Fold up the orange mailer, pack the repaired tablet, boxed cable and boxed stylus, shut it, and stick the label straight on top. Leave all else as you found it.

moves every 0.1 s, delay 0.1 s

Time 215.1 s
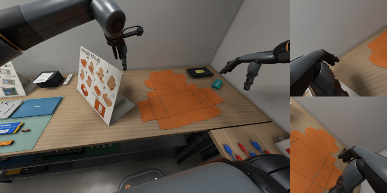C547 R598564333500600500476500597096t517487622i529606624m506607625r482607621e624574245 L474561364500600499524499403096t517513622i529394623m506393625r482393621e410523283

hold
R500498500 L500498500
R500493500e500493500 L500493500e500493500
R500487500e500486499 L500487500e500486500
R500481499e500481500 L500481499e500481500
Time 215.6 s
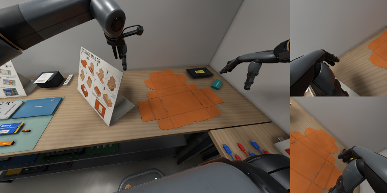C547 R598563333500600500476500597096t517487622i529606624m506607625r482607621e624575246 L474560364500600499524499403096t517513622i529394623m506393625r482393621e410524283

R500476499e500479502 L500476499e500479500
R500472500e501475503 L500472500e501476500
R500476500e501477501 L500476500e500477500
R500479500e500479500 L500479500e500479500
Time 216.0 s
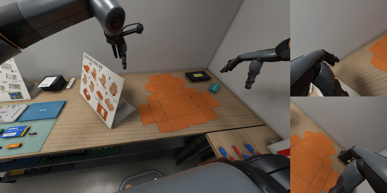C547 R598562333500600500476500597096t517487622i529606624m506607625r482607621e624575246 L474559364500600500524499403096t517513622i529394623m506393625r482393621e411524283

R500480500e500480500 L499480500e500480500
R499481500e500481499 L500481500e500481500
R499481500e500481499 L500481500e500481500
R500480500e500480500 L500480499e500480500
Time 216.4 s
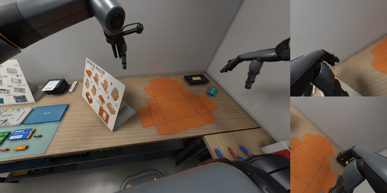C547 R598562333500600500476500597096t517487622i529606624m506607625r482607621e624574246 L474559364500600499524499403096t517513622i529394623m506393625r482393621e411523283

R500480500e500481500 L500480499e500480500
R500480499e500480500 L500480500e500480500
R500480499e500481500 L500480500e500480500
R500481500e500481500 L500481500e500480500
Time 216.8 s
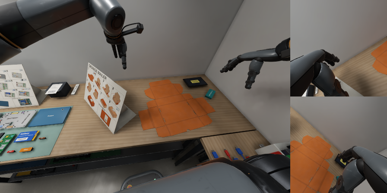C547 R598562333500600500476500597096t517487622i529606624m506607625r482607621e624574246 L474559364500600499524499403096t517513622i529394623m506393625r482393621e411523283

R500481500e500481500 L500481500e500481500
R500484500e500482498 L499484500e499482500
R500489500e499486496 L499489500e498485500
hold
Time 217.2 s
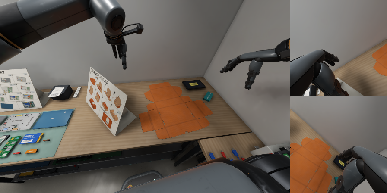C547 R598562333500600500476500597096t517487622i529606624m506607625r482607621e624575246 L473560364500600499524499403096t517513622i529394623m506393625r482393621e411523283

hold
hold
L501499500
hold
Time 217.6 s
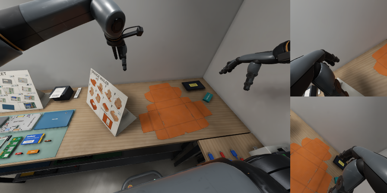C547 R598564333500600500476500597096t517487622i529606623m506607625r482607621e624574245 L473561364500600499524499403096t517513622i529394623m506393625r482393621e410523283

B499500501
B493500510
B483500525
R499498498 L498498497 B472499542
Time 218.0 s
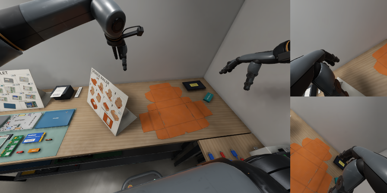C547 R598564333500600499476501597096t517487622i529606624m506607625r482607621e624574244 L474561364500600499524499403096t517513622i529394623m506393625r482393621e411523284

B463498556
R497497495 B456497565
B452497569
L500499499 B452497568
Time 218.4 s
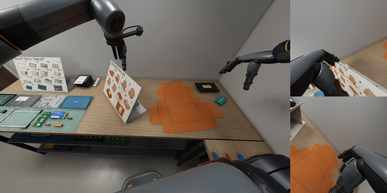C547 R598563333500600500476500597096t517487622i529606624m506607625r482607621e624574245 L473561364501600499524499403096t517513622i529394623m506393625r482393621e412523288

B454497565
B459498558
L501501501 B467498546
L501501502 B477499532
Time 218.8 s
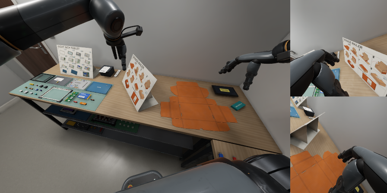C547 R597563334500600500476500597096t517487622i529606624m506607625r482607621e624574246 L473560364501600500524500403096t517513622i529394623m506393625r482393621e411523287

R501501502 B488499516
R502502503 L503502505 B494499499
B491500485
R502501501 B482500471
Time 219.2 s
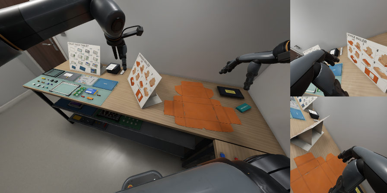C547 R598563333500600500476500597096t517487622i529606623m506607625r482607621e624574246 L474561364501600499524499403096t517513622i529394623m506393625r482393621e410523283

R503498495 B472501458
L503495492 B463501446
R503497492 B456502436
L502498497 B451503429
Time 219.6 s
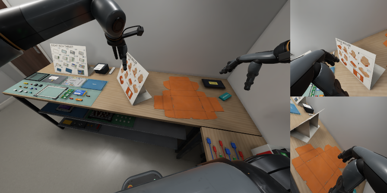C547 R598563333500600499476501597096t517487622i529606623m506607625r482607621e622574250 L474561364501600499523499403096t517513622i529394623m506393625r482393621e409523284

L500500500 B447504423
B446504421
B446504422
B448504426
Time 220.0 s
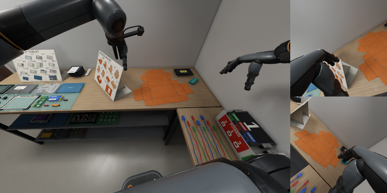C547 R598564333500600499476500597096t517487622i529606623m506607625r482607621e622574251 L474561364500600499524499403096t517513622i529394623m506393625r482393621e408523283

B451504432
B457503440
B464502451
B472502463
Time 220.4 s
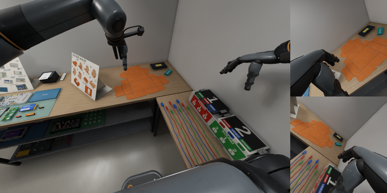C547 R598563333499600500476500597096t517487622i529606623m506607625r482607621e622575250 L474560364500600500524500403096t517513622i529394623m506393625r482393621e408523285

L496502503 B481501475
R497501503 B491501489
R496501504 L496501503 B502501500
B515501505
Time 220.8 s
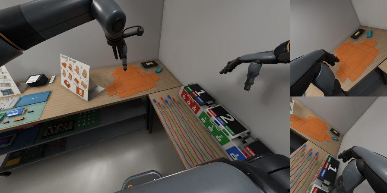C547 R598563333499600500476500597096t517487622i529606623m506607625r482607621e623575246 L474560364500600500524500403096t517513622i529394623m506393625r482393621e410523285

B530501508
B542501509
B552501510
L500503504 B558501512
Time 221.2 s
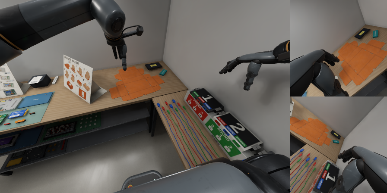C547 R598563333500600500476500597096t517487622i529606623m506607625r482607621e624575243 L473560364500600500524500403096t517513622i529394623m506393625r482393621e411523282

R500500502 B562501514
B561501515
B557501515
B550501513
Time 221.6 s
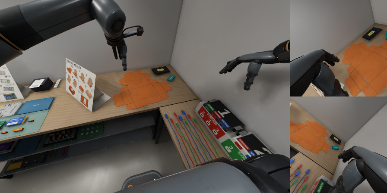C547 R598564333500600499476500597096t517487622i529606623m506607625r482607621e625574241 L474561364500600499524499403096t517513622i529394623m506393625r482393621e412523280

B541501510
B528500507
B515500503
hold
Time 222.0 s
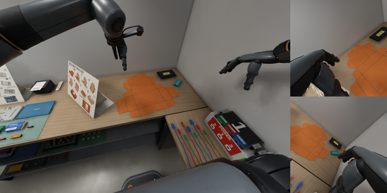C547 R598564333500600499476501597096t517487622i529606623m506607625r482607621e624574243 L474561364501600499524499403096t517513622i529394623m506393625r482393621e411523281

hold
hold
hold
hold
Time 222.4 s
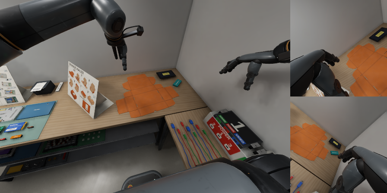C547 R598563333500600500476500597096t517487622i529606623m506607625r482607621e623574247 L474560364500600500524500403096t517513622i529394623m506393625r482393621e410523284

hold
hold
hold
hold
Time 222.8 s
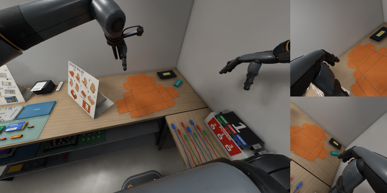C547 R598563333500600499476500597096t517487622i529606623m506607625r482607621e624574245 L474561364500600499524499403096t517513622i529394623m506393625r482393621e411523283

hold
Lm500502500
Lm500519499r501511502
Lm500544486r504542495
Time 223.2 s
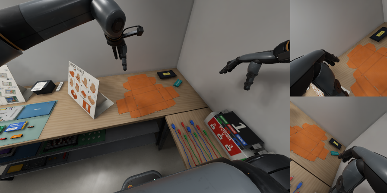C547 R598563333500600500476500597096t517487622i529606623m506607625r482607621e624574245 L474561364500600499524499403096t517513622i529394623m506395625r482393621e410523283

Li500501500m500555464r505563468
Lm500540458r503550450
Lm500517470r501523457
hold
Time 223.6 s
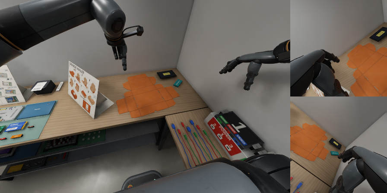C547 R598563333500600500476500597096t517487622i529606623m506607625r482607621e624574246 L474560364500600499524499403072t517513622i529395624m506454586r487459582e410523283

Lm500502493r500501493
Lm500501495r500499495
Rm500498500 Lm500500497
Rm500481499r501490501
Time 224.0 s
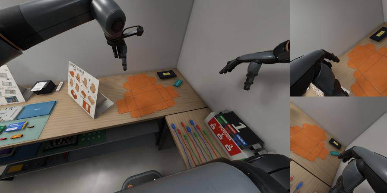C547 R598563333500600500476500597096t517487622i529606623m506607625r482607621e624574246 L474561364500600499524499403071t517513622i529395624m506457575r487460568e410523283

Rm500456486r504458495
Ri500499500m500445464r505437468
Rm500459458r503450449
Rm500483470r501478455
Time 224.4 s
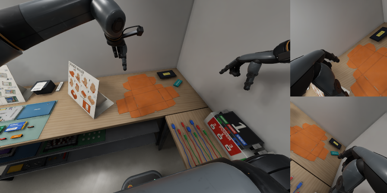C547 R598563333500600500476500597075t517487622i529605624m506553600r487550602e624574246 L474561364500600499524499403071t517513622i529395624m506456575r487460567e410523283

Rm500496487
Rm500499494r500500492
Rm500500495
L501501500
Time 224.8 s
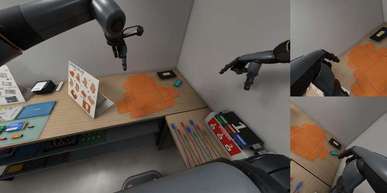C547 R598563333500600500476500597071t517487622i529605624m506544577r487540567e624574246 L474561364500600499524499403071t517513622i529395624m506456575r487460567e410523283

L504503499500501497500
L510507499499501494500
L518511498498502490500
L526515497497503485500
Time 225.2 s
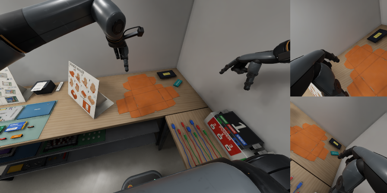C547 R598563333500600500476500597071t517487622i529605624m506544575r487540567e624574246 L476562364505600499523498403071t517513622i529395624m506456575r487460567e410524284

L532517496496503481500e498517504
L538518493494503476500e498519504
L543515491493502471500
L546511489492500467500
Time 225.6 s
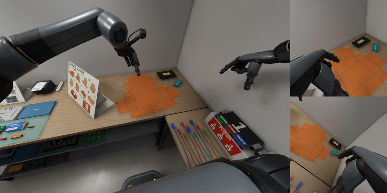C547 R598563333500600500476500597071t517487622i529605624m506544575r487540567e624574246 L490569362531595492516486402071t517513622i529395624m506456575r487460567e410531286

L546505489490498463500e497535503
L545498491487495458500e496538501
L539489495485492454500e496543498
L530480500482488451500e497548495
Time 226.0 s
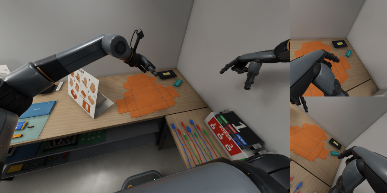C547 R598563333500600500476500597071t517487622i529605624m506544575r487540567e624574246 L514569357581556481505462408071t517513622i529395624m506456575r487460567e409546287

L516475508479485449500e499552492
L502467516474482445500e500550489
L489455518468482443500e501543488
L482444515465487445500e502530491
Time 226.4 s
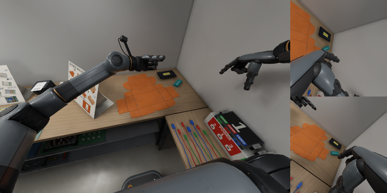C547 R598563333500600500476500597071t517487622i529605624m506544575r487540567e624574246 L521557361599490494489439422071t517513622i529395624m506456575r487460567e408566284

L478442512463492447500e504521494
L473449513460496449500e504517495
L467461517458498450500e505517495
L465476520457500451500e506517495
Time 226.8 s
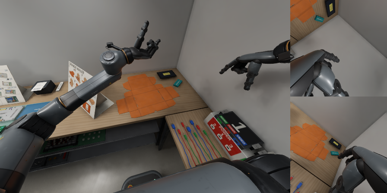C547 R598563333500600500476500597071t517487622i529605624m506544575r487540567e624574246 L510532369563430532444430456071t517513622i529395624m506456575r487460567e409576281

L466490521456501453500
L471504519455503455500
L477515516454505457500
L485524511454507460500e505514495
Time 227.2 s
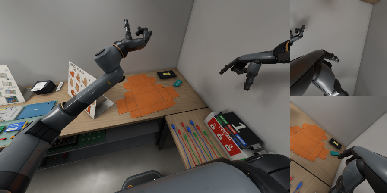C547 R598564333500600500476500597071t517487622i529605624m506544575r487540567e624574245 L493529380511446584403476497071t517513622i529395624m506456575r487460567e411582279

L492531506454507463500e506515495
L496540502453505467500
L495548500453500476500
L491554498455496484500
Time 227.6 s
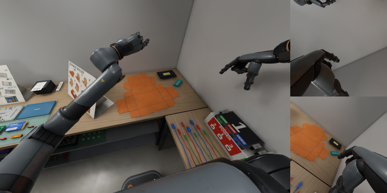C547 R598563333500600500476500597071t517487622i529605624m506544575r487540567e624574246 L490546383505510599405530502071t517513622i529395624m506456575r487460567e413587277

L485562496457492488500e500507495
L479573492458490489500e504517489
L477578487459489489500e506523485
L478576482462488490500e507524484
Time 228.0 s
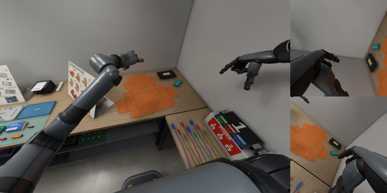C547 R598563333500600500476500597071t517487622i529605624m506544575r487540567e624574246 L483577379502567574414539468071t517513622i529395624m506456575r487460567e413591274

L481568477466489492500e508522484
L485559475469491494500e507518485
L488549475473492495500e506515487
L491539476478493495500e505513488
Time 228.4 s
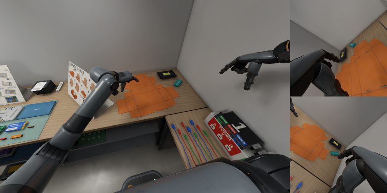C547 R598563333500600500476500597071t517487622i529605624m506544575r487540567e624574246 L475606367504594533425525439071t517513622i529395624m506456575r487460567e416601267

L494530479482495496500e505510490
L496521484487496498500e504507494
L497515489491497499500e502504496
L498507495e501502498
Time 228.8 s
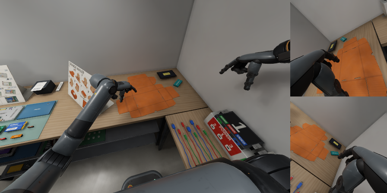C547 R598563333500600500476500597071t517487622i529605624m506544575r487540567e624574246 L473618358507599510431512429071t517513622i529395624m506456575r487460567e418606262

L499502499498500500500
hold
hold
R488514511500495500500t500504501i499491501 L500504502t500496501i499509501
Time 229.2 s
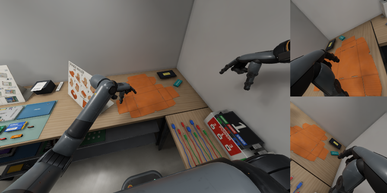C547 R598563333500600500476500597071t517487622i529605624m506544575r487540567e624574246 L472620357507599507431510428071t517513622i529395624m506456575r487460567e418606262

R476528521500491500500t500510502i499485502 L499508504t500490502i499515502
R470534526500489499500t500510501i499485497 L499511505t500490501i499515497
R470534527500489499500t500511500i499487491 L499511506t500489500i499513491
R470533526500489500500t500511495i499488485 L498511505t500489495i499512485
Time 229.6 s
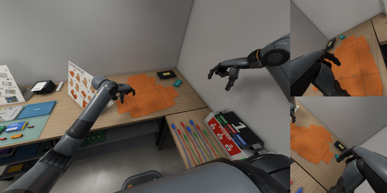C547 R588575342501600499464501593052t517497624i527588623m506544575r487540567e624574248 L472623359507599507431510428052t517503624i527412623m506456575r487460567e418606262

R471533526500489500500t500513488i500494491 L499510504t500487488i500506491
R471534526501489500500t500512485i500497493 L499510504t500488485i500503493
R471534526501489500500t500507496i500498499 L499510505t500493496i500502499m500500499
R470533526501489500500t500507502i499491496m500499498r500500498 L499510505t500493502i499510496m500500497r500500498
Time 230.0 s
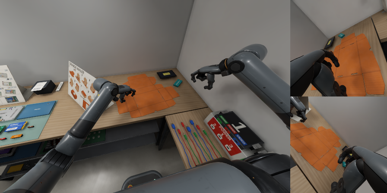C547 R576589353501600498449502586031t517513611i527578610m506544575r487540567e624571255 L472628361507599507431510428031t517486611i527422610m506456575r487460567e419606262

R470533526501489500500t500501497i500499499m500499500r500501500 L499511505t500499497i500501499m500501500r500499500
R470534526501489500500t500504495i500497498m500500499r500500499 L499511505t500496495i500503498m500500499r500500499
R471533526500489500500t500498495i500504501m500500501r500500501 L499510505t500502495i501495501m500500501r500500501
R470534526500489500500 L499510505
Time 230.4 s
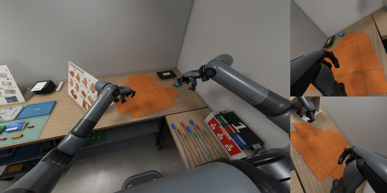C547 R563604364502600498436503577024t517518609i526574608m506544574r487540566e622568267 L471632363507599507431510428025t517482609i526426608m506456574r487460566e420607263

R470534526501489500500 L499510505m500500501
R470534526501489500500 L499511504
R470533526500489500500 L499510504
R469534526500489500500 L499510505
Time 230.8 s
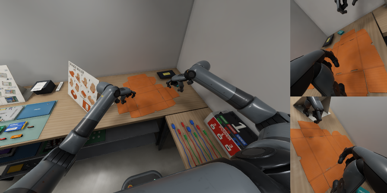C547 R551618375503600498424503565028t517515608i527577609m506543575r487540567e613576282 L471637365507600507431510428029t517485608i527422609m506456575r487460567e421607263

R469534525501489500500 L499510505
R470534525501489500500 L498511504
R470533526500489500500 L499510504
R470533525500489500500 L499510505
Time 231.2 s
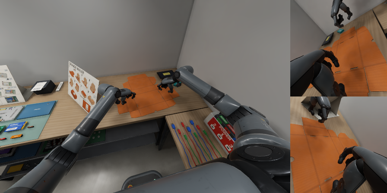C547 R538633386503600498414504552028t517515608i527577609m506543575r487540567e599584294 L470642367507599507431510428029t517485608i527422609m506456575r487460567e422606264

R470533525501489500500 L498510505
R471533525501489500500 L498511504
R472531523500490500500 L499510504
R481519514500494499500 L500506503
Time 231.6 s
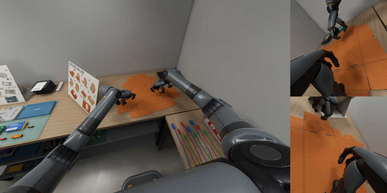C547 R526647397503600498407503537028t517515608i527577609m506543575r487540567e578586307 L470646369507600507431510428029t517485608i527422609m506456575r487460567e423606265

R492506505
R500500501501499500500
R502499499
hold
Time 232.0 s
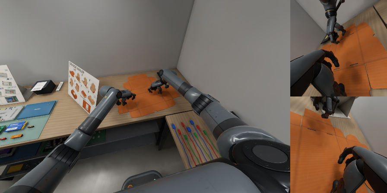C547 R522651400503600498406504533028t517515608i527577609m506543575r487540567e567584312 L470647370507599507431510428029t517485608i527422609m506456575r487460567e424606266

hold
hold
hold
R495508498
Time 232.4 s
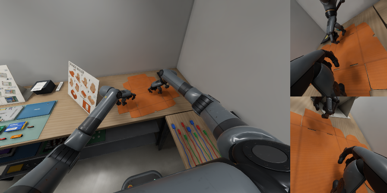C547 R523651399503600499406504533028t517515608i527577609m506543575r487540567e568585311 L470647370507599507431510428029t517485608i527422609m506456575r487460567e424606265

R491516496
R492518497
R497515499
R499511499
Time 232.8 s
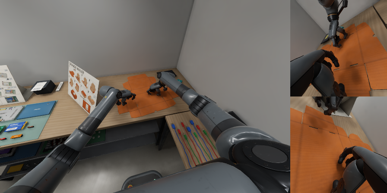C547 R520657398503600498406504533028t517515608i527577609m506543575r487540567e565586311 L470647370507599507431510428029t517485608i527422609m506456575r487460567e424606265

R501507499
hold
Ri500501501
hold
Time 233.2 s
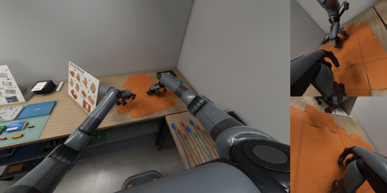C547 R520658399503600499406503533028t517515608i527577608m506543575r487540567e563586312 L470647370507599507431510428029t517485608i527422609m506456575r487460567e424606266

hold
R503504496500499500500i500502502
R506503491501499501500
R509503485501498501500
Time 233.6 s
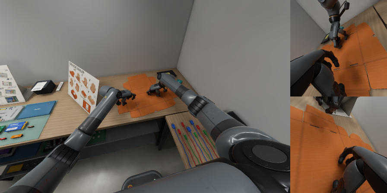C547 R520658398502600500405502533028t517515608i527577608m506543575r487540567e564587311 L470647370507599507431510428029t517485608i527422609m506456575r487460567e424606266

R511503479500497500500i500501502
R514504474499497499500
R515504470499497499500
R516504467499496499500
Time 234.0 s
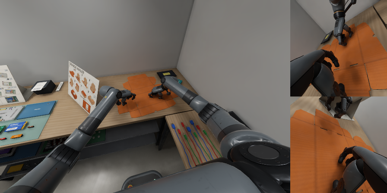C547 R524658389501600501404501529029t517515608i527579609m506543575r487540567e576592305 L470647370507599507431510428029t517485608i527422609m506456575r487460567e424606266

R516504468499496499500
R515504472499497499500i500499501e527501481
R512504476499497499500
R509504482
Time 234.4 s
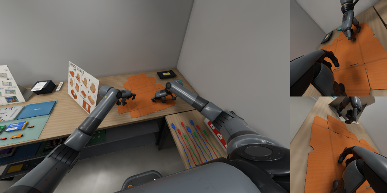C547 R530658377501600501403501525029t517515608i527578609m506543575r487540567e589594295 L470647370507599507431510428029t517485608i527422609m506456575r487460567e424606266

R507504487499498499500i500499501
R504504492
hold
R502504497
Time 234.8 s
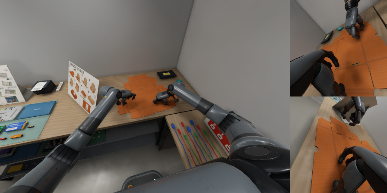C547 R532658373501600500403501523029t517515608i527578609m506543575r487540567e593593292 L470647370507599507431510428029t517485608i527422609m506456575r487460567e424606266

hold
R501501499
R498487506i500499500
R493472516500502500500
R486473529501504500500i500500499
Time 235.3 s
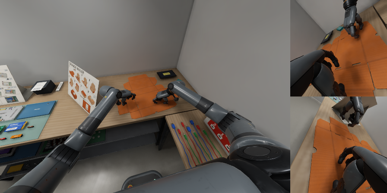C547 R531654375501600500403501523028t517515608i527577610m506543575r487540567e593593293 L470647370507599507431510428029t517485608i527422609m506456575r487460567e423606265

R480484538501506499500
R477490542500506499500
R478492539501506500500
R486495524501504500500
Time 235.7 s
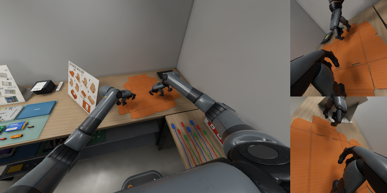C547 R523647391502600500405502531028t517515608i527577609m506543575r487540567e582589303 L470647370507599507431510428029t517485608i527422609m506456575r487460567e424606265

R496498508
hold
hold
R500500500
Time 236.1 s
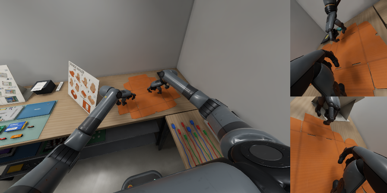C547 R521646395502600501406502534028t517515608i527577609m506543575r487540567e575587308 L470647370507599507431510428029t517485608i527422609m506456575r487460567e423606266

hold
hold
R499500500
hold
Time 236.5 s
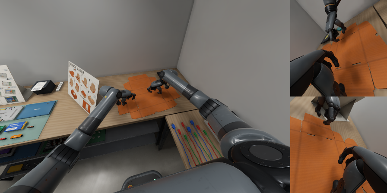C547 R521646395502600501406502534028t517515608i527577609m506543575r487540567e576587307 L470647370507599507431510428029t517485608i527422609m506456575r487460567e424606265

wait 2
Rt500500501i500501502m500500501
Rt500496507i500507509m500501511
Rt500487513i501518514m500510531
Rt500477513i502522512m500539546
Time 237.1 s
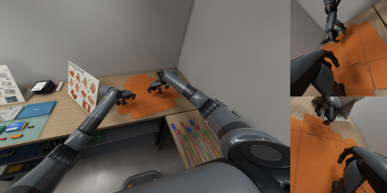C547 R520646395502600501406502534031t517514610i527580613m506543578r487540567e575587307 L470647370507599507431510428029t517485608i527422609m506456575r487460567e424606265

Rt500477506i501516505m500560535
Rm500544517
Ri500504499m500525501
Rm500511499
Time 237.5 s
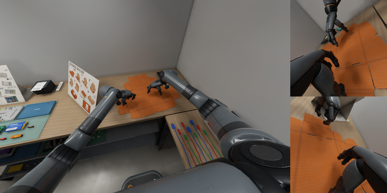C547 R521646395502600501406502534095t517488622i529603624m506598625r487540567e575587307 L470647370507599507431510428029t517485608i527422609m506456575r487460567e424606265

Ri500503499
hold
hold
hold
R501501500t500510502i499492502m500496500
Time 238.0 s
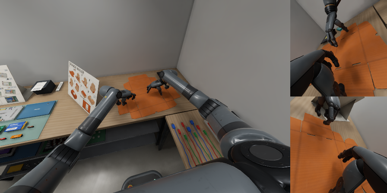C547 R521646395502600501406502534096t517487622i529606623m506607624r487540567e575587307 L470647370507599507431510428029t517485608i527422609m506456575r487460567e424606265

R501502500t500515502i499486502m500490500
R501504500t500517501i499485501m500487500
R500506500t500512500i499489500m500487500
R500509499t500511500i499490500m500488501
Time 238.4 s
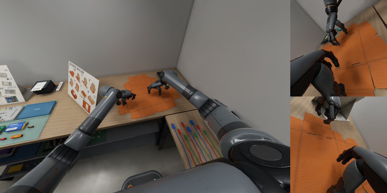C547 R521648395502600501406501534073t517504624i528591625m506595624r487540567e575588307 L470647370507599507431510428029t517485608i527422609m506456575r487460567e424606265

R500511499i500496500m500488500
R500512499i500496500m500495500
R500511500i500496500m500495500
R500509500t500505500i500498500m500499500
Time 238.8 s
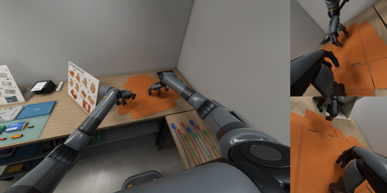C547 R521652395502600501406502534056t517512624i527585625m506583625r487540567e573589307 L470647370507599507431510428029t517485608i527422609m506456575r487460567e424606265

R500507500t500501500i500499500m500498500
Rt500503500i500498500m500497500
Rt500498500i500499500m500499500
hold
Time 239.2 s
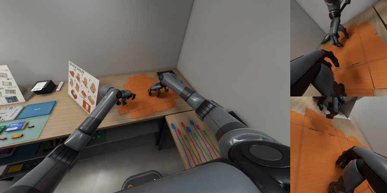C547 R521654396501600501406501534050t517515624i527581625m506580625r487540567e572589308 L470647370507599507431510428029t517485608i527422609m506456575r487460567e424606266

hold
R502504499500500500500
R503504499501500502500
R504504496
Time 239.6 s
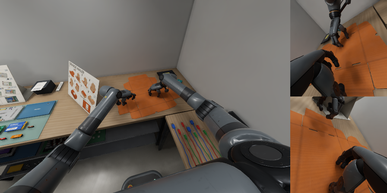C547 R521654395500600502406499534051t517513624i527581625m506581625r487540567e573589307 L470647370507599507431510428029t517485608i527422609m506456575r487460567e424606266

R505504492500499500500
R507504487500498500500
R510504481500497500500t501497500
R513504476499497500500
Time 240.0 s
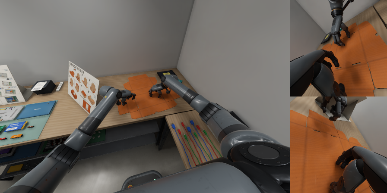C547 R523654392499600503405498532049t516515623i527581625m506581625r487540567e577591304 L470647370507599507431510428029t517485608i527422609m506456575r487460567e424606265

R515504472499497500500t502496500e528503481
R515504471499496500500t502496500
R515504471499496500500 L500500500
R513504474499497500500
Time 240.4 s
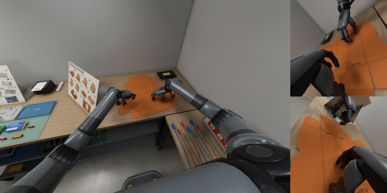C547 R527654382499600503404498528052t517512623i527581625m506581625r487540567e587593297 L470647370507599507431510428029t517485608i527422609m506456575r487460567e424606266

R511504478499497500500
R508503484
R506503488499498500500t501499501
R504503493
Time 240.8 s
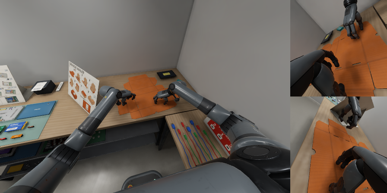C547 R532654373499600502403498524053t517512623i527581625m506581625r487540567e595593291 L470647370507599507431510428029t517485608i527422609m506456575r487460567e424606266

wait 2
Rt502498500
R501502499
R504494500
R508484501
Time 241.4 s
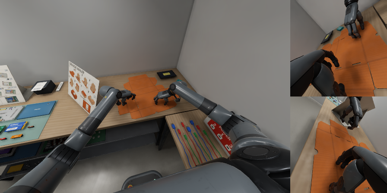C547 R532654372499600502403499523052t516513624i527581625m506581625r487540567e596593290 L470647370507599507431510428029t517485608i527422609m506456575r487460567e424606265

R518476504t500501500
R526476505t499501500
R519484504
hold
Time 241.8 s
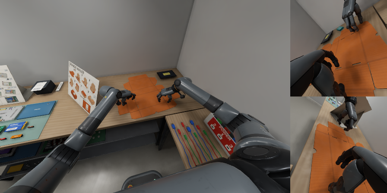C547 R539646373499600502403498523052t518512624i527581625m506581625r487540567e600589289 L470647370507599507431510428029t517485608i527422609m506456575r487460567e424606265

hold
R499500500
R500500500
hold
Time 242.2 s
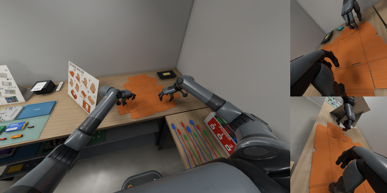C547 R541645373499600502403498523052t517512624i527581625m506581625r487540567e601588289 L470647370507599507431510428029t517485608i527422609m506456575r487460567e424606265

Ri500502500m500499500
Rt500494500i501508501m500489495
Rt499485500i501515501m500474481
Rt500480499i502520499m500468464
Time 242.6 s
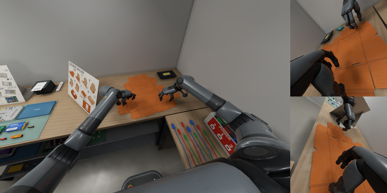C547 R541645374499600502403498523053t517511624i527584625m506577623r487540567e600588289 L470647370507599507431510428029t517485608i527422609m506456575r487460567e424606265

Rt500481498i501513499m500476462
Ri501509498
Rm500497489
Rm500499494
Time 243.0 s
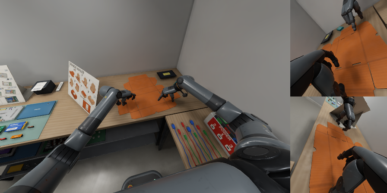C547 R541645374499600502403498523068t517489622i529603624m506544582r487540567e601588289 L470647370507599507431510428029t517485608i527422609m506456575r487460567e424606265

Rm500500495
hold
hold
hold
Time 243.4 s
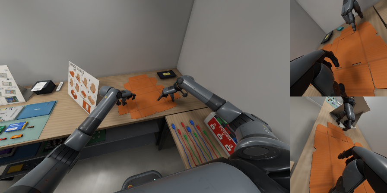C547 R541645374499600502403498523071t517487622i529605624m506543575r487540567e601588289 L470647370507599507431510428029t517485608i527422609m506456575r487460567e424606265

R518504505500494502500t500512502i499495502 L507503479500506500500
R536508511500487505500t500516500i499489501 L514507458500512500500
R543509513500485506500t500516497i499489501 L517509449500514500500
R540509511499486506500t500512491i499489498 L516508453500514500500
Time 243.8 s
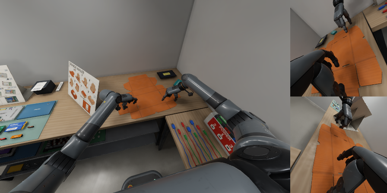C547 R551647377494600501401494511053t517500623i528596625m506543575r487540567e599588291 L474649358508599507424510436029t517485608i527422609m506456575r487460567e421609260

R524505506500491504500t500512486i499489492 L510506470500509500500
R508502502t500506492i499488486
R501501500500499499500t500504494i499491487
R500500500t500502497i500497493
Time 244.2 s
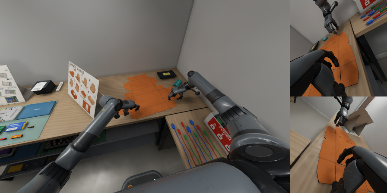C547 R559649379489599501401489500032t517513611i527580614m506543575r487540567e595586296 L477651348508599506417511445029t517485608i527422609m506456575r487460567e418612252

Rt500501499i500500501
Rt501505499i500496500m500500498r500500498
Rt500501500i500498499m500501500r500499500 L500500499
Rt500504499i500496497m500500499r500500499
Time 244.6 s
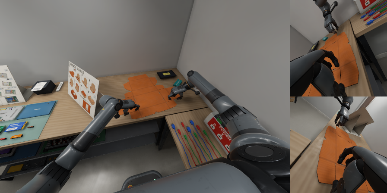C547 R559649379489599500401489500027t517517609i527577611m506543574r487540566e594586297 L477651348509599506417510445029t517485608i527422609m506456575r487460567e418612252

R501499499t500498499i500501498m500500501r500500501
Ri500502499
hold
hold
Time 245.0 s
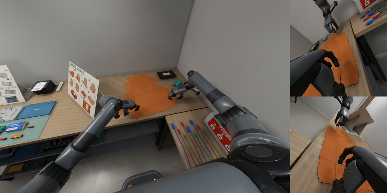C547 R560649379489599500401489500028t517516608i527577609m506544575r487540566e594586297 L477651348509599506417510445029t517485608i527422609m506456575r487460567e418612252

hold
R499508501 L501507501
R500515501 L501515502
R500519501 L501519502
R500518500 L501518501
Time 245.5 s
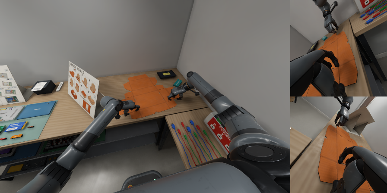C547 R560652379489599500401489500029t517515608i527578609m506544575r487540567e593587298 L477654348509599506417510445029t517485608i527422609m506456575r487460567e419613252

R500515500 L500515499
R500510500 L500510499
R500505500 L500506499
R500502500
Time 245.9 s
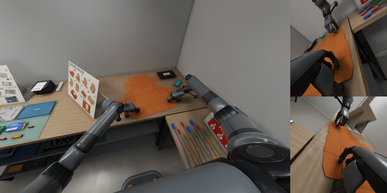C547 R559658380489599500401489500029t517515608i527578609m506544575r487540567e589589299 L478660348509599506417510445029t517485608i527422609m506456575r487460567e420613252

hold
hold
R497501499 L504503502
R493501498 L507502503
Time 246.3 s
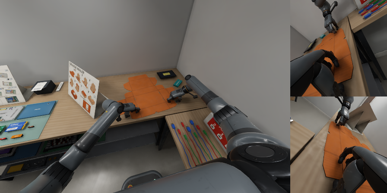C547 R559659380490599501401490500029t517515608i527578609m506544575r487540567e589589299 L478660349508599506417510445029t517485608i527422609m506456575r487460567e420613252

R492501498 L509502503
R494501498 L507502502
R494501498 L507502502
R493501498t501501500 L508502502
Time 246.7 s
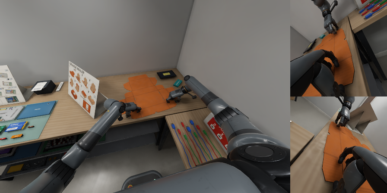C547 R557658379490600501400490500030t516514608i527578609m506544575r487540567e590590298 L480660349508600506417510444031t517486608i527422609m506456575r487460567e422613254

R493498499 L508499502
R494495499t503504499 L507496502t501496499
R495493500 L507493502
R494493499t504506497 L506492501t502494498
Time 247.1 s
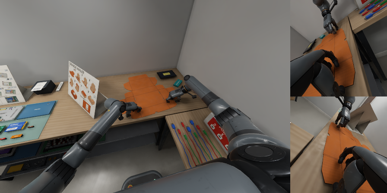C547 R557657378490600501400490499032t515512610i527578609m506544575r487540567e591589297 L480659350507600506417509445033t516488609i527422609m506456575r487460567e422613254

R494495498 L506493500
Rt504507496 Lt502493497
Lt503492496
Rt504507496
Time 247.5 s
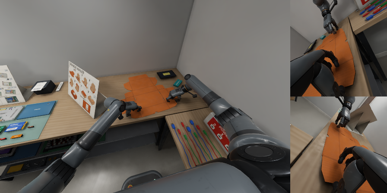C547 R557655378491600501400491500031t516513609i527578609m506544575r487540567e592589297 L480658350507600506417509445032t516488610i527422609m506456575r487460567e422613254

Rt504506496 L507498500t503492496
R494500496 L510498496t503492495
R496500492499499501500t505506495 L513498492500499498500
R499501487499498501500 L517498485500498498500
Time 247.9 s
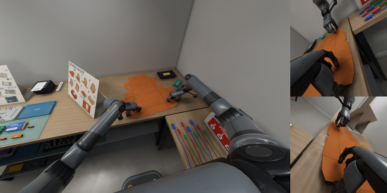C547 R558655378491600501400491499030t516514609i527578609m506544575r487540567e593589296 L481658348507600506417509445030t516485609i527422609m506456575r487460567e421613253

R501501483499497502500e513500488 L521497480501497498500t504494495
R503501479500497502500 L525498474501496498500t504494495
R505502475499497502500 L528498469500496499500
R506502473499496502500 L530497467500496499500
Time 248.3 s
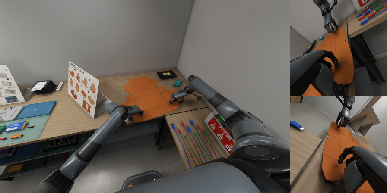C547 R562655372491600501400491495028t516516608i527578609m506544575r487540567e598588292 L485657341507600506419510442029t516485608i527422609m506456575r487460567e422616246

R505502474499496502500t505504496 L529497468501496498500t504494495e515512472
R503502477499497502500 L527498473500496498500
R501503480499498502500 L524498478500496498500
R498503484499498502500 L520497484t505494494
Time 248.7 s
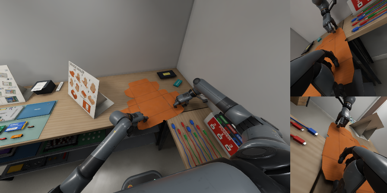C547 R568654363491600500401491489028t517516608i527578609m506544575r487540567e605587285 L494658326507600506423509437029t516485608i527422609m506456575r487460567e426621235

R496503487 L517497489501498498500
R493503491t506504496
R491504494498500502500 L510497500t504495494
hold
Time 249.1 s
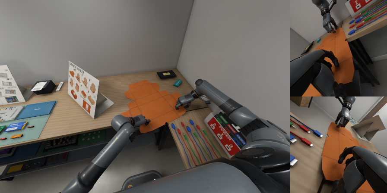C547 R570654360491600500401491488029t517515608i527578609m506544575r487540567e607587282 L496658322507600507424509436029t518484608i527422609m506456575r487460567e427622230

hold
hold
R493505496499501502500 L503498501500500498500t503496495
R496505498499502502500 L497499500
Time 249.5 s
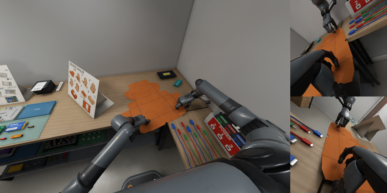C547 R570654360491600500401491487029t517515608i527578609m506544575r487540567e607587282 L496658321507600507424509436028t518484608i527422609m506456575r487460567e427622230

R499503500 L494498499501500499500
R501498503t503502497 L494495498t502499497
R500487504t501500498 L495485501t501502498
R495478506500502500500t499498499 L495478506t499504499
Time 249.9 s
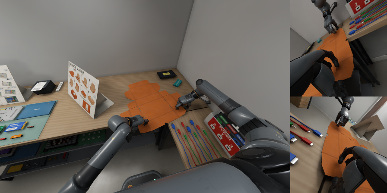C547 R571654360489599499401489489023t522521605i527578609m506544575r487540567e606587283 L493656321508599507423511437023t521478605i527422609m506456575r487460567e424622228

R478483512500504498500t496495501 L490483520499499500500t497506502
R460494517500507496500t496495502 L482493535499498500500t497506503
R450500520500509496500t496496502 L479498544500497500500
R448500521500509496500e484504516 L478498545500497500500t499502501
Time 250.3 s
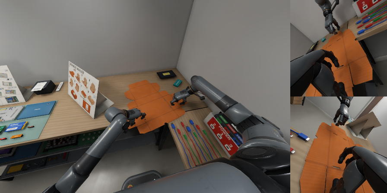C547 R559649366493600499400493496027t519517607i527578609m506544575r487540567e605587286 L487650332508599507425510435028t518484607i527422609m506456575r487460567e423620236

R449499520500509496500 L478498543500497500500
R451500518501509496500 L479497542501497500500
R453504517501508496500 L480498542501497500500
R458508515501507497500 L479498543501497500500
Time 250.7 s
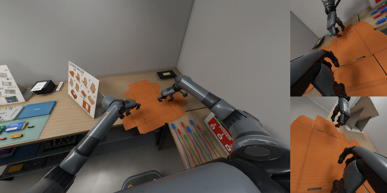C547 R538649374499600499400499509028t517516608i527578609m506544575r487540567e596589293 L478649350508599507428510432029t518485608i527422609m506456575r487460567e422615249

R474516510500505498500 L479498544501497500500
R490522504 L481498540500497500500
R499521500 L488498524
R501516499
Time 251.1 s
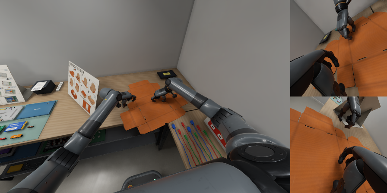C547 R529655378502600499401502515028t517516608i527578609m506544575r487540567e588592298 L471649366508599507430510429029t518485608i527422609m506456575r487460567e424608263

R501511499501500500500
R501511498
hold
R502511499i500501502
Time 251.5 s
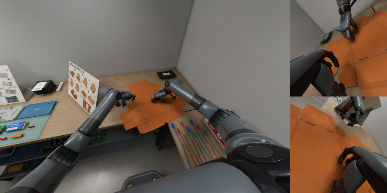C547 R528658379501600501401501515028t517516608i527577607m506544575r487540567e586593299 L470648369507599508431511429029t518485608i527422609m506456575r487460567e424607265

Rt501499500
Ri500501503
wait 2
Ri500502503 L500502503
Ri500502504 L500503504
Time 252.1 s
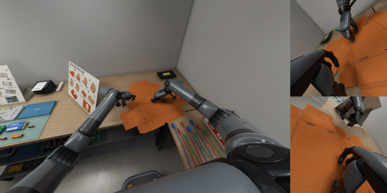C547 R528658379501600500401501515028t517515608i527576608m506544575r487540567e586593299 L470649369507599508431511429029t518485608i527422609m506456575r487460567e424607265

Rt501500501 L501502504
Ri500503504
hold
Ri500504504
L500506502
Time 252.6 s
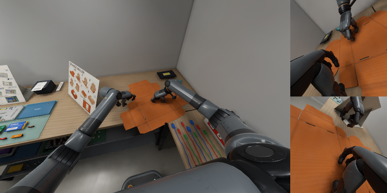C547 R528658379501600500401501515028t517515608i527576608m506544575r487540567e586593299 L470649369507599508431511429029t518485608i527422609m506456575r487460567e424607266

Ri500505504 L500516502
L500523501
Ri500506504 L500523501
L500520502
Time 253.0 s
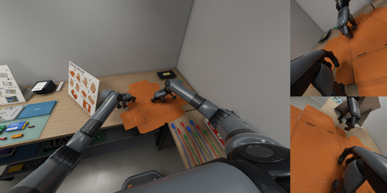C547 R528658379501600500401501515028t517515608i527576609m506544575r487540567e586593299 L470655369507599508431511429029t518485608i527422609m506456575r487460567e425607265

Rt500499500 L500516502
Ri500507504 L501511502
hold
L500505502
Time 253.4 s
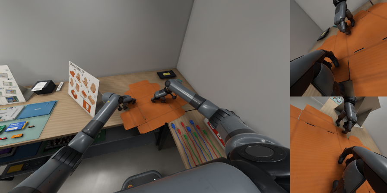C547 R528658379500600501401500515028t517515608i527576609m506544575r487540567e586593299 L470660369507599508431511429029t518485608i527422609m506456575r487460567e426608265

Ri501508504
hold
L501505503
Ri501508504 L505503504t499501500
Ri501509504 L508503505
L507503506
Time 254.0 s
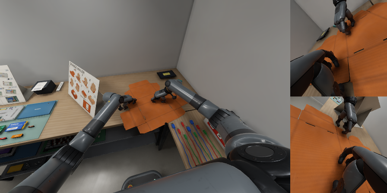C547 R528658379500600500401500515028t517515608i527576609m506544575r487540567e586593299 L471660370507599507431510429029t517485608i527422609m506456575r487460567e427608266

L506503505
L507503505
Ri501509504 L507502505t501498500
L506499505
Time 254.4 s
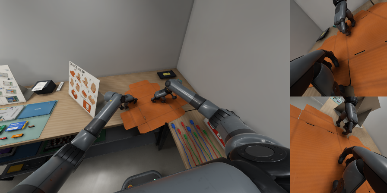C547 R529658379500600501401500516029t517515608i527577609m506544575r487540567e586593299 L473660371507600507431510429032t516487608i527422609m506456575r487460567e428607268

L506496504t501496499
Ri501510504 L506493504t502496499
Rt500501500 L506491504t503495498
L506490504
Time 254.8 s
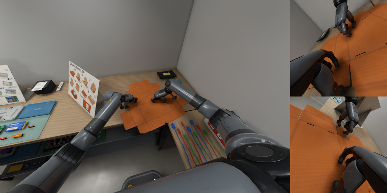C547 R529658379500600500401500515029t517515608i527577609m506544575r487540567e586593299 L473658371507600507431510429032t515488609i527422609m506456575r487460567e428607267

L507490504t503494497
L509489505t503494497
R501512498i501511504 L510488506t504494497
L511489505
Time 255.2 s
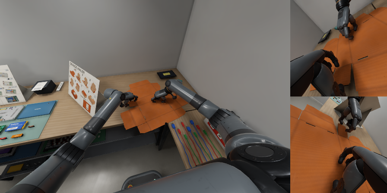C547 R529658379500600501401500515028t517516608i527577608m506544575r487540567e586593299 L474653372507599508430510429029t516485608i527422609m506456575r487460567e428606268

L511491505
L511492506
L509497505
Rt500499500i501511505 L503506502t502499499
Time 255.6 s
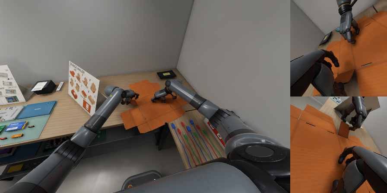C547 R529658379500600501401500516028t517516608i527577608m506544575r487540567e586593299 L476648373507599508430510429027t518482607i527422609m506456575r487460567e428605270

L498514499t502500500
L497517499
L497515499501500498500t502501500
L494511497503500497500
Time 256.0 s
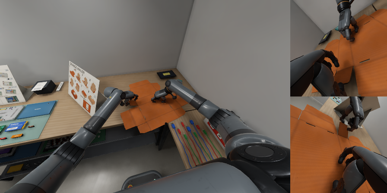C547 R529658379500600501401500516029t517515608i527577609m506544575r487540567e586593299 L474652372507599508430510429028t518483607i527422609m506456575r487460567e428606269

Ri501512505 L491507495504500495500t502501500
L491502496506500494500
L492500498505500495500t499502501
R500513498 L495500500503499497500t498501501
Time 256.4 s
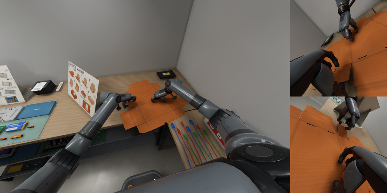C547 R528658379500600501401500515029t517515608i527578609m506544575r487540567e586593299 L471653369514598515431520430028t520484607i527422609m506456575r487460567e424609263

L498501502
R500513498 Lt499500500
hold
L500504503500501499500
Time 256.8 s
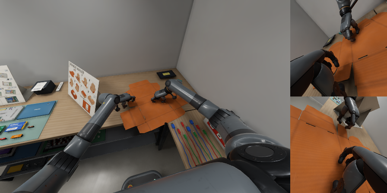C547 R528658379500600500401500515029t517515608i527578609m506544575r487540567e586593299 L470653369516597517432523430029t518485608i527422609m506456575r487460567e423610261

Ri501511504 L501509504502502497500
L501512505503501497500
L501513504
R501512498 L505511505500500499500
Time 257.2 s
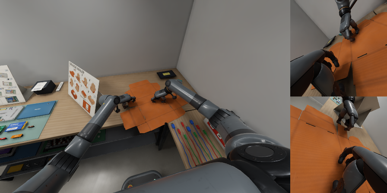C547 R528658379500600500401500515029t517515608i527577609m506544575r487540567e586593299 L471656370519596519432527432029t518485608i527422609m506456575r487460567e424610261

L513507508
L517501510
L514494508
L510488506
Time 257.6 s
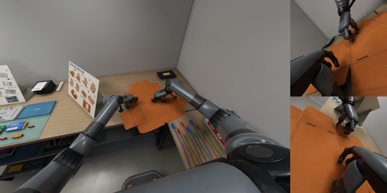C547 R528658379500600500401500515029t517515608i527578609m506544575r487540567e586593299 L476658373520596519432527432029t518485608i527422609m506456575r487460567e427610263

L509484506
L511482507e499493508
L514482509e496490511
L517484510e499490513
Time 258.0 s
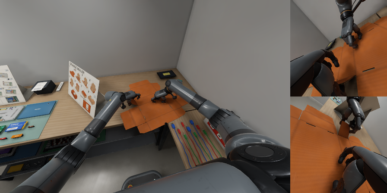C547 R528658379500600500401500515029t517515608i527578609m506544575r487540567e586593299 L481650375519596519432527432029t517485608i527422609m506456575r487460567e428608266

L521489511502501498500e505492512
L524494512504501496500e505492510
L526499513506500493500e503492509
L525505513508500491500t500500499e504494508
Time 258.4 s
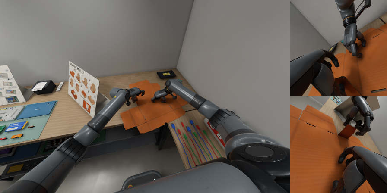C547 R528658379500600500401500515029t517515608i527578609m506544575r487540567e586593299 L490645379523594523433533434029t517485608i527422609m506456575r487460567e429604271

L522513512508500492500e509498505
Ri501511505 L518519510507500493500e513500504
L513522507505500495500e514499504
L507519505503499497500
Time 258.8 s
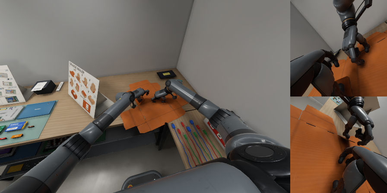C547 R528658379500600500401500515029t517515608i527578609m506544575r487540567e586593299 L500650384534588533437547438029t517484608i527422609m506456575r487460567e433602274

L502511504
L498500502499500501500
L493485499494501505500
R502505497i501510505 L485475495491501508500t499501500
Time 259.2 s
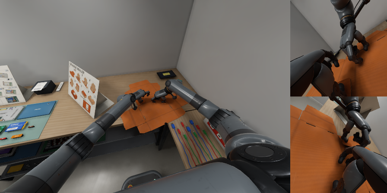C547 R528658379500600500401500515029t517515608i527578609m506544575r487540567e586593299 L500652384534588534437548438029t517484608i527422609m506456575r487460567e436602275

R508488496499500498500 L477475493489500510500
R517477492500499499500i501509503 L477479485490499510500t500501500
R532479487501496501500i500498498 L486477470493500507500
R544490480500493503500i499492496 L495478456496500504500
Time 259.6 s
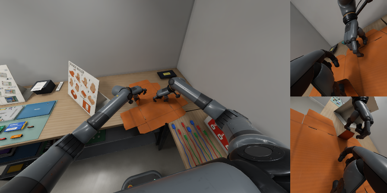C547 R534652375500600500401500514034t517515608i528588614m506544575r487540567e591591295 L492642377521596520432529432029t517485608i527422609m506456575r487460567e428601272

R548496478500492504500i499491496 L499481451498501503500
R549498479500492504500 L501489451498502502500
R548500480499492504500 L502501451498503502500
R546499481499491503500e518489486 L502510451498504501500
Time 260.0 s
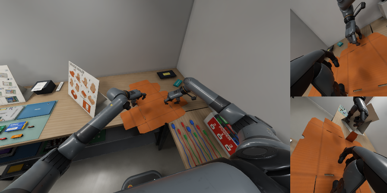C547 R554650367494600501400494502029t517515608i527578609m506544575r487540567e602588287 L491635357517597517430524433029t517485608i527422609m506456575r487460567e417606262

R546498480500491503500 L502513450498505501500
R540498483500493503500 L503514449498505501500
R521500490 L503515450498505501500
R506500497499499500500 L502521454499504501500
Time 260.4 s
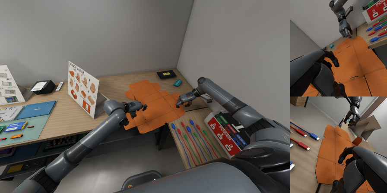C547 R572650360490599500401490491029t517515608i527578609m506544575r487540567e609584281 L492640335516598514426522436029t517485608i527422609m506456575r487460567e411611247

L501531463
L500533474499501500500
R499501501500500500500 L500519488
L501506497
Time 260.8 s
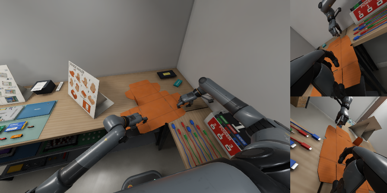C547 R572649359490599499401490491029t517515608i527578609m506544575r487540567e610584281 L492652321516598513424520438029t517485608i527422609m506456575r487460567e409614233

hold
R500500500
hold
hold
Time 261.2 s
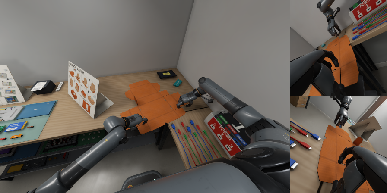C547 R572650359490599499401490491029t517515608i527578609m506544575r487540567e609584280 L492652321516598513424520439029t517485608i527422609m506456575r487460567e409614232

L500499499
L500498498
L499499499
hold
hold
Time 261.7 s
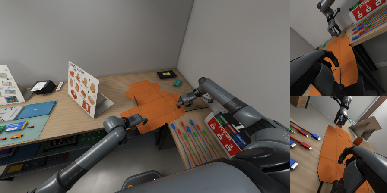C547 R572650359490599499401490491029t517515608i527578609m506544575r487540567e609584280 L492652320516598513424520438029t517485608i527422609m506456575r487460567e409614232

R500501500 L500501500
R500508500 L502508500497500504500
R499515500 L503516499494500508500
R499517500 L502518500495500506500
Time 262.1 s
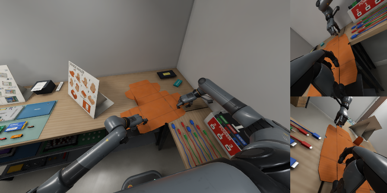C547 R572651359490599499401490491029t517515608i527578609m506544575r487540567e609585281 L492653320514598511423518438029t517485608i527422609m506456575r487460567e410614233

R500516500 L501516500
R500512500 L500512500
R499508500 L499508499
R499504500
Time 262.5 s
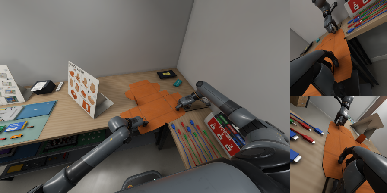C547 R572658359490599499401490491029t517515608i527578609m506544575r487540567e607588282 L493660320509599507423511438029t517485608i527422609m506456575r487460567e412615235

hold
hold
R497502498t500501500 L504500502
R494501496 L507500504
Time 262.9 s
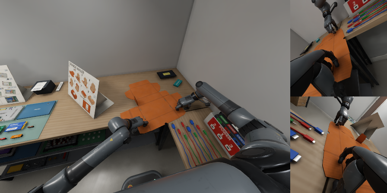C547 R572658360490599500401490491029t518515608i527578609m506544575r487540567e606588282 L493661320509599507423511438029t517485608i527422609m506456575r487460567e412615235

R493501496 L507500504
R494501497 L506501503
R494501497 L505500502
R493500497t500501500 L506499502t500498500
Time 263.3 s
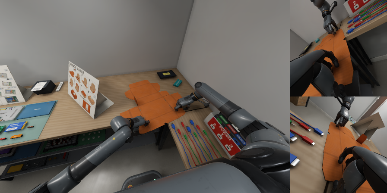C547 R570658358490600500401490491030t517514608i527578609m506544575r487540567e607588281 L495661322508599507423511438030t517487608i527424608m506456575r487460567e414616237

R494498497 L505495502
R495495498 L504491502t501496498
R495493499t502504498 L504489502
R495493498 L504489501t502495497
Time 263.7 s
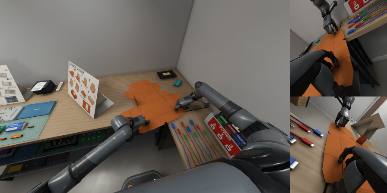C547 R569657358490600500401490491032t515513610i527578609m506544575r487540567e608588280 L495659322508599507422510438032t516488610i527423609m506456575r487460567e414616237

R495495498t503505497 L504492500t502494497
Lt502494496
Rt503504500i500498500 L505497501t502496499
Rt502506500i499496499m500500498r500500498 Lt501496500i500503500m500500499r500500499
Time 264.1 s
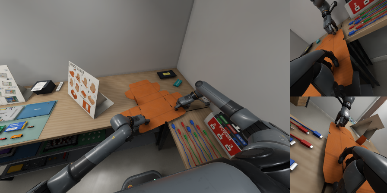C547 R569655358490600500401490491032t515513610i527578609m506544575r487540567e608587280 L495657322508599507422510438031t516487609i527422609m506456575r487460567e414615238

Rt502507499i499495499m500500497r500500497 Lt501494500i499505499m500500497r500500497
Rm500500497r500500497
Rt502507499i500499500m500500497r500500497 Lm500500497r500500497
Rt502505499i500502500m500500497r500500497 Lt502494498i500499500m500500497r500500497
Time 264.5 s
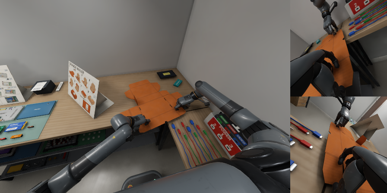C547 R569655358490600500401490491030t515512611i526573608m506544572r487540564e608587280 L496657322508599507422510438030t516488611i526427608m506456572r487460564e414616238

R496500498t502504499m500500497 L502498501t501496499i500498501m500500497r500500497
R492500497t502503499i500503501r500501499 L498498500r500499498
R488499495m500500501r500501501 L494498498500500500500t501497499i500498501r500499500
R484499494t502504499 L490498497i500498501m500500502r500500502
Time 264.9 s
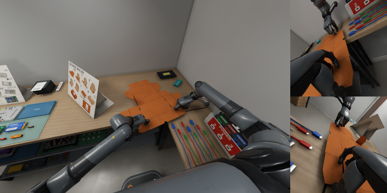C547 R567655357490600499401490491032t515511611i527575608m506544568r487541561e608587279 L495657322508599507422510438031t516488611i526426608m506456569r487459561e413615238

R481499493i500499500m500500501 L486498497
R477500491500501501500t502505498m500500499r500500499e503500496 L481499495500501499500m500500503r500501502
R472500490500502501500t502506498 L477499494i500499500
R468499488500502500500m500500498 L472499493500501500500
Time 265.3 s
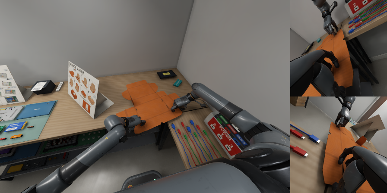C547 R560655354490599500401490492031t515511611i527575609m506544569r487541562e609588278 L487657320508599506422510439032t516489611i527425609m506456571r487460563e408613235

R464499486499502500500t502505499i500501500m500500499 L468498492500502500500m500500499
R462500480499504501500t502504499 L464499490500504499500t502495499i500501500r500499499
R461500475500505501500m500500501r500500501 L462499489500505499500m500500498r500499498
R463499472500506501500m500500502 L463499488500505500500m500500498
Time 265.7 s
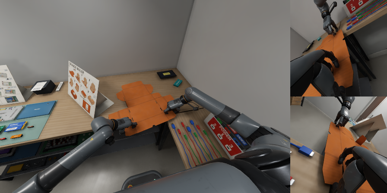C547 R546655348490600499401490496031t515511611i527575609m506544568r487541561e610589275 L472657316508599506419510442032t516489611i527425609m506456571r487459563e398606229

R467498471500506501500 L466498489500506500500m500500498r500500498
R475499472500507501500t502505499 L475498492500507499500
R484500475500507501500i500499500m500500499r500500499 L484499495500507499500
R488500479500506501500 L489499498500506500500t501496498i500499500r500500501
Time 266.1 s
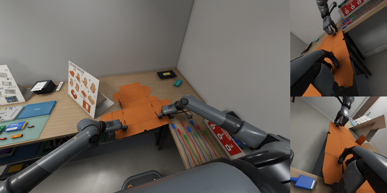C547 R535655337490600501401490505032t515511611i527575609m506544570r487541562e613589268 L458657312509599505414511450032t516489611i527425609m506456569r487459561e387596225

R491499483500505501500 L493499499500504500500m500500501
R492499486500504501500m500500499 L495499498500503500500r500500502
R493499489500503501500i500501500 L497499498500503500500m500500502
R494499493t502504499
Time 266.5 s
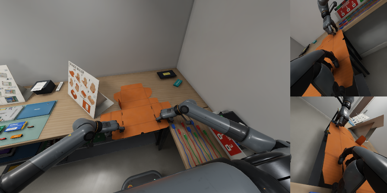C547 R533655330490599501401490512031t515511611i527575608m506544568r487541561e615588263 L454657311509599505411510455032t516489611i527425608m506456569r487459562e384592225

Rm500500501r500500501 L502499500
hold
Rt502505498 L503499500500500499500m500500499
Rt502506498i500499500r500500499
Rm500500499 Lt501496499
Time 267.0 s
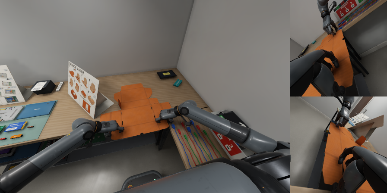C547 R532655330490599502401490512032t515511611i527575608m506544569r487541562e615588261 L453657310509599505411510456032t516489611i527425608m506456571r487459563e384591225

R498499499 L503499500r500500499
R502500501 L499501499
R506501503t502504499 L494502498
R508499505t501503498i500503501m500500506r500500506 L491501497t501496499
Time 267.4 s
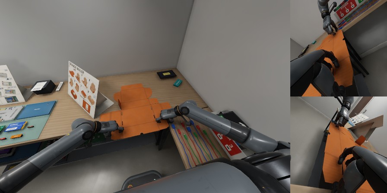C547 R533655330489599501401489512030t516513610i527575608m506544568r487541561e615588261 L453657310509599505411511456031t516488610i527425608m506456570r487459562e384591225

R508495506 L490497497t501498498i500498501m500500505r500501505
R504485508m500500505r500499505 L495486495501500498500i500498500
R497477509500500499500i500501500 L504478492502499495500t500500499
R480483516500497497500 L522482490503495494500
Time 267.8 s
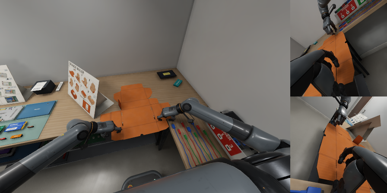C547 R535651333489599501401489513028t517516608i527577609m506544574r487540567e616587262 L450653308512599506411513456028t517484608i527423609m506457574r487460566e382588222

R464494523500493496500 L540491489503490494500
R456500527500492496500 L549495490504487494500
R455500527500492495500 L549496491505486493500
R455500526500492495500 L546499493506487492500
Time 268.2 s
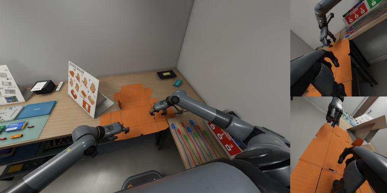C547 R520649343495600500400495503028t517516608i527578609m506543574r487540567e608591276 L468649304519597513420523444029t517484608i527423609m506456575r487460567e386594215

R457500525500492495500 L541503496507488492500
R460504523500492496500 L536508500509489491500
R465510520500493497500 L530510503509490491500
R479517512501496498500 L519507502506494494500
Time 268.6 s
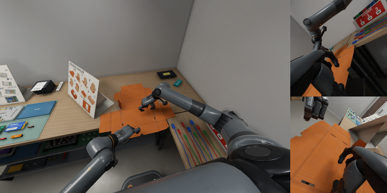C547 R503650353502600500400502491028t517516608i527578609m506543574r487540567e589595294 L485651304528592528435539435029t517484608i527423609m506456575r487460567e406611203

R493520505
R500519501
R500516499
R500512499
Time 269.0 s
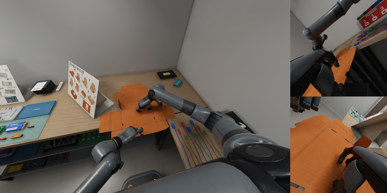C547 R499657356504600500401504488028t517516608i527578609m506543574r487540567e581597298 L488652304530590532439544434029t517484608i527423609m506456575r487460567e413614198

R502512499
R502512500
Rt500499500
Ri500502503 L500501502
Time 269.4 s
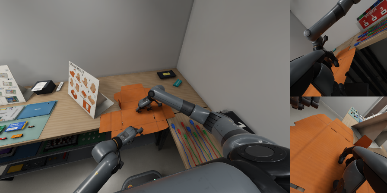C547 R498659357502600501401503489028t517516607i527576607m506543574r487540567e580598298 L488652305530590532439544434029t517484608i527423609m506456575r487460567e413614199

Ri500503503
Ri500503504
hold
Ri500504504 L500501503
Rt501499501 L500502504
Ri501505505
hold
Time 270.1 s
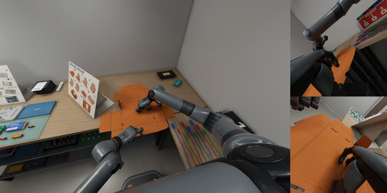C547 R498658357502600501401502488028t517515608i527576607m506543574r487540567e580598298 L488652305530590532439544434029t517484608i527423609m506456575r487460567e413614199

Ri501506505
Ri501507505
L499505504
Ri501508505 L499515506500499500500
R503512500i501509505 L500522507
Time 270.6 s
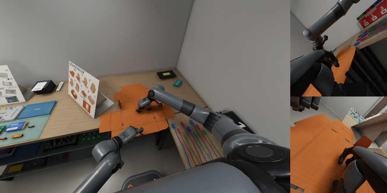C547 R498658357502600501401502488028t517515608i527575608m506543574r487540567e580598298 L488653305530590532439544434029t517484608i527423609m506456575r487460567e413614200

L500522505
Rt501500500i501510505 L498516509
L495508520
Ri501510506 L495498524
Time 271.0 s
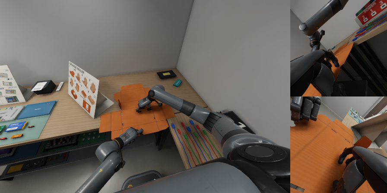C547 R498658357502600501401502488028t517515608i527576608m506543574r487540567e580598298 L488661308530590533439544434029t517484608i527423609m506456575r487460567e414616202

Ri501511506 L497488515
L498480508e501500501
Rt499500500 L499473508e500500503
Ri501511505 L498471513t498499499
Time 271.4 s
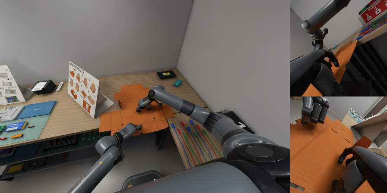C547 R498658357501600501401501489028t518515608i527576609m506543574r487540567e580598298 L487658313530590532440544434030t519485608i527423609m506456575r487460567e414616207

Ri501511505 L496471519
Ri501512505 L495473525
L493479531
L492487535t497498498
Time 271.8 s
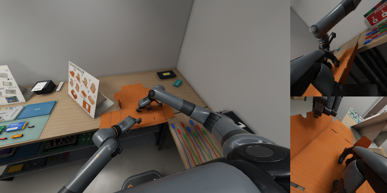C547 R498658357501600501401501489028t517515608i527577609m506543574r487540567e580598298 L485647320530590532440544434030t518486608i527423609m506456575r487460567e411616213

L491496537
Ri501512505 L492503536
L493511532
L494513524
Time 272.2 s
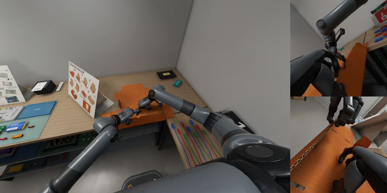C547 R498658357501600501401501489029t517515608i527577609m506543574r487540567e580598298 L482644334530590532439544434028t518484607i527423609m506456575r487460567e409615226

L496510514
L499502501499500501500
L503494486496500504500t497501500
L506492473494500506500t497502500
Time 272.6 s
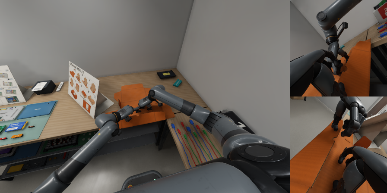C547 R498658357501600501401501489029t517515608i527578609m506543574r487540567e580598298 L481647339529590532439543433027t518483607i527423609m506456575r487460567e409615231

L508499466492500507500
L503507468492500507500
L493511476492500507500t500501500
L487510486493500505500t501501500
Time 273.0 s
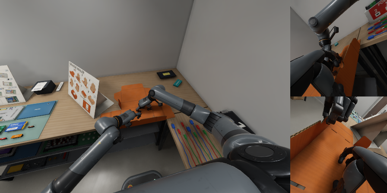C547 R498658357501600501401501489029t517515608i527578609m506543574r487540567e580598298 L483646325520595523436530429029t515484607i527423609m506456575r487460567e410616224

L491505495t502500500
L497502500
hold
hold
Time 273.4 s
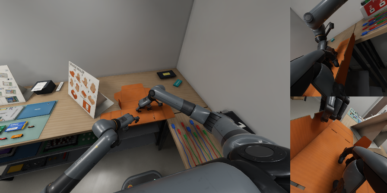C547 R498658357501600501401501489029t517515608i527578609m506543574r487540567e580598298 L480648320516597517435523428029t517485608i527423609m506456575r487460567e408615222

L488504499499501501500
L477507496498501502500e488492491
L473508494498500502500e486490489
L473508494498500502500e485489490
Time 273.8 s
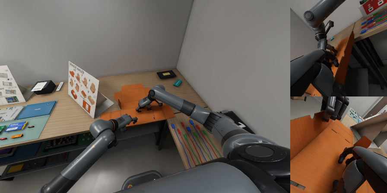C547 R498658357501600501401501489029t517515608i527578609m506543574r487540567e580598298 L475650319514598516434521428029t517485608i527423609m506456575r487460567e405613220

L473509494497501502500
L473508495497501502500
L473508495497500502500
L474507497497500502500
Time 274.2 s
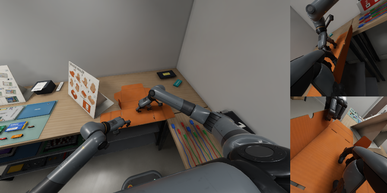C547 R498658357501600501401501489029t517515608i527578609m506543574r487540567e580598298 L465652316512598513433517428029t517485608i527423609m506456575r487460567e398608216

L479500510497502503500
L485492525497504503500
L494488533498507502500
L502488533499509501500
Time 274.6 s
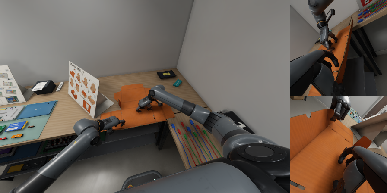C547 R498658357501600501401501489029t517515608i527578609m506543574r487540567e580598298 L455652319508599508430512429029t517485608i527422609m506456575r487460567e393603221

L511489529500510500500
L518491524500511500500
L524493517500512500500
L530494512500513500500
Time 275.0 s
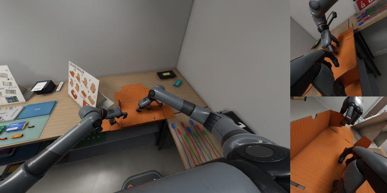C547 R498658357501600501401501489029t517515608i527578609m506543574r487540567e580598298 L459648330508599506420510440029t517485608i527422609m506456575r487460567e393601237

L533498503499514500500
L534501496499514500500
L532504490500513500500
L529508486500511500500
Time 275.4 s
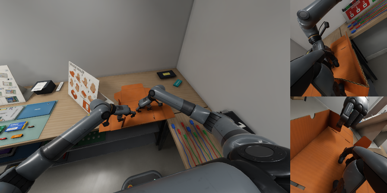C547 R498658357501600501401501489029t517515608i527578609m506543574r487540567e580598298 L473646332509599504410510458029t517485608i527422609m506456575r487460567e397601248

L522511484500508500500t501500500
L516511485500506500500
L508508492
L500502500499500499500
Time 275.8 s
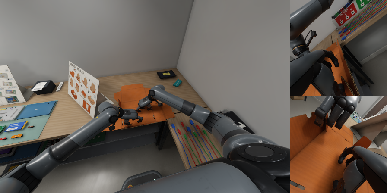C547 R498658357501600501401501489029t517515608i527578609m506543574r487540567e580598298 L483649325509600504405510470029t517485608i527422609m506456575r487460567e400603249

L483493515499495499500
L467486526500491499500
L458485524501488497500
L458484514502487495500
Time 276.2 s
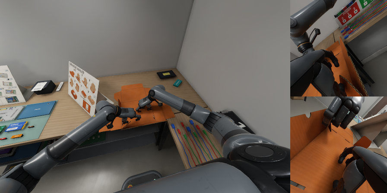C547 R498658357501600501401501489029t517515608i527578609m506543574r487540567e580598298 L477647329510599504407511465029t518485608i527422609m506456575r487460567e398601249

Ri501511506 L465473503503493494500e483492477
L475463496503499494500
L487474496
hold
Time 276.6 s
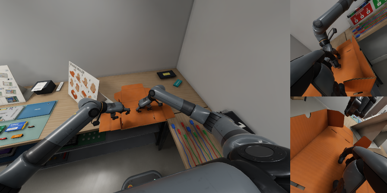C547 R498658357501600501401501489029t517515608i527577609m506543574r487540567e580598298 L464637332517598509413519455029t518485608i527422609m506456575r487460567e391597240

Ri501512505 L500501502
hold
L500501502
R502510498 L501500505500501501500
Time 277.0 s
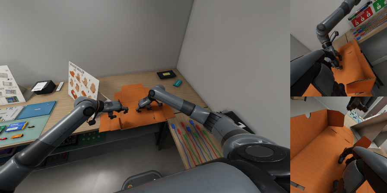C547 R498658357501600501401501489029t517515608i527577609m506543574r487540567e580598298 L462632331518598509413520456029t518485608i527422609m506456575r487460567e390596240

R501491500 L509498521497504505500
R503471503500500498500i501512504 L518496538495508511500
R514464517500502502500i500501499 L523496546494509514500
R529471527499503505500i499491496 L522501543495509514500
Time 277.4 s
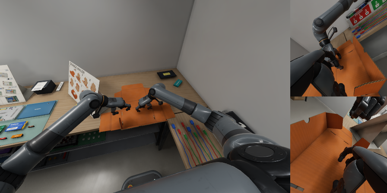C547 R499652357502600500401502489034t517515608i528588614m506543574r487540567e583596298 L466631338511599505409512461029t518485608i527422609m506456575r487460567e395594252

R538479532499504507500i499490496 L516519528497506509500
R539485533500504507500 L507539512499503504500
R535497532500503506500 L500550503
R530509530500503504500 L498549500
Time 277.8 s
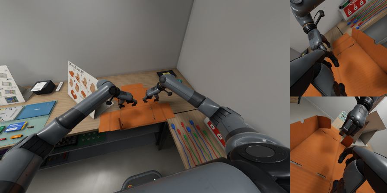C547 R513642369493600500400493494029t517515608i527579610m506543574r487540567e586591299 L471639351497600498405497469029t518485608i527422609m506456575r487460567e405591269

R523515524 L499541500
R516514517500501500500 L501531500
R508509508 L501521500
L500515499
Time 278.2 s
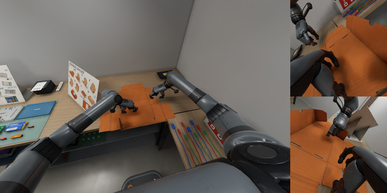C547 R523647380489599500401489497029t517515608i527578609m506543574r487540567e582590302 L472657351497600499405497469029t518485608i527422609m506456575r487460567e411596268

L499512499
L498512498
R500501501 L498512498499500501500t499500500i500499502
hold
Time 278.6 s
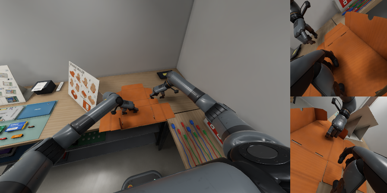C547 R524648381489599500401489497029t517515608i527578609m506543574r487540567e582590304 L472660352498600500405498469028t518484607i527423607m506456575r487460567e412598269

Li500500503
Lt499501501
hold
Li500499503
R500501503 Li500499504
R499502504 Li500498504
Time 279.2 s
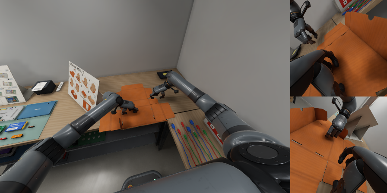C547 R524648381489599500401489497029t517515608i527578609m506543574r487540567e582590304 L472660352497600499405497469029t518485608i527423608m506456575r487460567e412598269

R499502504
hold
L498513498i500497504
hold
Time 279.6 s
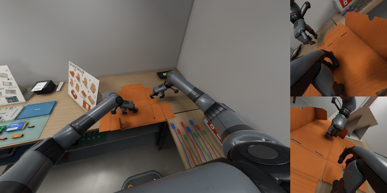C547 R524648382489599500401489497029t517515608i527578609m506543574r487540567e581589304 L472660352498600499405498469029t517485608i527424608m506456575r487460567e412598269

R499504501 Li500496504
R498513501
R498521501
R498523501 Li500495504
R499520502
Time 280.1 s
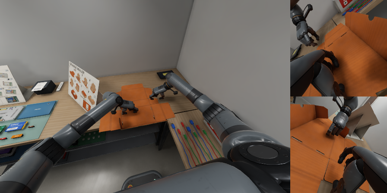C547 R523652382489599500401489497029t517515608i527578609m506543574r487540567e579591304 L472660352498600500405498469029t517485608i527424608m506456575r487460567e412598269

R499516502
R500511502
R500506501 Li501494505
Lt499500501
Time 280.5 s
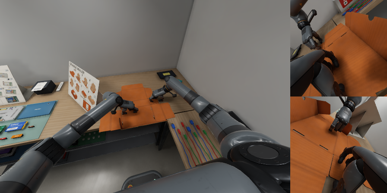C547 R523658382489599500401489497029t517515608i527578609m506543574r487540567e576592305 L472660352498600500405498469029t517485608i527424608m506456575r487460567e412598269

hold
Li501493505
R499504501 Lt499500500
R495503500
R492502500 Li501492504
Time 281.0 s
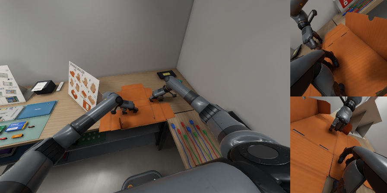C547 R523658382490599500401490497029t517515608i527578609m506543574r487540567e576592305 L472660352498600500405498469029t517485608i527424609m506456575r487460567e412598269

R492502500
R493503500
R492503500 Li501491505
R492502500
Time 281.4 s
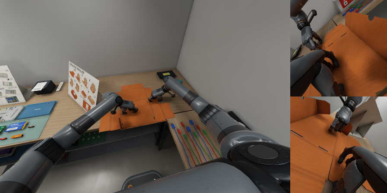C547 R521658382490600500401490497031t517514608i527578609m506543574r487540567e576593305 L472660352499600500405498469028t517485608i527424608m506456575r487460567e412598269

R492499500t501502500
R492496500 L498513498i501490505
R492494500t502504499
R492492500t502505498e504496503 L497513498i501489505
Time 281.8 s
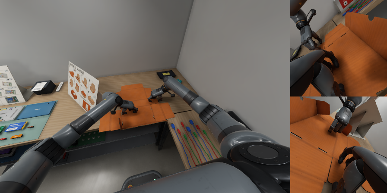C547 R520657381490600500401490497032t516512610i527578609m506543574r487540567e576593304 L472660352499600499405498469028t517485608i527424608m506456575r487460567e412598269

R492491500t502506497
R491490500 Li501488505
R490490499t502506496
R488490499t502506496
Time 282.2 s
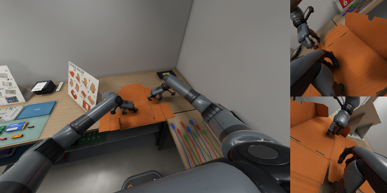C547 R519653381490600500401490497031t517513609i527578609m506543574r487540567e578591305 L471660352499600499405499469028t517485608i527424608m506456575r487460567e411598269

R487490499 Li501487505
R486491498t502505497 L499513499
R486494498t502504498 Lt500500501
R488499498 Li501486505
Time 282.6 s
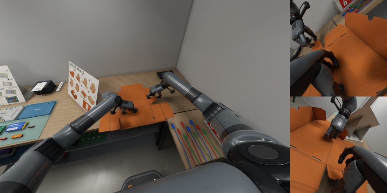C547 R517647381490600501401490497027t517517607i527578609m506543574r487540567e579590305 L471660352499600500405499469028t517485608i527424608m506456575r487460567e411598269

R495509500t502501499
R501517501 Li501486505
R501520501t501500500 Li501486505
R501518500499500502500t501500500 Lt501501500
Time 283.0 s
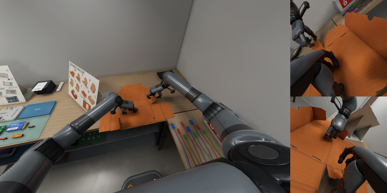C547 R518648381491600501400491497027t518517607i527578609m506543574r487540567e579590305 L471660352498600500405498470028t517484608i527423609m506456575r487460567e412598269

R504513501499500505500t501500500 Li501485505
R508508502499500507500
R509504503499500508500 Lt500501500
R508501504500501508500t501500500 L501513499
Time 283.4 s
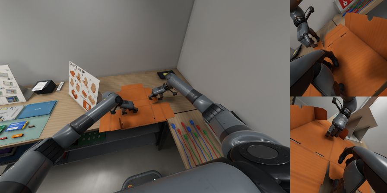C547 R521652381485599500401485497028t518517607i527578609m506543574r487540567e579591304 L472660352499600500405499470029t518484608i527422608m506456575r487460567e412598269

R505501503500501505500t499499500
R503502502t499498501
R502502502
Li501487505
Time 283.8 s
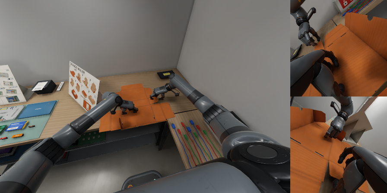C547 R523651382478597500403478497029t518516608i527578609m506543574r487540567e580592304 L472660352499600500405499470030t518485608i527422608m506456575r487460567e412598269

hold
R500502502
R500503503499500500500
R500504503
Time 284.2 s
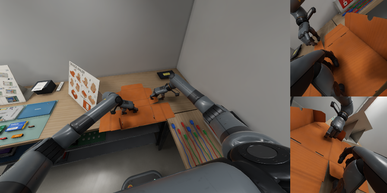C547 R523651382478597500403478497029t518515608i527578609m506543574r487540567e580592304 L472660352499600500405499470030t517485608i527422608m506456575r487460567e412598269

L501513499
hold
R500502502
hold
R499506503499499502500
R498511503499498505500
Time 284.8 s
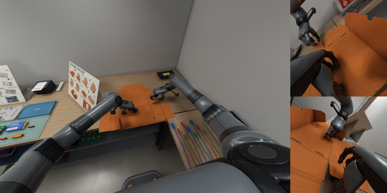C547 R523652382478597500403478498029t518515608i527578609m506543574r487540567e579592304 L472660352499600500405499470029t518485608i527423608m506456575r487460567e412598269

R497513503500499505500 Li501487505
R497512502
R492509500
R484505499
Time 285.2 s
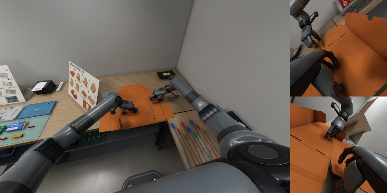C547 R522655382472596499404472496029t518515608i527578609m506543574r487540567e576593305 L472660352499600499405499470029t518485608i527423608m506456575r487460567e412598269

R483499499 Lt499500500
R488493499
R491487500 Lt499499500
R490483500
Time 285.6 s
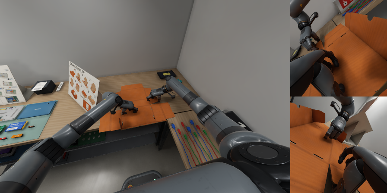C547 R516655381473596499404473496029t518515608i527578609m506543574r487540567e575594304 L472660352499600499405499470029t517485608i527423609m506456575r487460567e412598269

R486483499
R483484498
R480486498499500502500t500501499e501498501 Lt500500501
R477490497499500504500e498499501
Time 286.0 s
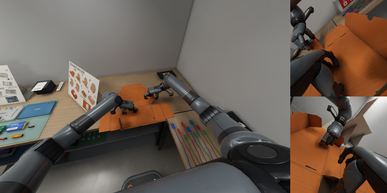C547 R509647379473596499404473496030t517515608i527578609m506543574r487540567e577594303 L472660352499600500405499470028t517484608i527423608m506456575r487460567e412598269

R474496496500500507500
R472503495500500511500t499501499
R474510496499500512500 Lt500501500
R478516496499500511500
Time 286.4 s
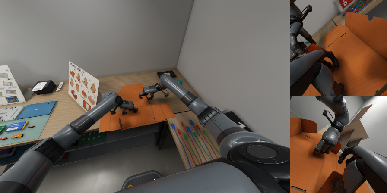C547 R500644377465594499406465496029t517515608i527578609m506543574r487540567e575596303 L472660352499600500405499470028t517484608i527423609m506456575r487460567e412598269

R483520498499500509500
R489523498499500506500t500499500
R494517500500500503500 Lt501501501
hold
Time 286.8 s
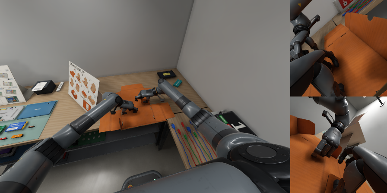C547 R490651374451587498413451497028t517516607i527578609m506543574r487540567e567600302 L472660352499600500405499470029t517485608i527423608m506456575r487460567e412598269

R505494504500500496500t501499500
R511480506500500491500
R519473508500500487500
R526476508500500485500t500499500 L500513499i501486505
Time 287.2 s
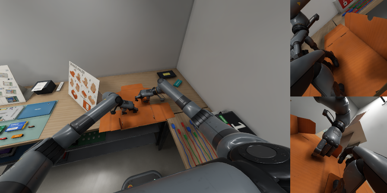C547 R492648375456590499410456496029t517515608i527578609m506543575r487540567e570598302 L472660352499600499405499470029t517485608i527423609m506456575r487460567e412598269

R528475499500500487500
R527471484500501491500e540488490
R526474471500505493500
R525481463499509494500
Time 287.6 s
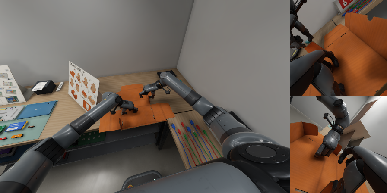C547 R504636373474597500404474497029t517515608i527578609m506543575r487540567e583593301 L472660352499600499405499470029t517485608i527423609m506456575r487460567e412598269

R524487458499512495500
R524490456499514495500
R522495457499516496500
R521501459498517497500 Lt501502500
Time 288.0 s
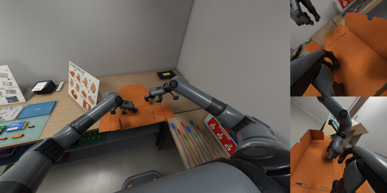C547 R515629355483598503402483514029t517515608i527578609m506543574r487540567e604589285 L472660352499600499405499470029t517485608i527423609m506456575r487460567e412598269

R520509463498517498500
R518516468499517499500
R516519471500517500500
R516520472500516500500
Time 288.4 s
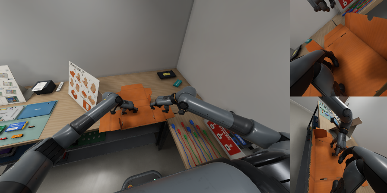C547 R523632337487599506409486539029t517515608i527578609m506543575r487540567e617584266 L472660352499600500405499470029t518485608i527423609m506456575r487460567e412598269

R515518475499515500500
R512515480499512500500
R507511489500508500500
R503505497
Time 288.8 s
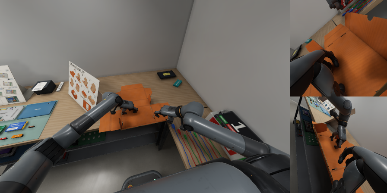C547 R530638326488599508420486558029t517515608i527578609m506543574r487540567e618587247 L472660352499600500405499470029t518485608i527423609m506456575r487460567e412598269

R501502502 Li501486505
Lt500501500
hold
hold
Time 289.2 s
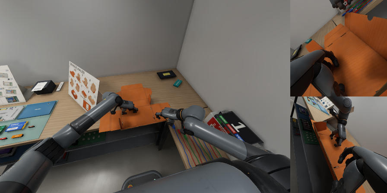C547 R530639325489599509422485560029t517515608i527578609m506543575r487540567e618588244 L472660352499600500405499470029t518485608i527423609m506456575r487460567e412598269

hold
hold
Li501485505
Lt499500500
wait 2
R499511509499501500500
R498522515
R497525516499499500500
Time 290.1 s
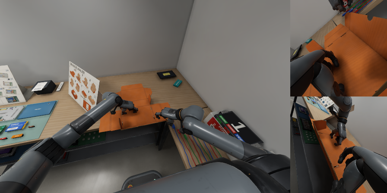C547 R530642327489599508422486561029t517515608i527578609m506543575r487540567e617589245 L472660352499600500405499470029t517485608i527422609m506456575r487460567e412598269

R497522514500496500500 Li501486505
R496518511500490500500
R496513509500485500500
R497506511499485499500
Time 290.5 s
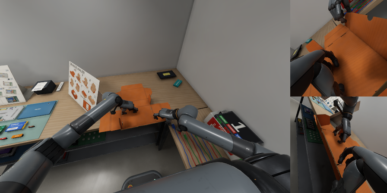C547 R528651331488599507416486553029t517515608i527578609m506543575r487540567e616591252 L472660352499600500405499470029t517485608i527422609m506456575r487460567e412598269

R498501512499488498500
R498498512499490498500
R497497512498490499500
R492493518499490499500t499501500
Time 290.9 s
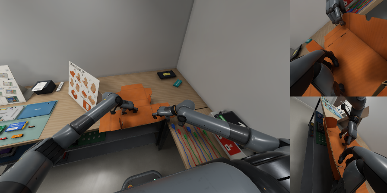C547 R527651335490599504408489537029t518515608i527578609m506543575r487540567e617585264 L472660352499600500405499470029t517485608i527422609m506456575r487460567e412598269

R485490523499490500500
R478489521499490500500
R474490515499489500500
R471492506500488500500
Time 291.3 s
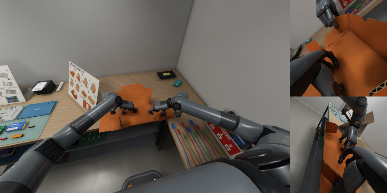C547 R520646342490599502403490522029t517515608i527578609m506543575r487540567e612586276 L472660352499600500405499470029t517485608i527422609m506456575r487460567e412598269

R469494498500487500500
R469498489500486500500
R471501483500486500500
R475506477499487500500
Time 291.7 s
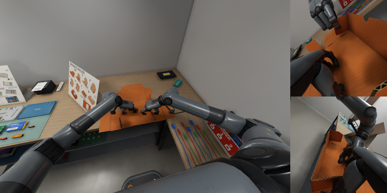C547 R507644338490599500401490502029t517515608i527578609m506543575r487540567e605589284 L472660352499600500405499470029t517485608i527422609m506456575r487460567e412598269

R480510475499489500500t501500499
R487513477499492500500
R492513482500494501500
R496509490
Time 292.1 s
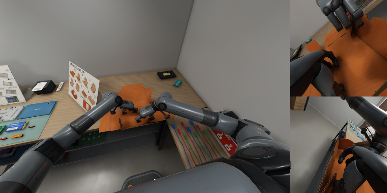C547 R499648328490600498401490487028t517516608i527578609m506543575r487540567e601592286 L472660352499600500405499470029t517485608i527422609m506456575r487460567e412598269

R501502501499500500500 Li501487505
R510493521499505500500 Lt500500501
R519485538500510500500
R528482539500513503500t500499500
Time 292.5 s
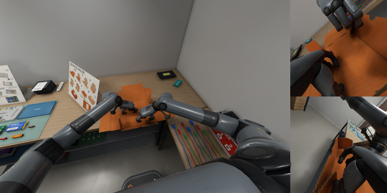C547 R501646331490599499401490490028t517516607i527578609m506543575r487540567e601592286 L472660352499600500405499470029t517485608i527422609m506456575r487460567e412598269

R533482531499512506500
R531472518499507507500
R524463508500501507500
R513475503
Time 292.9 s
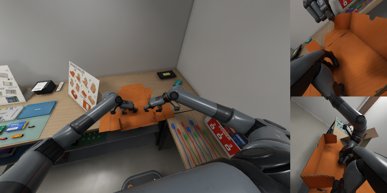C547 R513635341481598500402481503029t517515608i527578609m506543575r487540567e608586282 L471660352499600499405498470029t517485608i527422609m506456575r487460567e412598269

R504492502
hold
Lt500501500
hold
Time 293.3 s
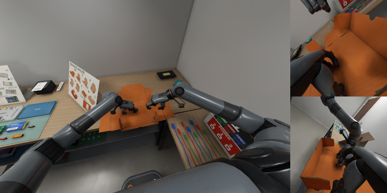C547 R515630341479598500402479502029t517515608i527578609m506543575r487540567e611583281 L472660352499600499405499470029t517485608i527422609m506456575r487460567e412598269

R501502503
R504504502500504500500
R508506499499511499500
R511508497499516498500
R512508497499517498500
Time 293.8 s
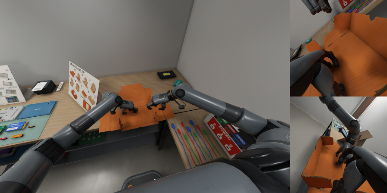C547 R517631341480598501402480510029t517515608i527578609m506543575r487540567e613582278 L472660352499600500405499470029t517485608i527423609m506456575r487460567e412598269

R512508496499517498500
R511508496500517498500
R511509497500517499500
R512509497499517499500
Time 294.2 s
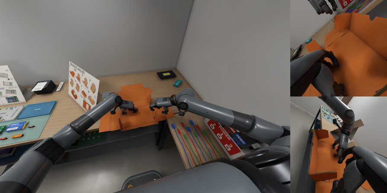C547 R522634338484599505408484535029t517515608i527578609m506543575r487540567e618579270 L472660352499600500405499470029t517485608i527423609m506456575r487460567e412598269

R511509497499517498500
R510510497500517499500
R508512499502517501500 Lt501500500
R506513500503517502500
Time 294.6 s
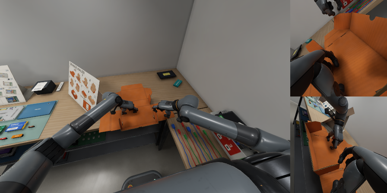C547 R527637336487599508419485557029t517515608i527578609m506543575r487540567e618584260 L472660352499600500405499470029t517485608i527423609m506456575r487460567e412598269

R505516501503517502500
R505519501503516503500
R504521501503516503500i500499501
R504524500503516502500 Lt499500500
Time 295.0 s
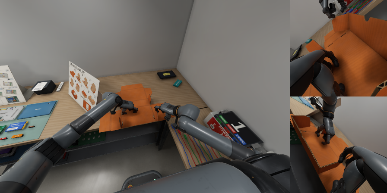C547 R529641337485597518437477574029t517515608i527579608m506543575r487540567e612597246 L472660352499600500405499470029t518485608i527422609m506456575r487460567e412598269

R503531499504513502500
R501542497506508503500i499494503
R499551495506504502500i499489503
R499551495505501501500i498482501
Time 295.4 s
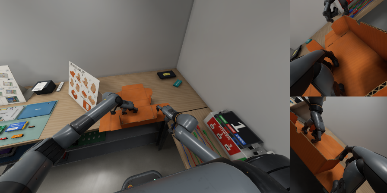C547 R530647339481593532456463582035t517515608i528591609m506543575r487540567e598608230 L472660352499600499405499470029t517485608i527422609m506456575r487460567e412598269

R501553496499499498500i498476502 Li501489505
R500495506496500498500i497467501 L500504505499500500500i501490505
R501486506494500496500i496457500
Ri497462493 Li500493503
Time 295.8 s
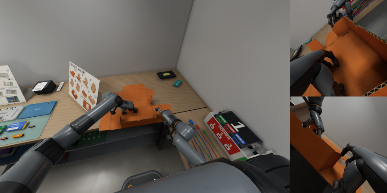C547 R530649339476588542462452579038t517515608i528595611m506543575r487540567e592611223 L472660352500600500405500470031t517485608i527419611m506456575r487460567e412598269

Ri499485495 Li500495502
Ri500504500 L499506499i500497502
Ri501509501 Li500498501
Ri501510501m500501502 Li500500501
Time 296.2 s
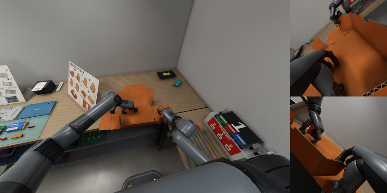C547 R529648339478589539460455580023t517515608i526566607m506543574r487540567e593610224 L472659352501600500405501470032t517485608i527416612m506456575r487460567e412597269

Ri501508501 Li500501500
Rm500500501 Li500502500
Rm500500499 Li500502500
Rm500500499 Li500503500
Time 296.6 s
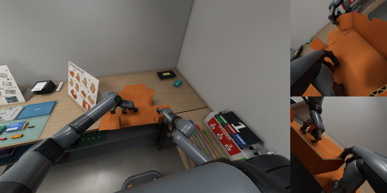C547 R529648338478590538459456580028t517515608i527576608m506544576r487540567e593610224 L472659352500600500405500470032t517485608i527418611m506456575r487460567e412598268

Li500504500
R498498501498498499500 L498506499
R497495502494494495500 L498508499i499505500
R496492503490491492500 L497511499
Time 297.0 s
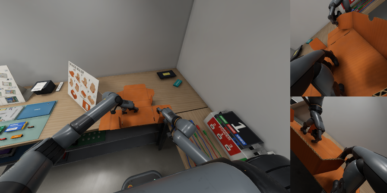C547 R529648338478590537458457580029t517515608i527577609m506544575r487540567e594610225 L472660352500600500405500470031t517485608i527419610m506456575r487460567e412598268

R495492503489490491500 L497513499i499505500
R494494503490488492500 L496515499i499505501
R494497504492486494500 Li499505501
R493501504494485495500
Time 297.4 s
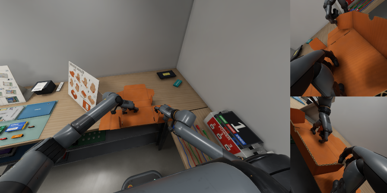C547 R527645339485597521442474577029t517515608i527577609m506544575r487540567e608602244 L472660353500600500405500469029t517484608i527422608m506456575r487460567e412598269

R493503504496484496500
R493503504496483496500
R494504504496483496500
R493503505496484497500 L497514499t501501501i500504502
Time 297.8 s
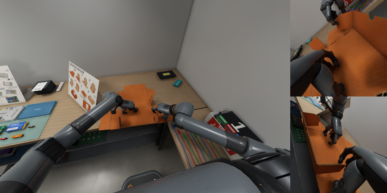C547 R524646339489599511423484562029t517515608i527577609m506544575r487540567e614590260 L472660353500600500405500470029t517485608i527422608m506456575r487460567e412598270

R493503504496484497500
R491503504497485497500 L496515498
R489502505498487499500
R488501506498489500500
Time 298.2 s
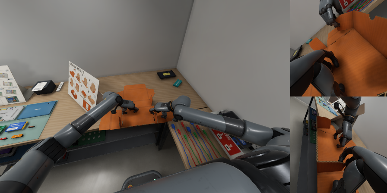C547 R522647339492600505410490542029t517515608i527577609m506544575r487540567e615582273 L473660353500600500405500470029t517485608i527424609m506456575r487460567e413598270

R487500507499489500500 Lt500500501i500502502
R483500505499488500500
R475498501499486500500
R470497496500485500500
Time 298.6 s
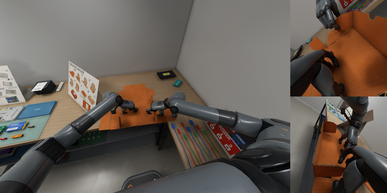C547 R516647341491600502404491526029t517515608i527577609m506544575r487540567e611582281 L472660353500600500405500470029t517485608i527423609m506456575r487460567e413598270

R468498489500486500500 Li500501502
R470501482499487500500 L496515498
R475504477499488500500
R481507476499490500500 Li500501502
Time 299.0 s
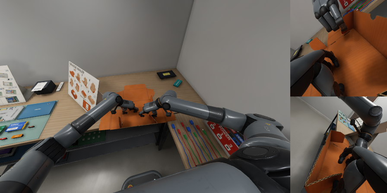C547 R503646335491600500401491505029t517515608i527577609m506544575r487540567e604585288 L472660353500600500405500470029t517485608i527423609m506456575r487460567e413598269

R486509477499493500500
R491508484500495500500
R496505493
R504500509500502500500 Li500500502
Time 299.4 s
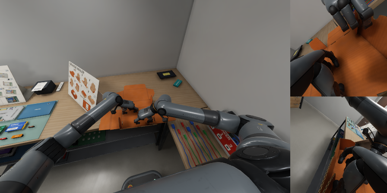C547 R497648325491600499401491493029t517515608i527577609m506544575r487540567e602588288 L472660353500600500405500470029t517485608i527423609m506456575r487460567e413598270

R514493529499507500500
R525489540500511502500 Lt500501501
R532488536500513504500
R534482524500511506500
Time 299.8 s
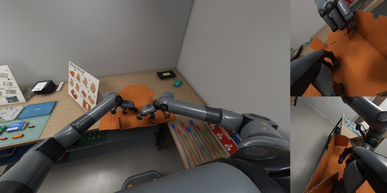C547 R503645334490600500401490501029t517515608i527577609m506544575r487540567e604585288 L473660353500600500405500470029t517484608i527423609m506456575r487460567e413598269

R528467511500505507500
R519465503501500505500
R507480501
R500496502499499501500
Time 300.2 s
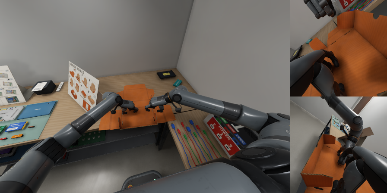C547 R515633340481598502402481511029t517515608i527577609m506544575r487540567e613576282 L472660353500600500405500470029t517485608i527423609m506456575r487460567e412598270

hold
Li500499503
Lt500502502
R503501501500503500500
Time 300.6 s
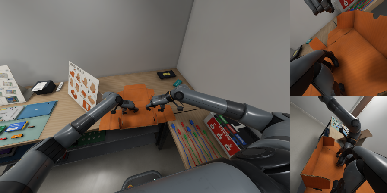C547 R515632340480598501402480510029t517515608i527577609m506544575r487540567e614575282 L472660353500600500405500470029t517485608i527423609m506456575r487460567e413598269

R509500499500510499500
R513499497500516499500
R514499495500517500500
R514499495501517501500
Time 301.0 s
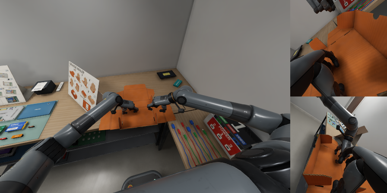C547 R518631339482598504405481523029t517515608i527577609m506544575r487540567e617571277 L472660353500600500405500470029t517485608i527423609m506456575r487460567e413598269

R513498496501517500500
R513499495500517500500 Li500498503
R512500495500517500500
R511502496501516501500
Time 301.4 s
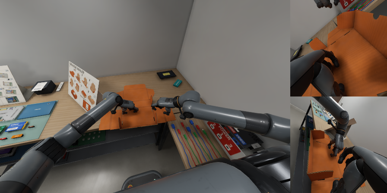C547 R525630336483598509414480546029t517515608i527577609m506544575r487540567e622567268 L472660353500600500405500470029t517485608i527423609m506456575r487460567e413598270

R510505497501517501500
R508508497502517501500 Li500497503
R507510497503517502500
R507510497503517502500
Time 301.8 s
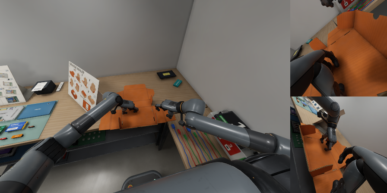C547 R529631333484598515428478566029t517515608i527577609m506544575r487540567e622578253 L472660353500600500405500470029t517485608i527423609m506456575r487460567e413598270

R507510497502517501500e482533464
R506513498503516501500
R504521499504515502500
R501526499504513502500 Lt499502502
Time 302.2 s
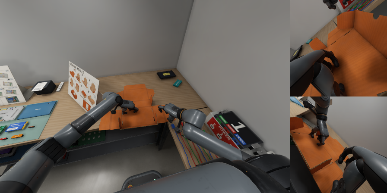C547 R533635332486596523448473581029t517515608i527577609m506544575r487540567e614593237 L472660353500600500405500470029t517485608i527423609m506456575r487460567e413598270

R499526499503509502500 Li500496503
R497527500504506501500
R497533502505504502500
R496537503505502502500
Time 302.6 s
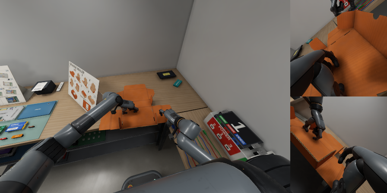C547 R533646331487594531462466586029t517515608i527577609m506544575r487540567e600605223 L472660353500600500405500470029t517485608i527423609m506456575r487460567e413598270

R497536503505500502500
R498528503
R499515502501500501500
hold
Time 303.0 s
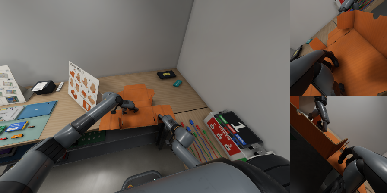C547 R532660332485591538464459584029t517515608i527577609m506544575r487540567e589610217 L472660353500600500405500470029t517484608i527423609m506456575r487460567e413598270

R500501502 Li500496503
hold
Lt499503502
hold
R499500503
Li500495503
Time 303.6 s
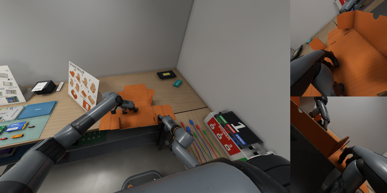C547 R532661332484591538465459584029t517515608i527577609m506544575r487540567e588611217 L472660353500600500405500469029t517484608i527423609m506456575r487460567e413598270

hold
hold
R498502509503500501500
R497502517505500502500 Lt499504502
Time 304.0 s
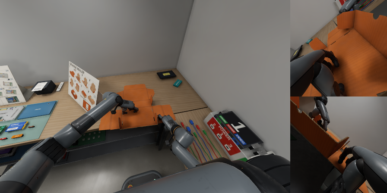C547 R532660333484591539465458584029t517515608i527577609m506544575r487540567e588611217 L472660353500600500405500470028t517484608i527423609m506456575r487460567e413598270

R497501523
R497500524
R499497518498500499500
R500494509495500498500
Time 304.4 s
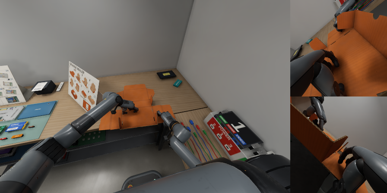C547 R530660341483589542465454582029t517515608i527577609m506544575r487540567e585614222 L472660353500600500405500470028t517484608i527423609m506456575r487460567e413598270

R500490504496498498500
R500487502498496499500
R499486503495493498500 Lt499505502
R499487504492490496500
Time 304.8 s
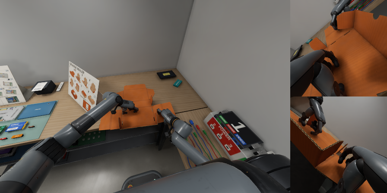C547 R531655342483591537461459583029t518515608i527577609m506544575r487540567e593612229 L472660353500600500405500470028t517484608i527423609m506456575r487460567e413598270

R501488503492490496500
R504489502494490496500t499501500
R504489502495491497500
R504488502495490497500
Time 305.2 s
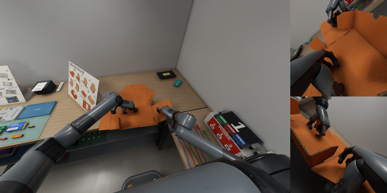C547 R531650341484595526446470579029t517515608i527577609m506544575r487540567e609600243 L472660353499600500405499470029t517485608i527423609m506456575r487460567e412598270

R505483501495487497500t500501499 Li500494503
R505478500496483497500
R502477500496481497500
R499477501496481497500
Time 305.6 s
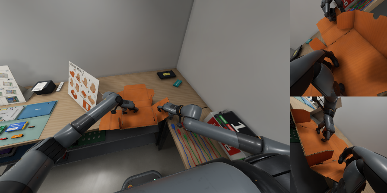C547 R533643340484597517429477567029t517515608i527577609m506544575r487540567e620581256 L472660353499600500405499470029t517485608i527423609m506456575r487460567e413598270

R496479503496482498500t501501499 Lt499505501
R494481506497483498500r500501499
R492484508499483498500
R488486508499483499500
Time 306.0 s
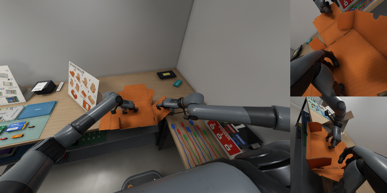C547 R532634340484598509413482546029t517515608i527577609m506544575r487541567e622554273 L472660353499600500405499470029t517484608i527423609m506456575r487460567e413598270

R485490505498485500500t500501499
R484493503498487501500r500499500 Lt499506501i500493503
R485495503499489501500t500500499
R486494504499490500500e494507512
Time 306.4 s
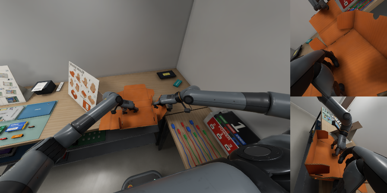C547 R527630341482598505405482527028t517516607i527577609m506544575r487540566e619550280 L472660353499600500405499470029t517484608i527423609m506456575r487460567e413598270

R480493503499488500500 Lt499506500
R471492503500485501500t500499500
R466498500499487501500
R464506498499491501500
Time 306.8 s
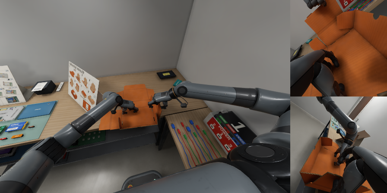C547 R517626341481598502402481508028t518516607i527577609m506544575r487540566e615555286 L472660353499600500405499470029t517485608i527423609m506456575r487460567e413598270

R468514498500495502500t500499500
R475519498500499503500 Li500493502
R484519499500500504500r500500501
R492521500499501505500m500499500 Lt499506499
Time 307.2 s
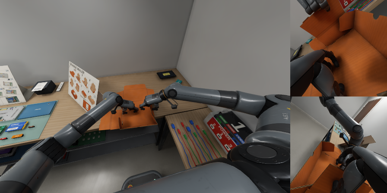C547 R504630339477597501403477501030t517514608i527577609m506545575r487540566e609565293 L472660353499600500405499470029t517484608i527422609m506456575r487460567e413598270

R499515501498501502500 Lt500507499
R505506502497501498500
R515494504497501497500m500497500r500499503 L497515499
R524483505498501497500t500501499m500497500e511476492 L497515499
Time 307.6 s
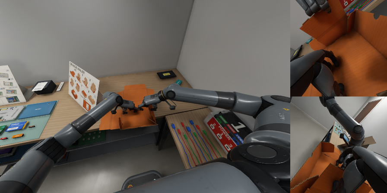C547 R504630339478597501403478501030t517514608i527577609m506545575r487540565e609566294 L473660353499600500405500470029t517484608i527422609m506456575r487460567e413598270

R531473507499501498500r500500502 Lt500507499
R533470508r500501500
R524479506m500501500r500501499
Rt500499500 L496515498i501495503
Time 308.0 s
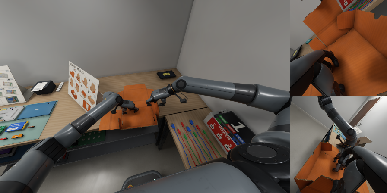C547 R517619341480598501402480502028t518516607i527577609m506543575r487540568e614555288 L472660353499600500405499470030t517485608i527422609m506456575r487460567e413598270

hold
hold
hold
hold
hold
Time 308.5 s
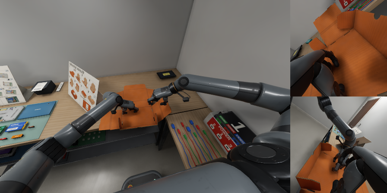C547 R518618341480598500402480502029t517515608i527577609m506544575r487541567e615554287 L472660353499600500405499470030t517485608i527422609m506456575r487460567e413598270

R499502503
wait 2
R496504523499498495500 L496507498i500495503
R492507543498497491500 L496499498
R489507551498497490500 L498492500t500503498
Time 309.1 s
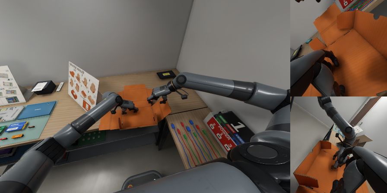C547 R517619347484599499401484500029t518515608i527577609m506544575r487541567e613556290 L472660353499600500405499470034t517489609i527420610m506456575r487460567e412598270

R490507548499497490500 L502487500t500497499i500499501
R494507536500497492500 L518489497500495501500t500496499i500503498
R497508525500498495500e477503519 L535495494500490502500i500504497
R499509521500499496500e481502514 L544499493500488503500i500504498
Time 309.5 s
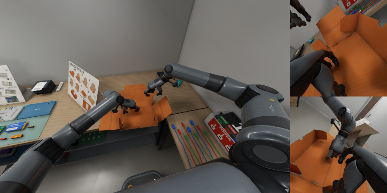C547 R514623364497600496400497496029t518515608i527577609m506544575r487541567e599564303 L477656351498600499406498465032t517486608i527420610m506456575r487460567e412597268

R498511522501500497500 L542500495500488503500
R496519525501500498500 L525504497
R496526526 L507509499500497500500
R495524522 L498514500
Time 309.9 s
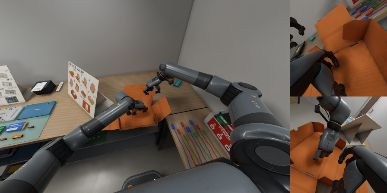C547 R513629374501600496400501495029t518515608i527577609m506544575r487541567e589566309 L490657349495600498412494453029t517485608i527423609m506456575r487460567e418601269

R496520516 L498517500
R499523508 L500517499
R501528502500500500500 L499519498
R501530501 L498520498i500498502
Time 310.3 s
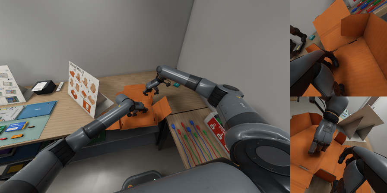C547 R512639381501600497400501495029t518515608i527577609m506544575r487541567e581572314 L491661351496600499412496452029t517485608i527424607m506456575r487460567e420602269

R500526503
R501517504 Li500498503
L499520498i500497503
Li500497504
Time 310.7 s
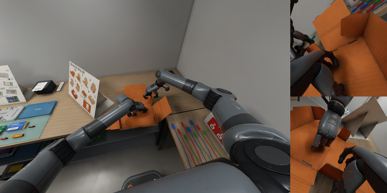C547 R512647381501600496400501495029t518515608i527577609m506544575r487541567e577576314 L491661351496600499412496452029t517485608i527424607m506456575r487460567e421602270

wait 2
Li500496505
Lt500499500i500495505
R501502504
L498520498i500494505
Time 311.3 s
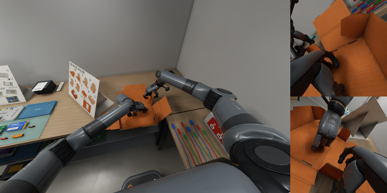C547 R512647381501600497400501495029t518515608i527577609m506544575r487541567e578576314 L491661351496600499412496452028t517485608i527425607m506456575r487460567e421602270

Li501493505
Lt501500501
R500503503 L497520498i501491506
Rt500505500i500495501
Li501490506
R500502503i500495500
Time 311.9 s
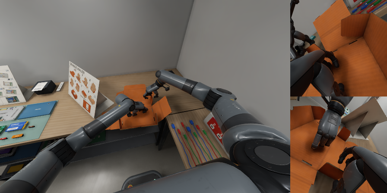C547 R512647381501600497400501495027t518516608i527576609m506544575r487541567e577576314 L491661351497600499412497452027t517484607i527425608m506456575r487460567e420602270

Rt500503500i500495500 Li501489506
Ri500495500
Rt500502500i500495500 Li501488506
Rt500503500i500495500 Li501487506
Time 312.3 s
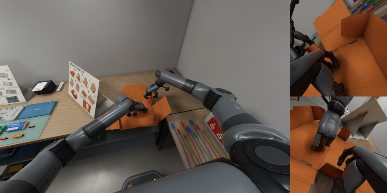C547 R512647381501600497400501495019t518521608i526569609m506544575r487541567e577576314 L491661351497600500412498452027t517484607i527425608m506456575r487460567e420602270

Rt500503500i500495500 Lt500501501
Rt500504500i500495500
Rt500504500i500495500 Lt500502502i501486507
Rt500504500i500495500
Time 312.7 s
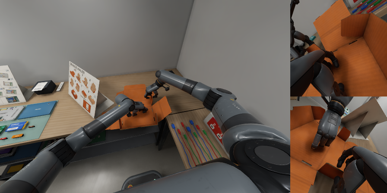C547 R512647381501600497400501495012t518525608i525563609m506544575r487541567e577576314 L491661351498600500412498452027t517484607i527425608m506456575r487460567e420602270

Rt500504500i500495500 Li501486506
Rt499504500i499494500 Li501485506
Rt499504500i499494500
Ri500494500 Lt500502502
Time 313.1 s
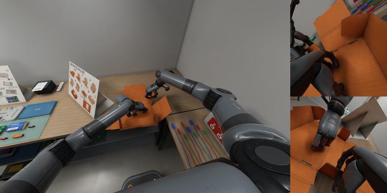C547 R512647381501600497400501495004t518530608i525557609m506544575r487541567e577576314 L491661351498600500412498452027t517484608i527425608m506456575r487460567e420602270

Rt500504499 Li501484506
Rt501505499 Lt500503502
Rt500505500 Li501483506
Rt501502499i500496498
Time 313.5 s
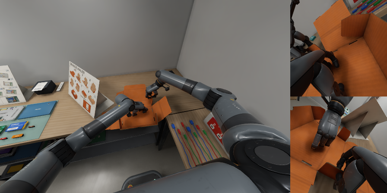C547 R512647381501600497400501495000t517534608i524551610m506544575r487541567e577576314 L491661351498600500412498452027t517484608i527425608m506456575r487460567e420602270

Rt501508496i499490493m500500497r500500497
Rt502514492i499485489 Li502482505
Rt503516491i499484488m500500497r500500497 Lt501504502
Rt503517491i499484487m500500497r500500497
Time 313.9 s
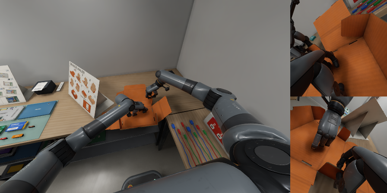C547 R512647381501600497400501495000t517535607i524550609m506544573r487541565e577576314 L491661351498600500412498452027t517484608i527425608m506456575r487460567e420602270

Rm500500497r500500497
R502502503m500500497r500500497 Lt500505502
Ri499483487m500500497r500500497 Li501482505
R502502502500500499500 Lt500506502
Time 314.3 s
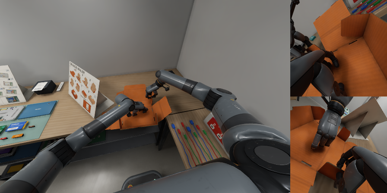C547 R512647381501600497400500496000t517536607i524550609m506544569r487541561e578576314 L491661351498600500412498452027t517483608i527424608m506456575r487460567e420602270

R501500499501500497500m500500497r500501497
R501499495501499496500
R501498492501499496500e512491498 Lt500507502i502482505
R502498490502500495500m500501498r500501499 L498521498
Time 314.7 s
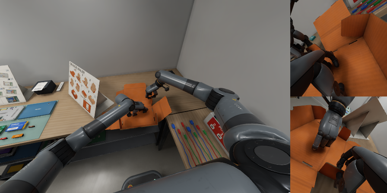C547 R512646380503600498400503496000t517536607i524550609m506544566r487542558e580575313 L491661351497600499412497452027t517484608i527423608m506456575r487460567e420602270

R502498489502500494500 Lt500507501
R503498486502499494500
R503499484502499495500
R504500482502500496500
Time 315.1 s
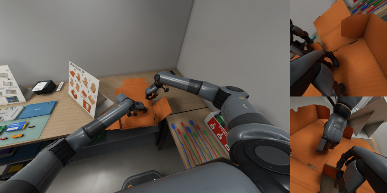C547 R512644376510599502401510496000t517536607i524550610m506545564r486542557e586572311 L491660351497600499412497452029t518485608i527423608m506456575r487460567e421602270

R505502481502500498500
R504504480503499500500
R504506480503499500500
R504509481502499500500 Lt499506500
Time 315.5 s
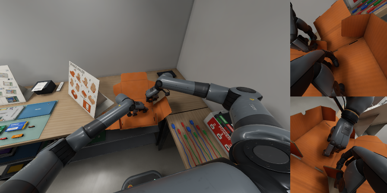C547 R514643367513599509401513497000t517536607i524551610m506545564r486543557e593570308 L491660351497600499412497452029t518485608i527423608m506456575r487460567e421602270

R503510482501500500500
R503511484501500499500
R503512486502499499500
R503513487
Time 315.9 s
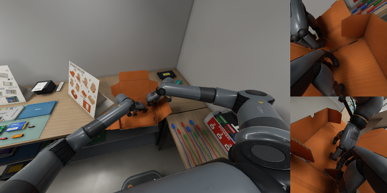C547 R515645360512598513401512497000t517536607i524551610m506545564r486543557e599570303 L491660351497600499412497452029t517485608i527423608m506456575r487460567e421602270

R503514489501500500500
R502513493 Lt499506499
R501511497e500500500
R501509500
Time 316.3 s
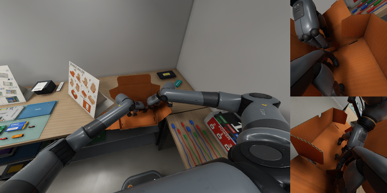C547 R516648356511598517401512498000t517536607i524550610m506545564r486543557e601570301 L491660351497600499412497452029t517485608i527422608m506456575r487460567e420602270

R501507501
Li501484505
L497521498
hold
L493508495t499506499
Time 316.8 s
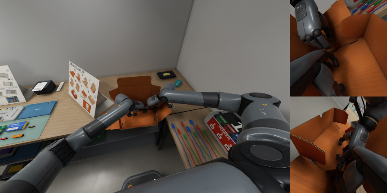C547 R516649356511598517401512498000t517536607i524550610m506545564r486543557e601570301 L491660351497600500412497452029t517485608i527422608m506456575r487460567e420602270

L489487491
L489466489t500499499
L491450491t501497499i500504499
L492453490501497501500t501496499i499510497
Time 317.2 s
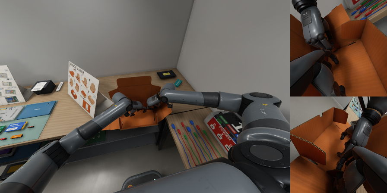C547 R516649354511598516401512497000t517536607i524550609m506545563r486543557e601570300 L487653347496600498413496452040t517489609i528408613m506456575r487460567e415601266

L491467490502491500500i499513496
L490480490503487499500
L491491491504484498500i500505499
L492497492504483498500
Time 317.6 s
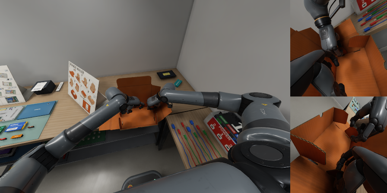C547 R515649355511598516401512497000t517536607i524550609m506545563r486543557e601570300 L484639343496600501417497444031t517485608i527419610m506456575r487460567e408600262

L493499492504483499500i500501500
L493499492505483499500
L493499491505483498500
L492498491505483498500
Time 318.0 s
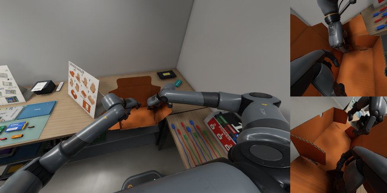C547 R516649355511598516401512497000t517536607i524550609m506545563r486543557e601570300 L480637339498600507436504423029t517485608i527422609m506456575r487460567e407606252

L492498492504483499500e504511480
L493499492504483499500e505511481
L493499492505483499500e507512481
Rt503516493i499483486 L493499491505482498500
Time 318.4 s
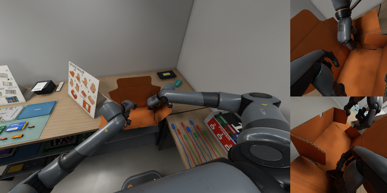C547 R516650355511598516401512497000t517536607i524550609m506545563r486543557e601570300 L477636336498599513455510411029t517485608i527423609m506456575r487460567e409611243

L493498492505483498500
L493498492504483499500
L493499492504483499500
L493499492505483499500
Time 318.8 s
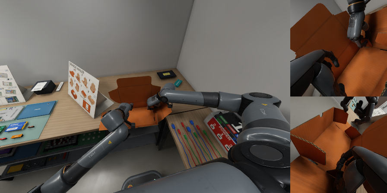C547 R516649355511598516401512497000t517535607i524550609m506545563r486543557e601570300 L474634332496598519480518404029t517485608i527423609m506456575r487460567e413616235

L493499492505483499500
L493498492504483499500
L493499492504483498500
L493499492504483498500e512505491
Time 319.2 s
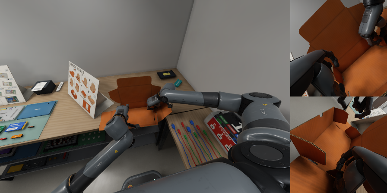C547 R516649355511598516401512497000t517535607i524550609m506545563r486543557e601570300 L471633328492596525509526404029t517485608i527423609m506456575r487460567e419620229

L493499492504483499500e512504493
L495499494503487499500e510503495
L498500498502494500500
hold
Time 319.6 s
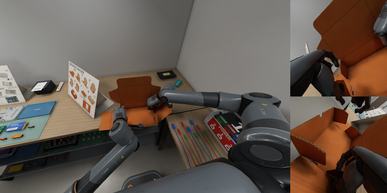C547 R516650355511598516401512497000t517535607i524550609m506545563r486543557e601570300 L468632325488595529532531410029t517485608i527423609m506456575r487460567e424622225

hold
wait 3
L500501500
hold
hold
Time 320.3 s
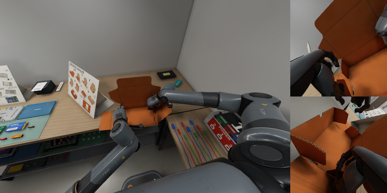C547 R515650355511598516401512497000t517535607i524550609m506545563r486543557e601570300 L468632324487595529533532411029t517485608i527423609m506456575r487460567e424622225

hold
Lt500501502i500497501m500500501
Lt499511510i501486505m500496513r500499507
Lt499526512i503469504m500469536r500488531
Lt499539504i504461499m500439536r496448547
Lt500540489i504465492m500427518r493421531
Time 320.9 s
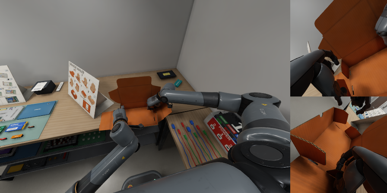C547 R516650355511598516401512497000t517535607i524550609m506545563r486543557e601570300 L468632324487595529533532411041t517491615i528413613m506455584r487460572e424622225

Lm500441497r493424503
Li501490495
Lt499516490r498483492
Lm500497498
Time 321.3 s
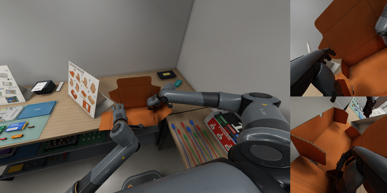C547 R516650355511598516401512497000t517535607i524550609m506545563r486543557e601570300 L468632324487595529533532411096t518523616i532372607m506372609r480374607e424622225

Lt500506494r500499499
Lt500502497
hold
L500502501
L496517504499501499500
L492534507499502499500
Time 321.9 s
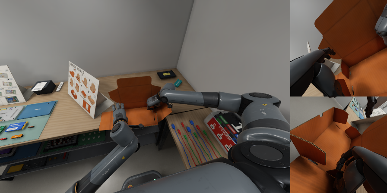C547 R516650355511598516401512497000t517535607i524550609m506545563r486543557e601570300 L468633325487595529533532411096t517536607i532370606m506369608r480370604e424622225

L492536506
L496527503
L499516506
L499509512
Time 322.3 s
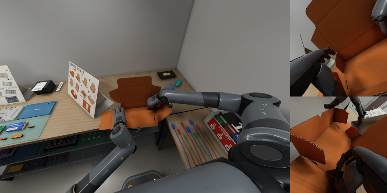C547 R516650355511598516401512498000t517535607i524550609m506545563r486543557e601570300 L465645326489595529531531410096t516537606i532370606m506369608r480370604e422621222

L499505516t503500500e499499512
L498505516501500500500t505500500e499499512
R497503499499499499500t502517492i499482485 L498507512t506501500
L500509507501499500500t507501500
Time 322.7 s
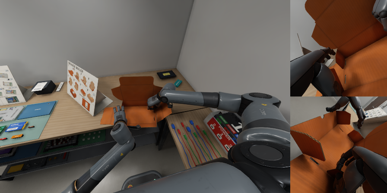C547 R516650355512598516401512498000t517534608i524550610m506545563r486543557e601570300 L464647331489595528530530409096t513537606i532370606m506369608r480370604e421621225

L501509504498499499500
L501507503495499498500t507500500
L501507503495499498500
L501507503496498498500t507500500
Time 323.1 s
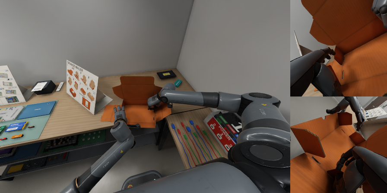C547 R516650356512598516401512498000t517534608i524550610m506545563r486543557e601570300 L464650332490597524530526408096t515537606i532370606m506369608r480370604e422621227

L501506503
hold
hold
hold
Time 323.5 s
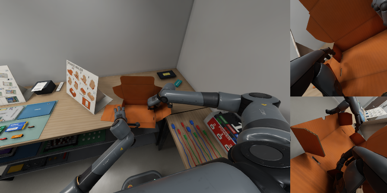C547 R516650356512598516401512498000t517534608i524550610m506545563r486543557e601570300 L464651332493598518531520407096t517537606i532370606m506369608r480370604e423621227

L500483499500499500500
L500465497499500500500
L500464501495503499500t499500500
L499474507490506498500t496501499e500497525
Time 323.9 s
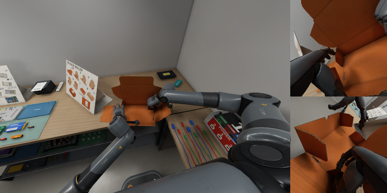C547 R516650355512598516401512498000t517534608i524549610m506545563r486543557e601570300 L464642330494598517531518407096t522536607i532370606m506369608r480370604e424621228

L499480511487507497500t496501499e501495530
L499485513487507497500
L500492518488506497500t498500500
L501499523489503497500t499500500
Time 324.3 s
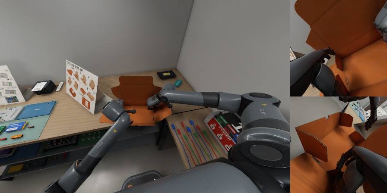C547 R516650355512598516401512498000t517534608i524549609m506545563r486543557e601570300 L464635335499600499521499402096t518537606i532370606m506369608r480370604e425620239

L500505520493501498500
L500510513497500499500
L499508506499500500500
hold
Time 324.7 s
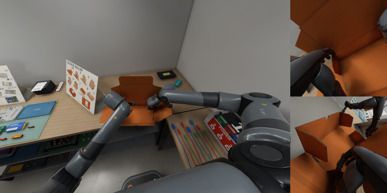C547 R516650355512598516401512498000t517534608i524549609m506545563r486543557e601570300 L465637342501599489519489402096t517537606i532370606m506369608r480370604e427617249

L500500500
hold
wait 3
L499500500
hold
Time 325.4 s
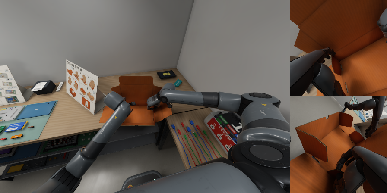C547 R516650355512598516401512498000t517534608i524549609m506545563r486543557e601570300 L465637342501599489519489402096t517537606i532370606m506369608r480370604e427617249

hold
L500500500
hold
L499501498
L497502493500499500500
L496503492500498499500
L498504495
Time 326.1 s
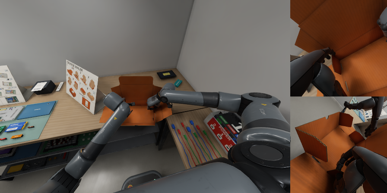C547 R516650355512598516401512498000t517534608i524549609m506545563r486543557e601570300 L464638340501599489520489403096t517537606i532370606m506369608r480370604e427618247

L499506498
Rt503518491i499484486 L500508500
L500508500
L499508500
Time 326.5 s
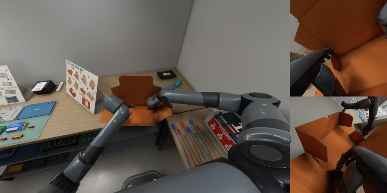C547 R516650355512598516401512498000t517534608i524549609m506545563r486543557e601570300 L463640339502599489521489403096t517537606i532370606m506369608r480370604e427618245

L499508500
L500508501
L500508500
L500507500499500500500
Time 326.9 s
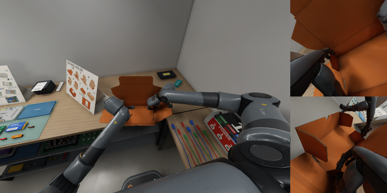C547 R516650355512598516401512498000t517534608i524549609m506545563r486543557e601570300 L463642339502600491521491403096t517537606i532370606m506369607r480370604e427619244

hold
Lm500501502
R500503500 L500505501
R500503501
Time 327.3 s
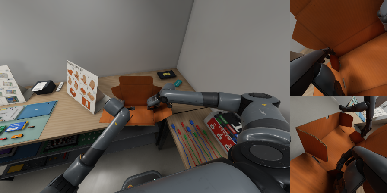C547 R516650355512598516401512498000t517534608i524549609m506545563r486543557e601570300 L463643339501600492521492403096t517537606i532370606m506368606r480370604e426619244

R499503503 L501505501497499499500m500501502
R499503507499498499500 L502505501497497499500
R499503510 L502505502497496499500
R499503513500498499500 L503505503497496499500m500502503
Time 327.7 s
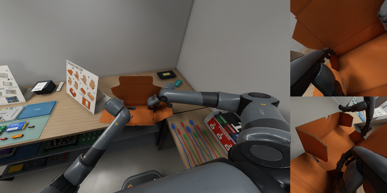C547 R516650356512598516401512497000t517534608i524549609m506545563r486543557e600570301 L464643340501600493524493403096t517537606i532370606m506367606r480370604e427619244

R500503514500497499500 L504505503497495499500
R499503515 L504505502497494499500m500503503e505499508
R499503516499497500500 L504505503497493499500m500504503e501497509
R499503516 L504505503497494499500m500506503e500496510
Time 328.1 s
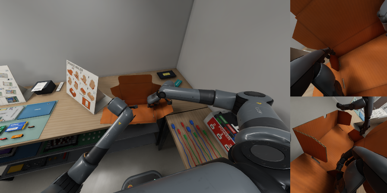C547 R516650362511598516401512495000t516535608i524549609m506545563r486543557e597571303 L465643340502600493531493405096t517537606i532370606m506366606r480370604e429619246

R498503514500498499500 L503505503497495499500e500496509
R499503511500498499500 L502505502497496499500m500506503e500497507
R499502509 L502505501497497499500
R499502506 L501505500497498499500m500505503
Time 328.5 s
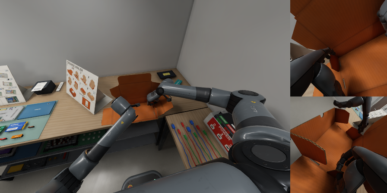C547 R515650367511598516401512492000t516535608i524549609m506545563r486543557e594572305 L467643341503600493539493408096t517537606i532370606m506368607r480370604e429618248

R499502503
Lm500504504
hold
hold
L500505500
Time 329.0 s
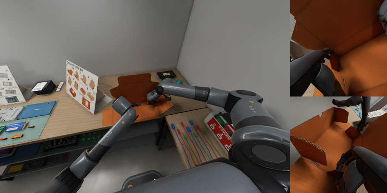C547 R515650368510598517401512491000t516535608i524549609m506545563r486543557e593572306 L467643341503600493541493409096t517537606i532370606m506369608r480370604e429618249

Rt503518491i499485488
R500501499
hold
Lm500504502
R499501500
hold
Rt503517491
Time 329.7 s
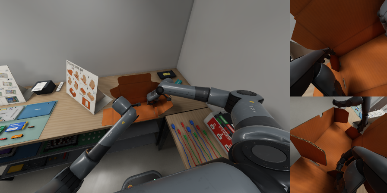C547 R515650367510598516401512491000t516535608i524549609m506545563r486543557e593572305 L467643341502600493541493409096t517537606i532370606m506369607r480370604e429618249

R500500500t501509496i499492495 L500506500
R500498500t500499500i500499500 L500507500
R499495501i500501500
R499493502t500498500i500502500 L500507499
R500493502t500498500i500503500
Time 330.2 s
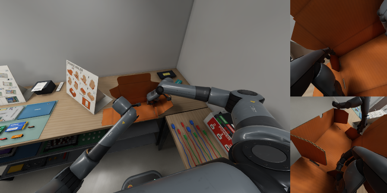C547 R515649367511598516401512491000t516533608i524550609m506545563r486543557e594572306 L467643341502600494541493409096t517537606i532370606m506369607r480370604e429618249

R500494501t500497500i500503500
R499494501t500492500i501512500m500499505r500499504
R499493501t501488500i502517499m500498507r500499505
R502492495496500500500t501487500i502517500m500499507r500499505 Lm500504504
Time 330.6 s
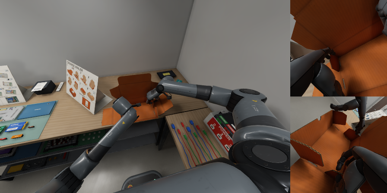C547 R515646367511598516401512491004t516529608i525555609m506545565r487542558e594570306 L467643341502600494541493409096t517537606i532370606m506369607r480370604e429618249

R506491486491499500500t501492500m500500506r500499505
R508492480489499500500t500498499r500499505 L499507500
R508495477490500500500t500502500m500500503 L499507500
R507500477493500500500t500502500
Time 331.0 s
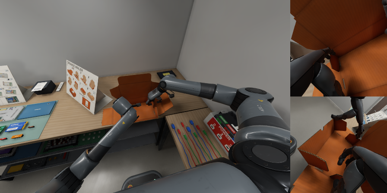C547 R517642361511599507401511489024t517517608i526572609m506544573r487540565e597568305 L467643341502600494540494409096t517537606i532370606m506369607r480370604e429618249

R506504478
R504505481
R503505484e509495493
R502503489e506494496
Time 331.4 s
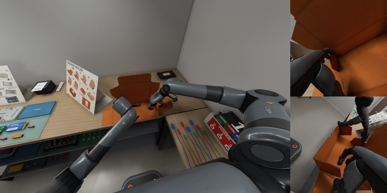C547 R520643351511599501401511488022t517519608i526572609m506543575r487540566e602567301 L467643341502600494541494409096t517537606i532370606m506369607r480370604e429618249

hold
Lm500505503
hold
hold
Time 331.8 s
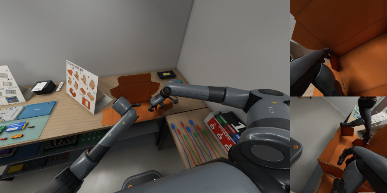C547 R521643348511599501401511488022t517519608i526572609m506543575r487540566e603565300 L467643341502600494541494409096t517537606i532370606m506369607r480370604e429618249

hold
Lm500504504
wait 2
Rt500503500i500496500
Rt500505500i499495500
Ri499495500
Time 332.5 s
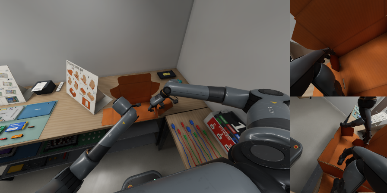C547 R521643348511599501401511488022t517519608i526572609m506543575r487540566e603565300 L467643341502600494541494409096t517537606i532370606m506369607r480370604e429618249

Rt500503500i499495500
Rt500502500i499495500
Rt500502500i499495500
Rt500503500i499494500
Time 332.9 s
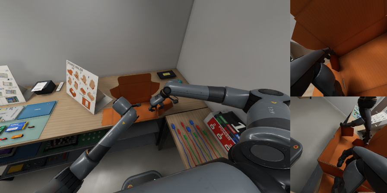C547 R521643348511599501401511488013t517525608i526564609m506543575r487540566e603565300 L467643341502600494541494409096t517537606i532370606m506369608r480370604e429618249

Rt500504500i499494500
Rt500504500i500494500 Lm500505503
Rt500504499i499494499
Rt500504499i500494499
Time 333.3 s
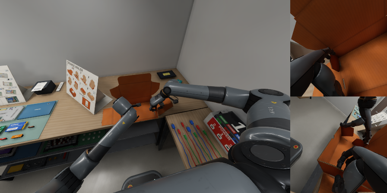C547 R521643348511599501401511488005t517529608i525557609m506543575r487540566e603565300 L467643341502600494541494409096t517537606i532370606m506369607r480370604e429618249

Rt500503500i500495500
Rt500504500
Rt500504500
Rt501503499i500497498
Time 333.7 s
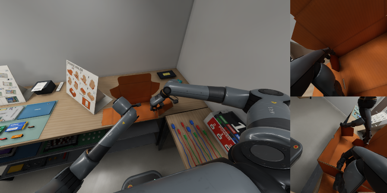C547 R521643348511599501401511488000t517533608i524551609m506543575r487540566e603565300 L467643341502600494540494409096t517537606i532370606m506369607r480370604e429618249

Rt501509495i499490493m500500498r500500498
Rt502515492i499485489m500500497r500500497
Rt503516491i499484487m500500497
Rt503516492i499483487m500500497r500500497
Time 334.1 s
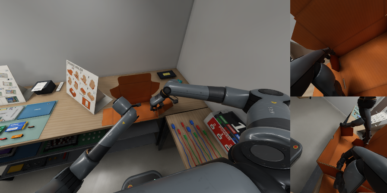C547 R520643348510599501401510489000t517535607i524551609m506543573r487540565e603565300 L467643341502600494540494409096t517537606i532370606m506369607r480370604e429618249

R501501501500500499500m500500497r500500497 Lm500504504
R502501501m500500497
Rm500500497r500500497 L500507500
L500507500
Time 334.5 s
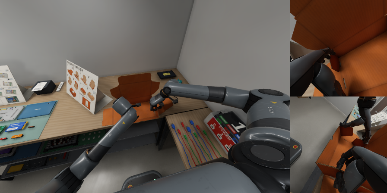C547 R520643348511599501401511489000t517536607i524551609m506544569r487540561e603565300 L467643341502600494541494409096t517537606i532370606m506369607r480370604e429618249

Rm500500497r500501497
Lm500504503
R500503503
R499505505m500501498r500501499
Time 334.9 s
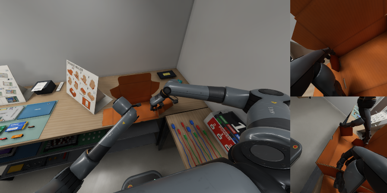C547 R520643348511599501401511489000t517536607i524551609m506544565r487541558e603565300 L468643341502600494541494409096t517537606i532370606m506369608r480370604e429618249

R498507508
R498508510
R497510511 L499507500
R498511511
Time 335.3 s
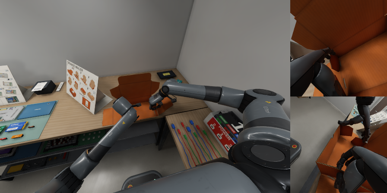C547 R519645352511599501401511489000t516536606i524550609m506545564r487542557e601567301 L467643342502600494541494409096t517537606i532370606m506369607r480370604e429618249

R499511511
R499511510
R499511509
R500510507
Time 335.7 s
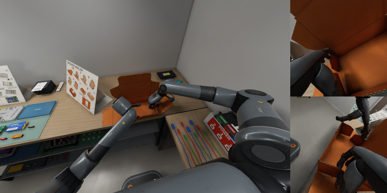C547 R517648356510599500401510489000t515536607i524550608m506545564r487542557e597569304 L467643341502600494541494409096t517537606i532370606m506369607r480370604e429618249

R501508505
R501506502
R501505501 Lm500505503
hold
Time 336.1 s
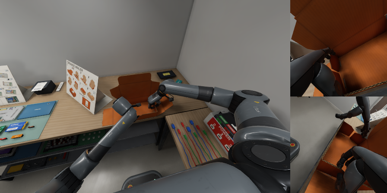C547 R517649357510599501401510489000t515536607i524549608m506545564r487542557e596571304 L467643341502600494541494409096t517537606i532370606m506369607r480370604e429618249

hold
R502504501
R502505503500499499500 L499509500498500500500
R502505505 L499511499501500501500
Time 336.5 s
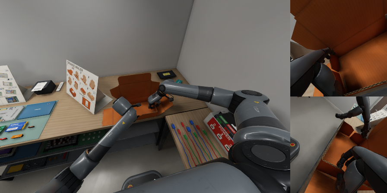C547 R517649357510599501401510489000t515536607i524549608m506545564r487542557e596571304 L467643342502600494541494409096t517537606i532370606m506369607r480370604e429618249

R502505505 L499513499503500501500
R501504504 L500513499504500502500
Rt506516491r500501499 L500513499505500502500m500505504
L500513500505500502500
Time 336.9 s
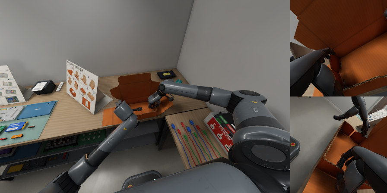C547 R517650358511599500401511488000t515535607i524549608m506545564r487542557e595571305 L467646341497600505541505409096t517537606i532370606m506368607r480370604e428619245

L499513501505500503500
L499513501505500503500
L500512501504500502500
L500511501503500501500
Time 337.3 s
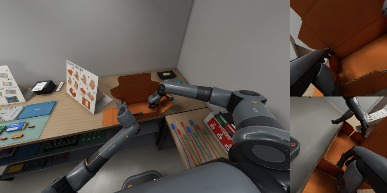C547 R517650358511599500401511488000t515535607i524550608m506545564r486543556e595571305 L467649342491598517540519410096t517537606i532370606m506368607r480370604e426619242

L499509501501500500500
hold
Lm500506504
hold
Rt505513494i499488492
R501500502t502504498i500496497
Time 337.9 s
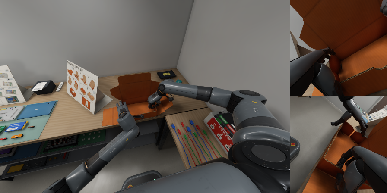C547 R517650358511599500401511488000t515535607i524550608m506545564r486543556e595571305 L467650342490597522540524411096t517537606i532370606m506368607r480370604e425620240

R501497502t500499500i500501500 Lm500507504
R500494502t500499500i500501500
R499492501500499500500t500498500i500502500
R499493501t500498500i500502500
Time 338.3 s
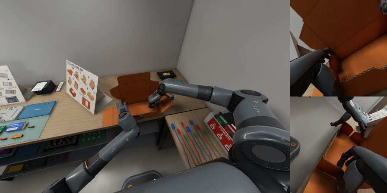C547 R518649358511599501401511488000t515534607i524551608m506545564r486543556e595571305 L467650342490597522540524411096t517537606i532370606m506368607r480370604e425620240

R500494501t501494500i501507500m500500502r500499502
R500487501t501490500i501514500m500499506r500498506
R499477501t502487501i502518501m500499507r500497506
R499469501t501485504i502519501m500500507r500498506 Lm500508504
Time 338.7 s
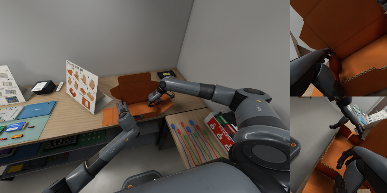C547 R518643358511599501401511487010t516526607i525562608m506544568r487541560e596569305 L467650342490597522540524411096t517537606i532370606m506368607r480370604e425620240

R502465502500500500500t501490502m500500505r500499505e507482499
R514464505500501501500t501495499e512479495
R528469507499501503500t500500498m500500502
R534477509499502508500t500501498r500500501
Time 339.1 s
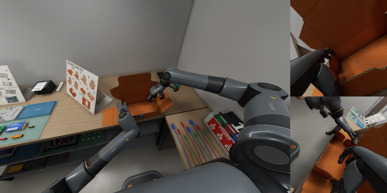C547 R522628359510599501401510488030t517514609i527577609m506543574r487540566e600561304 L467650342490597522540524411096t517537606i532370606m506369607r480370604e426620240

R536487509499503513500
R534493509499504515500
R533494509499505515500
R532494508499505515500
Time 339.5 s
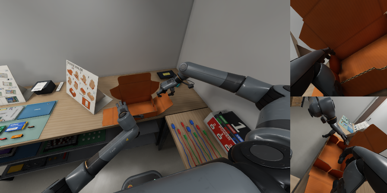C547 R536622363491600500401491493029t517515608i527578609m506544575r487540566e608558296 L467650342490597521540524411096t517537606i532370606m506369607r480370604e425620240

R532495508498504515500
R531496508498504516500e506503491
R529496507499504515500
R518497505500503509500
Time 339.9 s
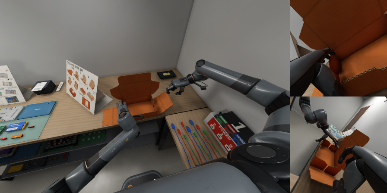C547 R549619366468595500405468500029t517515608i527578609m506544575r487540566e612559290 L467650342490597521540524411096t517537606i532370606m506369607r480370604e425620240

R506500502
hold
hold
hold
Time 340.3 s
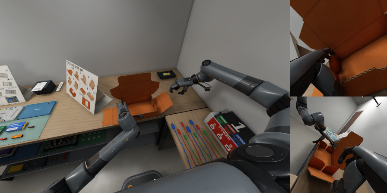C547 R552619367463593501407463501029t517515608i527578609m506544575r487540566e613559288 L467650342490597521540524411096t517537606i532370606m506369607r480370604e425620240

hold
hold
Rt500499503i500503505m500500504
Rt500492511i501512512m500502520
Rt500481515i502522514m500523541 Lt499500499m500507505
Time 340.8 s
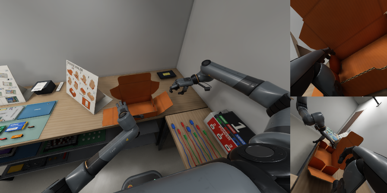C547 R552619367463593501407463501029t517515608i527579611m506543576r487540566e613559288 L467650342490597521540524411096t517537606i532370606m506369607r480370604e425620240

Rt500475510i502523507m500555543
Ri501513501m500553527
Rm500539507 Lt500501499
Rt500497499i500502500m500518500 Lm500507504
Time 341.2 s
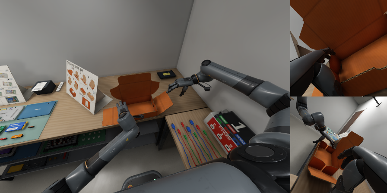C547 R552619367463593501407463501090t517490623i529605624m506589625r487540566e613559288 L467650342490597522540524411096t516536607i532370606m506369608r480370604e425620240

Rm500508499
hold
Rt500499500
hold
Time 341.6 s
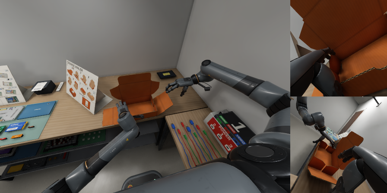C547 R552619367463593501407463501096t517488622i529607623m506607625r487540566e613559288 L467650342490597522540524411096t517537606i532370606m506369608r480370604e425620240

hold
R504506502500500502500t500504501i499492501m500496500
R509512502502501504500t500509502i499486501m500490500 Lt501501499
R512515502503502505500t500514502i499486501m500488500
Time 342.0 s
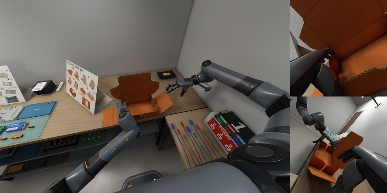C547 R552619367462593501407462501096t517488622i529604624m506606624r487540566e613560288 L467650342490597522540524411096t517537606i532370606m506369608r480370604e425620240

R512515502503502506500t500512501i499488500m500488500
R512515502502501506500i499488500m500488500e499519494
R511515502502501505500i499489500m500488500e498523494
R511515502502502505500t500504498i500495500m500489500e497523496 Lm500507503
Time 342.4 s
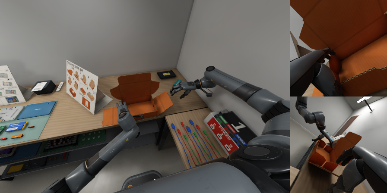C547 R558626368454588506412453502066t517503625i527584625m506588624r487540566e613566286 L467650342490597522540524411096t517537606i532370606m506369608r480370604e425620240

R510515503502502505500t500509499i500497500m500495500e496522495
R507517502502501504500t500511500m500496500e494522497 Lt499500499
R503518501501500504500t500506500i500495499m500496499
R501518500500500504500t500501500i500499500m500498500
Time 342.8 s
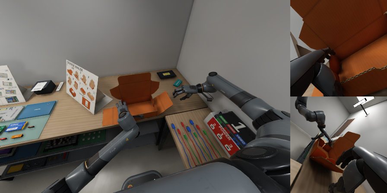C547 R561632368447584510415447502051t517512624i526579625m506580625r487540566e611576284 L467650342490597521540524411096t517537606i532370606m506369607r480370604e425620240

R500518500500500503500t500502500i500499500m500499500 Lt500501499
R499518501501500503500i500502500m500501500
R498518501500500503500i500501500m500501500 Lm500506504
R498518501500500503500 Lt500501499
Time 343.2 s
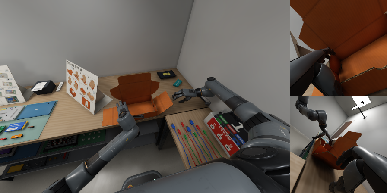C547 R562640368443581511418442501048t517514624i526578624m506579624r487540566e608582286 L467650342490597521540524411096t517537606i532370606m506369607r480370604e425620240

R499517500500499503500 Lm500506505
R499511500
hold
Lm500507504
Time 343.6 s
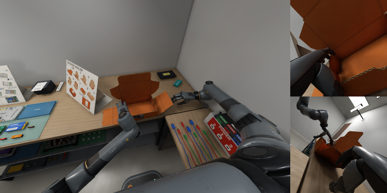C547 R561645368440579510420439501048t517515624i526579624m506579624r487540566e604586288 L467650342490597522540524411096t517537606i532370606m506368607r480370604e425620240

hold
R498500501
R488500499500501502500 Lm500508504
R478500497501500504500
R474496496501499507500
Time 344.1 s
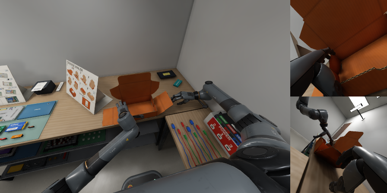C547 R559645368439579511421439501048t517515624i526579624m506579624r487540566e604586287 L467650342490597522540524411096t517537606i532370606m506369607r480370604e425620240

R475491497500498508500
R475487497500496509500
R474484499501494509500
R470484500500492509500
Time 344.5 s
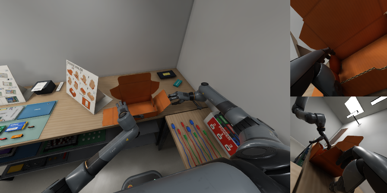C547 R548641366430571509428430498048t517515624i526579624m506579624r487540566e602590286 L467650342490597522540524411096t517537606i532370606m506369607r480370604e425620240

R467486499500491508500
R464488499501490507500 Lt501501499
R464491498501489505500
R467496498502490502500 Lm500507504
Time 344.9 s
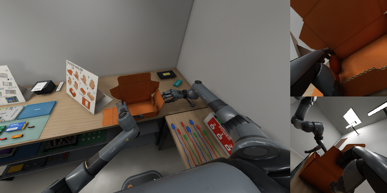C547 R534634365422562500438422488048t517515624i526579624m506579624r487540566e596592291 L467650342490597522540524411096t517537606i532370606m506369607r480370604e425620240

R472501498504492500500 Lt500501499
R477506498505493499500
R481510498505494496500i500503500
R488513495505498494500i500503501
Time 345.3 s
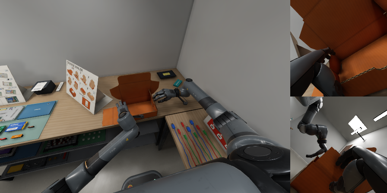C547 R522634363421561493442422476047t517515624i526577624m506579624r487540566e588594296 L467650342490597522540524411096t517537606i532370606m506369607r480370604e425620240

R495513492505501493500
R499509494503502495500
R500505498
hold
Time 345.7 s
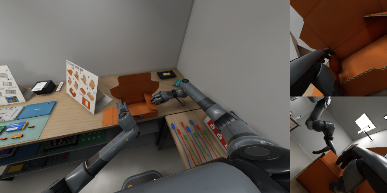C547 R519638361426567496437428471049t517515624i527581625m506579624r487540566e590595294 L467650342490597522540524411096t517537606i532370606m506368607r480370604e425620240

R500503500500500499500i500498500
hold
Ri500497499
R499502501500500498500t500503500m500498500 Lm500508504
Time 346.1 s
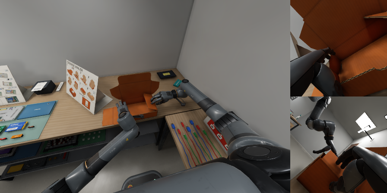C547 R519638361427568497436429471049t517515624i527581625m506579624r487540566e590595293 L467650342490597521540524411096t517537606i532370606m506368607r480370604e425620240

R494502499503501494500t500508500i499492500m500492500e508494498
R489502498506502489500t500512500i499488500m500488500
R489504498508503486500i499488500
R492506499509504484500t500498500i499494500
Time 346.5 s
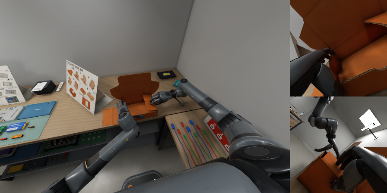C547 R517639360432574500430436469036t517521624i526575625m506572624r487540566e593593293 L467650342490597521540524411096t517537606i532370606m506369607r480370604e425620240

R495508500509505483500t500500499i500498499m500501500
R496510501509505483500t501507498i500496499m500498499r500501499
R498509502509505484500r500501498
R499509502509506486500 Lm500509505
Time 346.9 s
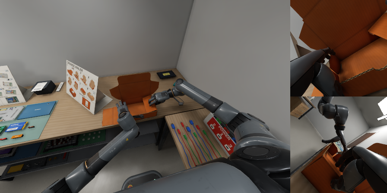C547 R515641360449585513417456467033t517521623i526573625m506568624r487540566e600588290 L467650342490597521540524411096t517537606i532370606m506368607r480370604e425620240

R499510501509506487500t500504500r500500498e511485499 Lt499500499
R499510501509505487500
R498511502507505487500t500502500
R498511502505506486500t500503500i500496500m500498500 Lt500501499
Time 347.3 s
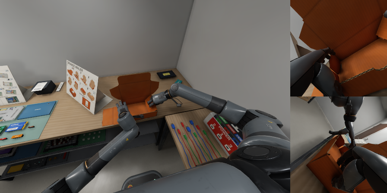C547 R516644360472591529407481470026t517526623i526571624m506566623r487541564e604582290 L467650342490597521540524411096t517537606i532370606m506368607r480370604e425620240

R498509502503505487500t500504500m500497500
R498507502502505489500t501506499i500496499m500496500r500500499
R499507502502505490500t501508498i500496499m500496499 L500506501t500501499
R499507502503504490500t501510498i500496499m500496499r500501498
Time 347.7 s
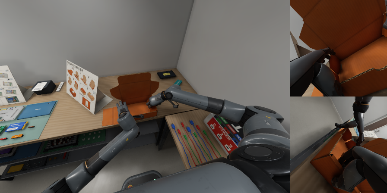C547 R515648360491593536403500476022t516527623i525568624m506564624r487541563e604579292 L467650342490597521540524411096t517537606i532370606m506369607r480370604e425620240

R498508502503505487500t501510498r500501498 Lm500509505
R496509502503506486500t502510498i500497500m500497500r500500497 L499506500
R496507502502505490500m500497500r500500497
Rt501506499i500500501m500499501
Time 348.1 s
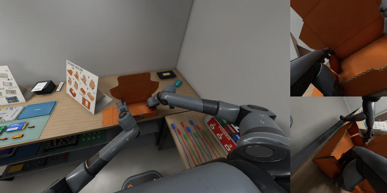C547 R515650361510591540403518484016t516530623i525564623m506561623r487541561e601581295 L467650342490597521540524411096t517537606i532370606m506369607r480370604e425620240

Rt501504499m500501500r500501498
Rt501502500i500502501m500502501
Rt501501500i500502500m500502501r500500501
Rt501501500i500502500m500502501r500499502
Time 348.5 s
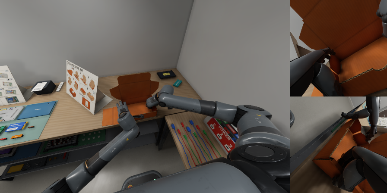C547 R515650361514590541403521486018t516528623i525564624m506562623r487542558e600582295 L467650342490597521540524411096t517537606i532370606m506369607r480370604e425620240

Rt501501500r500499503
R500502501500501498500t501505499m500499500r500499503
R500503502501503492500t502514497i500495499m500494498r500500502
R500503502502505487500t503524493i499490497m500490496r500501500
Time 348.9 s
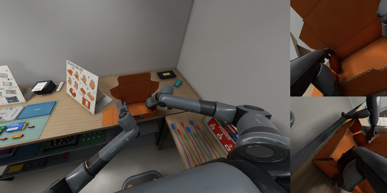C547 R515650361515590541403522486022t517527623i525566624m506564624r487541561e600582295 L467650342490597521540524411096t517537606i532370606m506369607r480370604e425620240

R499502502503506487500t503522493i499490497m500490496r500501498
R499501501502504491500t502521493i499491498m500489496r500500497
R500500501501502495500t502518493i499493498m500489496r500501497
Rt502520492 L499506500
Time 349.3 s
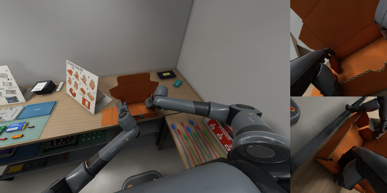C547 R516651361531585542408537493007t517535622i525559623m506560623r487542560e596584298 L467650342490597521540524411096t517537606i532370606m506369607r480370604e425620240

R501500502500501499500t502521492i499492497m500488495 Lt501501499
R501500502500501500500t502521491m500487495r500500499 Lm500509505
R501500502500500501500
R501501502499500501500 Lm500509506
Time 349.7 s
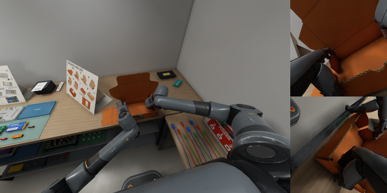C547 R516650361530585543407536493007t517536622i525559623m506560623r486543558e596583297 L467650342490597521540524411096t517537606i532370606m506369607r480370604e425620240

R502501502 L500506500
R502501502500501499500
hold
R501501501 Lt500501499
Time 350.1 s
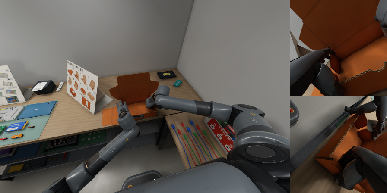C547 R516650361527586542406534492006t517536622i525559623m506559623r486542557e597583297 L467650342490597522540524411096t517537606i532370606m506369608r480370604e425620240

R501501501500500500500t502518493i500493497m500490495r500501499
R501501501499499503500t502513495i500495498m500492496 Lt499501499m500509504
R501502501498497507500t501510497i500497499m500493498
R502502501497496510500t501508498i500498500m500494498
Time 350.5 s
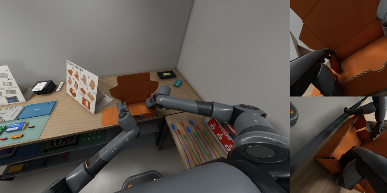C547 R516650361525587542406532490006t517536622i525559623m506559623r486543556e598583296 L467650342490597522540524411096t517537606i532370606m506369608r480370604e425620240

R501502501497496510500t501506499
R501504501498496509500t501507498i500496499m500492497
R501506500498497508500t501506498 L499505499
R501507500498498505500m500494498 L500501498
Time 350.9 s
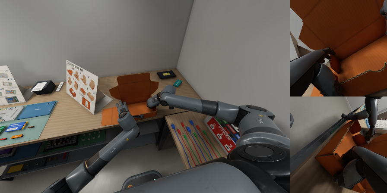C547 R516651361507591540403515483006t517536622i525559623m506558623r486543556e601581294 L467650342490597522540524411096t517537606i532370606m506369608r480370604e425620240

R501510500t501507498i500499500 L500497496
R502512500499500501500m500497499 L501495495t500501500
R502515500 L501494497t501500500m500504502
R503517500 L501496500t500500499m500501500
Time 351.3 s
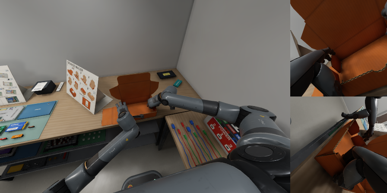C547 R516651362503591540402512481006t517534623i524557623m506556623r486543555e602581294 L467648341491598520540522411096t517537607i532370606m506376611r480370604e426620240

R503519500 Lt500501499m500496498
R503520499m500499500r500500502 Lm500494497
R503521499 Lm500493496
R503521499 Lm500495497
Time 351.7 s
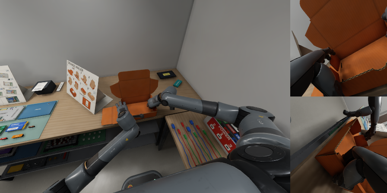C547 R516652362503591541403512481007t517533623i524557623m506555623r486543553e602582294 L467647340491598519540521411096t517537606i532370606m506373610r480370604e426620240

Lm500496498
hold
hold
hold
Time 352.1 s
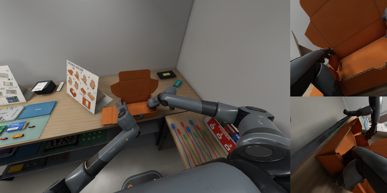C547 R516653363504591542403512481007t517533623i524557623m506555623r486542552e602582295 L467647341491598519540521411096t517537606i532370606m506368607r480370604e426620240

hold
L501502504m500501500
L501503505m500501501
L501503506
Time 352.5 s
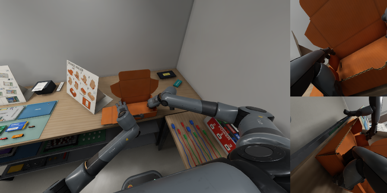C547 R516653362504591542403512481007t517533623i524557623m506555623r486542552e602582294 L467647341491598519540521411096t517537606i532370606m506368606r480370604e426620241

L500503505
Lm500501501
hold
hold
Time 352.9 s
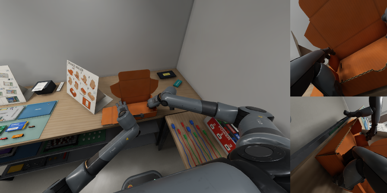C547 R516653362504591542403513481007t517532623i524557623m506555623r486542552e602582294 L467647341491598520540522411096t517537606i532370606m506368607r480370604e426620241

R504514498496500501500 L501495502e497499503
R504507498496500502500 L501486501
R503502499 L502474497
R502498499t502509498 L503463490
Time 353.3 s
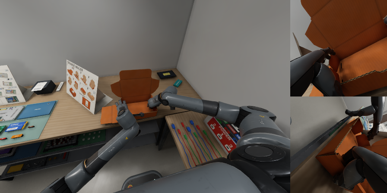C547 R516652361503592540403511481007t516533623i524557623m506556623r486543554e602581293 L467643340491598519540521411096t517537606i532370606m506369608r480370604e425619241

R500495499t502509498i500499500m500497499 L503459483500502500500
R499494499499500501500m500496498 L501462480499505500500e494498500
Ri500498500m500495498e501495502 L497475484497510501500
Rt500508497i500497499 L493490492496514501500
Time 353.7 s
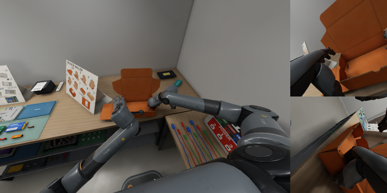C547 R516650361502592538402510481006t518535623i525559624m506555623r486543556e603580293 L468626333492598519535520409096t517537606i532370606m506369608r480370604e425619241

R500500499t498508497i500496498m500498499 L491498497496516501500
R501500496t498508498 L491499497497516500500
R502500491i500495499 L492500496497516500500
R503500488 L491500496496517501500
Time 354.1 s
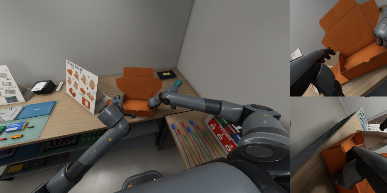C547 R517650359502592538402510481006t518534623i525559624m506554623r486543556e604579293 L465625331495599515512515402096t517537606i532370606m506369608r480370604e417617237

R503500486 L491499497496517501500
R504500484500499500500t498509497 L491499497497516500500
R504500485i500497499 L491499497497516500500
R503500486 L492499497497517500500
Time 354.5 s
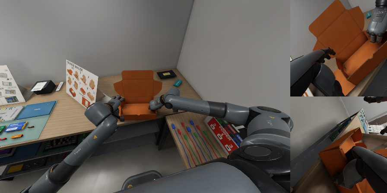C547 R518650353502592538403511480006t517534623i524558624m506555623r486543556e607578290 L461625329498599510487510401096t517537606i532370606m506369608r480370604e409613235

R502499490 L492499497496517500500
R501500494 L491499497496516500500
R500500497t498509497 L491499497497516500500
L491500497496516501500
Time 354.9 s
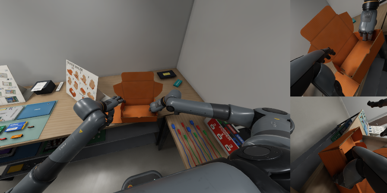C547 R519650349502592538403511480006t517534623i525558624m506555623r486543556e609577287 L457624328499600505462504407096t517537606i532370606m506369608r480370604e401608234

L492500497497516501500
L492500496497516500500
L492500493499516499500
L492502491501517497500
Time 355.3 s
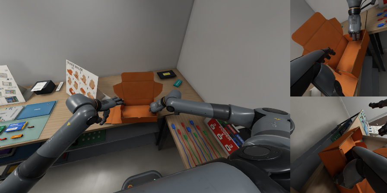C547 R519650349502592538403511480006t517534623i525558624m506555623r486543556e609577287 L454624326500600501441501419096t517537606i532370606m506369608r480370604e395603234

R500500499 L492504490502517497500
L492504489503516497500
L492504489503516497500
L492504490502516497500
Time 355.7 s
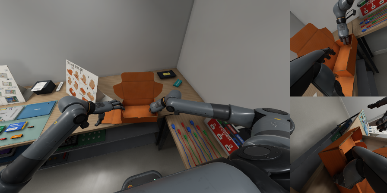C547 R519650349502592538403511480006t517534623i525558624m506555623r486543556e609577287 L451625322505600504423507437096t517537606i532370606m506369608r480370604e391599229

L495503494501510498500
L498501498501504499500
hold
L500500499
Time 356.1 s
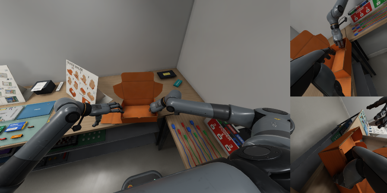C547 R519650349502592538403511480006t517534623i525558624m506555623r486543556e609577287 L449626320508599506415510448096t517537606i532370606m506369608r480370604e389597226

hold
hold
hold
R500499499t497509497i500496498m500499500 L500499498
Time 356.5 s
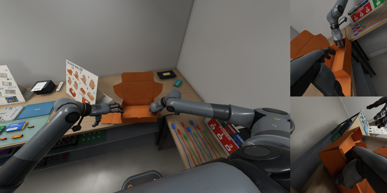C547 R519650349502592538403511480006t517534623i525558624m506555623r486543556e609577287 L449626319508599506416510447096t517537606i532370606m506369608r480370604e389597226

L500498497
L500499497
hold
hold
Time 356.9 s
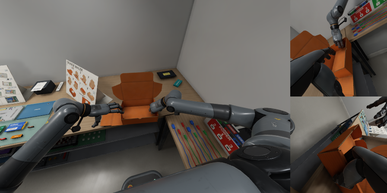C547 R519650349502592538403511480006t516534623i524558623m506555624r486543556e609576287 L449626319508599506416510447096t517537606i532370606m506369608r480370604e388597226

R500499500500498501500
R501499500500496501500
R501499500500495501500
R500500499500494500500
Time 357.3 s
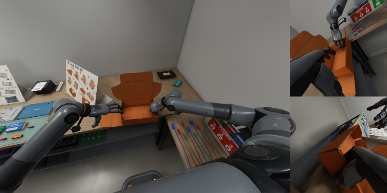C547 R519650349500592538403510476006t516534623i524558623m506555624r486543556e609576287 L449626318508599506416510447096t517537606i532370606m506369608r480370604e388597225

R500500499500494500500
R500500500500495501500
R501500500500496501500
R501499500500497500500
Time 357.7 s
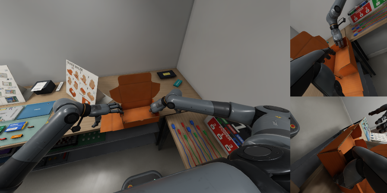C547 R519650349497592538406510468006t516534623i524558623m506555624r486543556e609575288 L449626319508599506416510447096t517537606i532370606m506369608r480370604e388597225

hold
hold
hold
Rt499504499i500499500
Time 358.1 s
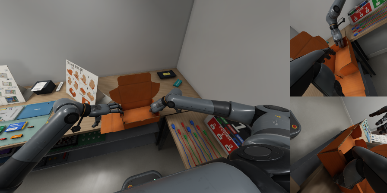C547 R520650349497592538406510467006t516534623i524558623m506555624r486543556e609574289 L449626319508599506416510447096t517537606i532370606m506369608r480370604e388597225

Rt499500500i500499500m500499500
Rt500499500i500501500m500501500
Rt500499500i500502500m500502500
Rt500498500i500503500m500503500
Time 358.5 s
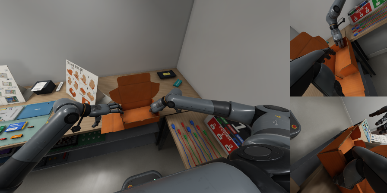C547 R519650349496592538406510467009t515532624i525558624m506556624r486543556e609574289 L449626319508599506416510447096t517537606i532370606m506369608r480370604e388597226

Rt500498500i500503500m500503500
Rt501492499i501509500m500511500r500499504
Rt501488500i501515501m500516501r500499505
Rt501484500i502519501m500518501r500499505
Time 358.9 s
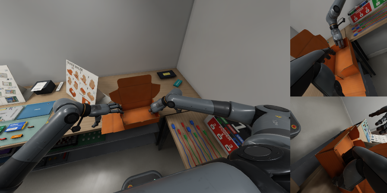C547 R519650349496592538406510467021t516527623i525566624m506564624r487542559e609574289 L449626319508599506416510447096t517537606i532370606m506369608r480370604e388597226

Ri501513500m500513500r500499505
Rt500493500i501506500r500499505
Rt500497500m500503500r500499504
Rr500499503
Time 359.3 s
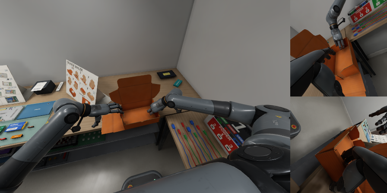C547 R519650349496592538406510467050t516514624i527581624m506580624r487541564e609574289 L449626319508599506416510447096t517537606i532370606m506369608r480370604e388597226

hold
R499498500499502502500r500500503
R498492499498507505500
R499482499497508508500
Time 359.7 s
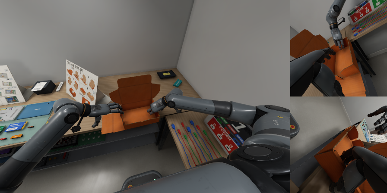C547 R519649349496592538406509468052t516513624i527581625m506581625r487540567e609574289 L449626319508599506416510447096t517537606i532370606m506369608r480370604e388597226

R503473500497502509500r500500499
R505465501498498509500
R504460501498497508500
R497467501496501505500
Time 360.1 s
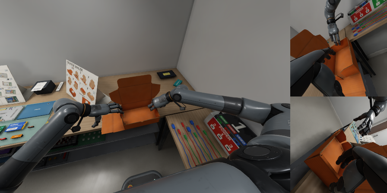C547 R520636349484593534404494472052t516513624i527581625m506581625r487540567e613568286 L449626319508599506416510447096t517537606i532370606m506369608r480370604e388597226

R484483502492507500500
R476495503489511496500
R473498503488513494500e482508522
R473499503489513494500e481506522
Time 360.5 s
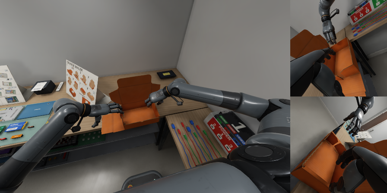C547 R513630349489596524402493483052t516513624i527581625m506581625r487540567e611567289 L449626319508599506416510447096t517537606i532370606m506369608r480370604e388597226

R473499502489513495500e479509521
R475499501489513495500
R476499502489512496500
R482510502492509497500
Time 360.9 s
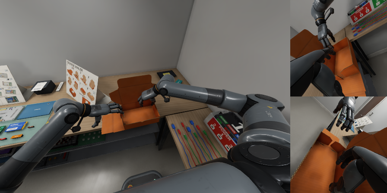C547 R504630349499599510400499501052t516513624i527581625m506581625r487540567e602571298 L449626319508599506416510447096t517537606i532370606m506369608r480370604e388597226

R492528501
R499541499
R501543499
R501539499
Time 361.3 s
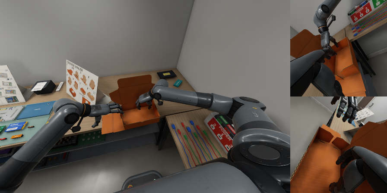C547 R499642350503600503400503509052t516513624i527581625m506581625r487540567e596577301 L449626319508599506416510447096t517537606i532370606m506369608r480370604e388597225

R501533500
R500526499
R500518500
R501512499
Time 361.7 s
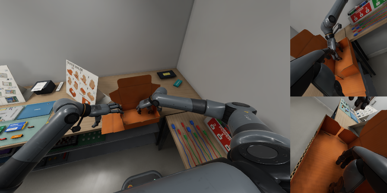C547 R499655350502600503400502509051t516513624i527580624m506581625r487540567e593583300 L449626319508599506416510447096t517537606i532370606m506369608r480370604e389597225

R503511499
hold
R502511500499500497500i500503501
Rm500501500
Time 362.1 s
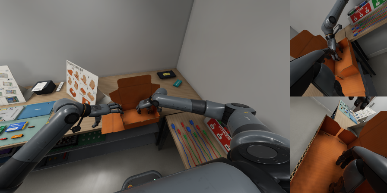C547 R498655350500600504400500509051t516512624i526579624m506580625r487540567e593584300 L449626319508599506416510447096t517537606i532370606m506369608r480370604e388597226

Ri500504501
Ri500505501 Lt500499501i500501502
Lt500495505i499506507m500503503r501509505
Ri501506501 Lt500488510i498514512m500511509r504543511
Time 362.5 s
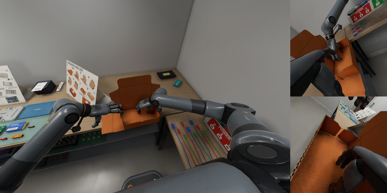C547 R498655350500600503400500509051t516512624i526578624m506581625r487540567e593584300 L449626319508599506416510447096t517537606i532370606m506369608r480370604e388597226

Lt500481513i498520514m500514512r507579489
Ri501507502 Lt500483510i498518510m500515511r506574465
Lt500487506m500513508r503542458
R503511499i501508501 Lm500510504r501512474
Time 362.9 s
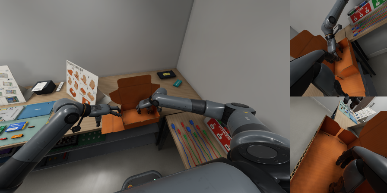C547 R498655351500600503400500509051t517512624i526578625m506581625r487540567e593584300 L449626319508599506416510447096t517517620i529392623m506385621r487454587e388597226

Lm500506502
Ri501508500 Lr500501494
Ri501509501 L496501506t500495502i500503500m500506501
L491500513500500498500t499490502i499509500m500511501
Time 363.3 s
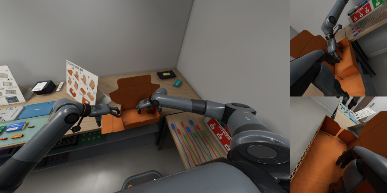C547 R498655350500600503400500509051t517512624i526579625m506581625r487540567e593584300 L449626319508599506416510447096t517513622i529398625m506393624r487460570e388597226

L487508520t499490501i499509499m500513500
Ri501509500 L484523524501499498500t500489501i499506499m500512500
L485534524502499497500t500492500i499507499m500512500
L488539521502500497500i499511500m500512500
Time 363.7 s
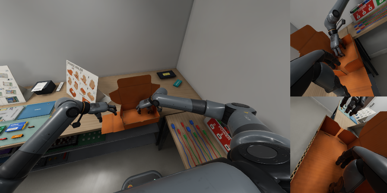C547 R499655350500600503400500509051t517512624i527580625m506581625r487540567e593584300 L443632327511599507416513447074t517499625i528409625m506408625r487460567e389598230

Ri501510500 L494536519502500498500t500496499i499511500m500511500
L501531515501500499500t500491500i500505500m500505500
L510522513t500490500i500503500m500504500
L519512511t500495500i500501500m500501500
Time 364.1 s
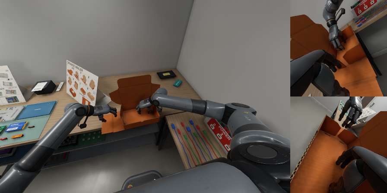C547 R499655350500600503400500509052t517512624i527580625m506581625r487540567e593584300 L443646334514599509417517448055t517491624i527420625m506420625r487460567e393602233

Ri501510500 L525505511t500500499i500504500m500504500r500500499
L527502511t500500499i500501500m500501500
Ri501510500 L524501510
Ri501510501 L519500509t500494500i500502500m500501500
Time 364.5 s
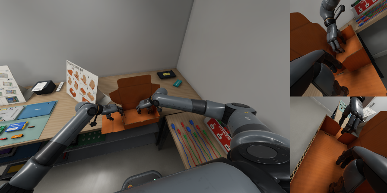C547 R499655350500600503400500509052t517512624i527581624m506581625r487540567e593584300 L453648338514599509416516448049t517488623i526422625m506423625r487460566e398605238

L507499504t500497501i500499500m500499500r500500501
L492498498i500499500m500498500
Ri501511501 L478497492502498497500
L471497486504494493500m500499500
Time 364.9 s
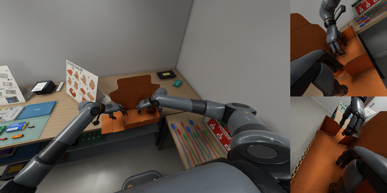C547 R499655350500600503400500509052t517513624i527581625m506581625r487540567e593584300 L454647338514599510417517447047t517485624i526422625m506422625r487460567e399606240

L474497481506492491500
Ri501511500 L482496477508491490500
L488496475508490490500
L491496474508490490500
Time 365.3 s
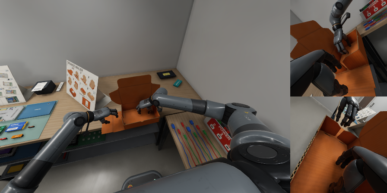C547 R499655350500600503400500509052t517513624i527580625m506581625r487540567e593584300 L445644329525594522427534440048t517485624i526422625m506421625r487460567e396606223

L492498474509491490500
L493500474509491490500
L495503476509491491500
Ri501512499 L497507477510491491500
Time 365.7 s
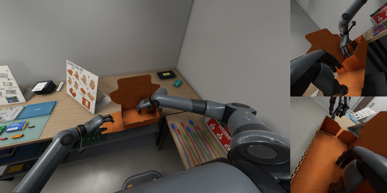C547 R499655351500600503400500509052t517513624i527580625m506581625r487540567e593584300 L443643317534586539442551437048t517485624i526422625m506421625r487460567e399605201

L499510479510491491500
L499512481509492492500
L499516487506494495500
L499523496503497498500
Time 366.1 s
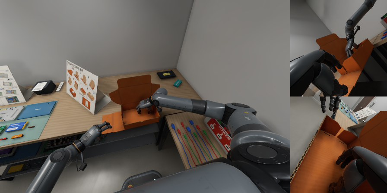C547 R499655351500600503400500509052t517513624i527581624m506581625r487540567e593584300 L443646308537575555458567439048t517485624i526422625m506421625r487460567e411606184

Ri501511501 L499527503
L498527505
Rm500499500 L498521503
L499511502
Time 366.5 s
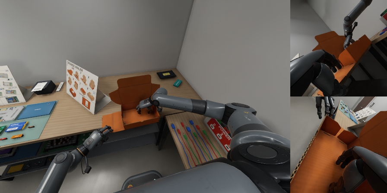C547 R499655350500600503400500509052t517513624i527581624m506581625r487540567e593584300 L443655308537573557459568439048t517485624i526422625m506421625r487460567e418610184

L499503502
hold
hold
hold
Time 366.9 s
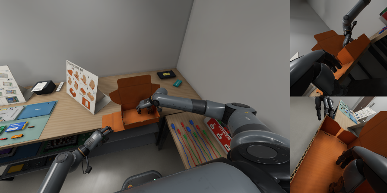C547 R499655350500600503400500509052t517513624i527581625m506581625r487540567e593584300 L442658308537573557459568439048t517485624i526422625m506421625r487460567e419611185

hold
L498502503
L498503504
L498502503
hold
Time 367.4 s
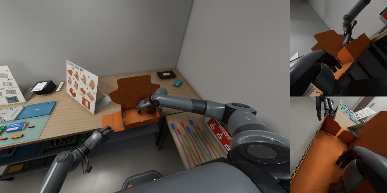C547 R499655350500600503400500509052t517513624i527581625m506581625r487540567e593584300 L442658309537573557459568439048t517485624i526422625m506421625r487460567e419611186

hold
L497501511
L494501520
L493501523
L495500519
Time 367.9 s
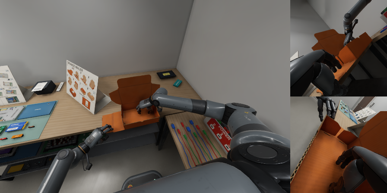C547 R499655351500600504400500509052t517513624i527581625m506581625r487540567e593584300 L441658313537573557459568439048t517485624i526422625m506421625r487460567e417613189

L497495512499501500500
L498488506498502501500
L499482504495504504500t500499499
L500479505492506506500t499499499
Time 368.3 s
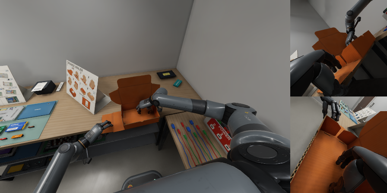C547 R499655350500600503400500509052t517513624i527581625m506581625r487540567e593584300 L440655318538574555458567439048t518486624i526422625m506421625r487460567e414613194

L501480506492507505500e468483512
Ri501510500 L503483506494507504500
L503484506494507505500
Ri501509500 L504484506494507505500
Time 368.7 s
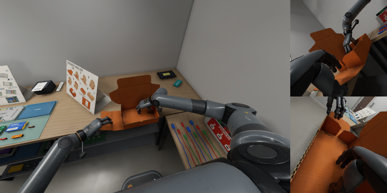C547 R499655351500600504400500509052t517513624i527583625m506581625r487540567e593584300 L441647318536582544447557437048t518486623i526422625m506421625r487460567e402606198

Ri501508500 L506483507495508505500t498498500
Ri501506500 L508481509495508505500
R501511498 L508481510494508506500t498497500
Ri500505501 L509481510494508506500
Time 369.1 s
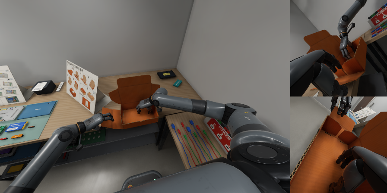C547 R499655351500600504400500509053t517513624i527584625m506581625r487540567e593584300 L443640320534588533436547440048t517486623i526422625m506421625r487460567e395603206

Ri500504501 L513482510495508506500
Ri500504501 L516484510495508506500t500498500
Ri500503500 L518484511495508505500
L518484512496508505500t501498500
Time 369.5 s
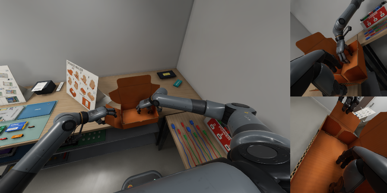C547 R499655351500600504400500509053t517513624i527584625m506581625r487540567e593584300 L449632324529593522425536445047t515485623i526422625m506421625r487460567e390600217

L521487512496508505500
Ri500502500 L523491511496508506500
L525493510497508506500t501498500
Ri500501501 L526494511497508505500
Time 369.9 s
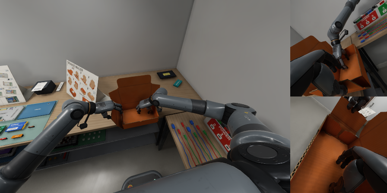C547 R499655351500600504400500509053t517513624i527583625m506581625r487540567e593584300 L458626328523597513416526452047t516485624i526422625m506421625r487460567e390598232

L529499511498506503500
R503511498 L532506511499504501500t501499500
R503511498i500501501 L528514509501501498500
Ri500500501 L521519507502500496500
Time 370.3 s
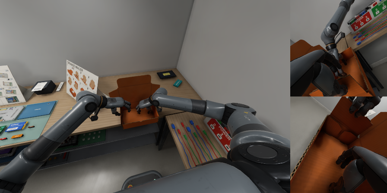C547 R498655351500600504400500509053t517513624i527583625m506581625r487540567e593584300 L470626331518598508411520460047t517484624i526422625m506421625r487460567e395599245

L513519504502500495500t500499500
Ri500499500 L507515503502500496500
L502504502500500499500
Ri500499500 L497492501499500502500
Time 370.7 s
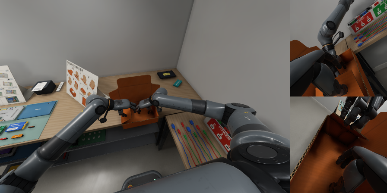C547 R498655351500600504400499509052t517513624i527583625m506581625r487540567e593584300 L477632333523597511412526461046t518484623i526422625m506421625r487460567e399603246

Ri500499500 L488481499498500503500t499500500
Ri500499500 L479474496498500504500
Ri500498500 L469471494
L466471493
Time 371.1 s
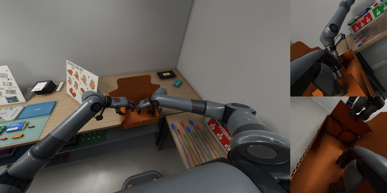C547 R498655350500600504400499509052t517513624i527583625m506581625r487540567e593584300 L472624332519598509411521460047t517485624i526422625m506421625r487460567e395599246

L478482495
Ri500497500 Lt501500500
hold
Ri500497501
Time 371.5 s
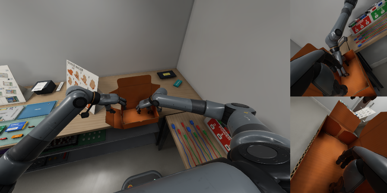C547 R499655351500600504400500509052t517513624i527582624m506581625r487540567e593584300 L463616329519598509411521460047t517484624i526422625m506421625r487460567e390595243

hold
hold
hold
Ri500497500
hold
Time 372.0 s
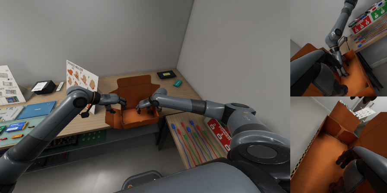C547 R498655350500600504400500509052t517513624i527582625m506581625r487540567e593584300 L463616329519598508411520460047t517485624i526422625m506421625r487460567e390595243

Ri500496500
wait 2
L480496502503500493500t500501500
L459492502506500487500
L448496500507500485500e497507466
Ri499495501 L447503498508500485500
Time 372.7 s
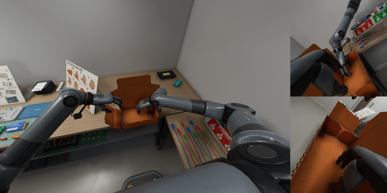C547 R498655350500600503400499509052t517513624i527582624m506581625r487540567e593584300 L457615330525596511412528461047t517485624i526422625m506421625r487460567e388595236

L450513495508499488500
L452521492508497491500
L453526490509497492500
L456530491509498491500
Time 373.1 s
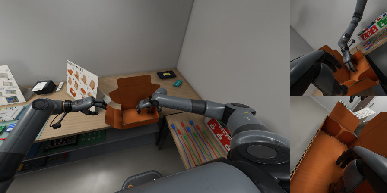C547 R498655350500600504400499509051t517513624i527581625m506581625r487540567e593584300 L434618328545586525422551465048t517485624i526422625m506421625r487460567e390600223

L470539495507499491500
L485549499505500491500
Ri500496500 L495554501505500492500
L500551502504500492500
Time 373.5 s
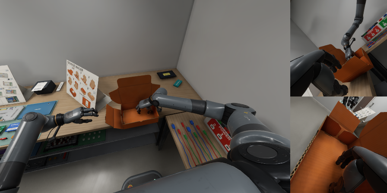C547 R498655351500600504400500509051t517513624i527581625m506581625r487540567e593584300 L421631325554576535430564469048t517485624i526422625m506421625r487460567e398607220

Ri500496499 L502532502502501496500
L502512502
hold
hold
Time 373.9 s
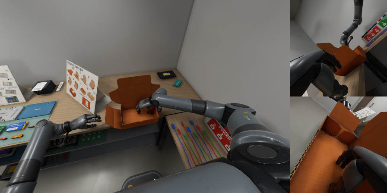C547 R498655350500600504400500509052t517513624i527581624m506581625r487540567e593584300 L421648325561569539436572474048t517485624i526422625m506421625r487460567e403611223

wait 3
Ri499495501
L501500501
hold
hold
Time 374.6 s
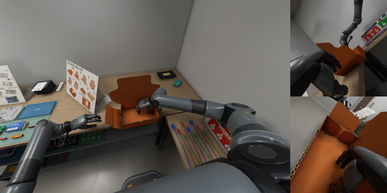C547 R498655350500600504400500509052t517513624i527581625m506581625r487540567e593584300 L421648325561569538435571473048t517485624i526422625m506421625r487460567e403611223

hold
L513500505500500499500
L526497509e504504499
L533488510501500498500e505504497
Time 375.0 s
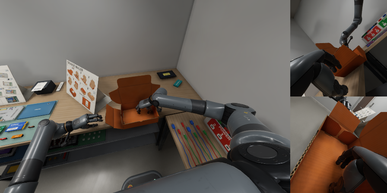C547 R498655351500600504400500509051t517513624i527581625m506581625r487540567e593584300 L425647326562569538436572473048t517485624i526422625m506421625r487460567e404611224

L534478510502500497500e506504497
L536476511502503495500e507504504
L536480512503506495500
L536484514503509495500
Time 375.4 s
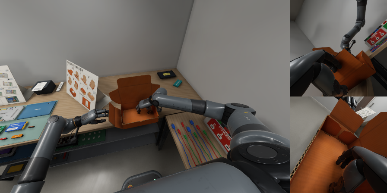C547 R498655351500600504400500509052t517513624i527581625m506581625r487540567e593584300 L440638330566565538439576477048t517485624i526422625m506421625r487460567e406613224

L535489514503511497500i500499500
L530495512504510499500
L526501511504508501500
L521506509504507504500
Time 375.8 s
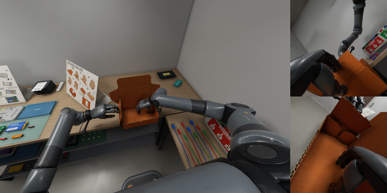C547 R498655350500600504400499509051t517513624i527581625m506581625r487540567e593584300 L454634335573560532439579491047t517485624i526422625m506421625r487460567e409614233

L517510507503505506500
L512513501501502508500
L507512496500499508500
L504508496500498506500
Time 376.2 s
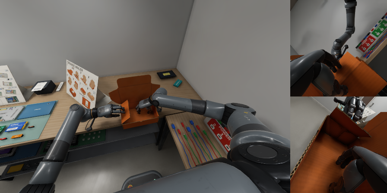C547 R498655350500600504400499509051t517513624i527581625m506581625r487540567e593584300 L460638336569566530432573497048t517485624i527420625m506421625r487460567e411614238

hold
L501502501i500502499
hold
Ri500495500 L501502501500500501500t500497500i500503500m500503500
L506501502500500506500t500491500i499509500m500509500
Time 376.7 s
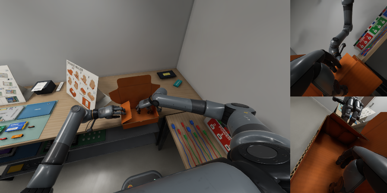C547 R498655350500600504400499509051t517513624i527581625m506581625r487540567e593584300 L461639335567568531429571496049t517485624i527419624m506421625r487460567e411614236

L511502503500499512500t500488500i499512500m500512500
L511503503501497516500i499512500m500505500
L508506503501496518500t500502500i500505500m500504500e487493496
L506508503500495519500i499506500
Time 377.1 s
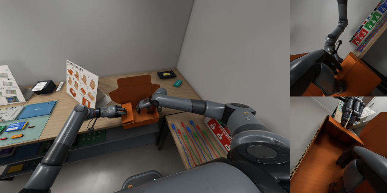C547 R498655351500600504400500509051t517513624i527581625m506581625r487540567e593584300 L463640335555577532420559495032t517478624i526427625m506432625r487460567e409613235

L505509503500495518500t501494499i500503499m500504499r500500499
R506511498 L504509503501495517500t501491499i500503499r500500498
L502509502502495517500i500503499m500503499r500500497
L502509501502495516500t500494499
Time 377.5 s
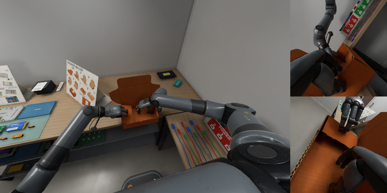C547 R498655351500600504400500509052t517513624i527581625m506581625r487540567e593584300 L464643336530588536407536489029t517477624i526430624m506435624r487460566e404610235

L502510502502494515500i500504499r500499498
Ri500495499 L503512503500494514500
R504511498 L503513503497494514500
Ri499494500 L502511503496494513500i500502500r500500499
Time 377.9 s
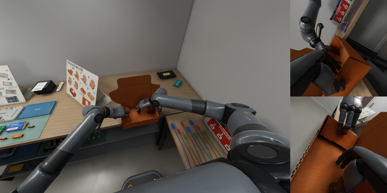C547 R498655351500600504400500509052t517513624i527582625m506581625r487540567e593584300 L464646336509591540403517483024t516474623i525432624m506436624r487459564e403610235

L501509503497495511500t501494499i500503500m500503499
Rm500501500 L501508503497496510500t501493499r500500498
Ri499494500 L501508503497496510500t501491499i500503500m500504499
Ri499493500 L502509503496495512500t502490498i500503500m500504499r500499498
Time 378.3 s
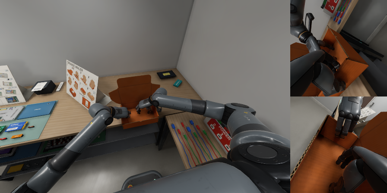C547 R498655351500600504400500509052t517512624i527582624m506581625r487540567e593584300 L464649337488593536403497475022t516474623i525434624m506437623r487459562e406611238

L503510503496494514500t502489498i500503500m500504499r500499498
L502508502497496510500i500503499r500499497
L500507502498498504500t502491498i500501500m500503500
Lt501492499i500499501m500501501r500499498
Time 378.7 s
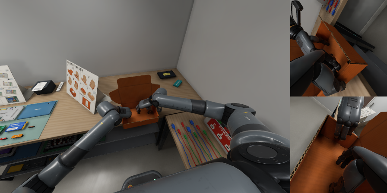C547 R498655351500600504400500509052t517512624i527581624m506581624r487540567e593584300 L464650337471590532407481469021t516474623i525436624m506438623r487458560e409612244

Lt501494499i500497501r500500499
L499506501498499501500t501493499i500499501m500502500r500501501
Ri499493501 L499507502497497507500t502484496i500505499m500507498r500501502
L499507502495495513500t503479494i499508497m500509496
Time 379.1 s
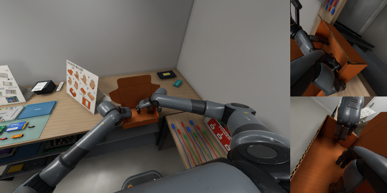C547 R498655351500600504400500509052t517512624i527581624m506581624r487540567e593584300 L464650337469590531407479468023t516475624i525434625m506437624r487458558e410612244

L498507502495494513500t503478494
L497507501496494511500t503477493m500511497r500500499
L496506501t503475493i499508498
Ri499494499 L496505501i499509498
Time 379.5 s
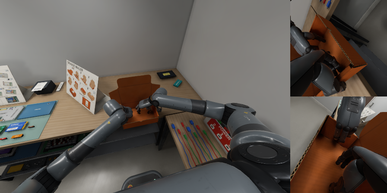C547 R498655351500600504400500509052t517512624i527581625m506581624r487540567e593584300 L464651337457586526413467465023t517475623i525435623m506436622r487458559e412611249

Lt502476493m500512497
L499504501498498503500
L500503501499500501500t502479493i500506499m500511497r500499499
L500503501499500499500t503479492i500506498m500511496
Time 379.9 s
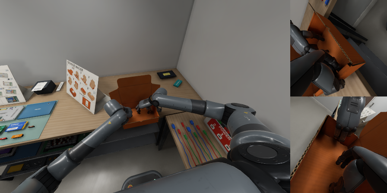C547 R498655351500600504400500509052t517512624i527580624m506581624r487540567e593584300 L463651337455585525414465464013t517469622i525439623m506439622r487458558e412611249

R506511499 L501503501t503478492i500506498
Ri500495500 Lt503477492i499508498m500513495r500500499
L503503502499500501500t503478492
Ri500496500 Lt503478492m500513495
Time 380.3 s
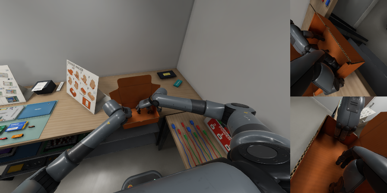C547 R498655351500600504400500509051t517512624i527580624m506581624r487540567e593584300 L463651337456586526413466464008t517466621i525442622m506441623r486457558e412611248

L502503502499500500500t503480493i500504498m500509496
Ri500497501 L501503501500502496500t502484495i500502499m500507497
L500503501501503492500t502487496i500501500m500506497
L500504501501504490500t501489497i500499500
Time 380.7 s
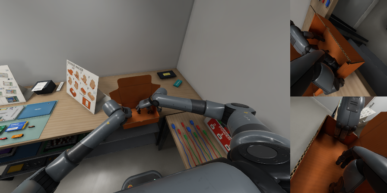C547 R498655351500600504400500509052t517513624i527580624m506581624r487540567e593584300 L463651337458587527412468466007t517466622i524443623m506443623r486458557e411611247

L500505501501504490500t501491498i500499500m500505498
R504511499 L499506500502504490500t501492498m500504498
Ri500497500 L500507500501503491500t502493498m500503499
L500508501500502494500t502492498i500501500m500503499
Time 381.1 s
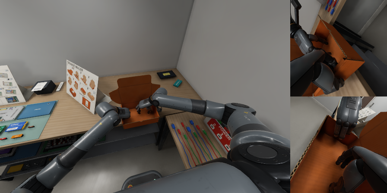C547 R498655351500600504400500509052t517512624i527580625m506581624r487540567e593584300 L463652336473591532406483470007t516466622i525442623m506444622r486458557e408611242

L500510501500501496500
Ri500498500 L500511501
L500514501m500502500
L500516500m500501500r500500501
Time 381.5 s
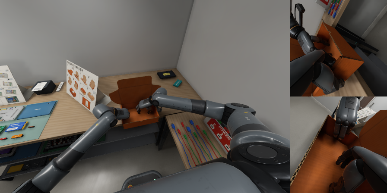C547 R498655351500600504400500509052t517512624i527581625m506581624r487540567e593584300 L463653337479592534405489472007t516467622i524443623m506445622r486457555e407611240

L500518500
L499520500
L499520499e505505496
hold
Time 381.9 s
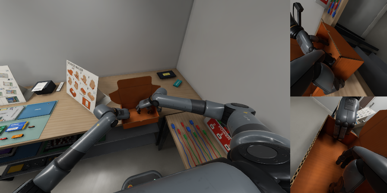C547 R498655351500600504400500509052t517512624i527581624m506581624r487540567e593584301 L463654338479591535405489472008t516469623i524443623m506446622r486457554e407612240

R503511499
L498519498497500499500
hold
R503510499 L498518498m500500501
R502504498498501497500i500496501 L498512498497501498500
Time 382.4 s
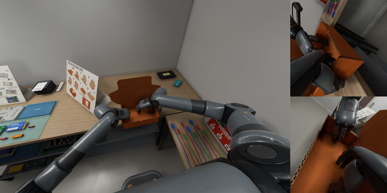C547 R498655351500600504400500509052t517512624i527581624m506581624r487540567e593584301 L463654338478591536405488472009t516469623i524443623m506446622r486458553e408612240

R501495497498503497500 L498506498497501497500
R500480498 L498501499498500497500t502490498
R500464501i500499500 L498497499
R499455501i500503499e507477506 L499495499t502490498m500502499
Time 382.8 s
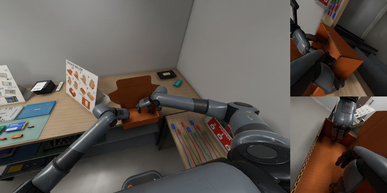C547 R499649349502600502401502512050t517512624i526578625m506581624r487540567e595583299 L463653336480592534404489473007t516467623i524443623m506444624r486457555e407611239

R500452500 L500495500t501492498i500502500m500504498
R500455500 L501497505t499492498
R503462500500500500500 L502499510i500505499
R517473502 L504500517500499499500
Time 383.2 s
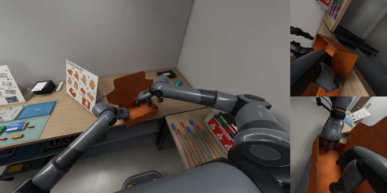C547 R499630349503600503401503512052t517512624i527580624m506581624r487540567e598574301 L463652337481592533404490473006t518466623i525441624m506445623r486457556e407611240

R534484502 L507500522
R543489502 L512500525500499500500i500503499
R545489502 L518499526
R544489502 L524499523501499500500
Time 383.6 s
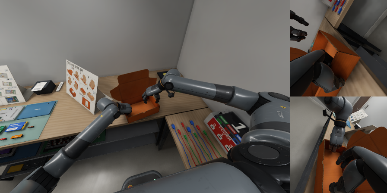C547 R511623350503600503401502512052t517512624i527581624m506581624r487540567e606566296 L466652345481592533405490472006t517466623i524443624m506445623r486457556e411610248

R539490502 L529500519
R524493501 L530500515
L530500511
L526500508
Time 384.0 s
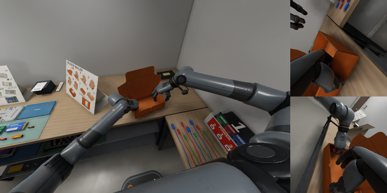C547 R527618351502600503401502512052t517512624i527581624m506581624r487540567e613558288 L479652355480592533405490471006t517466623i524442624m506445623r486457556e419610258

L521500505
L514500503
L508500501
L504500500t498492498
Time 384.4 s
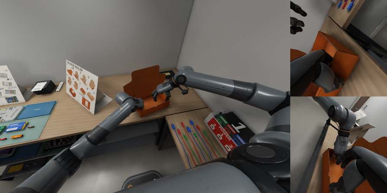C547 R527618350503600503401502512052t517512624i527581624m506581624r487540567e613558288 L487652357480592533405490470006t517466623i524442624m506445623r486457556e425609262

hold
hold
hold
hold
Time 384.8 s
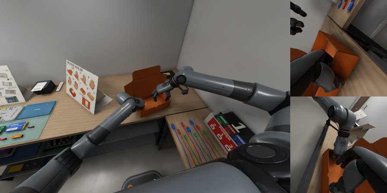C547 R527619351503600503401502512052t517512624i527581624m506581624r487540567e613558288 L487652357480592533405490471006t517466623i524442624m506445623r486457556e426609262

hold
L499499498
hold
hold
hold
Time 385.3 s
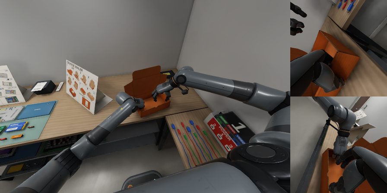C547 R526619351503600503401502512052t517512624i527581624m506581624r487540567e613558288 L487652357480592533405490471006t517466623i524442624m506445623r486457556e426609262

L500500500500502499500t498492497m500502499
L499499501500505499500
L497499502500507500500
L497499502500508500500
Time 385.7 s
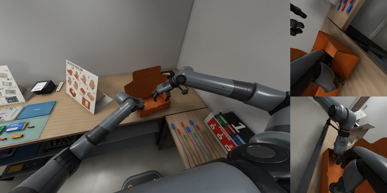C547 R526619351503600503401502512052t517512624i527581624m506581624r487540567e613558288 L487652357481592533404490473006t516466623i524442624m506445623r486457556e425609263

L498500502500509500500i500503499
L498500502500509500500
L498500502500507500500
L499499502500506499500
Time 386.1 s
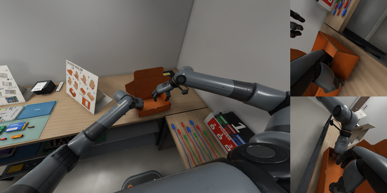C547 R526619351503600503401502512052t517512624i527581624m506581624r487540567e613558288 L486652358485592535402490485006t516466623i524442624m506445623r486457556e423606265

hold
hold
hold
Lt499496499i500501500m500501500
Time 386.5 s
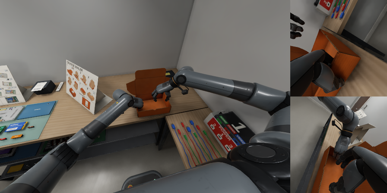C547 R526619350503600503401502512052t517512624i527581624m506581624r487540567e613558288 L486652358488592536401490492006t516466623i524443624m506445623r486457556e423605266

L500500500501500500500t501500500i500499500m500501500
Lt500501500i500499500m500499500
Lt500501500i500498500m500498500
Lt500502500i500498500m500497500
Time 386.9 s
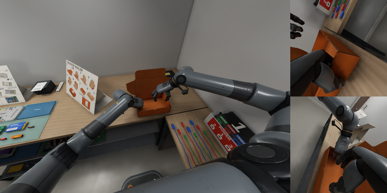C547 R526619351503600503401502512052t517512624i527581624m506581624r487540567e613558288 L486652359488592537401490492008t517468623i525442624m506445624r486457556e423605266

Lt500503500i500497500m500497500
Lt500508500i501491500m500489500r500501504
Li501491501m500488501r500501505
Li501493501r500501505
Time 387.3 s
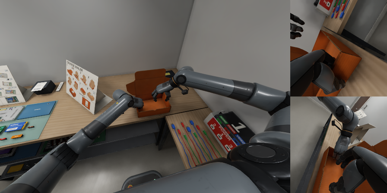C547 R526619351503600503401502512052t517512624i527581624m506581624r487540567e613558288 L486652359488592537401490492017t516472623i525437624m506439624r486457557e423605266

Lr500501505
Li500498500r500501505
Lm500499500r500501504
L500496499500501498500r500500502
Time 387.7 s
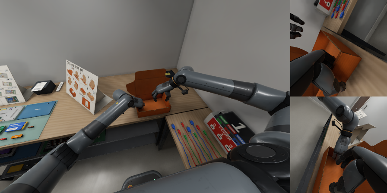C547 R526619351503600503401502512052t517512624i527581624m506581624r487540567e613558288 L486652359488592537401490492030t516476623i526430625m506430625r487459564e423605266

L501491500500502495500r500500502
R505499503500502500500 L501482500500503492500
R514497509500506500500 L499473499500504490500e493499498
R521495513500509500500 L496465499500504490500e492498498
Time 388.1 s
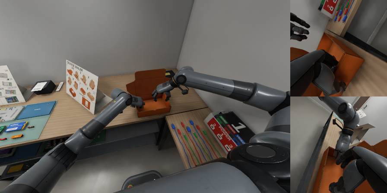C547 R527618351503600503401502513052t517512624i527581624m506581624r487540567e614558288 L487647358495593537400497494031t516477623i526429625m506429625r487459567e421605265

R522495514500509500500 L496460499500504492500
R522495514500509500500 L495460499500503495500
R522495515500510501500 L493465499
R522495515500510501500e504489495 L485474493499498498500
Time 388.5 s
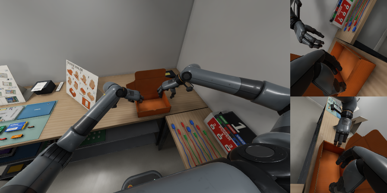C547 R536616357503600502403502526052t517512624i527581624m506581624r487540567e616554285 L485631358508592537400509500031t516477623i526429625m506429625r487459567e417603266

R522495514500509500500 L471484481498495497500
R522495514500509500500 L460492471496493497500
R521494514500509500500 L456494467495492496500
R521494514500510500500 L456495468495492496500
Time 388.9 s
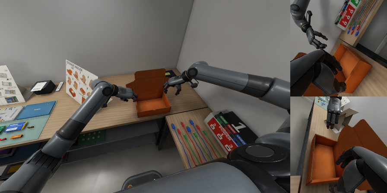C547 R546614363502600501408501540052t517512624i527581624m506581624r487540567e617550283 L474623351509593535401513493031t516477623i526429625m506429625r487459567e409603258

R522495514500510500500 L457495469496492496500
R522496514500509500500 L458495469495492497500
R522496514500509501500 L458495468495492497500
R521495514500509501500 L457494468495493496500e487499460
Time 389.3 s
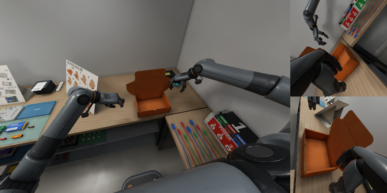C547 R554612369502600501414501551052t517512624i527581624m506581624r487540567e618548281 L458620339511594532403517482031t516477623i526429625m506429625r487459567e399605241

R521495514500510500500 L457495469495493496500
R522495515500510500500 L456495469495492496500
R522496515500509500500 L457495469495492497500
R522495514500509500500 L457495468495492497500
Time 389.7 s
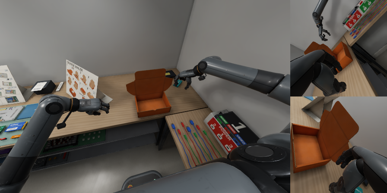C547 R565610376501600500423501564052t517512624i527581624m506581624r487540567e618548281 L438617324513596526408522468031t516477623i526429625m506429625r487459567e394603224

R522495514500509500500 L457495469496492496500
R522495514500510500500 L457494469496492496500
R521495514500510500500 L456495469495492496500
R521495514501509500500 L456495468495492496500
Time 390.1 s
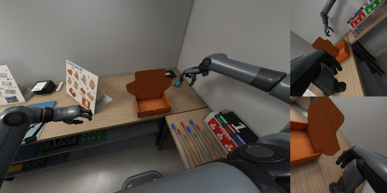C547 R574608383501600499433501574052t517512624i527581624m506581624r487540567e617548282 L419615310516596523413524457031t516477623i526429625m506429625r487459567e393601208

R521495515501509500500 L456495469495492496500
R517496511500507500500 L456495469495492496500
R509499505 L456495469495492497500
R502500501500501500500 L466496475496494497500
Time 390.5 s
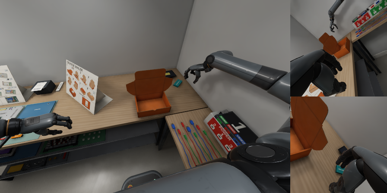C547 R583606388500600500443500582052t517512624i527581624m506581624r487540567e617549283 L401612296519596518421526445031t516477623i526429625m506429625r487459567e394598196

L482498487
hold
hold
hold
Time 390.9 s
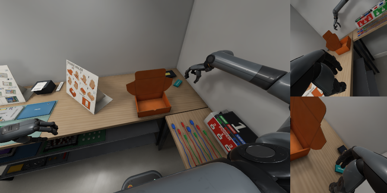C547 R583606389500600500444500583052t517512624i527581624m506581624r487540567e617549283 L392611290521596516424526440031t516477623i526429625m506429625r487459567e395597193

hold
hold
L499501500
hold
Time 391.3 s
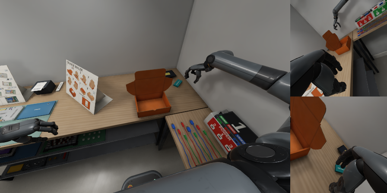C547 R583606389500600500444500583052t517512624i527581624m506581624r487540567e617549283 L392611290521597516424526440031t516477623i526429625m506429625r487459567e394597193

hold
hold
hold
B503500500
B513500501
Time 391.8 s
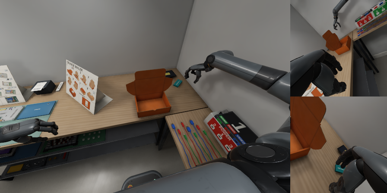C547 R583606389500600500444500583052t517512624i527581624m506581624r487540567e617549283 L392611290521597516424526440031t516477623i526429625m506429625r487459567e394597193

B527500502
B541500504
B551500505
B558500506
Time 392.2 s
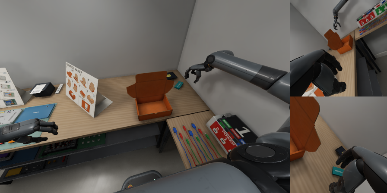C547 R583605389500600500444500583052t517512624i527581624m506581624r487540567e616549285 L392611290520596517424526440031t516477623i526429625m506429625r487459567e394597195

B561501506
B560501506
B555501504
B548500502
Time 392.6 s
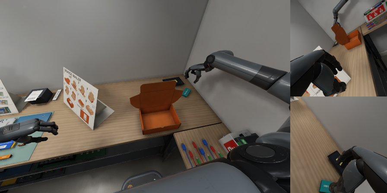C547 R583606388500600500444500583052t517512624i527581624m506581624r487540567e616549286 L392611289520597516424526440031t516477623i526429625m506429625r487459567e394597195

B537500501
B524500501
L501498496
hold
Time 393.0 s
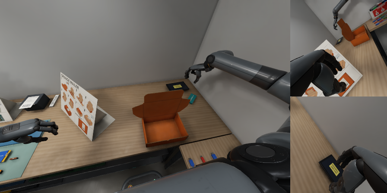C547 R583607388500600499444501583052t517512624i527581624m506581624r487540567e617549281 L392611289521597515424526440031t516477623i526429625m506429625r487459567e395597191

hold
hold
hold
hold
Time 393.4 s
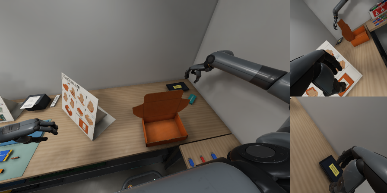C547 R583606389500600500444500583052t517512624i527581624m506581624r487540567e617549284 L392611290520597516424526440031t516477623i526429625m506429625r487459567e394597194

hold
hold
hold
hold
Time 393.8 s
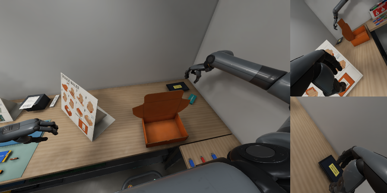C547 R583606389500600500444500583052t517512624i527581624m506581624r487540567e617549283 L392611290521597516424526440031t516477623i526429625m506429625r487459567e394597193

R500501501 L500501501
R500505501e500505500 L500505501e500505500
R500512500e500513500 L500512500e500512500
R500520499e500519500 L500520499e500519500
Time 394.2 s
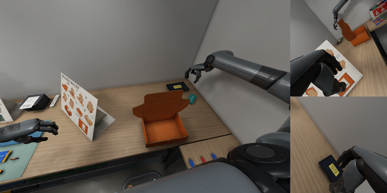C547 R583606389500600500444500583052t517512624i527581624m506581624r487540567e617549283 L392611290520597516424526440031t516477623i526429625m506429625r487459567e394597193

R500525500e500522500 L500525500e501523499
R500527500e500524500 L500527500e501524500
R500524500e500523500 L500523500e501522500
R500520500e500521500 L500520500e500520500
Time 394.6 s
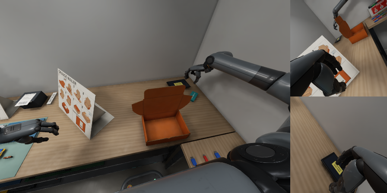C547 R583608389500600500444500583052t517512624i527581624m506581624r487540567e617549283 L392613290521597516424526440031t516477623i526429625m506429625r487459567e395597193

R500519499e500520500 L500519500e500520500
R500516499e500519500 L500517500e499520501
R500509500e500513500 L500509500e498515501
hold
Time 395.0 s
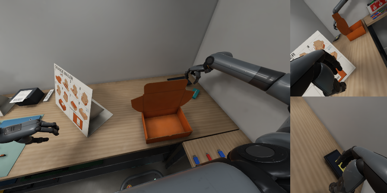C547 R583607388500600500444500583052t517512624i527581624m506581624r487540567e617549283 L392612290521597516424526440031t516477623i526429625m506429625r487459567e395597193

hold
hold
hold
hold
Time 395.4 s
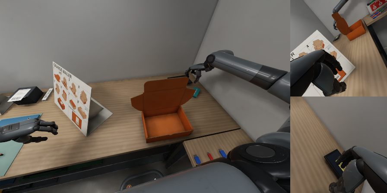C547 R583606389500600500444500583052t517512624i527581624m506581624r487540567e617549283 L392611290520597516424526440031t516477623i526429625m506429625r487459567e394597193

Rt500497500i500505500m500501500
Rt500484500i502520497m500511499r500500509
Rt500470497i503533492m500528495r499515534
Rt500461488i504539485m500537490r496557546
Rt501469486i503526487m500533487r493585526
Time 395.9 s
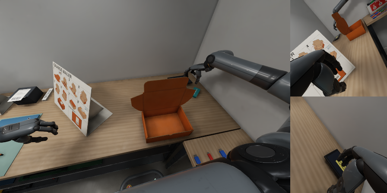C547 R583606389500600500444500583083t516497624i529600622m506594623r487541581e617549283 L392611290521597516424526440031t516477623i526429625m506429625r487459567e394597193

Rt500478487i502516490r494568504
Rt500489491i501507495m500512492
Rr499514492
Rt500498497
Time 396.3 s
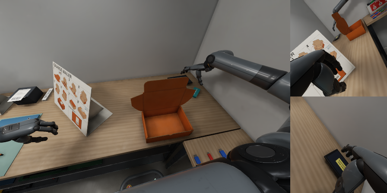C547 R583606389500600500444500583096t517465609i532629608m506627610r480623609e617549283 L392611290521597516424526440031t516477623i526429625m506429625r487459567e394597193

hold
R500500501t500501500i500498502m500499501r500500501
R499503515500505500500t500505503i499494505m500495504r501495504
R496507535500511500500m500495504r501495504
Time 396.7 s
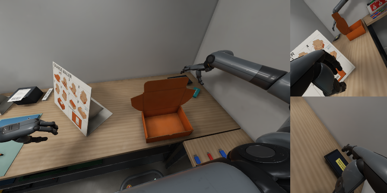C547 R583606389500600500444500583096t517464607i532630607m506631608r480631604e617549283 L392611290521597516424526440031t516477623i526429625m506429625r487459567e394597193

R494511549500515500500t500501501i500498501m500499500r500496503
R493512553500516500500t500503503i500497502m500499501r500498502
R494511552501516500500t500499500i500499500m500501500
R494509550501516500500t500502501i500498501m500499501
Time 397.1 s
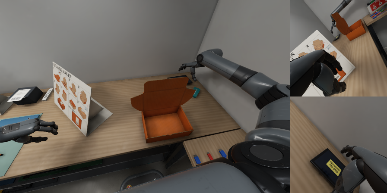C547 R581610407499600499461501592096t517468610i531624611m506627610r480625609e606559297 L392611290520597516424526440031t516477623i526429625m506429625r487459567e394597193

R495506535501512499500t500501500i500501500m500498502
R497503515t500501500
Rm500499501
hold
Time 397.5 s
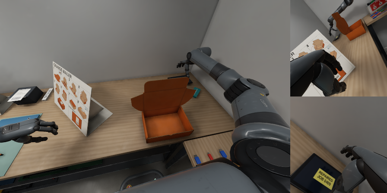C547 R579613422500600499476501597096t517469610i531624612m506625613r480625609e592562309 L392611290521597516424526440031t516477623i526429625m506429625r487459567e395597193

hold
hold
R499500501
R499500501
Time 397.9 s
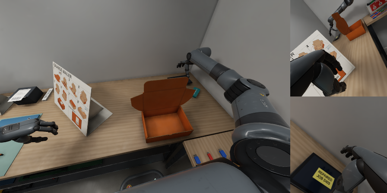C547 R579613422500600500476500597096t517469610i531624612m506625613r480625609e591562309 L392611290520597516424526440031t516477623i526429625m506429625r487459567e394597193

hold
hold
R497518500t500500501i500497502m500499501r500499501
R494536500t500502504m500497502r500497502
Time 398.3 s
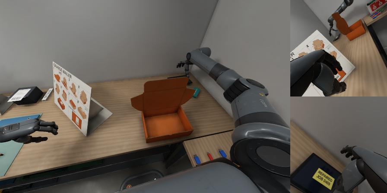C547 R579613422500600500476500597096t517469610i531624612m506625613r480625609e591562310 L392611290521597516424526440031t516477623i526429625m506429625r487459567e394597193

R493544500t500503503i500496502m500498501
R495541500t500500501i500499501m500498502
R497535499t500501501m500500501e489511503
R499528499t500505503i500497502m500498501e490507503
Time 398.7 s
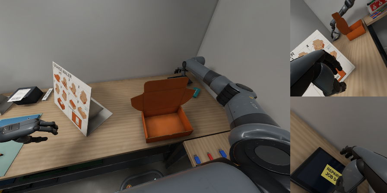C547 R576629422500600500476500597096t517471613i531621614m506623614r480622611e587569310 L392611290520597516424526440031t516477623i526429625m506429625r487459567e394597193

R500520500t500500501i500499500m500499500
R500516500t500498499i500501499
R500512500i500502499
hold
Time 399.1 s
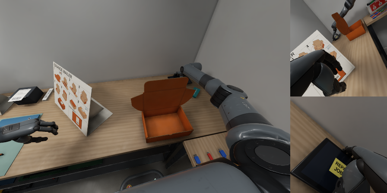C547 R576637423500600500476500597096t517470614i531620614m506621615r480622611e583572313 L392611290521597516424526440031t516477623i526429625m506429625r487459567e395597194

Rt500502501
Rt500503502
Rm500498502r500498502
R500501500t500502502m500492506r501493506
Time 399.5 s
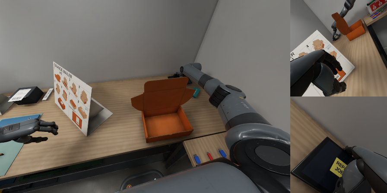C547 R576638423500600499476501597096t516468612i531622613m506621615r480622611e582572313 L392611290521597516424526440031t516477623i526429625m506429625r487459567e395597194

R500495500t500502501m500488508r501489508
R501495501m500487508r501487507
Rm500487504r501486504
Rm500486502r500500499
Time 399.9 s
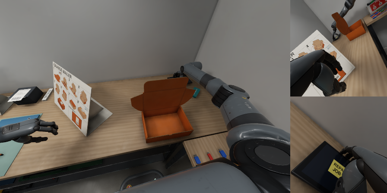C547 R576636422500600500476500597096t516470614i531621614m506612623r482612619e584571311 L392611290521597516424526440031t516477623i526429625m506429625r487459567e394597193

Rm500487501
Ri500499501m500499501r500499502
Rt500508504i500495502m500498501r500502500
Rt500515508i500492504m500495502r500499500
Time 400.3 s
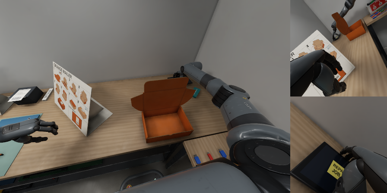C547 R576636422500600500476500597096t517469613i531620615m506605624r482610620e584571311 L392611290521597516424526440031t516477623i526429625m506429625r487459567e394597193

Rt500518508i500490504m500492501r500497501
Rt499514506i500493503m500490501r500497501
Rt499514506i500495502m500488501
Ri500496502m500487502r500497501
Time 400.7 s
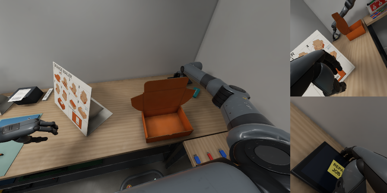C547 R576636422500600500476500597096t517475617i530612618m506606624r482609619e585571311 L392611290521597516424526440031t516477623i526429625m506429625r487459567e395597193

hold
Ri500497501m500488501r500498501
hold
hold
hold
Rt499514506i500497501r500497501
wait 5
Rt499513505i501497501r500497501
hold
hold
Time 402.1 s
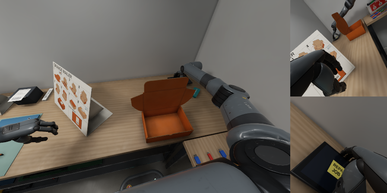C547 R576636422500600500476500597096t517475616i530611619m506606624r482609620e584571311 L392611290521597516424526440031t516477623i526429625m506429625r487459567e395597193

Rt498510504i501496502m500487502r500496501
R500501500
hold
hold
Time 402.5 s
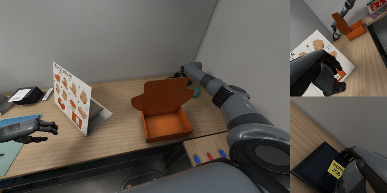C547 R576636422500600500476500597096t517476617i530611619m506606624r482609620e585571311 L392611290521597516424526440031t516477623i526429625m506429625r487459567e395597193

hold
R500500500t498509504i501496501r500497501
hold
hold
R501500500i501498501r500497501
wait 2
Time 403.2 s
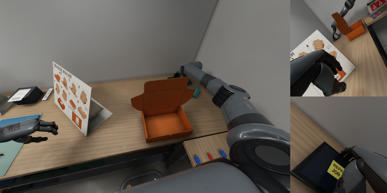C547 R576635422500600500476500597096t516474616i530611619m506605625r482608620e585571311 L392611290521597516424526440031t516477623i526429625m506429625r487459567e395597193

R500500500t499510504i501497501r500497501
R500499500
Ri501497501r500497501
Ri501496501m500487501r500496501
Ri501496501r500496501
Ri501496501r500496501
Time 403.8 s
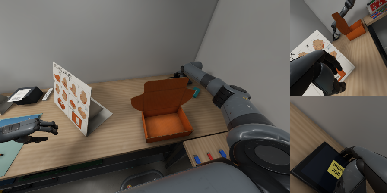C547 R576635422500600500476500597096t517476617i530610619m506606624r482608620e585571311 L392611290521597516424526440031t516477623i526429625m506429625r487459567e394597193

Ri501496501r500496501
R500497500i501496501r500496501
R500496500i501496502r499496501
R500493500i501496502r499497501
R500491499i501496502r499497501
R500488499i501496501m500486501r499496501
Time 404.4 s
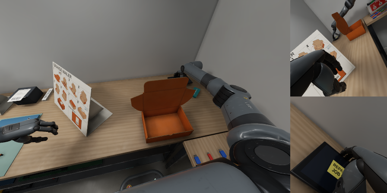C547 R576634422500600500476500597096t517476617i530611619m506606624r482608620e585570311 L392611290520597516424526440031t516477623i526429625m506429625r487459567e394597193

R500486499i501496501r499496501
R500487500i501496501r499496501
R500491500i501496502r499496501
R499494500i501496502r499496501
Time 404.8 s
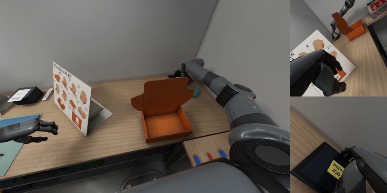C547 R576630422500600500476500597096t517476617i530610619m506606624r482608620e587569310 L392611290521597516424526440031t516477623i526429625m506429625r487459567e394597193

R499495500i501496502r499497501
R500494500t497508503i501496501r499497501
R501494499i501495501r499496501
R500494499i501496501r499496502
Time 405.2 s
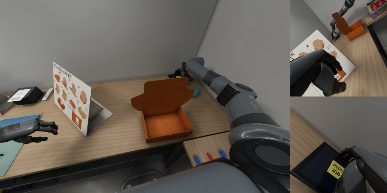C547 R576628422500600500476500597096t517476617i530611619m506606624r482608620e588568310 L392611290521597516424526440031t516477623i526429625m506429625r487459567e394597193

R500494499i502496502r499496502
R501494500i502496502r499495502
R502494500i502495502r500494502
R502494500i502495501r500493502
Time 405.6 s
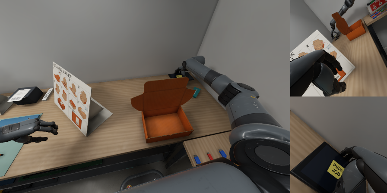C547 R576626422500600500476500597096t517476617i530611619m506606625r482609620e588567310 L392611290521597516424526440031t516477623i526429625m506429625r487459567e394597193

R502494499i502495501r500494502
R502494499i502496502r500494502
R502495499i502496502r499494502
R502495499i502496502r499494502
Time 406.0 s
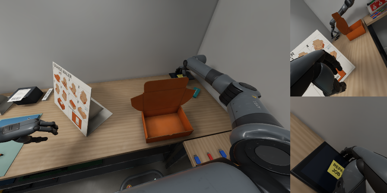C547 R577624422500600500476500597096t517476617i530610619m506605625r482608621e589567310 L392611290521597516424526440031t516477623i526429625m506429625r487459567e394597193

R502495499i502495502r499493502
R503495499i502495502r499493502
R503495499i502495501r499493502
R503495500i502496501r499494502
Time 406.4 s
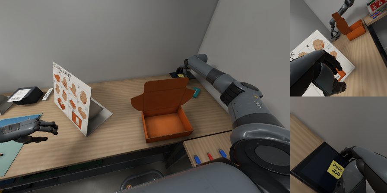C547 R578622422500600500476500597096t517476617i530610619m506605625r482608621e590566309 L392611290521597516424526440031t516477623i526429625m506429625r487459567e394597193

R503495500i502496501r499494502
R503495499i502496502r499494502
R504495499i502496502r499493502
R504495499i502496502r499493502
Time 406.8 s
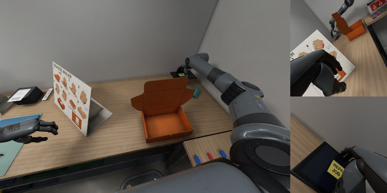C547 R580621422500600500476500597096t517476617i530610619m506605625r482608621e590565309 L392611290521597516424526440031t516477623i526429625m506429625r487459567e394597193

R503495499i502495502r499493502
R503495499i502495502r499494502
R503496499i502495501r499494502
R503496499i502495501r499494502
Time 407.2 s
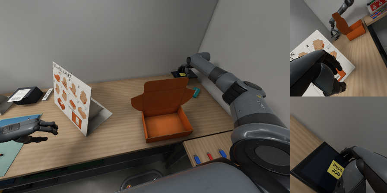C547 R581620421500600500476500597096t517476617i530611619m506605625r482608621e591565309 L392611290521597516424526440031t516477623i526429625m506429625r487459567e394597193

R503496499i502496501r499493502
R504495499i502496502r499493502
R504495499i502496502r499493502
R503495499i502495502r499494502
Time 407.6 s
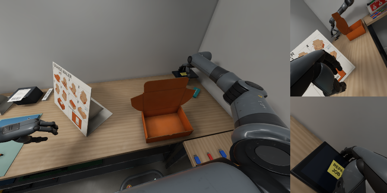C547 R583619421500600500476500597096t517476617i530610619m506605625r482608621e591564309 L392611290521597516424526440031t516477623i526429625m506429625r487459567e394597193

R503496499i502495502r499494502
R504496500i502495502r499494502
R504495500i502495502r499493502
R503495499i502495502r499493502
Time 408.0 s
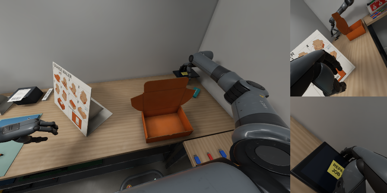C547 R585617421500600500476500597096t517476617i530610619m506605625r482608621e592564309 L392611290521597516424526440031t516477623i526429625m506429625r487459567e394597193

R503496499i502495501r499494502
R503496499i502495501r499494502
R503496499i503496501r499494502
Ri503496502r499493502
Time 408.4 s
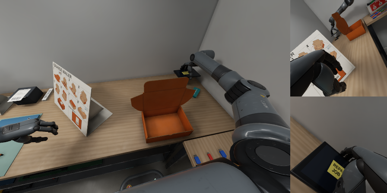C547 R586616421500600500476500597096t517476617i530610619m506605625r482608621e592563309 L392611290520597516424526440031t516477623i526429625m506429625r487459567e394597193

R501498499i503496502r499493502
Ri503495502r499494501
Ri503495502r499494501
Ri503495502r499494502
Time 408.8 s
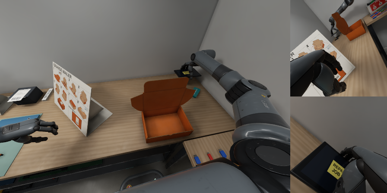C547 R587616421500600500476500597096t517476617i530611619m506605625r482608621e592563308 L392611290520597516424526440031t516477623i526429625m506429625r487459567e394597193

Rt498509504i503495502r499495502
R500498499i503495502r499494502
Ri503495502r499494502
R500498499t498510504i503496501m500488501r499495501
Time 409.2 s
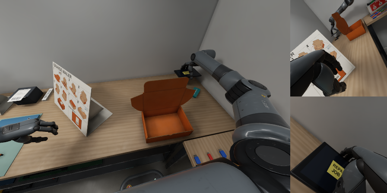C547 R587616421500600500476500597096t516474616i530610620m506605625r482608621e593563308 L392611290520597516424526440031t516477623i526429625m506429625r487459567e394597193

R500500499t502523505i499491504m500492499r500500499
Rt502521504i499491504r500501499
Rt502501501i501507499m500498499r500499499
Rt500497500i501505500m500495500r501493499
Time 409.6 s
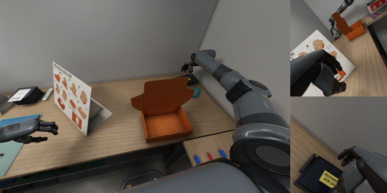C547 R587615421500600500476500597079t516499624i528600624m506588625r482603622e593563308 L392611290521597516424526440031t516477623i526429625m506429625r487459567e394597193

Rt500502499i500499500m500490500r501490499
Rt500511500i499490502m500488500r501489500
Rt500510500i499492501m500488500r501488500
Rt500511500i499491500m500488500r501488500
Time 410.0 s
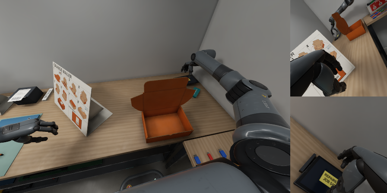C547 R587615421500600500476500597072t517501624i528600624m506579625r483593621e593563308 L392611290521597516424526440031t516477623i526429625m506429625r487459567e394597193

Rt500510500i499488500m500495500r501488500
Rt500510500i499488500m500495500r501488500
Rt500509500i499488500m500497500r501488500
Rt500509500i499488500m500497500r501489500
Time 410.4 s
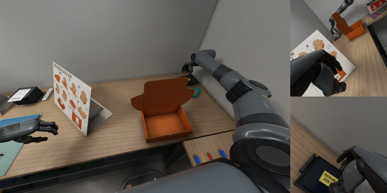C547 R587615421500600500476500597048t517513624i527587625m506569625r485577621e593563308 L392611290521597516424526440031t516477623i526429625m506429625r487459567e394597193

Rt500510500i499488500r500495500
Rt500509500i499488500r500496500
Rt500505500i499493500
Rt500503500i500495500
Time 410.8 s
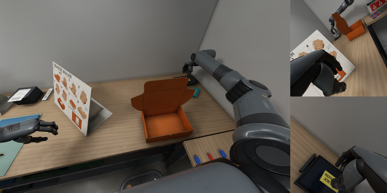C547 R587615421500600500476500597027t517525624i526572625m506566625r486568621e593563308 L392611290521597516424526440031t516477623i526429625m506429625r487459567e394597193

Rt500505498i500497499m500498499
Rt500501500i500498500m500499500
Rm500501500
Rm500501500
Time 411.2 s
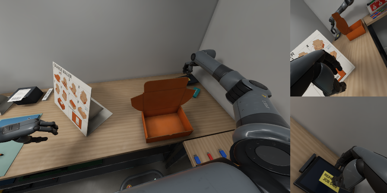C547 R587615421500600500476500597019t517529623i525566624m506565624r486566621e593563308 L392611290521597516424526440031t516477623i526429625m506429625r487459567e394597193

Rt500495500i500504500m500505500r500505500
Rt500490500i501509500m500510500r499509500
Rt500485500i501514500m500515500r499510500
Rt500483500i502516500m500516500r499514500
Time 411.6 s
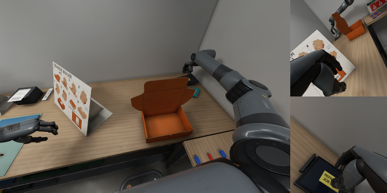C547 R587615421500600500476500597035t517521624i526573625m506573624r485572621e593563308 L392611290521597516424526440031t516477623i526429625m506429625r487459567e394597193

Rt500482500i502517500m500517500r499514501
Rt500482499i502517500m500517500r498517501
Rt501485500i502517500m500517500r498520500
Rt501485497i502516497m500517498r498520498
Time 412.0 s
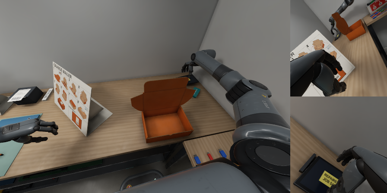C547 R587615421500600500476500597079t517499624i528595625m506595625r483592622e593563308 L392611290521597516424526440031t516477623i526429625m506429625r487459567e394597193

Rt500484495i502516494m500518496r498518495
Rt500484494i501513493m500518492r499514493
Rt500482491i502517489m500514491r499513492
Rt500481486i502514489m500516487r498518486
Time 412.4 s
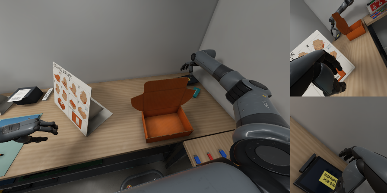C547 R587615421500600500476500597096t517479618i530614619m506617619r481614616e593563308 L392611290521597516424526440031t516477623i526429625m506429625r487459567e394597193

R501503500t500491494i500504498m500502499r499505497
R505521503500501500500t500499498i500501499m500501499r500503498
R509538505500503500500t500502500
R506530504t500502500i500501499m500501499
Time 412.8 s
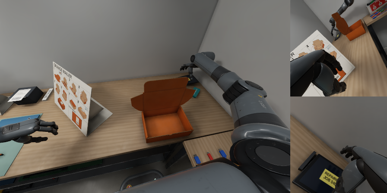C547 R588619421500600500477500597096t517467611i531623613m506624614r480624610e591564309 L392611290521597516424526440031t516477623i526429625m506429625r487459567e394597193

hold
R501499500
hold
hold
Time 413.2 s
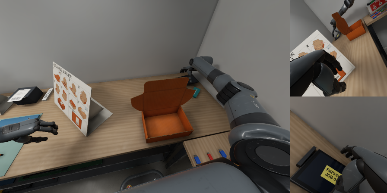C547 R589626422500600500479500598096t517469611i531624612m506625613r480625609e587567311 L392611290521597516424526440031t516477623i526429625m506429625r487459567e394597193

hold
hold
R500501500
R500501501
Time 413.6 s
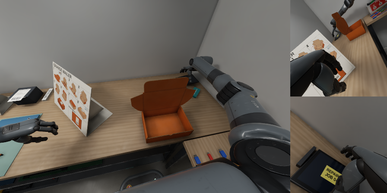C547 R589626422500600500479500598096t517469611i531624612m506625613r480625609e587567311 L392611290521597516424526440031t516477623i526429625m506429625r487459567e394597193

R500500501
hold
hold
hold
L500501500
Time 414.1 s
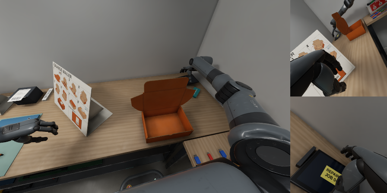C547 R589626423500600500479500598096t517469611i531624612m506625613r480625609e586567311 L392611290521597516424526440031t516477623i526429625m506429625r487459567e394597193

R500499500e502502500 L500504500e500504500
Re504505499 L500509500e500509500
Re506508498 L500513500e500513500
R500499500e506509498 L500515500e500516500
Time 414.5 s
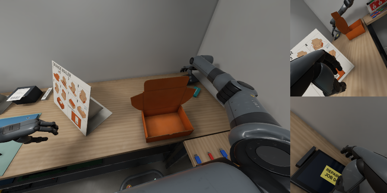C547 R590624423500600500479500598096t517469611i531624612m506625613r480625609e587565311 L392611290521597516424526440031t516477623i526429625m506429625r487459567e395596193

Re506511499 L500517500e500518500
Re505511499 L500517500e500519500
Re504511499 L500517500e500518500
Re503510499 L500516500e500516500
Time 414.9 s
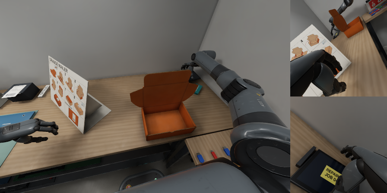C547 R590616423500600500479500598096t517469611i531624612m506625613r480625609e589562310 L392611290521597516424526440031t516477623i526429625m506429625r487459567e395596193

R500500500e502508500 L500513499e500513500
R500501500e501506500 L500509499e500510500
L500505500
hold
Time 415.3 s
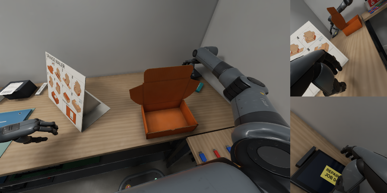C547 R589611423500600500479500598096t517469611i531624612m506625613r480625609e590561310 L392611290521597516424526440031t516477623i526429625m506429625r487459567e395597193

L500500500
hold
hold
R500512500
R499523500
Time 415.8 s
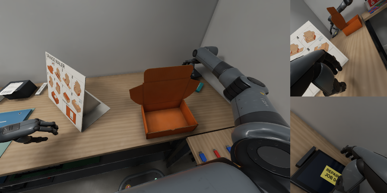C547 R589611423500600500479500598096t517469611i531624612m506625613r480625609e590561310 L392611290521597516424526440031t516477623i526429625m506429625r487459567e395597193

R499524500
R500517500
R500509501
R499504502
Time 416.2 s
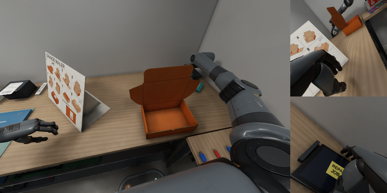C547 R589620423500600500479500598096t517469610i531624612m506625613r480625609e588564311 L392611290521597516424526440031t516477623i526429625m506429625r487459567e395597193

R498501504500499500500
R499501505
R499501503
hold
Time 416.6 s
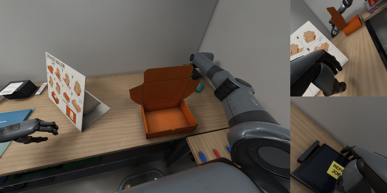C547 R589621424500600500478500598096t517468610i531624612m506625613r480625609e584564313 L392611290521597516424526440031t516477623i526429625m506429625r487459567e395597193

hold
hold
hold
Ri500497503m500497502r500497502
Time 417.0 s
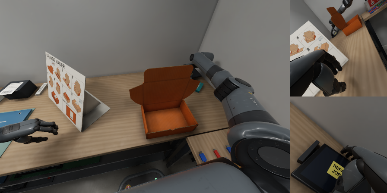C547 R589621424500600500478500598096t517468610i531624612m506625613r480625609e584564313 L392611290521597516424526440031t516477623i526429625m506429625r487459567e395597193

Ri499491506m500492506r501492506
Ri498486509m500488509r501488508
Ri498486509m500488508r501489508
Ri499488506m500488506r501489506
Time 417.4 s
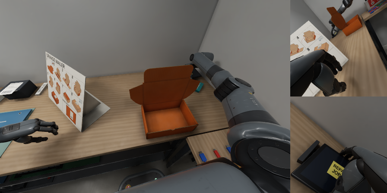C547 R589621424500600500478500598096t517468610i530614619m506616620r481615616e584564313 L392611290521597516424526440031t516477623i526429625m506429625r487459567e395597193

Rt500502501i500498501m500500499r501494504
Rt500507505i500498500m500502498
Rt500508505m500502498
Rt500507505i500497501m500499500r500499500
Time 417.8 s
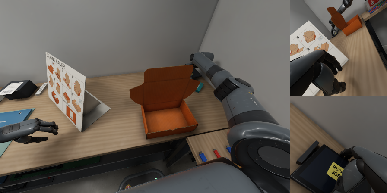C547 R589620424500600500478500598096t517469610i530611621m506613621r482608621e584564313 L392611290521597516424526440031t516477623i526429625m506429625r487459567e395597193

hold
Rt500505503r500498500
Rm500498501
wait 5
Rt500502502i500498501m500499501
R501501501t500500501i500500501m500500501
Rt500499499i500501499m500501499r500501500
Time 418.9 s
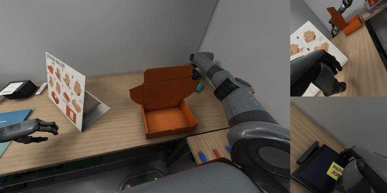C547 R589620424500600500478500598096t517469611i530612620m506613622r482606621e584564313 L392611290521597516424526440031t516477623i526429625m506429625r487459567e395597193

R500501502t500498498i500501499m500502498r500502499
R500501502t500499498i500501498m500503497r500503499
R500502502i500501498
R500501503i500503497
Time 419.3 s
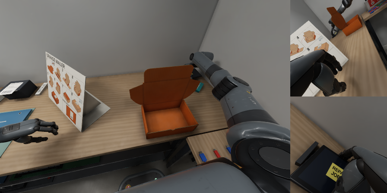C547 R589620425500600500478500598096t517466608i530613620m506615619r482609620e582563314 L392611290521597516424526440031t516477623i526429625m506429625r487459567e395597193

R499501504i500503496
Ri501504495
Ri500502497
Ri500501500
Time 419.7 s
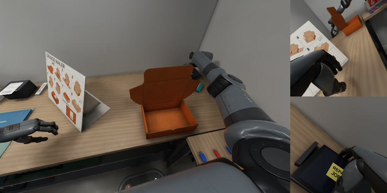C547 R588620426500600500478500598096t517466608i530615617m506616619r482609620e578562316 L392611290521597516424526440031t516477623i526429625m506429625r487459567e395597193

Ri500499502
hold
Rt499501501
Rt499498498i500502498m500503498r500503498
Rt499497498i502513489m500510492r499513492
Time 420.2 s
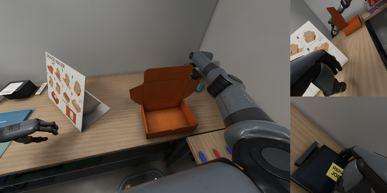C547 R588620426500600500478500598096t517466608i530615619m506616619r482609620e578562316 L392611290521597516424526440031t516477623i526429625m506429625r487459567e395597193

Rt499497498i501512490m500514489r498516489
Rt499497498i501511491m500511492r498516487
Rt500499499m500506496
Rr499506495
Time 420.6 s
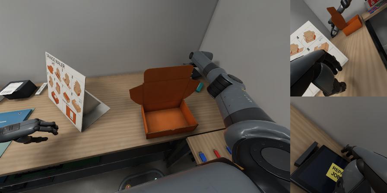C547 R588620426500600500478500598096t516463606i531627608m506629609r480625609e578562316 L392611290521597516424526440031t516477623i526429625m506429625r487459567e395597193

hold
hold
hold
R501500498500501500500
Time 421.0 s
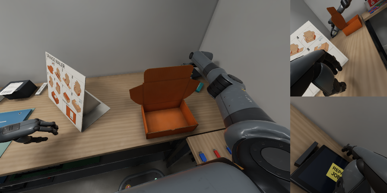C547 R588620426500600500478500598096t516463606i532630606m506631608r479631604e578562316 L392611290521597516424526440031t516477623i526429625m506429625r487459567e395597193

R502501497
R503501496500502500500
R502500496
R501500495500501500500
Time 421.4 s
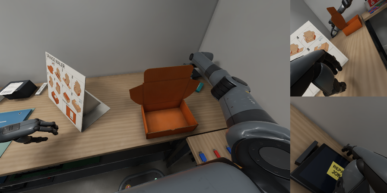C547 R589621425500600500480500598096t516463606i532630606m506631608r479631604e582564314 L392611290521597516424526440031t516477623i526429625m506429625r487459567e395597193

R501501496500501500500
R501500498
hold
hold
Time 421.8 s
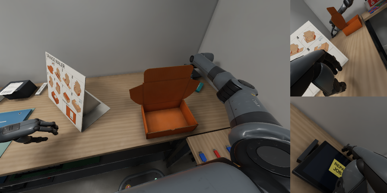C547 R589621424500600500481500598096t516463606i532630606m506631608r479631604e587565312 L392611290521597516424526440031t516477623i526429625m506429625r487459567e395597193

hold
hold
R500499499
hold
hold
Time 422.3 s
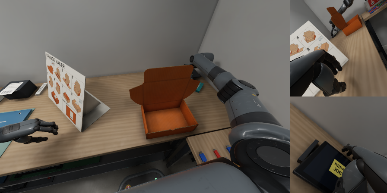C547 R589621423500600500481500598096t516463606i532630606m506631608r479631604e587565311 L392611290521597516424526440031t516477623i526429625m506429625r487459567e395597193

hold
R500500500t500506504i499495505m500494505r501494505
Rt500508508i499489509m500489509r501488510
Rt500512510i499488510m500488510r501487510
Rt500507506i498487509m500488509r501487509
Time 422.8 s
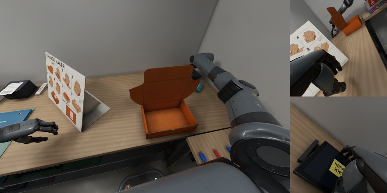C547 R589621423500600500481500598096t517469612i531622613m506623614r480623611e587565311 L392611290521597516424526440031t516477623i526429625m506429625r487459567e395597193

Rt500498497i499487508m500487507r501487508
Rt500499498i500497501m500498500r501495503
Rt500505503i500499500
Rt500509506i500500499m500502498r500500499
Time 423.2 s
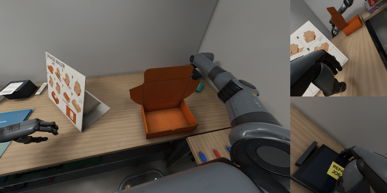C547 R589620423500600500481500598096t516469612i530613619m506614620r482611619e587565311 L392611290521597516424526440031t516477623i526429625m506429625r487459567e395597193

Rt500509505m500499500r500498501
Rt500504502i500498501m500498501r500498501
Rt500504502i500497502
Rt499504502i500496502m500498501r500497501
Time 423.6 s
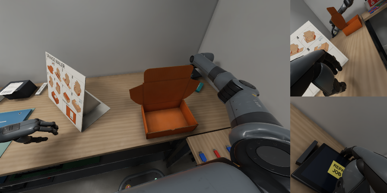C547 R589621423500600500481500598096t517476617i530614619m506615619r482611619e587565311 L392611290521597516424526440031t516477623i526429625m506429625r487459567e395597193

R500501500t499506502m500497501
Rt499507503i500495502r500497501
Rt499508503i500495502m500497501r500497501
Rt499509504i500494503m500496502r500496501
Rt500510504
Rt500511504i500493502
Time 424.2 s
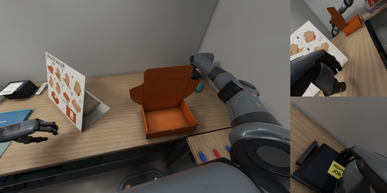C547 R589621423500600500481500598096t517476617i530613619m506614620r482611619e588565311 L392611290521597516424526440031t516477623i526429625m506429625r487459567e395597193

Rt500513505i500492503m500496501
hold
Rt499514505i500492503m500495501
Rt499515505i500491503
Rt499516506i500490504r500496502
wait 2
Ri500490503m500495501r500493502
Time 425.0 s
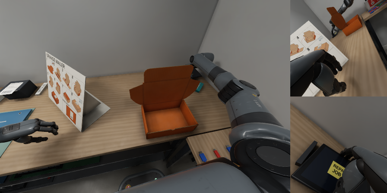C547 R589620423500600500481500598096t516477617i530612620m506612621r482610619e588565311 L392611290521597516424526440031t516477623i526429625m506429625r487459567e395597193

hold
hold
R500501499t500517506i500492503r500495502
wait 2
Ri500491503r500493502
R500500500i500491503
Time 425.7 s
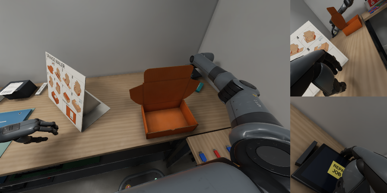C547 R589620423500600500481500598096t516477617i530612620m506612621r482610619e588565311 L392611290521597516424526440031t516477623i526429625m506429625r487459567e395597193

Ri500491503
R500498500i501492503r500494502
R500497500i501492503r500494502
R500496500i501492504m500497501r500493502
R500495500t500515505i501491503m500499500r500493503
R500494500i501491503r500493503
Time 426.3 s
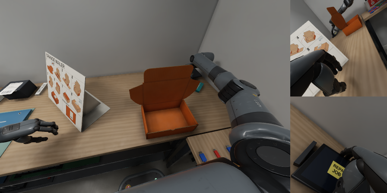C547 R589620423500600500481500598096t517478617i530612620m506609622r482610619e588565311 L392611290521597516424526440031t516477623i526429625m506429625r487459567e394597193

R500494500i501491503r500492503
R499494500i501492503r500490503
R499494500t498514505i501491503r500489503
R500493500i501491503r500489503
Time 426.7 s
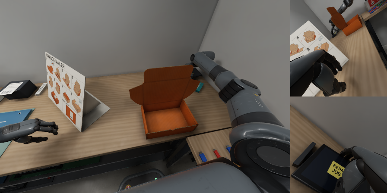C547 R589618423500600500481500598096t518479618i530612620m506609622r482610620e588564311 L392611290520597516424526440031t516477623i526429625m506429625r487459567e395597193

R500493499i501491503r500490503
R500494499i501492503r500491503
R500495499i501493503r500491503
R500495500t497515505i501493503r500491503
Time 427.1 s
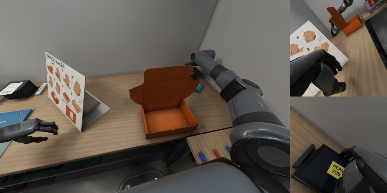C547 R589616423500600500481500598096t517477617i530611620m506609622r482609620e589563311 L392611290520597516424526440031t516477623i526429625m506429625r487459567e395597193

Ri501492503m499500500r500490503
Ri501492503r500490503
Ri501492503r500490503
Ri502492503r500490503
R500497499i502492503r500490503 L500498499
R500491499i502492503r500490503e502491499 L500492499e499492500
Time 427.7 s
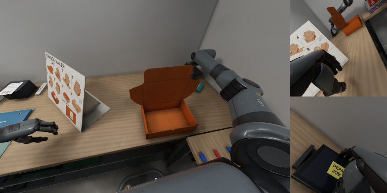C547 R589615423500600500481500598096t517478617i530612620m506610621r482609620e589563311 L392611290520597516424526440031t516477623i526429625m506429625r487459567e394597193

R500482500i502492503r500490503e501482500 L500484499e499484500
R500474500t498514505i502492503r500490503e501477500 L500477499e499479501
R500475499i502492503r500490503e501478499 L500476499e499479501
R500476499i502492503r500490503e501479499 L500477500e499479501
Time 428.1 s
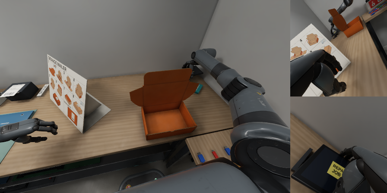C547 R589614423500600500481500598096t517477617i530612620m506610621r482609620e589562311 L392610290520597516424526440031t516477623i526429625m506429625r487459567e394597193

R500478500i502493503r500490503e500480500 L500479500e500480500
R500479500i502493502r500490503e500480500 L500480500e500480500
R499480499i502493502r500490503e500481500 L500482499e501481500
R499481499i502493502r500490503e500481500 L500483499e501480500
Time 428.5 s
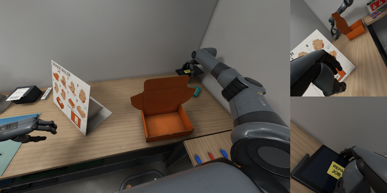C547 R589613423500600500481500598096t517477617i530612620m506610621r482609620e589562311 L392609290520597516424526440031t516477623i526429625m506429625r487459567e394596193

R500486499i502493503r500490503e499482500 L500487499e502482499
Ri502493503r500490503
R500498500t497514505i502493503r500490503
Ri502493502r500490503
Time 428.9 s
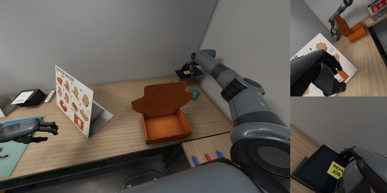C547 R589616423500600500481500598096t517477617i530612620m506610621r482609620e589562311 L392611290521597516424526440031t516477623i526429625m506429625r487459567e394597193

Ri502493502r500490503
Rt498515505i502494502m499500500r500490503
Ri503494502m499500500r500490503 B499500500
Ri503494502m499500500r500490503 B491500500
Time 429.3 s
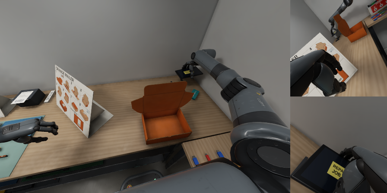C547 R589615423500600500481500598096t516477617i530611620m506610621r482609620e589562311 L392611290521597516424526440031t516477623i526429625m506429625r487459567e395597193

Ri503493503m499500500r500489503 B479500500
Ri503493503m499500500r500489503 B465500500
Ri503493503m499500500r500489503 B453500499
Ri503493502m499500500r500490503 B444500499
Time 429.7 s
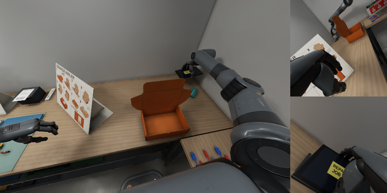C547 R589616423500600499481501598096t516478617i530612620m506610621r482609620e589562309 L392611289521597515424526440031t516477623i526429625m506429625r487459567e395597191

Ri503493502m499499500r500490503 B440500499
Ri503493502m499499500r500490503 B439500499
Ri503493502m499499500r500489503 B443500499
Ri503493502m499500500r500489503 B450500500
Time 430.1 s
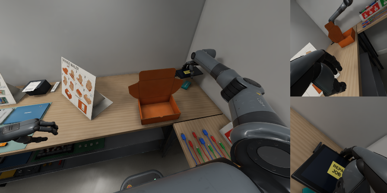C547 R589615423500600500481500598096t516478617i530611620m506610621r482609620e589562311 L392611290520597516424526440031t516477623i526429625m506429625r487459567e394597193

Ri503494502m499500500r500489503 B459500500
Rt498513505i503494503m499500501r500490503 B471500500
Ri503494503m499499501r500490503 B486500500
Rt499513504i503494502m500497501r500490503
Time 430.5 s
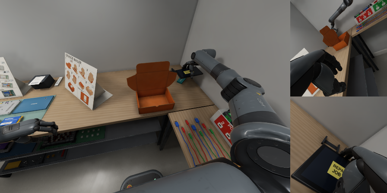C547 R589615424500600500481500598096t516477617i530611620m506610621r482609620e589562312 L392611290520597516424526440031t516477623i526429625m506429625r487459567e394597194

Rt499514505i503495502r499491503
Ri503495502r499491503
Ri503494502r500490503
Ri503494502r500489503
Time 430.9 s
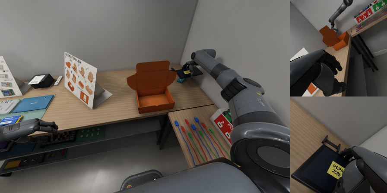C547 R589616423500600499481501598096t517478617i530612620m506609622r482609620e589562310 L392611289521597516424526440031t516477623i526429625m506429625r487459567e395597192

Ri503494502r500489503
Rt497512504i503495502r499490503
Ri503495502m500498500r499490503
Ri504495502r499490503
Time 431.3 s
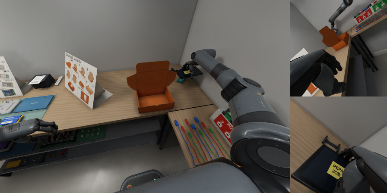C547 R589615423500600500481500598096t517477617i530611620m506609622r482609620e589562311 L392611290520597516424526440031t516477623i526429625m506429625r487459567e394597193

Ri504494502r499490503
R502498487500499500500i504494502r499490503
R505498472501497500500i504495502m500497501r499490503
R507498460501497500500i504495502r499490503
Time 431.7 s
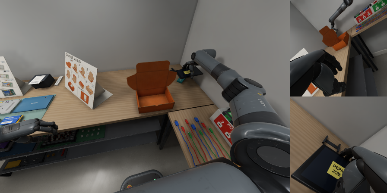C547 R589615421500600500480500598096t517478617i530611620m506609622r482609620e592562309 L392611289521597516424526440031t516477623i526429625m506429625r487459567e395597193

R507497456500497500500i504495502r499490503
R505497455500497500500t497511504i504495502r499490503
R503495455500497501500i504495502r499490503
R502494455i504495502r499490503e527468462
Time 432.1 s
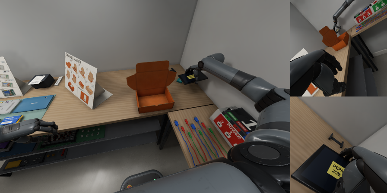C547 R592615404501600501476499597096t517478617i530612620m506609622r482609620e610559292 L392611290520597516424526440031t516477623i526429625m506429625r487459567e394597193

R502493455499498501500i504495502r499490503
R502494454499498500500i504495502r499490503
R501493455i504495502r499490503
R493494459i504495502r499490503
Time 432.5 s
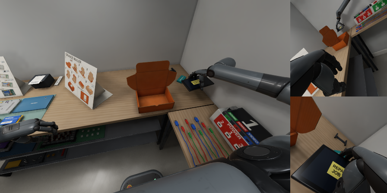C547 R593613384500600501473499596096t517477617i530612620m506608622r482609620e620544276 L392611290521597516424526440031t516477623i526429625m506429625r487459567e394597193

R480494465i504495502r499490503
R468496472i504495502r499490503
R461497480500501501500i504495502r499490503
R458498485500502501500i504495502r499490503
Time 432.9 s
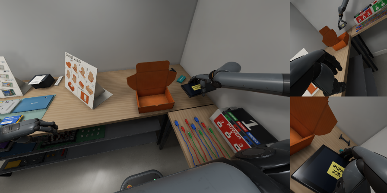C547 R586612369501600500473500596096t517477617i530612620m506608622r482609620e619528267 L392611290521597516424526440031t516477623i526429625m506429625r487459567e394597193

R457498487i504495502r499490503
R456497488500502500500i504495502r499490503
R456497489500502500500i504495502r499490503
R456498491i504495502r499490503
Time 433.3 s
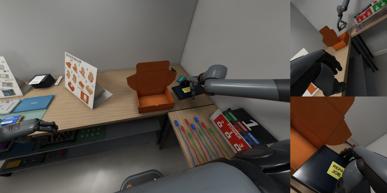C547 R570611364500600500476500597096t517477617i530612620m506608622r482609620e619530268 L392611290520597516424526440031t516477623i526429625m506429625r487459567e394597193

R455499493499501501500i504495502r499490503
R456499495500502501500i503495502r499490503
R456499496i503495502r499490503
R455499495500501500500i503495502r499490503e489539526
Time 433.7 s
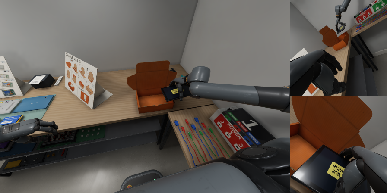C547 R549611360500600500479500598096t517477617i530612620m506608622r482609620e620545275 L392611290520597516424526440031t516477623i526429625m506429625r487459567e394597193

R455499495500501500500i503495502r499490503e483536529
R456499495500501500500i503495502r499490503e479533529
R459500495500501500500i503495502r499490503e476529528
R463499496500501500500i503495502m500497501r499490503e477522525
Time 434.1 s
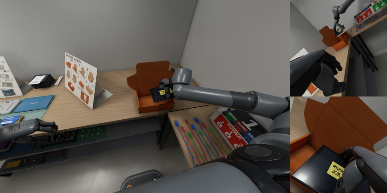C547 R530611358500600500480500598096t517477617i530612620m506608622r482609620e614562287 L392611290520597516424526440031t516477623i526429625m506429625r487459567e395597193

R468499496i503495502r499490503e480517520
R478498497i503495502r499490503e484511514
R491499498500501501500i503495502r499490503e493503506
Ri503495502r499490503e500500500
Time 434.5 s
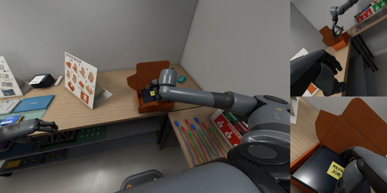C547 R516610356500600500481500598096t517477617i530612620m506608623r482609620e605570296 L392611290520597516424526440031t516477623i526429625m506429625r487459567e395597193

R501499500i503495502r499490503
Ri503495502r499490503
R500502504i503495502r499490503
R499509511i503495502r499490503
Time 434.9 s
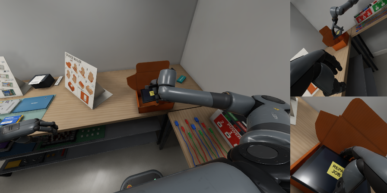C547 R516611357499600500482500598096t517477617i530612620m506608623r482609620e605570296 L392611290520597516424526440031t516477623i526429625m506429625r487459567e394597193

R499514516i503495502r499490503
R499516517500500499500i503495502r499490503
R499517514i503495502r499490503
R500519509t498511504i503495502r499490503
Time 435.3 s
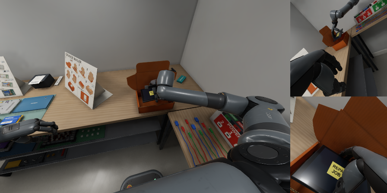C547 R515616362500600500482500598096t517477617i530612620m506608623r482609620e602573297 L392611290520597516424526440031t516477623i526429625m506429625r487459567e394597193

R500520505i503495502m499496501r499490503
R501519502i503495502r499490503
R500513500i503495502r499490503
R500505499i503495502r499490503
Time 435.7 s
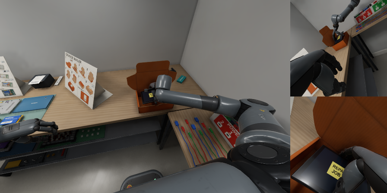C547 R515625366500600500482500598096t517477617i530612620m506608623r482609620e600577297 L392611290521597516424526440031t516477623i526429625m506429625r487459567e395597193

Ri503495502r499490503
Ri503495502r499490503
Ri503495502m499497501r499490503
R500499500i503495502m499497501r499490503
R500501500i503495502m499496501r499490503
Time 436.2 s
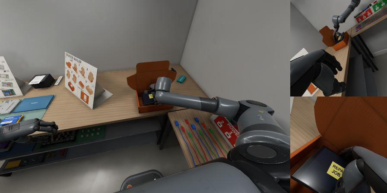C547 R515627365500600500482500598096t517477617i530612620m506608623r482609620e600577297 L392611290521597516424526440031t516477623i526429625m506429625r487459567e395597193

R500509500i503495502r499490503
R500517499i503495502r499490503
R500521499i503495501r499490503
R500519500i503495501r499490503e498505499
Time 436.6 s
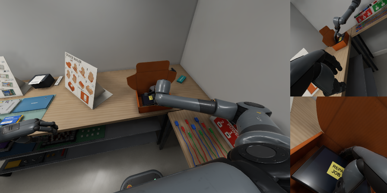C547 R515632365500600500482500598096t517477617i530612620m506608623r482609620e600579296 L392611290521597516424526440031t516477623i526429625m506429625r487459567e395597193

R501517500i503495501r499490503
R500514500i503496502r499490503
R500512499i503496502m499497500r499490503
R500508499i503495502m499497500r499490503
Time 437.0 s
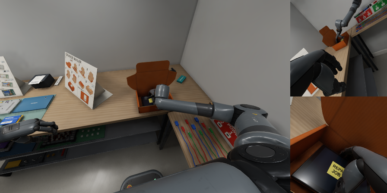C547 R515640366500600500482500598096t517477617i530611620m506608623r482609620e599582296 L392611290521597516424526440031t516477623i526429625m506429625r487459567e395597193

R500504499i503495502r499490503
Ri503495502m499497501r499490503
Ri503495502r499490503
Ri503495502r499490503
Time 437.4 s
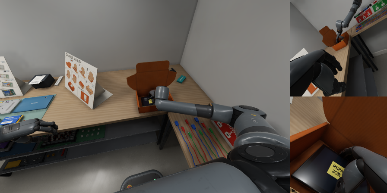C547 R515641366500600501482499598096t517477617i530612620m506608623r482609620e598583295 L392611290521597516424526440031t516477623i526429625m506429625r487459567e395597193

R501502500t498508503i502496501r499492502
R501501500t499503501i501499500m500499500r500497501
R500500500t500499500i500501500m500501500r500501500
Rt500498499i500502499m500502499r500501500
Ri500501499m500502499r500501499
Rt499497498
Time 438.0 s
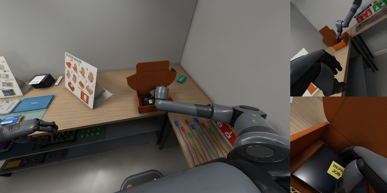C547 R515641365500600501482499598096t517477618i530614619m506608623r482611620e599583295 L392611290521597516424526440031t516477623i526429625m506429625r487459567e394597193

Rt500497499m500503499
R500498500i500501500m500503499
R500495500t500496498m500503498
R500489501t500493496
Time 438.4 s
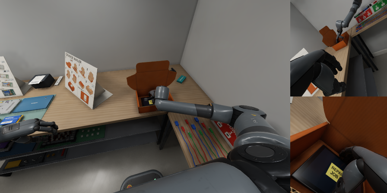C547 R515641365500600500482500598096t517478618i530614618m506610622r482611619e598583295 L392611290521597516424526440031t516477623i526429625m506429625r487459567e395597193

R500483501t500493495m500503498
R500475499t500493495m500505498
R500467499t500493495m500506498
R500462498t500493496
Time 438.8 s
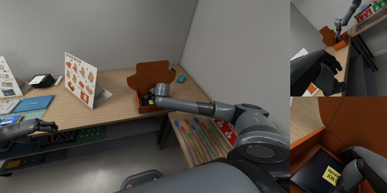C547 R515635365500600500482500598096t517476617i530615619m506608622r482611619e599581296 L392611290521597516424526440031t516477623i526429625m506429625r487459567e395597193

R501462496500499500500t500493496m500507499e507479504
R510463489500498499500e515475497
R522465485500496498500t500501501m500502500
R537478490501493497500t500504503i500503498m500503498r500504497
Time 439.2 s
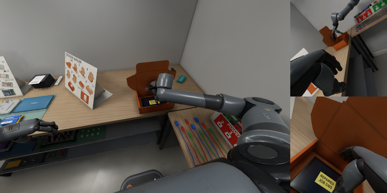C547 R516620364500600501481499598096t517470613i530615619m506614620r482611619e603572296 L392611290521597516424526440031t516477623i526429625m506429625r487459567e395597193

R548491500503490497500t500505503m500504497r499507495
R553498505503488496500
R554499506503488496500i500501499
R554498506503489496500
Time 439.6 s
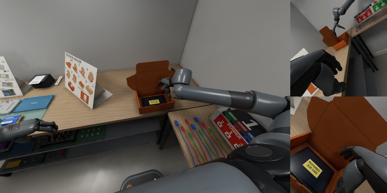C547 R536612362505600505468497595096t517474616i530617617m506618618r481617615e616557284 L392611290521597516424526440031t516477623i526429625m506429625r487459567e394597193

R554498507503489495500
R553498508503488495500
R552499511503488496500
R547501521503488495500
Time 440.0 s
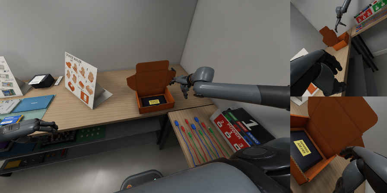C547 R559612365510599511451495587096t517475616i530618616m506619617r481618614e621538272 L392611290521597516424526440031t516477623i526429625m506429625r487459567e395597193

R542502532504487495500
R537504539504486495500
R535505541504486494500
R534505541504486494500
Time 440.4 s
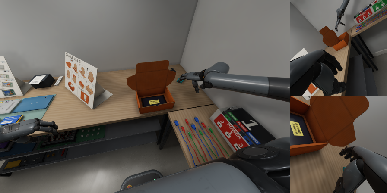C547 R578612378513597519435494576096t517475616i530618616m506619617r481618614e620538273 L392611290521597516424526440031t516477623i526429625m506429625r487459567e395597193

R531503537504487494500
R519502522503491496500
hold
R501499500
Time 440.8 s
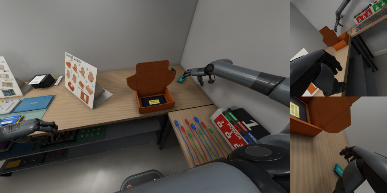C547 R590614393515595527422495563096t517475616i530618616m506619617r481618614e618550281 L392611290520597516424526440031t516477623i526429625m506429625r487459567e394597193

hold
B501500500
B510500500
B525500500
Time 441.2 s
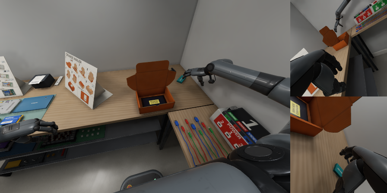C547 R590614393516595527422495562096t517475616i530618616m506619617r481618614e618550282 L392611290521597516424526440031t516477623i526429625m506429625r487459567e395597193

B539500500
B544500501
B541500501
B529500501
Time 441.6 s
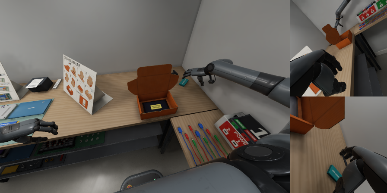C547 R590614393516595527422495562096t517475616i530618616m506619617r481618614e618550281 L392611290520597516424526440031t516477623i526429625m506429625r487459567e395597193

hold
hold
hold
R500499499500500500500
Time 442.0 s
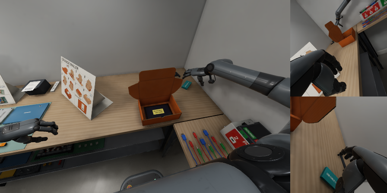C547 R590614393516595527422496562096t517475616i530618616m506619617r481618614e618550281 L392611290521597516424526440031t516477623i526429625m506429625r487459567e394597193

hold
hold
hold
hold
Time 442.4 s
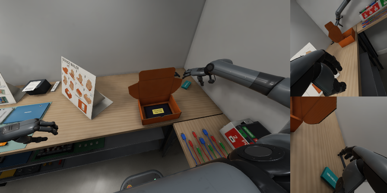C547 R590614393516595527422496562096t517475616i530618616m506619617r481618614e618550281 L392611289521597516424526440031t516477623i526429625m506429625r487459567e395597193

hold
Rt500502501i500498502m500499501r500498501
Rt500505503i499494505m500496503r502478504
Rt500509504i499491506m500492505r506437490
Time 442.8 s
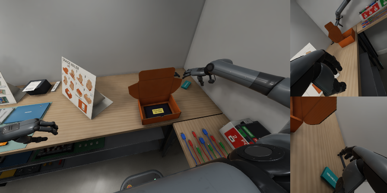C547 R590614393516595527422496562096t517475616i530618617m506619618r481618614e618550282 L392611290521597516424526440031t516477623i526429625m506429625r487459567e394597193

Rt500510504i499490505m500490505r506428462
Rm500492504r503453452
Rt500504502r501484468
hold
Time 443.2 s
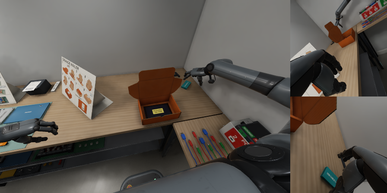C547 R590614393516595527422496562096t517485621i529607623m506608623r487542582e618550282 L392611290521597516424526440031t516477623i526429625m506429625r487459567e394597193

Rr500499494
hold
R501501504t500503501i499492501m500496500
R503507522t500509502i499487502m500491500
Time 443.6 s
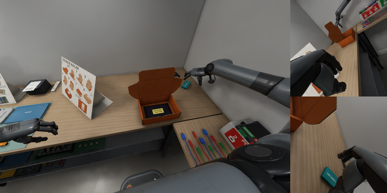C547 R590614393516595527422496562096t517487622i529606623m506607624r487540568e618550281 L392611290521597516424526440031t516477623i526429625m506429625r487459567e394597193

R505513541t500511502i499492501m500488500
R505517549i499495500m500495500
R504515545t499504500i500496500m500495500
R501508525t499503500m500496500
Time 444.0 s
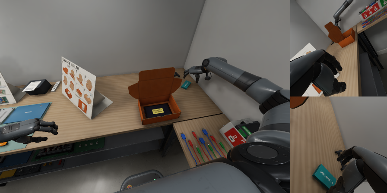C547 R592618408516595527422495562081t517498624i528595625m506596624r487540567e608561294 L392611290520597516424526440031t516477623i526429625m506429625r487459567e394597193

R500501507t500503500
Ri500498500
Rt500509501i500495500m500496500r500500498
Rt500500499i500500499m500499500r500501500
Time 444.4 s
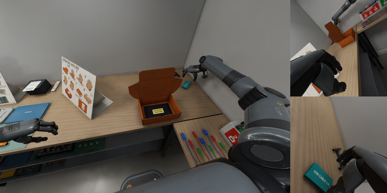C547 R592620415516595527422495562074t517501624i528591625m506592624r487540567e602564301 L392611290521597516424526440031t516477623i526429625m506429625r487459567e395597193

Rt500499499i500502500m500501500r500500501
R500501501r500500501
Rm500501500
hold
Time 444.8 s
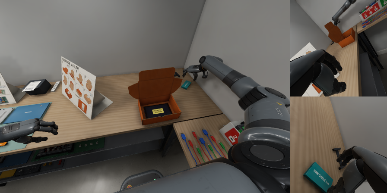C547 R592621414516595527422496562073t517502623i528592625m506592624r487540567e602565300 L392611290521597516424526440031t516477623i526429625m506429625r487459567e395597193

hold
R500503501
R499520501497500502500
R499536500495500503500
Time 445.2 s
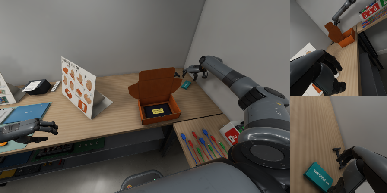C547 R592621415516595527422495562074t517502623i528592625m506592624r487540567e601565301 L392611290521597516424526440031t516477623i526429625m506429625r487459567e394597193

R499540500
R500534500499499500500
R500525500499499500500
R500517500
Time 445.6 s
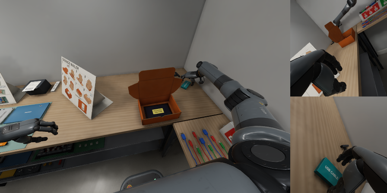C547 R592635415513596523422496562074t517502623i528592625m506592624r487540567e593571305 L392611290520597516424526440031t516477623i526429625m506429625r487459567e395597193

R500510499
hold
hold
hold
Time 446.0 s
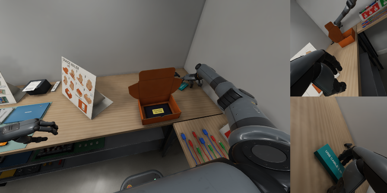C547 R592640415513596523421496561074t517502623i528592625m506592624r487540567e590572308 L392611290521597516424526440031t516477623i526429625m506429625r487459567e395597193

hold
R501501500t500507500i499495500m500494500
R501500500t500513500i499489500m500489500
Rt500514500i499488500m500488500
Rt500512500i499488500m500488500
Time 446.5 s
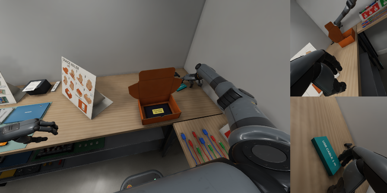C547 R592640415513597523421496561068t517505623i528591625m506589624r487540567e589572308 L392611290521597516424526440031t516477623i526429625m506429625r487459567e395597193

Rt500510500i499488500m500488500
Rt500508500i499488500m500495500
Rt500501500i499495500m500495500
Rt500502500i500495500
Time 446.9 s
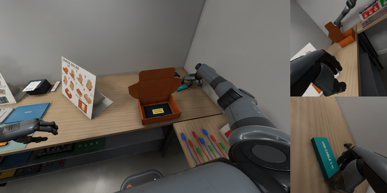C547 R592640415513597523421496561036t517521623i526575625m506572625r487540567e590572308 L392611290521597516424526440031t516477623i526429625m506429625r487459567e395597193

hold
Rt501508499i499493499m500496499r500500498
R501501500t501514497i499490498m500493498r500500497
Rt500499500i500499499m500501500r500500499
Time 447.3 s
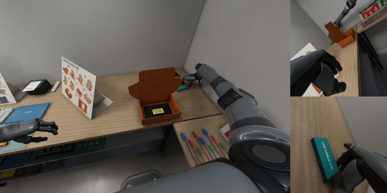C547 R592640415513597523421496561031t517523623i526572625m506570624r487540567e590572308 L392611290521597516424526440031t516477623i526429625m506429625r487459567e395597193

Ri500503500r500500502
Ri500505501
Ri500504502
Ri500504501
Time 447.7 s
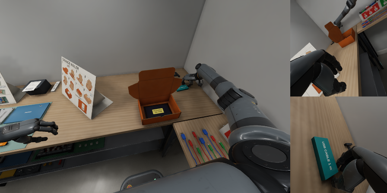C547 R592640415513597523421496561028t517524623i525569624m506570624r487540566e589572308 L392611290521597516424526440031t516477623i526429625m506429625r487459567e394597193

R499497500500501500500t500496500i501508500m500504500
R499486500500502501500t500490500i501514499m500510500
R499478499499504501500t500485500i501515499m500514500e518489491
R497481497498507502500t500483500i501514500m500517500
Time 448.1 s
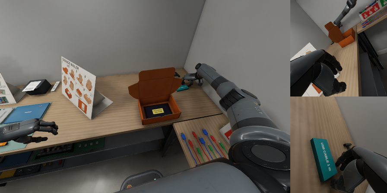C547 R592638415513597522422496563039t517520623i526577625m506574624r487540567e592572306 L392611290521597516424526440031t516477623i526429625m506429625r487459567e395597193

R495490495497510504500t500486500i501510500m500513500
R494496496497512505500
R494498496497513504500i500502500
R493499495496513504500
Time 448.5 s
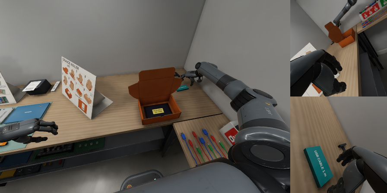C547 R590633413511598516432495573073t517502623i528592624m506592624r487540567e599568303 L392611290521597516424526440031t516477623i526429625m506429625r487459567e394597193

R493499494496513505500
R494498495497513505500
R494499495497513504500
R494499494496513504500
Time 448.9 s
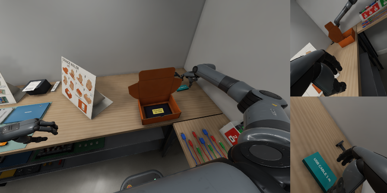C547 R587632411508599510446496584075t517501623i528592624m506592624r487540567e602567299 L392611290521597516424526440031t516477623i526429625m506429625r487459567e394597193

R493499495496513505500
R494499495496513505500
R495499495497511504500
R497499497498506502500
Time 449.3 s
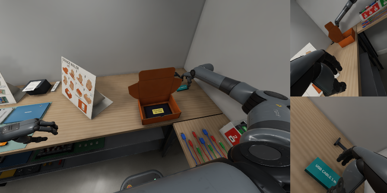C547 R584632408502600503463498593075t517501623i528592624m506592624r487540567e604566298 L392611290521597516424526440031t516477623i526429625m506429625r487459567e394597193

R499500499
hold
hold
hold
hold
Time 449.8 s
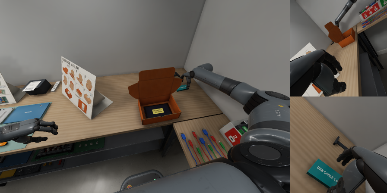C547 R583632407500600500471500596075t517501623i528592624m506592624r487540567e605566297 L392611290521597516424526440031t516477623i526429625m506429625r487459567e394597193

R500499499
hold
hold
R501511499
R501523498500501500500
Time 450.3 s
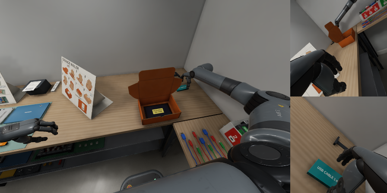C547 R583632407500600500471500596075t517501623i528592624m506592624r487540567e605566297 L392611290521597516424526440031t516477623i526429625m506429625r487459567e394597193

R500525498e496507502
R500518500
R500508501
R500504499
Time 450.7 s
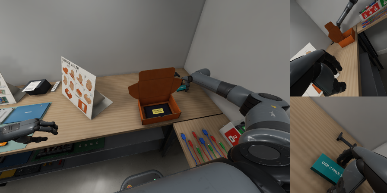C547 R583640406500600500472500596075t517501623i528592624m506592624r487540567e603569298 L392611290520597516424526440031t516477623i526429625m506429625r487459567e394597193

hold
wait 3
R500502500
R500503500
Rm500500501
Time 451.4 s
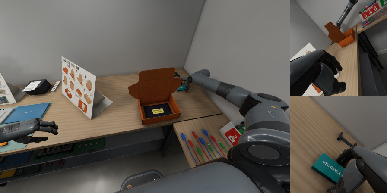C547 R584641406500600501472499596075t517501623i528592624m506592624r487540567e603569298 L392611290521597516424526440031t516477623i526429625m506429625r487459567e395597193

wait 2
R500502500t500507500i499493500m500494500
R500501500t500513500i499488500m500489500
Rt500513500i499487500m500488500
Rt500513500i499488500m500488500
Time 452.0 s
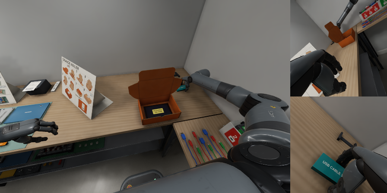C547 R583641406500600501472499596064t517506623i527586625m506588624r487540567e603569298 L392611290521597516424526440031t516477623i526429625m506429625r487459567e395597193

Rt500511500i499489500m500488500
Rt500510500i500495500m500493500
Rt501501500i500499500m500500499
Rt501508499i500497499m500498499r500500498
Rt501514498i500494499m500495498r500500497
Rt501516498i499493499m500493499r500500497
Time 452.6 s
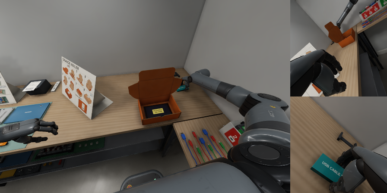C547 R583641406500600500472500596047t516513624i526576625m506577624r487540566e603569298 L392611290521597516424526440031t516477623i526429625m506429625r487459567e395597193

Rt501517498i499491499m500492498r500500497
Ri499490499r500500497
Rm500492498r500500497
R501501500r500500497
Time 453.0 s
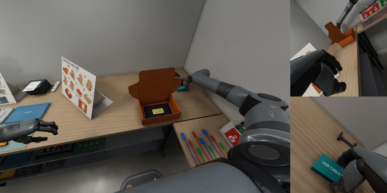C547 R583641406500600500472500596044t516515623i526576625m506576624r487540562e603569298 L392611290521597516424526440031t516477623i526429625m506429625r487459567e395597193

R501499500
R501496500r500501497
R500490500
R499482500
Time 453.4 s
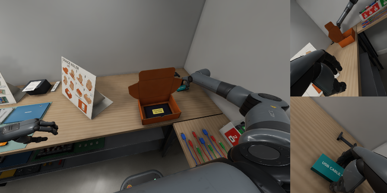C547 R584641406500600500472500596044t516515624i526575625m506576624r487541559e603569298 L392611290521597516424526440031t516477623i526429625m506429625r487459567e394597193

R499472500r500501499
R500465500
R500467500
R500474500
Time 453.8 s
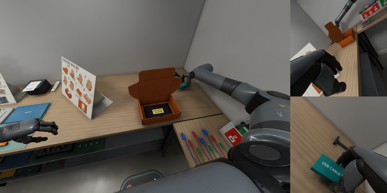C547 R584630406500600500472500596044t516515624i526575625m506576624r487542557e606564296 L392611290521597516424526440031t516477623i526429625m506429625r487459567e395597193

R500486500
hold
hold
hold
R506497484500493500500
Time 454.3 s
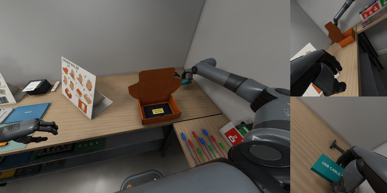C547 R584623406500600500471500596044t516515624i526575625m506576624r487542557e607561296 L392611290521597516424526440031t516477623i526429625m506429625r487459567e394597193

R512495468500485500500
R516494461500483500500
R515494461500482500500
R510494462499482500500
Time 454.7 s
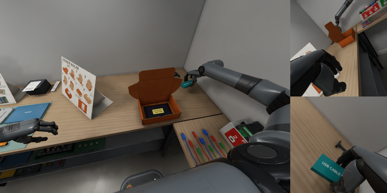C547 R588622396500600500456500590044t516515624i526575625m506576624r487542557e614557288 L392611290521597516424526440031t516477623i526429625m506429625r487459567e394597193

R505494463499482500500
R499494463499482500500t503517497r500501499
R494493463499482501500e506476483
R491493464499483501500
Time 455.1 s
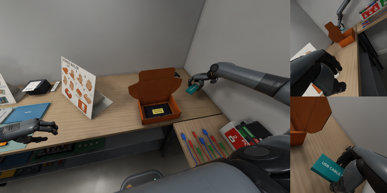C547 R590619380501600501434500575044t516515624i526575625m506576624r486542557e619548278 L392611290521597516424526440031t516477623i526429625m506429625r487459567e394597193

R489494465499483500500
R488494465499482500500
R487494466499482500500
R480494470499482500500
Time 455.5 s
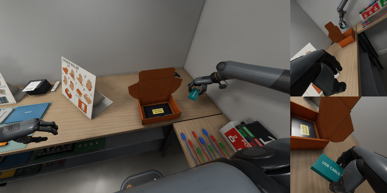C547 R586616364500600501417500556044t517515623i526576625m506576624r486543556e620537271 L392611290521597516424526440031t516477623i526429625m506429625r487459567e394597193

R471495475499482500500
R460497482499483500500
R453497489500484501500t501516498
R449497492500484501500
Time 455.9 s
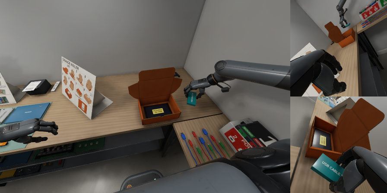C547 R574614354501600500405500533044t517515623i526576625m506576624r486543556e620533270 L392611290520597516424526440031t516477623i526429625m506429625r487459567e394597193

R450498492499484500500
R449498491500483500500
R449498491500483501500e493526522
R449497491500484501500
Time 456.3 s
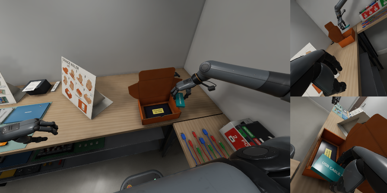C547 R552613350500600500400500508044t517515623i526575625m506576624r486543556e620545276 L392611290520597516424526440031t516477623i526429625m506429625r487459567e394597193

R452497492500485500500
R471498495500491500500
R490500498
hold
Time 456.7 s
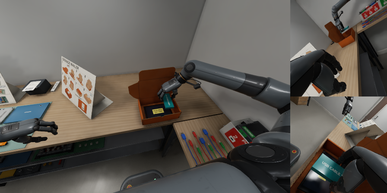C547 R534612346500600500401500488044t517515623i526575625m506576624r486543556e615554286 L392611290521597516424526440031t516477623i526429625m506429625r487459567e395597193

hold
hold
hold
R499516507
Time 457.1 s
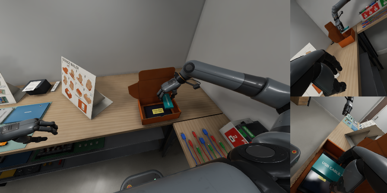C547 R533612346500600500401500488044t517515623i526575625m506576624r486543556e615554286 L392610290520597516424526440031t516477623i526429625m506429625r487459567e394597193

R499533512
R500541510
R500540505500500499500
R500533501
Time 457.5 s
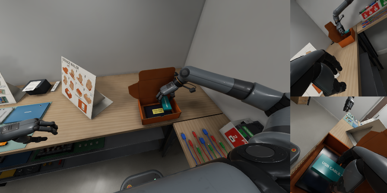C547 R533621350499600500401499488044t517515623i526575625m506576624r486543556e613561289 L392611290521597516424526440031t516477623i526429625m506429625r487459567e394597193

R500525500
R500518500
R500514500
R501508500
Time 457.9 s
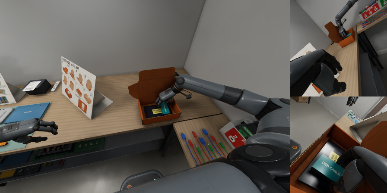C547 R533635350500600500401500488044t517515623i526575625m506576624r486543556e611567290 L392611290521597516424526440031t516477623i526429625m506429625r487459567e394597193

hold
hold
R500501500
R500503500
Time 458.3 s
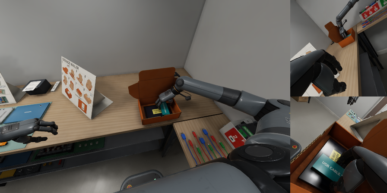C547 R533637351500600500401500488044t517515623i526575625m506576624r486543556e611568290 L392611290521597516424526440031t516477623i526429625m506429625r487459567e394597193

hold
hold
hold
R500502500t500509499i500496499m500497499 L509500510500499506500
R500500500t500501500i500500501m500500501 L517499520500498512500
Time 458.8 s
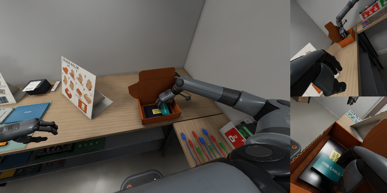C547 R533637351500600500401500488044t517515624i526575625m506575624r486543556e610568290 L392611290521597516424526440031t516477623i526429625m506429625r487459567e394597193

Rt500499500i500501500m500501500 L521498524500498514500
Rt500499500i500502500m500502500 L521498523500498514500
R500500500t500499500i500502500 L520499522500498514500
R500498500t501498500i500503500m500503500 L520499523500498514500
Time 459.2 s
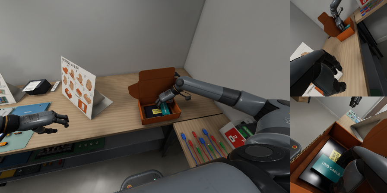C547 R533637350500600500401500488048t516512624i526576625m506577625r486543556e610568290 L399610299501599516422511438031t516477623i526429625m506429625r487459567e391594197

R500493500t501492500i501511500m500508500r500498504 L520499523500498514500
R500486500t501494500i501509500r500497506 L521499523501499514500
R500475500t500497500r500498507e503486500 L521499522501499514500
R500465500t500501500i500501500m500502500r500499506e504481500 L520500522500498513500
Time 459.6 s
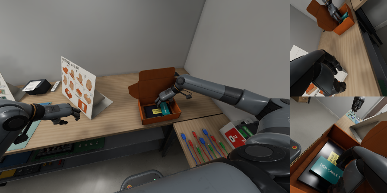C547 R533633350500600500401500488063t517506624i527586625m506585625r487540561e611567289 L408610310477596515424492436031t516477623i526429625m506429625r487459567e385589205

R500457497r500500504e506478497 L520500522500498513500
R501454494r500500503e507477494 L520500523501498514500e496497539
R500451494500504501500e507474493 L520499523501498514500
R500452495499508501500 L520500522500498513500
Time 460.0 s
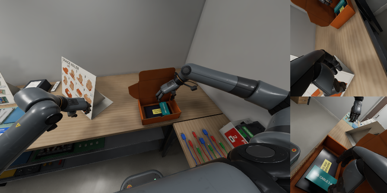C547 R533614349500600501401500488062t517507624i527587625m506586625r487540566e614558288 L416610320457589514429476434031t516477623i526429625m506429625r487459567e381585221

R499451498499511500500 L520500522500499513500
R498451499500513500500 L520501523500499514500
R497451500500514501500 L519502523500498514500
R497451500500514501500 L519502523500498513500
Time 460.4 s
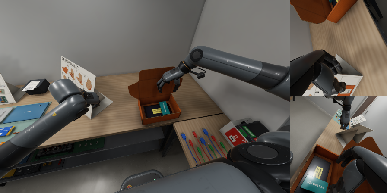C547 R533592348500600500400500506062t517507624i527587625m506586625r487540567e616546284 L424609330439578512438461432031t516477623i526429625m506429625r487459567e383585240

R498452500500514500500 L516503521500499512500
R498452499500515500500e500478493 L511505519500499511500
R497451499499515501500 L501509513500499508500
R497454499500513501500 L492511507500500504500
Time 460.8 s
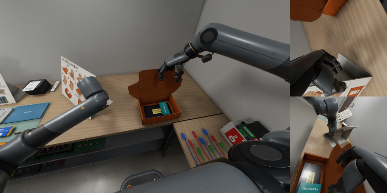C547 R532572348500600500404500528062t517507624i527587625m506586625r487540567e617537280 L429611338426566510447451431031t516477623i526429625m506429625r487459567e390586256

R498472499500508500500 L492509503
hold
L500501500500500500500
hold
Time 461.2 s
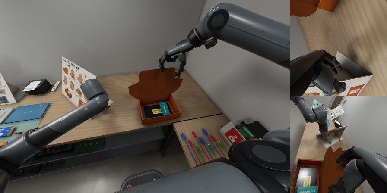C547 R531562348500600500407500537062t517507624i527587625m506586625r487540567e617534280 L427614340424564510448450431031t516477623i526429625m506429625r487459567e391586257

hold
hold
hold
L500499499
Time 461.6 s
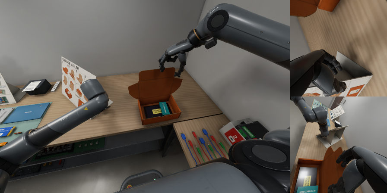C547 R531563348500600500407500537062t517507624i527587625m506586625r487540567e616534280 L426614340424564510448450431031t516477623i526429625m506429625r487459567e391586256

hold
hold
hold
hold
L491507501
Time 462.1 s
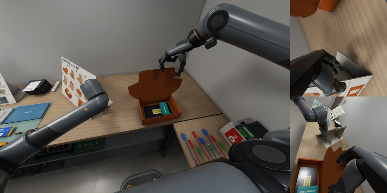C547 R531563348500600500407500537062t517507624i527587625m506586625r487540567e616534280 L426614339424564510448450431031t516477623i526429625m506429625r487459567e391586256

L483513502
L481515502
L482514502
L485512502
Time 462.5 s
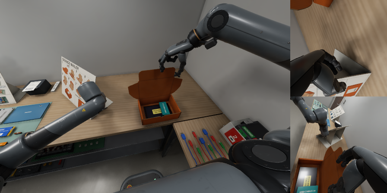C547 R531563348500600500407500537062t517507624i527587625m506586625r487540567e616534280 L421618340424564510448449431031t516477623i526429625m506429625r487459567e389586253

L489508502
L495504501
L498501500
Lr500501500
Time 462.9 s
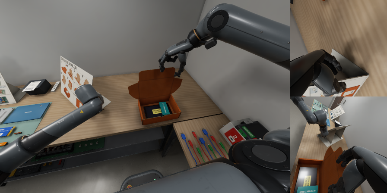C547 R531563348500600500407500537062t517507624i527587625m506586625r487540567e616534280 L417622341424564510448449431031t516477623i526429625m506429625r487459567e387586250

hold
L500500500t501497500i500502500m500503500
Lt501495500i500505500m500505500
Lm500505500r500499500
Lt500496500i500505500m500505500
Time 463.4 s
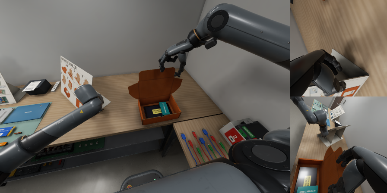C547 R531563348500600500407500537062t517507624i527587625m506586625r487540567e616534280 L416622341424564510448450431026t517474623i525431625m506432625r487460567e387586250

Lt500497500i500505500m500505500
Lt500497500i500505500m500505500
Lt500501500i500505500m500505500
Li500505500m500505500
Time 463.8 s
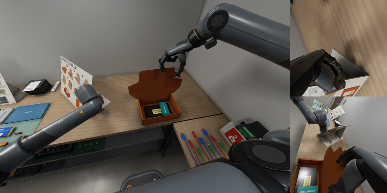C547 R531563348500600500407500537062t517507624i527587625m506586625r487540567e616534280 L416622341424564510448450431016t517470624i525438625m506438625r487459567e387586250

Li500505500m500505500
Li499505500m500506500
Li499505500m500506500
Lt500499500i500503500m500501500
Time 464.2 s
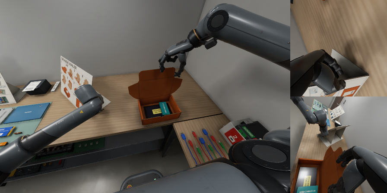C547 R531563348500600500407500537062t517507624i527587625m506586625r487540567e616534280 L416622341424564510448450431011t517472623i524444625m506445625r487459567e387586250

Lt500494499i500503499m500502499r500500499
Lt500497500i500503500r500501500
Lt500499500i500501500m500501500
Lt500495499i500502499m500502499r500500499
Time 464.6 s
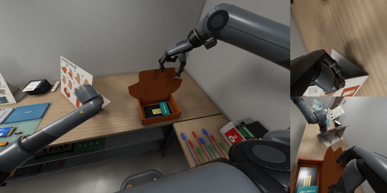C547 R531563348500600500407500537062t517507624i527587625m506586625r487540567e616534280 L416622341424564510448450431005t517469623i524448625m506448624r487460567e387586250

Lt501489497i500506498m500505498r500500497
Lt501486496i499506497m500506497
Lt501491498i500504499r500500497
Lt501495499i500501500m500504499r500500497
Li500502500m500504498r500500497
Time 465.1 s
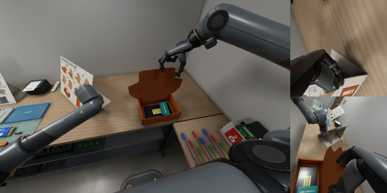C547 R531563348500600500407500537062t517507624i527587625m506586625r487540567e616534280 L416622341424564510448450431000t517464622i524452623m506450624r487460564e387586250

Lt501494498i500503499m500505498r500500497
Lt500493498m500505498r500500497
hold
Lt501492498i500503499m500505497r500499498
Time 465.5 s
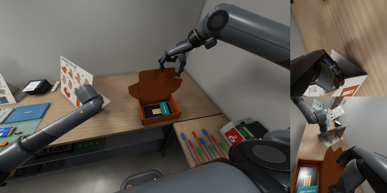C547 R531563348500600500407500537062t517507624i527587625m506586625r487540567e616534280 L416622341424564510448450431000t517465623i524453624m506451624r487460559e387586250

Lm500506497
L500500499t501492498r500499499
L502500497r500499499
L503500494500501500500t501492498i500504499r500499499
L504500490t501492498m500503499r500499499
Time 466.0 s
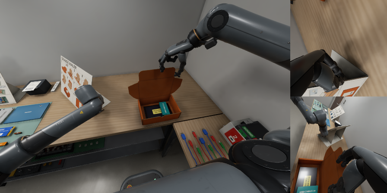C547 R531563348500600500407500537062t517507624i527587625m506586625r487540567e616534280 L417622340424564510448450431000t517463622i524452624m506454623r487458557e387586250

L505499487501502500500t501491497i500506498m500503499r500499499
L507500486500502500500t501489497i500503498m500501499
L507500486500502500500
L505500491
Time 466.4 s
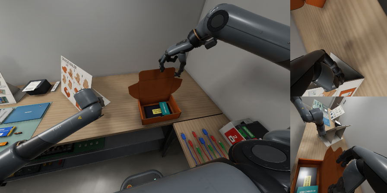C547 R531563348500600500407500537062t517507624i527587625m506586625r487540567e616534280 L420622335425564512446450432000t517462623i524451624m506454623r486457556e386586247

L501500496
hold
Lt501499499i500501499m500499500r500499499
Lt500501500i500501500m500498501r500500501
L502500497t500501500i500501500r500501503
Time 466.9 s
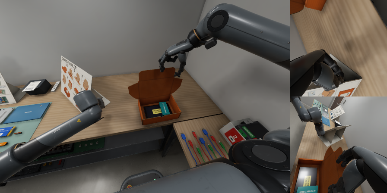C547 R531563348500600500407500537062t517507624i527587625m506586625r487540567e616534280 L420622333425564513446450433000t517461622i524450624m506452623r486457556e386586245

L504501493500501500500i500501500m500499500r500502504
L504501493t500499500r500501503
L502501497500501500500i500501499r500501502
Lt501494498i500504498m500502499
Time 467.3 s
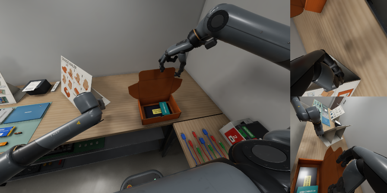C547 R531563348500600500407500537062t517507624i527587625m506586625r487540567e616534280 L421622331425564514445450433000t517462623i524450624m506451624r487458560e385586244

Lt502489497i500506498m500504498r500500499
L500500500t501497499i500502499m500501499r500499497
L501498501502502503500t500501500i500499500m500497501r500500499
L503494502506506508500t500508501i501492501m500488502r500501503
L504492503508508511500t500515501i502484501m500484501r500501505
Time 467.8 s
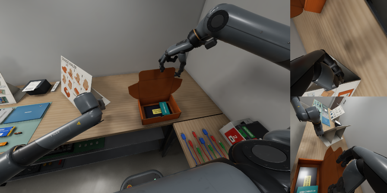C547 R531563348500600500407500537062t517507624i527587625m506586625r487540567e616534280 L422622331424563516445450433000t517461623i524449624m506451623r487458558e385586244

L504492504509508511500t500515501i502483501m500482501r500501506
L503492505509508511500i501487500m500487500r500500505
L503492505509508511500i501493499
R500500500 L503492504509508511500
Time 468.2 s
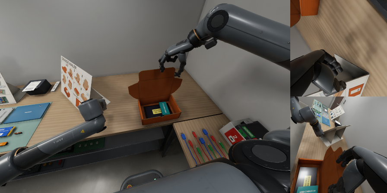C547 R531563348500600500407500537062t517507624i527587625m506586625r487540567e616534280 L423619333418547532445449434029t517476624i525432625m506431625r487460565e385586244

L503493504509509511500i500498500
L503493504509509511500
L502493504509508511500
L502493505509508511500
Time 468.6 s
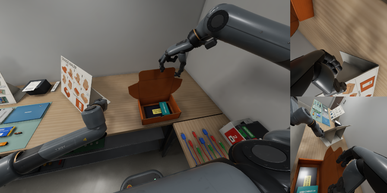C547 R531563348500600500407500537062t517507624i527587625m506586625r487540567e616534280 L424615336417528548445449434033t517478624i526428625m506428625r487459566e384584242

L502493505510508511500
L502495504507506508500
L501498501503503504500
L500499500
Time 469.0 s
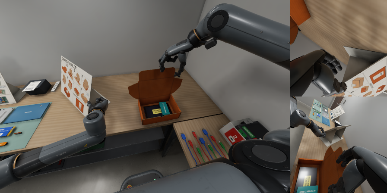C547 R531563348500600500407500537062t517507624i527587625m506586625r487540567e616534280 L425611338420510559445450433034t517478624i526428625m506428625r487459566e383584241

hold
hold
L494500504
L485501511
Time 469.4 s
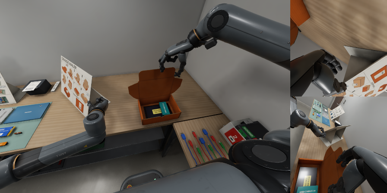C547 R531563348500600500407500537062t517507624i527587625m506586625r487540567e616534280 L425611339421508560445449434034t517478624i526428625m506428625r487459566e383583241

L480501515
L480502514
L483501512
L488501509
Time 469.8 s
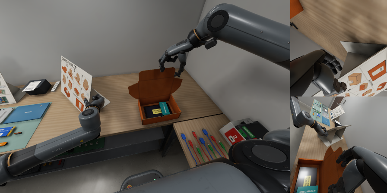C547 R531563348500600500407500537062t517507624i527587625m506586625r487540567e616534280 L417612344420507560445449433034t517478624i526428625m506428625r487459566e381581240

L493500505
hold
L499500500
hold
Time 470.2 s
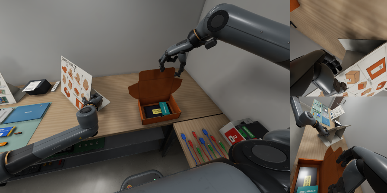C547 R531563348500600500407500537062t517507624i527587625m506586625r487540567e616534280 L414612346420508560445450433034t517478624i526428625m506428625r487459566e380580240

Lt500499500i500501500
Lt500494500i499505500m500505500
hold
Lt500495500i499506500m500505500
Lt500496500i499506500m500505500
Lt500496500i499506500m500505500
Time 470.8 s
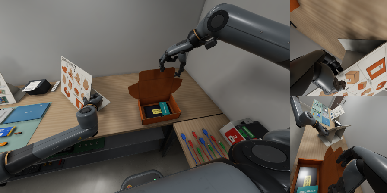C547 R531563348500600500407500537062t517507624i527587625m506586625r487540567e616534280 L414612346420508560445450433023t517472624i525433625m506433625r487459566e380580240

Lt500496500i499506500m500505500
Lt500495500i499506500m500505500
Lt500495500i499506500m500505500
Lt500495500i499506500m500505500
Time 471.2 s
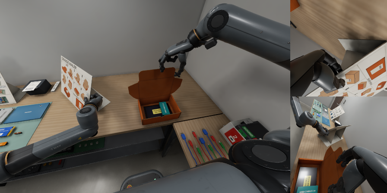C547 R531563348500600500407500537062t517507624i527587625m506586625r487540567e616534280 L414612346420508560445450433013t517468624i525440625m506439625r487459566e380580240

Lt500495500i499506500m500505500
Lt500495500i500504499m500505500
Li500502499m500505500
Lt501493497i499506498m500502498r500500499
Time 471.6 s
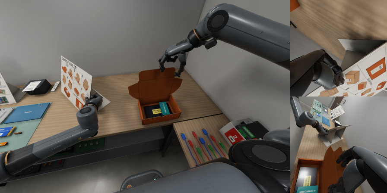C547 R531563348500600500407500537062t517507624i527587625m506586625r487540567e616534280 L414612346420508560445450433000t517463624i524446625m506446625r487459566e380580240

Lt502486494i499510496m500505496r500500497
Lt502481492i499512495m500507495
Lt502482493r500500497
Li499511496r500500497
hold
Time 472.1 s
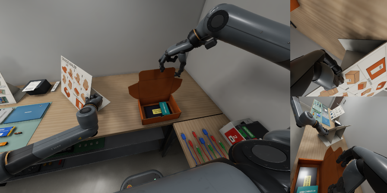C547 R531563348500600500407500537062t517507624i527587625m506586625r487540567e616534280 L414612346420508560445450433000t517461623i524447625m506447624r487459563e380580240

Lr500500497
hold
Lm500506497r500499497
L501500499
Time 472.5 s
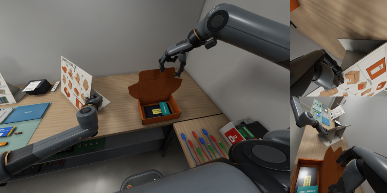C547 R531563348500600500407500537062t517507624i527587625m506586625r487540567e616534280 L414612346420508560445450433000t517461623i524447625m506447624r487459560e380580240

L503500497
L506500495r500499498
L508500493
L510500491e501500502
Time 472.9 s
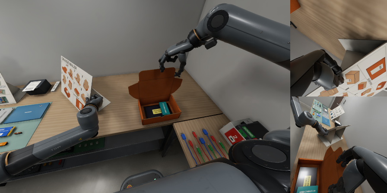C547 R531563348500600500407500537062t517507624i527587625m506586625r487540567e617534280 L415612345420508560445450433000t516461623i524447625m506447624r487458557e381580239

L511500490
L512500489
L512500489
L512500489
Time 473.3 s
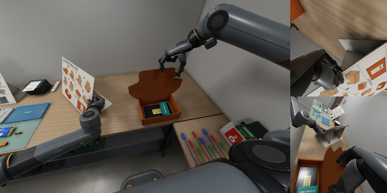C547 R531563348500600500407500537062t517507624i527587625m506586625r487540567e616534280 L420612341420508560445450433000t516461623i524447625m506447624r486458556e381581240

L511500490
L510500492
L508500493
L505500495
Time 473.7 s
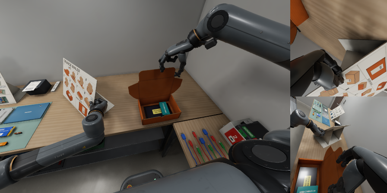C547 R531563348500600500407500537062t517507624i527587625m506586625r487540567e616534280 L424612337420508560445450434000t516461623i524447625m506447624r486458556e382583240

hold
hold
hold
Lt502487495i499508497m500504498
Lt501496499i500502499m500501499
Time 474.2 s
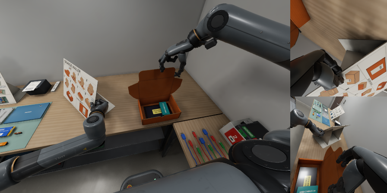C547 R531563348500600500407500537062t517507624i527587625m506586625r487540567e616534280 L426612336420508560445450433000t516462623i524447625m506446624r486458556e382584240

Lt500501500i500499500m500499500
Lt500501500i500499500m500499500
Lt500502500i500498500m500498500
Lt500502500i500498500m500497500
Lt500506499i501492499m500494500r500501502
Lt500511500i501489500m500488501r500501505
Lt500514500i502483500m500485501r500502506
Lt500510500i501488500r500502506
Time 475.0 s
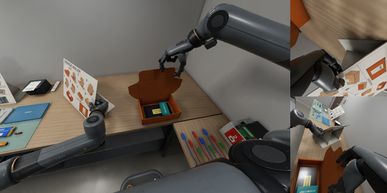C547 R531563348500600500407500537062t517507624i527587625m506586625r487540567e616534280 L426612336420508560445449433014t516469623i525439625m506438624r487458558e382584240

Lr500501505
Lr500500504
hold
hold
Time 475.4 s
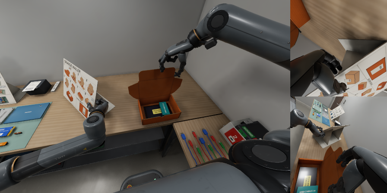C547 R531563348500600500407500537062t517507624i527587625m506586625r487540567e616534280 L426612336420508560445449433035t516479623i526427625m506427625r487460565e382584240

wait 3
L502499499
L505499497
L509499493
L514499489
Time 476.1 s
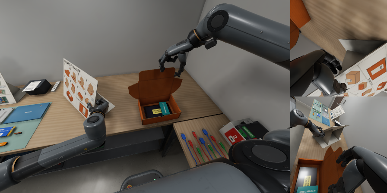C547 R531563348500600500407500537062t517507624i527587625m506586625r487540567e616534280 L427612336420508560445450434036t516479623i526427625m506427625r487460566e383584240

L519498485
L523498482
L523498482
L519498486
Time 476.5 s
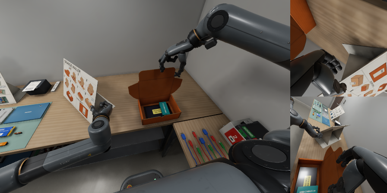C547 R531563348500600500407500537062t517507624i527587625m506586625r487540567e616534280 L434611330421508560445450434036t516479623i526427625m506427625r487460566e385588241

L511499492
hold
hold
hold
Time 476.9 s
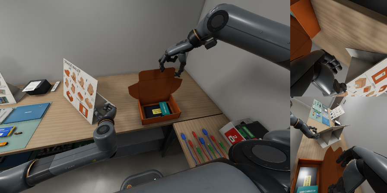C547 R531563348500600500407500537062t517507624i527587625m506586625r487540567e616534280 L440611326421508560445449434036t516479623i526427625m506427625r487460566e388592242

L500499500
hold
B495500499
B487500497
B479500495
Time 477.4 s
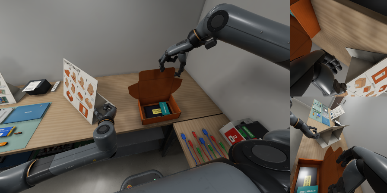C547 R531563348500600500407500537062t517507624i527587625m506586625r487540567e617534279 L440610326420508560445449434036t516479623i526427625m506427625r487460566e388592242

B471500493
B463500491
B455501490
B449501488
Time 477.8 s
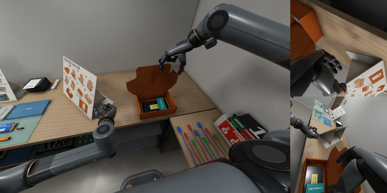C547 R531563348500600500407500537062t517507624i527587625m506586625r487540567e616534279 L440610326420508560445449434036t516479623i526427625m506427625r487460566e388592242

B444501489
B439501489
B435501488
B432501486
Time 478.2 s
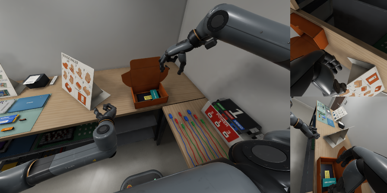C547 R531563348500600500407500537062t517507624i527587625m506586625r487540567e616534279 L440610326420507560445449434036t516479623i526427625m506427625r487460566e388592242

B430501486
B429501485
B429501486
B431501486
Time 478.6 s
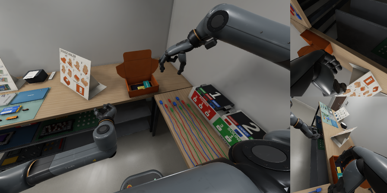C547 R531563348500600500407500537062t517507624i527587625m506586625r487540567e618534275 L440610326420508560445449434036t516479623i526427625m506427625r487460566e389592239

B433501487
B436501487
B440501488
B446501489
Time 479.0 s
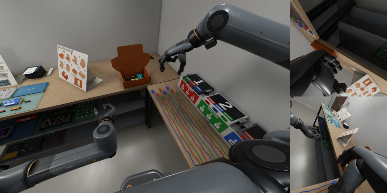C547 R531563348500600500407500537062t517507624i527587625m506586625r487540567e616534280 L440610326420507560445449434036t516479623i526427625m506427625r487460566e388592242

B452500491
B458500493
B465500493
B473500493
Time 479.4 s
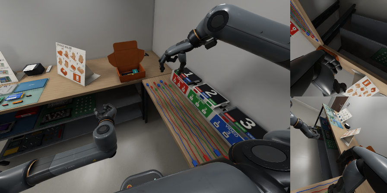C547 R531563348500600500407500537062t517507624i527587625m506586625r487540567e617534278 L440610326420507560445449433036t516479623i526427625m506427625r487460566e388592241

B481500495
B490500498
hold
B505500505
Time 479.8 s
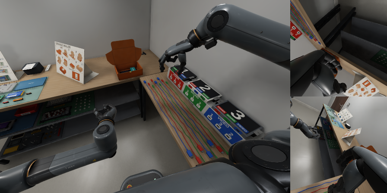C547 R531563348500600500407500537062t517507624i527587625m506586625r487540567e616534281 L440610326420507560445450433036t516479623i526427625m506427625r487460566e387592243

B511500511
B517500519
B522501524
L498501501 B528501530
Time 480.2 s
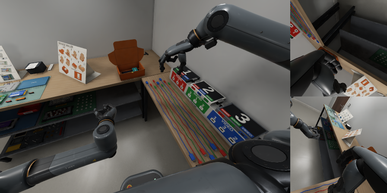C547 R531563348500600500407500537062t517507624i527587625m506586625r487540567e616534280 L440610326420507560445449433036t516479623i526427625m506427625r487460566e388592243

B534501535
R498501502 L499501501 B539501539
B544502546
B548502551
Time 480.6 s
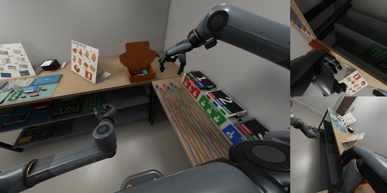C547 R531563348500600500407500537062t517507624i527587625m506586625r487540567e616534280 L439610326420507560445449433036t516479623i526427625m506427625r487460566e387592242

B553503555
L498500500500499500500 B557503558
R498500501 B561504563
R498500501 B563504565
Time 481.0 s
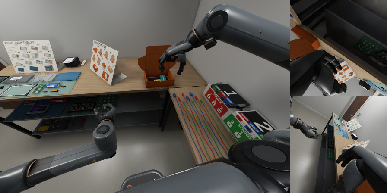C547 R531563348500600500407500537062t517507624i527587625m506586625r487540567e616534280 L439610326420507560445449433036t516479623i526427625m506427625r487460566e387592242

B567504569
L498501500 B569505570
B571505573
B572505574
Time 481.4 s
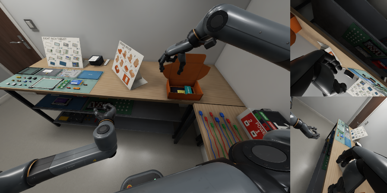C547 R531563348500600500407500537062t517507624i527587625m506586625r487540567e616535280 L439610325420507559446449433036t516479623i526427625m506427625r487460566e387592242

B573505574
B573506576
B574506577
B574506575
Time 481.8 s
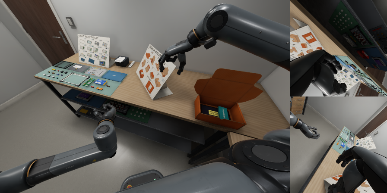C547 R531563348500600500407500537062t517507624i527587625m506586625r487540567e613534287 L439610325420507559446449433036t516479623i526427625m506427625r487460566e386592242

B572505572
B571505571
B569505570
B566505569
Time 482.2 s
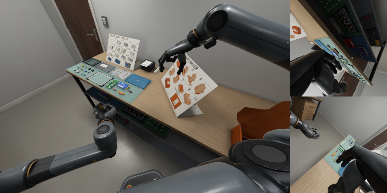C547 R531563348500600500407500537062t517507624i527587625m506586625r487540567e613534286 L439611325420507559446449433036t516479623i526427625m506427625r487460566e386592242

B563505565
B561505561
B557504557
B553504552
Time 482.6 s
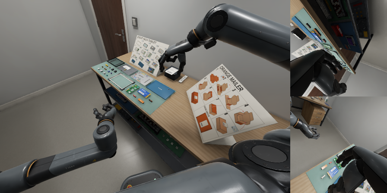C547 R531563348500600500407500537062t517507624i527587625m506586625r487540567e616535280 L439611325420507559446449433036t516479623i526427625m506427625r487460566e388592242

B548503547
B544503542
L501499499 B539502536
R501499498 L501499499 B534502530
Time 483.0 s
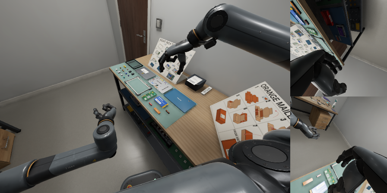C547 R531563348500600500407500537062t517507624i527587625m506586625r487540567e616535280 L439611325420507559446449433036t516479623i526427625m506427625r487460566e388592241

B528502524
B522501518
R502499498 L501499498500501500500 B517501511
R502499497 B511501507
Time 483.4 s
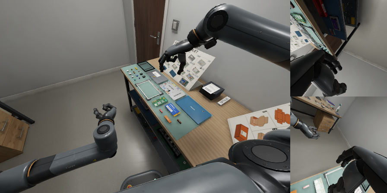C547 R531563348500600500407500537062t517507624i527587625m506586625r487540567e617534279 L440611325420508559446449433036t516479623i526427625m506427625r487460566e388592242

B505501503
L501499499
hold
hold
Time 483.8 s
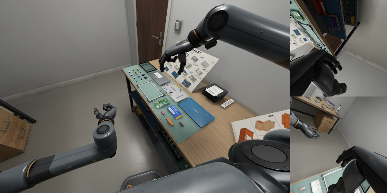C547 R531563348500600500407500537062t517507624i527587625m506586625r487540567e616534279 L440611325420508560445449434036t516479623i526427625m506427625r487460566e388592242

hold
hold
hold
hold
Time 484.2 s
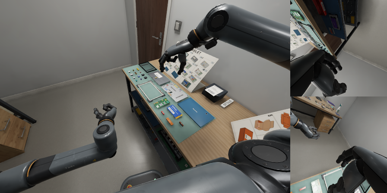C547 R531563348500600500407500537062t517507624i527587625m506586625r487540567e616534279 L440610326420508560445449434036t516479623i526427625m506427625r487460566e388592242

hold
hold
R521507500501504499500t500499500i500501500m500501500 B500500500
R542515501501507498500
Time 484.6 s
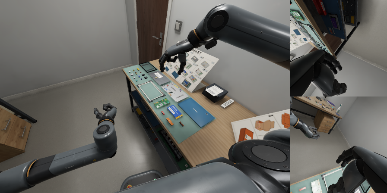C547 R531563348500600500407500537062t517507624i527587625m506586625r487540567e616534280 L440610326420507560445449434036t516479623i526427625m506427625r487460566e388592242

R552517500501508498500m500501500
R552517500502508498500
R551517501502509498500
R549518501501509498500
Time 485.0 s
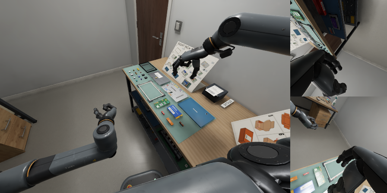C547 R551570348503600502412501547064t517507624i527587625m506587625r487540567e616518261 L440610326420507560445449434036t516479623i526427625m506427625r487460566e388592242

R550518501501509498500
R551518501501508498500
R551518501501508497500
R551518501501509497500
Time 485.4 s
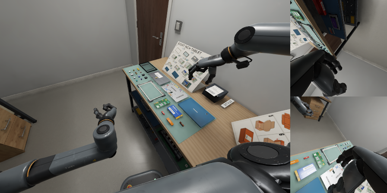C547 R573578349505600503419502559064t517507624i527587625m506587625r487540567e613510251 L440610326420508560445449434036t516479623i526427625m506427625r487460566e388592242

R550518501501509498500
R550518500502509498500
R550518500502508497500
R550518501501508497500
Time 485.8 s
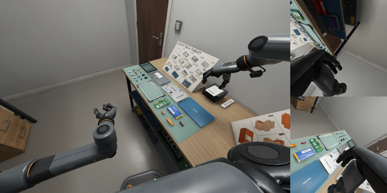C547 R595586349508600505428503569064t517507624i527587625m506587625r487540567e612509249 L440610326420508560445449434036t516479623i526427625m506427625r487460566e388592242

R550519502501508498500
R550520503501508498500
R548520506501508498500
R547521508501507498500
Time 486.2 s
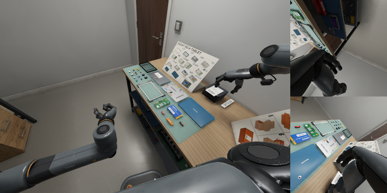C547 R617594350512599505436503577064t517507624i527587625m506587625r487540567e614512250 L440610326421508560445449434036t516479623i526427625m506427625r487460566e388592242

R547523509501506498500
R547523510501506498500
R546523511501506498500
R545524511501506498500
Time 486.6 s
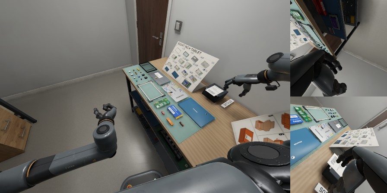C547 R638604354514599505444504583064t517507624i527587625m506587625r487540567e618520258 L440610326421508560445449434036t516479623i526427625m506427625r487460566e388592242

R539528509501506498500
R532532506501505498500
R519533502
R508530499
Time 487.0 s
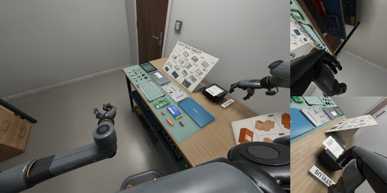C547 R655616358516599505452504587064t517507624i527587625m506587625r487540567e620531268 L440610326421508560445449434036t516479623i526427625m506427625r487460566e388592242

R501518499
hold
hold
R500499499
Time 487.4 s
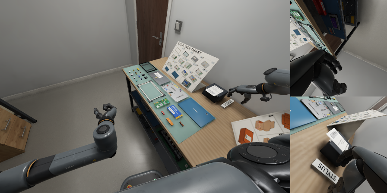C547 R657624358517598505452504588064t517507624i527587625m506587625r487540567e620535271 L440610326420508560445449434036t516479623i526427625m506427625r487460566e388592242

hold
R499503501500500501500t500503500i500499500m500497500
R497517504501500506500t500505500i500496500m500495500
R494532507502499510500
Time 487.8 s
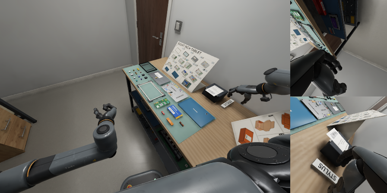C547 R657625358517598505452503588063t517507624i527587625m506586625r487540567e620535271 L440610326420507560445449434036t516479623i526427625m506427625r487460566e388592242

R496535506501499508500i500496500
R498530503t500502500i500500499m500499500e500527508
R497528503499500501500t500501500i500499500m500502500e500524504
R496530504i500499500m500501500e500522504
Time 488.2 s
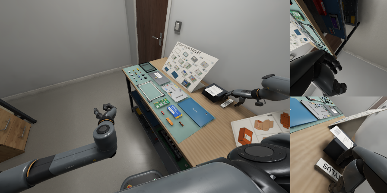C547 R656635361506599510451494587054t517511624i527583625m506582625r487540567e620547277 L440610326420507560445450433036t516479623i526427625m506427625r487460566e388592243

R498517507e500511502 L500502504
R496507505m500504500e500503503
Rm500505500
hold
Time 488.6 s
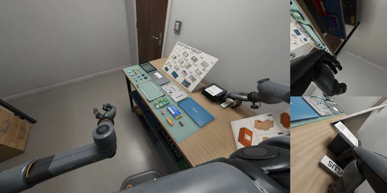C547 R655641361506599509452495588054t517510624i527582625m506580625r487540567e620552278 L439610326420507560445449433036t516479623i526427625m506427625r487460566e388592243

Rt500502500m500504500
R497506503t500503500
R498506502t500504500m500503500 L502500503
Rt500505500
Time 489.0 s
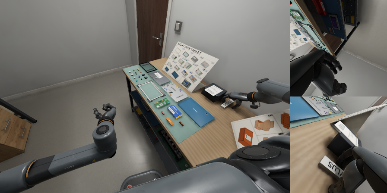C547 R655641361506599508452496588057t516508623i527582625m506583625r487540567e620552278 L439610326420507560445449434036t516479623i526427625m506427625r487460566e388592243

Rt500506500
hold
Rt501507500
R499505502t501508500m500499500
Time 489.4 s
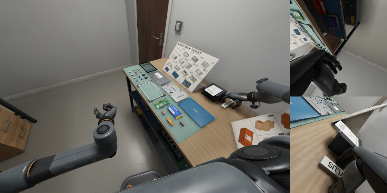C547 R655641360507600507452497588058t516508623i527582625m506584625r487540567e620551278 L440610326420508560445449434036t516479623i526427625m506427625r487460566e388592243

R501505499t501506500i500499500
R502504496t501508500i500497500m500497500r500500498
R502504496t501511499i500495499m500495499r500500497
Rt501508500i500496500r500500497 L502500501
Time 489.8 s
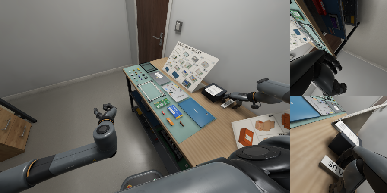C547 R656641359507600507452497588054t516512623i527582625m506583625r487540566e620551277 L440610326420508560445449434036t516479623i526427625m506427625r487460566e388592242

Rt501504500i500499500m500498500r500500497
Rt501496501i500504501m500503501r500500503
R499504502t501500500i500499500m500499500 L500501501
R499503501t501507500i499492500m500493500
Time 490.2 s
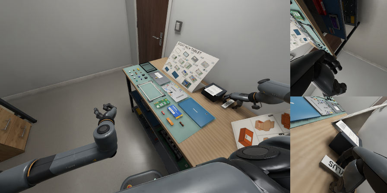C547 R656641359507600507452497588047t516515623i526578625m506579624r487540563e620551277 L440610326420507560445449434036t516479623i526427625m506427625r487460566e388592243

R500501500t501512500i499488500m500488500 L500500500
Rt501512500i499488500m500488500
Rt500511500i499487500m500488500
Rt500510500i499494500m500490500
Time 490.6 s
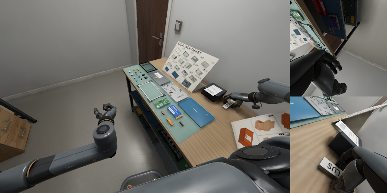C547 R656641359506600507452497587031t517521624i525569625m506570625r487540567e620551276 L440610326420507560445449434036t516479623i526427625m506427625r487460566e388592242

Rt500502500i500498500m500499500
Rt501505498i500497498m500499498r500500499
Rt502511497i500494498m500496497r500500497
Rt502516496i499492497m500493497
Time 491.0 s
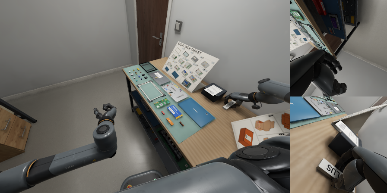C547 R656641359506600507452497587025t516523624i525564625m506565625r487540567e620551276 L440610326420508560445449434036t516479623i526427625m506427625r487460566e388592242

Rm500494498r500500497
Rt502517496i499491498m500493498r500500497
Rt502516496i499492498r500500497
Rr500500497
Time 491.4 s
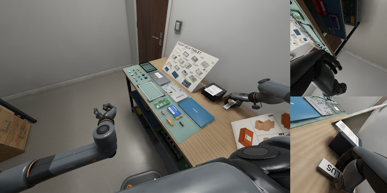C547 R656641359506600507452497587023t516524623i525563624m506564624r487540563e620551276 L440610326420508560445449434036t516479623i526427625m506427625r487460566e388592242

Rr500500497
R500499500e503502496
R500496500r500501498
R500490500
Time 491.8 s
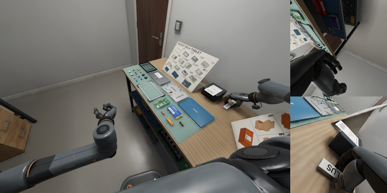C547 R656641359506600507451497587023t516524623i525563625m506564624r487540559e621551275 L440610326420508560445449434036t516479623i526427625m506427625r487460566e388592242

R500482500
R500473499r500501499e503485489
R500465500e501479489
R500459501
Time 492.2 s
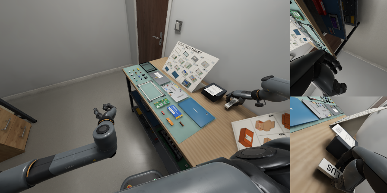C547 R656636359506600507451497587022t516524623i525563625m506564624r487541558e621547272 L440610326420507560445449434036t516479623i526427625m506427625r487460566e388592242

R498456503
R498470502
R499488501
R500499500
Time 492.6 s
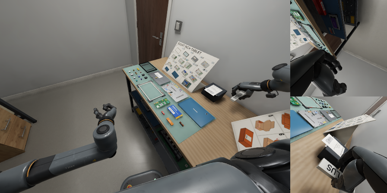C547 R655618359506600507451497587022t516524623i525563625m506564624r487542557e621537270 L440610326420508560445449434036t516479623i526427625m506427625r487460566e388592242

hold
hold
hold
R478494500499495499500
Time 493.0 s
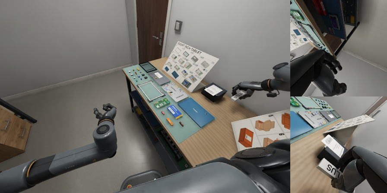C547 R655618359506600507451497587022t516524623i525563625m506564624r487542557e621537270 L440610326420507560445449434036t516479623i526427625m506427625r487460566e388592242

R456490501498491498500 L500500500
R447488500497489497500
R446488500496489497500
R447488501496489497500
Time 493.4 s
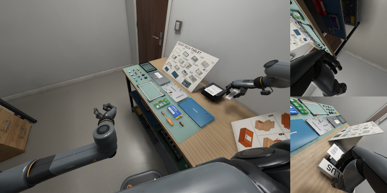C547 R643615359508600506444500583022t516524623i525563625m506564624r487542557e619529267 L440610326420507560445449434036t516479623i526427625m506427625r487460566e388592242

R448489501497489497500
R448489501497489498500
R447489500497488498500
R447489500497488497500
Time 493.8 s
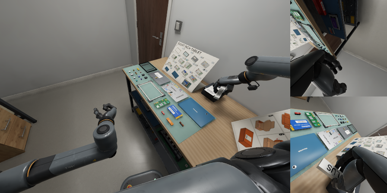C547 R621610359512599502431507572022t516524623i525563625m506564624r487542557e617522265 L440610326420507560445449434036t516479623i526427625m506427625r487460566e388592242

R448489500496489497500
R447489500496489498500
R447489500497489498500
R448489500497489498500
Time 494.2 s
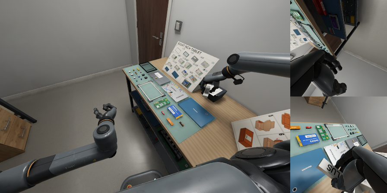C547 R595605359517599499419515557022t516524623i525563625m506564624r487542557e618523266 L440610326420508560445449434036t516479623i526427625m506427625r487460566e388592242

R448490500497489498500
R448490500497490497500
R448490500497490497500
R448489500496489498500
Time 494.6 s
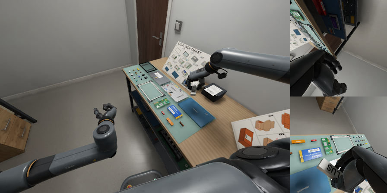C547 R573600359522598497412521542022t516524623i525563625m506564624r487542557e620534272 L440610326420508560445449434036t516479623i526427625m506427625r487460566e388592242

R447489500496489498500
R446490500497489497500
R447490499497489497500
R447489499496489497500
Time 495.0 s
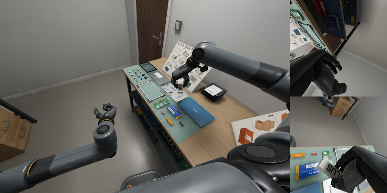C547 R550595358526596497407526526022t516524623i525563625m506564624r487542557e615550286 L440610326420508560445449434036t516479623i526427625m506427625r487460566e388592242

R451490499497489498500
R469494499498493499500
hold
hold
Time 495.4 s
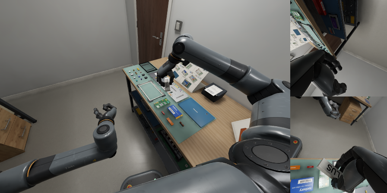C547 R532591358531595497406531511022t516524623i525563625m506564624r487542557e604557300 L440610326420508560445449434036t516479623i526427625m506427625r487460566e388592242

hold
R500500500
hold
R499498500e500496500 L499498500
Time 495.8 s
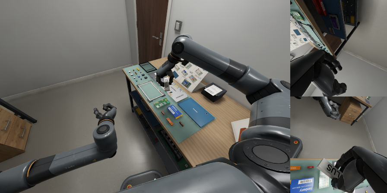C547 R531591358530595496405531511022t516524623i525563625m506564624r487542557e603557301 L440610326420507560445449434036t516479623i526427625m506427625r487460566e388592242

R500492500e500490500 L500493500e500492500
R501485500e500483500 L501485499e500486500
R501479500e500479500 L500478499e500481501
R500473500e499477501 L500473500e499478501
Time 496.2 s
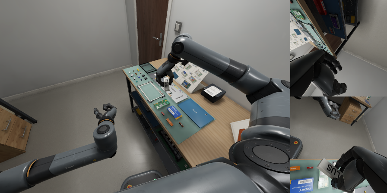C547 R531591358530595496405531511022t516524623i525563625m506564624r487542557e603556301 L440610326420507560445449434036t516479623i526427625m506427625r487460566e388592242

R500474499e499478501 L500475500e500478501
R500477500e500479500 L500478500e500479500
R500481500e500480500 L500481500e500480500
R500480500e500480500 L500480500e500480500
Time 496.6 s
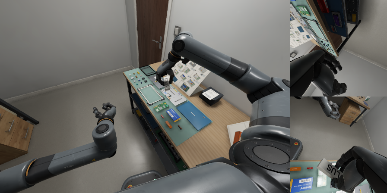C547 R532590358530595496405531511022t516524623i525563625m506564624r487542557e603556301 L440609326420508560445449434036t516479623i526427625m506427625r487460566e388591242

R500481499e500480500 L500481500e500480500
R500480499e500480500 L500480500e500480500
R500480500e500480500 L500481500e500480500
R500482500e500480500 L500482500e500480499
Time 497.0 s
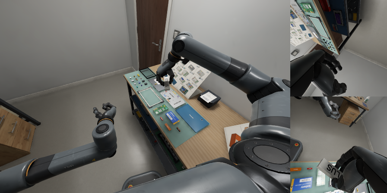C547 R532590358530595496405531511022t516524623i525563625m506564624r487542557e603556301 L440609326420508560445449434036t516479623i526427625m506427625r487460566e388591242

R500489500e500484500 L500489500e501484499
hold
hold
L500499500
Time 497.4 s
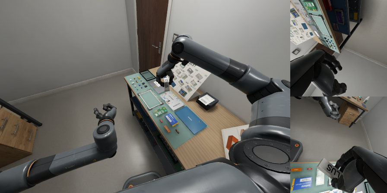C547 R531592358530595496405531511022t516524623i525563625m506564624r487542557e603556301 L440611326420508560445449434036t516479623i526427625m506427625r487460566e388592242

hold
hold
B499500499
B496500495
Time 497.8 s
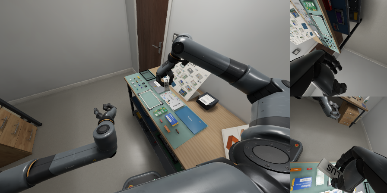C547 R531591358530595496405531511022t516524623i525563625m506564624r487542557e603556300 L440610326420508560445449434036t516479623i526427625m506427625r487460566e388592242

B491500489
B486500481
B480501474
R502498497 B474501467
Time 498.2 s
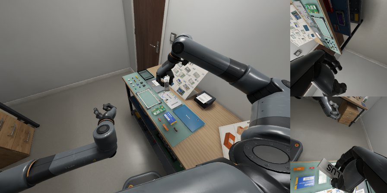C547 R532592358531595496405531511022t516524623i525563625m506564624r487542557e604556300 L440610325420508560445449434036t516479623i526427625m506427625r487460566e388591241

L502499498 B469501461
B464501456
B459502450
R501499498 L500499499 B454502444
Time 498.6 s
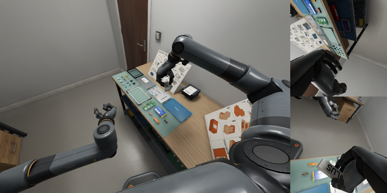C547 R532591358530595496405531511022t516524623i525563625m506564624r487542557e603556300 L440610326420508560445449434036t516479623i526427625m506427625r487460566e388592242

B450503439
B447503434
B444504430
L500500499 B441504427
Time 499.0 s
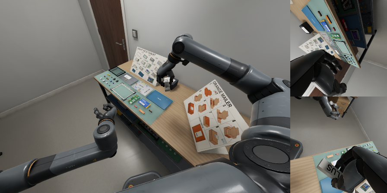C547 R532591358530595496405530511022t516524623i525563625m506564624r487542557e604556300 L440610326420508560445449434036t516479623i526427625m506427625r487460566e388592242

B438505424
B436505421
R500499498 B434505419
B432505418
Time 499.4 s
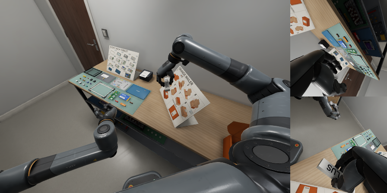C547 R532591358530595496405530511022t516524623i525563625m506564624r487542557e604556300 L440610326420508560445449434036t516479623i526427625m506427625r487460566e388592242

B432506417
B432506416
B432506418
R499499500500500499500 B433505420
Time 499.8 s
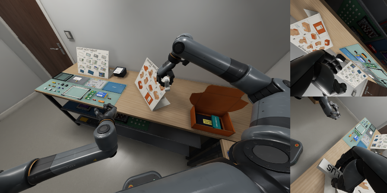C547 R532591358530595496405530511022t516524623i525563625m506564624r487542557e603556300 L440610326420507560445449434036t516479623i526427625m506427625r487460566e388592243

B434505420
B435505421
B437505422
B441505426
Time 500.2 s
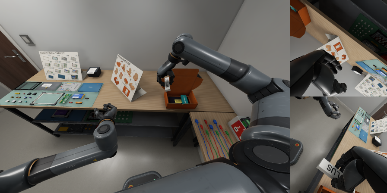C547 R532591358531595496406531511022t516524623i525563625m506564624r487542557e603556300 L440610326420507560445449434036t516479623i526427625m506427625r487460566e388592242

R498500500 B444505431
B446504436
B450504442
B454503446
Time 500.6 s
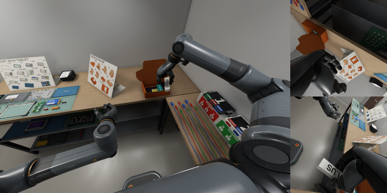C547 R532591358531595496405531511022t516524623i525563625m506564624r487542557e603556300 L440610326420507560445449434036t516479623i526427625m506427625r487460566e388592243

B459503451
R499500501 L499500500 B464503458
R498500501 B469502464
B473502472
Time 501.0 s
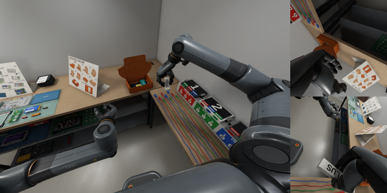C547 R532591358531595497406531511022t516524623i525563625m506564624r487542557e603556301 L440610326420507560445449434036t516479623i526427625m506427625r487460566e388592243

B479501480
R498500501 B484501486
L498501501 B490501492
R498501502 B496501496
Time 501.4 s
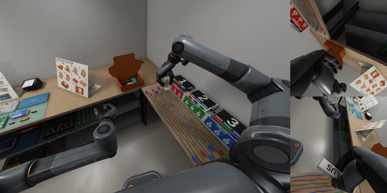C547 R532591358531595497406531511022t516524623i525563625m506564624r487542557e604556300 L440610326420507560445449434036t516479623i526427625m506427625r487460566e388592243

B503501500
B512501500
B523501499
B533501496
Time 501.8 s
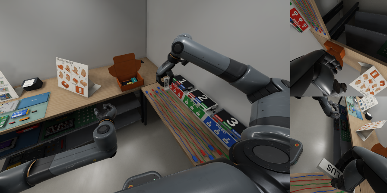C547 R531591358531595497406531511022t516524623i525563625m506564624r487542557e603556302 L440610326420507560445449434036t516479623i526427625m506427625r487460566e388592243

B541500494
B548500495
L500500502 B555500498
B560499501
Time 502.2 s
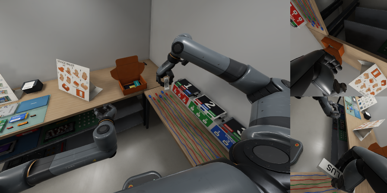C547 R531591358531595496406531511022t516524623i525563625m506564624r487542557e603556301 L440610326421507560445449434036t516479623i526427625m506427625r487460566e388592242

B564499502
B566499504
B568499506
B567499506
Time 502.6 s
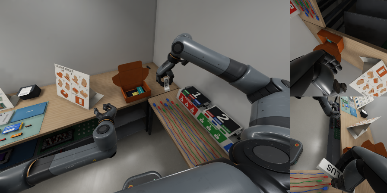C547 R531591358531595496406531511022t516524623i525563625m506564624r487542557e602556305 L440610326420507560445449434036t516479623i526427625m506427625r487460566e387592246

B564499507
B559499507
B554499507
B548499508
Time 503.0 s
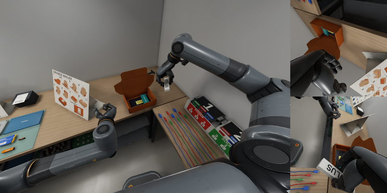C547 R531592358531595496406531511022t516524623i525563625m506564624r487542557e602556303 L440610325420508560445449434036t516479623i526427625m506427625r487460566e387592244

B540499508
B531499507
B522499505
B511499504
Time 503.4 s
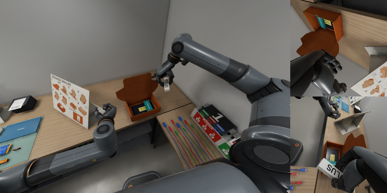C547 R532592358531595496406531511022t516524623i525563625m506564624r487542557e604556300 L440610325420508560445449434036t516479623i526427625m506427625r487460566e388592241

hold
hold
hold
hold
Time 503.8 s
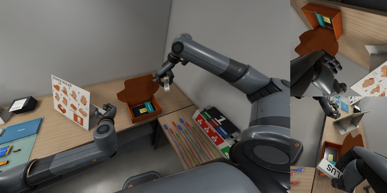C547 R531591358531595496406531511022t516524623i525563625m506564624r487542557e603556301 L440610326420508560445449434036t516479623i526427625m506427625r487460566e388592242

hold
R485515499500494504500 B500500500
R470528495501489508500
R464533493501486509500
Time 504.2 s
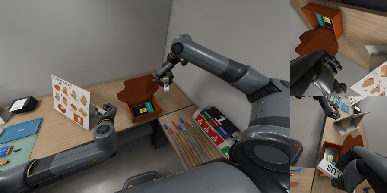C547 R529594358529596497405529508022t516524623i525563625m506564624r487542557e603558301 L440610326420508560445449434036t516479623i526427625m506427625r487460566e388592242

R464533494501486509500
R464533496501486510500
R464533496501486510500
R465534495502487510500
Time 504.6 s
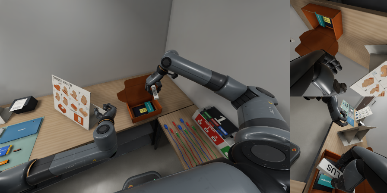C547 R515606356517598502402517490022t516524623i525563625m506564624r487542557e597568304 L440610326420508560445449434036t516479623i526427625m506427625r487460566e388592242

R465534494502487510500
R467534496501487509500
R470537499501489508500
R477540504501493505500
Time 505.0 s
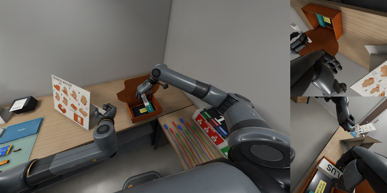C547 R497623354500600506405502468022t516524623i525563625m506564624r487542557e588579306 L440610326420508560445449434036t516479623i526427625m506427625r487460566e388592242

R486540509501496503500
R492535510
R496530509
R498517505
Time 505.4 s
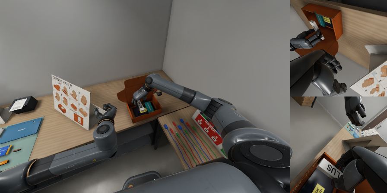C547 R490638356494600506408497461022t516524623i525563625m506564624r487542557e579586307 L440610326420508560445449434036t516479623i526427625m506427625r487460566e388592242

R500505502500500500500
R500499500
hold
hold
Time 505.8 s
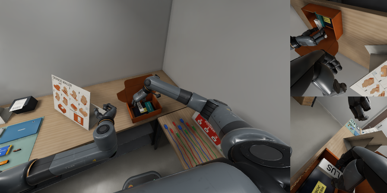C547 R489644359494600506408497461022t516524623i525563625m506564624r487542557e576587307 L440610326420508560445449434036t516479623i526427625m506427625r487460566e388592242

hold
R500521502e494503500
R499541504
R499544503
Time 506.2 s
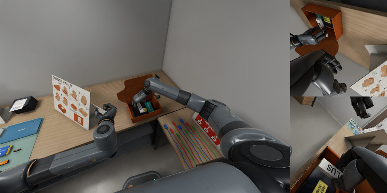C547 R489650359494600506408497461022t516524623i525563625m506564624r487542557e575588307 L440610326420507560445449434036t516479623i526427625m506427625r487460566e388592242

R499535501
R500525499
R501518499
R501509499
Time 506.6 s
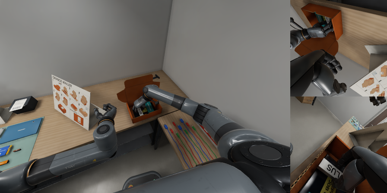C547 R489664360493600506408496461022t516524623i525563625m506564624r487542557e570593305 L440610326420508560445449434036t516479623i526427625m506427625r487460566e388592242

hold
R500502500500500499500
hold
Rt502512498i500494499m500495498r500501499 L500500501500499499500t501503501i500497500m500497500
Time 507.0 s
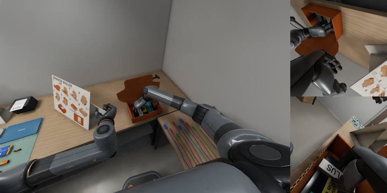C547 R488665360494600507408497461022t516524623i525563625m506564624r487542557e569594306 L440610326420507560445449434036t516479623i526427625m506427625r487460566e388592242

R501501500t500504499i500498499m500498499r500501500 L502501502502496493500t501506501i501495500m500494500
Rt500499500i500501500m500501500r500499500 L503502504504493488500t500505500
Rt500499500i500502500m500502500r500499501 L504503505504492485500
R500500500t500499500i500502500m500502500 L504502506505492484500i500499500
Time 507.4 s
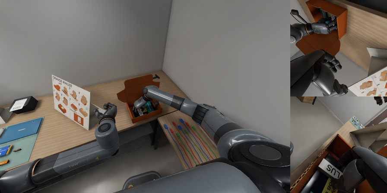C547 R488665360494600507408497461024t516523623i525563625m506564624r486543557e569593306 L440611326418513556445456429045t517484624i526423625m506422625r487460566e390594243

Rt500498500i500503500m500502500 L504502505505491484500
R500498500t500495500i501508500m500507500r500500501 L503502505504491485500
R500493500t501488500i502516500m500512500r500499505 L503502505504491485500
R501486500t501492500i501512500r500499505 L503502505505492485500
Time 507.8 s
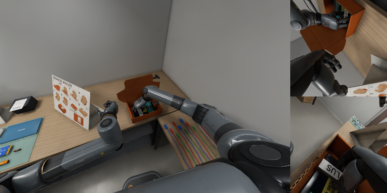C547 R489664360494600507408497462034t516519623i526570625m506570624r487542558e569593305 L442613328416531545447477418047t517485623i526422625m506421625r487460566e395600243

R500475500t500497500i501506500r500499506 L504502504505492484500
R500464499t500502500r500499504 L504502504505491484500
R502454497500502501500i500499500r500500503 L503503504505491485500e509509500
R504449495500506502500r500500502e526484501 L502502505505491485500
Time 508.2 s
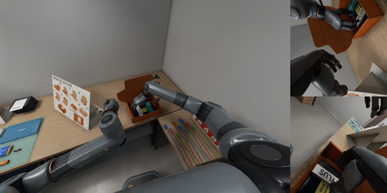C547 R489652359494600507408497462048t517514623i526579625m506578624r487540565e573591306 L444614330420548537456495411047t517485623i526422625m506421625r487460566e400605242

R505452497500511503500 L503502505505492485500
R505458501500515503500 L503502504505492485500
R504464503500518504500 L503502504505491485500
R503465504500518504500 L502502504504491484500
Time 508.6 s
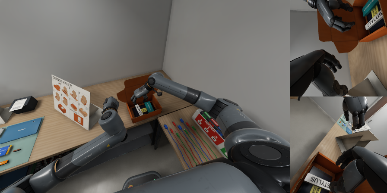C547 R491632359492599509402494479047t517515623i526578625m506578624r487540566e584584305 L445616332429563531468510406047t517485623i526422625m506421625r487460566e403608241

R504466504500518504500 L501503504504492484500
R504466504500518504500 L501503505505492485500
R504466504501518504500 L501502506505491485500
R504466505501518504500 L500503507505491485500
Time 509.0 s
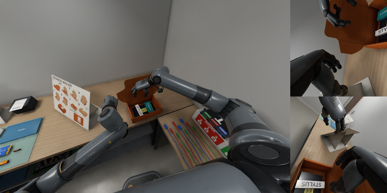C547 R492617361489599512401488506047t517515623i526578625m506578624r487540566e591581302 L446617334441576527485522404047t517485623i526422625m506421625r487460566e409612239

R504467504500518504500 L498504509505491485500e508505497
R503466504500518504500 L497504510505492485500e507504497
R503468505500518504500 L496503510505492484500e509505497
R503470507501518504500 L496504510505491484500e510506497
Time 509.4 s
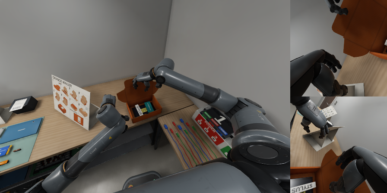C547 R494603363487598516407482533047t517515623i526578625m506578624r487540566e596578300 L446620338457586526504530405047t517485623i526422625m506421625r487460566e413615238

R502475510501518504500 L497504510505491485500
R501480514501518504500 L496505510505491485500
R500484516500518504500 L496504511505492485500
R499485516500518504500 L496505511505492485500
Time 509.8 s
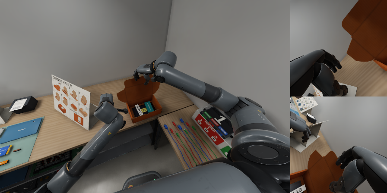C547 R495592368486597520421477556047t517515623i526578625m506578624r487540566e595578301 L445622343475593527525534409047t517485623i526422625m506421625r487460566e417618237

R499485516501518504500 L496505510505491485500
R500486517501518504500 L496504510505491484500
R500490519501518504500 L496504510505491485500
R500496521501518503500 L497505510505492485500
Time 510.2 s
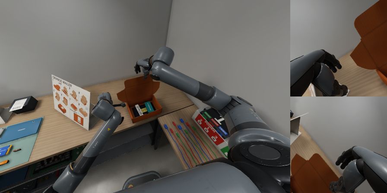C547 R495586376486596524440472575047t517515623i526578625m506578624r487540566e591579304 L444624347493594532544532416047t517485623i526422625m506421625r487460566e423620236

R499506526501518503500e483504508 L497506510504492485500
R498514528501517503500 L496505510505491484500
R498511519501510502500 L496505510505491484500
R499504506500503501500 L497506509505491485500e508502499
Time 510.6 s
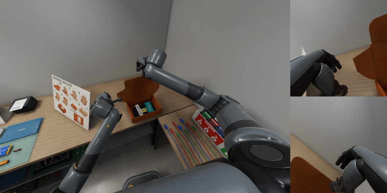C547 R494588385488595528460470587047t517515623i526578625m506578624r487540566e583582307 L444626351508592537559526424047t517485623i526422625m506421625r487460566e428622235

R501500500 L497506509505491485500e501500501
L497505509505491485500e497499502
L496505509505491485500e501500501
L496506510505492485500e501500501
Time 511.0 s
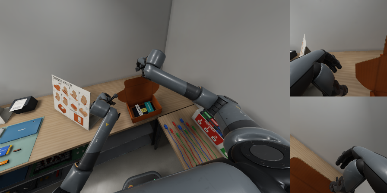C547 R494589387488595528463469588047t517515623i526578625m506578624r487540566e582582308 L442628357524585547575514436047t517485623i526422625m506421625r487460566e430622235

L497506510505492484500e497499502
L497505509504492485500e495498502
L498503505503495491500e497499501
hold
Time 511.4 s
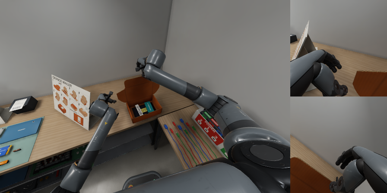C547 R494589387488595528463469588047t517515623i526578625m506578624r487540566e582582307 L442631361536575556584500446047t517485623i526422625m506421625r487460566e429622236

hold
hold
R500513498
R500526496
R500530497
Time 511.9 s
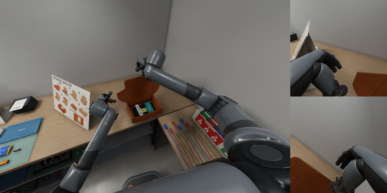C547 R494591387488595528463469588047t517515623i526578625m506578624r487540566e582583307 L442630361536574557584500446047t517485623i526422625m506421625r487460566e429622236

R500524499
R500517500
R500510500
R500504499
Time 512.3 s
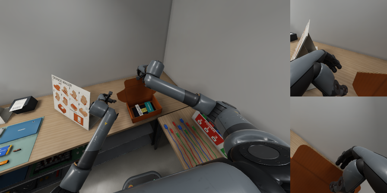C547 R494602386488595528463469588047t517515623i526578625m506578624r487540566e583588304 L442630361536574557584500446047t517485623i526422625m506421625r487460566e429622236

R500501499
hold
hold
Rt500505500i500495500m500495500
hold
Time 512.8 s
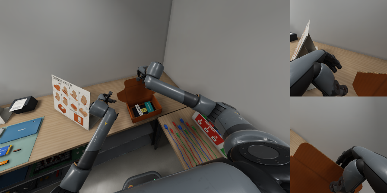C547 R494603386488595528463469588047t517515623i526578625m506578624r487540566e583588303 L442630361536574557584500446047t517485623i526422625m506421625r487460566e429622236

Ri500495500m500495500
Rt500504500i500495500m500495500
Ri500495500m500495500
Rt500503500i500495500m500495500
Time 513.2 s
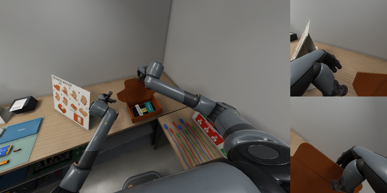C547 R494603386488595528463469588035t517520623i526572625m506572624r487540566e583588303 L442630361536574557584500446047t517485623i526422625m506421625r487460566e429622236

Rt500504500i500495500m500495500
Rt500504500i500495500m500495500
Rt500504500i499495500m500495500
Rt500504500i499495500m500495500
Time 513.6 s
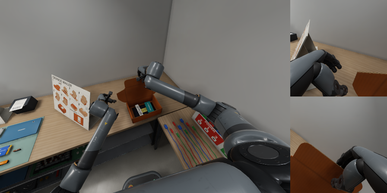C547 R494603386488595528463469588025t517524623i525566625m506566624r487540566e583588303 L442630361536574557584500446047t517485623i526422625m506421625r487460566e429622236

Rt500504500i499495500m500495500
Rt500504500i499494500m500495500
Rt500504500i499494500m500495500
Rt500505500i499494500m500495500
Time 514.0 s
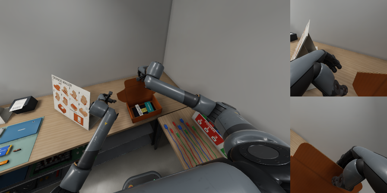C547 R494603386488595528463469588014t517529624i525559625m506559624r487540566e583588303 L442630361536574557584500446047t517485623i526422625m506421625r487460566e429622236

Rt500505500i499494500m500495500
Rt500505500m500495500
Rt500505500i500497499
Rt500501500i500497499m500499500
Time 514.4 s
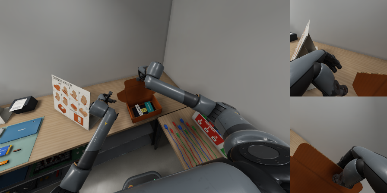C547 R494603386488595528463469588002t517534624i524553625m506553625r487540566e583588303 L442630361536574557584500446047t517485623i526422625m506421625r487460566e429622236

Rt501507497i500495498m500497498r500500499
Rt501513495i499492497m500494496r500500497
Rt502517494i499490496m500493496
Rr500500497
Rr500500497
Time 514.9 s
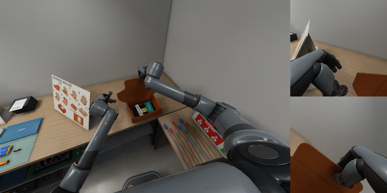C547 R494603386488595528463469588000t517536623i524551625m506552624r487540564e583588303 L442630361536574557584500446047t517485623i526422625m506421625r487460566e429622235

Rr500500497
Rr500500497
hold
Rr500501497
hold
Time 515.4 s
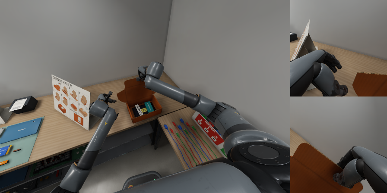C547 R494603386488595528463470588000t517536623i524551625m506552624r487541559e583588303 L442630361536574557584500446047t517485623i526422625m506421625r487460566e429622236

hold
Rr500501499
R501500496504500501500
R504501490510500504500
R506502485514500506500
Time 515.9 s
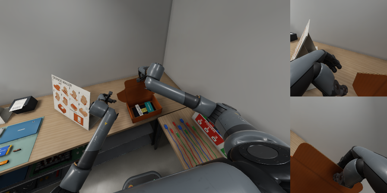C547 R495603385487594532464465586000t517536623i524551625m506552624r487542557e584589302 L442630361536574556584500446047t517485623i526422625m506421625r487460566e429622235

R507504484515500506500
R505506487515500506500e511520472
R503509492515500506500e506522472
R502511495516500507500e500526470 L500501501
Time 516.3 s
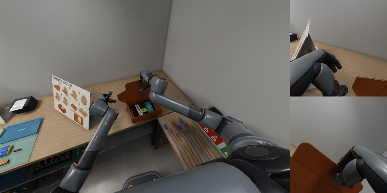C547 R497603380479583552468444577000t517536623i524551625m506552624r487542557e589597292 L441630361536574557584500446047t517485623i526422625m506421625r487460566e429622236

R501515496517500507500
R501518497517500507500
R500520499517500507500
R499520501516500506500e466535457
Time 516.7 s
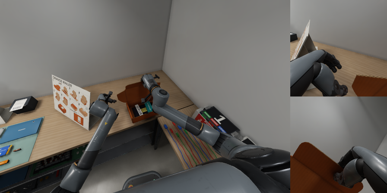C547 R497605379470564571476423559000t517538622i524553625m506553624r487542557e587609279 L442630361536574557584500446047t517485623i526422625m506421625r487460566e429622237

R498523503512500505500e469525467
R498524504509500504500t502512496i499487495m500491495r500501499
R497525506509499504500e505496506
R496523508512499505500e518484524
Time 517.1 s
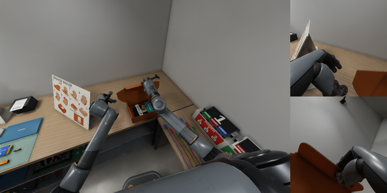C547 R498609380467547582483411543000t516539623i524553625m506553624r486543556e577619266 L442630361536574557584500446047t517485623i526422625m506421625r487460566e429622236

R496521508514499505500e515482530
R497519507514499505500t503514495i499489496m500492497e504487527
R497519506514499505500e494493522
R497518506513499505500
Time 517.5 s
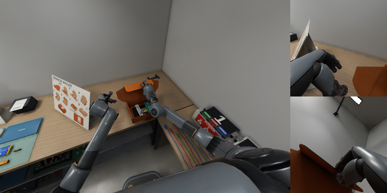C547 R496615382464524590491403522000t517538623i524553626m506553624r486543556e581613276 L442630361536574557584500446047t517485623i526422625m506421625r487460566e429622236

R497516504509499504500
Ri499487495
R498509501
hold
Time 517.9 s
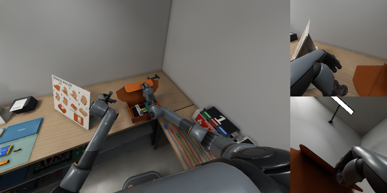C547 R496617384462510592496401509000t517538623i524554626m506554625r486543556e577612281 L442630361536574557584500446047t517485623i526422625m506421625r487460566e429622236

hold
R500504499494500497500t501507497i499492497m500495497
R501499495491500496500t500501500i500499500m500499500
R503495491489500495500t500499500i500501500m500501500
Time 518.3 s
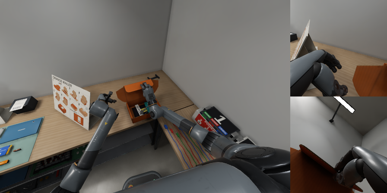C547 R496617383462513592495401512000t517537623i524554626m506554625r486543556e578612281 L442630361536574557584500446047t517485623i526422625m506421625r487460566e429622236

R504491489488500495500t500499500i500502500m500501500
R504487487487500495500t500498500i500502500m500501500
R504486486486500495500t500498500i500501499m500502500
R505484484487500495500t500492500i501513498m500509499r500499503
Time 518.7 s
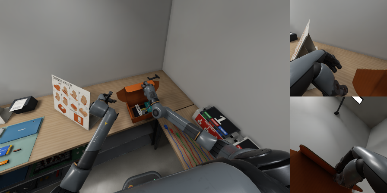C547 R498613378464533587487406531004t517535623i524555626m506556625r486543556e584613272 L442630361536574557584500446047t517485623i526422625m506421625r487460566e429622236

R506483483489500495500t500487500i502519497m500513499r500499505e477521455
R507482481492500496500t500483500i502522497m500516500r500499505e466522453
R508481480496500498500t500485500i502516499m500515500r500499505e476513463
R509482481497500498500t500491500i501508501r500499505e506500484
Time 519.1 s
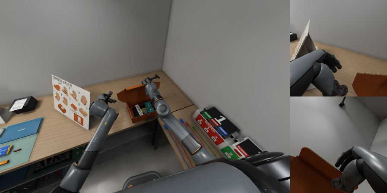C547 R501606370466548581482412544036t517520623i526575624m506572625r487542561e576621254 L442630361536574557584500446047t517485623i526422625m506421625r487460566e429621236

R517488487495503498500t500497500i500502501r500499504e525491497
R535498499493508498500r500499503
R548502508493512498500
R552504510493513498500
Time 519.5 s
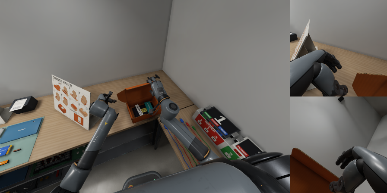C547 R512603366473555579483417553047t517515623i526579625m506579624r487540566e583619249 L442630361536574557584500446047t517485623i526422625m506421625r487460566e429622236

R550504511493512498500
R547505513491511500500e524486505
R539506516489509504500e522485511
R525507518487505508500
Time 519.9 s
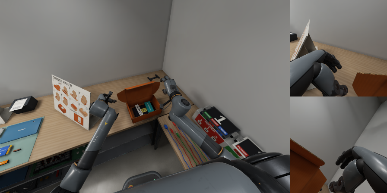C547 R533605371486565574492424565047t517515623i526579625m506579624r487540567e593614250 L442630361536574557584500446047t517485623i526422625m506421625r487460566e429622236

R513509519486502511500
R508509519487501512500
R508509519487501512500
R509510518486500512500
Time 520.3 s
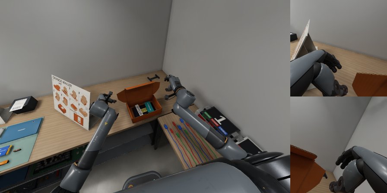C547 R539610379476576561505439579047t517515623i526579625m506579624r487540567e599609257 L442631361536574557584500446047t517485623i526422625m506421625r487460566e429622236

R509510519486500512500
R509510519487500512500
R509510519487500512500
R509510519486500512500
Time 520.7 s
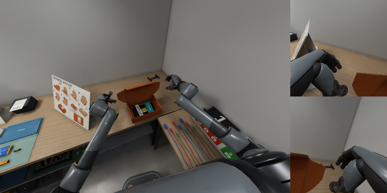C547 R542614386461581544514458590047t517515623i526579625m506579624r487540567e602603266 L442631361536574557584500446047t517485623i526422625m506421625r487460566e429622236

R508510518486500513500
R508510518487501513500
R509511519487501512500
R508512519486500512500
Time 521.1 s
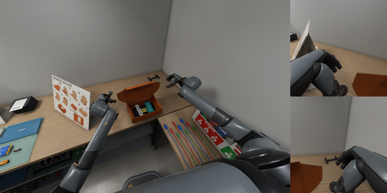C547 R545618393448580530520478595047t517515623i526579625m506579624r487540567e605596274 L442631361536574557584500446047t517485623i526422625m506421625r487460566e429622236

R503515523488500511500e495485526
R495523529491500508500e483495530
R491523527495500504500e478502526
R493513514
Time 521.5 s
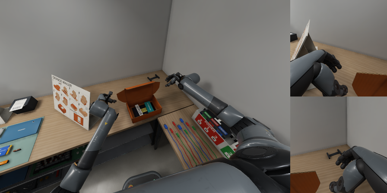C547 R545625403436575516521498598047t517515623i526579625m506579624r487540567e601590286 L442630361536574557584500446047t517485623i526422625m506421625r487460566e429622236

R497504503
R500500498500501500500
hold
hold
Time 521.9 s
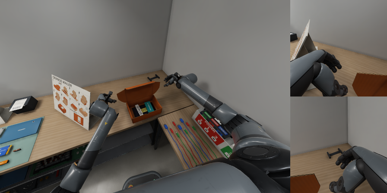C547 R544629407435574515522500598047t517515623i526579625m506579624r487540567e598591290 L442630361536574557584500446047t517485623i526422625m506421625r487460566e429622236

hold
hold
R500500500
R500500500
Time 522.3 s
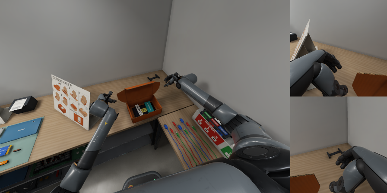C547 R544629406435574515522500598047t517515623i526579625m506579624r487540567e598591289 L442630361536574556584500446047t517485623i526422625m506421625r487460566e429622235

hold
hold
R484500493 L510500510e501497512
R469499485 L520499519e497493523
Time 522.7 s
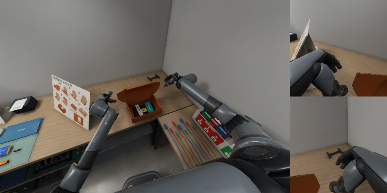C547 R543629407435574515522500598047t517515623i526579625m506579624r487540567e598591289 L442630361536574557584500446047t517485623i526422625m506421625r487460566e429622236

R467500484 L523499518e500493523
R473500488 L521500512e505496516
R479500491 L518500507e505497512
R484500493 L514500505e501497509
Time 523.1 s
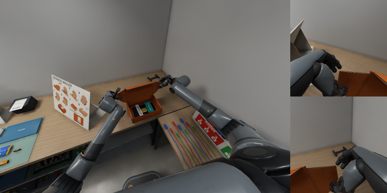C547 R530629400435574515522500598047t517515623i526579625m506579624r487540567e595596287 L452630368536574557584500446047t517485623i526422625m506421625r487460566e430619244

R491500496500499500500 L507500502e499498506
L502500501e499499503
L500500500
hold
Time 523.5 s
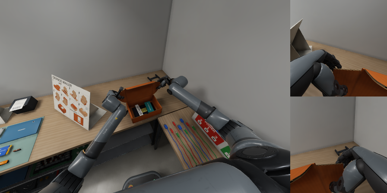C547 R527629399435574514521500598047t517515623i526579625m506579624r487540567e594598287 L454630369536574557584500446047t517485623i526422625m506421625r487460566e430619246

hold
hold
R501499500
hold
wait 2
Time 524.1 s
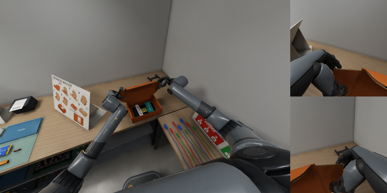C547 R527629399435574514521500598047t517515623i526579625m506579624r487540567e594598287 L454630369536574557584500446047t517485623i526422625m506421625r487460566e430619246

Rt500505500i500495500m500495500 Lt500495500i500505500m500506500
hold
Rt500505500i500495500m500495500 Lt500495500i500505500m500506500
Rt500504500i500495500m500495500 Lt500496500i500505500m500506500
Rt500504500i500495500m500495500 Lt500496500i500505500m500506500
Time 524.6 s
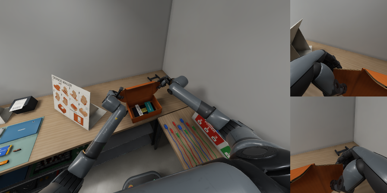C547 R527629399435574514521500598037t517520623i526573625m506573624r487540567e594598287 L454630369536574557584500446036t517480623i526427625m506428625r487460566e430619246

Ri500495500m500495500 Li500505500m500506500
Rt500504500i500495500m500495500 Lt500496500i500505500m500506500
Rt500504500i500495500m500495500 Lt500496500i500505500m500506500
Rt500504500i500495500m500495500 Lt500496500i499505500m500506500
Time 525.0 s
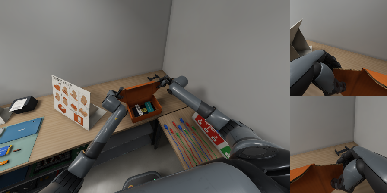C547 R527629399435574514521500598026t517524624i525567625m506567624r487540567e594598287 L454630369536574557584500446025t517476623i525434625m506436625r487460566e430619246

Rt500504500i500495500m500495500 Lt500496500i499505500m500506500
Rt500504500i500495500m500495500 Lt500496500i499506500m500506500
Rt500504500i500495500m500495500 Lt500495500i499506500m500506500
Rt500504500i499495500m500495500 Lt500495500i499506500m500506500
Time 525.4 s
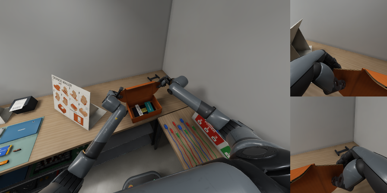C547 R527629399435574514521500598017t517528624i525562625m506562625r487540567e594598287 L454630369536574557584500446015t517472624i525439625m506442625r487460566e430619246

Rt500505500i499495500m500495500 Lt500499500i499506500m500502499
Rt500505500i499494500m500500499 Lt500498499i500502499m500503498
Rt499500500i499494500m500501500 Lt501488497i500504498m500507497r500500499
Rt501509497i500496498m500494497r500500499 Lt503479493i499508496m500511495r500500497
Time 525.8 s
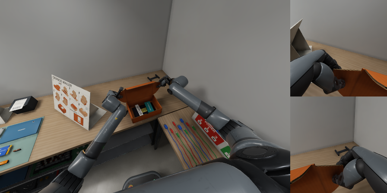C547 R527629399435574514521500598007t517533624i524554625m506559625r487540567e594598287 L454630369536574557584500446008t516470624i524446624m506445625r487460566e430619246

Rt502517494i499493496m500488495r500500497 Lt503474490i499510495m500513493
Rt502517493 Lt503477491m500514492r500500497
Rt502516494m500491496r500500497 Lt503477491i499507497m500515492r500500497
Rt502517493i500494497m500490495r500500497 Lr500500497
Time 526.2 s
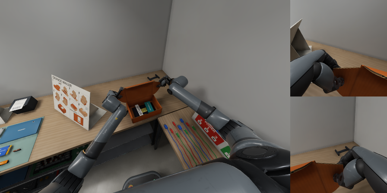C547 R527629399435574514521500598000t517537622i524551623m506556624r487540564e594598287 L455630369536574556584500446000t516465622i524451622m506446625r487460563e430619246

Rt503519493i499493497m500489495r500500497 L499499499499499500500r500500497
Rt503520492i499492496r500500497 Lr500500497
Rt503521491i499491496m500487494r500500497
hold
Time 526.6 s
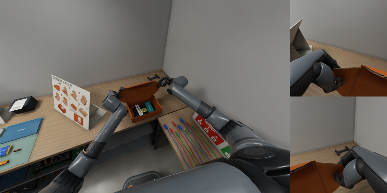C547 R527629399435574514521500598000t517537622i524551623m506556624r487540560e594598287 L455630369536575556584500446000t516465623i524451622m506447625r487460559e430618247

R501499497500502500500r500501498 L500500498500498500500r500499499
R502499493500505500500 L502499495500495500500e500500499
R502499490500507500500 L504499492500493500500e499500500
R501499489500509500500r500501499 L506499491500491500500r500499499e502500501
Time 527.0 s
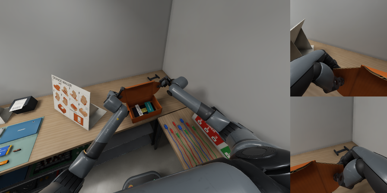C547 R527629397435574517525500597000t516537622i524550623m506556624r487541558e594599285 L455630368533575558587500450000t516465623i524451622m506447625r487459558e430619246

R499499488500511500500 L509499491500489499500e504500504
R498499485500512500500 L512499491500488499500e505498507
R496499483500512501500 L515500491500488500500e505497509
R494500482500511501500 L517500491500489500500e504496511
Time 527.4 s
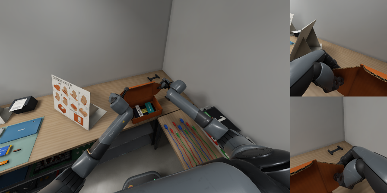C547 R528629392439575527541499591000t516538622i524551623m506555624r487542557e592605279 L458630364523575562594500465000t516464622i524451623m506447625r487458557e431618248

R492500482500509501500 L518500491500491499500e503496512
R491501484500508500500 L518501493500492499500t503480492i499509496m500511494r500499499e503495513
R490502485500506500500t503520492i499489495m500491495r500501499 L518502495500494499500e506495512
R488503484500504500500 L518503496500495500500e511498509
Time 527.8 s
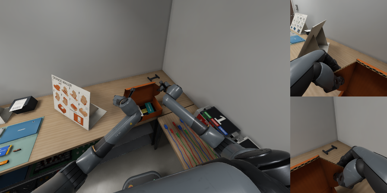C547 R526629386444574536553499585000t517538622i524552624m506552623r487542557e588611273 L464630361514574566598500479000t518464623i524449623m506451623r486457556e432617252

R487504485499503500500i499487495m500493497 L519504497499497500500i499511495m500507496e514500506
R486504486499502500500 L519505499499498499500e514499505
R486505489t501521491i499488495m500496498 L519505501
R485506491 L519505503499503499500
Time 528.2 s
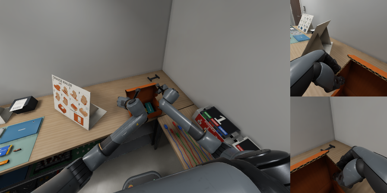C547 R523630381446574540559499581000t519538623i524555625m506550623r486543556e585614269 L469631360509574567599501486000t520464623i524446624m506451623r486457556e437616255

R484506493499496501500 L519506505499505499500t500479491i499512495m500509495
R483507494499494503500m500492495 L519507506500506498500
R485509493500494504500 L519509504502507497500
R489513491501494505500 L518512499503507497500
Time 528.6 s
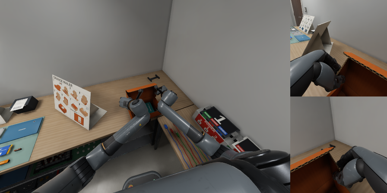C547 R521630379446573541559498581001t521540622i525562626m506553624r486543556e583616268 L472632360508573568599502486001t522461622i525440625m506448624r486457556e439616257

R492516489501494506500 L517515496504506497500
R493519487501495506500e506502482 L517518494505506496500
R494521487501494507500 L515520493506507496500
R496524489501493507500 L512522493506508496500
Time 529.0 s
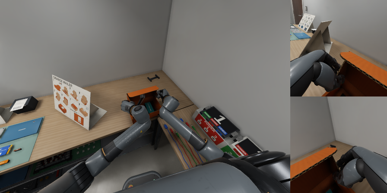C547 R523634375442568545559497581003t521540622i525564627m506554624r486543556e584617261 L475636356509568573599503486002t522460621i525437626m506446625r486457556e438618253

R498525491501492507500 L510523494506508495500
R500526492501491508500 L508525494506509495500
R499522495500492507500 L507522497504509496500e484502489
R496514498 L506514501
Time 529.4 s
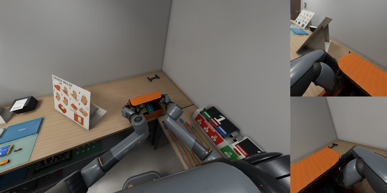C547 R525641371433560545554498584004t519539622i525564627m506554624r486543556e585618251 L476643351513559579598503481003t520460621i525438626m506444626r486457556e435620246

hold
Rt503521491 L507507505498506496500m500517491
hold
hold
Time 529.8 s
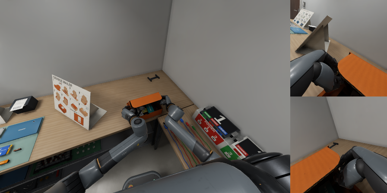C547 R525642370432558544553498585004t518538622i525564627m506553623r486543556e586618249 L476644351514558580598504480004t520460621i525438626m506443626r486457556e433620245

hold
R496504502t501511496i499488497m500496498 L504504503t500485495i498519494m500516493
R498503503t499500500i500499500m500501500 L502501501t500487496i498518495m500515493
R498503503t500499500i500501500 L502501501t500489496i499516495m500514493
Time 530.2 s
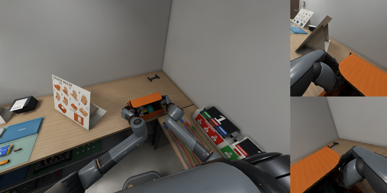C547 R525642370432558544553499585005t519537622i525564627m506553623r486543556e586618249 L475643350515558580598503480003t520461621i525438626m506443626r486457556e432620245

R498503501t500499500i500502500m500502501 Lt500489496
R501502493t500499499i500502499m500503500 Lt500490497i499514496m500513494
R504500485t499498499i500502499m500504500 Li499513496m500512494
R508498479t499490500i501506498m500512500r500499504 Lt501490497
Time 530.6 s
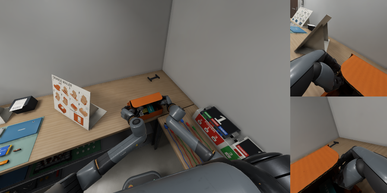C547 R526643368431559542552500586010t519535622i525568627m506555623r486543556e588617248 L475643350516558579598502478003t519462622i525440626m506444626r486457556e431620243

R512496477t499484501i501510498m500517501r500497506e515490479 Lt501490497i499511496m500510495
R520493480t499481501i501514497m500518501r500498507e522485480
R530489485t499480501i502516497m500519501r500499506
R538482494t499481501i502516499m500518501r500500504
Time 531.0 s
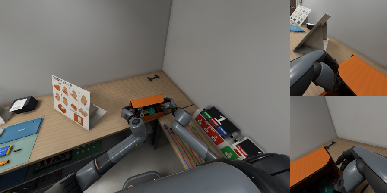C547 R533640359430559541551500586044t517517623i527582624m506574624r487540563e594613239 L476643350518558579597501477002t519462622i524442626m506446625r486457556e431620243

R538476502500498499500t500482500i501510501m500518500r500500503
R524480505498494495500t500489500i500505502 Lt502489496i499508497m500508496
R508487505496490491500t500496500
R501491505495488489500
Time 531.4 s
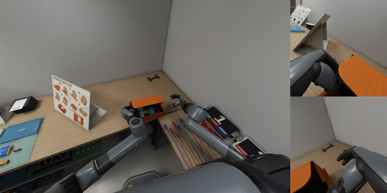C547 R546632359431563536546499589081t517498624i528595625m506594624r487540566e608601239 L476643350519559579597501477001t520462622i524442625m506446625r486457556e430620243

R500491504495488488500
R500491504495488488500
R499491504495487488500
R499491504494487488500
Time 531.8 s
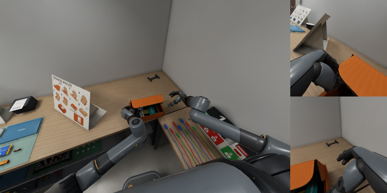C547 R546629360438576518528500596080t517498624i528595625m506595624r487540567e620582253 L476643350519559579597501477001t520462622i524442625m506446625r486457556e431620243

R500491504494488488500
R500491504495488488500
R500492504495488488500
R500491504495488488500
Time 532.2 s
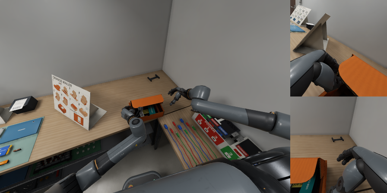C547 R546626360451587501510504599080t517498624i528595625m506595624r487540567e623562266 L476643350519559579597501477001t520462622i524442625m506446625r486457556e431620243

R499491503495487488500
R499492503495487488500
R499492503494488488500
R498493503494488488500 Lm500507497
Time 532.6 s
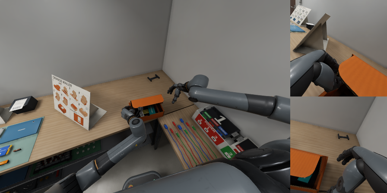C547 R547623361469594487493511599080t517498624i528595625m506595624r487540567e621554274 L476643350519559579597501477001t520462622i524442625m506446625r486457556e431620243

R498493503495488489500
R498493503495488489500
R499493503495488488500
R498493502494487488500
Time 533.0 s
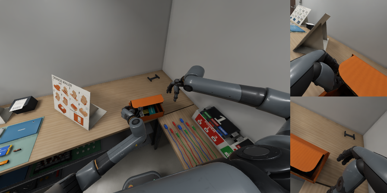C547 R547620362489596475478522595080t517498624i528595625m506595624r487540567e618555281 L476643350519559579597501477001t520462622i524442625m506446625r486457556e431620243

R496493503494488488500
R488490504495489489500
R477487506496490491500
R465485507498494495500 Lt502488496i499507498
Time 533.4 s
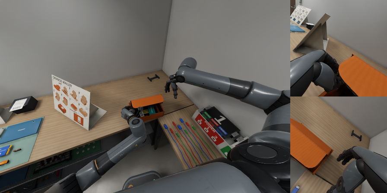C547 R544616363510594468466534588080t517498624i528595625m506595624r487540567e612559290 L476643350519559579597501477001t520462622i524442625m506446625r486457556e431620243

R454486507
R449495502e471509527
R448504498
R448509495
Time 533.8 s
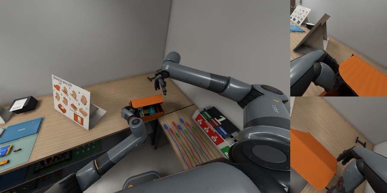C547 R527612365514593467464536586080t517498624i528595625m506595624r487540567e600563302 L476643350519559579597501477001t520461622i524442626m506446625r486457556e431620243

R452510494
R470507496
R489503499
hold
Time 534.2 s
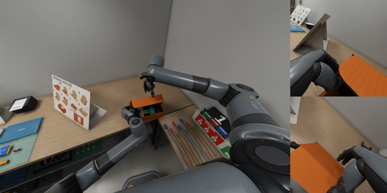C547 R508615363514593467464536586080t517498624i528595625m506595624r487540567e589568310 L476643350519559579597500476001t521462622i524442626m506446625r486457556e431620243

R502500500
hold
hold
R506508497497505499500
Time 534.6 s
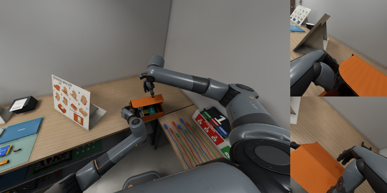C547 R508615363514594467464535586080t517498624i528595625m506595624r487540567e589568310 L476643350519559579597501476001t521461622i524442626m506446626r486457556e431620243

R511516493495510498500
R511519494496509498500
R506517497497505499500
R502515499
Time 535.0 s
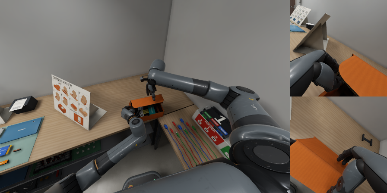C547 R511620360512592462473540588080t517498624i528595625m506595624r487540567e590570308 L476643350519559579597501476001t521461622i524442626m506446626r486457556e431620243

R500513499
R501508500
R501503500
hold
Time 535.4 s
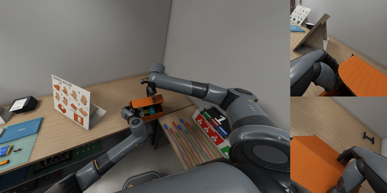C547 R512625360512591460475541587081t517497624i528595625m506596624r487540567e590572308 L476643350519559579597501476001t520461622i524442626m506446626r486457556e431620243

hold
Lt500494498i500504499m500503499
Lt501500500i500501500m500501500
Ri500500499m500500501 Lt500501500i500499500m500499500
Lt500501500i500499500m500498500
Lt500502500i500498500m500497500
Rt500501500 Lt500503500i500497500m500497500
Rm500499500 Lt499509501i501489500m500490500r500501504
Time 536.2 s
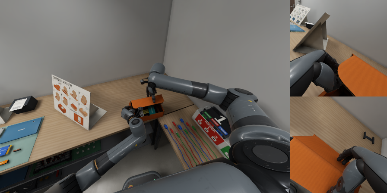C547 R512625360512591460475541587082t517497624i528595624m506596625r487540567e590572308 L476644350520559578597500476006t520464622i525439626m506444626r486457556e431620243

Rt500502500i500500501 Lt498508501i501493498m500491499r500503506
Lt497505501i500498499m500494499r500502507
Li500502499r500501506
L501500498r500500504
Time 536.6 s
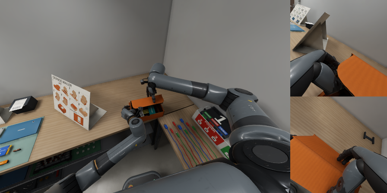C547 R512625360512591460475541587082t517498623i528596625m506596625r487540567e590572308 L476644350520559578597500476022t519472623i525432625m506435625r487460562e431620243

Rm500498500 L502500493i500501500r500500503
L504500486
L506500479
L504499474
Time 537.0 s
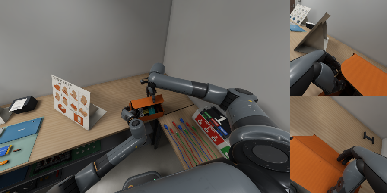C547 R512625360512591460475541587081t517498623i528595625m506596625r487540567e590572308 L477644347520559578597500475021t517472623i525434625m506434625r487460566e430621240

L499499470e490501480
L487496470e481499478
Ri500499499 L473493473e473496474
L473494480
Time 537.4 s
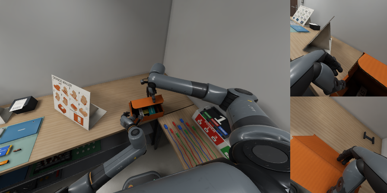C547 R512625360512591460475541587081t517498623i528596625m506596625r487540567e590572308 L476643335520559578597500475021t517472623i525434625m506434625r487460567e426621232

Rm500498500 L486497491
hold
Ri500500501 L501499501
Rt501501500
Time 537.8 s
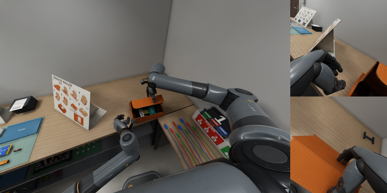C547 R512625360512591460475541587080t517498623i528595624m506596625r487540567e590572308 L469641330520559578597500475021t517472623i525434625m506434625r487460567e420620226

R501502498502500500500t500501500i499491500m500494500 L492496496
R501505494505500501500i499488500m500489500 L478490489
R502508490508500502500i499488500m500488500 L470484484e474489480
R502509488510500503500t500501500i499487500m500488500 L470479484e473487481
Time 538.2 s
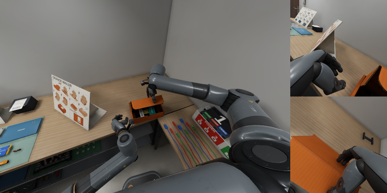C547 R512626359511592463474538589076t517498623i527589625m506591625r487540567e591572306 L464639327520559578597500476021t517472623i525434625m506434625r487460567e416619222

R502509490510500503500t500509501i500499500m500499500 L475479487e479488485
R502509492510500503500t500511501r500500499 L482483491
R502509494511500504500t500513501i500499500m500501500r500500498 L489489496
R502511494512500504500m500498500r500500497
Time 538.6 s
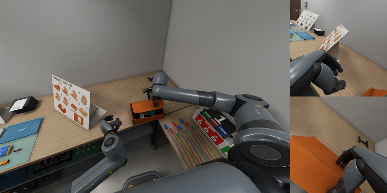C547 R513630356507597478473523594067t517501624i527583625m506585625r487540566e598575301 L453631322520559578597500475021t517472623i525434625m506434625r487460567e407614216

R502512495512500503500t500506500i500496500 L499499501
R502511496511500503500t500506500m500498500
R501510497510500503500
R501509498510499503500t500507500i500497500m500497500
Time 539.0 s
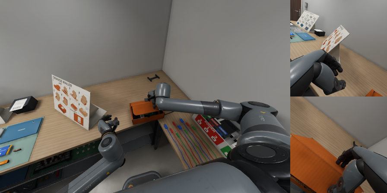C547 R513633355501600496473505596061t517505624i527581624m506583625r487540564e602578295 L452630322520559578597500475021t517472623i525434625m506434625r487460567e406613216

R501508499510499503500
R501508500509500502500
R500508500509500502500t500506500e503506492
R500507501509500503500i500499500
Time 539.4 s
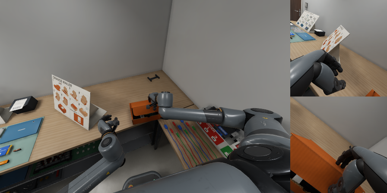C547 R513636354497599510472490596056t517507624i526579624m506581625r487540563e605581290 L452630322520559578597500476021t517472623i525434625m506434625r487460567e406614216

R500507501509500503500
R500507502509500503500
R500506502510500503500t501508500i500496500m500496499
R500505502510500503500
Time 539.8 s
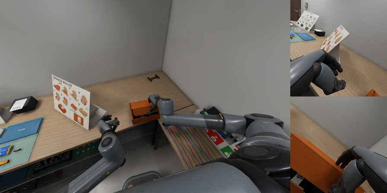C547 R513638354493597522473477593054t516508624i526578624m506581625r487540563e606584286 L452630322520559578597500476021t517472623i525434625m506434625r487460567e406614216

R500505501507500502500
hold
hold
R499502502501500500500
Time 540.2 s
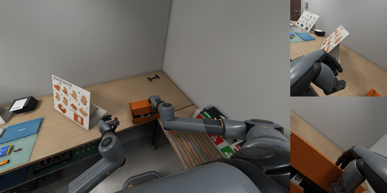C547 R513639355491594532474467591049t516512624i526576625m506577624r487540563e607587283 L452630322520559578597500476021t517472623i525434625m506434625r487460567e406614216

hold
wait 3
L499501501
hold
hold
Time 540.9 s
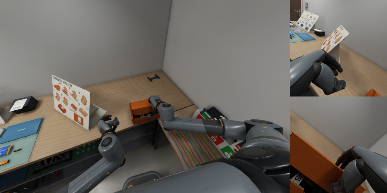C547 R513639355491594532474466590048t516512624i526576625m506577624r487540563e607587282 L452630322520559578597500476021t517472623i525434625m506434625r487460567e406613216

L500500501
Rt500504500
Rt501507500
Rt503516500
hold
Rt502513500i500496499
Rt502508500
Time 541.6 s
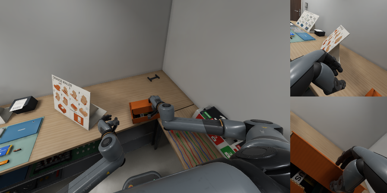C547 R513639355491594533474466590043t517517624i526577625m506577624r487540563e607587282 L452630322520559578597500476021t517472623i525434625m506434625r487460567e406614216

hold
hold
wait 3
R501505499504500501500
R501509496507500502500
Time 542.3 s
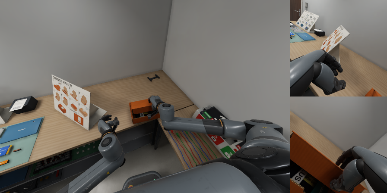C547 R513639355491594533474466590042t517519625i526577624m506577624r487540563e607587282 L452630322520559578597500476021t517472623i525434625m506434625r487460567e406614216

R501512495508500503500
R501512496509500503500
R501513496509500503500
R501512496508500502500
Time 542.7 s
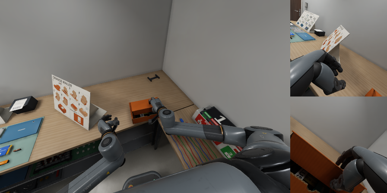C547 R514643354488589544475455586041t517519625i526577624m506578624r487540563e607592277 L452630322520559578597500476021t517472623i525434625m506434625r487460567e406614216

R500508498505500502500
R500504499
hold
hold
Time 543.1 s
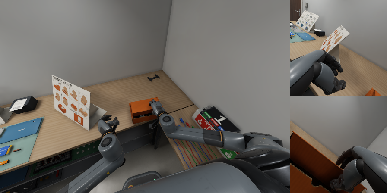C547 R514645353485585551477447582042t517520625i526578624m506578624r487540563e606595273 L452630322520559578597500476021t517472623i525434625m506434625r487460567e406614216

R501502497498500499500t501505500i500496500m500499500
R503502493496500499500t500502500i500499500
R502500494492500498500t500499500i500499500m500499500
R501497498488500497500t500499500i500499500m500500499e503488513 L500500500
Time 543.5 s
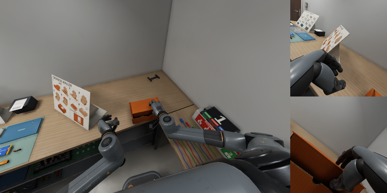C547 R515646351486586548476450583045t517519625i527580625m506580624r487540563e607594273 L452630322520559578597500476021t517472623i525434625m506434625r487460567e406613215

R500495500487500496500t500499500i500501500
R500496501487500496500t500500499i500501500m500501500
R500499500488500496500t500495499i500505500m500505500r500500501
R501502498490500497500t500488499i501511500m500512501r500500502
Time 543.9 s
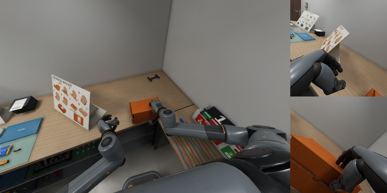C547 R515644350490594532474467591048t517516625i527581625m506581624r487540563e608589278 L452630322520559578597500476021t517472623i525434625m506434625r487460567e406613215

R501506497492501498500t500490499i501512500m500512501r500500502
R501509498494501498500i501510499m500510500r500500502
R501511498497500499500t500499499m500505500
R501512499m500502500
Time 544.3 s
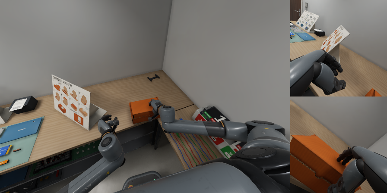C547 R515646349494598521473478594072t517506624i528594624m506595624r487540566e607587282 L452630322520559578597500476021t517472623i525434625m506434625r487460567e406614216

R501512498m500499501
R501511499i500499501m500498501
R500511499i500496501m500496501
R500510500i499495501m500495501
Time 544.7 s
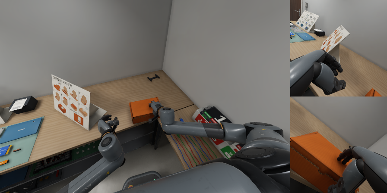C547 R515650348494598521473479594074t517506623i528596624m506598624r487540566e607589280 L452630322520559578597500476021t517472623i525434625m506434625r487460567e406613216

Ri500495500m500494500
R500503500m500494500
Rm500493500
hold
Ri500499500m500493500
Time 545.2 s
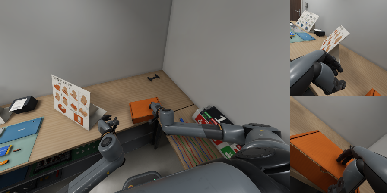C547 R515652348494598521473478594070t517506623i528591624m506595624r487540566e606590280 L452630322520559578597500476021t517472623i525434625m506434625r487460567e406613216

R501505499
R501506499m500493500
Ri500499500
R500504500i500498501m500494501
Ri500497500
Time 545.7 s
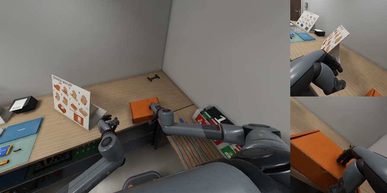C547 R515653348494598521473478594068t517506623i527589625m506592624r487540566e606590280 L452630322520559578597500476021t517472623i525434625m506434625r487460567e406614216

hold
R501503499t500504501
R501498499t500510500i499494500m500491500
R501489499t500513500i499489500m500488500e503490505
R501472499t500511500i499487500m500488500
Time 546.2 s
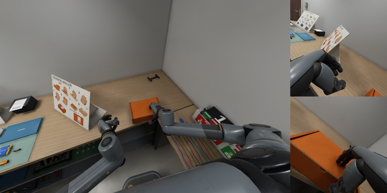C547 R516652347494598520473479594056t517513623i527584625m506586625r487540566e606590279 L452630322520559578597500476021t517472623i525434625m506434625r487460567e406613215

R501457499t500508500i499489500m500488500
R506453504503500501500t500501500i500495500m500495500
R511455511506499502500t500501500i500497500m500494500
R515459517509499503500t500499500i500499500m500498500e515472496
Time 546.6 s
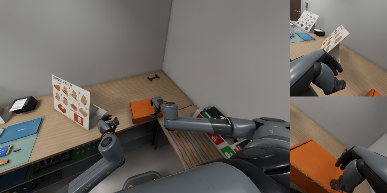C547 R518634349493597523473476593036t517521623i526572625m506575625r487540566e611582281 L452630322520559578597500476021t517472623i525434625m506434625r487460567e406613216

R517462521510499503500t500508498i500495499m500495498r500500499e514472495
R518463523511499503500t499500500i500500501m500499500r500500501e512474493
R518463522511499503500t500507499i500497500m500496499r500500499
R518463522511499503500t500498501i500502500m500500501r500500501
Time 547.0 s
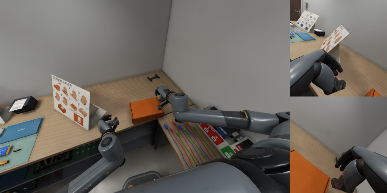C547 R525618358488592537473461588030t517524623i526570625m506571624r487540566e616570279 L452630322520559578597500476021t517472623i525434625m506434625r487460567e406614215

R518463523511499503500i500501500
R518464523511499504500t500497501
R517467521510499503500
R511479513506499502500
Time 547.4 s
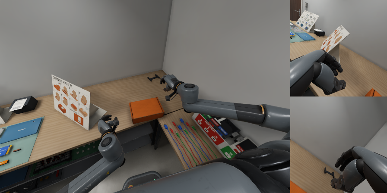C547 R532602368483584551474446580031t517523624i526571625m506570625r487540567e620561275 L452630322520559578597500476021t517472623i525434625m506434625r487460567e406613215

hold
R500499501501500500500
hold
hold
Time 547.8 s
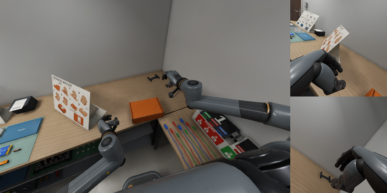C547 R534598371482582554474443578031t517523624i526571625m506570625r487540567e621558273 L452630322520559578597500476021t517472623i525434625m506434625r487460567e406613215

B495500500
B485500499
B474500497
B464500496
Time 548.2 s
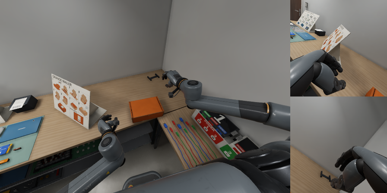C547 R534598370482582554474443578031t517523624i526571625m506570625r487540567e621558273 L452630321520559578597499476021t517472623i525434625m506434625r487460567e406613215

R501497494 B455500495
B447500494
B441501493
B437501493
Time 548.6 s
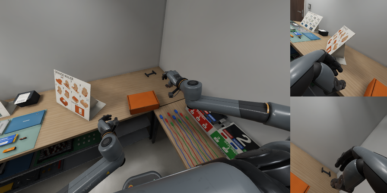C547 R534598371482582554474443578031t517523624i526571625m506570625r487540567e621558273 L452630322520559578597500476021t517472623i525434625m506434625r487460567e406613215

B433501494
B432500495
B433500495
B435500494
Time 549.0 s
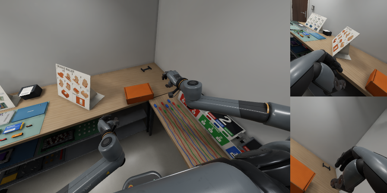C547 R534598371482582554474443578031t517523624i526571625m506570625r487540567e620559277 L452630322520559578597500476021t517472623i525434625m506434625r487460567e405614219

B439501493
B446501494
B453500496
B461500499
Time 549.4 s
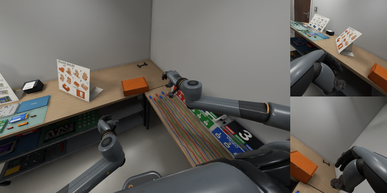C547 R534598371482582555474443578031t517523624i526571625m506570625r487540567e620559277 L452630322520559578597500476021t517472623i525434625m506434625r487460567e405614219

B471500498
B481500498
hold
B498500499
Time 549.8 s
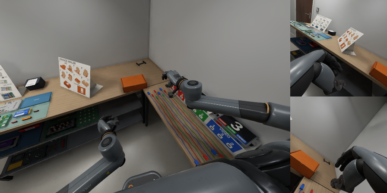C547 R534597371482582555474442578031t517523624i526571625m506570625r487540567e621559274 L452630322520559578597500476021t517472623i525434625m506434625r487460567e406614217

hold
B498500500
B497500500
B496500500
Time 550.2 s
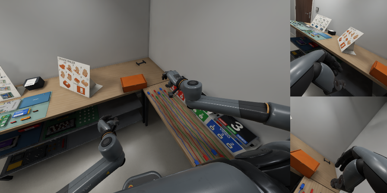C547 R534598371482582554474443578031t517523624i526571625m506570625r487540567e621558272 L452630322520559578597500476021t517472623i525434625m506434625r487460567e406613215

B495500499
B494500499
B493500499
B493500499
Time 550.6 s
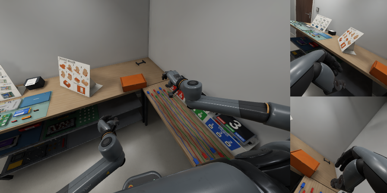C547 R534598371482582554474443578031t517523624i526571625m506570625r487540567e621559273 L452630322520559578597500476021t517472623i525434625m506434625r487460567e406613216

B492500499
B491500499
B491500500
B491500500
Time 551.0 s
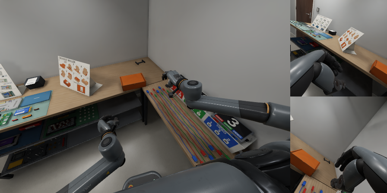C547 R534598371482582554474443578031t517523624i526571625m506570625r487540567e621559274 L452630322520559578597500476021t517472623i525434625m506434625r487460567e406613216

B490500499
B490500499
B489500499
B489500499
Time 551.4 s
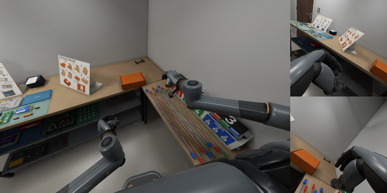C547 R534598371482582554474443578031t517523624i526571625m506570625r487540567e621559274 L452630322520559578597500476021t517472623i525434625m506434625r487460567e406613216

B489500499
B490500499
B489500499
B489500499
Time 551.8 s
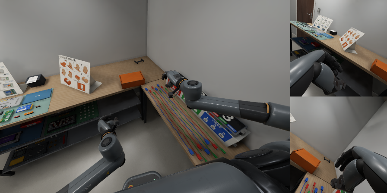C547 R534598371482582554474443578031t517523624i526571625m506570625r487540567e621559274 L452630322520559578597500476021t517472623i525434625m506434625r487460567e406613216

B490500499
B490500499
B490500499
B491500499
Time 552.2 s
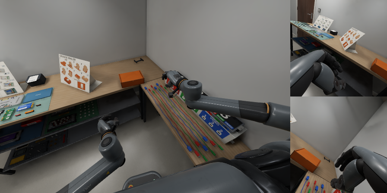C547 R534598371482582554474443578031t517523624i526571625m506570625r487540567e621559274 L452630322520559578597500476021t517472623i525434625m506434625r487460567e406613216

B492500499
B492500499
B493500499
B494500499
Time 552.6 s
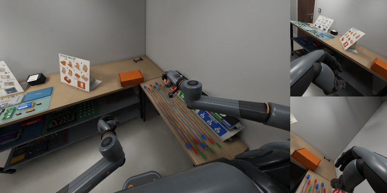C547 R534598371482582554474443578031t517523624i526571625m506570625r487540567e621559274 L452630322520559578597500476021t517472623i525434625m506434625r487460567e406613216

B494500499
B495500500
B496500500
B497500500
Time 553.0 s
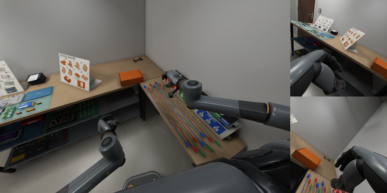C547 R534598371482582554474443578031t517523624i526571625m506570625r487540567e621559274 L452630322520559578597500476021t517472623i525434625m506434625r487460567e406613216

B497500500
hold
hold
hold
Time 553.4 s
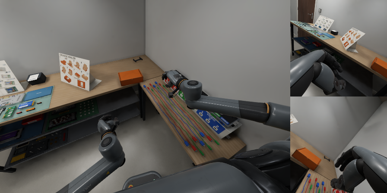C547 R534598371482582554474443578031t517523624i526571625m506570625r487540567e621559273 L452630322520559578597500476021t517472623i525434625m506434625r487460567e406613216

hold
hold
hold
hold
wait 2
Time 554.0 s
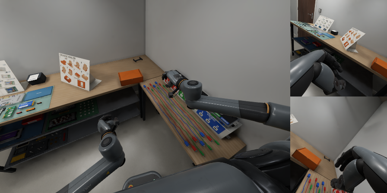C547 R534598371482582554474443578031t517523624i526571625m506570625r487540567e621559273 L452630322520559578597500476021t517472623i525434625m506434625r487460567e406613215

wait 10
B501500501
B505500505
B511500512
B517500521
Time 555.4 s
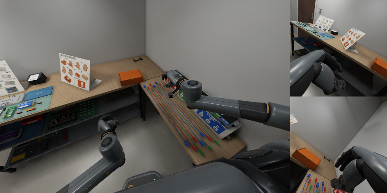C547 R534598371482582554474443578031t517523624i526571625m506570625r487540567e621559274 L452630322520559578597500476021t517472623i525434625m506434625r487460567e406614216

B524501529
R498501503 L498501502 B530501535
B536501540
R498501501 B541502545
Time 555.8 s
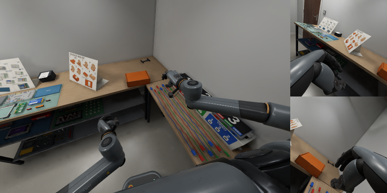C547 R534598371482582554474443578031t517523624i526571625m506570625r487540567e621559274 L452630322520559578597500476021t517472623i525434625m506434625r487460567e406614216

B547502553
B552503558
R498501502 L498501501 B556503562
B560504567
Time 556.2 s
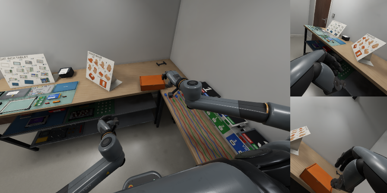C547 R534598371482582554474443578031t517523624i526571625m506570625r487540567e620559274 L452630322520559578597500476021t517472623i525434625m506434625r487460567e406613216

R498500501 B563504570
B566505574
B569505576
R498500500 B571505578
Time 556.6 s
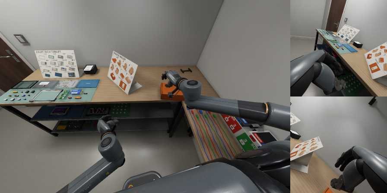C547 R533598371482582554474443578031t517523624i526571625m506570625r487540567e620559274 L452630322520559578597500476021t517472623i525434625m506434625r487460567e406613215

B573506579
R498500500 L498501500 B573506582
B573506581
B573506579
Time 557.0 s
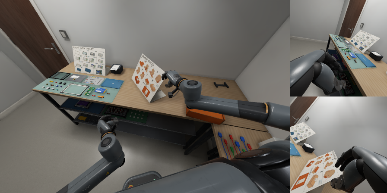C547 R533598371482582554474443578031t517523624i526571625m506570625r487540567e620559273 L451630322520559578597500476021t517472623i525434625m506434625r487460567e405613215

B573506579
B571506578
B568506575
B565505572
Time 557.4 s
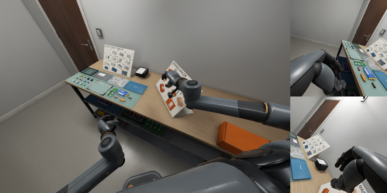C547 R533598371482582554474443578031t517523624i526571625m506570625r487540567e620559273 L451630322520559578597500476021t517472623i525434625m506434625r487460567e406613215

B563505567
B559504563
B555504560
L500499499 B550504554
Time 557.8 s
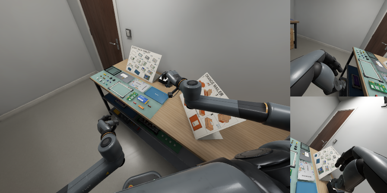C547 R533598371482582554474443578031t517523624i526571625m506570625r487540567e621559273 L452630322520559578597500476021t517472623i525434625m506434625r487460567e406613215

B545503549
B540503541
R501499497 B534502534
R502499498 L501499499 B528502527
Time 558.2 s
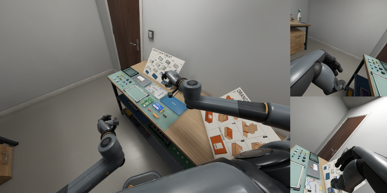C547 R533598371482582554474443578031t517523624i526571625m506570625r487540567e621559273 L452630322520559578597500476021t517472623i525434625m506434625r487460567e406613214

B522501519
B516501513
R502498498 L502499498 B510501506
hold
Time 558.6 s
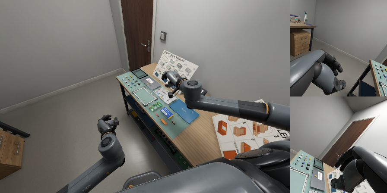C547 R534598371482582554474443578031t517523624i526571625m506570625r487540567e621559273 L452630322520559578597500476021t517472623i525434625m506434625r487460567e406613215

hold
hold
hold
hold
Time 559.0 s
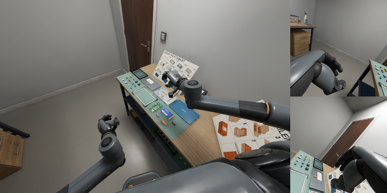C547 R534598371482582554474443578031t517523624i526571625m506570625r487540567e621559274 L452630322520559578597500476021t517472623i525434625m506434625r487460567e406614216

R499501501
hold
L500500500
hold
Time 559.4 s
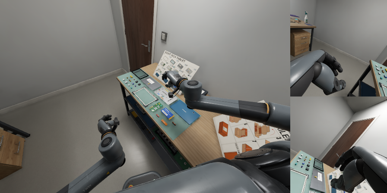C547 R534598371482582554474443578031t517523624i526571625m506570625r487540567e621559273 L452630322520559578597500476021t517472623i525434625m506434625r487460567e407614215

hold
B500500500
R499501500
R498502500499498499500
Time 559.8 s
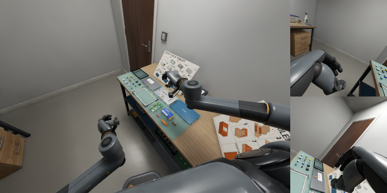C547 R534598371482582554474443578031t517523624i526571625m506570625r487540567e621559273 L452630322520559578597500476021t517472623i525434625m506434625r487460567e406614215

R496504500498496499500e500504500
R494505500497494499500e499509500
R492507500497492499500e499510500
R490507500497490499500e498511501
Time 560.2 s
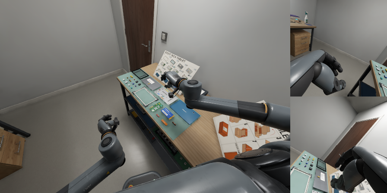C547 R532600371480584551469445578031t517523624i526571625m506570625r487540567e621561274 L452630322520559578597500476021t517472623i525434625m506434625r487460567e406614215

R487507500498488500500e497515501
R485505499499486501500e496517501
R483503499500485502500e495520501
R482499500503484504500e495519501
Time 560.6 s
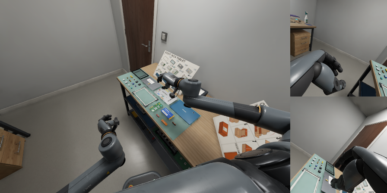C547 R527602370472585544455448573031t517523624i526571625m506570625r487540567e619567274 L452630322520559578597500476021t517472623i525434625m506434625r487460567e406614215

R482495501506483507500e494521500
R483490502509483510500e492524500
R485484505513486512500e491525499
R489479508517489514500e489525499
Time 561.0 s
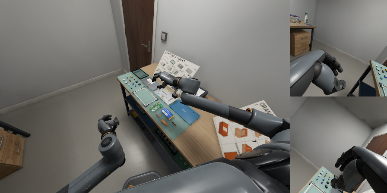C547 R519601370456580541445440558031t517523624i526571625m506570625r487540567e617576274 L452630322520559578597500476021t517472623i525434625m506434625r487460567e406614215

R494475511520493516500e488526499
R501473514523498519500e487527498
R510471518524505520500e486527497
R521471522524512520500e484526497
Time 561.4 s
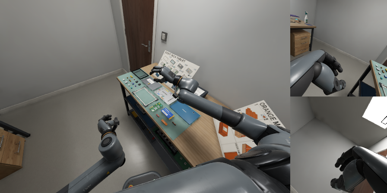C547 R515588376432549554459413528031t517523624i526571625m506570625r487540567e612586274 L452630322520559578597500476021t517472623i525434625m506434625r487460567e406614215

R531475524523519520500e483526496
R541482525520526519500e482525495
R550491525515532518500e481524495
R557502523511536517500e480523495
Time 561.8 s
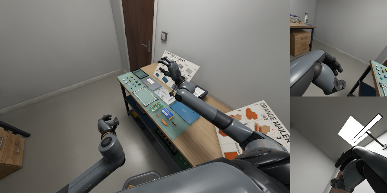C547 R528576387442507581491400502031t517523624i526571625m506570625r487540567e605597273 L452630322520559578597500476021t517472623i525434625m506434625r487460567e406614215

R561513519505539515500e480522495
R561524514499540513500e480520494
R559535508493539511500e481518494
R555543502488538510500e481516495
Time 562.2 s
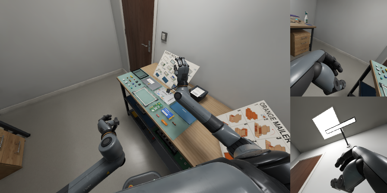C547 R556580396494492599512401492031t517523624i526571625m506570625r487540567e597606271 L452630322520559578597500476021t517472623i525434625m506434625r487460567e406614215

R549548497484535509500e482515495
R541551491481532508500e483513495
R533552487479528507500e484511495
R525549485479523506500e486509496
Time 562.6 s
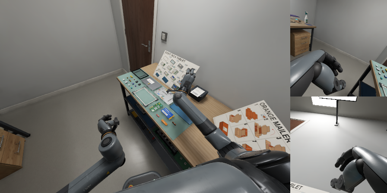C547 R579601395544516588525403505031t517523624i526571625m506570625r487540567e589612268 L452630322520559578597500476021t517472623i525434625m506434625r487460567e406614215

R519545483480519505500e488508496
R513539483482515505500e490506497
R508532485485512504500e491505498
R505523489488509503500e493504499
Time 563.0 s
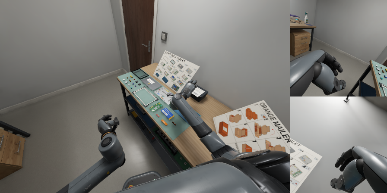C547 R589622387564543563537410524031t517523624i526571625m506570625r487540567e584615266 L452630322520559578597500476021t517472623i525434625m506434625r487460567e406614215

R503515492492506503500e495502500
R501507496496503501500
hold
R500500500
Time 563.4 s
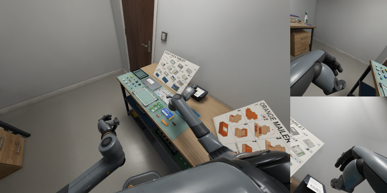C547 R590630383568553551542415531031t517523624i526571625m506570625r487540567e582616266 L452630322520559578597500476021t517472623i525434625m506434625r487460567e406614215

hold
hold
R506517505
R513534511500499500500
R515542513
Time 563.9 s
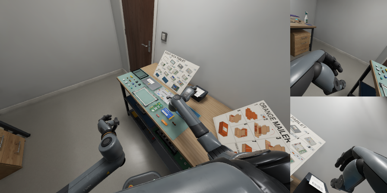C547 R592635385568553551542415531031t517523624i526571625m506570625r487540567e582616267 L452630322520559578597500476021t517472623i525434625m506434625r487460567e407614216

R516540514
R521532516
R525521518
R524511518
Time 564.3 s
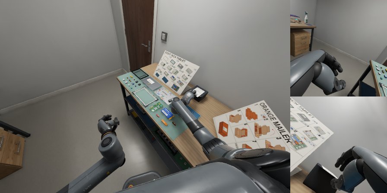C547 R599649390568552551542415531031t517523624i526571625m506570625r487540567e578615274 L452630322520559578597500476021t517472623i525434625m506434625r487460567e406614215

R521504515
R517500512
R512500509
R506499505
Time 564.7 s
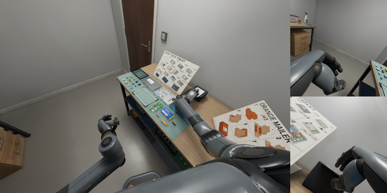C547 R609652398568552551542415531031t517523624i526571625m506570625r487540567e577612282 L452630322520559578597500476021t517472623i525434625m506434625r487460567e406614215

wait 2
R500500500
hold
Rt500504500i500496500m500497500
Rt500506500i499494500m500495500
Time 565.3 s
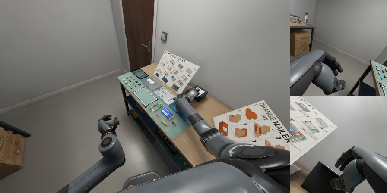C547 R610652399568553551542415531031t517523624i526571625m506570625r487540567e576611283 L452630322520559578597500476021t517472623i525434625m506434625r487460567e406614215

Rt500506500i499494500m500494500
Rt500505500i499494500m500494500
Rt500505500i499494500m500494500
Rt500505500i499494500m500494500
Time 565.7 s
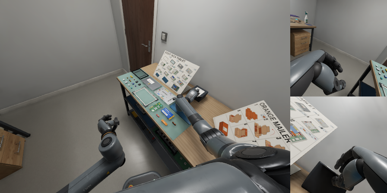C547 R610652399568553551542415531018t517529624i525564625m506564625r487540567e576611283 L452630322520559578597500476021t517472623i525434625m506434625r487460567e406614215

Rt500505500i499493500m500494500
Rt500505500i499493500m500494500
Rt500505500i499493500m500494500
Rt500505499i500497499m500495499
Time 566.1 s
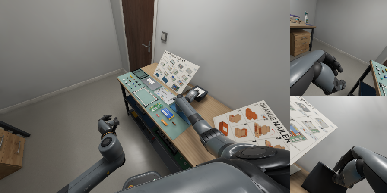C547 R610652399568553551542415531006t517534624i524557625m506557625r487540567e576611283 L452630322520559578597500476021t517472623i525434625m506434625r487460567e406614215

Ri500495498m500498498r500500499
Rt501510497i499493497m500496497r500500497
Rt502515494i499492496m500494496
R500502500499500501500t502516494i499492496r500500497
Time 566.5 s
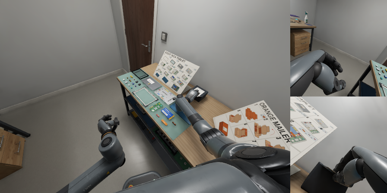C547 R610652399568552551542415531000t517537624i524553625m506554624r487540566e577611284 L452630322520559578597500476021t517472623i525434625m506434625r487460567e407614216

Rt502513495i499492496r500500497
Ri499492496r500500497
Ri499492496r500500497
Ri499492496m500495498r500500497
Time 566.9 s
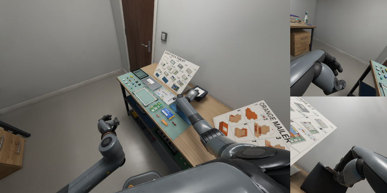C547 R610652399568552551542415531000t517539623i524552625m506553623r487540562e577611284 L452630322520559578597500476021t517472623i525434625m506434625r487460567e406614216

hold
Ri499492496r500501498
R500501499
R499499499
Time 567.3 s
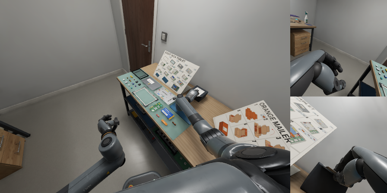C547 R610651399568552551542415531000t517539623i524552625m506553624r487541559e577611284 L452630322520559578597500476021t517472623i525434625m506434625r487460567e407614216

R498494498i499492496m500496498r500501498
R496489497e509501492
R491482493e511502488
R488475491
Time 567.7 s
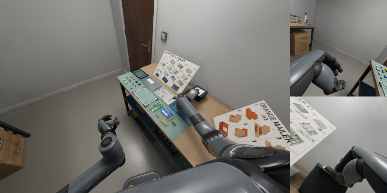C547 R609649398568553551543415532000t517539623i524550625m506552623r487542557e578611281 L452630322520559578597500476021t517472623i525434625m506434625r487460567e406613215

R487471489t502513495i500495497r500501500
R485469488
R481466486
R478464484
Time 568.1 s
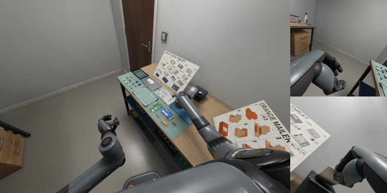C547 R603637394567553551543415532000t516539623i524550625m506552623r486543556e583613274 L452630322520559578597500476021t517472623i525434625m506434625r487460567e406614215

R477463483e506502487
R478466484e505501491
R486479490
hold
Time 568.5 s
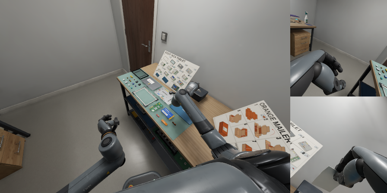C547 R594622387567553551543415532000t516539623i524550625m506552623r486543556e585614268 L452630322520559578597500476021t517472623i525434625m506434625r487460567e407614216

hold
hold
hold
hold
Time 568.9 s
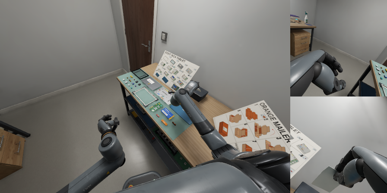C547 R593620386568553551542415532000t516539623i524550625m506552623r486543556e585614268 L452630322520559578597500476021t517472623i525434625m506434625r487460567e406614215

R493478501500498500500
R487457502500497500500
R485448502500497500500
R484449503500496500500e504493512
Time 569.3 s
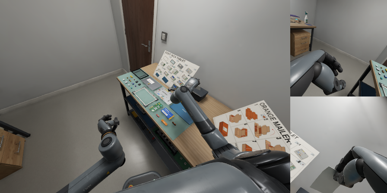C547 R591614386567553552542415533000t516539623i524550625m506552623r486543556e586614268 L452630322520559578597500476021t517472623i525434625m506434625r487460567e406614215

R484448503500496500500e504492515
R485449503500496500500e502492517
R485449503500496500500e499491519
R484449503501496500500e497490521
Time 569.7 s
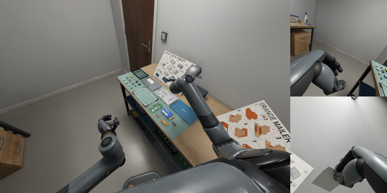C547 R583588387563553556540415536000t516539623i524550625m506552623r486543556e587611275 L452630322520559578597500476021t517472623i525434625m506434625r487460567e406614215

R484448503501496500500e496488523
R485452503500497500500
R491470502500498500500
hold
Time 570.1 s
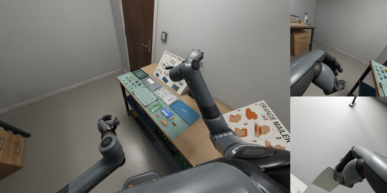C547 R576567389560553560537415538000t516539623i524550625m506552623r486543556e585606284 L452630322520559578597500476021t517472623i525434625m506434625r487460567e406614215

hold
hold
hold
hold
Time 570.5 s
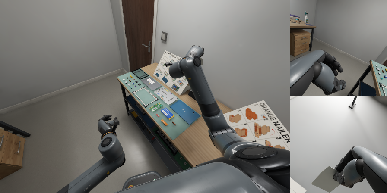C547 R575564389560553560537415538000t516539623i524550625m506552623r486543556e585605286 L452630322520559578597500476021t517472623i525434625m506434625r487460567e406614215

hold
hold
hold
B499500498
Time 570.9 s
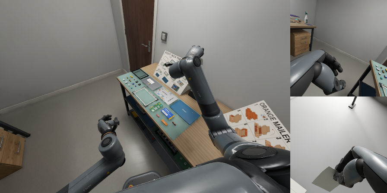C547 R575564389560553560537415538000t516539623i524550625m506552623r486543556e585605285 L452630322520559578597500476021t517472623i525434625m506434625r487460567e407614215

B498500493
B495500484
R500500499 B493500474
R502500498i500495497m500497499 B490500466
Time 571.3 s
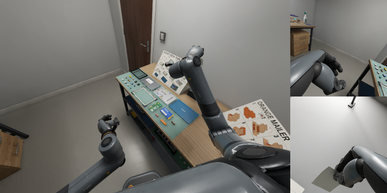C547 R575565389560553560537415538000t516539623i524550625m506552623r486543556e585605285 L452630322520559578597500476021t517472623i525434625m506434625r487460567e407613215

L502499499 B487500459
B485501452
R501499498 B483501445
B482501439
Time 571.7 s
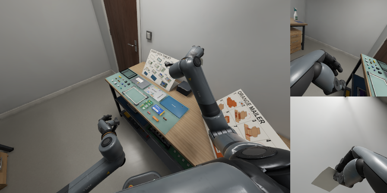C547 R576565389560553560537415538000t516539623i524549624m506553624r486543556e585605285 L452630322520559578597500476021t517472623i525434625m506434625r487460567e407614215

L501500500 B480501435
B478502429
B476502425
R501499498 B476502422
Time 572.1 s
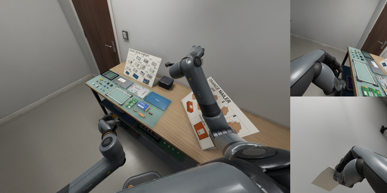C547 R576565388560553560537415538000t516539623i524549624m506553624r486543556e585605285 L453630322520559578597500476021t517472623i525434625m506434625r487460567e407614215

B475502421
B475502418
B475502418
B475502418
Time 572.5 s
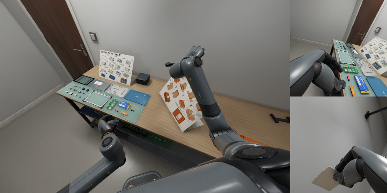C547 R576565388560553560537415538000t516539623i524549624m506553624r486543556e585605285 L452630322520559578597500476021t517472623i525434625m506434625r487460567e407614216

B475502420
B475502421
B476502423
B477502427
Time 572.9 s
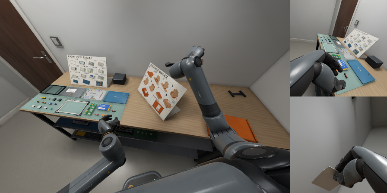C547 R576565388559553560537415538000t516539623i524549624m506553624r486543556e587605281 L452630322520559578597500476021t517472623i525434625m506434625r487460567e407614217

B479502432
B481502438
B483502443
R498500501 B484501450
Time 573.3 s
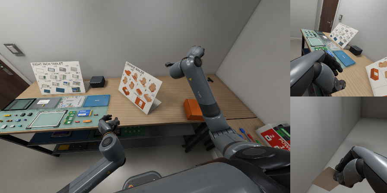C547 R576565388559553561537415538000t516539623i524549624m506553624r486543556e587605282 L452630322520559578597500476021t517472623i525434625m506434625r487460567e407614217

L499500500 B486501456
B489501463
B491501470
B493501479
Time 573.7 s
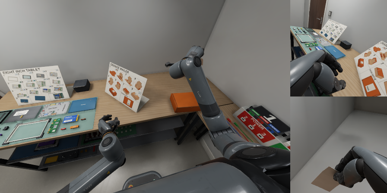C547 R576565389559553561537415537000t516539623i524549624m506553624r486543556e585605286 L452630322520559578597500476021t517472623i525434625m506434625r487460567e406614216

R498501501 B496501487
R498500501 L498500500
hold
hold
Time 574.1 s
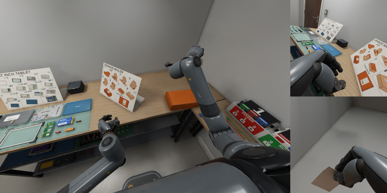C547 R575565389559553561537415537000t516539623i524549624m506553624r486543556e585605286 L452630322520559578597500476021t517472623i525434625m506434625r487460567e406614216

hold
hold
hold
hold
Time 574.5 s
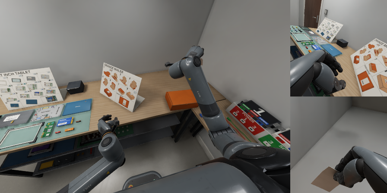C547 R575565389560553560537415538000t516539623i524549624m506553624r486543556e585605285 L452630322520559578597500476021t517472623i525434625m506434625r487460567e406614215

R499500500
Rt503514495i500495497
hold
R502504498501498500500 B500500500
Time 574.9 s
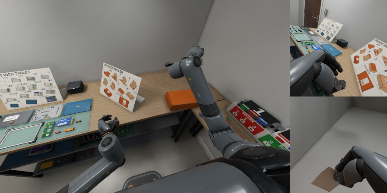C547 R575565389560553560537415538000t516539623i524549624m506553624r486543556e585605285 L452630322520559578597500476021t517472623i525434625m506434625r487460567e407614215

R507522492503492499500
R512539485504486498500
R515546481505483498500
R515546481505482498500
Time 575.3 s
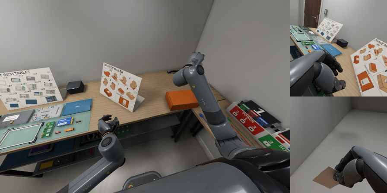C547 R578574386553550568532413539000t517539623i524549624m506553624r486543556e592608273 L452630322520559578597500476021t517472623i525434625m506434625r487460567e407614215

R514546483505482498500
R513545486506482499500
R512540493506482499500
R509534499505482500500
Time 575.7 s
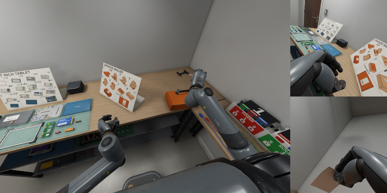C547 R583593379534542584519410538000t517539623i524549624m506553624r486543556e602607248 L452630322520559578597500476021t517472623i525434625m506434625r487460567e406614215

R508529505505482501500
R507525508505482501500
R506523510504483501500
R505521510503485501500e495504507
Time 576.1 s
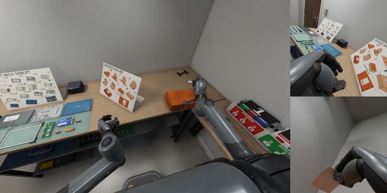C547 R586606381510535593510407534000t517539623i524549624m506553624r486543556e600609240 L452630322520559578597500476021t517472623i525434625m506434625r487460567e406614215

R503521511503484501500e520484518
R503520511503483502500
R500518505497488501500
R495513498490497500500
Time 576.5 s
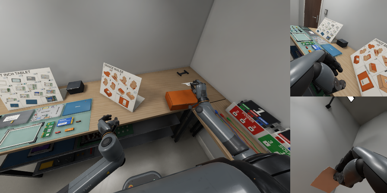C547 R587614385490532594504406533000t516539623i524549624m506553624r486543556e606604247 L452630322520559578597500476021t517472623i525434625m506434625r487460567e407614215

R495510494486504500500e484517482
R493503492488504500500
R488493494494501499500e502498492
R490493496495501499500e528471504
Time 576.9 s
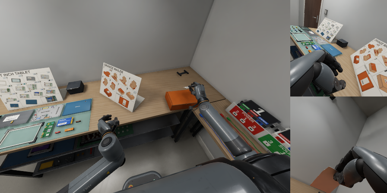C547 R585620384487547587504412547000t516539623i524549624m506553624r486543556e603607243 L452630322520559578597500476021t517472623i525434625m506434625r487460567e407614216

R496501497493503499500
R500505497
hold
hold
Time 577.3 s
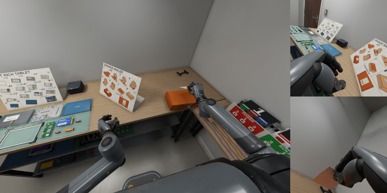C547 R582620382490553584504416553000t516539623i524549624m506553624r486543556e612596244 L452630322520559578597500476021t517472623i525434625m506434625r487460567e406614215

hold
hold
hold
hold
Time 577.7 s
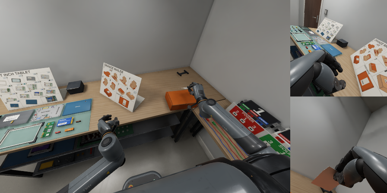C547 R582620382490553584504416554000t516539623i524549624m506553624r486543556e612596245 L452630322520559578597500476021t517472623i525434625m506434625r487460567e407614215

R500499500
hold
hold
hold
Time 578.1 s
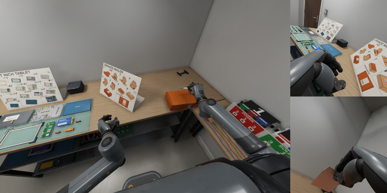C547 R582620382490553584504416554000t516539623i524549624m506553624r486543556e612596245 L452630322520559578597500476021t517472623i525434625m506434625r487460567e407614215

R499508503503501500500
R498517505506502500500
R497523506507502501500e454544497
R497523506508502501500
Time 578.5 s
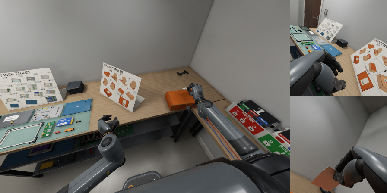C547 R582623383491549587504413550000t516539623i524549624m506553624r486543556e604605244 L452630322520559578597500476021t517472623i525434625m506434625r487460567e406614215

R496520505509501500500
R497512502
R500504501503500500500
hold
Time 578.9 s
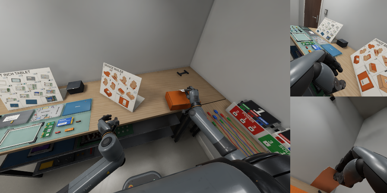C547 R581630385492540591506409541000t516539623i524549624m506553624r486543556e598610247 L452630322520559578597500476021t517472623i525434625m506434625r487460567e407614215

R500499499
Re496503498
Re487509496
Re479514495
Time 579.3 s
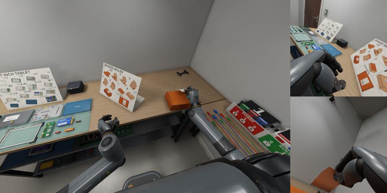C547 R581631386492539592506408540000t516539623i524549624m506553624r486543556e598611247 L452630322520559578597500476021t517472623i525434625m506434625r487460567e407614215

R500500500e475515495
Re476514497
Re478512498
Re480510499
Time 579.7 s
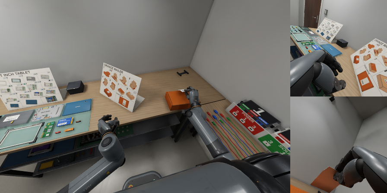C547 R581631386492539592506408540000t516539623i524549624m506553624r486543556e588617245 L452630322520559578597500476021t517472623i525434625m506434625r487460567e406614215

Re481508500
R500501500e482507501
R499501500e487505501
Re494502500
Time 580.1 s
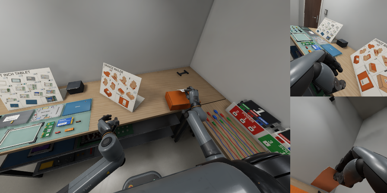C547 R582631386492539592506408540000t516539623i524549624m506553624r486543556e580621245 L452630322520559578597500476021t517472623i525434625m506434625r487460567e406614215

R500499500500500500500
hold
hold
R500505500496500500500
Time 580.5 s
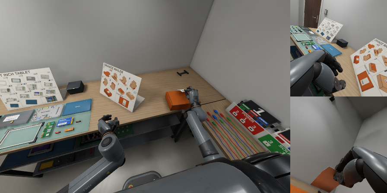C547 R581631386492539592506408540000t517539623i524549624m506553624r486543556e578621245 L452630322520559578597500476021t517472623i525434625m506434625r487460567e406614215

R500509500491499499500
R500510499490499499500
R501509497492499500500
R501511495494500500500
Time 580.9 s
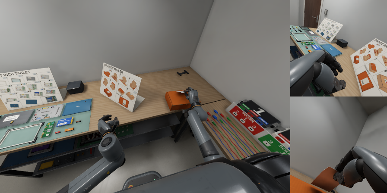C547 R581634385491548587505413549000t516539623i524549624m506553624r486543556e578621245 L452630322520559578597500476021t517472623i525434625m506434625r487460567e407614215

R501512493
R501513491499500500500
R501515490
R501514491
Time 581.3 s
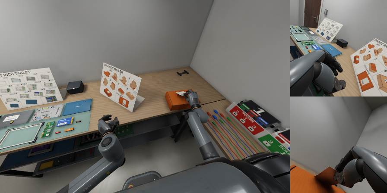C547 R582639383491553585505415553000t516539623i524549624m506553624r486543556e578621242 L452630322520559578597500476021t517472623i525434625m506434625r487460567e406614215

R501512493
R501510495
R501508497
R500505498
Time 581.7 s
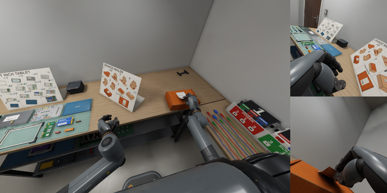C547 R582645379491553584505416553000t516539623i524549624m506553624r486543556e579621240 L452630322520559578597500476021t517472623i525434625m506434625r487460567e406614215

Rt504513495i500495497
R500500500
hold
hold
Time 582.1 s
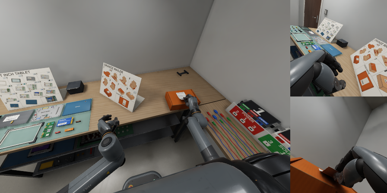C547 R582646379491553584505416553000t517539623i524549624m506553624r486543556e579621240 L452630322520559578597500476021t517472623i525434625m506434625r487460567e406614215

hold
R499499500
hold
R499499500
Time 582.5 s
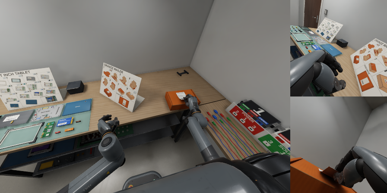C547 R582646379491553584505416553000t517538623i524549624m506553624r486543556e579621240 L452630322520559578597500476021t517472623i525434625m506434625r487460567e406614215

hold
hold
hold
R500498501493498499500t502507498i500499500m500498499
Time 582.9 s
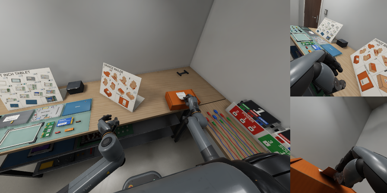C547 R582646379491553584505416553000t517538623i524549624m506553624r486543556e579621240 L452630322520559578597500476021t517472623i525434625m506434625r487460567e406614215

R500496502486497498500t501500500i500501500m500499500
R501496503483497497500t500499500m500501500
R500497504483497497500t500498500i500501501m500502500
R500497505483497497500t500498500i500503501m500503500
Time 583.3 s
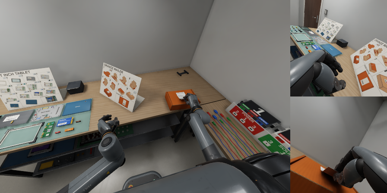C547 R582645380490566574501425567000t517537623i524549625m506553624r486543556e579621241 L452630322520559578597500476021t517472623i525434625m506434625r487460567e406614215

R500497505483498497500t500498500i500504501m500504500
R500497506483498497500t500491500i501506499m500509500r500498504
R500499506483498497500t500483500i501514500m500514501r500497506
R499499506483498496500t500475500i502519501m500517501r500498507
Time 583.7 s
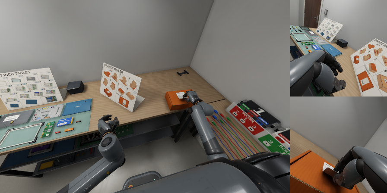C547 R582645381490581558495442581004t517534623i524553625m506557624r486543556e581620247 L452630322520559578597500476021t517472623i525434625m506434625r487460567e406614215

R499500506483498496500t500476498i502519500m500514500r500499506
R499500506483497496500t500481498i501512499m500508500
R499501506483498497500r500500502
R499501506484498497500t500496499r500500501
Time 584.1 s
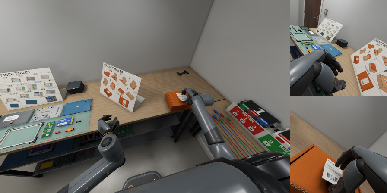C547 R582645383494595532489468594052t517507622i526574625m506576624r487540565e586617257 L452630322520559578597500476021t517472623i525434625m506434625r487460567e406614215

R499502505484498496500t500501500
R499502505483499496500t500504500r500500501
R499503506483500497500t500506501
R499504505483500498500t500506501
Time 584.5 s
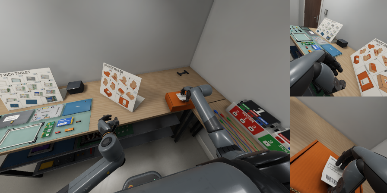C547 R581647385499600507485492599055t517505622i526576624m506577625r487540566e589612269 L452630322520559578597500476021t517472623i525434625m506434625r487460567e406614215

R500504503484500498500t499506501
R500504500491500499500
R500504498497500499500t499504501
Rt499504501
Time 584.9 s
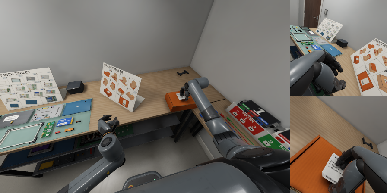C547 R581648385502599487485514598050t517510623i526577624m506577625r487540567e588607279 L452630322520559578597500476021t517472623i525434625m506434625r487460567e407614215

R501504499t500506500i500498500m500497499r500500499
Rt501511500i500495500m500495499r500500497
Rt501516498i499492499m500493498
R500504500t501514499i500494499r500500498
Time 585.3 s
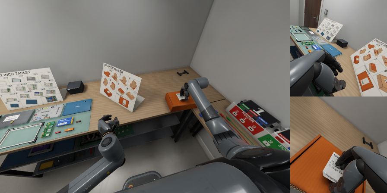C547 R581648385502599486486514598044t517514623i526575624m506574624r487540566e588607280 L452630322520559578597500476021t517472623i525434625m506434625r487460567e407614216

R500504500t500505500i500501500m500501500
R500504499t500491501i501511501m500511501r500500502
R501504498t500483501i502516501m500516502r500500503
R501503497t500484501i501513500m500513501
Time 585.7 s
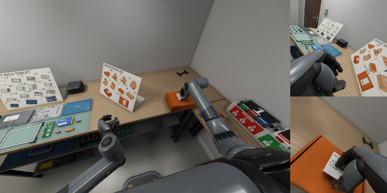C547 R581648385502599486486514598037t517521623i526574624m506574623r487540564e588607280 L452630322520559578597500476021t517472623i525434625m506434625r487460567e407614216

R500502496t500486500i501515501m500509501
R500502496t500487499i502516500m500508501
R500503497t500491499i501514500m500506501
R500504498t500499500i501511499m500504500
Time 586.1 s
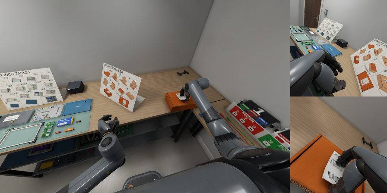C547 R582648383502599487485513598064t517505624i527585625m506587625r487540567e589608278 L452630322520559578597500476021t517472623i525434625m506434625r487460567e406614216

R500504498t500504500
R500503499t500506501i500499500m500499500
R500498502501500501500t500510501i499493501m500494500r500500498
R499494506503500501500t500514500i499489500m500491499r500500497
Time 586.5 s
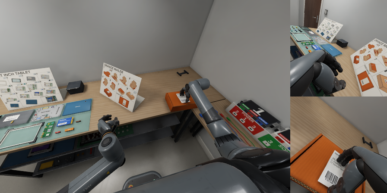C547 R582648382502599487485513598069t517505623i528592624m506590625r487540567e589608277 L452630322520559578597500476021t517472623i525434625m506434625r487460567e407614216

R498494514506500501500r500500497
R497498518508500501500t500494499i500503499m500503500r500500502
R497505515507500501500i501506500m500506501
R498509509504500500500
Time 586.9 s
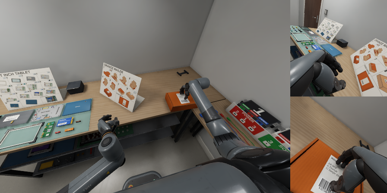C547 R581646388500600494485506599050t517516624i527582624m506582624r487540564e588608278 L452630322520559578597500476021t517472623i525434625m506434625r487460567e406614215

R499509504t500496500
R500507501
hold
hold
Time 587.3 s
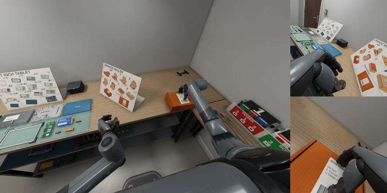C547 R580649391500600499485502599064t517506623i527587624m506586624r487540567e587609279 L452630322520559578597500476021t517472623i525434625m506434625r487460567e407614216

hold
R501482498
R504460495m500502501
R513454484
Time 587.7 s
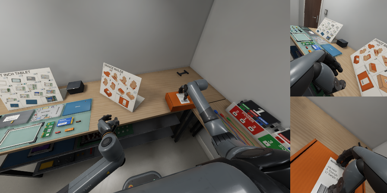C547 R581647390500600498485502599065t517506623i527587624m506587625r487540567e587608278 L452630322520559578597500476021t517472623i525434625m506434625r487460567e407614215

R523463470m500499500
R528470462
R530472461
R529473462e515499472
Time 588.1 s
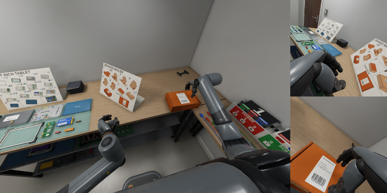C547 R587631381501600499485502599065t517506623i527588624m506588625r487540567e595607271 L452630322520559578597500476021t517472623i525434625m506434625r487460567e407614215

R527475465
R517485477
hold
R501500499
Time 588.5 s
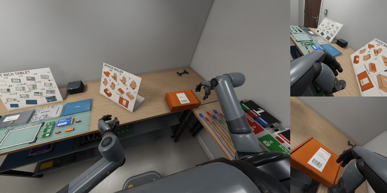C547 R599620366501600499485501599065t517506623i527588624m506587625r487540567e600606261 L452630322520559578597500476021t517472623i525434625m506434625r487460567e406614216

R500500501
hold
hold
hold
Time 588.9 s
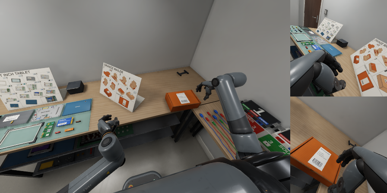C547 R599620365500600498485502599065t517506623i527588624m506587625r487540567e601606261 L452630322520559578597500476021t517472623i525434625m506434625r487460567e406614215

hold
hold
hold
hold
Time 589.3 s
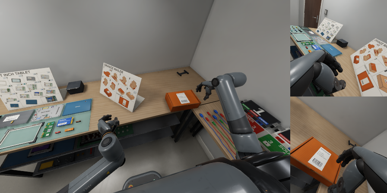C547 R599620365501600498485502599065t517506623i527588624m506587625r487540567e601606261 L452630322520559578597500476021t517472623i525434625m506434625r487460567e406614215

hold
hold
hold
hold
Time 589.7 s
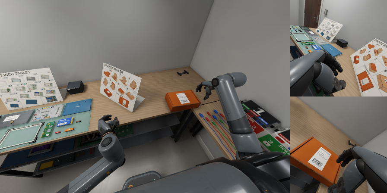C547 R599620365501600498485502599065t517506623i527588624m506587625r487540567e600606261 L452630322520559578597500476021t517472623i525434625m506434625r487460567e406614215

hold
hold
hold
hold
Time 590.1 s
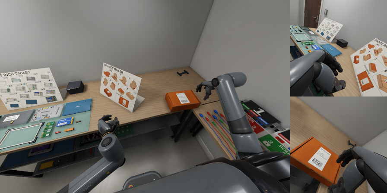C547 R599620365501600498485502599065t517506623i527588624m506587625r487540567e601606261 L452630322520559578597500476021t517472623i525434625m506434625r487460567e406614215

done
